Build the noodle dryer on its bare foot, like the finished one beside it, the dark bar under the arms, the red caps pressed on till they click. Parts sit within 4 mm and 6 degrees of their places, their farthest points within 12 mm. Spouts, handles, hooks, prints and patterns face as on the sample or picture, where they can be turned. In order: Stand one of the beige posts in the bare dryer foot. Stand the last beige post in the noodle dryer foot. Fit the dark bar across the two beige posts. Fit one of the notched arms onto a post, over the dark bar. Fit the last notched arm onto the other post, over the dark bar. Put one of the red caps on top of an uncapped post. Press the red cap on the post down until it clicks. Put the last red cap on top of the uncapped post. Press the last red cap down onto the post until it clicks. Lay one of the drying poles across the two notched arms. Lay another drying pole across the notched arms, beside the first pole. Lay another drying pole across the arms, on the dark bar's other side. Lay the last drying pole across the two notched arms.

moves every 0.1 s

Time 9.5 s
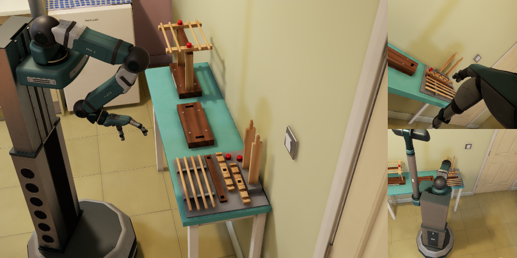C539 R433829639548588495586452482096t515488623i521606624m504606625e443733633

hold
R500502500
R500507500e500507500
R500514500e500514500
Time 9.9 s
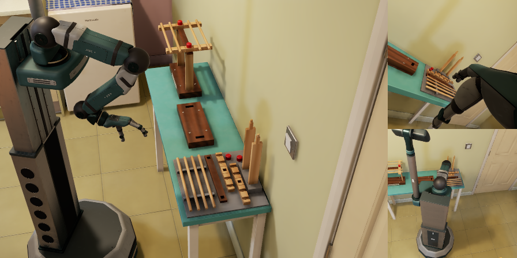C539 R432832639548588495586452482096t515488623i521606624m504606625e443734633

R500520500e500520500
R500525500e499524500
R500524500e499523500
R500519500e500519500
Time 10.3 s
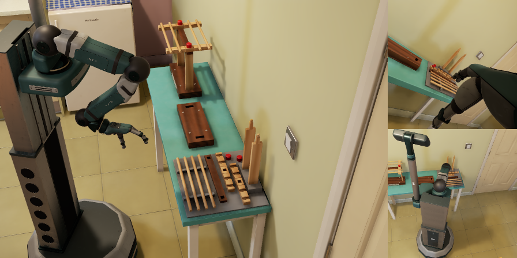C539 R433842639548588495586452482096t515488623i521606624m504606625e443744633

R500518500e500518500
R500517500e500518500
R500519500e500520500
R500522500e500522500
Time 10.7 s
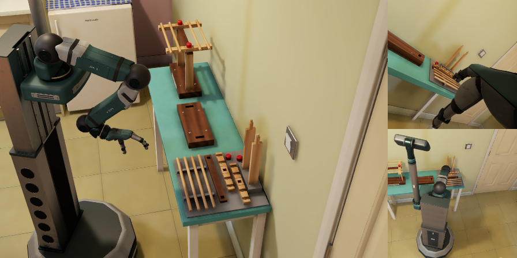C539 R433850639548588495586452482096t515488623i521606624m504606625e443752633

R500522500e500522500
R500521500e500521500
R500520500e500520500
R500518500e500518500
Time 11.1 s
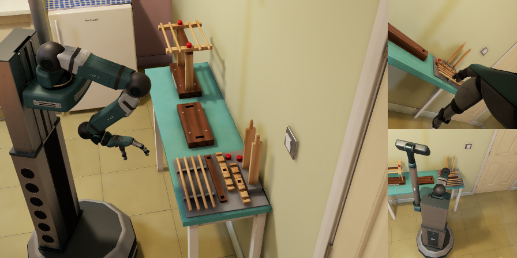C539 R433859639548588495586452482096t515488623i521606624m504606625e443761633

R500513500e501514500
R500506500e501508500
hold
hold
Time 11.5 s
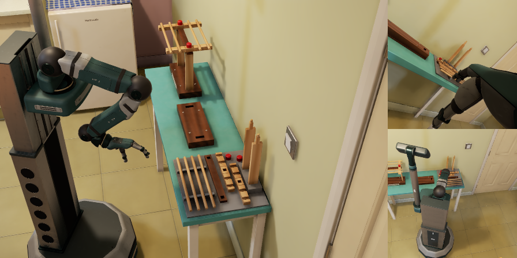C539 R433861639548588495586452482096t515488623i521606624m504606625e444765633

hold
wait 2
B500500498
B501500493
B502500486
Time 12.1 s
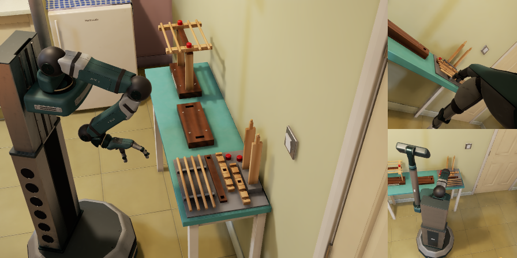C539 R433861639548588494586452482096t515488623i521606624m504606625e443765632

B503500479
B504500472
B505500466
R500500499 B506500461
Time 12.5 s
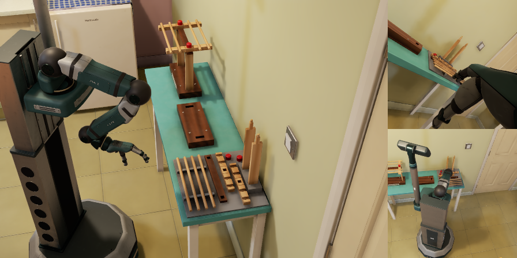C539 R433861631547588491584452475096t515488623i521606624m504606625e443765624

B507500456
B508500450
B508500445
B509500440
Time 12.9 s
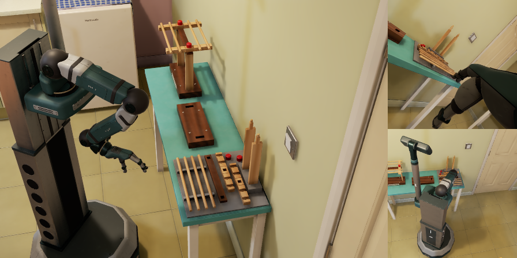C539 R433861618545588484580452463096t515488623i521606624m504606625e442765610

B510499436
B510499431
B510499428
R499500500 B511499425
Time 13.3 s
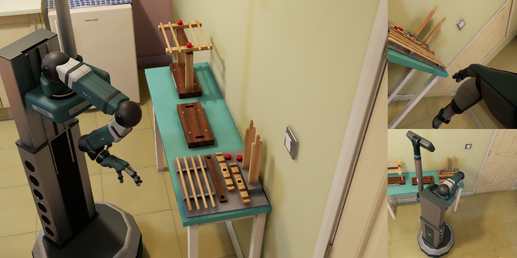C539 R429861600541588475570452447096t515488623i521606624m504606625e436765590

B512499422
B512499420
B513499418
B513499416
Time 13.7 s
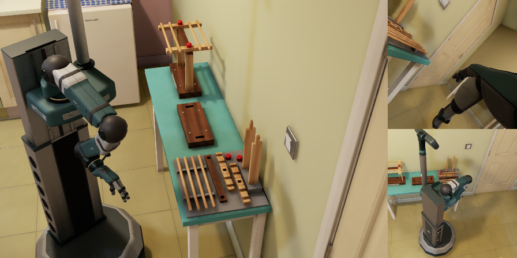C539 R419861581534588466556452432096t515488623i521606624m504606625e424765569

B513499414
B513499414
B513499415
B512499415
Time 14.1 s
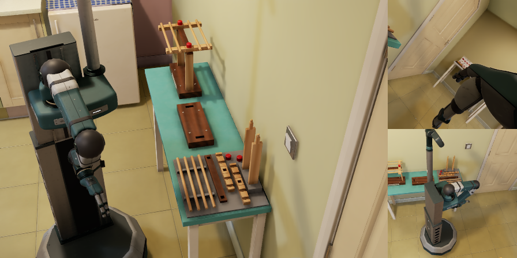C539 R405861563524588459537452420096t515488623i521606624m504606625e406765550

B512499415
R499500500 B512499417
B513499419
B512499421
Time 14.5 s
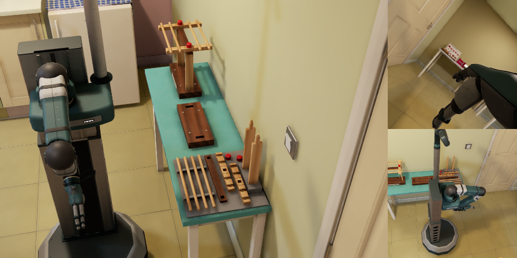C539 R386862549513588454515452413096t515488623i521606624m504606625e385765537

R500500500500500500500 B512499424
B511499427
B510499431
B509499434
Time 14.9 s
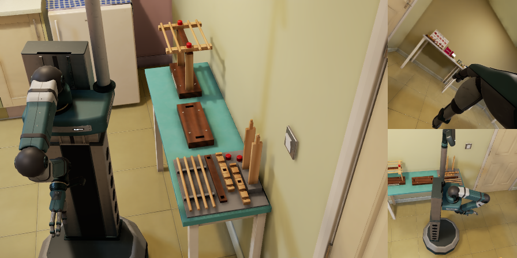C539 R368862542502588452496452412096t515488623i521606624m504606625e363765530

B509499439
B509499444
B508499449
B507499453
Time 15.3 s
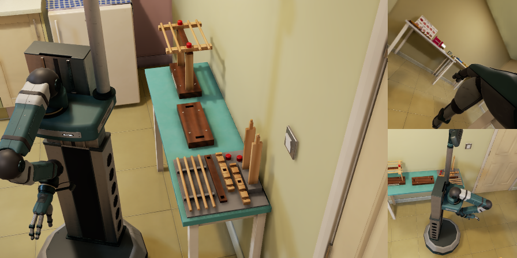C539 R352862539494588453481452414096t515488623i521606624m504606625e346765528

B506499459
B505499465
B504499471
B503499477
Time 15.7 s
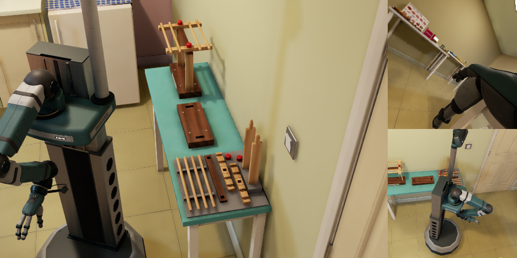C539 R343862538489588454471452417096t515488623i521606624m504606625e335765528

B503499484
R501500500 B502499490
B500499496
B494499503
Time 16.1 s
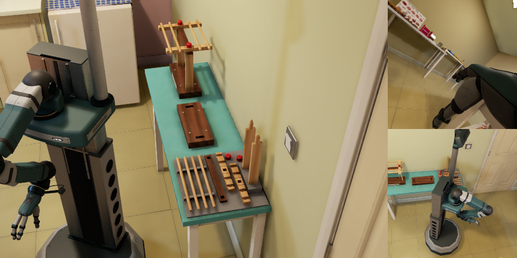C539 R340862538487588454469452418096t515488623i521606624m504606625e332765529

B486499512
B476499519
B466499524
B456499530
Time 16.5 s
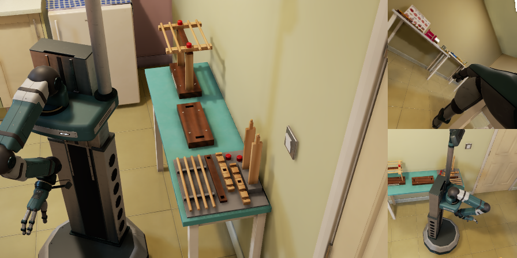C539 R348862546490588453474453416096t515488623i521606624m504606625e341765536

B449498538
B443498545
R501499500500500500500 B438497549
B434497553
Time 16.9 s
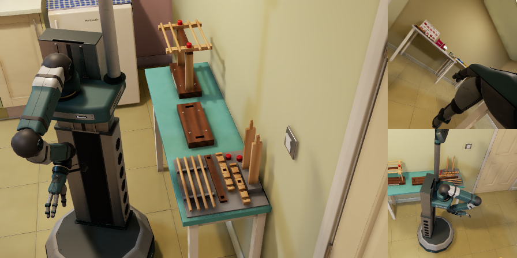C539 R365862568497588452486453413096t515488623i521606624m504606625e359765557

R500500501 B432497555
R500500501 B432497555
B434497555
B436497554
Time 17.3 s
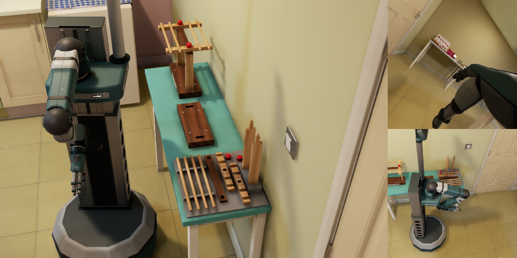C539 R382861597505588453501452412096t515488623i521606624m504606625e378765585

B440497550
B446498544
B453498538
B462498532
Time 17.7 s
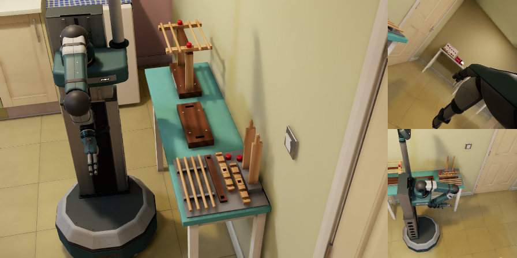C539 R392861623512588454513452413096t515488623i521606624m504606625e390765611

B471499524
B480499513
R499501499 B491499506
hold
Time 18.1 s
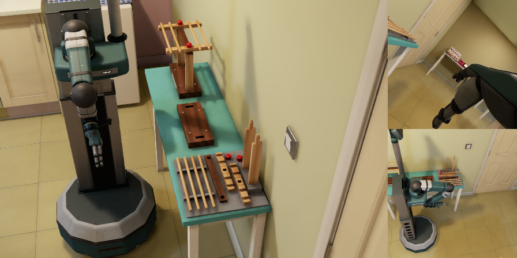C539 R394861634514588454517452414096t515488623i521606624m504606625e392765621

hold
hold
hold
R500499500
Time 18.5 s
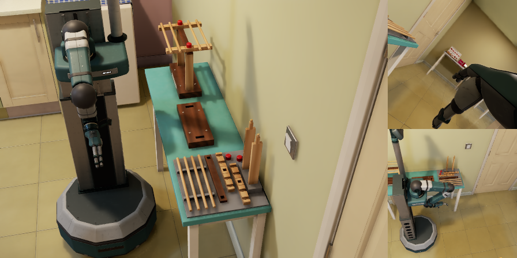C539 R394862633514588454517452414096t515488623i521606624m504606625e393765621

hold
hold
hold
R506499500500498498500t500508501i500493501m500492500 B500500500
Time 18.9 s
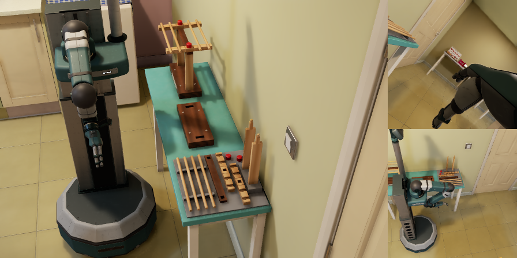C539 R394861633514588454517452414096t515488623i521606624m504606625e393765621

R515498498500497496500t500512501i500488501m500488500
R527496497501494492500t500513501i500486501m500488500
R538495496501492489500t500512500i500489500m500488500
R547493495502491487500t500512500i500489500m500488500
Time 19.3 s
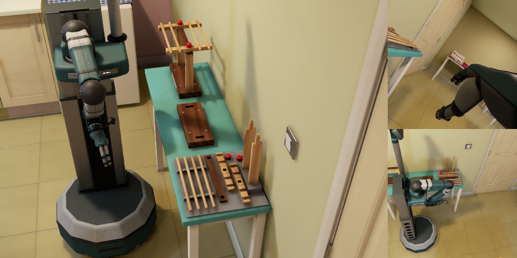C539 R405860632527586457519451415074t515502624i521590626m504592625e403762623

R551493495503490486500t500512500i500489500m500488500
R552493495504491486500t500512500i500489500m500488500
R553493495505492486500t500511500i500488500m500488500
R553493495506493486500t500510500i500489500m500488500
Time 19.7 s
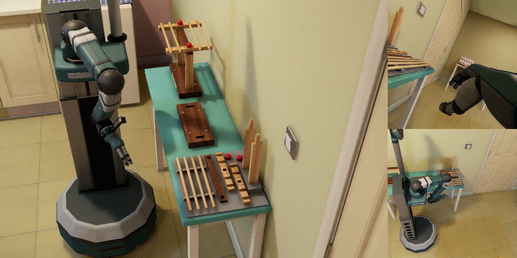C539 R428857629549580466520452415045t515516624i521577626m504577625e420755630

R553493495506494486500t500508500i500494500m500495500
R553492495507494486500t500502500i500497500m500496500
R553493495507495486500i500498500m500499500
R553493494508496487500t500504499i500495499m500497499
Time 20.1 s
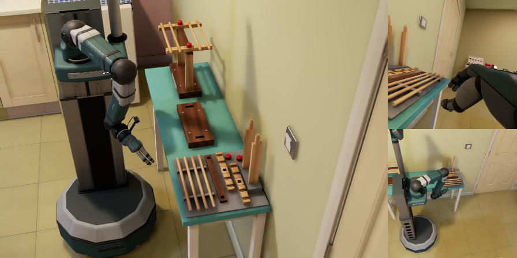C539 R452853627568571479518456412033t515522625i521570626m504570625e431748638

R553493495508496487500t500501500i500499500m500499500
R553493495508496487500t500502500i500501500
R553494495509497488500
R552493494510497488500
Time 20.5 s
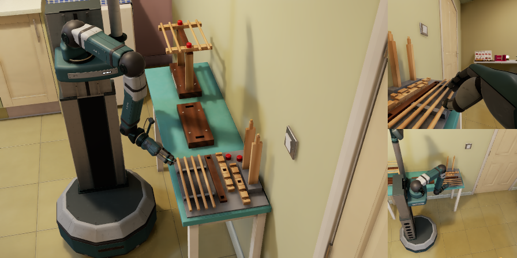C539 R476850625581558491515465408030t515524624i521569626m504569625e438745645

R552493494510498488500
R552494494510498489500
R553494495510498489500
R553493495510498489500
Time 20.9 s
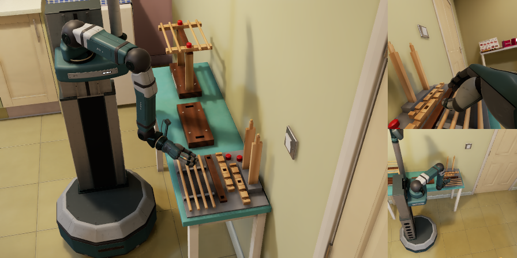C539 R499847623590544502513477404030t515525624i521569626m504569625e443745651

R552494494510498489500
R551494494511498489500
R549495494511499490500
R542496495509499492500
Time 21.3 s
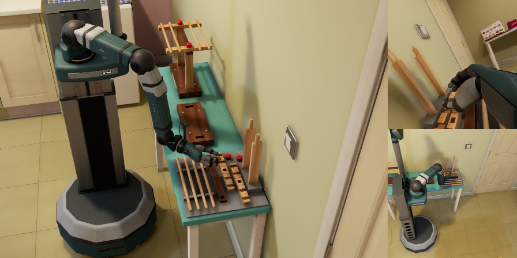C539 R522844621596527510513490401030t515525624i521569626m504569625e446751656

R533496496507499494500
R522497496505500496500
R514499497503500497500
R510499498502500498500
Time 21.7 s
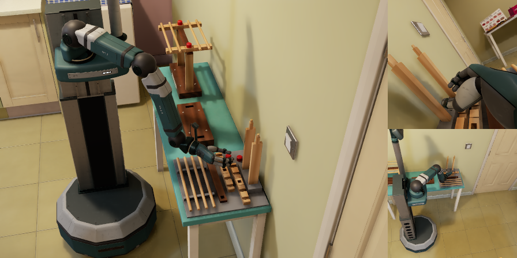C539 R534842619597519513514497401030t515525624i521569626m504569625e447756659

R507499499502500498500
R505500499
R505500499501500499500
R503499499
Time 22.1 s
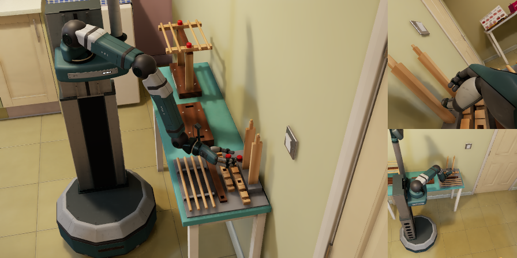C539 R537842619598516514514499401030t515525624i521569626m504569625e447758659

hold
hold
R500500500
hold
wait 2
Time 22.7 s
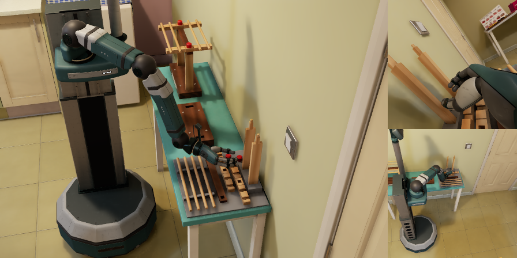C539 R537842619598516514514499401030t515525624i521569626m504569625e447758660

R504500502500499500500
R510501505
R514502507500498500500
R517502508500498500500
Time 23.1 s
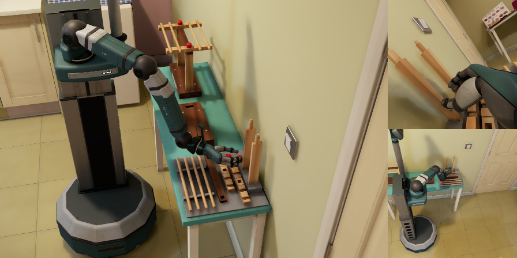C539 R542842621597516516516499401030t515525624i521569626m504569625e447760661

R518502508501498500500
R519501508501498500500
R518501506500498500500
R516500503
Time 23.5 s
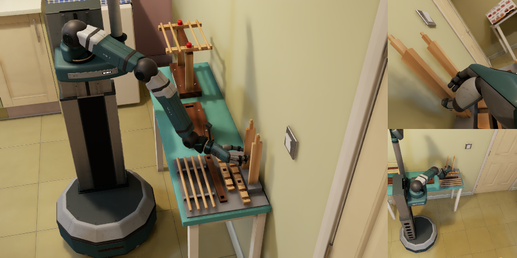C539 R550843624597516519520500402030t515525624i521569626m504569625e448765664

R511500502500499500500
R507499501
hold
R500500500
Rt500505500i500494500m500495500
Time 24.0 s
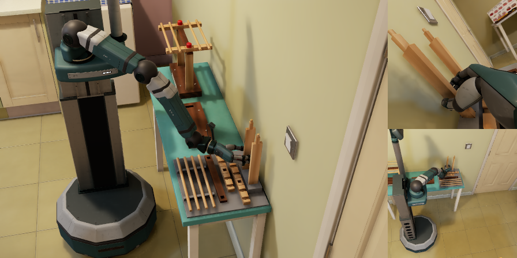C539 R553843625597516520520500402030t515525624i521569626m504569625e447768665

R500500500
Ri500494500m500495500
Rt500504500i500494500m500495500
Rt500504500i500494500m500495500
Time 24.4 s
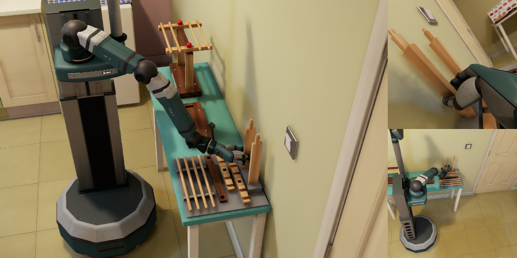C539 R553843625597516520520500402018t515530624i521562626m504563626e447768665

Rt500504500i500494500m500495500
Rt500504500i500494500m500494500
Rt500499500i500499500m500495500
Rt500502499i500497499m500499499
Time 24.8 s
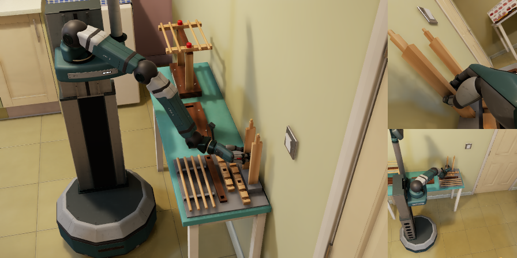C539 R553843625597516520520500402012t515531625i521558626m504558626e447768665

Rt500507498i500495498m500499499
Rt500509498
hold
Rt500506498
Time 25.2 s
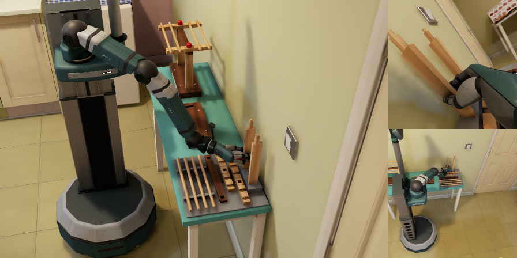C539 R553843625597516520520500402010t515532624i522557626m504558626e447768665

Rm500498499
hold
R500499500
R500495500
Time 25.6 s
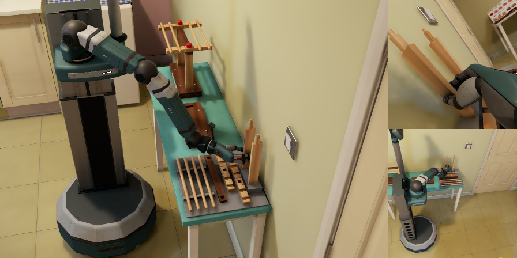C539 R553843625597516520520500402011t515532624i522557626m504558625e447768665

R500489500
R500481500
R500475500
R497477501
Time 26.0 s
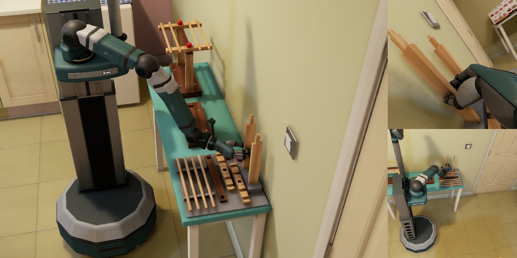C539 R553836625597516520520500402011t515532624i522557626m504558625e449759664

R492482502
R481486503500501500500t502506499
R470488505
R459489507500502500500
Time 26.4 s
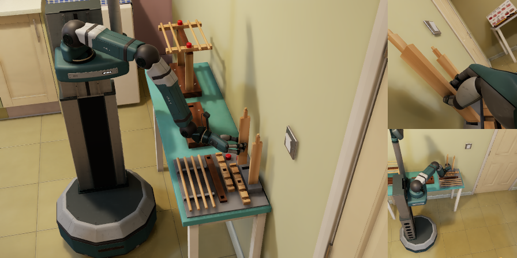C539 R545829626597516519519500402011t515532624i522557626m504558625e450746663

R451490508500502500500
R447492509500503499500
R447493509500503499500
R453495508500503500500
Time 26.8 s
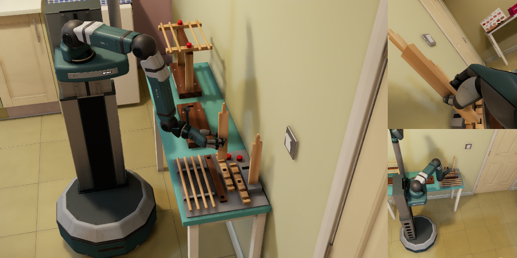C539 R523825629598516515515500401011t515532624i522557626m504558625e448734660

R461497507500502500500
R470498506500502499500
R479499504
R487499502500501500500
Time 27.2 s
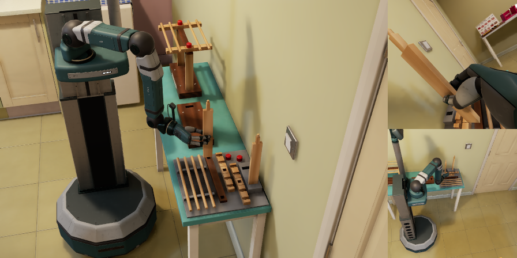C539 R509824631598516512512500401011t515532624i522557626m504558625e446731658

R492499501
R494500501
R495500501
R496500501
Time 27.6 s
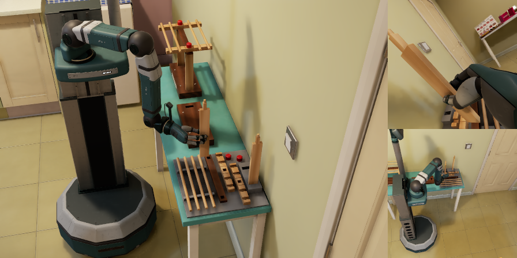C539 R506824632598516511511500401011t515532624i522557626m504558625e446731657

hold
hold
hold
hold
B498500500
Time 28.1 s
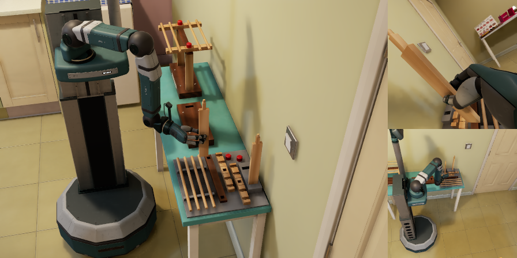C539 R506824632598516511511500401011t515532624i522557626m504558625e446731657

B491500501
B481500503
B470500504
B461500505
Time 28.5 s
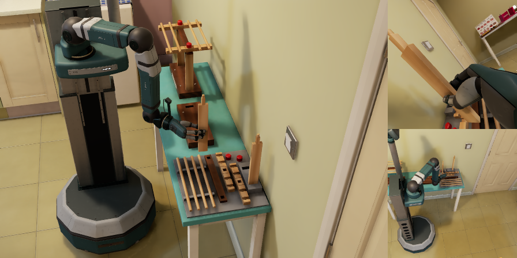C539 R505824642598516512512500401011t515532624i522557626m504558625e445731665

R499499501500500500500 B453500506
B446500508
B440500509
B436499510
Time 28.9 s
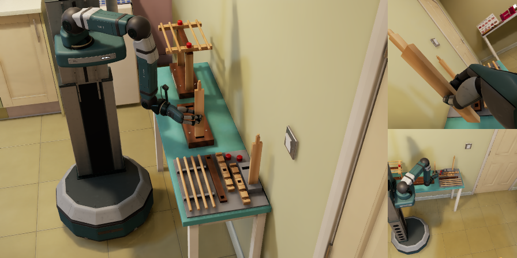C539 R501824669598516514515500401011t515532624i522557626m504558625e441731689

B433499510
B432499509
B432500509
B433500509
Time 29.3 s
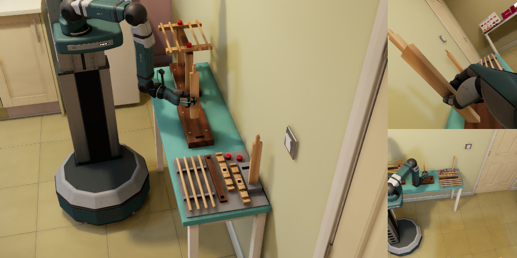C539 R496824701597516517517500401011t515532624i522557626m504558625e435731720

B437499510
B442499510
B449500507
B455500505
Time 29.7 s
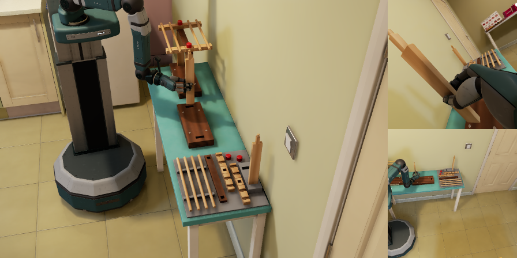C539 R490824728597516519520500402011t515532624i522557626m504558625e429731746

B464500506
B473500505
B484500502
B493500501
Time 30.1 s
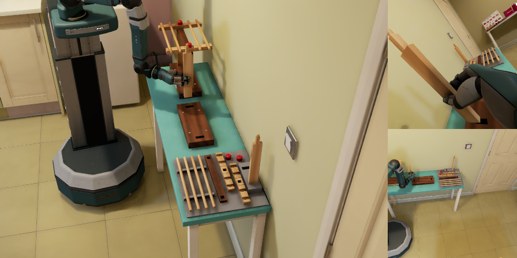C539 R488824740597516520521500402011t515532624i522557626m504558625e426731759

hold
hold
hold
hold
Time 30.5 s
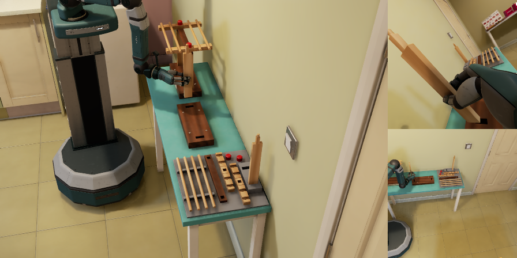C539 R488824740597516521521500402011t515532624i522557626m504558625e426731759

hold
hold
R500503498
R501507496
R503512493501501500500
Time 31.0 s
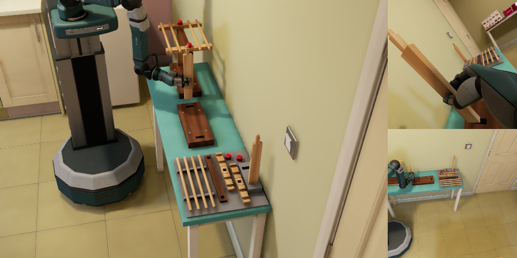C539 R489826739597516520520500402011t515532624i522557626m504558625e426732759

R503516491
R502517491501501501500
R502514493501501501500
R501510495
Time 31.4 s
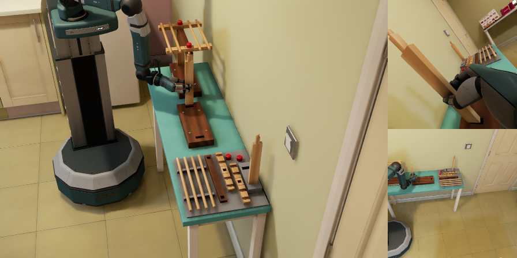C539 R490833735597516519519502402011t515532624i522557626m504558625e426738757

R500507497
R500503498
hold
R499500500500500500500
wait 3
R500501499
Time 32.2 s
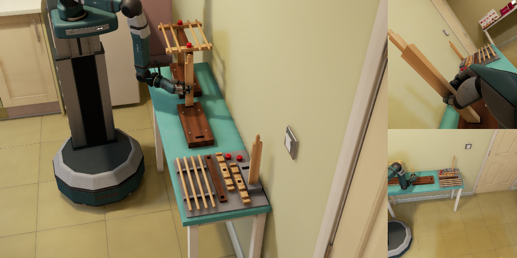C539 R490834735597516518518502402011t515532624i522557626m504558625e426740757

R500502499
R500503499
R500503500
R499503500
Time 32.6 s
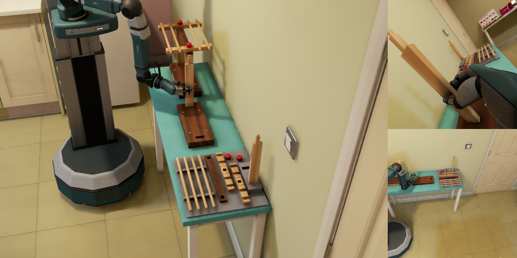C539 R490836735597516518518502402011t515532624i522557626m504558625e426742757

R499503500
hold
hold
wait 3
R500504500t502517495i499489496m500495497
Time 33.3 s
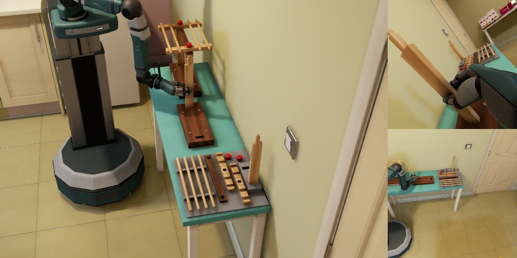C539 R490836735597516518518502402011t516532624i522557626m504558625e426742757

R500508500t504530488i498481492m501490495
R500511500t505540479i498473486m501486493
R500513500
R499516501t504539479i499472485m500486493
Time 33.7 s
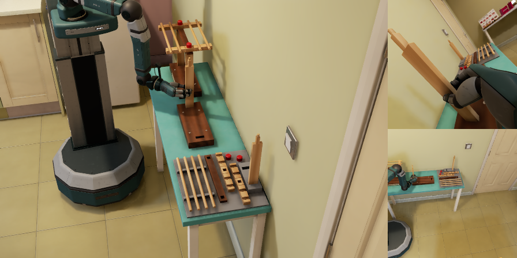C539 R491839734597515518518501402007t517535624i520557626m505558625e426746757

R498518501
R498518501
R499518501
R499517502
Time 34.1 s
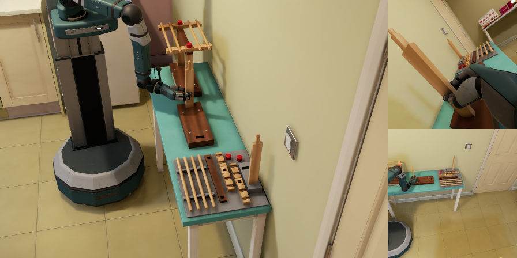C539 R490844735597515518518501402007t517535624i521557626m505558625e426751757

R499515501
hold
R499513501
hold
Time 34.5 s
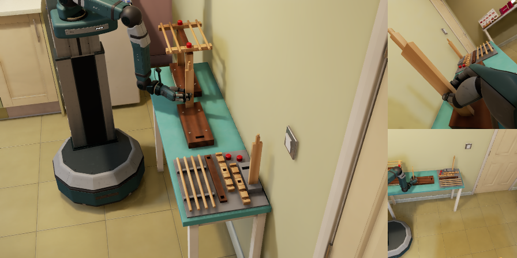C539 R490845735597514518518500402007t520535624i521557626m505558625e426753757

hold
hold
R499509502500500503500
R499505503499499502500
R499503503
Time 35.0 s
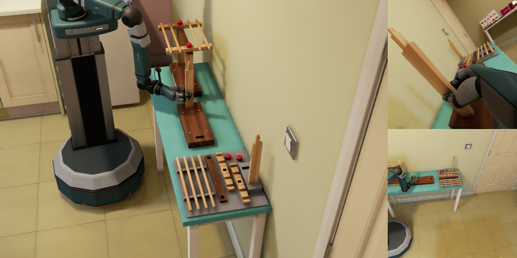C539 R490845735597515518519498402007t519535624i521557626m505558625e426752757

R499502503499500501500
R499502503
R499502502
R499502502501500501500
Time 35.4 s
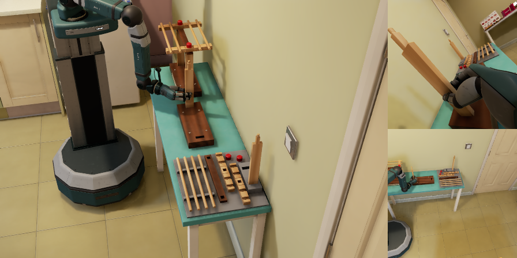C539 R490844735597516518519498402007t518535624i521557626m504558625e426752757

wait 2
Rt501521492i499485494m500493497
R499502501t501500500i500499500m500499500
Rt500498500i500502500m500502500
R500501501t500496500i500504500m500504500
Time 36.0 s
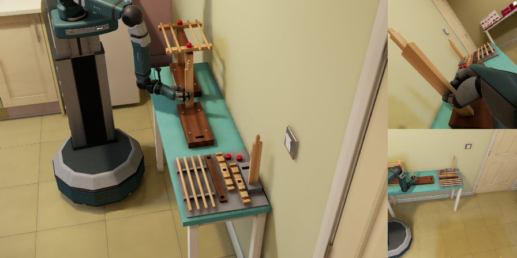C539 R490844735597516518519498402011t519533624i521559626m504559626e426752757

Rt499491499i500511499m500510499
R500500501t498490500i500513499m500512500
Rt497493500i500508499m500507500
Rt498498500i500502500
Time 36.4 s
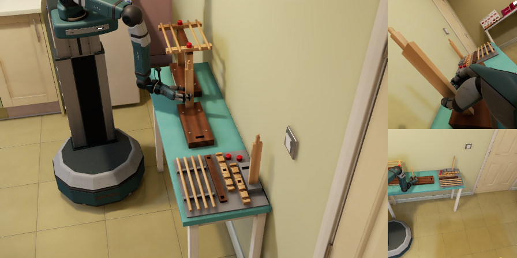C539 R490845736597516519519498402032t517524624i521571625m504570625e426751758

R499500500m500499500
R494500499
R488499498499501500500
R480498496499502500500
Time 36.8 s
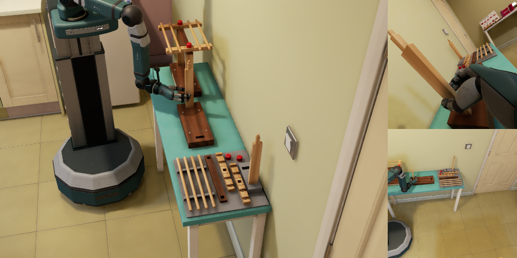C539 R488844735597517518518498402031t516524624i521570625m504570625e426751757

R474498495500503500500
R475498496500503500500
R481498496499502500500
R487499497499502500500
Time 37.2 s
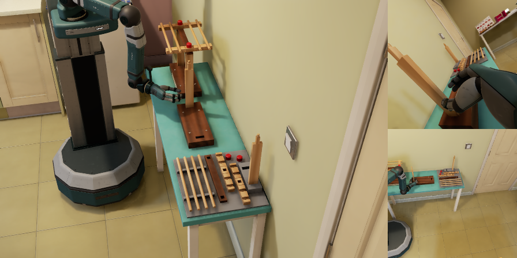C539 R478844733598517513514497401031t516524624i521570625m504570625e424750753

R491500498
hold
hold
R500500500
hold
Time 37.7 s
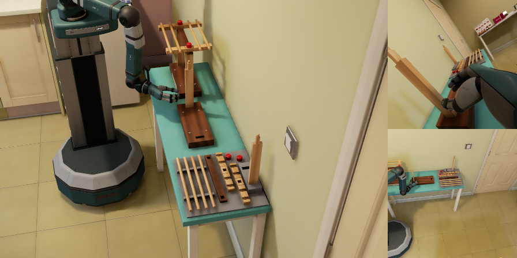C539 R475844733598517512513497401031t516524624i521570625m504570625e424750753

hold
B502500500
B508500499
B517500499
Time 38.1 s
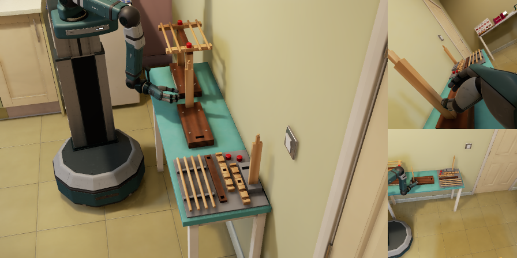C539 R476843731598517512513497401031t516524624i521570625m504570625e424750751

B526500499
B534500498
B541500497
B548500497
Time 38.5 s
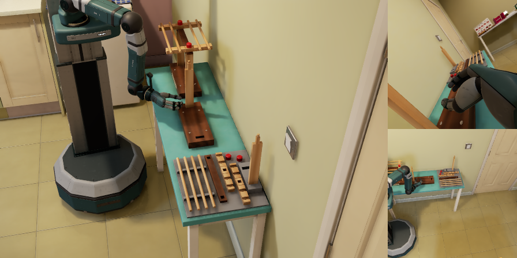C539 R480843715598517512512497401031t516524624i521570625m504570625e428750738

B555500497
B561500496
B565500496
B567500496
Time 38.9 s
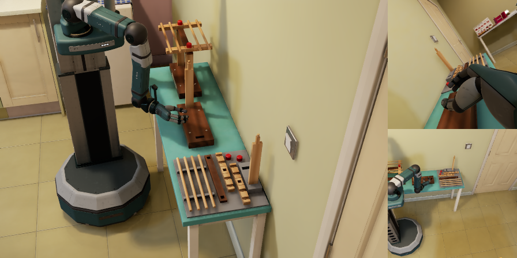C539 R487844688598517511511497401031t516524624i521570625m504570625e435750712

B569500495
B571499495
B571499496
B569500497
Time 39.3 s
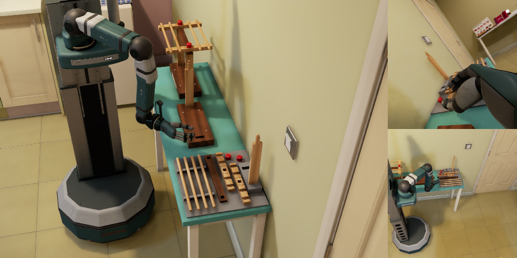C539 R494844657598517509510497401031t516524624i521570625m504570625e442750682

B567500498
B563500496
B559500496
B553500497
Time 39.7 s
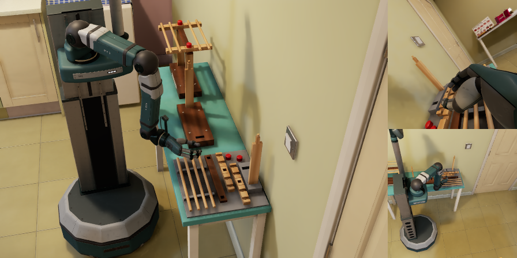C539 R501844630598517508509497400031t516524624i521570625m504570625e449750655

B546500497
B539500497
B531500498
B523500499
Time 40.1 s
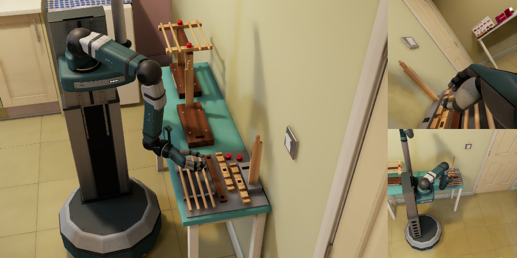C539 R505844614598517508508497400031t516524624i521570625m504570625e454750638

B515500499
hold
hold
hold
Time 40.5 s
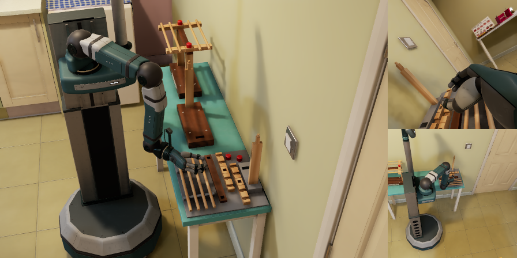C539 R505843612598517508508497400031t516524624i521570625m504570625e454750634

hold
hold
R506500498
R513499497500499500500
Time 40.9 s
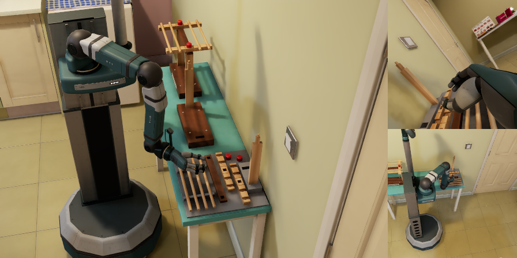C539 R507843611598517508509497400031t516524624i521570625m504570625e455750634

R525498493
R536498490501498500500
R545498488501498500500
R548497487501498500500
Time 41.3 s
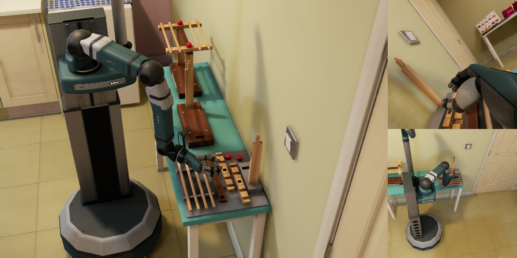C539 R523843607598516511512498401031t516524624i521570625m504570625e456750636

R547497487501498500500
R543498488501498500500
R535499490
R525498492
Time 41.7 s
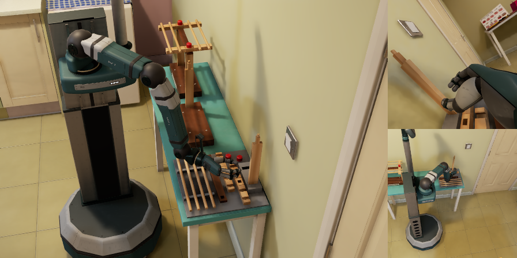C539 R541842603598516514514499401031t516524624i521570625m504570625e457754639

R517499494501500501500
R511499496
R507499497500500500500
R504500498
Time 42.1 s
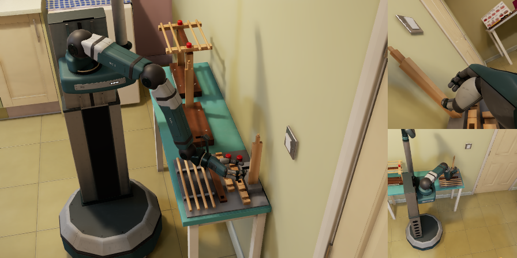C539 R545841601598516515515500401031t516524624i521570625m504570625e457756639

R502500499
hold
hold
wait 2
R504501500
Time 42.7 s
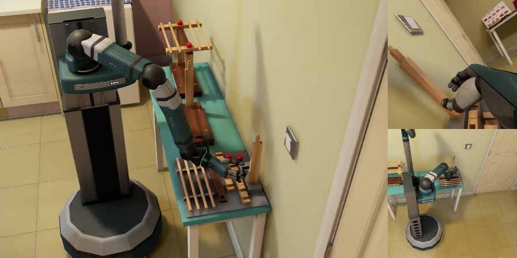C539 R546842601598516515515500401031t516524624i521570625m504570625e457756639

R510503501500499500500
R515503502
R518502503500498500500
R517501503
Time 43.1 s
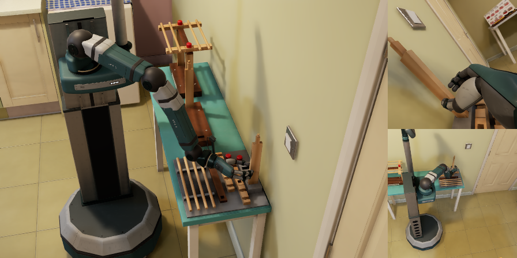C539 R553843602597516517517500402031t516524624i521570625m504570625e457761641

R514500502500499500500
R510500501
R506500501500499500500
hold
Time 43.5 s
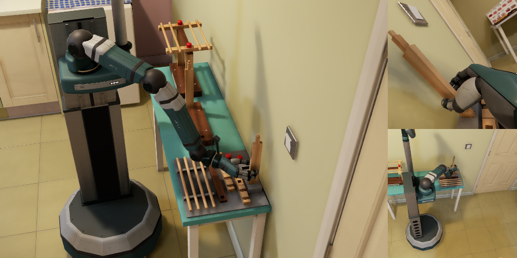C539 R557843603597516518518500402031t516524624i521570625m504570625e457764643

hold
R500499500t499503501i500495500m500495500
hold
R501500500t499504500i500495500m500495500
Rt500505500i500495500m500495500
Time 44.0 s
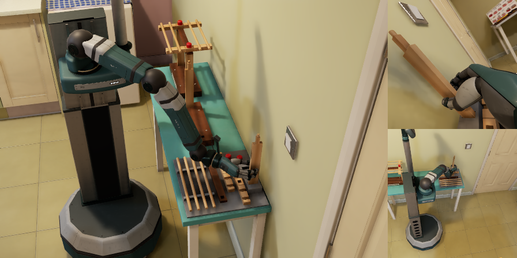C539 R557843603597516518519500402023t515527625i521565625m504565625e457764643

Rt500505500i500495500m500495500
Rt500504500i500494500m500495500
Rt500505500i500494500m500495500
Rt500505500i500494500m500495500
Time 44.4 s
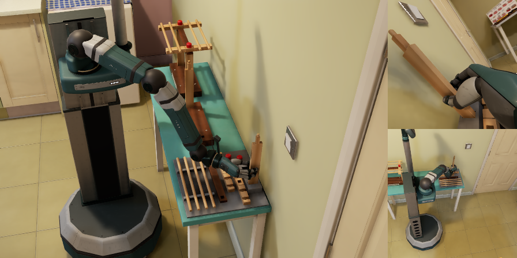C539 R557843603597516518519500402013t515532625i521559626m504559626e457764643

Rt500501500i500497500m500495500
Rt500504499i500497499m500499499
Rt501507497i500496498
Ri500497498
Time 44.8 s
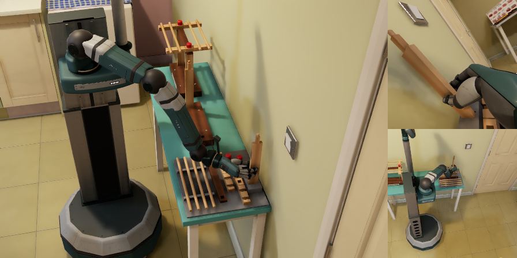C539 R557843603597516518519500402011t515532625i521557626m504558626e457764643

Rt501509498i500494499m500496499
Ri500494499
hold
R500499500
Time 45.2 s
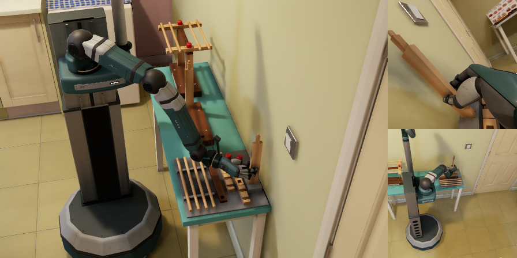C539 R557843603597516518519500402010t515532625i521557626m504558626e457764643

R500495500
R499489500
R499479500
R500473500
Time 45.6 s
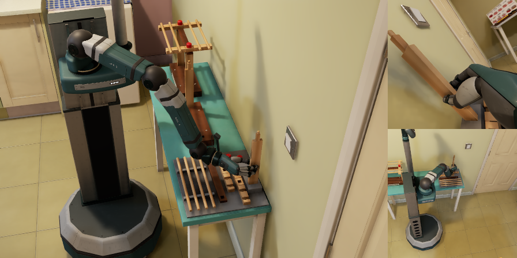C539 R557838602597516518518500402010t515532625i521557626m504558626e458758642

R501473500
R500478501
R500484501
R500489500
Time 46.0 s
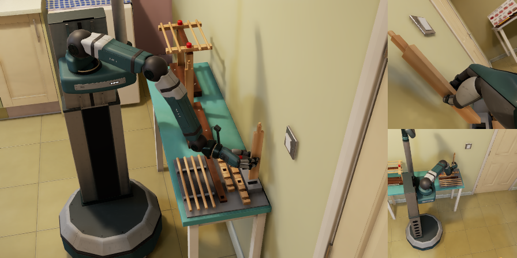C539 R557828603597516518519500402010t515532625i521557626m504557626e459748642

R500495500
hold
hold
hold
hold
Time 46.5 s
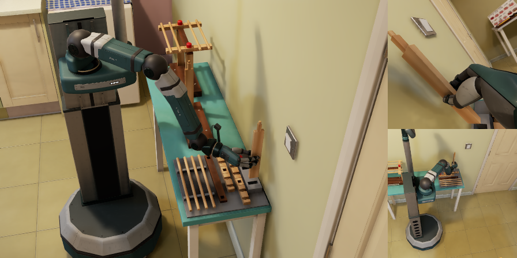C539 R557827603597516518519500402010t515532625i521557626m504557626e459747642

B497500499
B487500498
B474500496
B460500495
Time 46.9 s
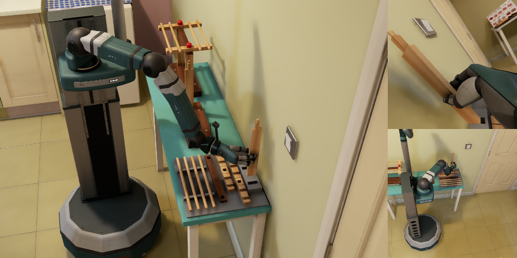C539 R554828608597516518518500402010t515532625i521557626m504557626e458747647

B450500493
B443500492
B439501491
B437501491
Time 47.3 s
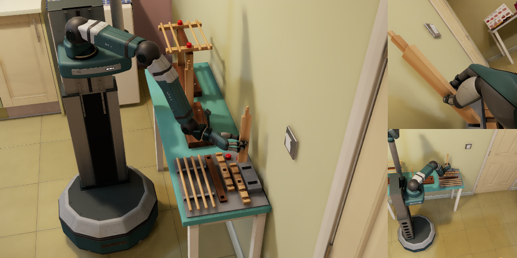C539 R546827628598516515515500401010t515532625i521557626m504557626e451747668

B440500493
B447500494
B456500493
B468500494
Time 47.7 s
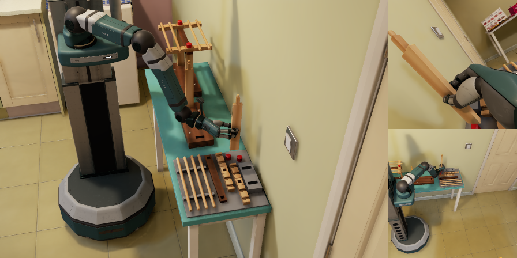C539 R539827646598516513513499401010t515532625i521557626m504557626e444747689

B481500498
hold
hold
hold
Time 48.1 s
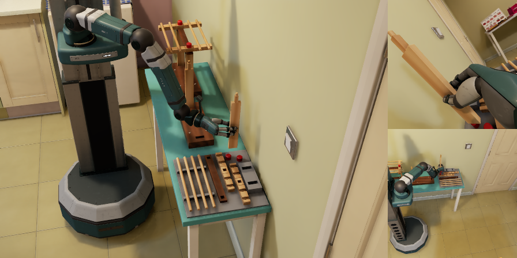C539 R538827648598516513513500401010t515532625i521557626m504557626e443747693

hold
hold
hold
hold
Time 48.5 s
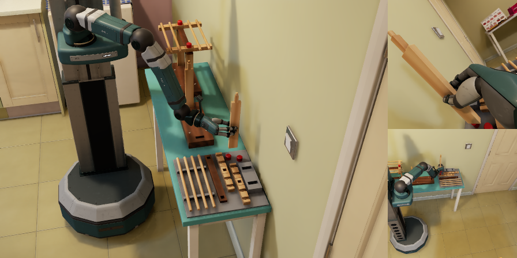C539 R539827649598516513513500401010t515532625i521557626m504557626e443747693

R496500503
R491500507
R483501512
R475502518
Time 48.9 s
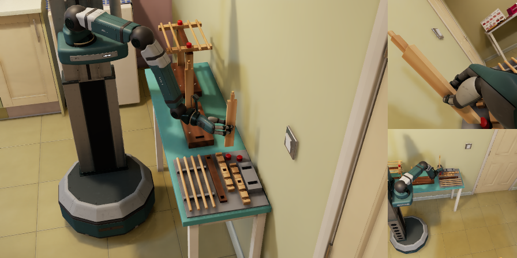C539 R533828652598516513514500401010t515532625i521557626m504557626e443744693

R467502525500499499500
R461504530
R458505532500499499500
R458506532500498500500
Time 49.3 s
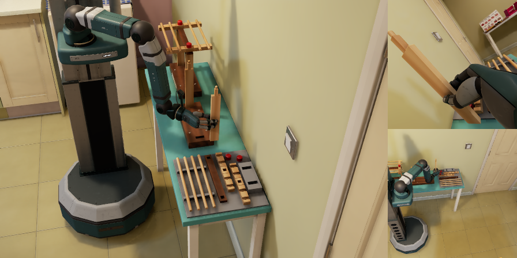C539 R516830665598515515515500401010t515532625i521557626m504557626e444739694

R464506528
R470506524
R477506519500499499500
R484506514
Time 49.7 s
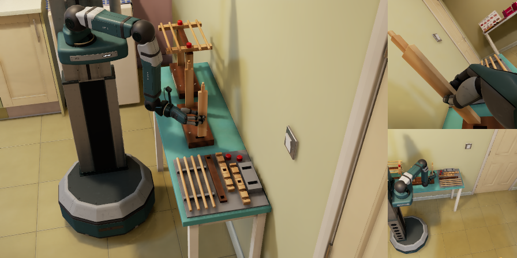C539 R504832674597515516516500401010t515532625i521557626m504557626e444739695

R490506509
R495505505
R498503503
R499501501500500500500
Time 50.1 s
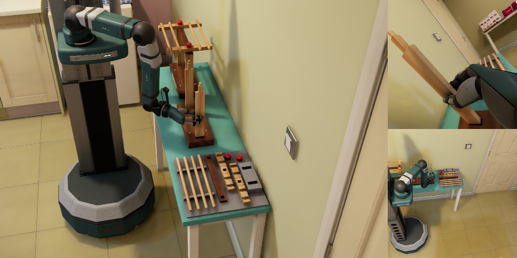C539 R502834676597515517517499401010t515532625i521557626m504557626e445741696

hold
R500500500
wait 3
R500501500
R501503499
R501504499
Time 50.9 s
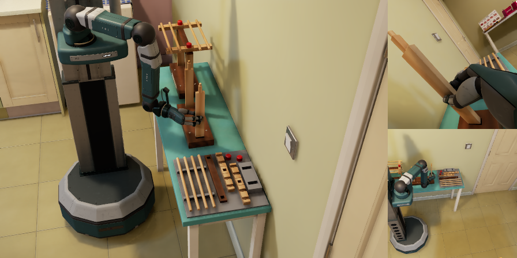C539 R502835676597515517517500401010t515532625i521557626m504557626e445742696

R501503499
R500503500
R500503500
R500502500
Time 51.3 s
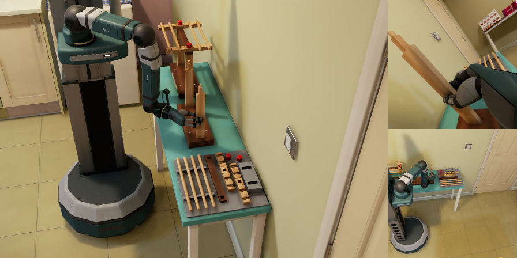C539 R503836676597515517517499401010t515532625i521557626m504557626e445743696

hold
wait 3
R500504500t502518494i499488495m500493497
R500508500t503531487i498479490m501489494
R500511500t505542478i498472485m501485492
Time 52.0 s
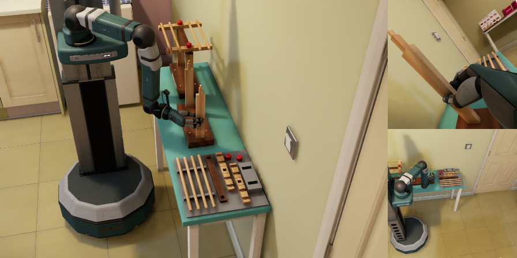C539 R503837676597515517517499401008t517533625i522556626m504557626e445745696

R500513500i497472485
R499516501
R498518501
R498518501501500501500
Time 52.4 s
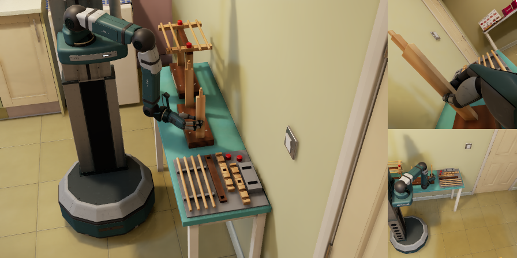C539 R503841676598514517517499401007t518534624i521556626m505557625e445749696

R499518501
R499517501
R499515501
R498514501
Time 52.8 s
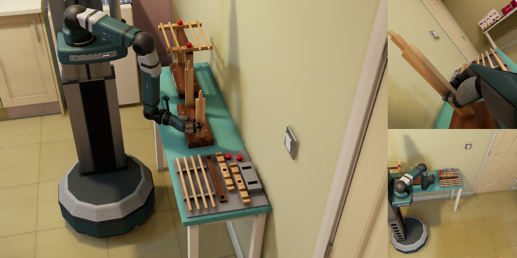C539 R503844676598513517517498401007t519534624i521556626m505557625e444753696

R499513501501500502500
hold
hold
hold
R499508501t500522492i499485494m499492497
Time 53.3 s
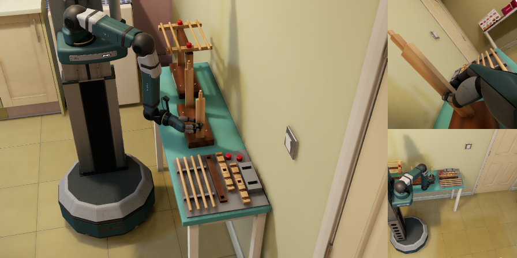C539 R503845676598512517517498401007t520534624i521556626m505557625e444754696

R499505501t499500500i500499500m500499500
R499502501t500498500i500502500m500502500
R500499501t499496500i499504500m501504500
R500498501t498491499i500511499m500510499
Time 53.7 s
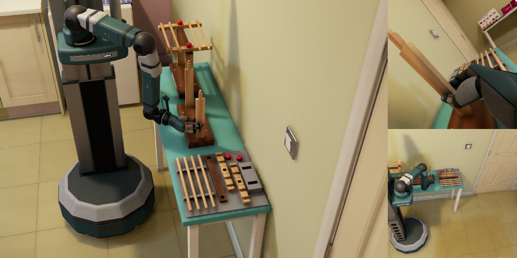C539 R502845676598514517517499401013t521531625i522559626m505559626e444752696

Rt496489500i500514499m500513499
Rt496494500i499509499m499508499
Rt497499500i499503500m499503500
R499500500t498501500i499499500
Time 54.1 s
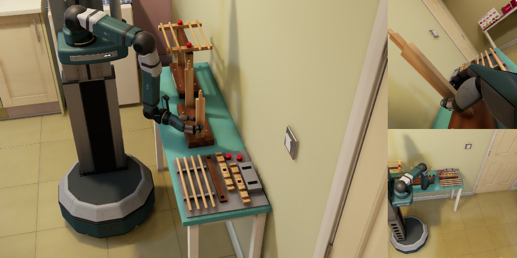C539 R502845676598514517517500401033t517523625i521571625m505570625e444752696

R494499499t499501500
R488499498500501500500i500499500
R481499497499502500500
R475498498499503501500t499498500i500502500m500502500
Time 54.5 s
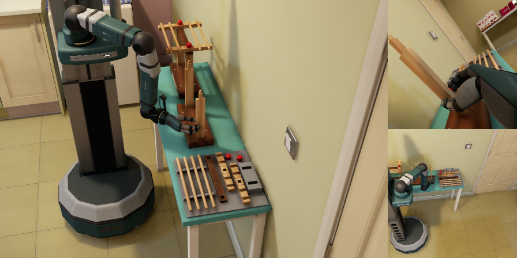C539 R498844675598514515515499401031t516524625i521570625m504570625e444752695

R473499504498502504500
R475500511495500507500
R478501520493497510500t500499500
R480502526492495512500
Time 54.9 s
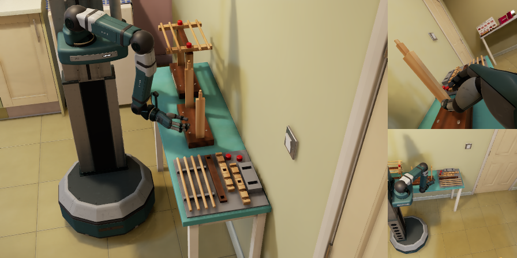C539 R487845680596525514516494401035t515522624i521572625m504572625e443749694

R483503529491493512500
R485503528491493512500
R488503524492493511500
R491502520494494509500
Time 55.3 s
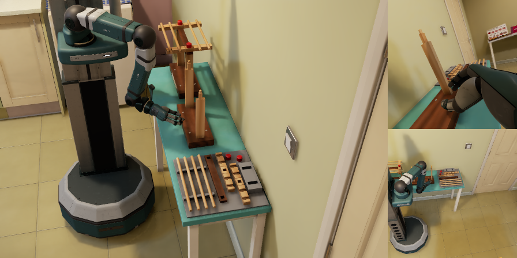C539 R479847691588544518527486405035t515522624i521572625m504572625e445745698

R495501515496495506500
R497501511497497504500
R498501507498498502500
R498501505499498502500
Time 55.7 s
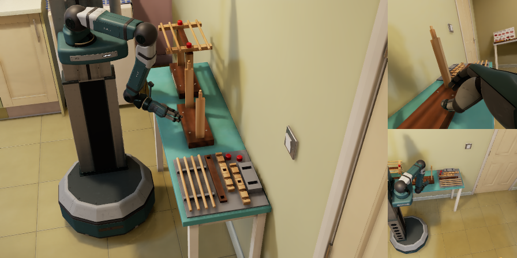C539 R478847696584551520533483407035t515522624i521572625m504572625e447744700

hold
hold
hold
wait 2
B503500501
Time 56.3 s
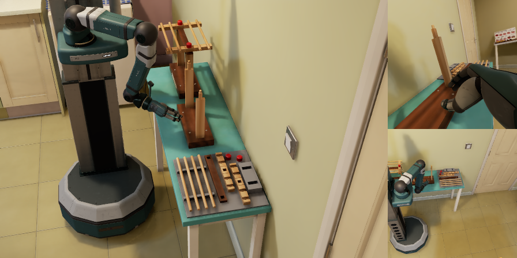C539 R477847697583552521534483407035t515522624i521572625m504572625e447743700

B511500502
B523500505
R500500498500500500500 B535500508
B546501512
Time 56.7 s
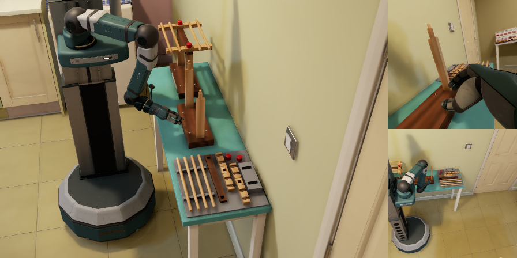C539 R480847689583552522535483408035t515522624i521572625m504572625e449743692

B554501514
B560501513
B564501513
B566501514
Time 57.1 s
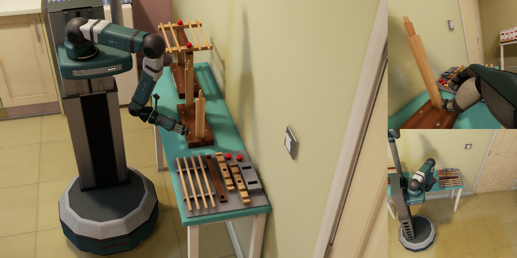C539 R488847670582552525539483409035t515522624i521572625m504572625e457743671

B564501514
B560501513
R500500501 B554501512
B546500510
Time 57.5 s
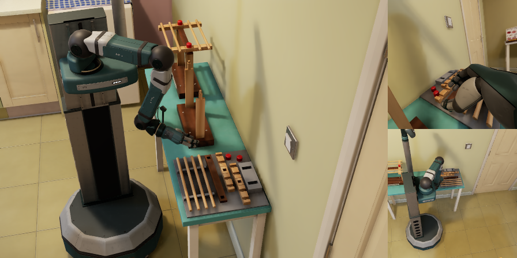C539 R497847649580552529543483411035t515522624i521572625m504572625e466743650

B535500507
B524500506
B512500503
B507500501
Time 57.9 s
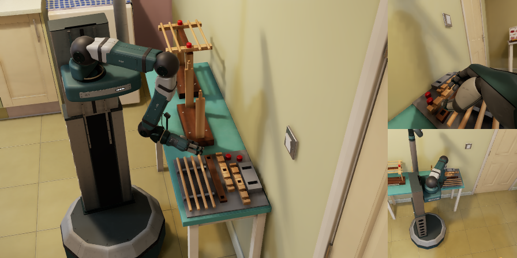C539 R501848640580552530544483412035t515522624i521572625m504572625e470743641

B512500500
B525500500
B537500499
B547500499
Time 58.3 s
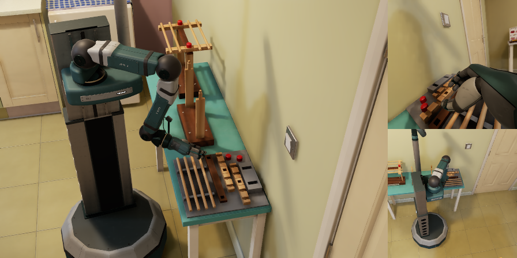C539 R504847631580552530544483412035t515522624i521572625m504572625e473743631

B555500499
B561500500
B565500500
B565500500
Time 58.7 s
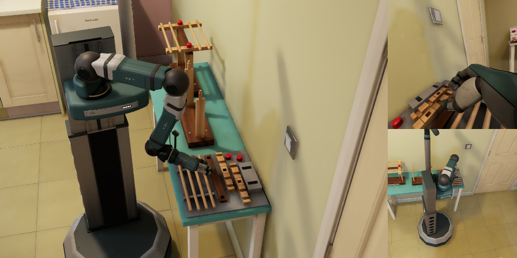C539 R512847607580552530544483412035t515522624i521572625m504572625e481743607

B563500500
B559500500
B554500500
B546500500
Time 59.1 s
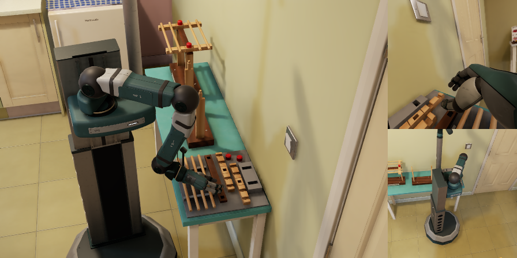C539 R520847582580552530544483412035t515522624i521572625m504572625e489743582

B535500500
B523500500
B511500500
hold
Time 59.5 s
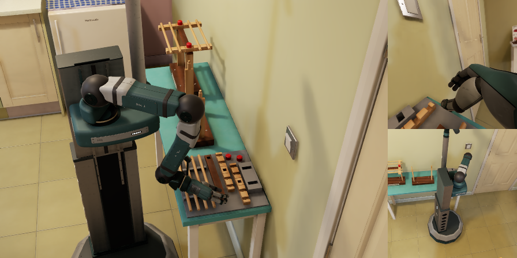C539 R524847571580552530544483412035t515522624i521572625m504572625e493743572

hold
hold
hold
R500501504498498502500
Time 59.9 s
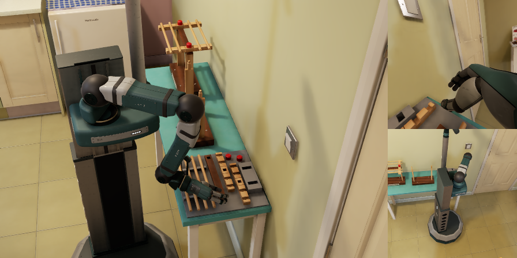C539 R523847572580552530544483412035t515522624i521572625m504572625e493743572

R499501509495496505500
R499502514492493508500
R500503517490491509500
R499503518490490510500
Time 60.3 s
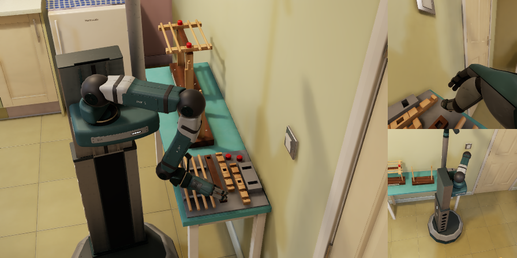C539 R523849577571563531554479419035t515522624i521572625m504572625e494740576

R499503519490490510500
R500503520490489510500
R499503519489488510500
R499503519489488509500
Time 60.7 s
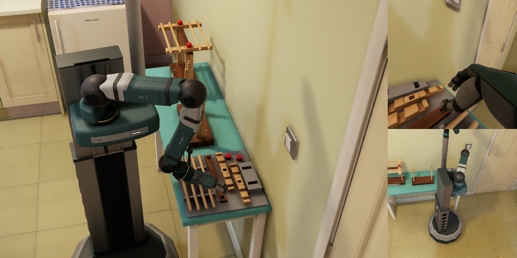C539 R522851585556578530569476432035t515522624i521572625m504572625e495734582

R500503519490488509500
R499504520490488509500
R499503519490487508500
R499503519490487508500
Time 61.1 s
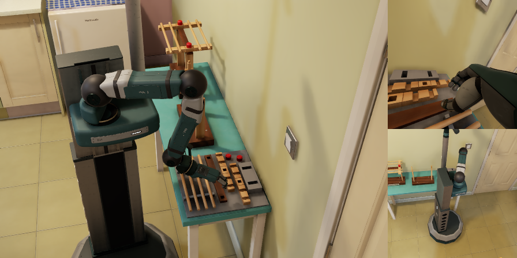C539 R521853593540588526583477450035t515522624i521572625m504572625e495729588

R500503519490487508500
R500504519490487508500
R500504519491486507500
R499504519491486507500
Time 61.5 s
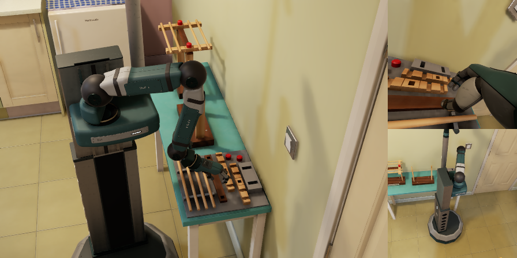C539 R521855601525595518594481471035t515522624i521572625m504572625e495724595

R499504519491486507500
R499503519491486506500
R499503519491486506500
R499504518491485506500
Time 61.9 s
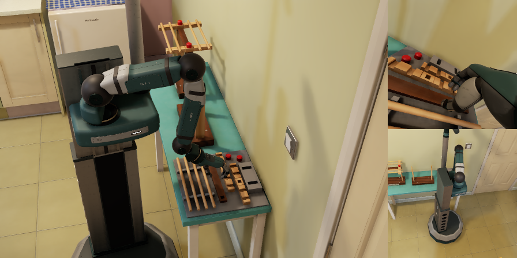C539 R520857608512599509599488493035t515522624i521572625m504572625e494721602

R499504519491485506500
R498504518492486506500
R498504516493487505500
R499503512495490504500
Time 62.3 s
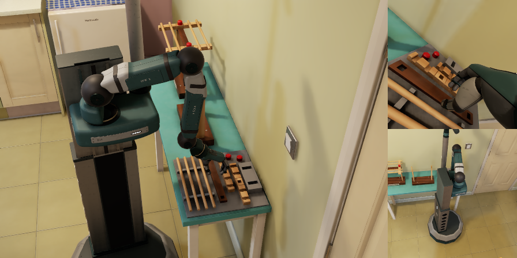C539 R519859615503600498599497516035t515522624i521572625m504572625e493719608

R500501508497494502500
R500500504499497501500
hold
hold
hold
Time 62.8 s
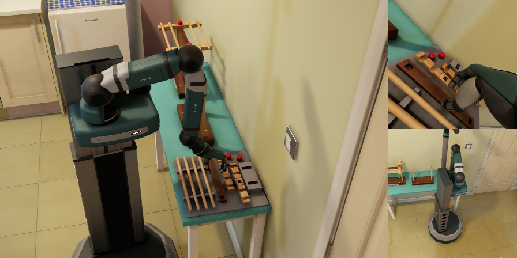C539 R519859617501600495598500521035t515522624i521572625m504572625e492718610

hold
R499504500500500500500
R499509499
R499512499
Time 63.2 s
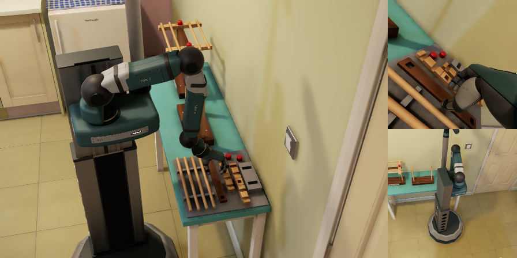C539 R519862617501600495598500521035t515522624i521572625m504572625e493720610

R500512499
R504508500
R507505501
R508502502
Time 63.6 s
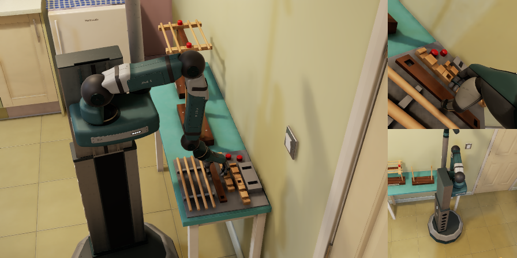C539 R520865617501600495598500521033t515522624i521569625m504570624e494724610

R509501502
R507501501i500503500m499502501
R505501501m499504502
Ri501505501m499504501
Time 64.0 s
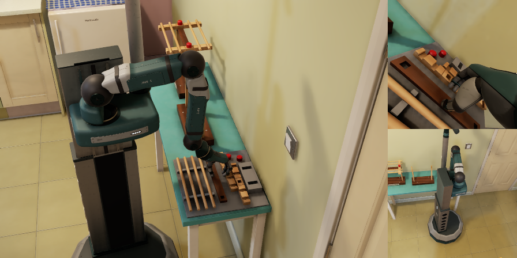C539 R523865617501600495598500521032t515522624i521569625m504569625e494724610

Rm500504501
Ri501505501m500505501
Ri500506501
Rm500505502
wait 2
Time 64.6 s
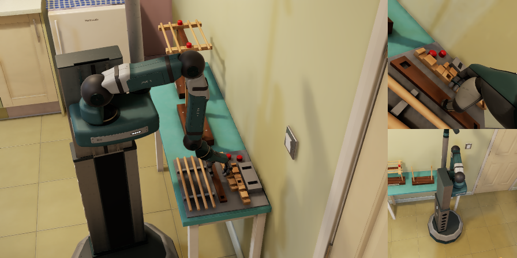C539 R522865617501600495598500521035t515522624i521571625m504571625e494724610

R496501499i501505501m500505501
R491501498
R490503498i500503500
R493505498i499498499m500498499
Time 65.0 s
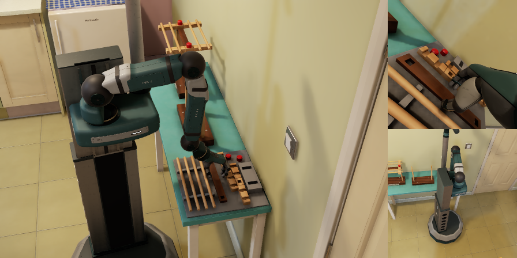C539 R519866616501600495598500521039t515522624i522576626m504576626e494724610

R496506499i499496499m500496499
R499507500
R500504500i500498500
hold
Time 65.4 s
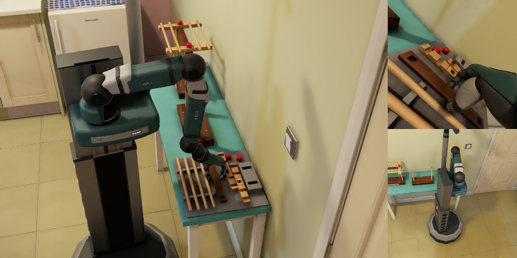C539 R519868616501600495598500521035t515522624i521572625m504571625e495727610

Rt500505500i500495500m500495500
hold
R500501500t500505500i500495500m500495500
Rt500502500i500495500m500501500
Rt500503499i500499499m500499499
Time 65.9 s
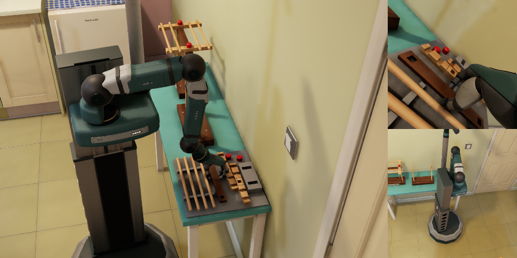C539 R519868616501600495598500521028t515525625i521567626m504568625e495727610

Rt500506498i500498499
Rt500506499
Ri500496500m500498500
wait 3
R500495500
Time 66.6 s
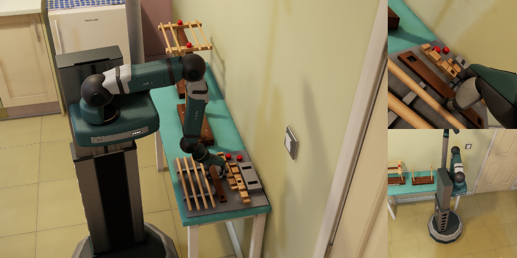C539 R519868616501600495598500521027t515526625i521567626m504568625e495727610

R500488500
R502477500
R503466501
R503457503500499500500
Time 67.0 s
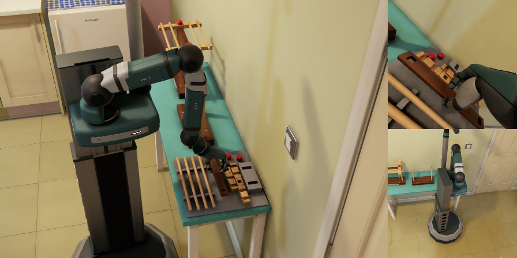C539 R520856617501600495598500521027t515526625i521567626m504568625e492718610

R501452505
R501449506500499500500
R501449506500498500500
R501449507
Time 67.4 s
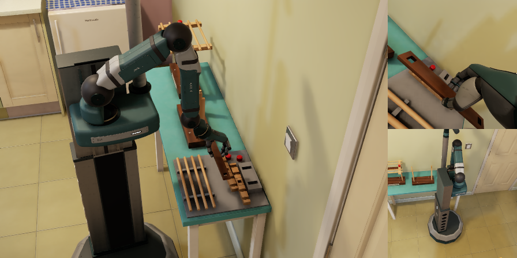C539 R520835619502600494597500523027t515526625i521567626m504568625e482697610

R500449507500498500500
R500449507
R500449507500498500500
R501448507
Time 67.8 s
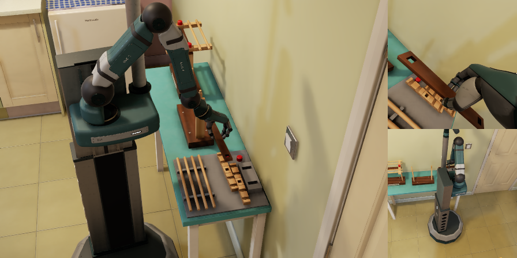C539 R521812622502600495597500526027t515526625i521567626m504568625e466679608

R500449507500498501500
R500451507
R500454506500499500500
R500462505500499500500
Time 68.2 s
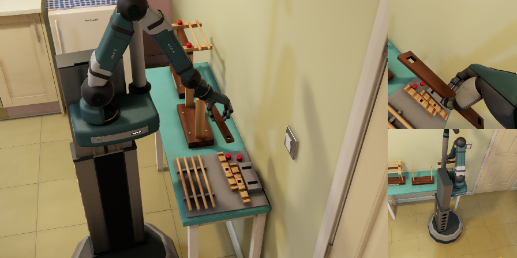C539 R521792625502600495596500528027t515526625i521567626m504568625e448666606

R500472504500499500500
R501481503500499500500
R501486503
R500490502
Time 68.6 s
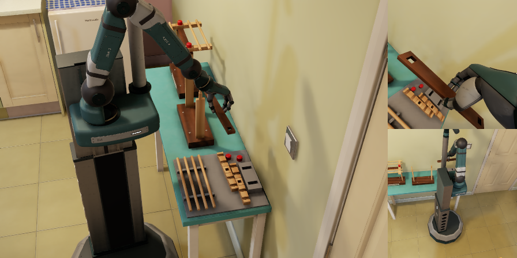C539 R521784626502600495596500529027t515526625i521567626m504568625e440663605

R500493501
R500494501
R500494501
hold
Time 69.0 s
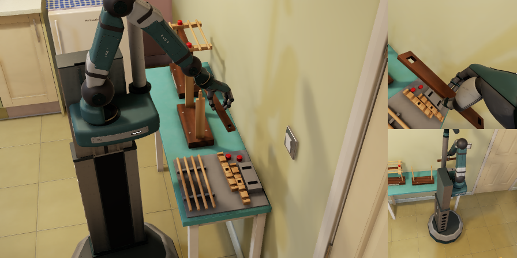C539 R521781626502600495596500529027t515526625i521567626m504568625e437662604

hold
hold
R500499500t501505499i500497499
R500499500
hold
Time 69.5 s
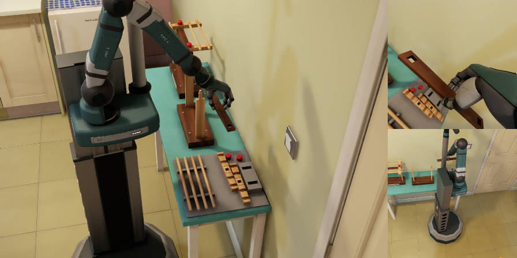C539 R521781626502600495596500529027t515526625i521567626m504568625e437662604

hold
B498500500
B491500498
B481500497
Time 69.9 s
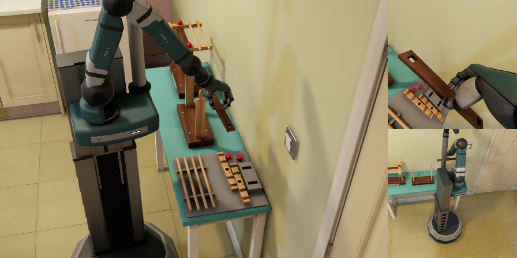C539 R520781628502600495596500529027t515526625i521567626m504568625e437662605

B470500495
B460500493
B452500491
B446501490
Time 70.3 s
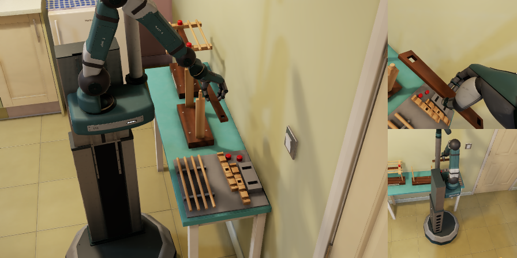C539 R515781643502600495596500527027t515526625i521567626m504568625e432662620

B441501489
B435501490
B432501490
B431501489
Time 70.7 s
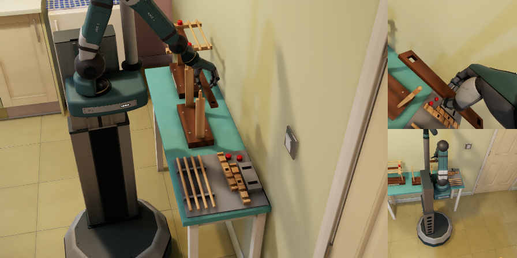C539 R508781666501600495597500523027t516526625i521567626m504568625e424662646

B432501489
B434501489
B438501490
B443500491
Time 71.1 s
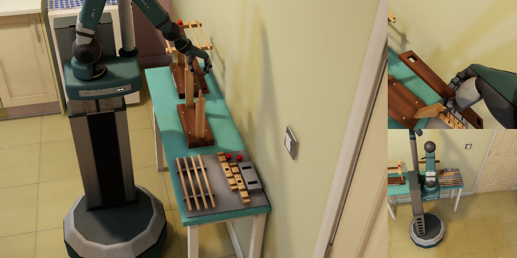C539 R501781690501600495598500520027t516526625i521567626m504568625e416662672

B449500492
B457500492
B465500493
B475500496
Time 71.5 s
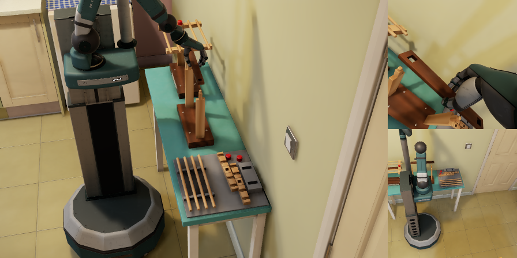C539 R497781705501600495598500518027t516526625i521567626m504568625e412662690

B485500497
hold
hold
hold
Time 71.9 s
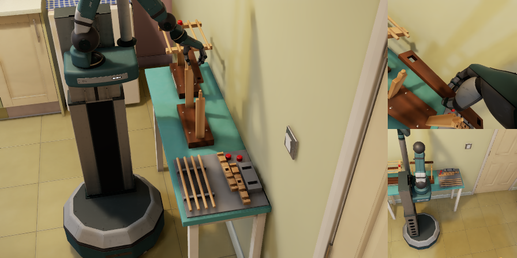C539 R497781706501600495598500518027t516526625i521567626m504568625e411662694

hold
hold
hold
hold
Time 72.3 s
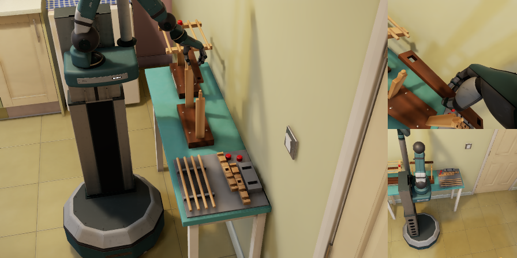C539 R497781706501600495598500518027t516526625i521567626m504568625e411662694

R500503500
R500508501499499500500
R500513502499498500500
R500516502499498500500
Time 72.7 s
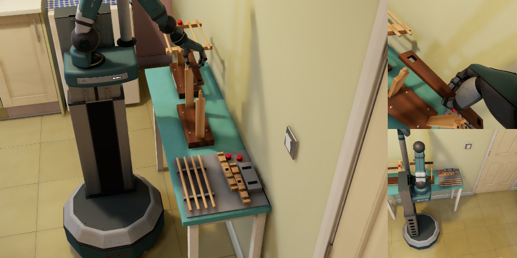C539 R497786707501600494598500520027t516526625i521567626m504568625e414663694

R500515501499498500500
R500512501
R500508501499499500500
R500505501
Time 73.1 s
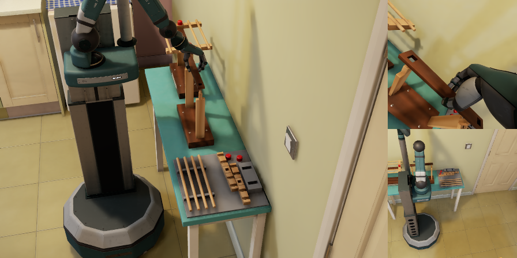C539 R497791707501600492598501522027t516526625i521567626m504568625e419665695

R500502500
R500501500500500500500
hold
hold
hold
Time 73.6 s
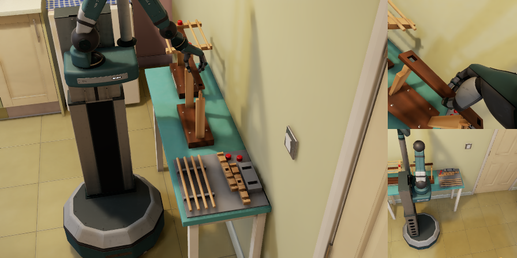C539 R497791707501600492598501522027t516526625i521567626m504568625e420665695

R500502500
R500505500
R500506500
R500507500
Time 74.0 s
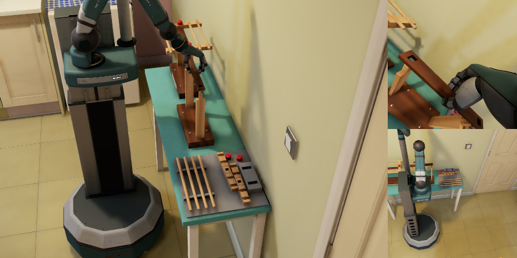C539 R497793707501600492598501522027t516526625i521567626m504568625e422666695

R499507499
R499505498
R499504498
R500503498
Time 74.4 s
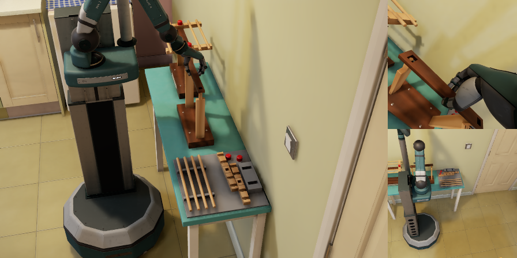C539 R497796707501600492598501522027t516526625i521567626m504568625e424667696

hold
hold
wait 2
R500499500500500501500
hold
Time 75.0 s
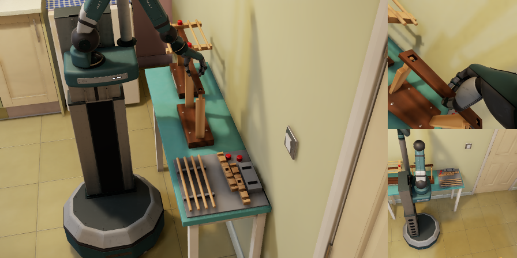C539 R497796707500600492598501522027t516526625i521567626m504568625e424667695

R499500500
hold
hold
R500502501
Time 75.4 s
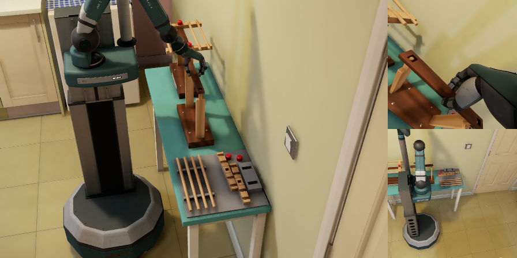C539 R497796707500600492598502522027t516526625i521567626m504568625e424667695

R501504502
R501505501
R500504499
R500504497
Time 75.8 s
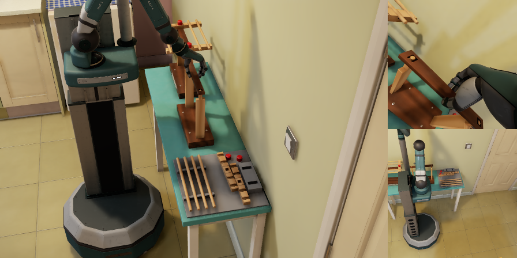C539 R497798707500600492598502522027t516526625i521567626m504568625e426669696

R500503497
hold
hold
R499500500
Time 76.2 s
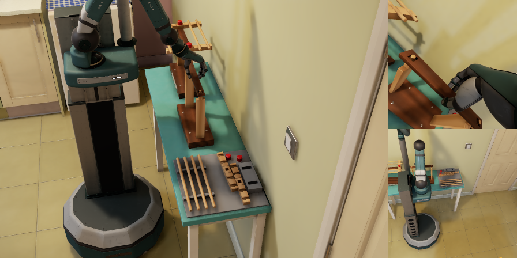C539 R498799706500600492598502522027t516526625i521567626m504568625e427669696

hold
hold
hold
R500504500
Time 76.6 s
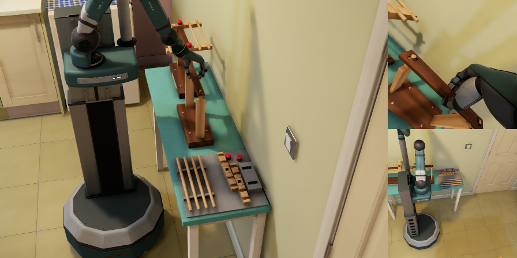C539 R497799706500600492598502522027t516526625i521567626m504568625e427669696

R500508500t499505499m500497499
R500511500
R499512500
R499510500
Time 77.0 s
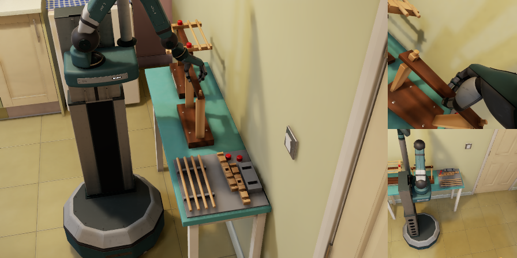C539 R497804706500600492598502522027t515526625i521567626m504567625e431671696

R499507500
R499504500
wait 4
Rt500502500i500498500m500499500
R500499499t501500500i500499500m500499500
Rt500498500i500502500m500502500
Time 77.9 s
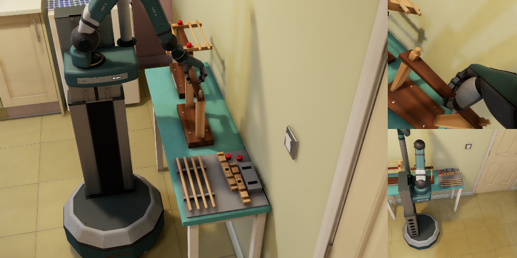C539 R497805706500600492598502522028t515525625i521568626m504568626e432672696

R500498500t500496500i500504500m500504500
R499493500t499494500i500507500m500507500
R499486500
R500479498m500503500
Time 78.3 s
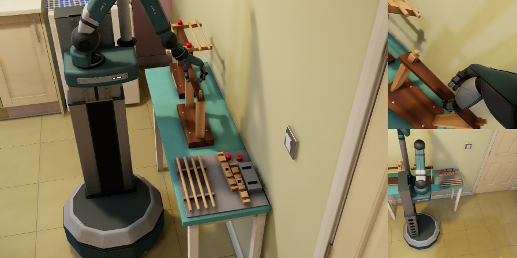C539 R497802706500600492598502522039t515520625i521574626m504574626e430671696

R501475494499500499500t500501500i500499500m500499500
R503474483497500498500
R506476471495500497500
R509481460493500496500
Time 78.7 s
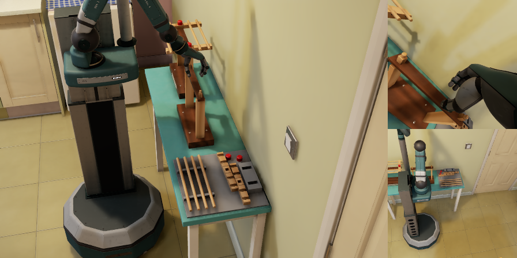C539 R499792699503599488598500522038t515520625i521573626m504573626e421666693

R511486454491499496500
R512494453491499496500
R511503454491500496500
R512515455492500497500
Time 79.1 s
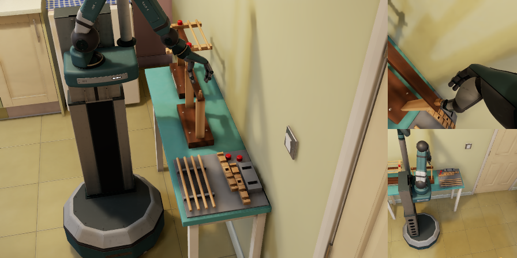C539 R503789680509597475597497522037t515521625i521573626m504573626e421666688

R514524456492501498500
R514532458492501498500
R513535461493500498500
R513538463493500498500
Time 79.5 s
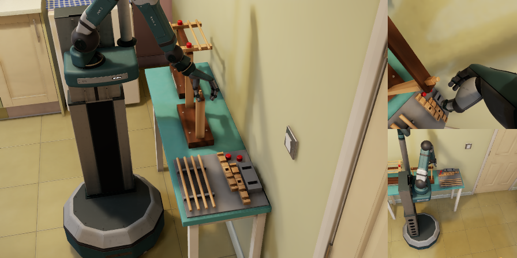C539 R509801662511593465598497522037t515521625i521573626m504573626e435675680

R513540465494500498500
R513541467494500499500
R513542468494500499500
R512543470495500499500
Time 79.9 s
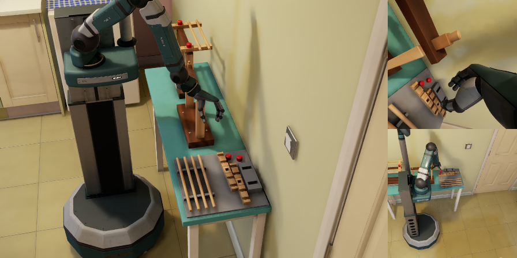C539 R515818648512589457598498522037t515521625i521573626m504573626e448689671

R512543471495500499500
R512543472495500499500
R512544473495500499500
R511543474495500499500
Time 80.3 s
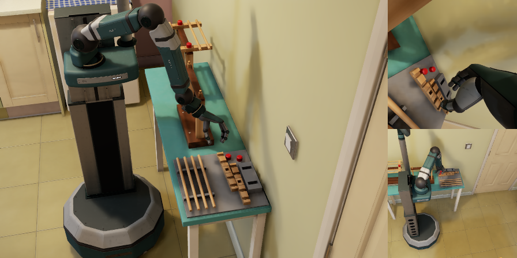C539 R520837635512586450598499522037t515521625i521573626m504573626e457708663

R511540477496500499500
R509533481497500500500
R507526486497500500500
R504518491
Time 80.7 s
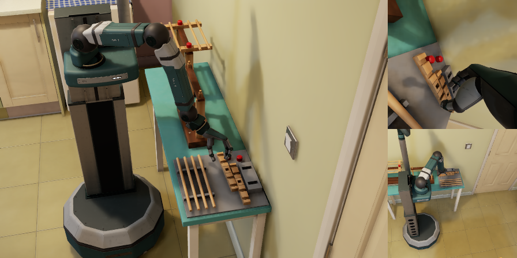C539 R524852626512583446598500522037t515521625i521573626m504573626e461723658

R503511494498500499500
R502507496
R502506497
R501506497
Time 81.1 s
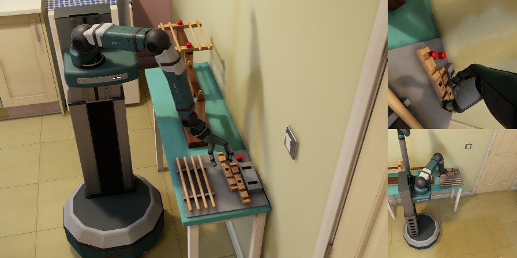C539 R525856624513582445598500522037t515521625i521573626m504573626e462728656

R502505497
R501503498
hold
hold
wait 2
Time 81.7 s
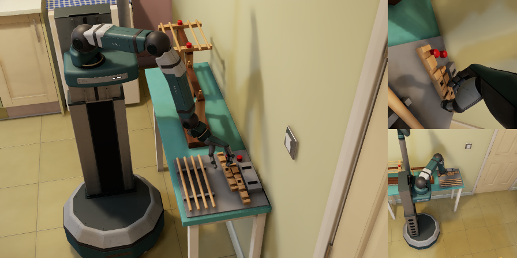C539 R526857623513582444598500522037t515521625i521573626m504573626e462730656

R500505501
R500511501499499500500
R500515500
R500516499500500500500
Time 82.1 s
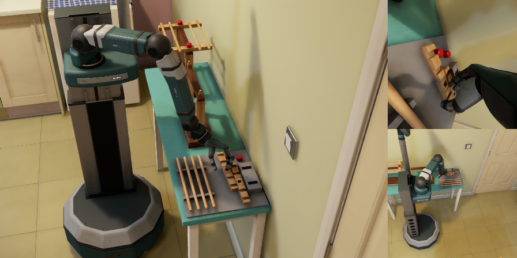C539 R526861623513582444597500523037t515521625i521573626m504573626e462734656

R499511496
R497505493500502500500
R495503486500503501500
R493504479500504501500
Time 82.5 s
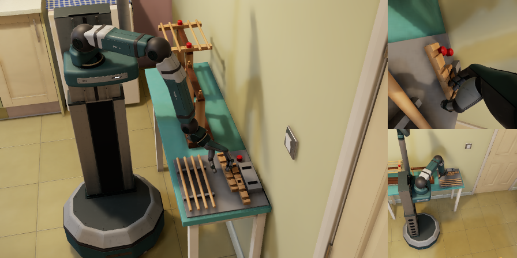C539 R525863621512582444598499521038t515521625i521575626m504573626e462736655

R492504476500504501500
R491503476500504501500i500497500
R493501482i500495499
R496498489i500494499
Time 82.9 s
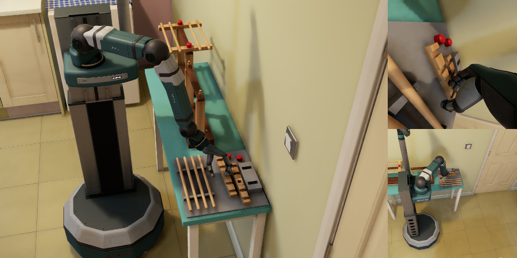C539 R523863614510582443599499517039t515521625i521576626m504573626e460736651

R500493495i499494499
R504489501
R509491504500499500500i500501500
R512496505500498500500
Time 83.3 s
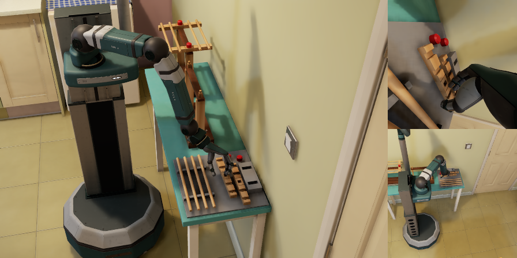C539 R525860614510582443599500517036t515521625i521570625m504573626e460734652

R511499503
R508500502500499500500
R504500502
hold
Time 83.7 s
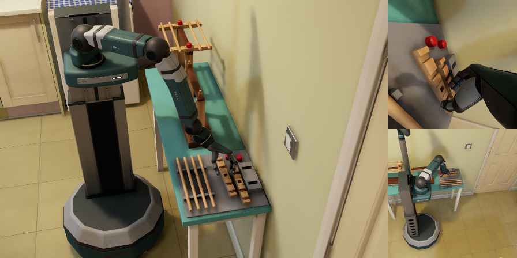C539 R528860615511582444598500519037t515521625i521572625m504573626e461735653

hold
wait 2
R501501502499498500500
R502503504497497500500
R502505503
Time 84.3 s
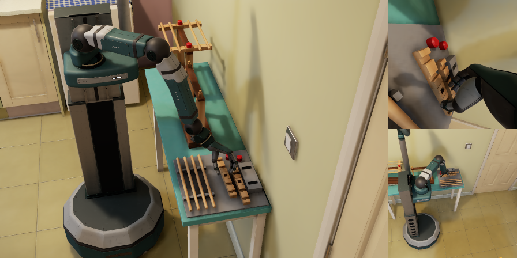C539 R529860616512581442598500521037t515521625i521572625m504573626e462736654

R501506502499499500500
R501507501499499500500
R500508501
R499508501
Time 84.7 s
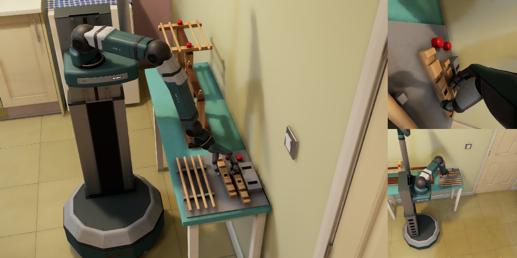C539 R529864617513580441597501522037t515521625i521572625m504573626e462739654

R500506500
hold
R499501500
R497501499
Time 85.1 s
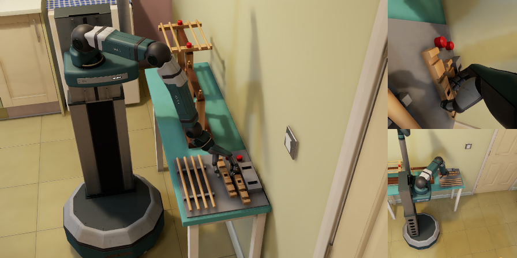C539 R529865617513580441597501522037t515521625i521572625m504573626e462740654

R494501499500501500500
R492500499
R493499498
hold
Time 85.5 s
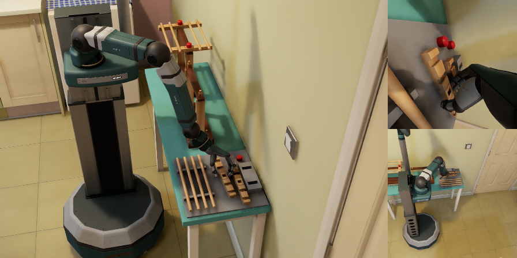C539 R527865616513580441598501522037t515521625i521573625m504573626e462740653

hold
R502501500
R504502501
R503504501
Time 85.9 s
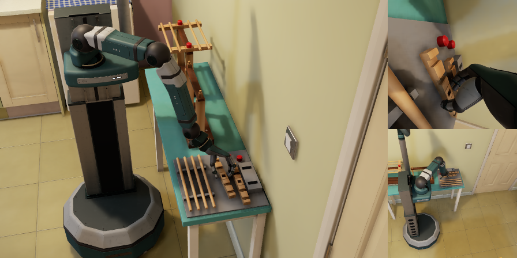C539 R527866616513580441598501522037t515521625i521573625m504573626e462740653

R501505501
R500504500
hold
hold
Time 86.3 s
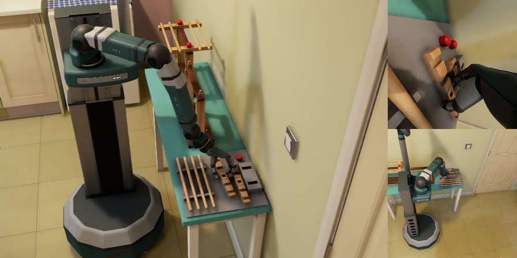C539 R528867616513580441598501522037t515521625i521573625m504573626e462742653

Rt500507500i500496501m500494500
hold
Rt500507500i500495500m500494500
R499501500t500506499i500492499m500494499
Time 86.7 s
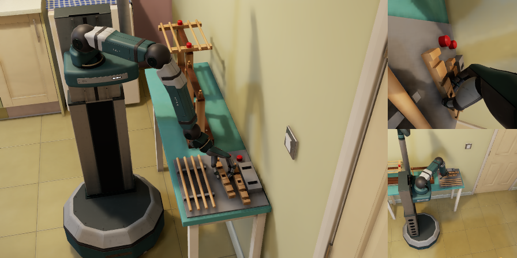C539 R528867616513580441598500522027t515527625i521568626m504568626e462742653

Rt500501499i500492499m500499499
Ri500496500
Rt500506499i500498499m500498499
R499501500500500500500t501508499i500498499
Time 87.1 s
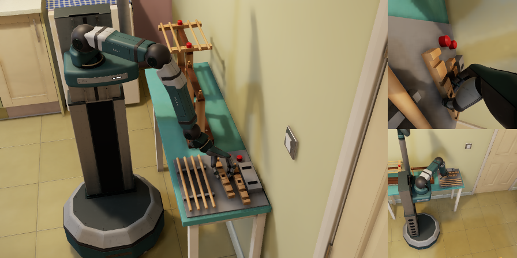C539 R528867616513580441598500522025t515527625i521566626m504567625e462742653

hold
Ri500497499
Rm501497499
hold
hold
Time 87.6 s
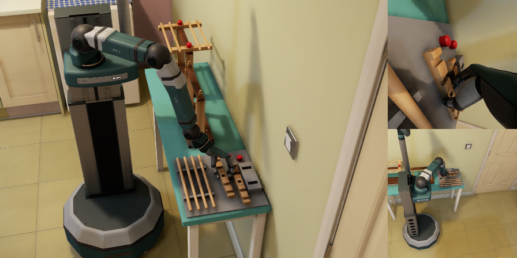C539 R528867616513580441598500522025t515528625i521567625m504567625e462742653

R500494500
R500487500
R501477500
R500470501t499505499m500498500
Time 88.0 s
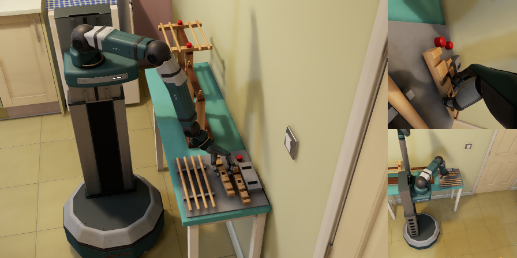C539 R528862617513580441598500522025t516527625i521567625m505567625e462737654

R501463506500499500500
R501459512500498500500
R501456518500497500500m500497499
R501455522500496500500t500506499
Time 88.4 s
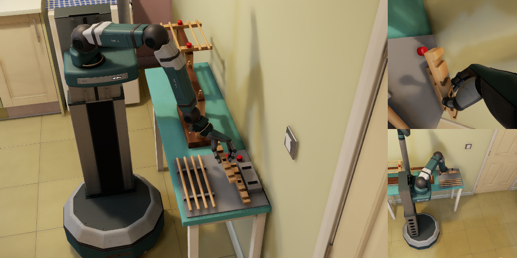C539 R528845622515580442597500525025t515527625i521567625m504568626e460720657

R501455525500496500500
R501455527500495500500
R502456530500495500500
R501459532500494501500
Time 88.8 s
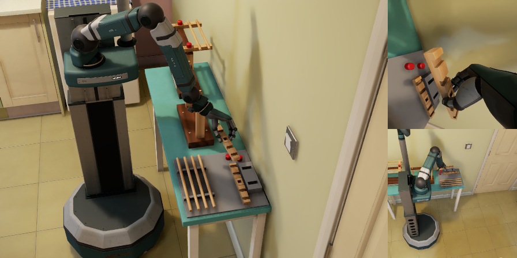C539 R529826633519580443595500532025t515527625i521567625m504567626e456703665

R501462535500494501500
R500464538500493500500
R500467541500493500500
R499471543500492500500
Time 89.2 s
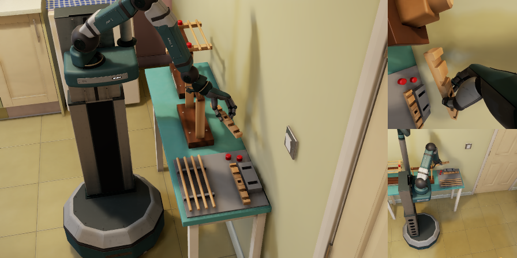C539 R529810650525580445591500541025t515527625i521567625m504567626e449689675

R499474545500492500500
R498477546500491500500
R498481543500492500500
R498485538501493500500
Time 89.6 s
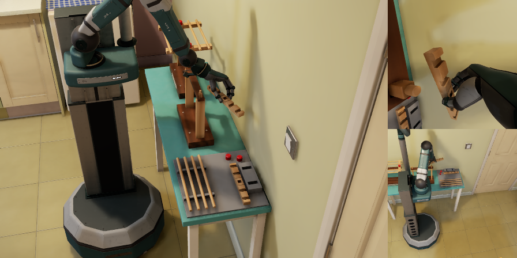C539 R529800668532580448585500552025t515527625i521567625m504567626e443681684

R499489529501495500500
R499493521500496500500
R499496514500497500500
R500497509
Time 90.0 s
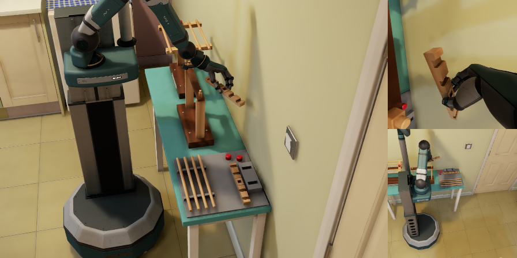C539 R529797678535580451582500558025t515527625i521567625m504567626e441679688

R500498507500499500500
R500498505500499500500
R499499503
hold
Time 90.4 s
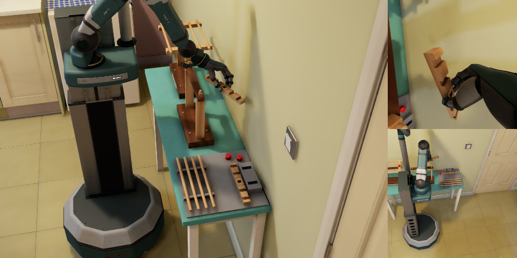C539 R529796680535580451581500559025t515527625i521567625m504567626e440678688

hold
R500499500
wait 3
B502500499
B507500498
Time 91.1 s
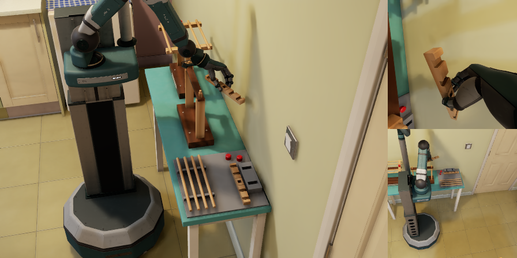C539 R529796680535580451581500559025t515527625i521567625m504567626e440678688

B514500496
B521500494
B528500492
B536500490
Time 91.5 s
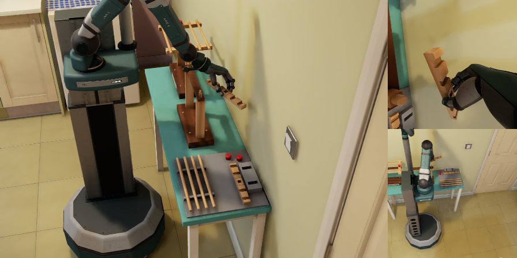C539 R530796669535580451582500557025t515527625i521567625m504567626e442678679

B542500488
B548499486
B553499484
B558499484
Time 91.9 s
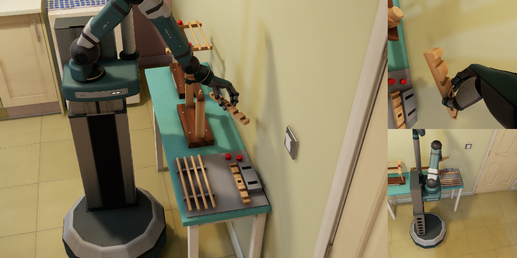C539 R532796643532580449584500554025t515527625i521567625m504567626e444678657

B562499483
B565499481
B568499481
B571499480
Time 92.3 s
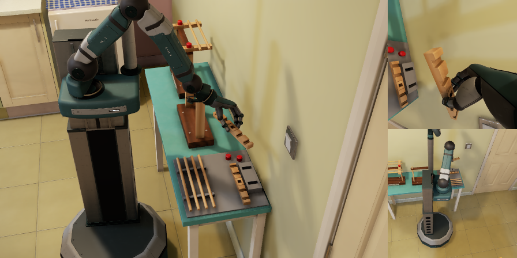C539 R533796607530580448587500549025t515527625i521567625m504567626e446678626

B573499479
B573498479
B572498479
B571499480
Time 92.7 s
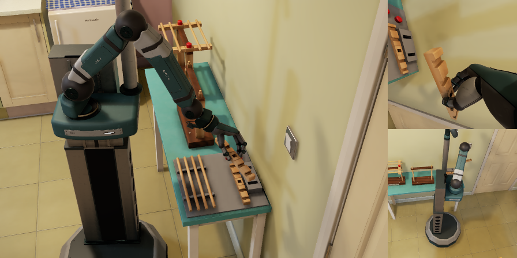C539 R532796567526580446590500543025t515527625i521567625m504567626e446678591

B569499482
Rt501506498 B567499480
B564499481
B560499483
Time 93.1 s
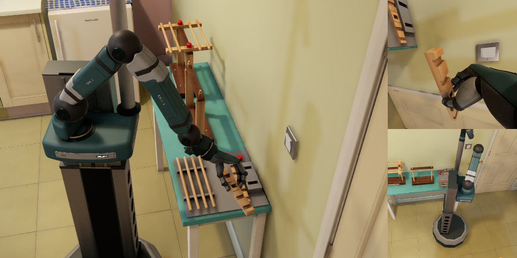C539 R529796530523580444592500538025t516527624i521567625m504567626e445678558

B555499484
B550499485
B544499488
B538499490
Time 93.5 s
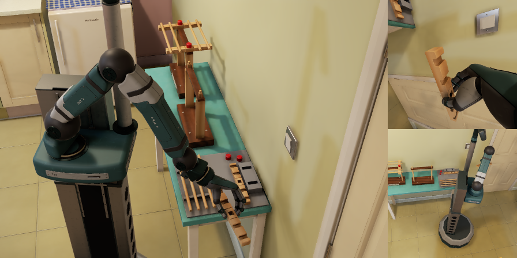C539 R525796501520580443594500534025t516527624i521567625m504567626e442678534

B532499492
B524499494
B517500497
B510500498
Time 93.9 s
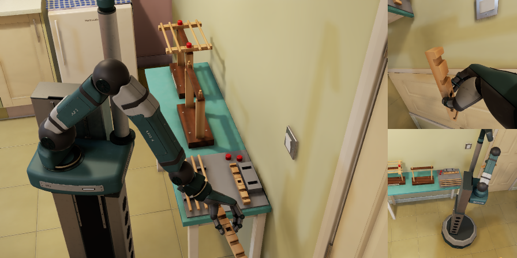C539 R522796487519580443595500532025t516527624i521567625m504567626e440678522

B504500500
B501500505
B501500515
B503500525
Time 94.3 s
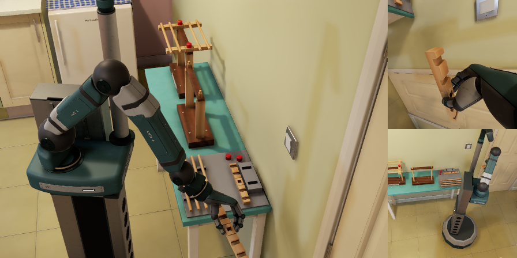C539 R523796489520580443594500534025t516527624i521567625m504567626e441678522

R500500500 B505500535
B507500544
R500500501 B507500552
B508500559
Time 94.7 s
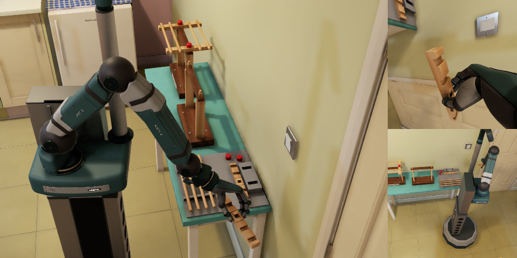C539 R531796504527580446589500545025t516527624i521567625m504567626e444678526

B509500565
R500499501 B510500571
B511500576
B512500580
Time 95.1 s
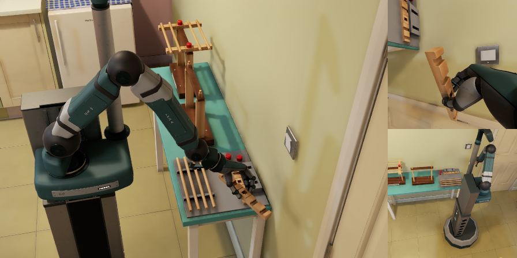C539 R538796530538580453578500563025t516528624i521567625m504567626e449678534

B512500583
R500500500500500500500t499505499 B512501584
B512501584
B511501582
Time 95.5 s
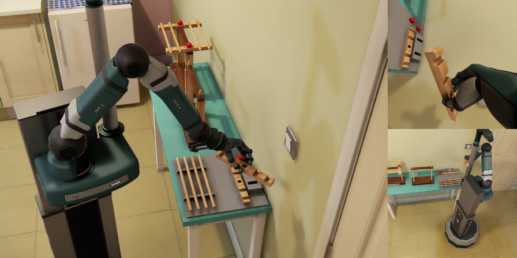C539 R540796562548580464560500580025t515527624i521567625m504567626e453678544

B511501580
B511501576
B511500572
B509500566
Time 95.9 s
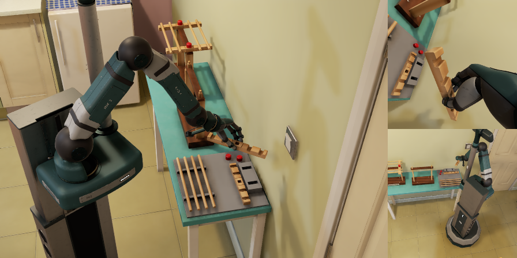C539 R534796591555580476541500591025t515527624i521567625m504567626e454678554

B508500560
R499499500 B508500552
B507500543
R501500498 B505500535
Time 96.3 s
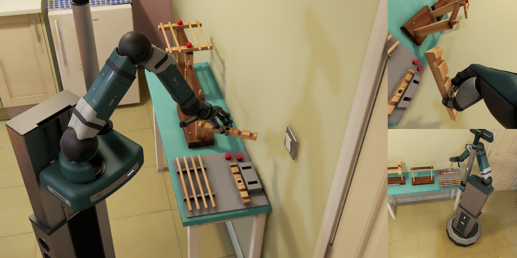C539 R527796610558580485526500597025t515527624i521567625m504567626e453678560

B504500525
B502500515
R500499499 B501500506
hold
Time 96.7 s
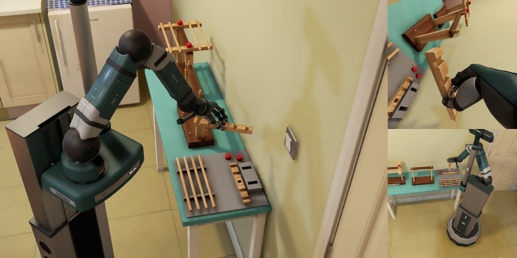C539 R524796616559580488520500598025t515527624i521567625m504567626e452678563

hold
hold
hold
R498498505500499500500
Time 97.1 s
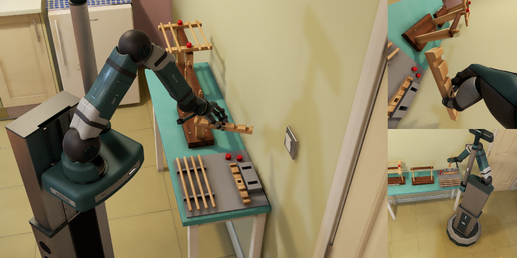C539 R524796616559580488521500598025t515527624i521567625m504567626e453678563

R495497512500497500500
R491495522500495499500
R488494531500493499500
R485492539500492499500
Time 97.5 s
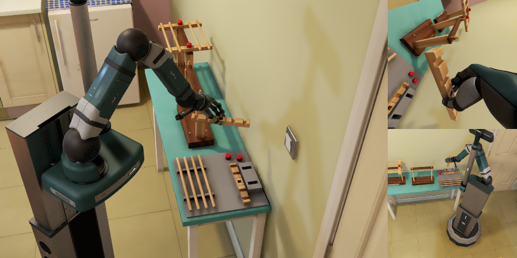C539 R521794625560579491514500599025t515527624i521567625m504567626e451678565

R482491545500491499500
R481492547500491500500
R481492548500491500500
R481492547501492499500
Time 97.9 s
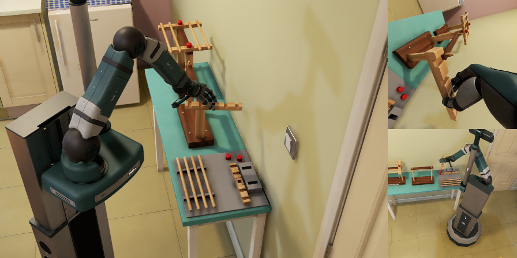C539 R514791644562579499501501600025t515527624i521567625m504567626e447680572

R481492547501492499500
R481493547501492499500
R482494545501492499500
R484497539500493499500
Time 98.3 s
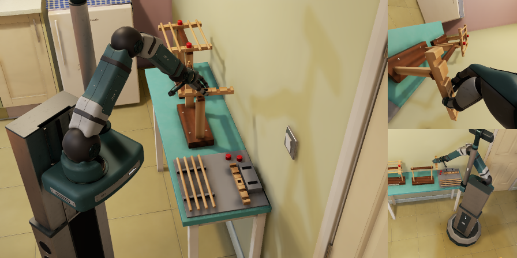C539 R507788665563578507489500599025t515527624i521567625m504567626e444685579

R486499532500495499500
R489501523501496500500
R493503516
R495505509
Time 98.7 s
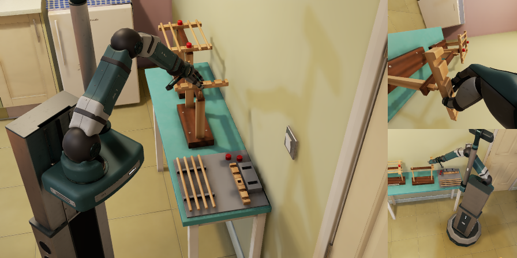C539 R503789675562578510484500599025t515527624i521567625m504567626e443689584

R498506503
R499504500
hold
hold
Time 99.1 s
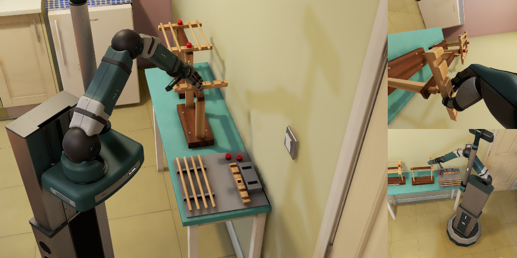C539 R502790676562578511484500599025t515527624i521567625m504567626e444690585

hold
hold
R500503499500499499500
R499507500
R499509500
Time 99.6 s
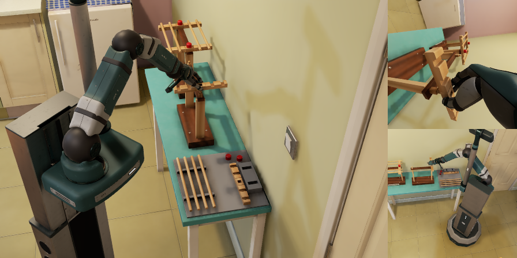C539 R502792676563577511483500599025t515527624i521567625m504567626e444691585

R499510500
R500510499
R500509499
R500508500
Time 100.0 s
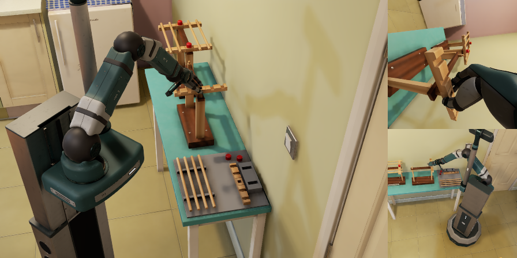C539 R502797676563577511483500599025t515527624i521567625m504567626e445693587

R500507500
R500504500
hold
hold
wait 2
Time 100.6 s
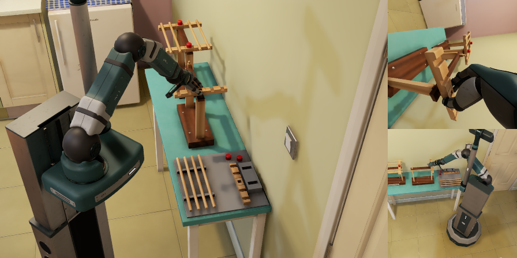C539 R502798676563577511483500599025t515527624i521567625m504567626e445694588

R499502499
R500505499
R500507500
R500507500
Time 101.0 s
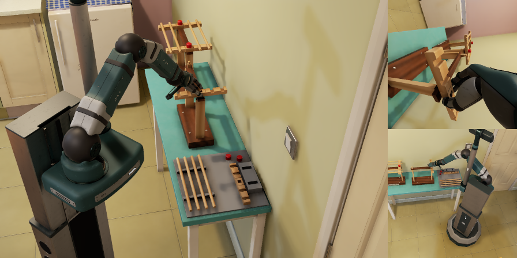C539 R502800676563577511483500599025t515527624i521567625m504567626e446695588

R500506499
R500505499
hold
hold
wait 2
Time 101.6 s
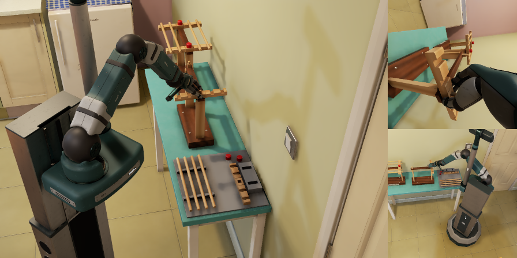C539 R502802676563577511483500599025t515527625i521567625m504567626e446696589

hold
Rt500503500i500498500m500498500
R500499500t501500500i500499500m500499500
Rt500498500i500502500m500502500
R500498500t500496500i500505500m500505500
R500494500t500494500i500507500m500507500
R500488500i500505500m500505500
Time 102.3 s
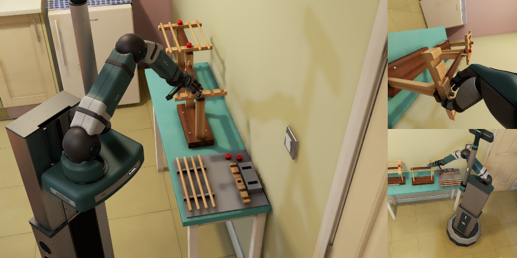C539 R502800676563577511483500599036t515522625i521572625m504573626e446696589

R499481499i500502500
R499476499t500499500
R500477500
R500482500m500499500
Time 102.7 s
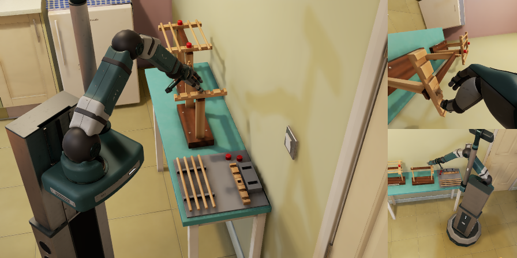C539 R502791676563577511483500599039t515520625i521573625m504574626e444691585

R501488500
R500492499
R500495499
hold
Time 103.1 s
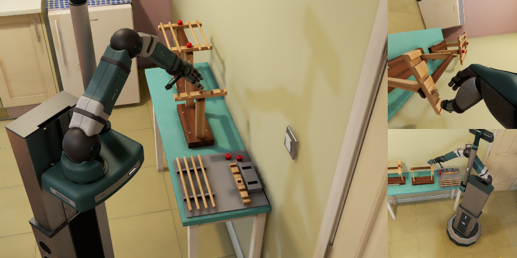C539 R502788676563577511483500599038t515520625i521573625m504573626e443688584

hold
hold
hold
R501500499 B498500498
B494500490
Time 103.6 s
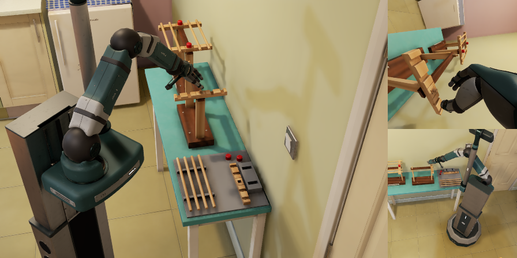C539 R503788676563577511483500599038t515520625i521573625m504573626e443688584

B487500477
B480501463
R500500500 B474501452
B469502443
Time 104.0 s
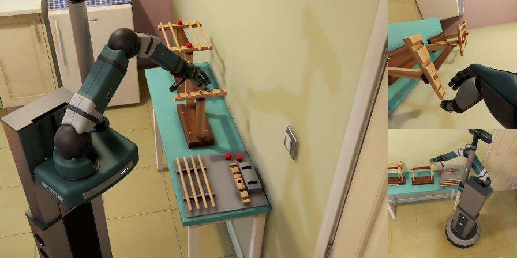C539 R511788669564577503495500600038t515520625i521573625m504573626e441689584

R500500499500500501500 B464502435
B460503429
R500500500500500500500 B458503425
R500500500 B457503424
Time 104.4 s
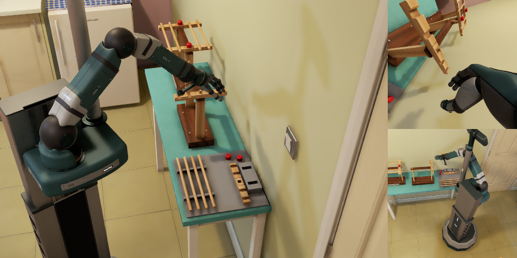C539 R524788652563577489517500599038t515520625i521573625m504573626e438689585

B457503424
B458503425
B461503428
B464503435
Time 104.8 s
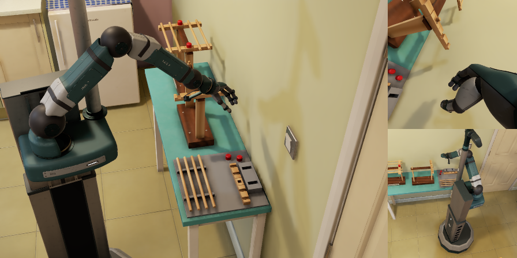C539 R534788633559577475539500592038t515520625i521573625m504573626e435689587

B468502444
B472502453
R500500501 B479501463
B485501474
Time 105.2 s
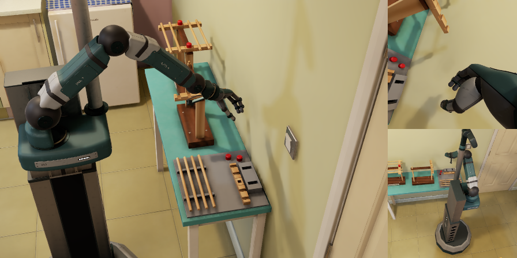C539 R537788622555577468551500586038t515520625i521573625m504573626e433689589

R500500499 B492501486
R499500500 B496501494
R499499501 B493501495
B485501489
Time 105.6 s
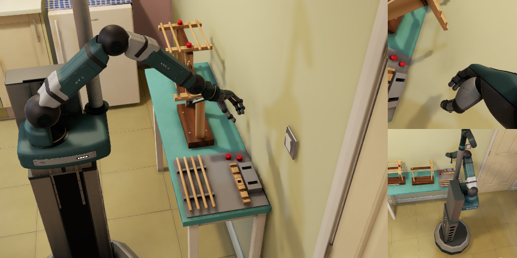C539 R538788620554577467553500585038t515520625i521573625m504573626e432689590

B476501484
B468501481
B461501477
R500500499 B454502471
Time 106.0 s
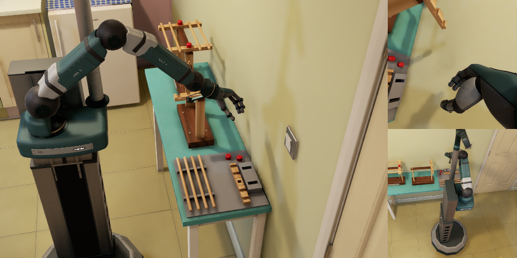C539 R537788623552577463559500581038t515520625i521573625m504573626e430689599

B448502466
B442502463
B438503460
B434503456
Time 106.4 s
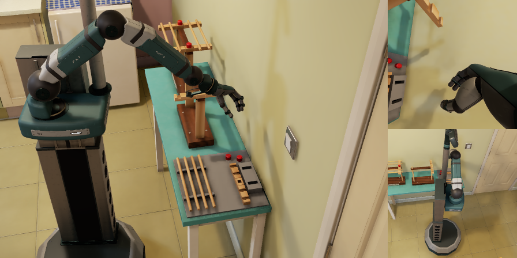C539 R537788626547577457568500573038t515520625i521573625m504573626e428689615

B431503455
R500500500 B430503454
B429503452
B429503453
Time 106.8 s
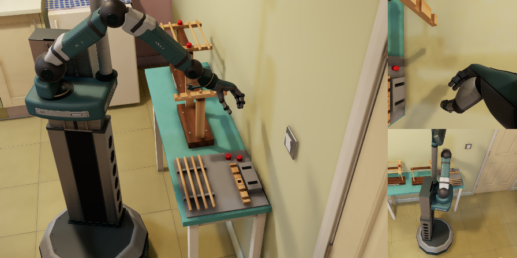C539 R536788632540577450578500563038t515520625i521573625m504573626e427688636

B430503453
B432503454
B435503457
B439503460
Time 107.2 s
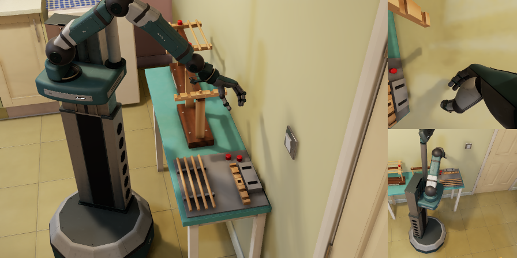C539 R537788637533577445586500551038t515520625i521573625m504573626e429688657

B445502464
B450502468
B456502472
R500500499 B463501477
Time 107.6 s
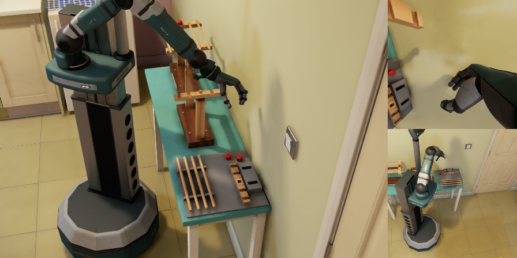C539 R538788640527577442591500542038t515520625i521573625m504573626e433688672

R500500500 B471501483
R500500500 B479501488
B487500493
hold
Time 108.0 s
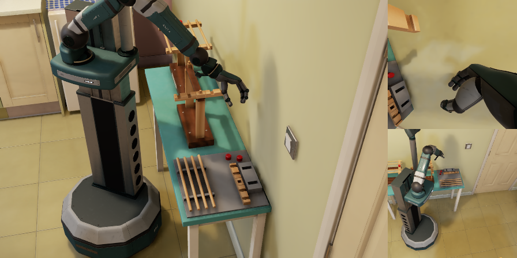C539 R539788643525577442592500539038t515520625i521573625m504573626e436689678

hold
hold
hold
hold
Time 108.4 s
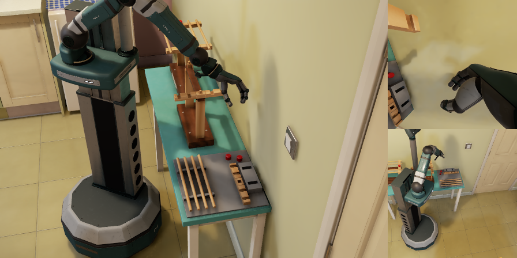C539 R539788642525577442592500539038t515520625i521573625m504573626e436689679

hold
hold
hold
hold
hold
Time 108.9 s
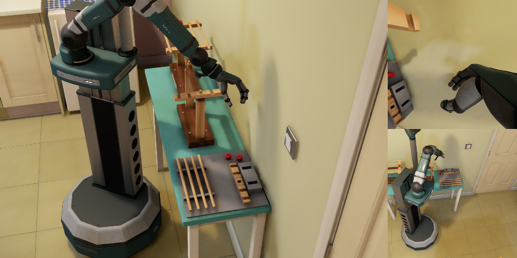C539 R539788642525577442592500539038t515520625i521573625m504573626e436689678

R500506497
R500514492500501500500
R500526486501503500500
R500535481502504500500
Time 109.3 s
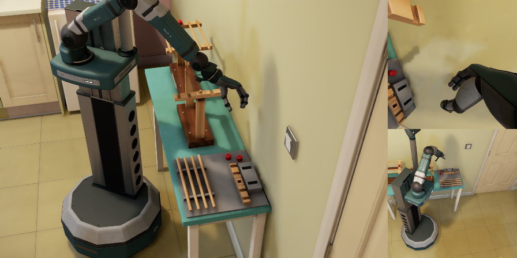C539 R539794639524578441593500537038t515520625i521573625m504573626e438692676

R499543477501505501500
R499547474501505500500
R499549474501505500500
R500549473501505500500
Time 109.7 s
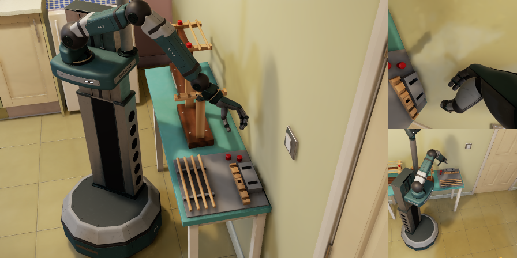C539 R538814628519579442595500530038t515520625i521573625m504573626e445707669

R500548474501505500500
R499548474501505500500
R499548474501505500500
R499547474501505500500
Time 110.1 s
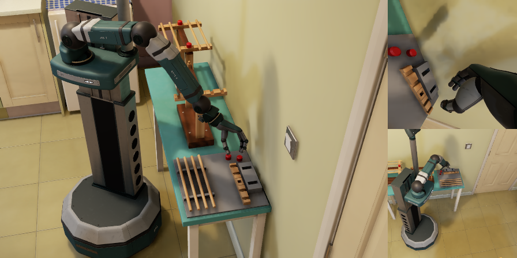C539 R538835616514580442597500523038t515520625i521573625m504573626e449726662

R499544476501504500500
R500539479501504500500
R500529485501503500500
R500520490
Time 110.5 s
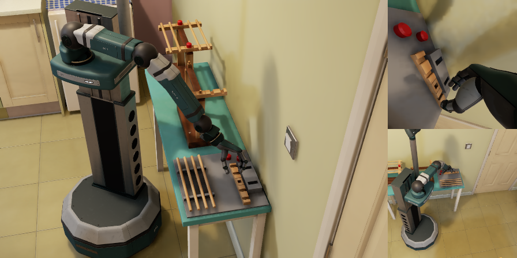C539 R538852608510582443599500517038t515520625i521573625m504573626e449745658

R500513493500501500500
R499509495
R499506497
R500503498
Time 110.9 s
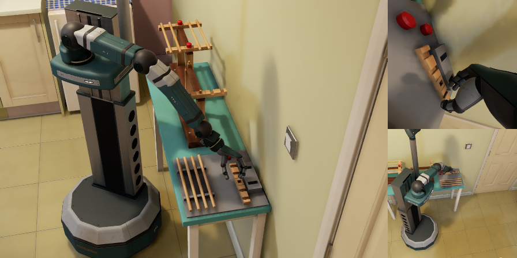C539 R538857605509582443599500516038t515520625i521573625m504573626e448751658

R500502499
hold
hold
hold
hold
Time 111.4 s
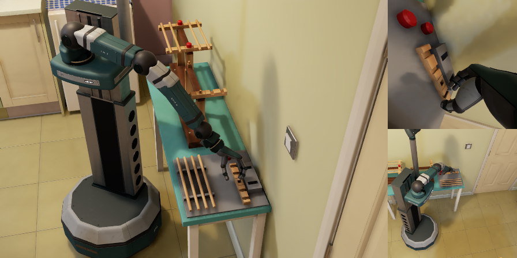C539 R538857605509582443599500516038t515520625i521573625m504573626e448752657

R500505501
R501511501
R501515501
R500516500501501499500
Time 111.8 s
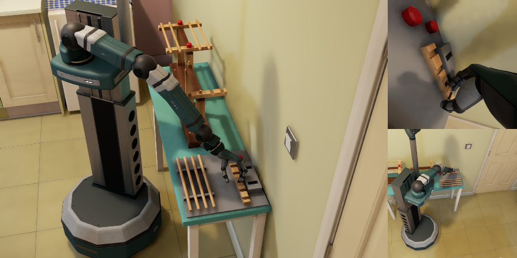C539 R538862605509582443599500516038t515520625i521573625m504573626e447757658

R498511497
R497505494500501500500
R493504495
R490504497
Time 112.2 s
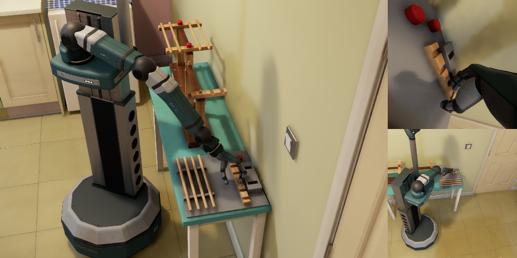C539 R537863605509582443599499515039t515520625i521576626m504573626e447759658

R486504503i500497500
R482503508
R482502512i500495500
R483502514500499501500i501496500
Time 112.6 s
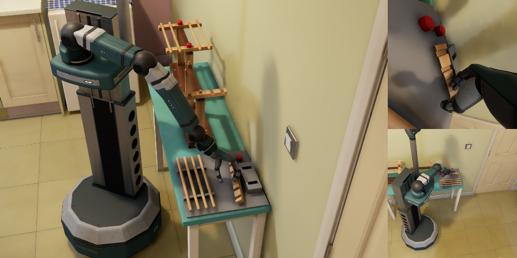C539 R531863608510582443599498515038t515520625i519573626m504573626e448752657

R489500511i502497500
R495497506
R503492503m500501500
R508489501500499501500
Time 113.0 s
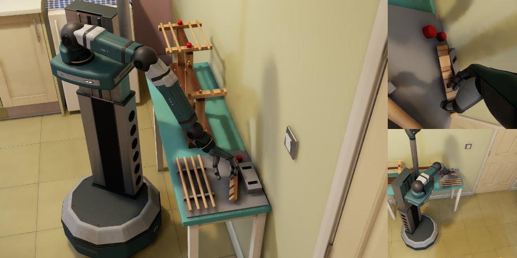C539 R530861611510582444599499516037t515520625i521571626m504573626e448748658

R511491502i500501500
R513496504500498500500t500501500i500502500
R512499504
R508500503500499500500
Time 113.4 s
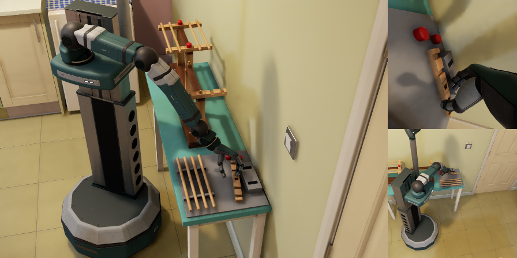C539 R535860612511582444598500518037t515521625i522573626m504573626e449749659

hold
R501500501
hold
hold
hold
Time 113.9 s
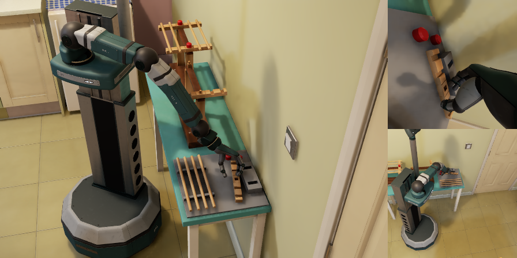C539 R536860612511582444598500518037t515521625i522573626m504573626e449750660

R495498496500501500500
R489496490500502500500
R480494481500504500500
R471492472501506500500
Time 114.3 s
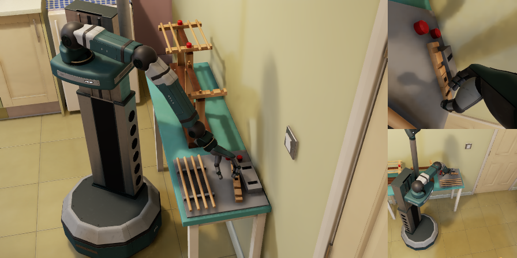C539 R529858606508582443599500514037t515521625i522573626m504573626e448746657

R465491465501508500500
R462492462500508500500
R461493461500509500500
R461493461501509500500
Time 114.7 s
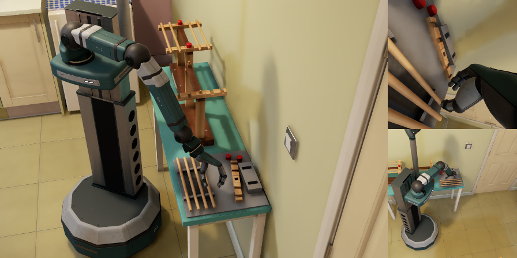C539 R513855591501582443600499501037t515521625i522573626m504573626e443739648

R461493460500509501500
R461495459500509501500
R462495459500509500500
R461496459500509500500
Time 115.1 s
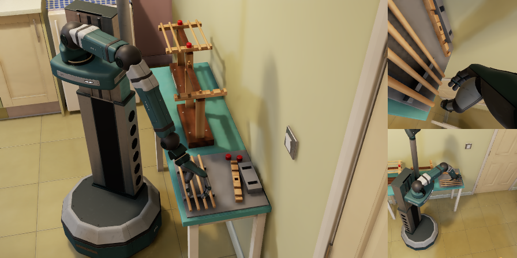C539 R497853574493583444599499488037t515521625i522573626m504573626e435735640

R461496459500509500500
R461496459500509500500
R461496459500509500500
R461496460500509500500
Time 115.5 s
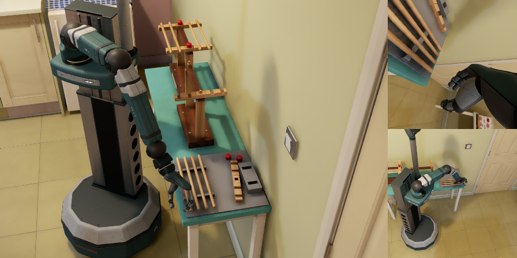C539 R480851557486583446597500474037t515521625i522573626m504573626e427735632

R462496460500509500500
R464497461500508500500
R470498468500507500500
R476498476500505500500
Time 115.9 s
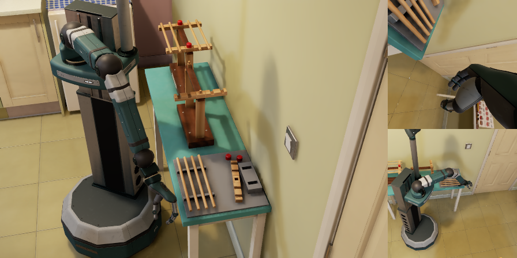C539 R466850542480583448593499463037t515521625i522573626m504573626e419737626

R483498483500503500500
R488499488500502500500
R492499492500502500500
R494500494
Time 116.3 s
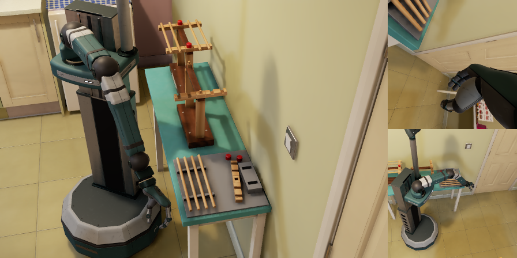C539 R461850538478583449592500460037t515521625i522573626m504573626e416738624

R494500495
R495499495500501500500
R497499497
hold
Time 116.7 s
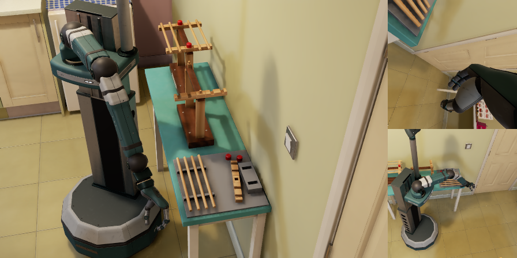C539 R459849536477583449591500459037t515521625i522573626m504573626e415738623

hold
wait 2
B496500503
B484500512
B471499522
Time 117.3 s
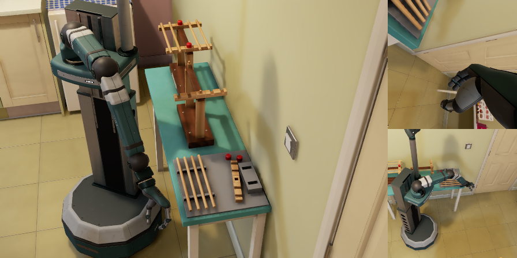C539 R462850539478583449592500460037t515521625i522573626m504573626e417738626

B465499526
B472500519
B487500509
B498500511
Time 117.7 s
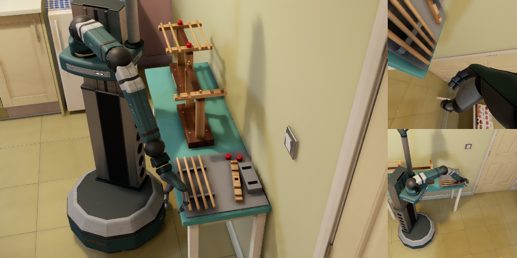C539 R477849556481583447594500466037t515521625i522573626m504573626e426738639

R499502497 B500500524
R502500502 B497500541
R503498504 B495500554
B494500563
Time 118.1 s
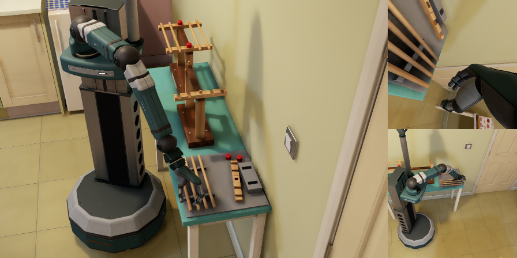C539 R495849568487583446597500476037t515521625i522573626m504573626e435738645

R499500499 B494500569
R500500500 B494500571
B494500568
B494500562
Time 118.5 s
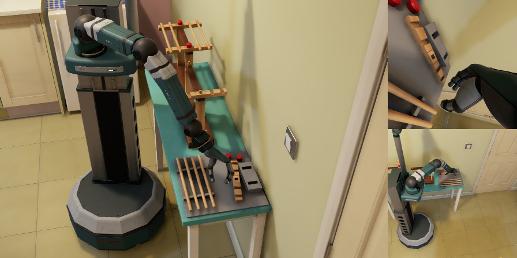C539 R526849596498583444600500497037t515521625i522573626m504573626e451738660

B495500552
R499500499 B496500539
B498500524
R499500499
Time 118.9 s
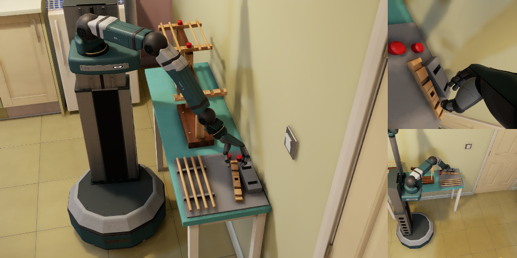C539 R540849616505583444600500509037t515521625i522573626m504573626e459738670

R499500499
R499500499
hold
hold
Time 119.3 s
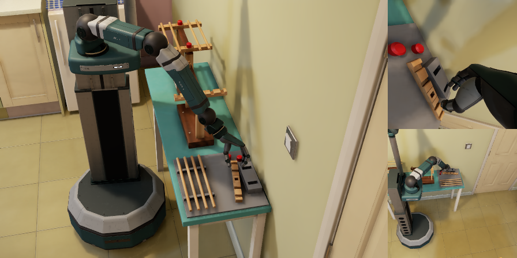C539 R540849616505583444600500509037t515521625i522573626m504573626e459738670

R497503497500501500500
R495507494501502500500
R492511491502503500500
R490513489502504500500
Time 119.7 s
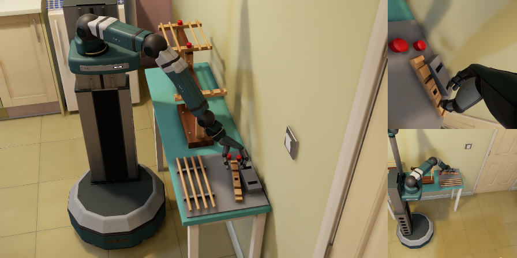C539 R538852614503584445600500506037t515521625i522573626m504573626e458741669

R490512489501503500500
R492510491501502500500
R495507494501502500500
R497504496
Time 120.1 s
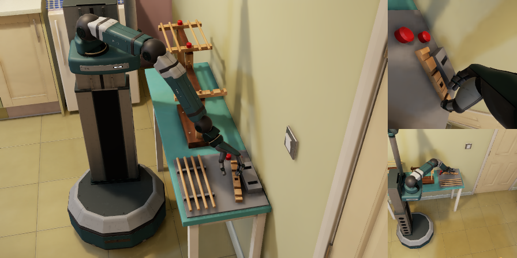C539 R535857610501585447600500502037t515521625i522573626m504573626e457744667

hold
hold
R499500500
hold
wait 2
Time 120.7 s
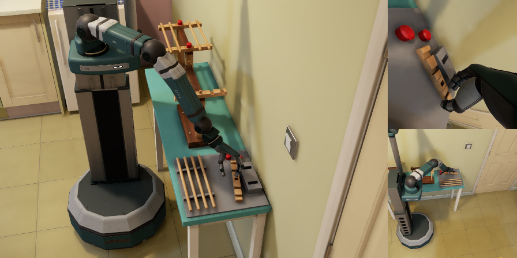C539 R534857610501585447600500502037t515521625i522573626m504573626e456745667

R501505500
R501511501
R500516501
R500516500
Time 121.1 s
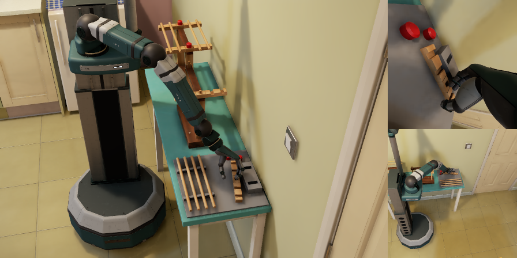C539 R535862610501585447600500502037t515521625i522573626m504573626e456749667

R497511496500501500500
R495504492500502500500
R491504491
R489504492500502500500i499499500
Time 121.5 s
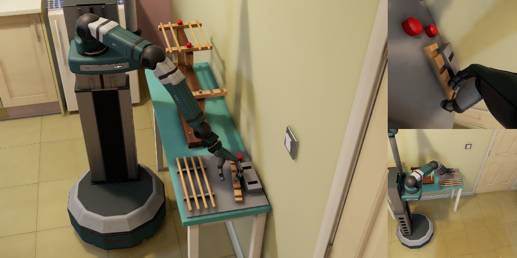C539 R533863609501585447600499500039t515521625i522576626m504573626e456752666

R487504499
R486503506501500501500i499496500
R489500507i500494500
R494497505i501495499
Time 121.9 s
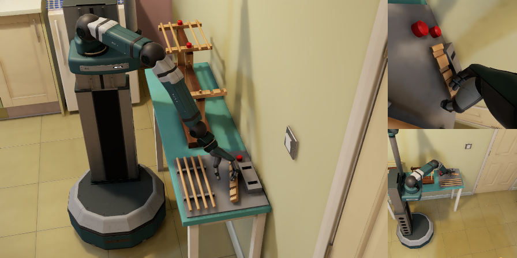C539 R529863610501585447600499500037t515521625i520573626m504573626e456748666

R501493501
R507489500500499501500
R512491501i501501500
R514496502500498500500i500502501
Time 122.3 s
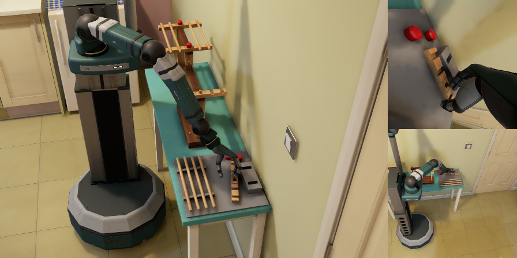C539 R533860611501585447600500501036t515521625i521571625m504573626e456745666

R511499502
R508500501
hold
hold
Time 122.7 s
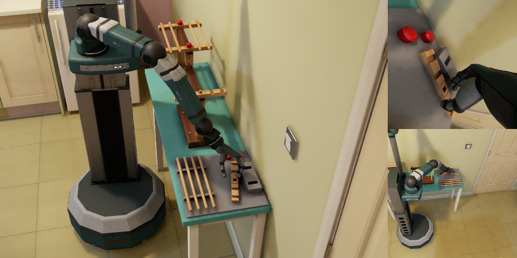C539 R536860611501585447600500502037t515521625i521572626m504573626e457748667

hold
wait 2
R494498499
R486496497500501500500
R474493494500503500500
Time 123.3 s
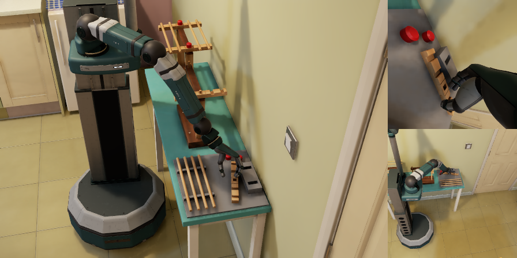C539 R533859610501585447600500501037t515521625i521572626m504573626e456745667

R463492492500505500500
R455491490500506500500
R450491488500507500500
R448492487500507501500
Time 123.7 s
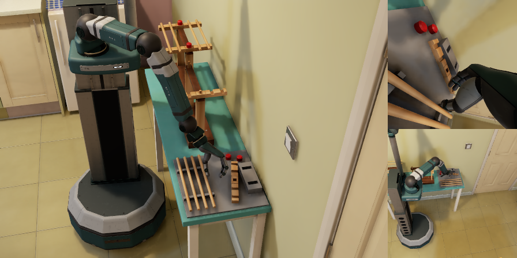C539 R515855607497585447600499493037t515521625i521572626m504573626e452733662

R448493487500507501500
R448494487500508500500
R447494487500508500500
R447495487501508501500
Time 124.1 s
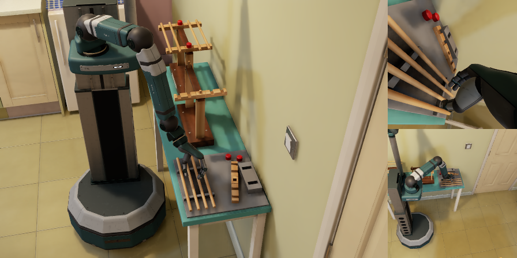C539 R493853602491585448598499482037t515521625i521572626m504573626e445725656

R447495487501509501500
R447496487500509500500
R446497487500509500500
R447496487500510500500
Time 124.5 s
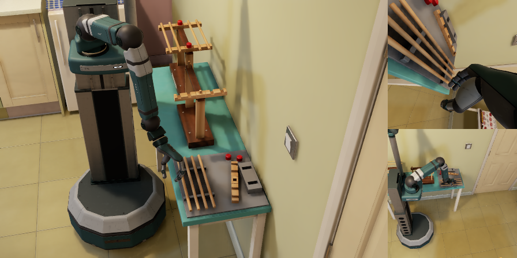C539 R470851598484585450595500469037t515521625i521572626m504573626e435719649

R447497487500510500500
R447497487500510501500
R446497488500510501500
R446498488500511500500
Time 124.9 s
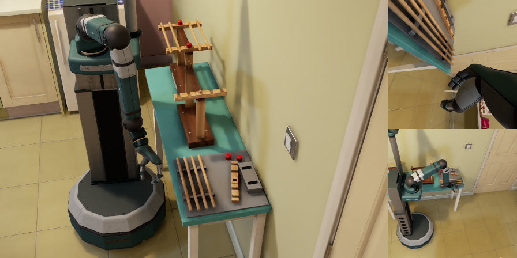C539 R447849593476585453589500455037t515521625i521572626m504573626e424716643

R446498487500511500500
R447498487500511500500
R447498488500511500500
R446499488500512500500
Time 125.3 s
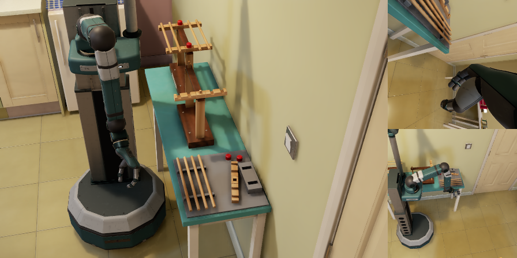C539 R425849589469585457580500441037t515521625i521572626m504573626e412715639

R446499488500512500500
R446499488500512501500
R446499488500511501500
R446499488500512501500
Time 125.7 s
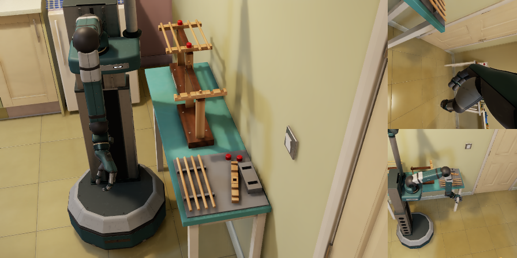C539 R402848584462585464569500428037t515521625i521572626m504573626e398714635

R446499488500512500500
R446499488500512500500
R446500489500511501500
R447500489500511501500
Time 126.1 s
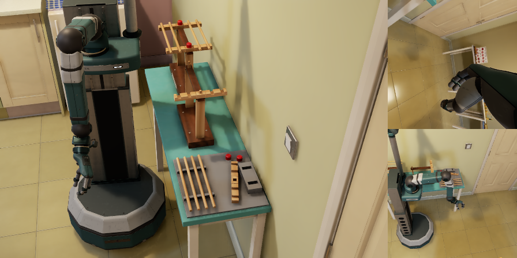C539 R379848580456585471555500417037t515521625i521572626m504573626e384715634

R447500489500511500500
R446499489499511500500
R446499489500510501500
R447500489500510501500
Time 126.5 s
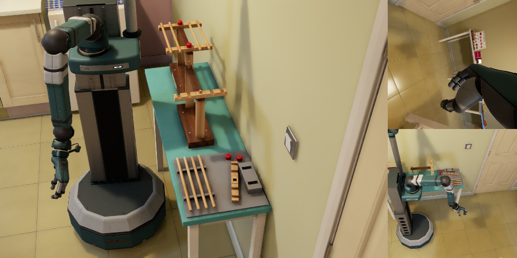C539 R357848575452585478541500409037t515521625i521572626m504573626e371716635

R447500489500510500500
R447500489500509500500
R448500490500509501500
R451500491500508501500
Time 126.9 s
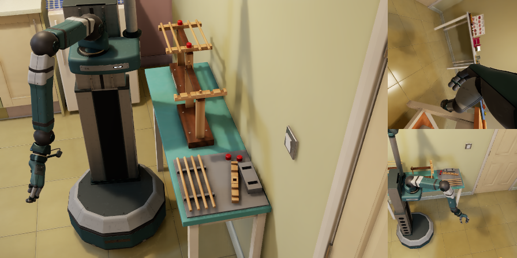C539 R334848571449585485528500404037t515521625i521572626m504573626e360720637

R457501492500507500500
R467500493499505500500
R476500495499504500500
R482500497
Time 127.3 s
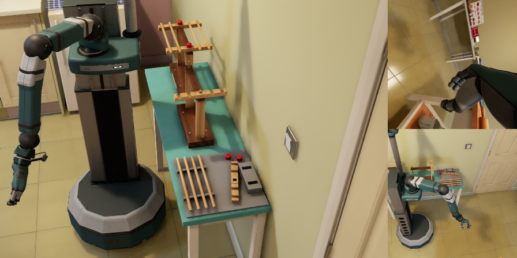C539 R319849568449585489520500402037t515521625i521572626m504573626e353723639

R486500498500502501500
R489500498
R490500498500501500500
R489500498500502500500
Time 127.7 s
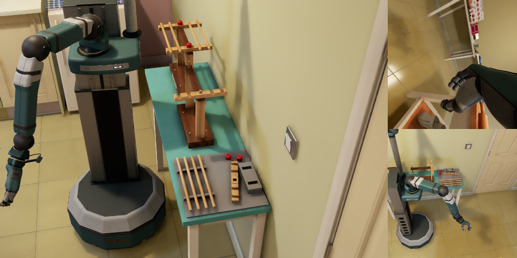C539 R314848567448585490518500402037t515521625i521572626m504573626e351725639

R490500498
R494500499
hold
hold
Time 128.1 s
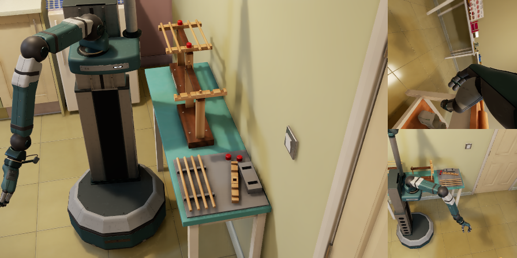C539 R311849567448585491517500401037t515521625i521572626m504573626e350726639

hold
hold
B500500504
B501500514
B503500530
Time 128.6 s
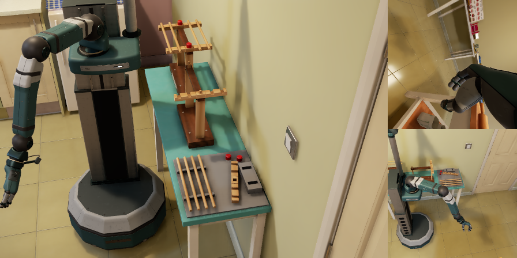C539 R316848565448585490519500402037t515521625i521572626m504573626e351726639

R501500499 B504500545
B505500557
R501500500 B506500565
B506500570
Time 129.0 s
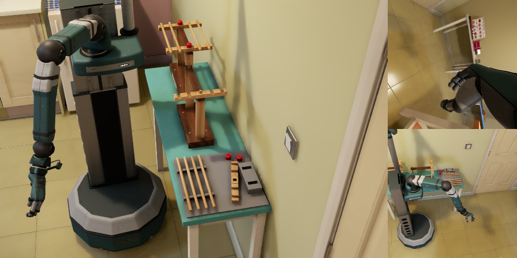C539 R346849553451585481536500407037t515521625i521572626m504573626e367726633

R501500500 B506500572
B506500570
B506500564
B505500554
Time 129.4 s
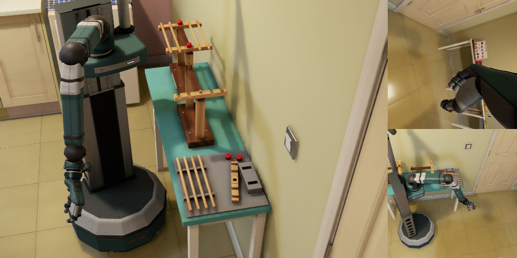C539 R383849546455585471554500416037t515521625i521572626m504573626e388726628

R499500500 B503500542
B502500527
B501500512
R499500500 B500500507
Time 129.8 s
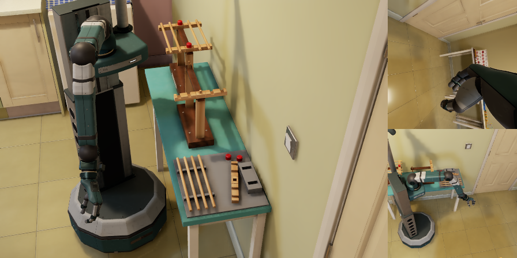C539 R396849546457585468560500420037t515521625i521572626m504573626e397726628

B500500512
B500500524
B500500535
R501500500 B500500545
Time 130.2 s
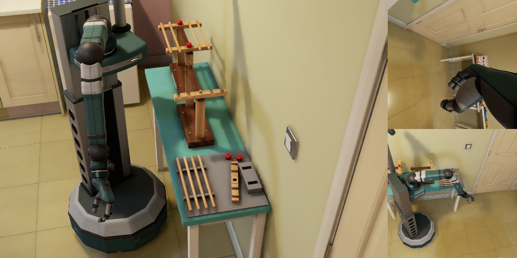C539 R410849547460585465566500425037t515521625i521572626m504573626e403726629

R501499500 B500500553
B500500560
B500500567
B500500573
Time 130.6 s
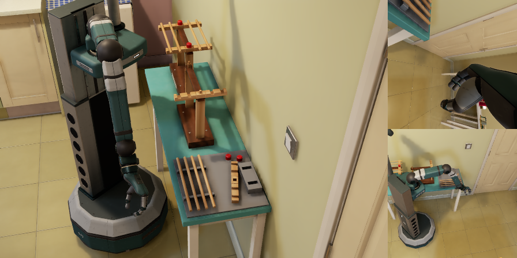C539 R443848555468585458579500439037t515521625i521572626m504573626e420726634

R501500500 B500500576
B500500579
B500500580
R500500501 B500500580
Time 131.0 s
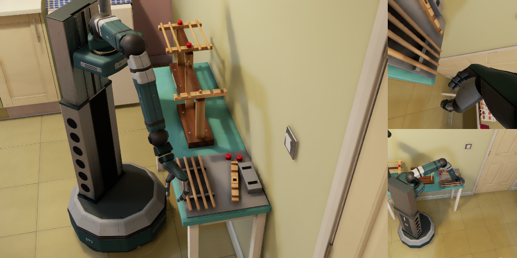C539 R482848573478585452591500459037t515521625i521572626m504573626e440726644

B500500578
B500500575
B500500571
R500500500 B500500565
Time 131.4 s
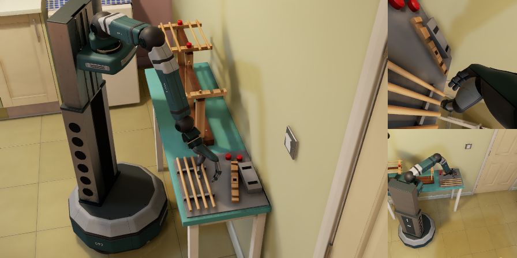C539 R512848598490585448598500480037t515521625i521572626m504573626e457726658

B500500557
B500500549
R500500499 B500500540
B500500531
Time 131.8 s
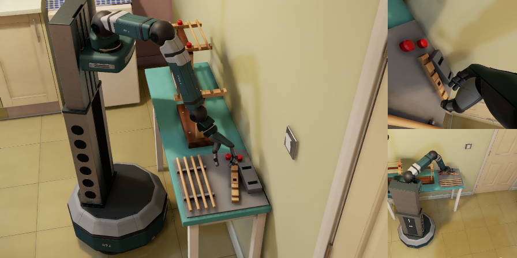C539 R529848617497585447600500494037t515521625i521572626m504573626e466726670

R499500500 B501500521
R499500500 B501500510
R500500499
R500500499
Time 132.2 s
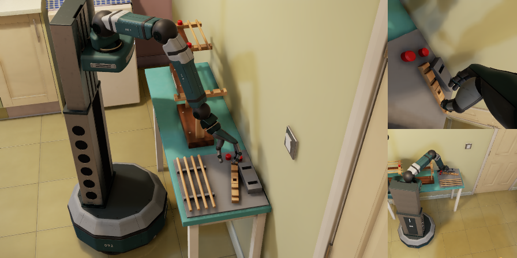C539 R532849620498585447600500497037t515521625i521572626m504573626e468726673

hold
hold
hold
R502503497
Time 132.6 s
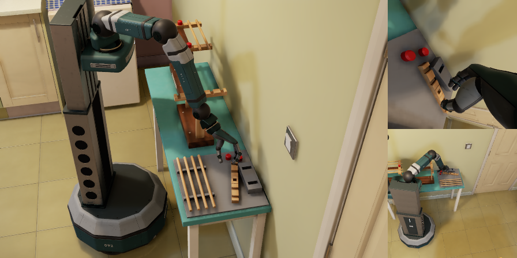C539 R532849620498585447600500497037t515521625i521572626m504573626e468726672

R504506493
R508511488500501500500
R512515484
R512516484500501500500
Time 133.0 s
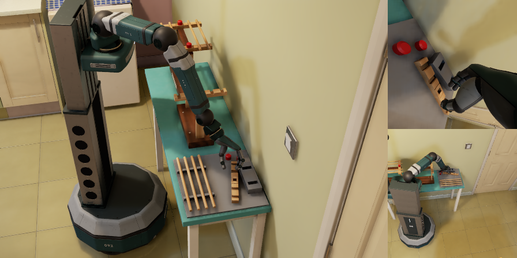C539 R535854614497585447600500495037t515521625i521572626m504573626e468733671

R511514487
R508510490
R506507492
R504504495
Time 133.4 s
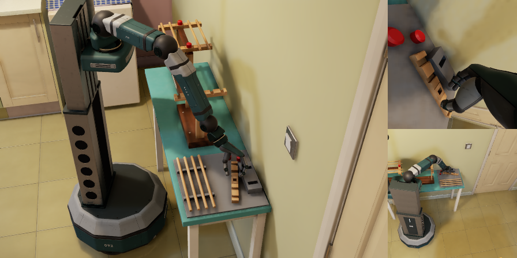C539 R539858610497585447600500495037t515521625i521572626m504573626e468742670

R503503497
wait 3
R500500500
hold
hold
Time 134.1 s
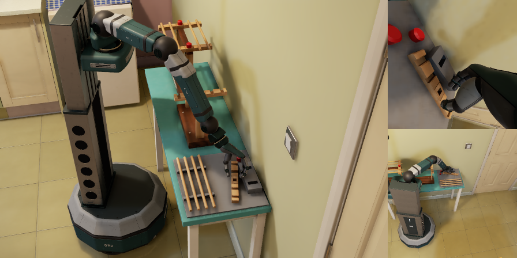C539 R539858609497585447600500495037t515521625i521572626m504573626e468743670

R498504501
R497507501500501499500
R498509501
R499510501500500500500
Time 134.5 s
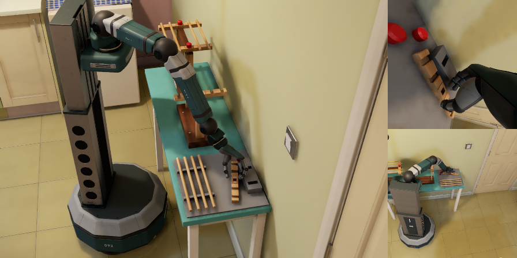C539 R538861610497585447600499494037t515521625i521572626m504573626e468745670

R500510501
R500509500
hold
R499502500
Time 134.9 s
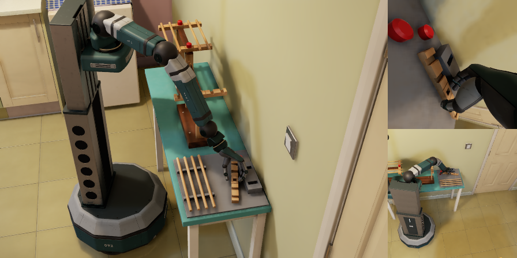C539 R538864610497585447600500494037t515521625i521572626m504573626e468749670

R497501500
R493500500500501500500
R491500500i501500499
R491500500i501499499
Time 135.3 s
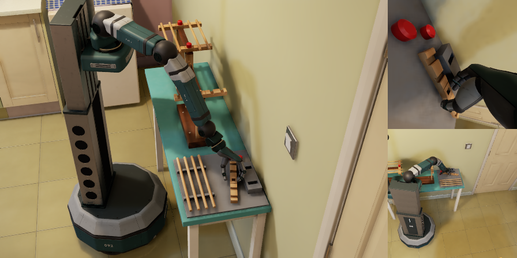C539 R536865610497585447600500494038t515521625i521574626m504573626e468747669

R495500500
hold
R502501500i500498500
R504501500
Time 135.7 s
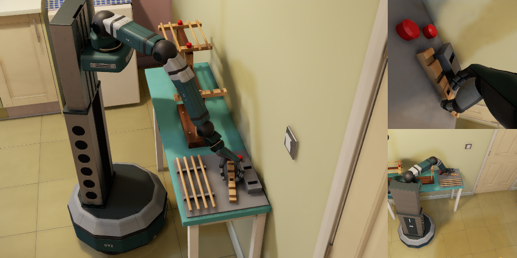C539 R535865610497585447600500493037t515521625i522573625m504573626e468747669

R503503500
R501505500i499500500
R500505500
R500504500
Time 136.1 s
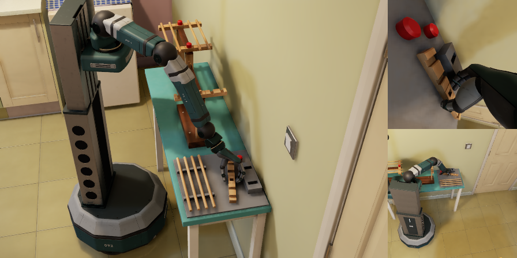C539 R536867610497585447600500494037t515521625i521572625m504573626e468749669

hold
R500501500
Rt500506500i500496501m500495500
hold
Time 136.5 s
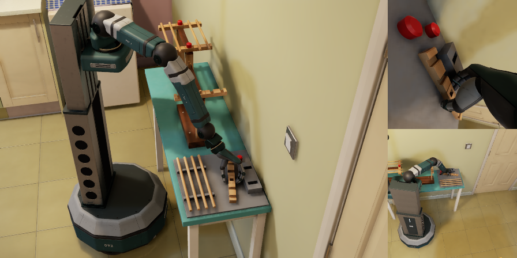C539 R536867610497585447600500494035t515522625i521572625m504572626e468750669

Ri500495500m500494500
Rt500505500i500493500m500494500
Rt500505500i500493500m500499500
Rt500501499i500498499m500499499
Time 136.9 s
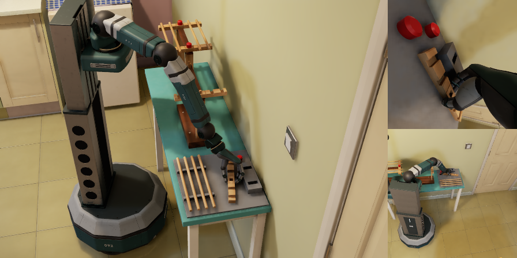C539 R536867610497585447600500494025t515526625i521566626m504567626e468750669

R500501500t500506498i500497498m500498498
Rm500497499
hold
Ri500496500
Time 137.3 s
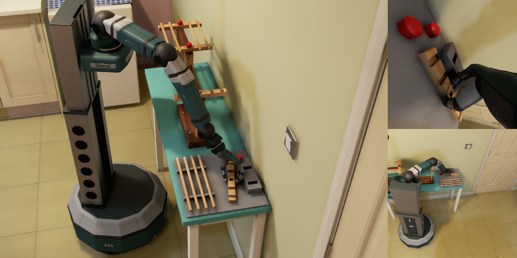C539 R536867610497585447600500494025t515527624i521566625m504567625e468750669

hold
hold
hold
R500494500
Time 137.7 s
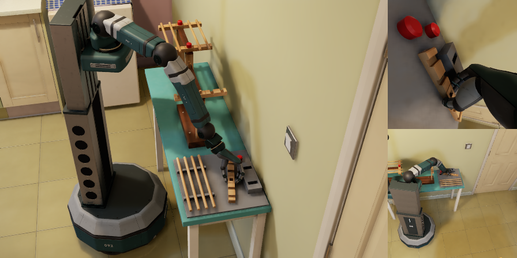C539 R536867610497585447600500494025t515527624i521566626m504567625e468750669

R500487500
R500477499
R499470501
R498463505
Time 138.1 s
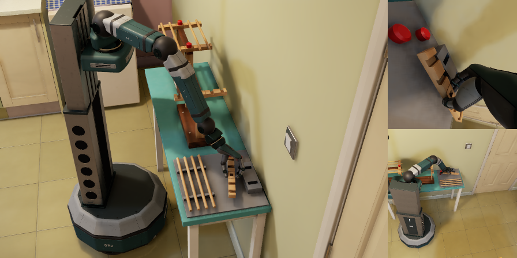C539 R536859610497585447600499494025t515527624i521566626m504567626e468741669

R496459511500499500500
R494455516
R492452519500498501500
R491451521500498501500
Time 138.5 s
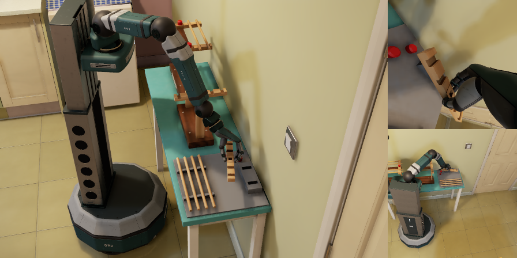C539 R534840617498584446600499496025t515527624i521566626m504567626e466720673

R491451522500498501500
R491452522501498500500
R491452522501498500500
R491453523500497501500
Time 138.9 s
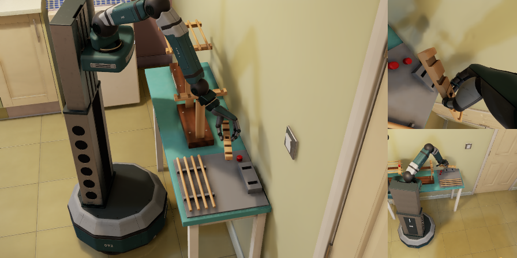C539 R530819626500585447600499499025t515527624i521566626m504567626e461699680

R491453525500497501500
R490455528500497500500
R489458532500496500500
R488462536501495501500
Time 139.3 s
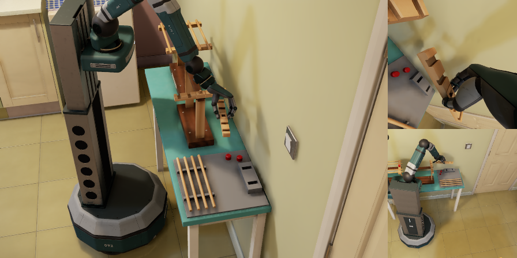C539 R526799638503584446600499504025t515527624i521566626m504567626e452682690

R487466539501495501500
R487471543500494500500
R487475546500493500500
R486480548500492501500
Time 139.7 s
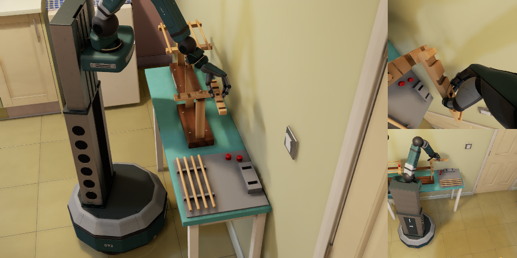C539 R520786656508584447599499513025t515527624i521566626m504567626e441670702

R486485550501492501500
R486490551501491500500
R486494551500490500500
R488497546500491501500
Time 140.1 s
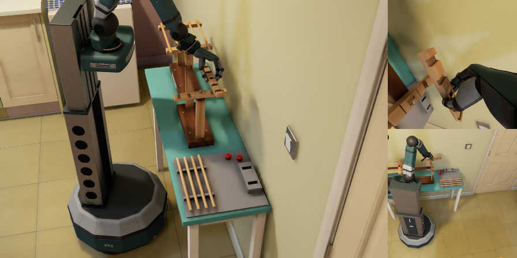C539 R514782678515584448597499526025t515527624i521566626m504567626e431664712

R491499538501492501500
R494500529501494500500
R496501521500496500500
R498501514500497500500
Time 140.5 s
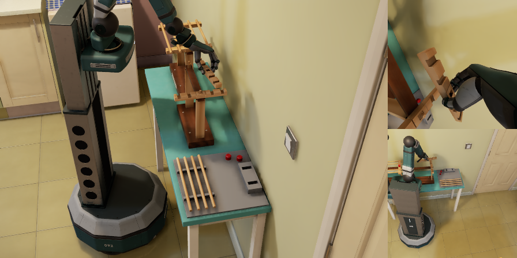C539 R511781690519584450594500535025t515527624i521566626m504567626e427662716

R499501509500498500500
R499501507
R499500505501499500500
R499500503
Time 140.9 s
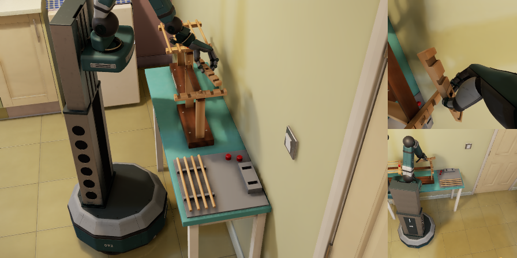C539 R511782693520585451593499537025t515527624i521566626m504567626e427662717

hold
hold
Rt501505499i500496498
hold
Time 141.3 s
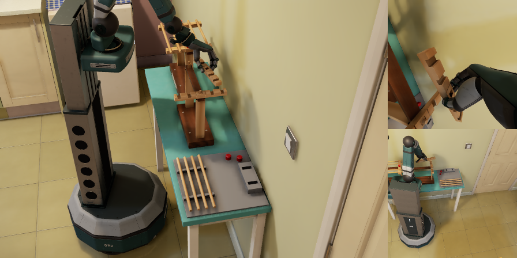C539 R511782694520585451593499537025t515527624i521566626m504567625e427662717

hold
hold
hold
B500500504
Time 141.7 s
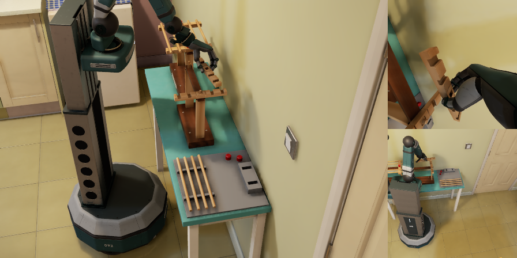C539 R511782694520585451593499537025t516526624i521566625m504567625e427662717

B500500510
B500500517
B500500523
R500500501 B500500530
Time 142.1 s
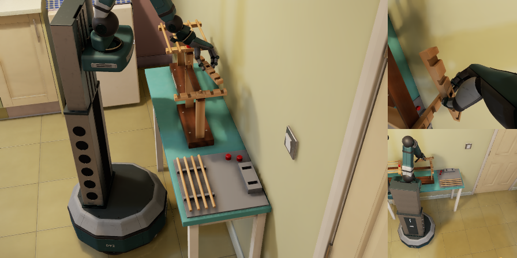C539 R512782699522585452591499541025t516526624i521566625m504567625e427662719

B500500537
B500500543
B500500548
B500500553
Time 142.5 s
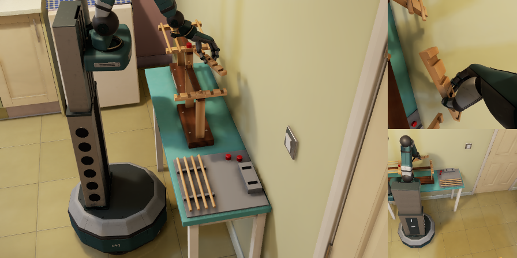C539 R514782715528585455585499552025t516526624i521566625m504567625e428662724

B500500559
R500499501 B500500564
R499499501499499500500 B500500568
B500500571
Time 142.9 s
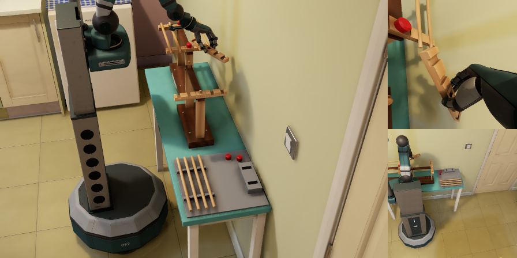C539 R513782740536585461573500568025t516526624i521566625m504567625e427662732

R500500500500500500500 B500500575
B500500578
B500500581
B500500582
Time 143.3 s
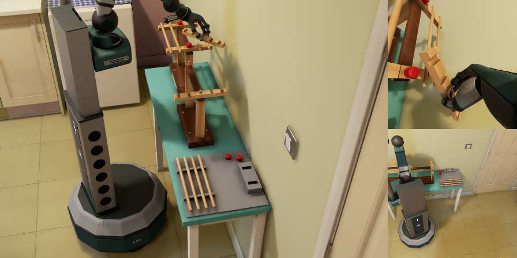C539 R507782769544585471556500583025t516526624i521566625m504567625e424662741

B500500585
B500500585
B500500585
B500500585
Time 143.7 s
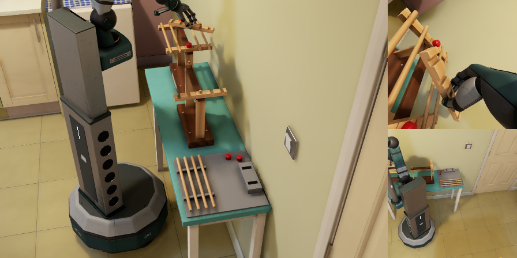C539 R491782798550585483533500594025t516526624i521566625m504567625e419662750

B500500584
B500500584
B500500581
B500500578
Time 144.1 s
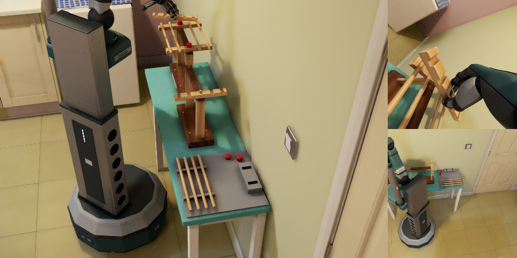C539 R470782821553585496508500600025t516526624i521566625m504567625e411662757

B500500575
B500500572
B500500568
B500500564
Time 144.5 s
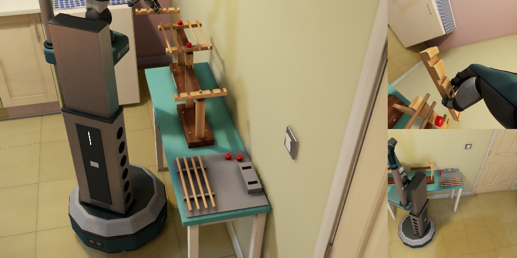C539 R447782837553585507486500599025t516526624i521566625m504567625e404662762

B500500559
B500500554
B500500548
Rt499506499i500497500 B500500542
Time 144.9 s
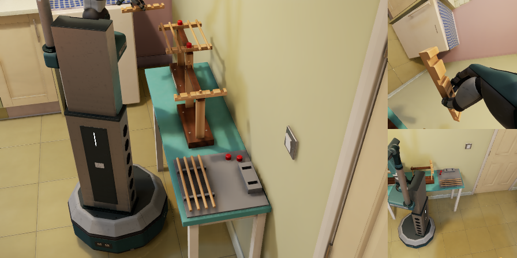C539 R427782846551585516470500595025t516526624i521566625m504567625e397662764

B500500536
R501500500 B500500529
B500500523
B500500517
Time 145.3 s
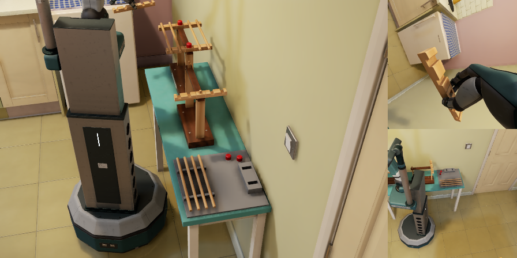C539 R416782849549585521462500592025t515527624i521566626m504567626e393662765

B500500510
hold
B496500501
B490500502
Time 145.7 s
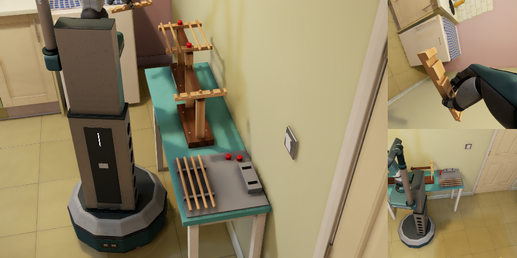C539 R414782849549585522460500592025t515527624i521566626m504567626e393662764

R500499498 B483500505
B476500507
B470500509
B464499511
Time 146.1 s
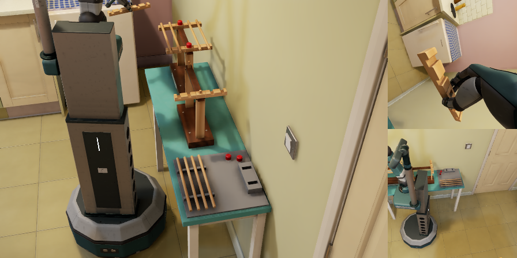C539 R411782840548585522458500591025t515527624i521566626m504567626e391662755

B458499514
B453499513
B449499514
B444499516
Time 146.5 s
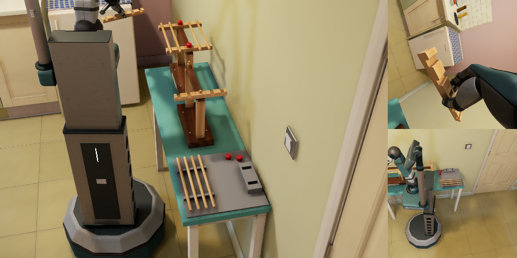C539 R405782821547585525454500589025t515527624i521566626m504567626e389662735

B440499518
B436499519
B433499520
B430499521
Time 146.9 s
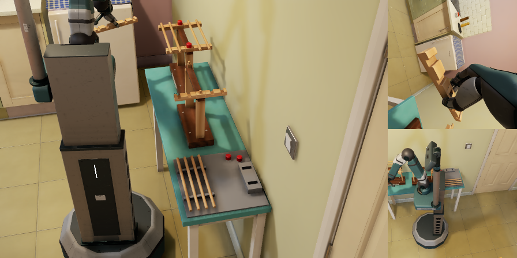C539 R398782795546585527449500586025t515527624i521566626m504567626e387662708

B428498522
B428498522
B427499521
B427499520
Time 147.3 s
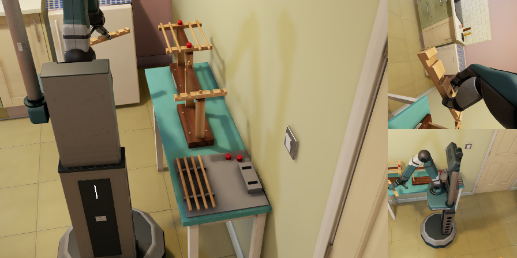C539 R392782764544585530444500583025t515527624i521566626m504567626e387662677

B427498523
B427498523
B429499520
B431499519
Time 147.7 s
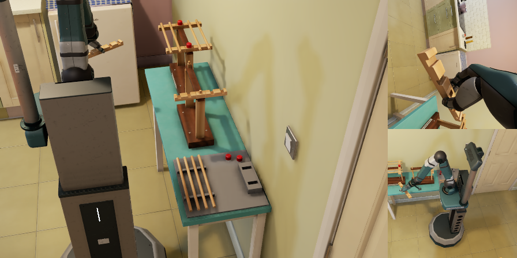C539 R389782732542584533438500579025t515527624i521566626m504567626e389662645

B435499520
B438499519
Rt501506499i500496499 B442499518
B446499517
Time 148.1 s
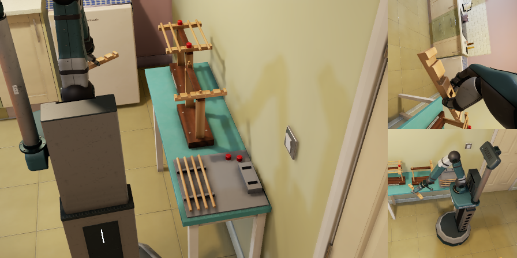C539 R387782705540584536434500575025t515527624i521566626m504567626e393662619

B450499515
B455499513
B461499511
B466499509
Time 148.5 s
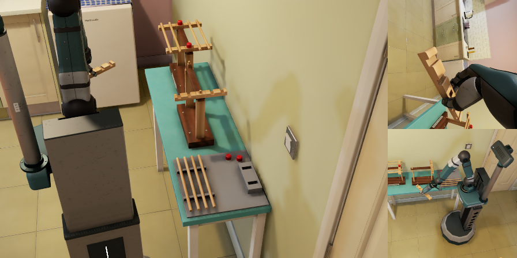C539 R387782685538584537431500572025t516527625i521566626m504567625e396662599

B473499507
B479500505
B485500503
B492500503
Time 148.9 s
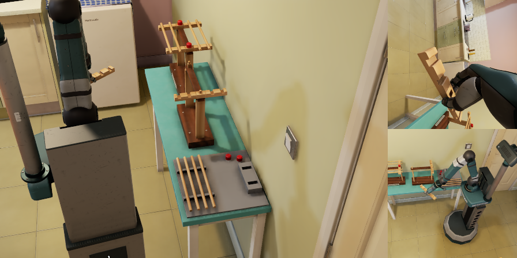C539 R388782676538585538430500571025t516527625i521566626m504567625e398662590

B498500501
B500500495
B500500485
B500500475
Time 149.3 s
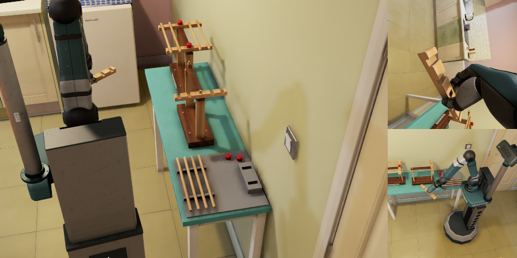C539 R390782676539585537431500572025t516527625i521566626m504567625e399662589

R502499499 B500500466
B500500458
B500500450
B500500444
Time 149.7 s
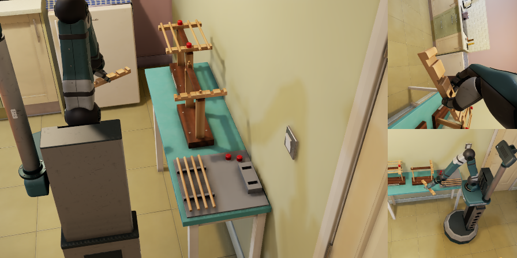C539 R406782677543584532440500580025t516527625i521566626m504567625e404662590

R501500500 B500500437
B500500432
B500500427
R501500500500500500500 B500500423
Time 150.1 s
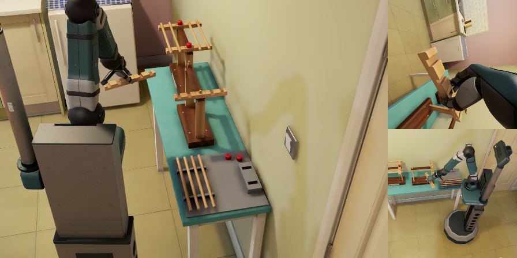C539 R432782675548584523458500591025t516527625i521566626m504567625e413662590

B500500420
B500500419
B500500418
B500500418
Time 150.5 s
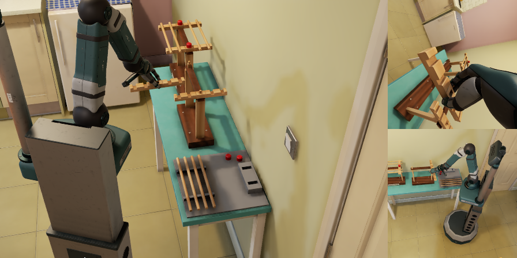C539 R462782665553584510481500598025t516527625i521566626m504567625e422662587

B500500419
B500500421
B500500424
B500500428
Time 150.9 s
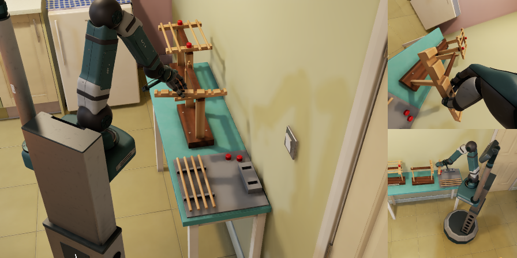C539 R487782649553584498505500600025t516527625i521566626m504567625e431662583

B500500434
B500500439
R500499500 B499499446
B499499453
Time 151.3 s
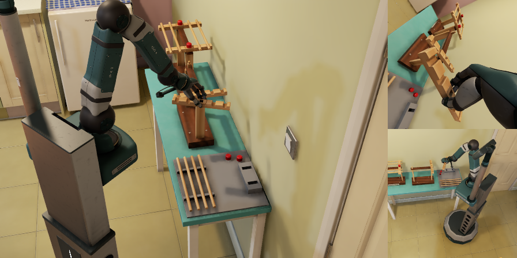C539 R505782633552584488523500597025t516527625i521566626m504567625e437662578

B500499461
R499500500 B500499469
B500499479
B500499488
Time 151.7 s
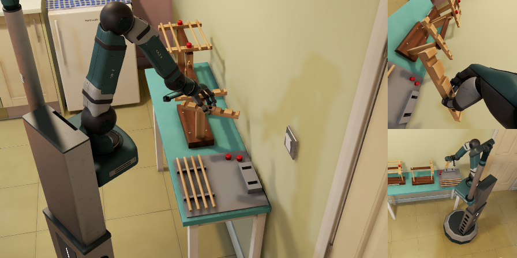C539 R512782623551585483532500595025t516527625i521566626m504567625e439662575

R499499500
R500500501
hold
hold
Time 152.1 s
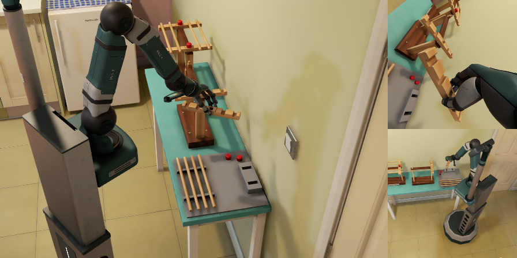C539 R512782622550585483533500594025t516527625i521566626m504567625e440662575

hold
B500500501
B500500506
B500500515
B500500525
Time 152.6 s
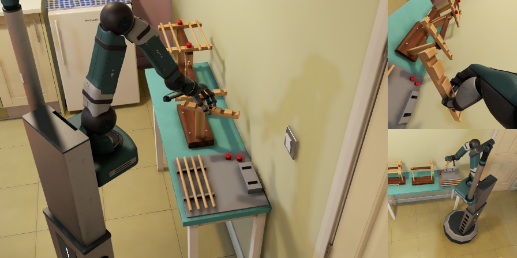C539 R511782624551585484531500595025t516527625i521566626m504567625e439662575

B500500534
R499500501 B500500542
B500500550
R499500500500500500500 B500500558
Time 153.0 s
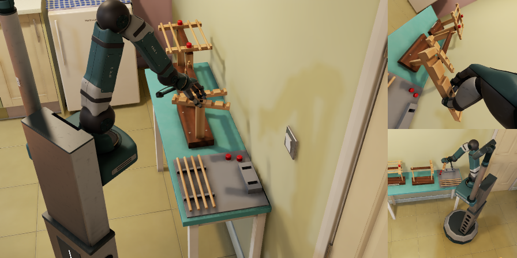C539 R501782637552585490519500598025t516527625i521566626m504567625e436662579

B500500565
R500499500 B501500570
B501500574
R500500501 B500500577
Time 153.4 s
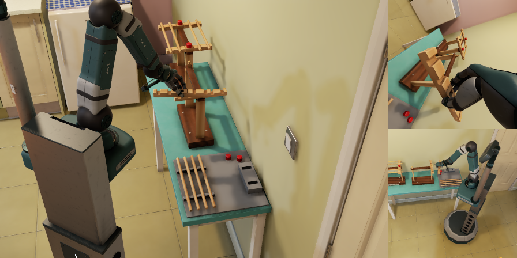C539 R481782654553585501499500600025t516527625i521566626m504567625e429662584

B500500580
B500500582
Rt499506499 B501500582
B501500581
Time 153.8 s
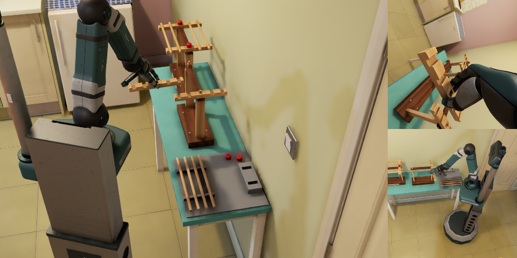C539 R453782669551585514474500597025t516527625i521566626m504567625e420662588

B501500579
B500500576
B500500571
B500500566
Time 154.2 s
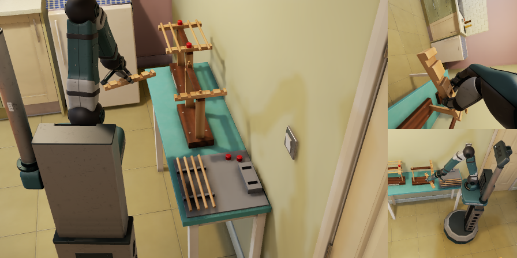C539 R425782676547585525453500588025t515527625i521566626m504567626e410662590

B501500560
B501500554
B500500546
B500500537
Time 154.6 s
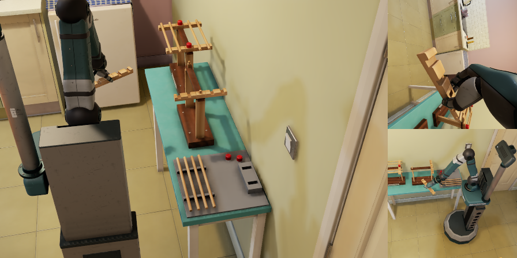C539 R403782677542585533439500579025t515527625i521566626m504567626e404662590

R501499499 B500500528
B500500519
B500500510
R501500500 B505500497
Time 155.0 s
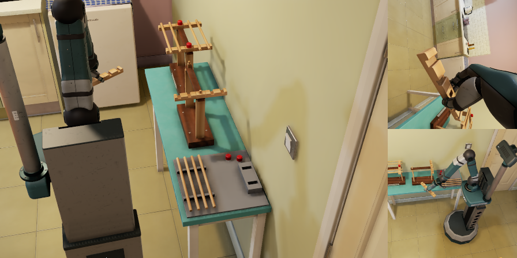C539 R396782677540585535434500575025t515527625i521566626m504567626e401662590

B515499479
B527499461
B536498451
R501501503 B541498446
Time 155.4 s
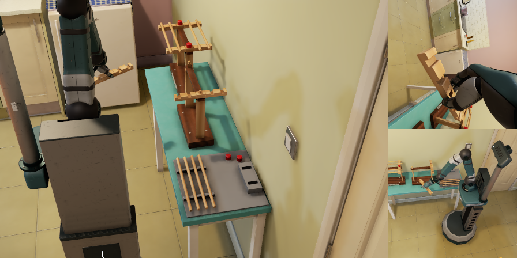C539 R408782687544584531443500582025t515527625i521566626m504567626e404662600

B539498447
Rt501506499 B531499457
R500499498 B519499473
B507500489
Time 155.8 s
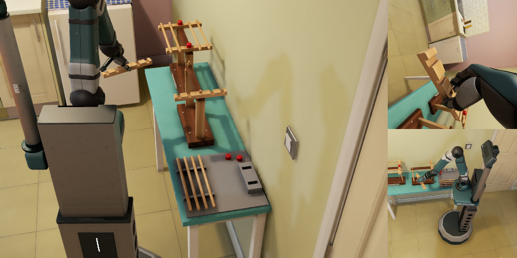C539 R423782700547585524454500589025t515527625i521566626m504567625e408662614

B499500491
R499499498 B497500480
R501500500 B497500466
B498500456
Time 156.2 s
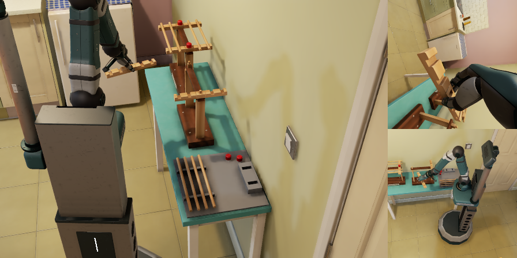C539 R429782698549584522458500591025t516527625i521566626m504567625e410662613

B497500448
B496500440
B495500434
B495500428
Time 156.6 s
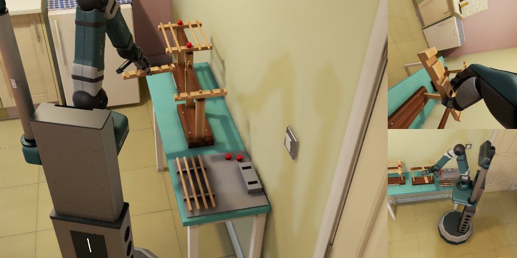C539 R450782690552584514474500597025t516527625i521566626m504567625e417662610

R501500500 B495500423
B495500421
B494500420
R500499499500500500500 B494500420
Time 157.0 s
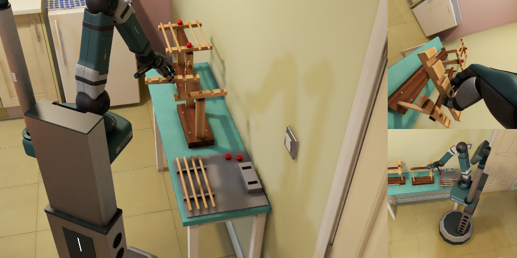C539 R476782674553585501497500600025t516527625i521566626m504567625e425662604

R500499499 B495500421
B495500426
B495500432
R500500500 B495500438
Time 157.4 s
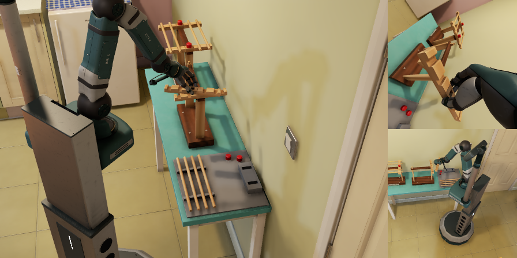C539 R497782654552585490520500598025t516527625i521566626m504567625e431662596

B496500446
B497500456
B498500467
R499500501 B498500478
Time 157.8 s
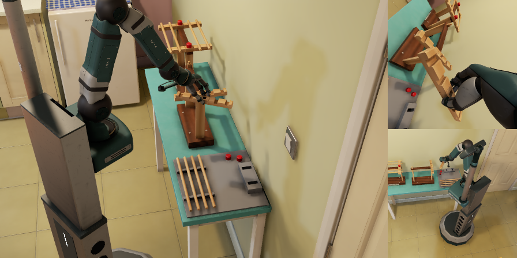C539 R507782639550585482533500594025t516527625i521566626m504567625e434662591

B499500489
hold
hold
R500500501 B500500500
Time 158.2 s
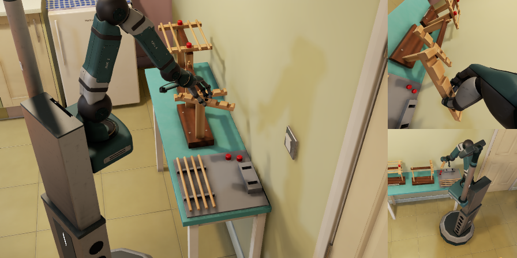C539 R508782637550585482535500594025t516527625i521566626m504567625e434662591

R498500507500498500500
R497500515500496500500
R496500525500494500500
R494500534500493500500
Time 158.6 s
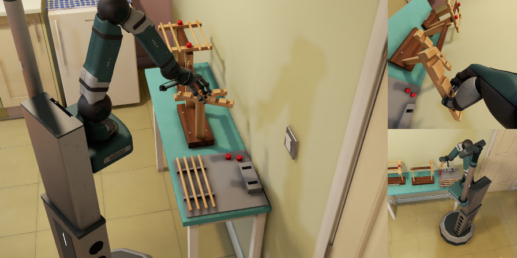C539 R507782643551584484530500595025t516527625i521566626m504567625e435663593

R492501542500491500500
R490501548500490500500
R490501551500490500500
R490501552501491500500
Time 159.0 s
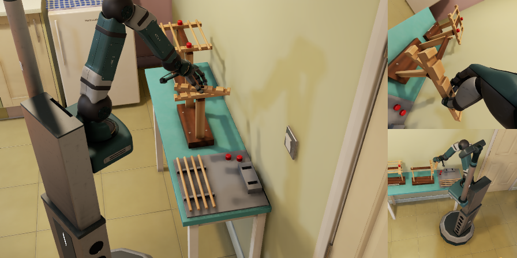C539 R504783662553584491516501599025t516527625i521566626m504567625e437666601

R489501551501491500500
R489501551500491500500
R489502551500491500500
R489502551500492500500
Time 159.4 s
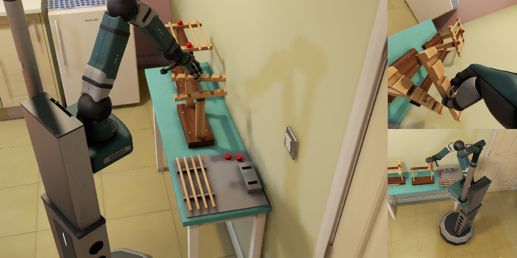C539 R501783684553584497503501600025t516527625i521566626m504567625e439670611

R489502551501493500500
R489502551501493500500
R489503551500493500500
R489503551500494500500
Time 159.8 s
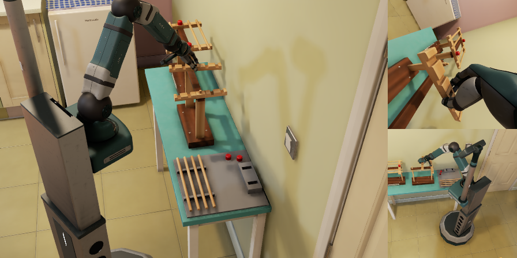C539 R497785706553585503493501600025t516527625i521566626m504567625e441677622

R489504550501494500500
R490504548501494500500
R491505542500495500500
R492505535500496500500
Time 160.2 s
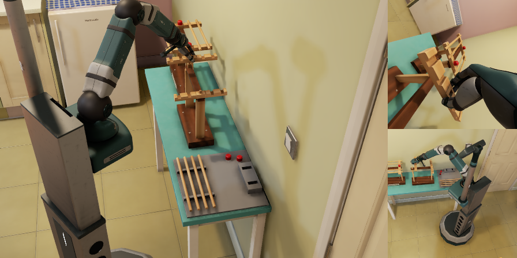C539 R493787727553585507485501599025t516527625i521566626m504567625e441686632

R494505525
R495505517501498500500
R497506508
R499506503
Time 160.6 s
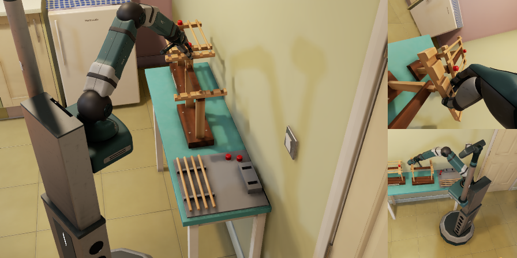C539 R492789735553585508482501598025t516527625i521566626m504567625e442692637

R500504500
hold
hold
hold
hold
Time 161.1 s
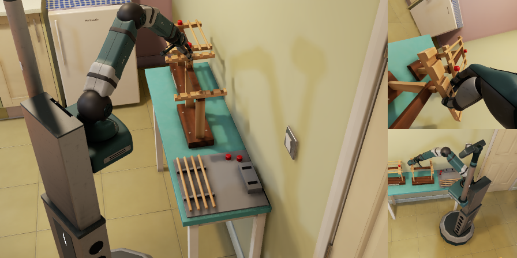C539 R492790735553585509482501598025t516527625i521566626m504567625e442692637

R499502501
R497505502
R497507502500499500500
R497507502
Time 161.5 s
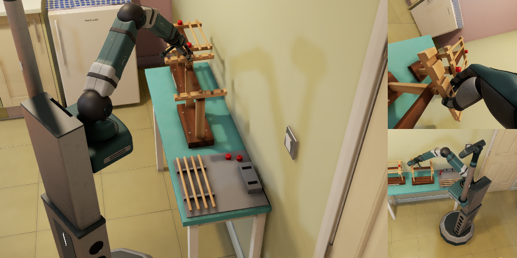C539 R491792736553585509482501598025t516527625i521566626m504567625e442693638

R498508501
R499508500
R500508500
R500508500
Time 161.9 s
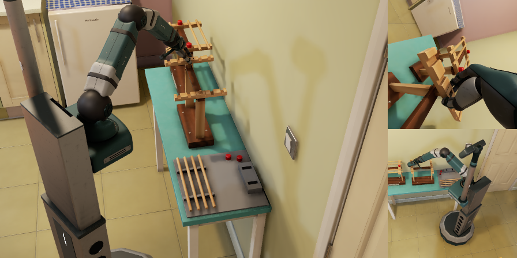C539 R490796736553585509481501598025t516527625i521566626m504567625e442695640

R500507500
R500505500
R500503500
hold
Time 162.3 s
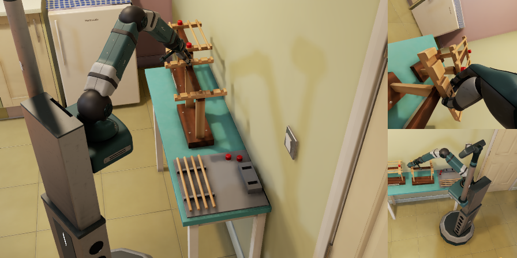C539 R490798736553585509481501598025t516527625i521566626m504567625e443697640

hold
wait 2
R500502500
R500504500
R500507500
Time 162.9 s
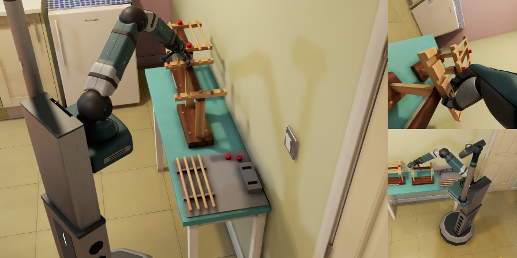C539 R491799736553585509481501598025t516526625i521566626m504567625e443697641

R500508499
R500507499
R500505500
R500502500
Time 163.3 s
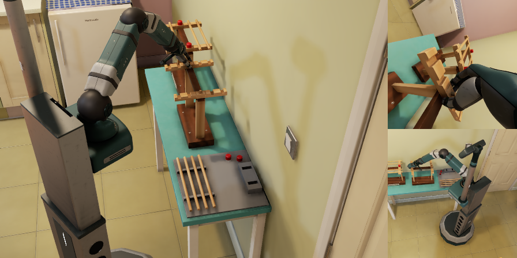C539 R491802736553585509481501598025t516526625i521566626m504567625e443699642

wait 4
Rt500503499i500498500m500499500
R500500500t500499500i500499500m500499500
R500499500t500498500i500502500m500502500
R500498500t500496500i500504500m500505500
R500493500t500494500i500508500m500508500
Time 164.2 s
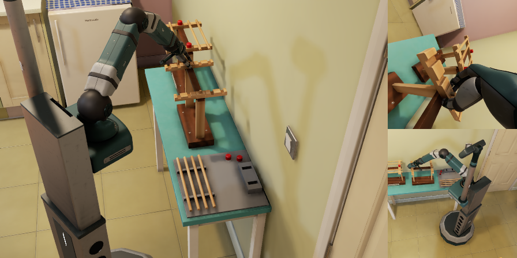C539 R490801736553585509481501598031t515523625i521569626m504570626e443698642

R500486500m500505500
R500477499t500497500i500504500
R500472499i500501500
R501473499t500501500
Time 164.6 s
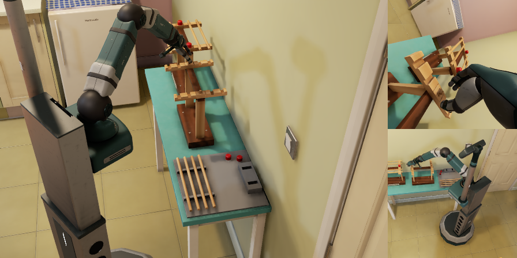C539 R490791736553585509481501598039t515519625i521574626m504574626e442694639

R501479499
R500485500
R500490500
hold
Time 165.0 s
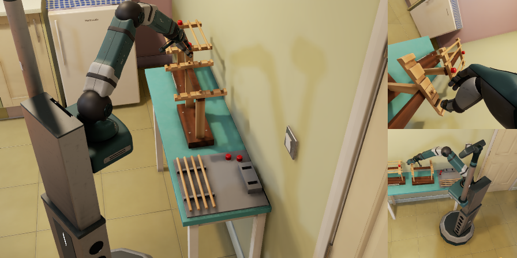C539 R490786735553585509481501598038t515520625i521574626m504574626e441690636

hold
hold
Rt500499500i500501500m500499499
Rt500492501i499509501m500490495
Rt500481501i497521501m501478479
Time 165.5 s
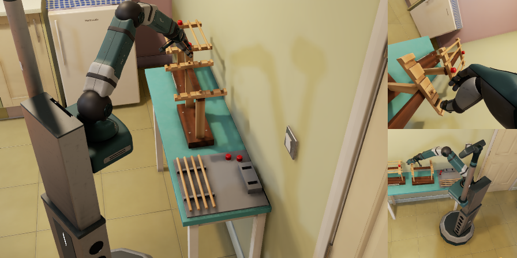C539 R490786735553585509481501598042t515516625i521579627m504567622e441690636

Rt500473499i495524499m502472460
Rt500475497i495522496m501481461
Ri497513497m501492474
Rm501500488
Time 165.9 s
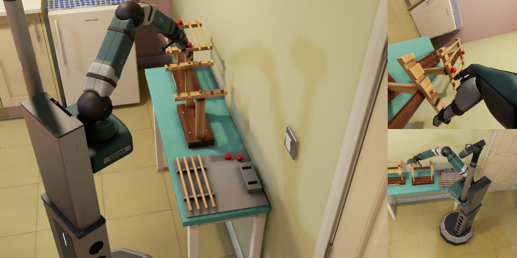C539 R490786735553585509481501598070t515489623i516605624m506543579e441690636

Rm500500493
hold
hold
hold
R503498493500501500500t500517502i499483502
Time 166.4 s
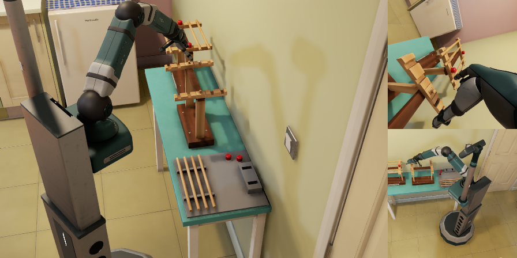C539 R490786735553585509481501598072t515488623i516606624m506543574e441690636

R506496484500502500500
R509494474500503500500t500515501i500485501
R512494466500505500500t500510500i500490500
R515494459500506501500t500511500i500490500
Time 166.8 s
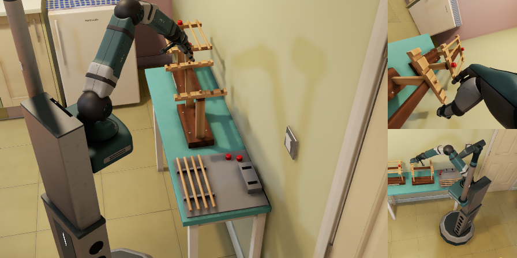C539 R494784725553585507486501599044t515506625i515587626m506543574e441684630

R518494453500507501500t500513500i500490500
R520495451500507500500t500511500i500489500
R520497450500508500500t500508500i500495500
R520500450500509501500t500502500i500495500
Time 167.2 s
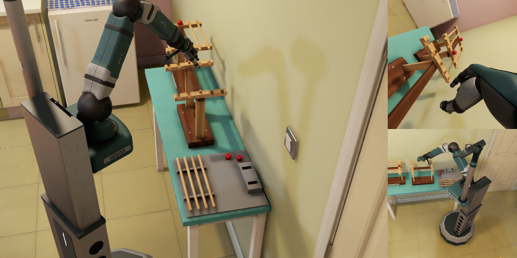C539 R501782705553585502497500600025t515519625i515575626m506543574e441676620

R521503451500509501500t500498500
R522506451500509500500t500503499i500493499m500500499
R521510451499509500500t500502500i500499500m500500501
R521514452499509500500t500502500m500500501
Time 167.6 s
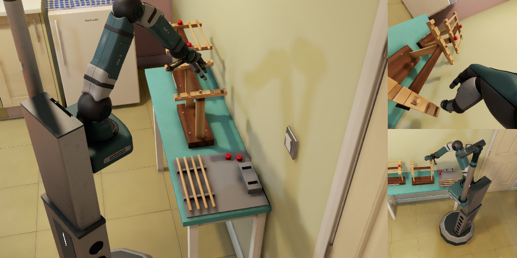C539 R509784684552585495510499599021t515521624i515571625m506543573e443672612

R521518454500509500500i500502500
R520524456500510500500
R519529459500509501500
R518534463500508500500
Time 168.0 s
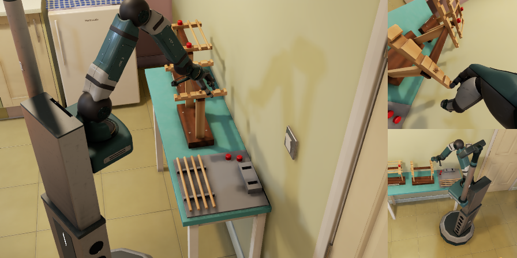C539 R516794665550586488524499597022t515521625i515573625m506543574e450674609

R518538467500508500500
R516543472500507500500
R514546478500506500500
R511549483500504500500
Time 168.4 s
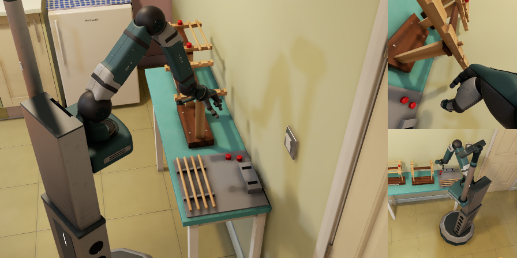C539 R523812653549586484534499594022t515521625i515573625m506543574e462685612

R509550487500503500500
R508550491500503500500
R507551494
R505549498500501500500
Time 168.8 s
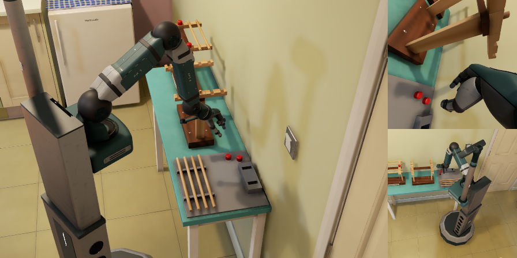C539 R526834649548586481537499593022t515521625i515573625m506543574e475702618

R503546500
R502537501
R501528501
R501518502
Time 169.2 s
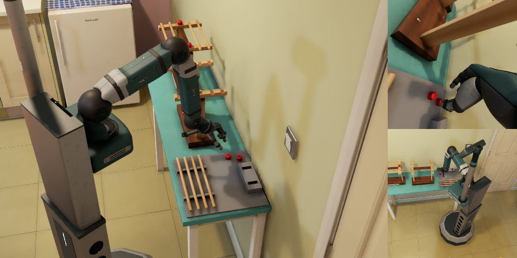C539 R527851649548586481538499593022t515521625i515573625m506543574e480717621

R500512502501500500500
R500508501
R500507501
R500506501
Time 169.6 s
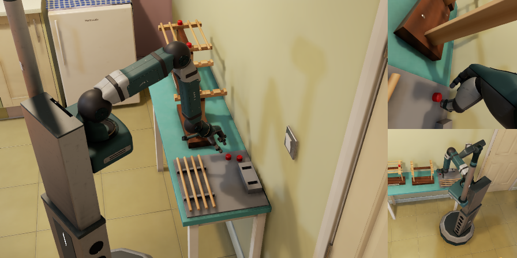C539 R528855649548586482538499592022t515521625i515573625m506543574e481722622

R500506501
R500504500
hold
R500500500
hold
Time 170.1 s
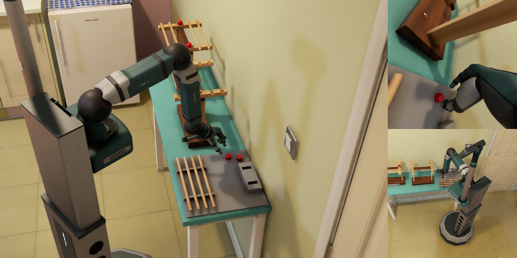C539 R528857650548586482538499592022t515521625i515573625m506543574e481723622

hold
R503504499
R506509499499500499500
R509514498
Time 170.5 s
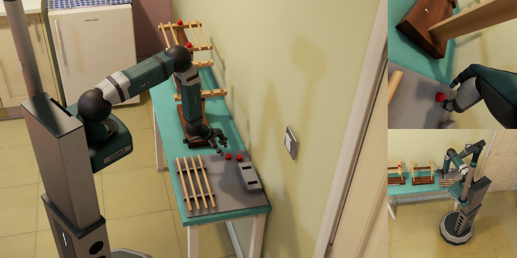C539 R529860649548586481538499593022t515521625i515573625m506543574e482725622

R510516498
R509516497499501499500
R508514497
R506511498
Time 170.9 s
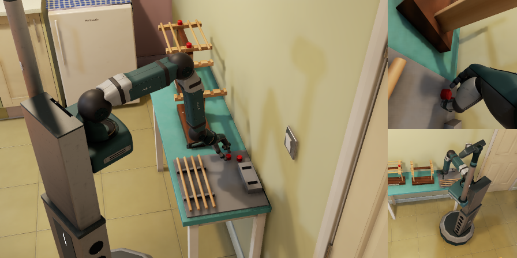C539 R533866648549585480539500592022t515521625i515573625m506543574e484733621

R504507499
R502503499
hold
Rt500506500i500495500
R500500500
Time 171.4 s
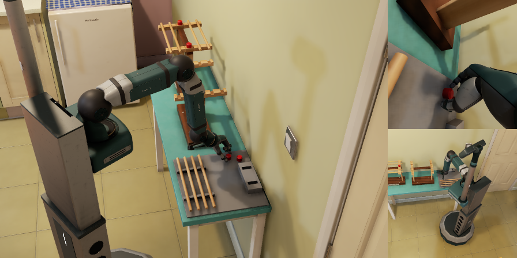C539 R534867648549585480539500592020t515522625i515572625m506543574e485735621

Rt500506500i500495500
R500501500t500506500i500495500
Rt500505500i500495500
Rt500505500i500495500
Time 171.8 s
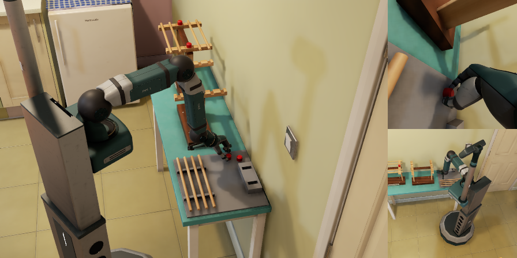C539 R534868648549585480539500592011t515529625i516566626m506543574e485735621

Rt500502499i500497499m500500499
Rt500504498i500495498m500500497
Rt500507498i500493498
Rm500500497
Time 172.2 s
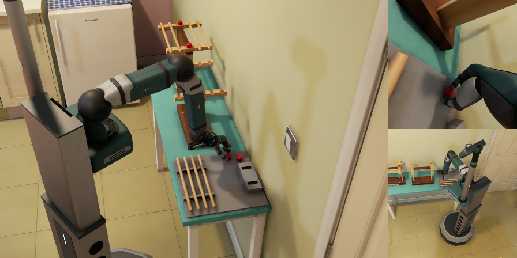C539 R534868648549585480539500592010t515529624i515565625m506543572e485735621

Rm500500497
hold
Ri501494499m500500497
R500499500
R499493500
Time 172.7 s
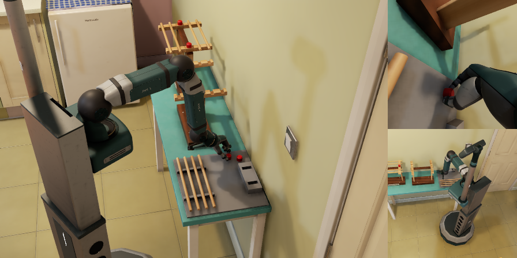C539 R534867648549585480539500592010t515530624i515565626m506543568e485735621

R497486501
R495475503500499500500
R492465504
R490455505500499501500
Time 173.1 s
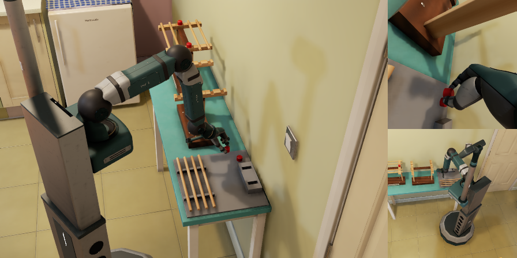C539 R531855649549585481538500593009t515530624i515565626m506543568e483725621

R489449506500498500500
R489447506500498500500
R489448506500498500500
R490447506500498500500
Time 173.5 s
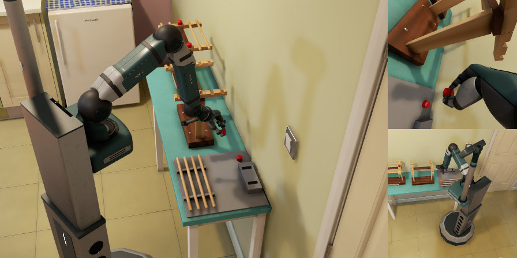C539 R526832652550585483534499594009t515530624i515565626m506543568e475704619

R489447507499497500500
R488448508499497500500
R488449511500497500500
R487451517500496500500
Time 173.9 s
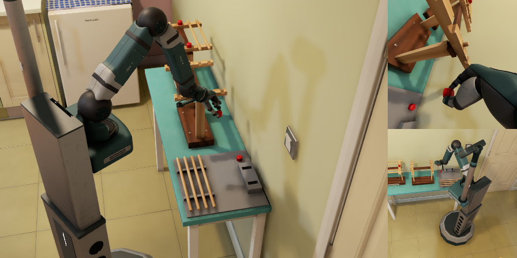C539 R521810657551585485530499596009t515530624i515565626m506543568e462685614

R485454522500494500500
R483458529500493500500
R481463534500492500500
R481470540500491500500
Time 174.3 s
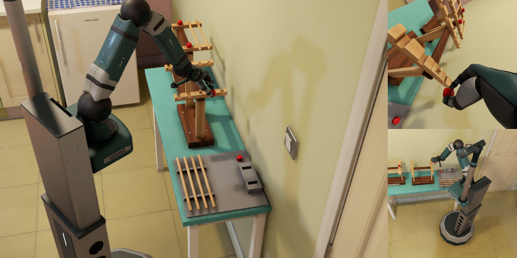C539 R514792670552585491519499598009t515530624i515565626m506543568e449674610

R480477544500491501500
R480484548500491501500
R479489550500490500500
R479494551500491500500
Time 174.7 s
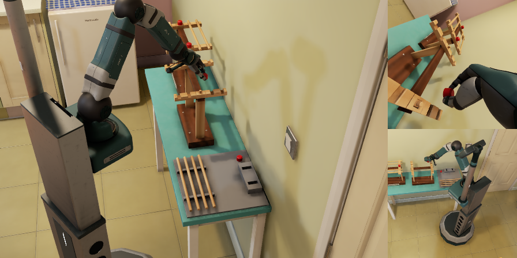C539 R506786690553585497505500600009t515530624i515565626m506543568e444674614

R479497552500491500500
R480499552501492500500
R480500552501492500500
R479502551500492500500
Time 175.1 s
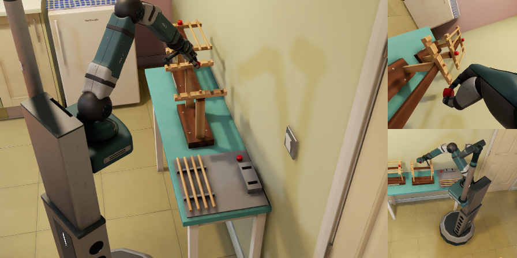C539 R498785713553585504493500600009t515530624i515565626m506543568e442679624

R479503551500493500500
R481504546501494500500
R484506540501495500500
R488507529501496500500
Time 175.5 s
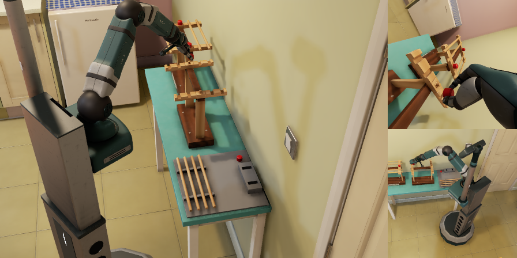C539 R492788731552585508484500599009t515530624i515565626m506543568e441688634

R491508519501497500500
R495509510
R498508504
R499505501
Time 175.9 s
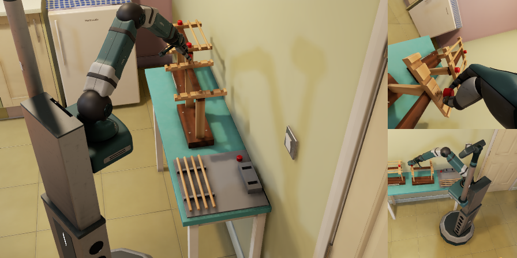C539 R490791735552585510483499598009t515530624i515565626m506543568e441692638

hold
hold
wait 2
R500501499
R500504499
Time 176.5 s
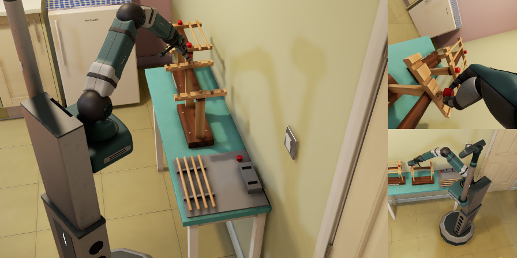C539 R490792735552585510483499598009t515530624i515565626m506543568e441692638

R500505499
R500506500
R500506500
R500506500
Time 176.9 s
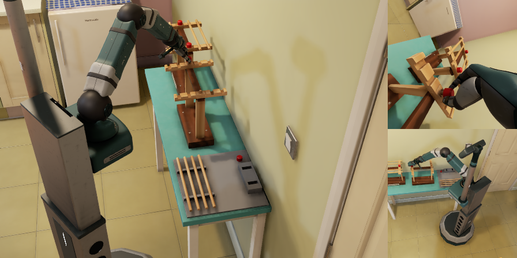C539 R490794735552585510483499598009t515530624i515565626m506543568e442694639

R500504500
R500503499
hold
hold
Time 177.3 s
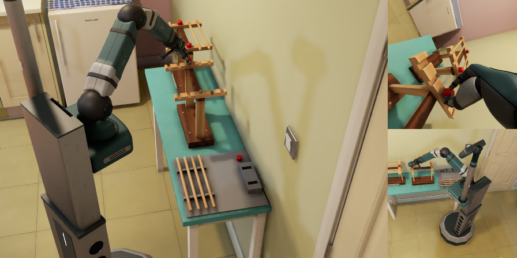C539 R490796735552585510483499598009t515530624i515565626m506543568e442694639

R500500500
hold
hold
R500502500t501504499i500495499
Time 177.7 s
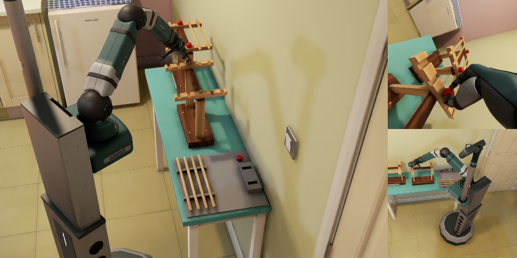C539 R490796735552585510483499598009t515530624i515565626m506543568e442694639

R500504500t500501500i500498500
Rt500499500i500501500
R500500500t500497500i500503500
R500495500t500495500i500505500
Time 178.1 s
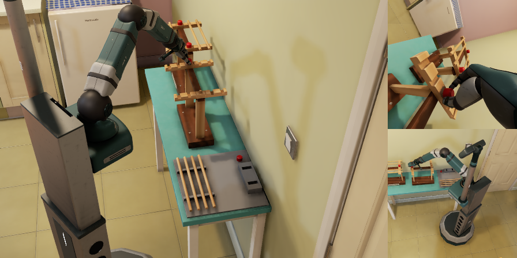C539 R490797735552585510483499598012t514528625i515567626m506543568e442695640

R500489500t500492500i500508500m500500502
R500486498i500505500m500500505
R501486495t500496500m500500505
R503491489499501500500t501499500i500499500
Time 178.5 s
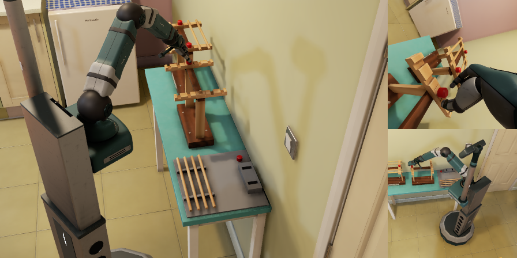C539 R490792734552585510483499598022t514521625i515574626m506543572e441692637

R504496485m500500502
R504503486500501500500
R503507490
R503511493
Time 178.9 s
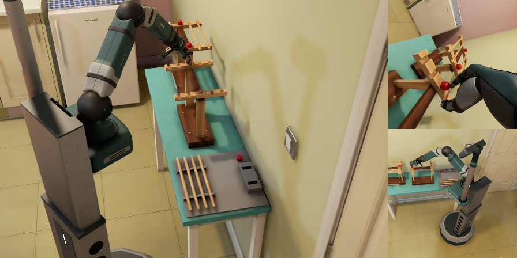C539 R491792729552585509484500599022t515521625i515573626m506543574e442689635

R503512496500500500500
R502514496499500500500
R502514497i502498500
R502514498i502498499
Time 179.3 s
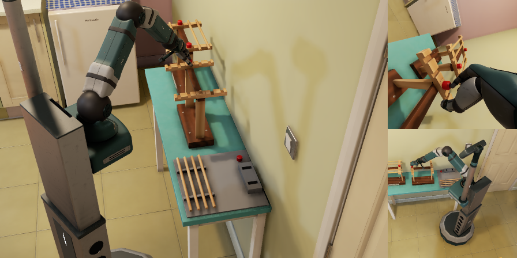C539 R491793728553584511485497599023t515521625i514574626m506543574e442690635

Ri502497499
hold
Ri503497500
Ri503497501
R502510498i503496501
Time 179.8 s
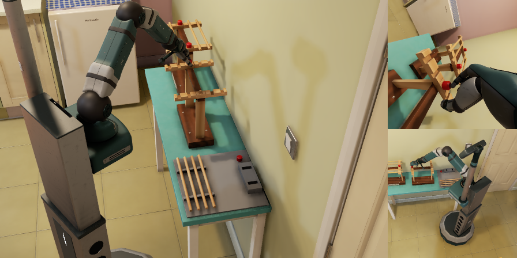C539 R491793728554584511485497599023t515521625i514574624m506543574e442690635

R502507499
R502504501
R501503501
R501503500
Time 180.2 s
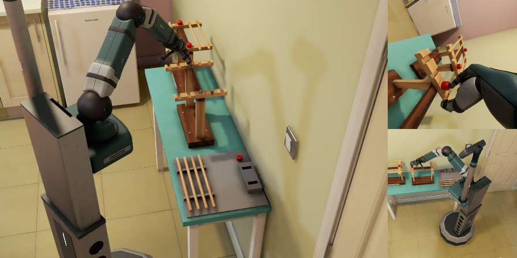C539 R491793729553584510484498599021t515521625i515572625m506543574e442690635

hold
hold
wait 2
R501498499
R501491498
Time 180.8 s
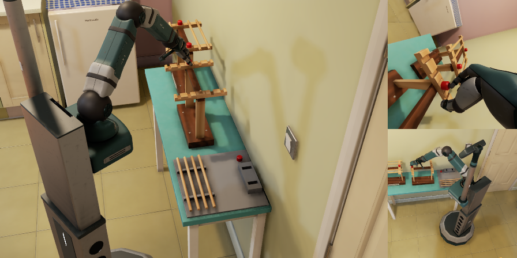C539 R491792729553585509484499599021t515521625i516571625m506543574e442689635

R503486495i499500500
R505484488500502500500i499502500
R511486475500504500500i499502500
R517489462500506500500
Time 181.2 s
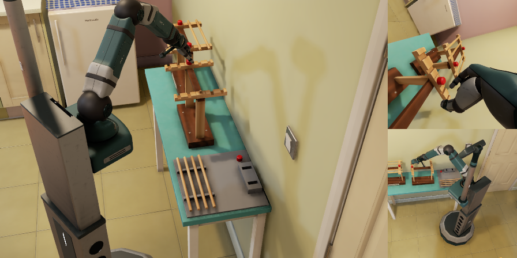C539 R493786723553585507487500599022t515521625i516572625m506543574e441684630

R521493455500507500500
R522495452499508501500i499500500
R523497451499508501500
R523499450500509500500
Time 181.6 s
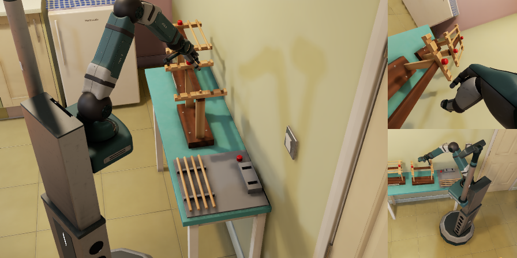C539 R502784703553585501498500600022t515521625i515572625m506543574e442677620

R524501450500509500500
R524503450500509500500
R525508451499510500500
R525513453500510500500
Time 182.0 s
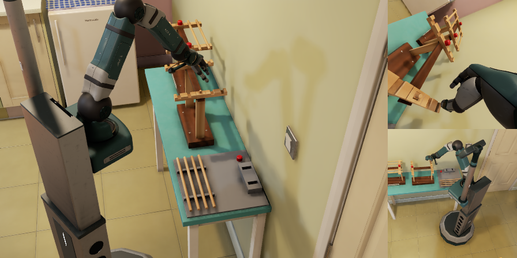C539 R511785681552585494512499599022t515521625i515572625m506543574e445673612

R526521457500510500500
R525528460499509501500
R524534464499509500500
R523539468500508500500
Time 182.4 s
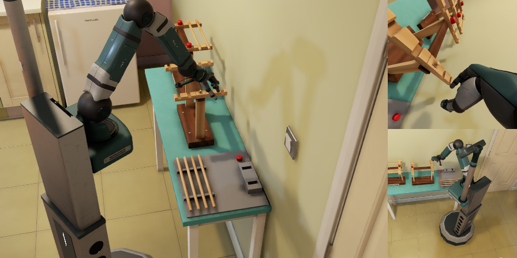C539 R521797664550585487526499597022t515521625i515572625m506543574e453677610

R522543473500507500500
R521545478500506500500
R518547481500505500500
R517549484500505500500
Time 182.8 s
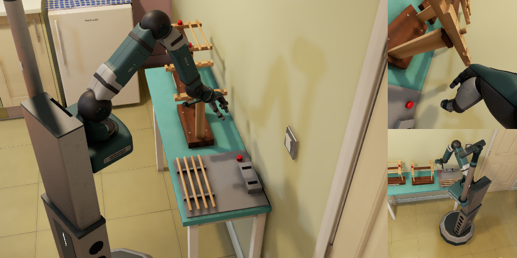C539 R529816654549586482535500594022t515521625i515572625m506543574e467689614

R516550487500504500500
R515550489500504500500
R514550492501503499500
R512548494501503499500
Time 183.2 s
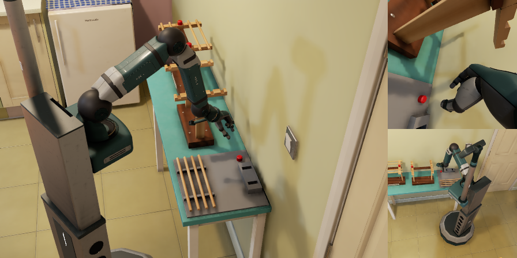C539 R536838649547586480540499591022t515521625i515572625m506543574e478708617

R510540495
R507531497500501500500
R504521499
R503514500
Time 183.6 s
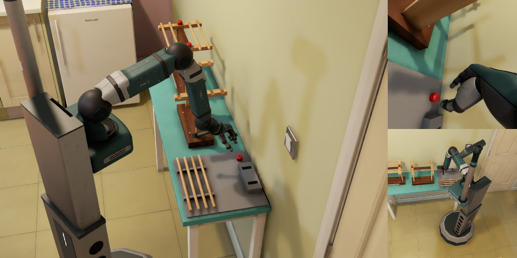C539 R539852648547586479542499591022t515521625i515572625m506543574e483721618

R502510500500500500500
R501508499
R502506500
R502505500
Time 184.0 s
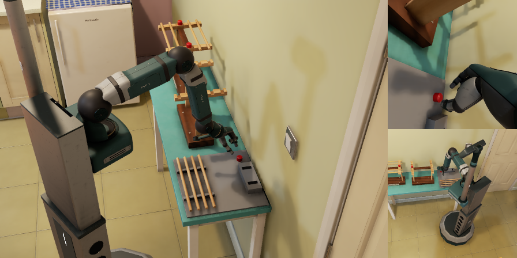C539 R540856648547586479543499590022t515521625i515572625m506543574e484725618

hold
R500501500
hold
hold
hold
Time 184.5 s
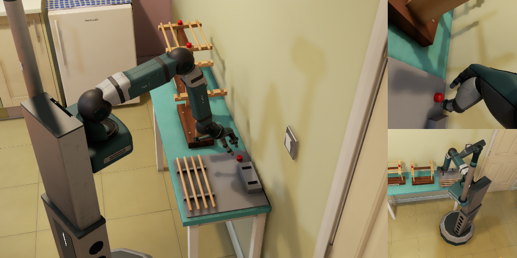C539 R540857648547586479543499590022t515521625i515572625m506543574e484726618

R503504499500501500500
R506510498
R508514498
R509516497499500499500
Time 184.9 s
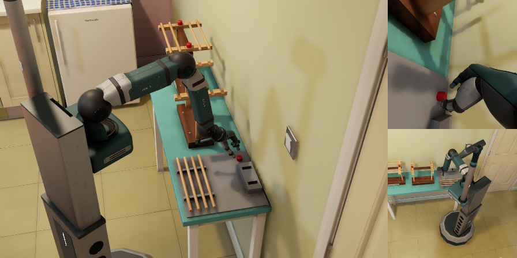C539 R543861647547586478544499590022t515521625i515572625m506543574e486730618

R510516497
R508514497
R506510498500501500500
R504507498
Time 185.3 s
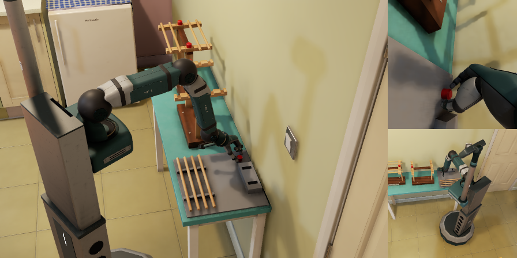C539 R546867646547585477544500590022t515521625i515572625m506543574e487736617

hold
hold
Rt500506500i500495500
R500500500
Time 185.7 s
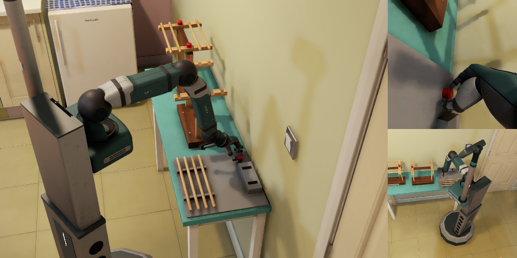C539 R547867645547585477544500590018t515523625i515570626m506543574e487737617

Rt500506500i500494500
Rt500505500i500494500
Rt500505500i500494500
Rt500502500i500496500
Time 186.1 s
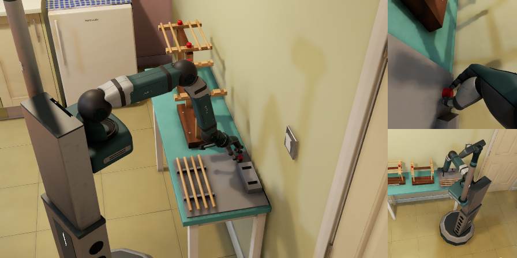C539 R547867645547585477544500590011t515528625i515565626m506543574e487737617

Rt500504499i501496499
Rt500505498i501495498m500500497
Rt500508498i501493498
Rm500500497
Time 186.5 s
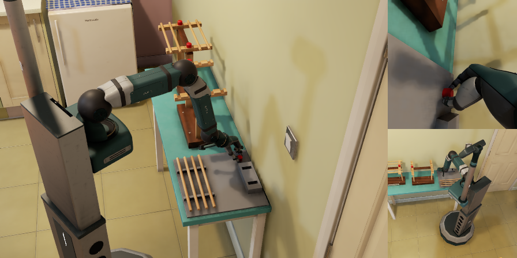C539 R547867645547585477544500590010t515529624i515565625m506543571e487737617

Rt500507499m500500497
hold
hold
R499494501m500501498
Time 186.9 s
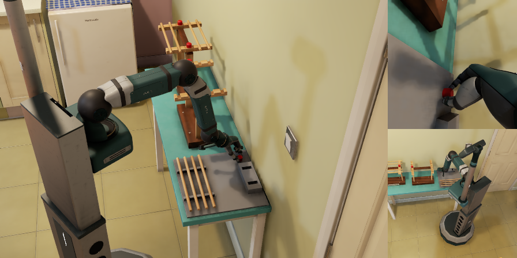C539 R546867645547585477544500590010t515529625i515565626m506543569e487737617

R497486502500499500500
R493474503
R489465505500498500500
R485456508500498500500
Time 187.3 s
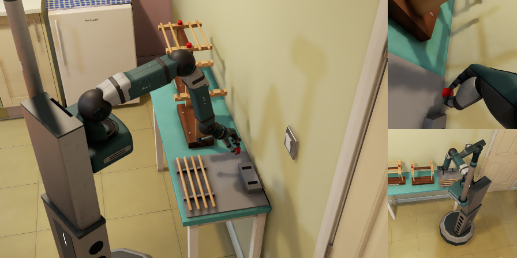C539 R543855648548585478542500591011t515529625i515565626m506544567e485727617

R482452509500497500500
R480449509500497500500
R480449510500496501500
R480450510500496501500
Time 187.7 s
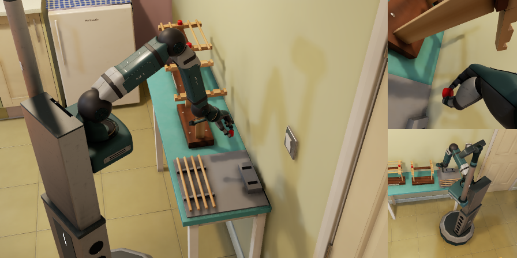C539 R535833652549585481537499593011t515529625i515565626m506544567e477706617

R480450510500496500500
R480450511500496500500
R480450511500495500500
R479451512499495501500
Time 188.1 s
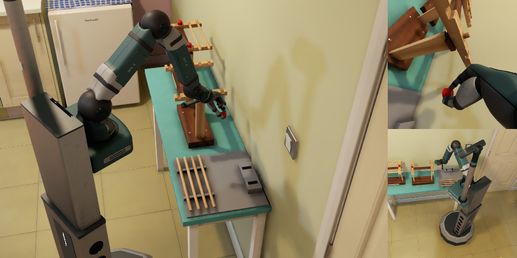C539 R526811657551585484531499595011t515529625i515565626m506544567e465688614

R477451513499495501500
R476453515500494500500
R475456517500494500500
R474462520500493500500
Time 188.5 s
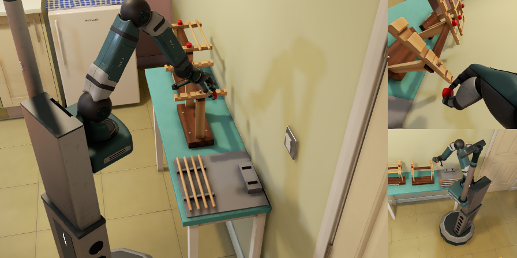C539 R515791664552585488523500597011t515529625i515565626m506544567e450674608

R473471523500493500500
R474484525500493501500
R476496525500493501500t501506499
R481507520500494500500
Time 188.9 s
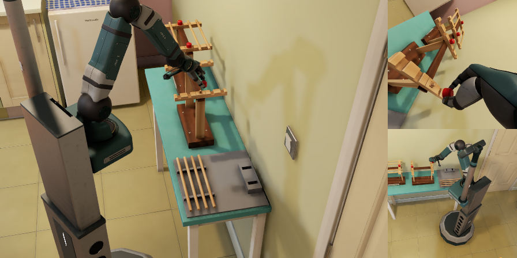C539 R505786674552585494512500599011t515529625i515565626m506544567e442670607

R487512514500496500500
R493512507
R497509503
R499505501
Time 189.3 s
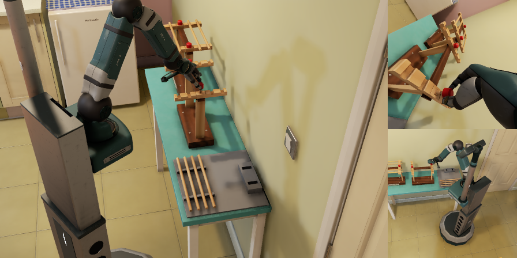C539 R503791677552585495510500600011t516529625i515565626m506544567e443672611

R500502500
hold
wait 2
R500502500
R501504500
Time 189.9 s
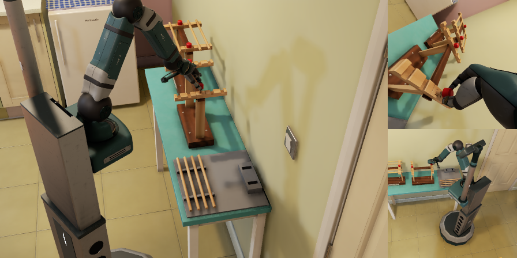C539 R503791676552585495510500600011t516529625i515565626m506544567e443672612

R501505500
R501506500500499499500
R500506500
R500506500500500500500
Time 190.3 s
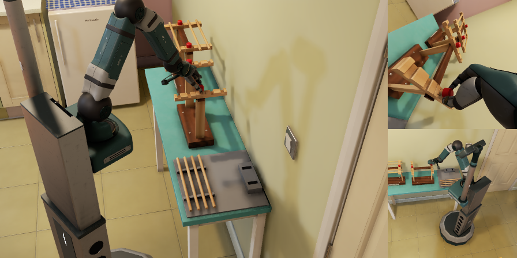C539 R503794677553585495509500600011t516529625i515565626m506544567e444674613

R500504500
R500503500
R500502500
R500501500
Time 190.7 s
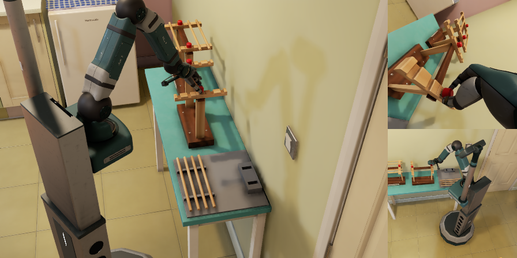C539 R503795677553585495509500600011t516529625i515564626m506544567e445674614

hold
hold
hold
R500502500t500504499i500497499
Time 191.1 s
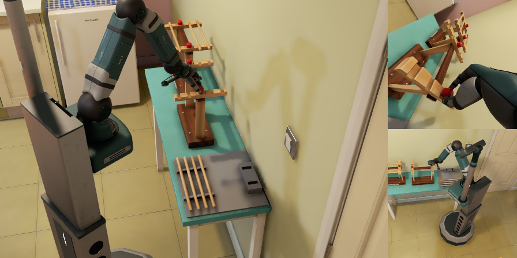C539 R503795677553585495509500600011t516529625i515564626m506544567e445674614

R500504500t500501500i500500501
Rt500498500i500502500
Rt500495500i500504500
R500495499t500491499i500508499m500500502
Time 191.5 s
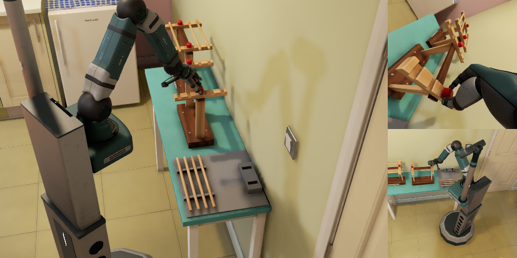C539 R503796677553585495509500600016t516525625i515568626m506544567e446675615

R500490499m500499503
R500487498t500496500i500504500m500499505
R499487495t499500500m500500505
R499491489500501500500t500501500i500499500
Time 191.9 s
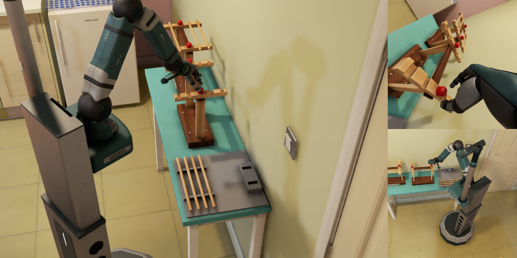C539 R503791675553585495510500600023t515520625i515573626m506543573e443672611

R499497484500502500500
R499503485500502500500m500500501
R499508490
R500511494
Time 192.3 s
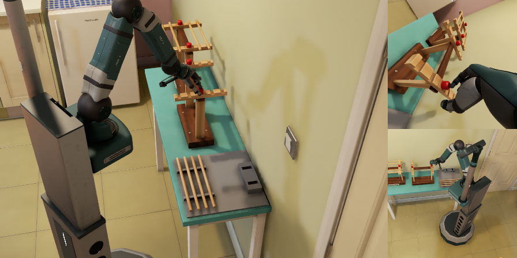C539 R502792670553584494512499599022t515521624i515573625m506544574e443671609

R501512495
R501513495
R501514496498500501500
hold
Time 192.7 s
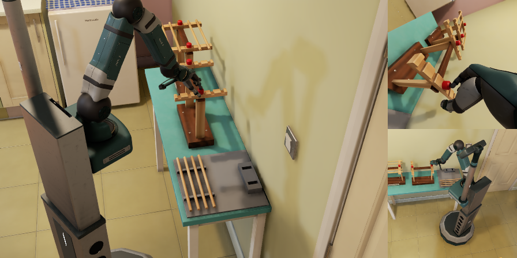C539 R502793669555584496512497599023t515521624i514574625m506544574e444672610

Ri502498501
Ri502497501
hold
R503513497i503496500
R503510498i503495500
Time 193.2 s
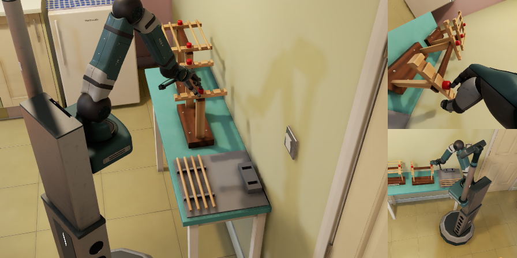C539 R502793669555584496512497599023t515521624i514574625m506544574e444672610

R502507499
R502505500
R502503500497500502500i504496501
R502502499
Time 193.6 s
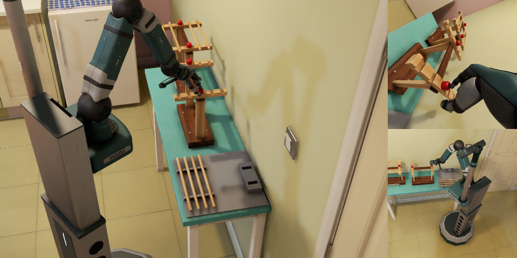C539 R502792670554584495512498599022t515521624i516571626m506544574e443671610

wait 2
Ri501500500
hold
Ri500501500
hold
Ri500501500
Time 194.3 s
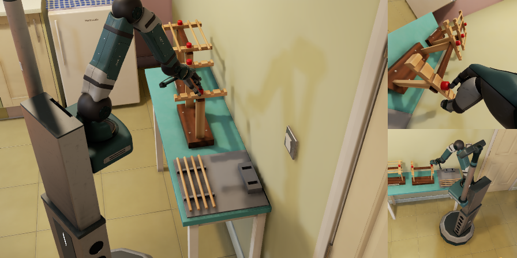C539 R502792670553584494512499599021t515521624i516571626m506544574e443671610

Ri500502500
R500504500
R500504501i500502500
hold
hold
Ri501501500
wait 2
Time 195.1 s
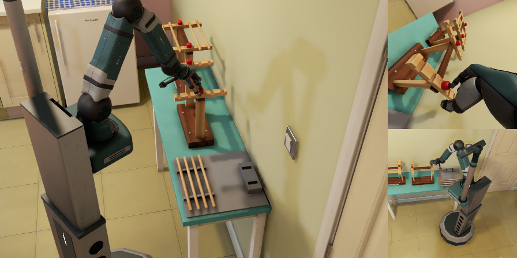C539 R502793670553585494512499599022t515521624i515573625m506544574e443671610

hold
R501499500
R501493500
R501484500
R500478499
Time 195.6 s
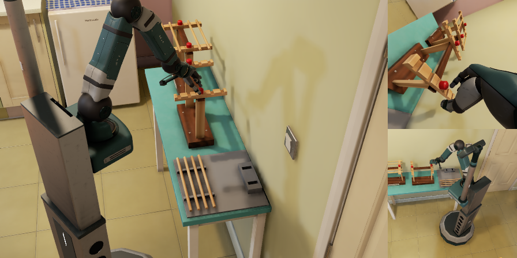C539 R502789670553585494512500599023t515521624i516573625m506544574e441670608

R500479499i499499500
R500484500
R501489501
R500492500
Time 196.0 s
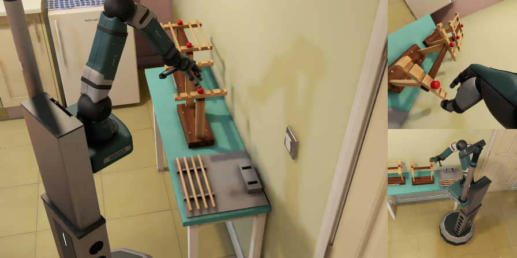C539 R502782670553585494512500599022t515521624i515572625m506544574e438667603

hold
hold
hold
hold
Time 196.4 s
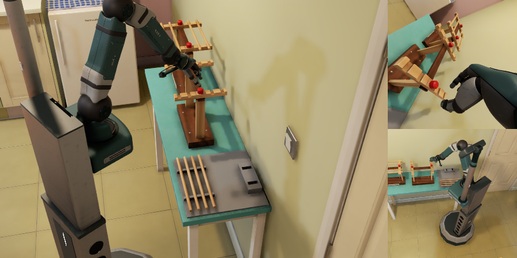C539 R502781670553585494512500599022t515521624i515572625m506544574e437666603

R500500500
Rt500499500i500502501m500500501
Rt500492502i501510502m499500511
Rt500481501i500521501m498514534
Rt500473499i504526499m497537547
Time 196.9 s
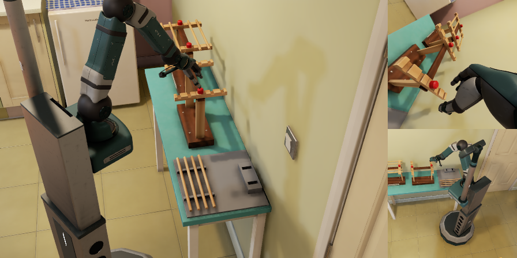C539 R502781670553585494512500599044t515509626i516588627m505548598e437666603

Rt500475497i504520498m498558538
Ri505513497m500543518
Rm501527501
Rm501513499
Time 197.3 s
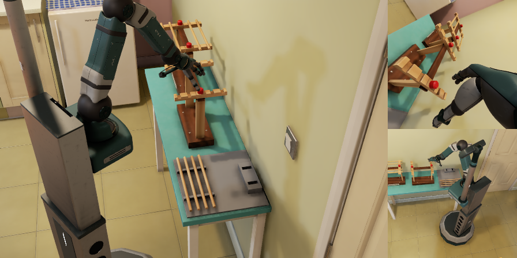C539 R502781670553585494512500599096t515489623i521603625m504600625e437666603

hold
hold
hold
R502503495500502502500t500517501i500490500m500488500
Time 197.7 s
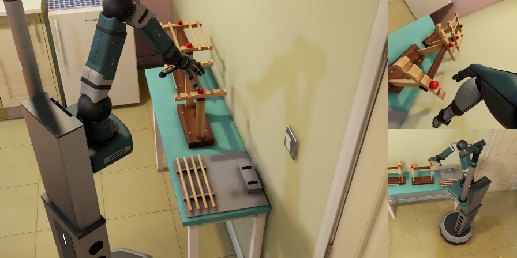C539 R502781670552585494512500599096t515489623i521602625m504606625e437666603

R505507489500505504500
R509513480501510506500t500514501i500490500m500488500
R511519473502513508500t500512500i500491499m500488500
R512523470501515509500t500514500i500489500m500488500
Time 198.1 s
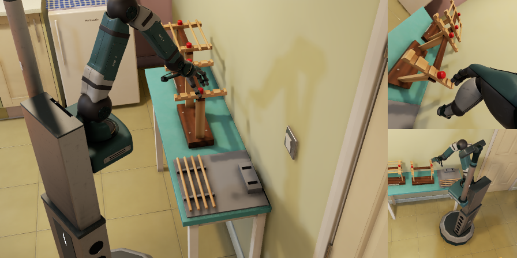C539 R505788660542590488528500596065t515508625i521588625m505589625e440667603

R512526470501516510500t500513500i500489500m500488500
R511528470502516510500t500511500i500488500m500488500
R510529471502516509500t500509500i500488500m500488500
R509530471502516509500t500509500i500488500m500488500
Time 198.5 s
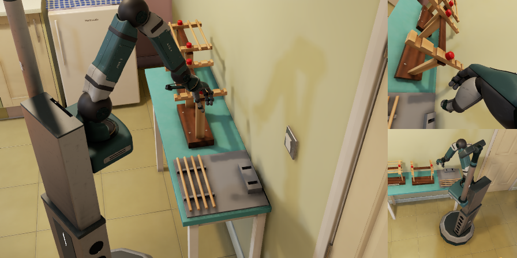C539 R508800648525595482550503587036t515522625i521573626m505574626e448671604

R509531472501516509500t500509500i501489500m500488500
R508532473501516509500t500502499i500497499m500498499
R507532473502516509500t500503500i500496500m500496500
R507533473502516508500t500502499
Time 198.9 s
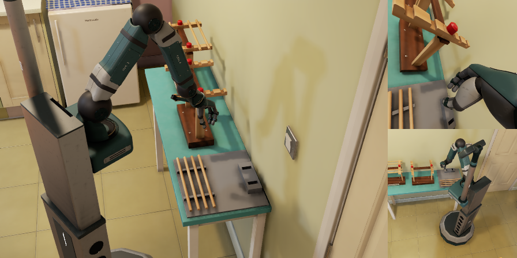C539 R511815637507598481568509572024t515528624i521566625m505567625e459678605

R506534474502516508500t500504500i500496500m500497500
R505535474502516508500t500501500i500499500
R505536475502516508500t500503499i500497499m500499499
R505536475502517508500t500499500i500501500m499499500
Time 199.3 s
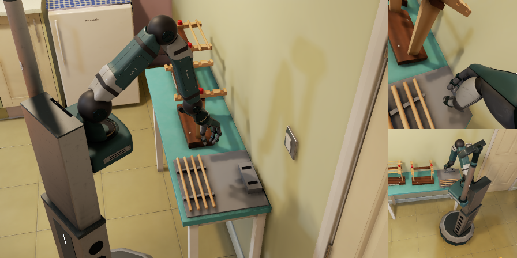C539 R512830626490598484582517554017t515531624i521563625m505564625e471688604

R504537475502517508500t500499500i500501500
R503537475502516507500
R503537476502516507500
R503533479502515506500
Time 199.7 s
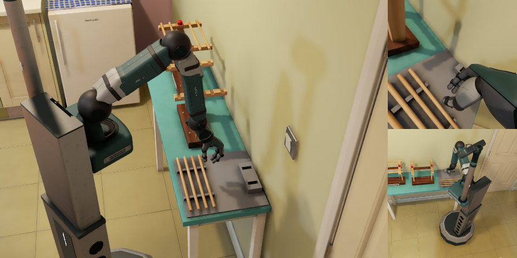C539 R512846617476597492591525533019t515530624i521564625m504564625e481700602

R502528482501512505500
R501521487501509503500
R501514491501506502500
R501509493500504502500
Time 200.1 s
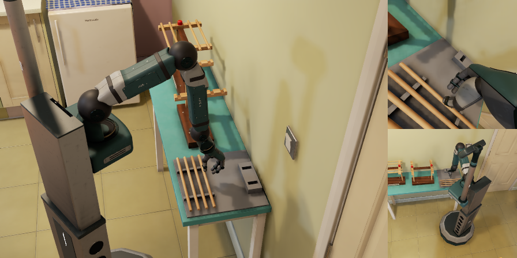C539 R513854612471596496593530522019t515530624i521564625m504564625e487709599

R501506495500503501500
R500506496500502501500
R500505497500502501500
R500503498
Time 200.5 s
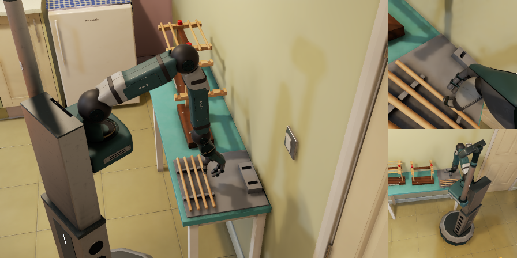C539 R513857610469595497593531519019t515530624i521564625m504564625e488711598

hold
hold
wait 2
R499504500
R497508500
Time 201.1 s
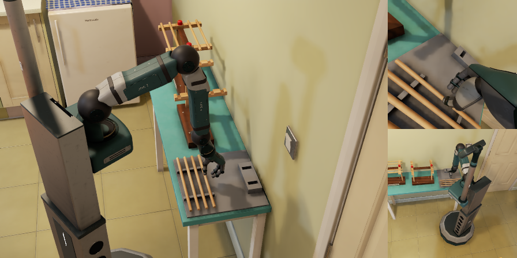C539 R512858610469595497593531519019t515530624i521564625m504564625e489712598

R496512500
R495515500
R495515499
R496512499
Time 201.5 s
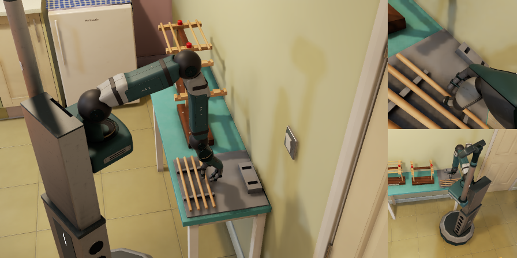C539 R510864610469595497593531519019t515530624i521564625m504564625e490717599

R497509500
R498506500
hold
hold
Rt500504500i500496500m500495500
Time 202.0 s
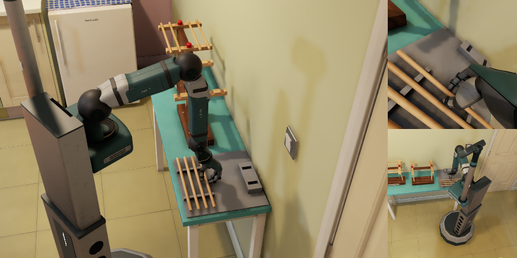C539 R510866610469595498593531519019t515530624i521564625m504564625e491720599

hold
Ri500495500m500495500
R500501500t500503500i500495500m500495500
Rt500503500i500495500m500499500
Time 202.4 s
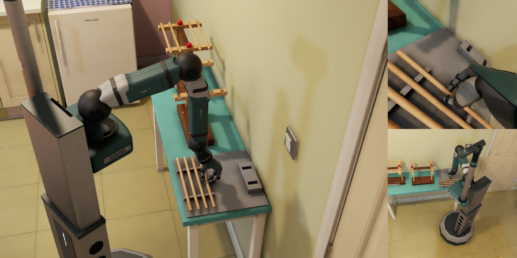C539 R510866610469595498593531519010t515534624i521559625m504559626e491720599

R499500500500501500500t500498501i500495500
Rt500502499i500498499m501498499
R499500500500500500500t500503499
Ri500498498
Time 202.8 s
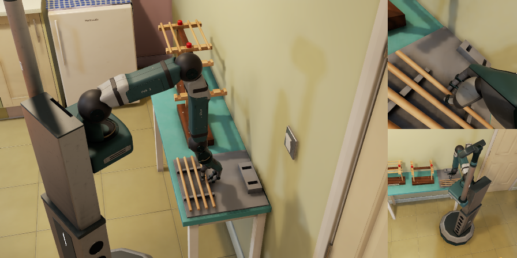C539 R510866610469595498593531518009t515534624i521558626m504558625e491720599

hold
Ri500497499
hold
hold
R501495500
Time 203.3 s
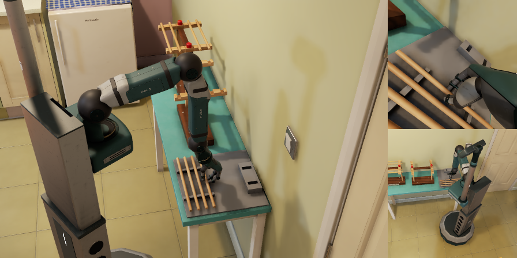C539 R510866610469595498593531519009t515534624i521558625m504558625e491720599

R503488501
R503481503
R501475505500500501500
R493469511501501502500
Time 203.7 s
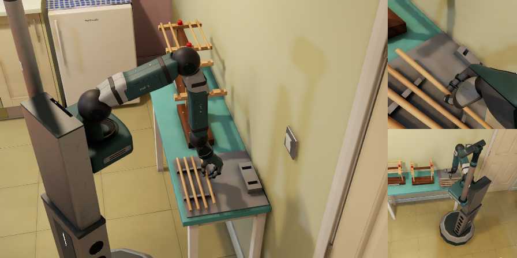C539 R510859611469595498593531519009t515534624i521557625m504558625e489713599

R484464518501501504500
R477462523501501505500
R474462525501501505500
R472463527501501505500
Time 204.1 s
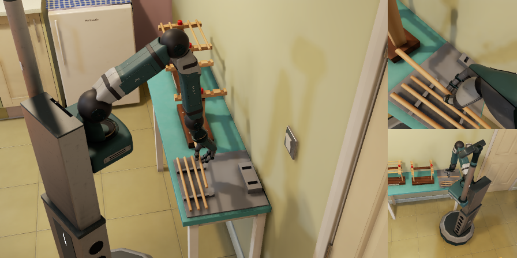C539 R502843620463593500591536518009t515533624i521557625m504558625e479697604

R471464527501501506500
R470465528500501506500
R469465528500500505500
R469465529500500505500
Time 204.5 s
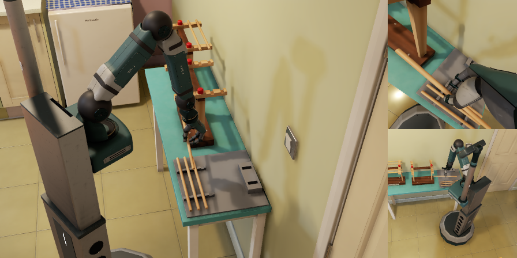C539 R489827631456590501589543517009t515533624i521557625m504558625e464684608

R469466529499500505500t501504499i500499500
R469467530499499505500
R470467531498499505500
R472467533498499505500i500497499m500497499
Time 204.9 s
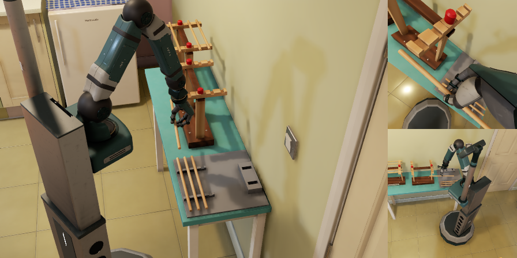C539 R476813644450587500585549517009t516534624i521558625m504558625e449674609

R473467535498498504500
R475468537497498504500
R478469539497499504500
R483471543497499503500
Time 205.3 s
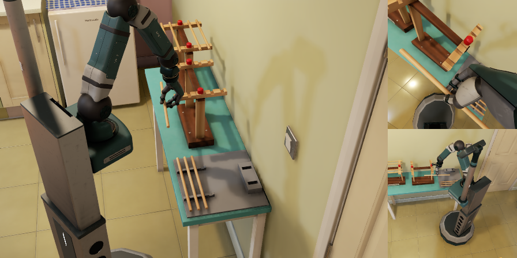C539 R465798659445583496582555517008t516534624i522558625m504557625e438669609

R488474545498499502500
R497480547498499502500
R506486549
R516493549
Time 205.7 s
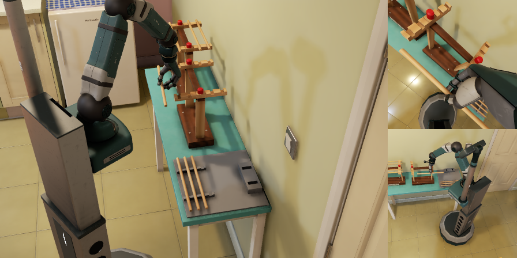C539 R464789679443582492580558517008t516534624i522558625m504557625e437672616

R521498547
R521503542
R518506536
R513509525
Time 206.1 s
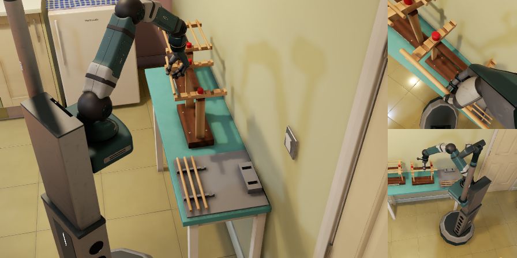C539 R473790697443581492580558517008t516534624i522558625m504557625e443683628

R508510516
R504510507
R502508502
R501505500
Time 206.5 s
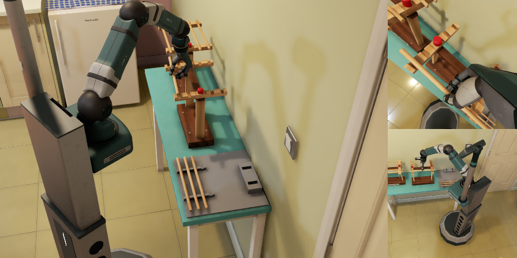C539 R475794701443582492580558517008t516534624i522558625m504557625e445688632

R500501500
R500500499500499500500
hold
R500500500
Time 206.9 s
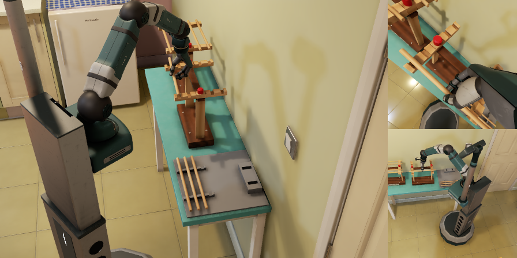C539 R475795701443582492580558518008t516534624i522558625m504557625e445688632

hold
hold
Rt499504499
hold
R500503500501499499500
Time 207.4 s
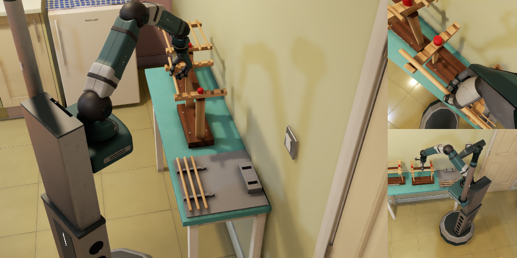C539 R475795701443582492580557518009t516534624i522557625m504557625e445688632

R500508500502497499500
R499511500502496499500
R499512499502497499500
R500511499
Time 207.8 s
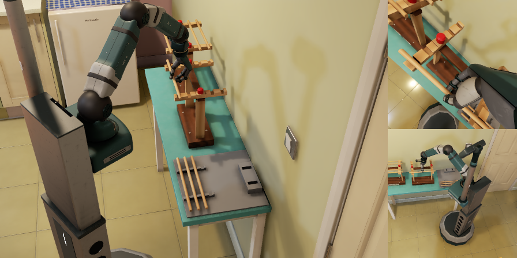C539 R475799701445583492580555523009t516534624i522557625m504557625e445689633

R500508500
R500505500
hold
hold
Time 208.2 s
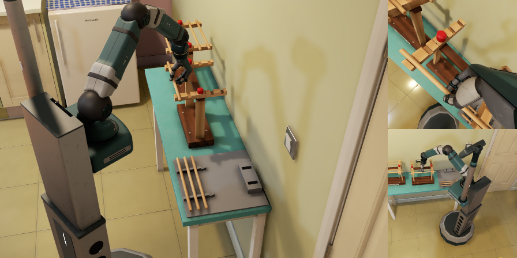C539 R475801701445583492580555523009t516534624i522557625m504557625e446690633

hold
Rt500502500i500499500m500499500
R501499500t500501500i500499500m500499500
Rt500498500i500502500m500502500
Rt500496500i500504500m500504500
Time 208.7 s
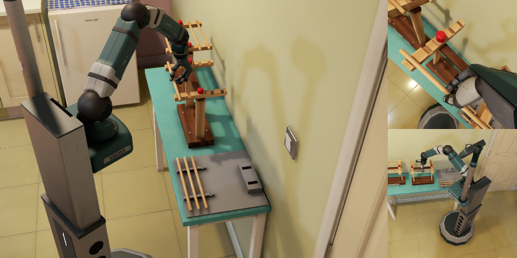C539 R475801701445583492580555523010t516533625i522558626m504557626e446690633

hold
Rt500499500i500503500m500505500
Ri500502500
hold
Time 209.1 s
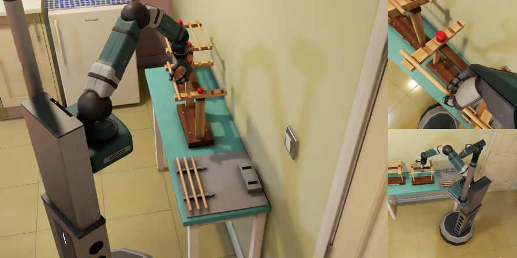C539 R475801701445583492580555523017t516530624i522562625m504563625e446690633

hold
R500499500t499500500
R501496500
R504492500
R506486500500500500500
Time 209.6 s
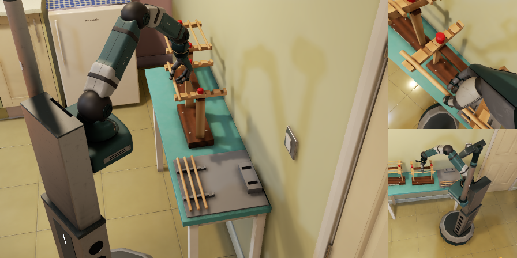C539 R476799701445583492580555523018t515530624i522563625m504563625e446689633

R505481499
R504479491501498499500i499501500
R505478479502494498500
R507479467503491496500i500501500
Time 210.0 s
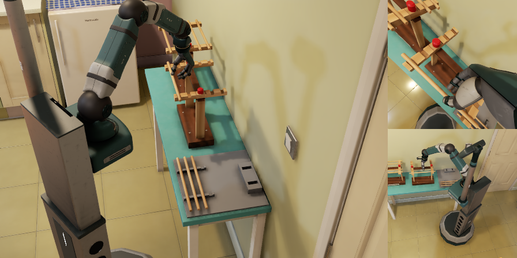C539 R478791697447584491580553527018t515530624i521564625m504564625e445683627

R509482457504490495500
R510487454504490494500
R510494456503491494500
R510504457502493495500
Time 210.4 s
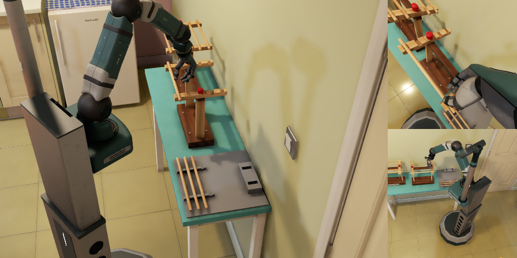C539 R482785679456589489579544541019t515530624i521564625m504564625e441672613

R512516456501496496500
R513524457501499496500
R514529459501500497500
R514533460500501497500
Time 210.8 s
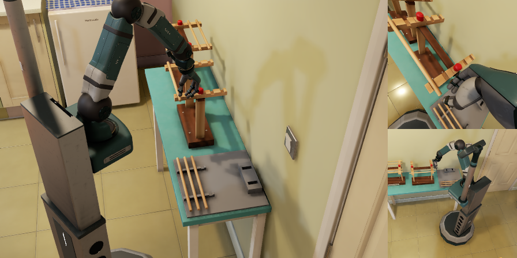C539 R487795660462592489581539544019t515530624i521564626m504564625e444670607

R513535461500503497500
R513536462500504498500
R513537463500504498500
R513538464500504498500
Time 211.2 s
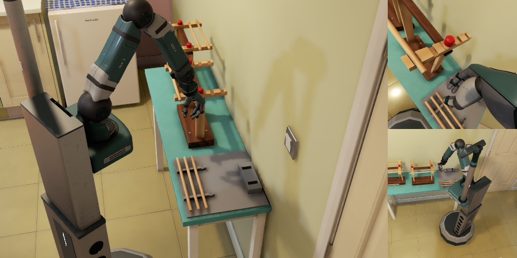C539 R492810645464593491584536540019t515530624i521564626m504564625e453675607

R512539466500505498500
R512540466500506498500
R513540466500506498500
R512540466500506498500
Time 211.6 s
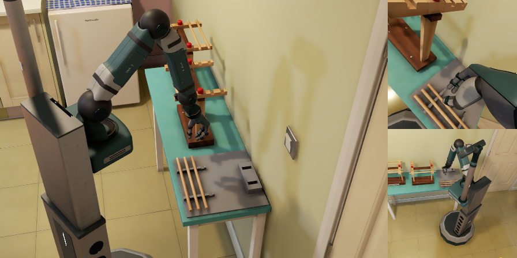C539 R497828631466594494588534533019t515530624i521564626m504564625e466685607

R512540467500506498500
R512539468500506498500
R511538470500506498500
R509533474499505499500
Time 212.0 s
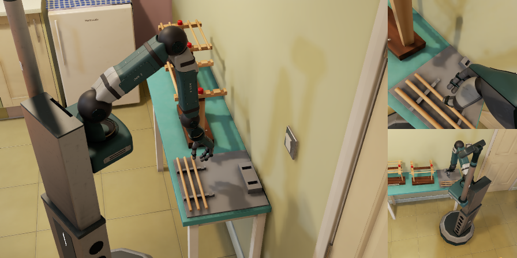C539 R501845618468595497592532524019t515530624i521564626m504564625e480699603

R507526479499504499500
R505518485500503499500
R504511491500502499500
R503507493
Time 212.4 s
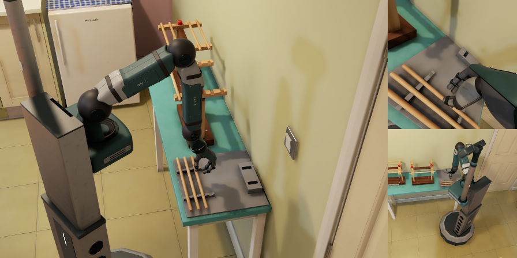C539 R504853611469595498593531520019t515530624i521564626m504564625e486707600

R502506495
R502505495500501500500
R502505495
R501505496500501500500
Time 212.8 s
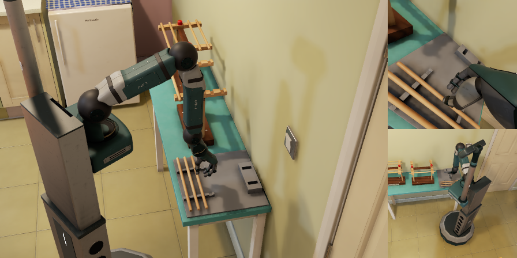C539 R505856609469595498593531519019t515530624i521564626m504564625e487709599

hold
hold
hold
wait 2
R499504500
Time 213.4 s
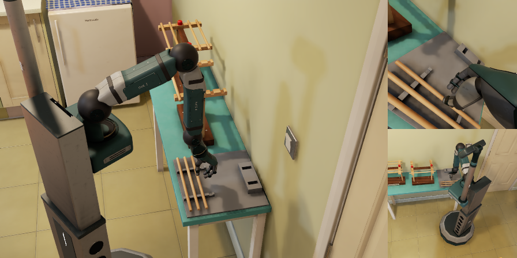C539 R505857609469595498593531518019t515530624i521564626m504564625e488710599

R497508500
R496512500
R496515500
R496515500
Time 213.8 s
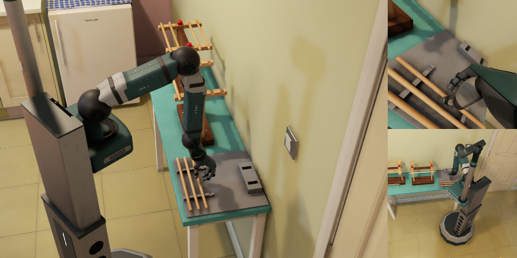C539 R503861609469595498593531518019t515530624i521564626m504564625e489715599

R496512499
R497509499
R498506500
R499503500
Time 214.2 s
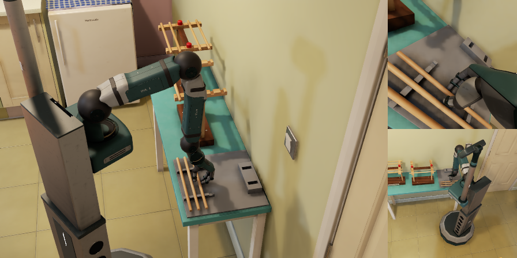C539 R502866609469595498593531518019t515530624i521564626m504564625e491719600

hold
hold
Rt500505500i500495500m500495500
hold
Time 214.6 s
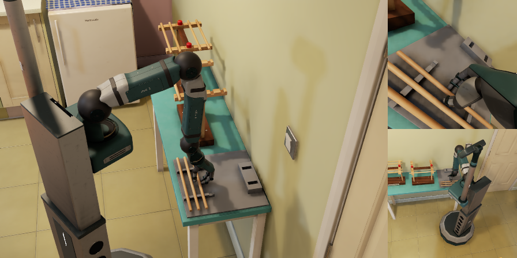C539 R502866609469595498593531518014t515532625i521562626m504561626e491719600

Rt500505500i500494500m500495500
Rt500505500i500494500m500494500
Rt500501500i500499500m500499500
Rt501505498i499497498m500498498
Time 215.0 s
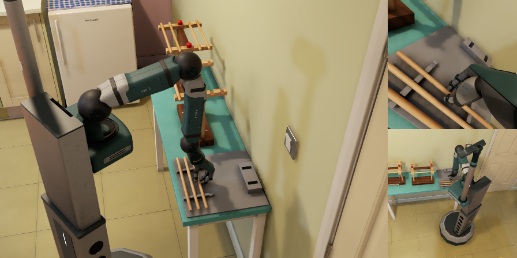C539 R502866609469595498593531518009t515535625i522559626m504559626e491719600

hold
Rt501507498i500495498m500496498
Ri500495499m500496499
Rt500506499
hold
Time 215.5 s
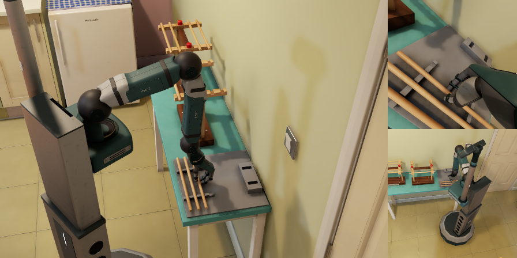C539 R502866609469595498593531518008t515535625i521558625m504558625e491719600

hold
R501495500
R503488501
R504480503
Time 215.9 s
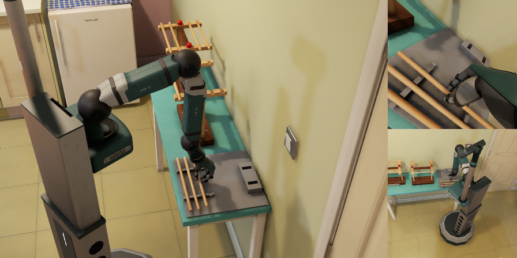C539 R503862609469595498593531518008t515535625i521558625m504558625e490717600

R501474505
R495466512500500502500
R488461519501499503500
R482459523501499504500
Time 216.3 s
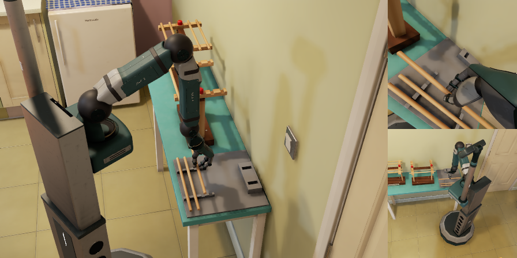C539 R499847615466594499592533520008t515535625i521558625m504558625e483703602

R479459525501499505500
R477459526501499505500
R476460528500498505500
R476461528500498505500
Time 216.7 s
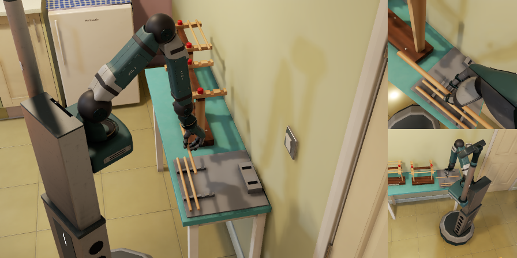C539 R490830626460592499589539522008t515535625i521558625m504558625e469687606

R476461529500498504500
R475462529500498505500m500498500
R475462530499498505500
R476463532499498505500
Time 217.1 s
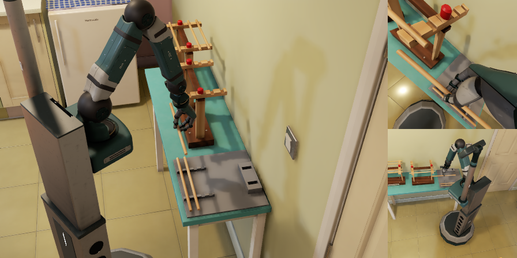C539 R479813638454589497586545524008t515535625i521558625m504558626e453674606

R478464534499498504500
R480464536499498504500
R482465539498498504500
R486468542498499504500
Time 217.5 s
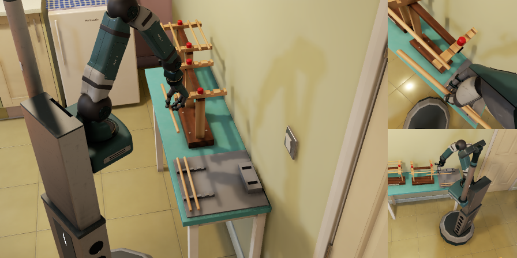C539 R471798653450586494583550526008t515535625i521558625m504558626e440668605

R490471545498500504500
R497475548498500503500
R503481550498501503500
R511489550498502502500
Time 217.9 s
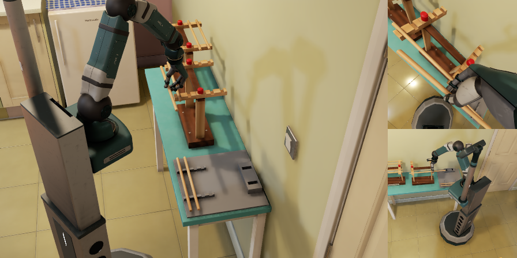C539 R471788673446584492581555523008t515535625i521558625m504558626e438670611

R518495549499502502500
R522500548499502501500
R523504547499503501500
R521507542499503501500
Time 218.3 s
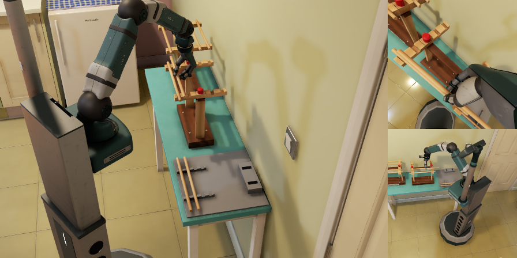C539 R481788694443582491580557519008t515535625i521558625m504558626e445681624

R518508536500503500500
R513509525
R509510515
R505509507
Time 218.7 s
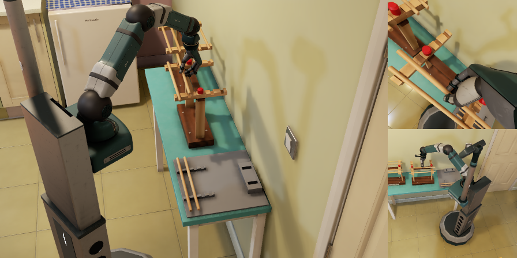C539 R486792703443582492580557517008t515535625i521558625m504558626e450691632

R502508503500501500500
R500504500t500507498i500497499m500497498
hold
R500500500
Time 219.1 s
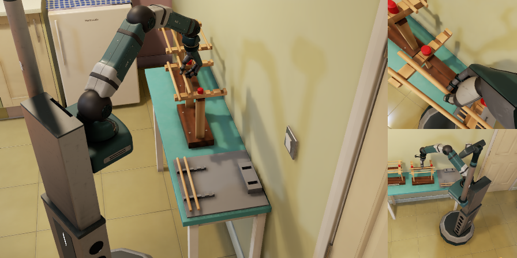C539 R486794704443582493580557516008t515535625i521558626m504558625e450693633

R500500500
hold
hold
R500504499501499499500
R500508500502498499500
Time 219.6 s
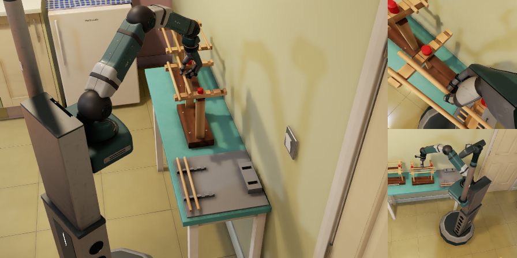C539 R486795704444582493580557518008t515535625i521558626m504558625e450693633

R500511500
R500512500
R500511499501500500500
R501508500
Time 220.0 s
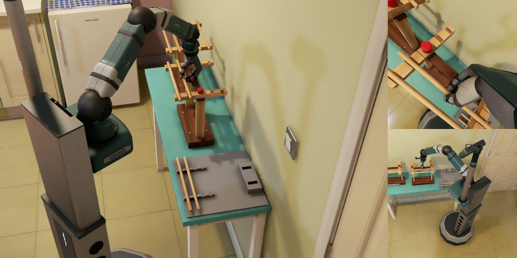C539 R486800704444583493581556519008t515535625i521558626m504558625e451695634

hold
R500501500500500500500
hold
hold
Rt500505499i500497500m500498500
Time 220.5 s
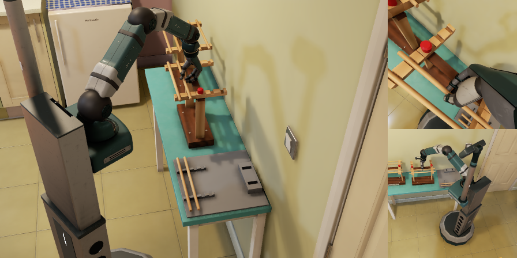C539 R486801704444583493581556519008t515535625i521558626m504558625e451695635

Rt500502500i500499500m500499500
Rt500499500i500501500m500501500
R501499500t500497499i500503499m500503499
Rt500495499i500505499m500505499
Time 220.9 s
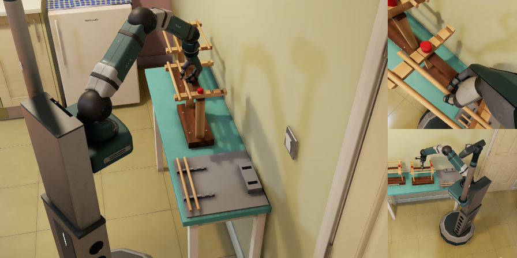C539 R486800704444583494581556519012t515533625i522560625m504560625e451695635

Ri500505500m500505500
Ri500503500m500503500
Rt500499500
hold
Rt500501500
R501499500
R503494500
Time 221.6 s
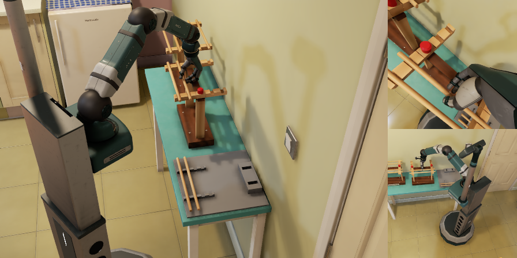C539 R486800704444583493581556519019t515530624i522564625m504564625e451695634

R506489500
R506484499
R504481496500499500500t500499500
R504480485501497499500
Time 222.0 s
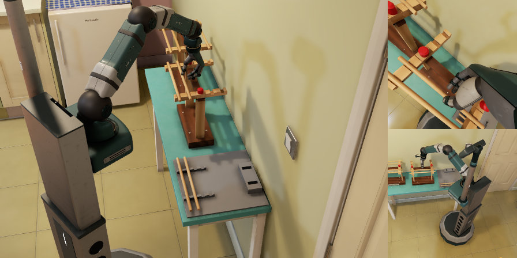C539 R488794703444583493581556520019t515530624i522564625m504564625e451693633

R505481473503495497500
R506482461504493496500
R507484453503492495500
R508488450503492495500
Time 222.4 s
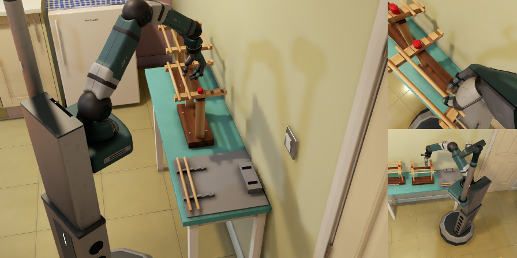C539 R491787688450586492582550530019t515529624i522564625m504564625e448680621

R508494451502493495500
R507504452502495495500
R506514452501496495500
R505523454501498496500
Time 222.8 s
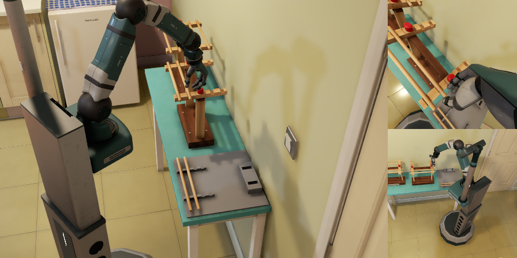C539 R494788667458590492582542538019t515529624i522564625m504564625e446672609

R505529456500499496500
R505533458500500497500
R504536460500502497500
R503537462500503497500
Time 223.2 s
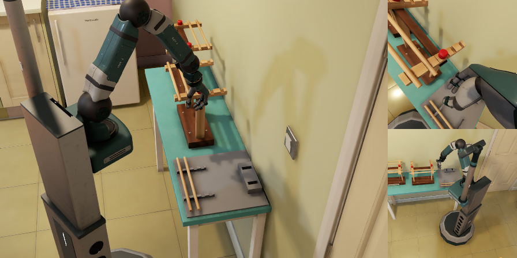C539 R495802649462592492585537538019t515529624i522564625m504564625e450673605

R503538463500503498500
R503540464500503498500
R503541465500503498500
R502541466500504498500
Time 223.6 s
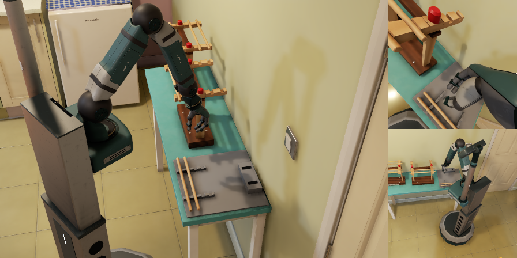C539 R496819634465593494588535534020t515529624i522564625m504564625e461679606

R502541466500504498500
R502542466500505498500
R502542467500505498500
R502540469500505498500
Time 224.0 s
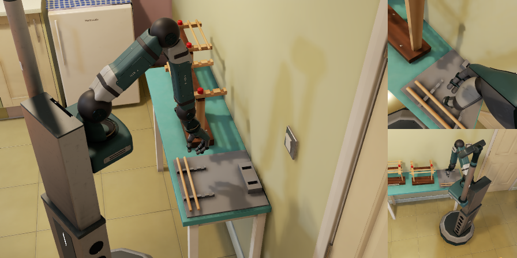C539 R496837620467594496591533527020t515529624i522564625m504564625e474692604

R502538472500505499500
R501532477500504499500
R501523482500503499500
R501515488500502499500
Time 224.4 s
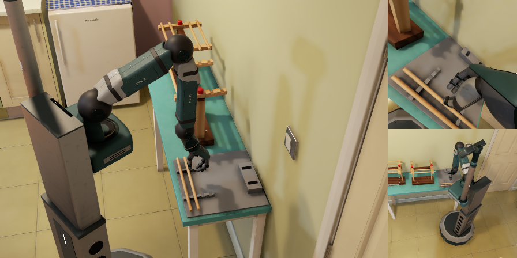C539 R497851611468595498593531521020t515529624i522564625m504564625e484704601

R501510492
R501507494500501500500
R500506495500501500500
R500506496
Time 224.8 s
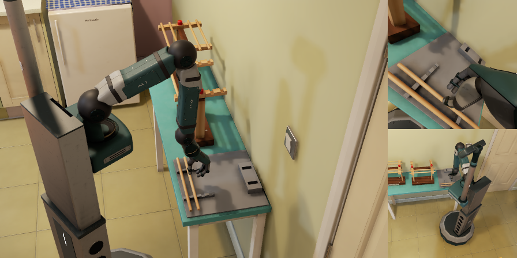C539 R497855608469595498593531519020t515529624i522564625m504564625e487708600

R500505496500501500500
R500503497
hold
hold
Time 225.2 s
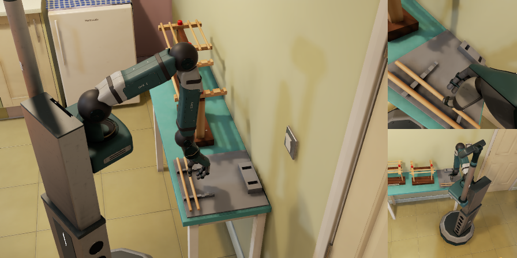C539 R497856607469595498593531518020t515529624i522564625m504564625e487710599

R500500500
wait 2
R499504500
R497508500
R496513500
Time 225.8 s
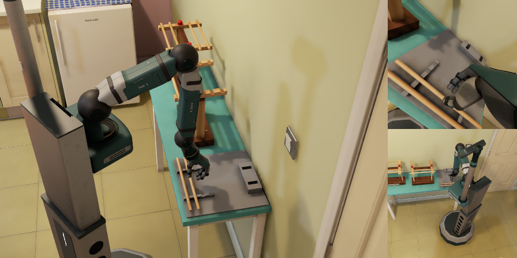C539 R496858607469595498593531518020t515529624i522564625m504564625e488711599

R496515500
R495515500
R495513499
R497509499
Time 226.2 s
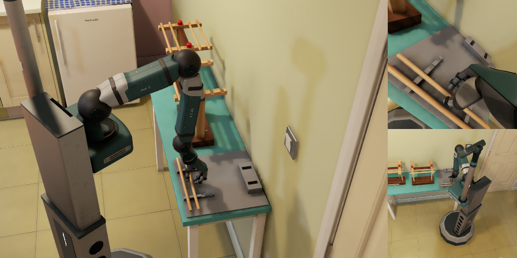C539 R494864607468595498593531519020t515529624i522564625m504564625e490718601

R498505500
R499502500
R500501500
Rt500505500i500496500m500495500
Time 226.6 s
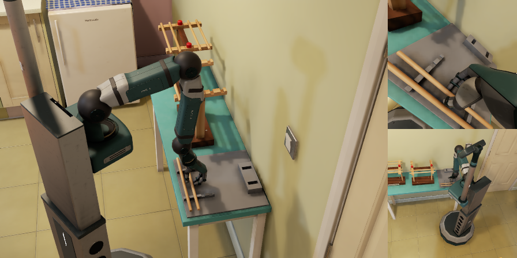C539 R494866607469595499593531519020t515529624i522564625m504564625e491719601

hold
Ri500495500m500495500
R499501500t500504500i500495500m500495500
Rt500504500i500495500m500497500
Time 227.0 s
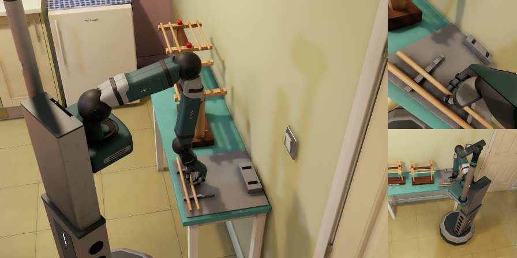C539 R494866607469595499593531519010t515534624i522559626m504559626e491719601

Rt500501500i499499500m500499500
Rt501504499i499498499m500499499
Rt501504498
hold
R500500500
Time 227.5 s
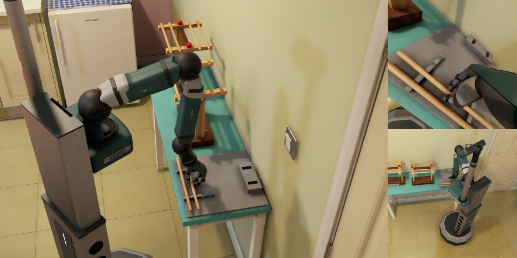C539 R494866607469595499593531519009t515535624i521559626m504559625e491720601

hold
hold
R502494500
R504487500
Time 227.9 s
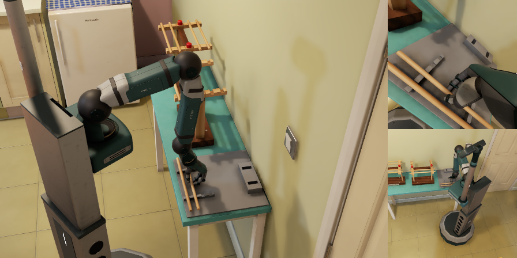C539 R494865607469595498593531519009t515535624i521559626m504559625e490719601

R507477502500501500500
R510468504500502501500
R511459508501503503500
R512454511501505504500
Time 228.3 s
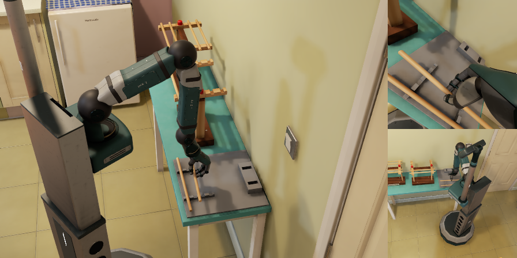C539 R498852609467594500593533516009t515535624i521559626m504559625e485705599

R512452514501506505500
R511451515501506506500t499503499
R511451516501507506500
R512452516501508506500
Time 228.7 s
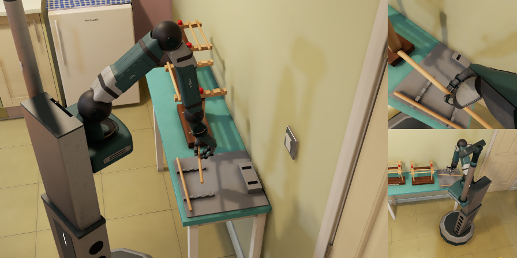C539 R503831615460592505592539508009t515534624i521558625m504559625e473687598

R511452516500508506500
R511452517500507506500
R511453520500507505500
R510454523500506505500
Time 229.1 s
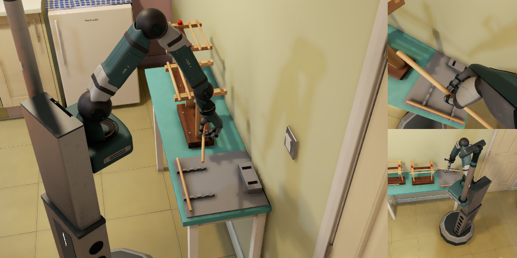C539 R507810623454588510588547497009t514534624i521558625m504559625e462676596

R509458527499505505500
R509460532499503505500
R507465538499501505500
R506470542499500504500
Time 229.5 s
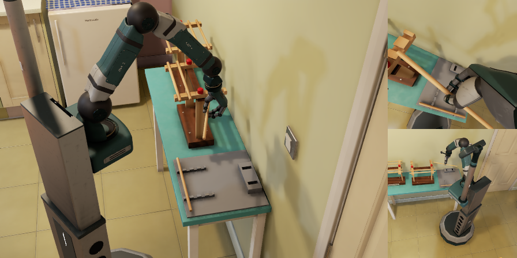C539 R511793636448585512585553493009t514534624i521558625m504559625e456673598

R504476546499498503500
R503482549499496502500
R501489551499494502500
R500494553499493501500
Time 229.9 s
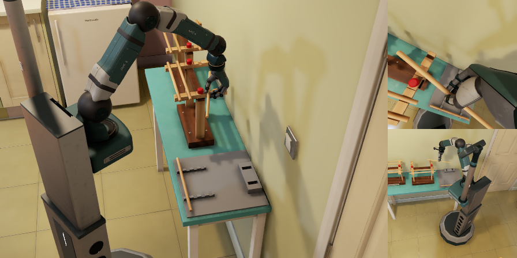C539 R512784656444583507583556496009t514534624i521558625m504559625e456677607

R498499553500493500500
R497503553500492500500
R497506553500492500500
R497507553501492499500
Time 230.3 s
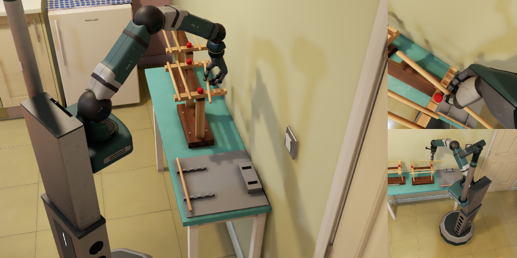C539 R512785679443582500582557506009t514534624i521558625m504559625e459687619

R497508553501493499500
R497509551500493500500
R497510545500494500500
R498511537501496499500
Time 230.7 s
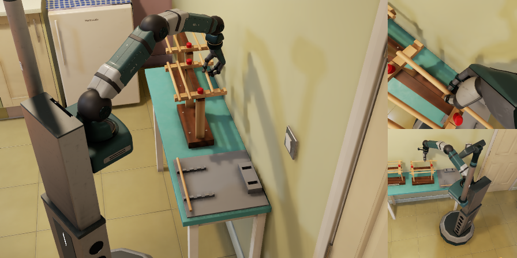C539 R511789700443582494581557514009t514534624i521558625m504559625e462702632

R499510526501497499500
R499509517
R500509509
R500508503500500500500
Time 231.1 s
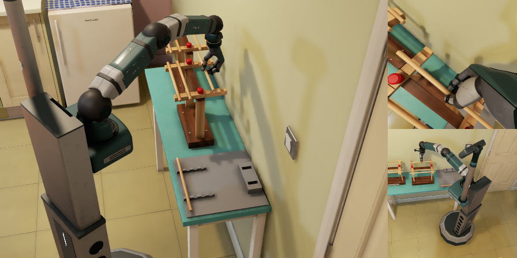C539 R510793709444582493581556517009t514534624i521558625m504559625e463711637

R500504500
hold
R500500500
hold
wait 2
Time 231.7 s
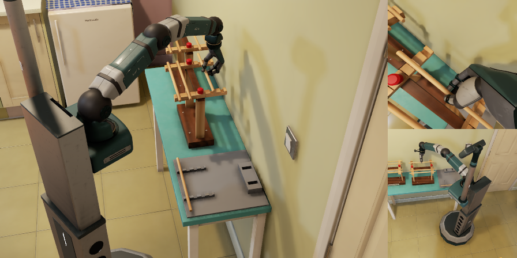C539 R510794709444582493581556517009t514534624i521558625m504559625e463712637

R500504500
R500508500
R500511500
R500511500
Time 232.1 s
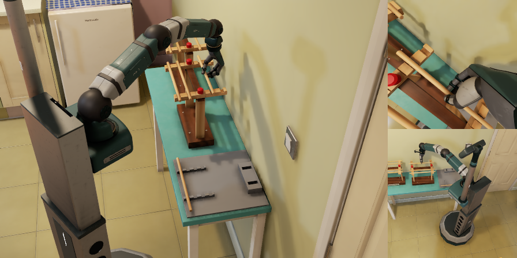C539 R510798709444582493581557517009t514534624i521558625m504559625e463714638

R500510500
R500508500
Rt501503500i500497499m500498499
R500501500
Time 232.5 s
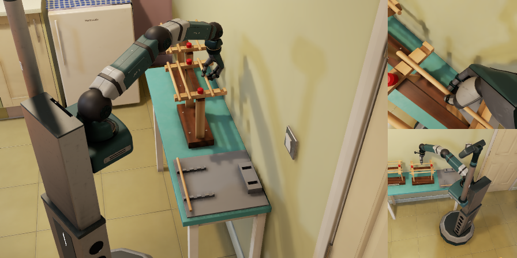C539 R510801709444582493581556517009t515534624i521558625m504558625e463715638

hold
hold
hold
Rt500501500i500499500m500499500
Rt500499500i500501500m500501500
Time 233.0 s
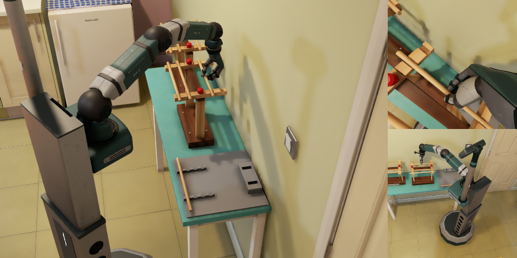C539 R510801709444582493581556517010t515534625i521558625m504558625e463715638

Rt500497500i500503500m500504500
Rt500496500i500504500m500504500
hold
Ri500503500m500502500
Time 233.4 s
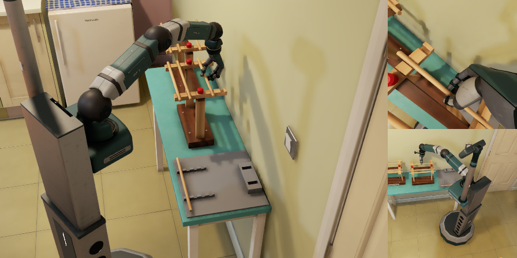C539 R510801709444582493581556517017t514530625i521562625m503562625e463715638

hold
Rt501500500
R501499500
R501498500
R503494500m501500500
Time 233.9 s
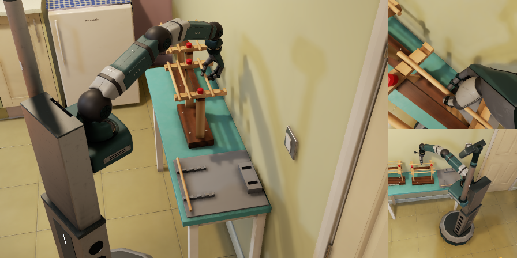C539 R510800709444582493581556517019t515530625i521563625m503563625e464715638

R506489500
R506483499500499500500
R503479495500498500500m500501500
R501478483502495498500
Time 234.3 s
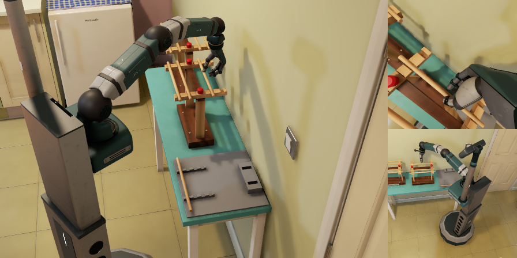C539 R512794708444583492581556518019t515530625i521563625m504563625e464713637

R499479468504492496500
R498480456505490494500
R498484450505489492500
R497491449504489492500
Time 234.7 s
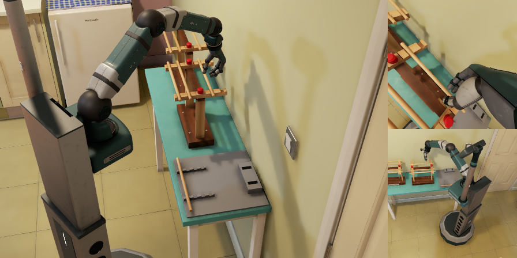C539 R512786692453588491582547533019t515530625i521563625m504564625e459690624

R496499450503490493500
R494509450502493494500
R492519450501496495500
R490527453500498496500
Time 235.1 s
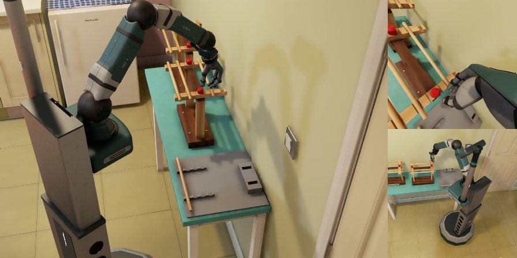C539 R510789670464593490582537544019t515530625i521563625m504564625e453678612

R490531456500499497500
R490533457500501498500
R490535458500502498500
R489537460500502498500
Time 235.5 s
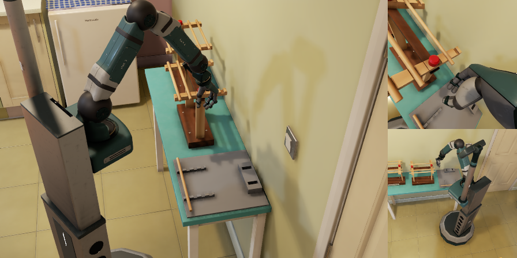C539 R505803652467594491584533543019t515530625i521563625m504564625e455676607

R489538461500503499500
R490538462500504499500
R489539462500504499500
R489539463500505499500
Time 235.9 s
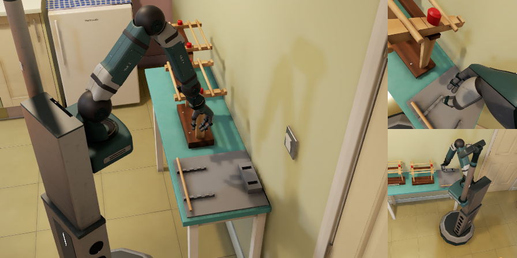C539 R500820636469595492587532539019t515530625i521563625m504564625e462681606

R489540463500506499500
R489541464500506500500
R489541464499506500500
R490539466500506499500
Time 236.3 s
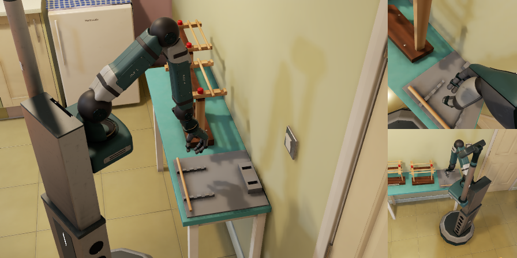C539 R494838621469595495590531530019t515530625i521563625m504564625e474692605

R490537468500507499500
R492531473500506500500
R494524479500505500500
R496516486500503500500
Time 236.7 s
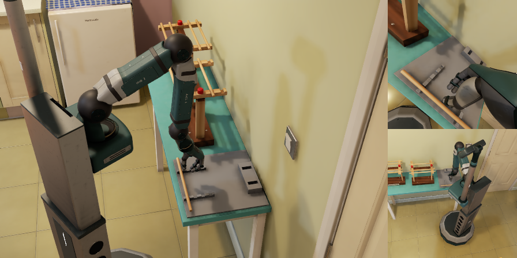C539 R491851610469595498592531522019t515530625i521563625m504564625e484705602

R498510491500502500500
R499507493
R499506494500501500500
R498506494500502500500
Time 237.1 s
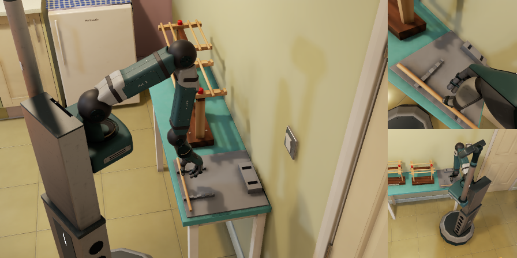C539 R490855607469595498593531520019t515530625i521563625m504564625e486708601

R498505495
R499503497
hold
hold
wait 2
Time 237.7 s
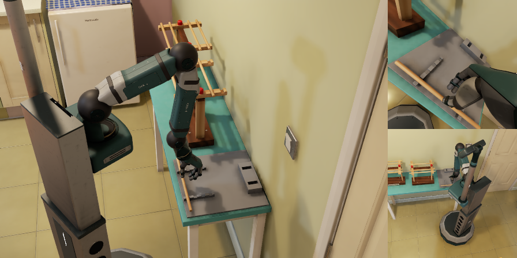C539 R489857606469595499593531519019t515530625i521563625m504564625e487710600

R499504500
R498509500
R496513500
R495515500
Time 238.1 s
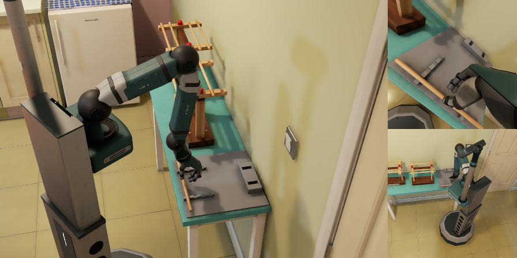C539 R488860606469595499593531519019t515530625i521563625m504564625e489714600

R495515500
R496513499
R497509500
R498505500
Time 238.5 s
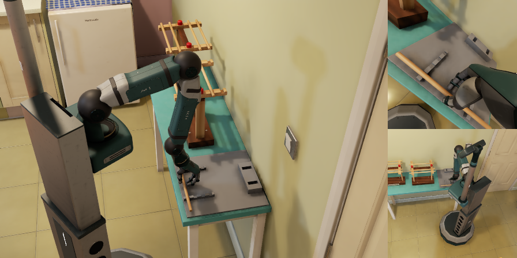C539 R487865605469595499593531519019t515530625i521563625m504564625e490720601

R499503500
hold
R500500500
Rt500506500i500495500m500495500
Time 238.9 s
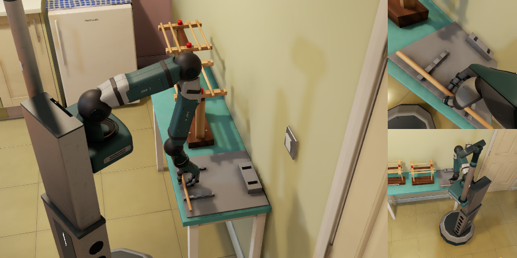C539 R486866605469595499593531519019t515530625i521563625m504564625e491721602

hold
R500500500t500506500i500495500m500495500
Rt500506500i500495500m500495500
Rt500501500i500499500m500495500
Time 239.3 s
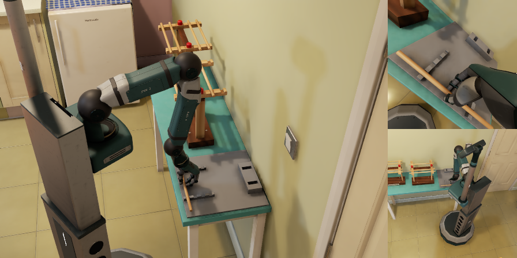C539 R486866605469595499593531519009t515535625i521558626m504558626e491721602

Rt500504498i500498499m500499499
Rt500507497i500497498
Ri500497499
Rt500507498i500496499m500498499
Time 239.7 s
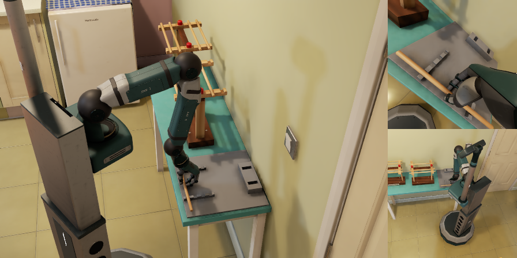C539 R486866605469595499593531519008t515536624i521559625m504559625e491721602

Rm500497499
hold
R500499500
R502494500
R504487501
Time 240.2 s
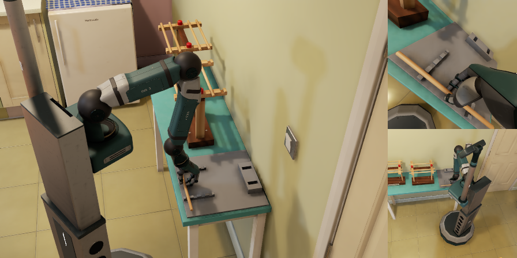C539 R487865605469595499593531519008t515535624i521558626m504559625e490719601

R507477502500501500500
R511467505500502501500
R514458509501503502500
R516453513501504503500
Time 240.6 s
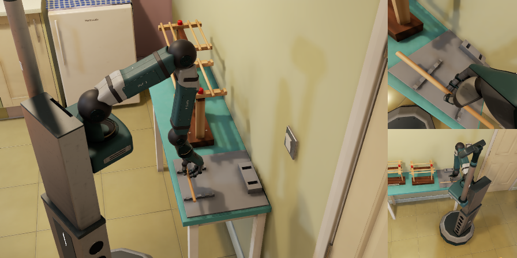C539 R491852608468595500593532517008t515535624i521558626m504559625e485705600

R517451516501505504500
R516451517501505504500
R516452517501506504500
R517452518501506504500
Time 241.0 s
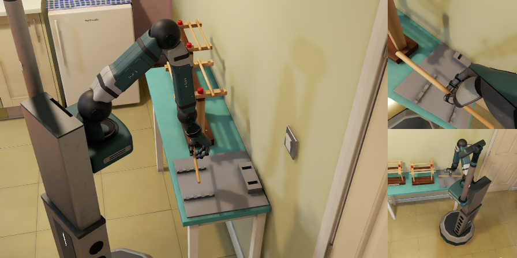C539 R498831615463593505593537510008t515535624i521558626m504559625e472686598

R517452519501506504500
R517453520501506504500
R517453521501506505500
R516455524500506505500
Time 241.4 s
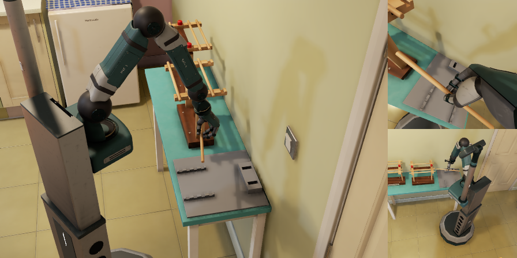C539 R505810623458590510591542502008t515535624i521558626m504559625e460675596

R516457527500504504500
R515460531500503503500
R514463536500502503500
R514467541500500503500
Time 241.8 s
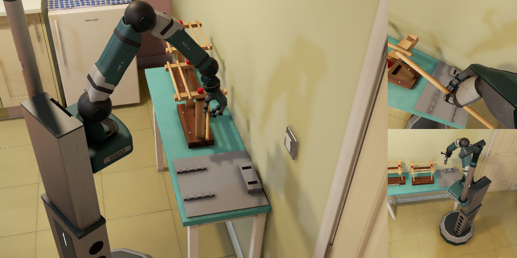C539 R512792636454588512588547498008t515535624i521558626m504559625e454672597

R513474546500499503500t501506499i499495499m500497499
R511480549500498502500
R509487552500496501500
R507493554500494501500
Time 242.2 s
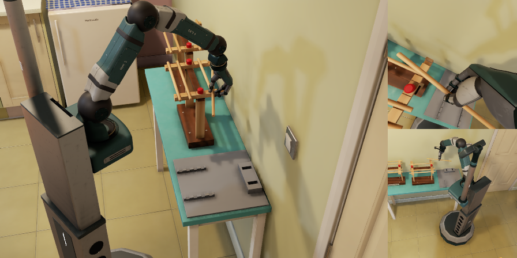C539 R517783656450586510587550501008t515535625i521558626m504558625e456676605

R506499555500493501500
R504504555500493500500
R503507554501493500500
R503508554501493499500
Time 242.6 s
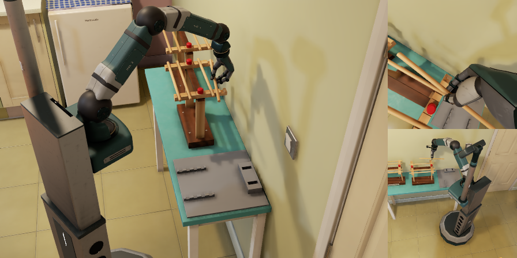C539 R519784680449586504586551510008t515535625i521558626m504558625e461687618

R503509554501494499500
R502511553500494500500
R502512548500495500500
R503512540501496499500
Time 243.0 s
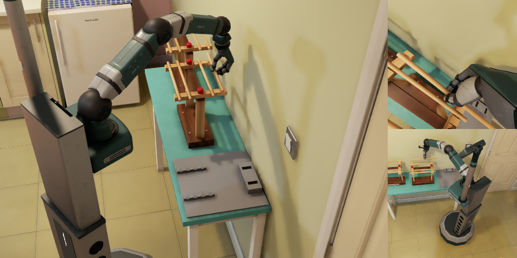C539 R521788702448586499584551517008t515535625i521558626m504558625e465705631

R502511529501497499500
R501510519
R500509510
R500508503
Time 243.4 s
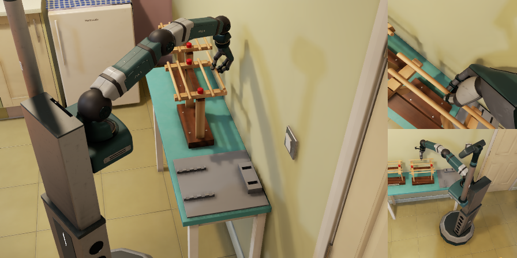C539 R521793711449586498584551520008t515535625i521558626m504558625e467718637

hold
hold
R501500500
R501500500500499500500
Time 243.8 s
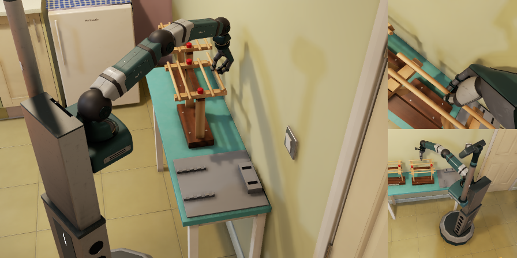C539 R521794711449586499584550520008t515535625i521558626m504558625e467718637

hold
hold
hold
R500504500
R500509500500501500500
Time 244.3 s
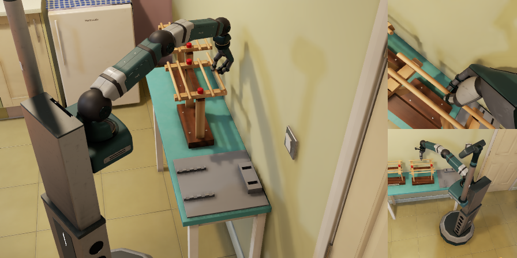C539 R521795711449586498584550521008t515535625i521558626m504558625e467719637

R501512500
R501512500
R501510500
R500508500
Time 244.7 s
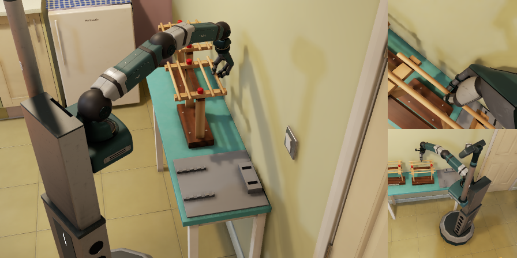C539 R522800711449586499584550520008t515535625i521558626m504558625e467721637

R500505500
hold
Rm500499500
hold
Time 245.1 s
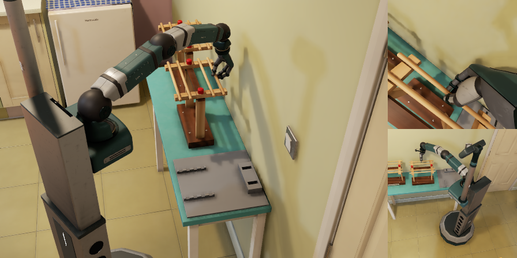C539 R522801711449586499584550520008t515535625i521558626m504558625e468722638

Rt500505499i500497499
R500499500t500502500i500499500m500499500
Rt500499500i500501500m500501500
Rt500497500i500503500m500503500
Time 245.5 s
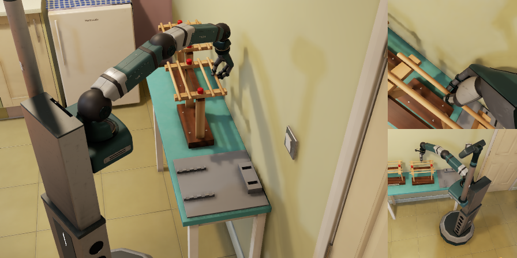C539 R522801711449586499584550520010t515533625i521559626m504559626e467722637

Rt500495499i500505499m500505499
Rt500495499i500505499
Rt500498499
Ri500501500
hold
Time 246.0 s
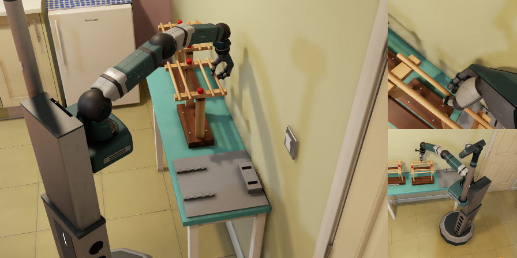C539 R522801711449586499584550520019t515530624i521564625m504563625e467722637

hold
R501498500
R503494500
R504489500
R503485500
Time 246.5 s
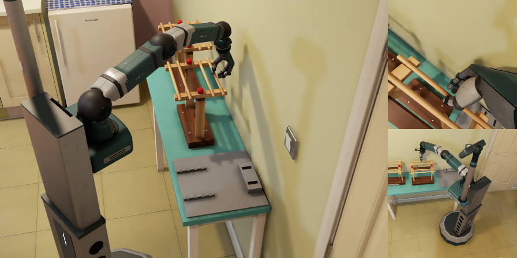C539 R523798711449586499584550520019t515530624i521563625m504563625e468722637

R500483498t500494500i500507500m500507500
R492483493t500482500i500519500m500519500
R482483486500499500500t500478500i500522500m500520501
R471483478500498500500m500516500
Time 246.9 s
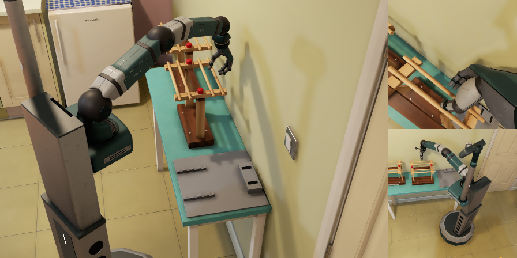C539 R519791708449586498584550520049t515516624i521579626m504579625e465711635

R464484473500498500500
R461485470500498500500
R459487469
R459488469499498501500
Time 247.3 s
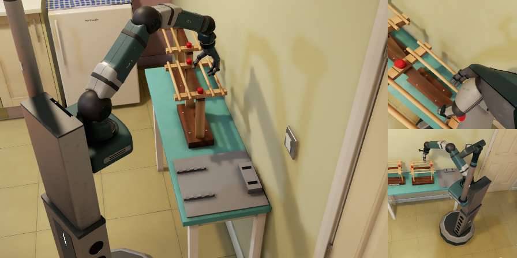C539 R503785696450586498584549523065t515507624i521586625m504587625e454688625

R459488469499497501500
R460489470499497500500
R461490471499497501500
R467491476499497501500
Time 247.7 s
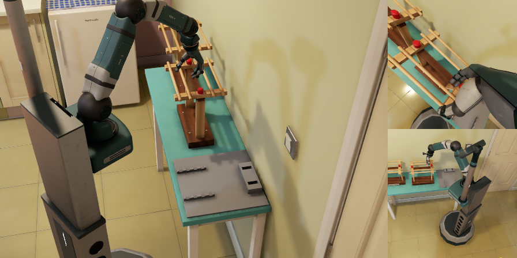C539 R486780683450586496583550526065t515507624i521586625m504587625e443674615

R475493481
R483496487499498500500
R488497491
R492498495
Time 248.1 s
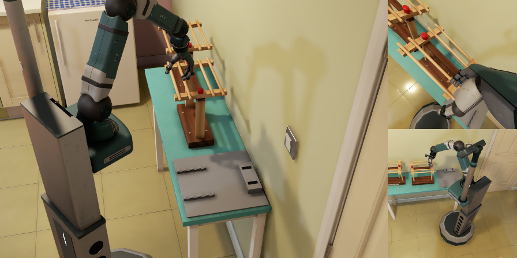C539 R477778677450586494582550528065t515507624i521586625m504587625e437669609

R495498497
R496499497
R496499496500499500500
hold
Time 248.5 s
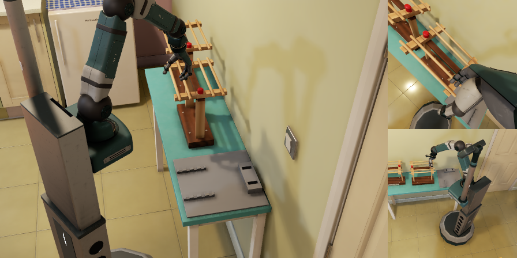C539 R475777675449586494582550529065t515507624i521586625m504587625e436668608

hold
hold
hold
R499500500
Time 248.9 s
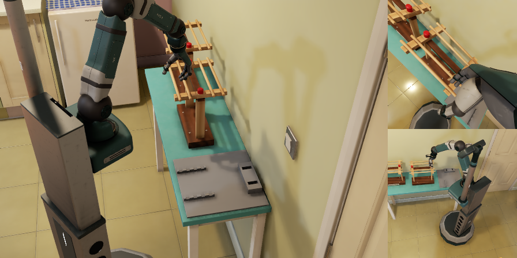C539 R475777675450586493582550529065t515507624i521586625m504587625e436668608

hold
R500500500
hold
hold
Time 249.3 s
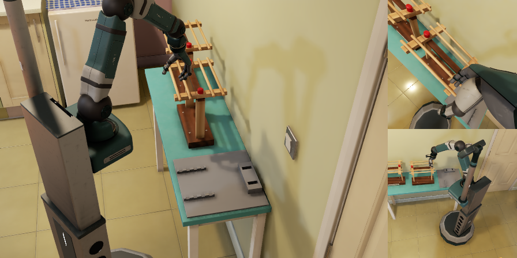C539 R475777675450586493582550529065t515507624i521586625m504587625e436668608

hold
hold
hold
hold
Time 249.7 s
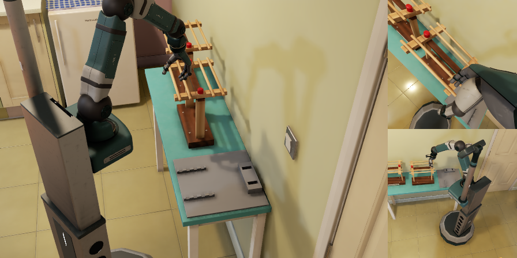C539 R475777675450586493582550529065t515507624i521586625m504587625e436668608

done
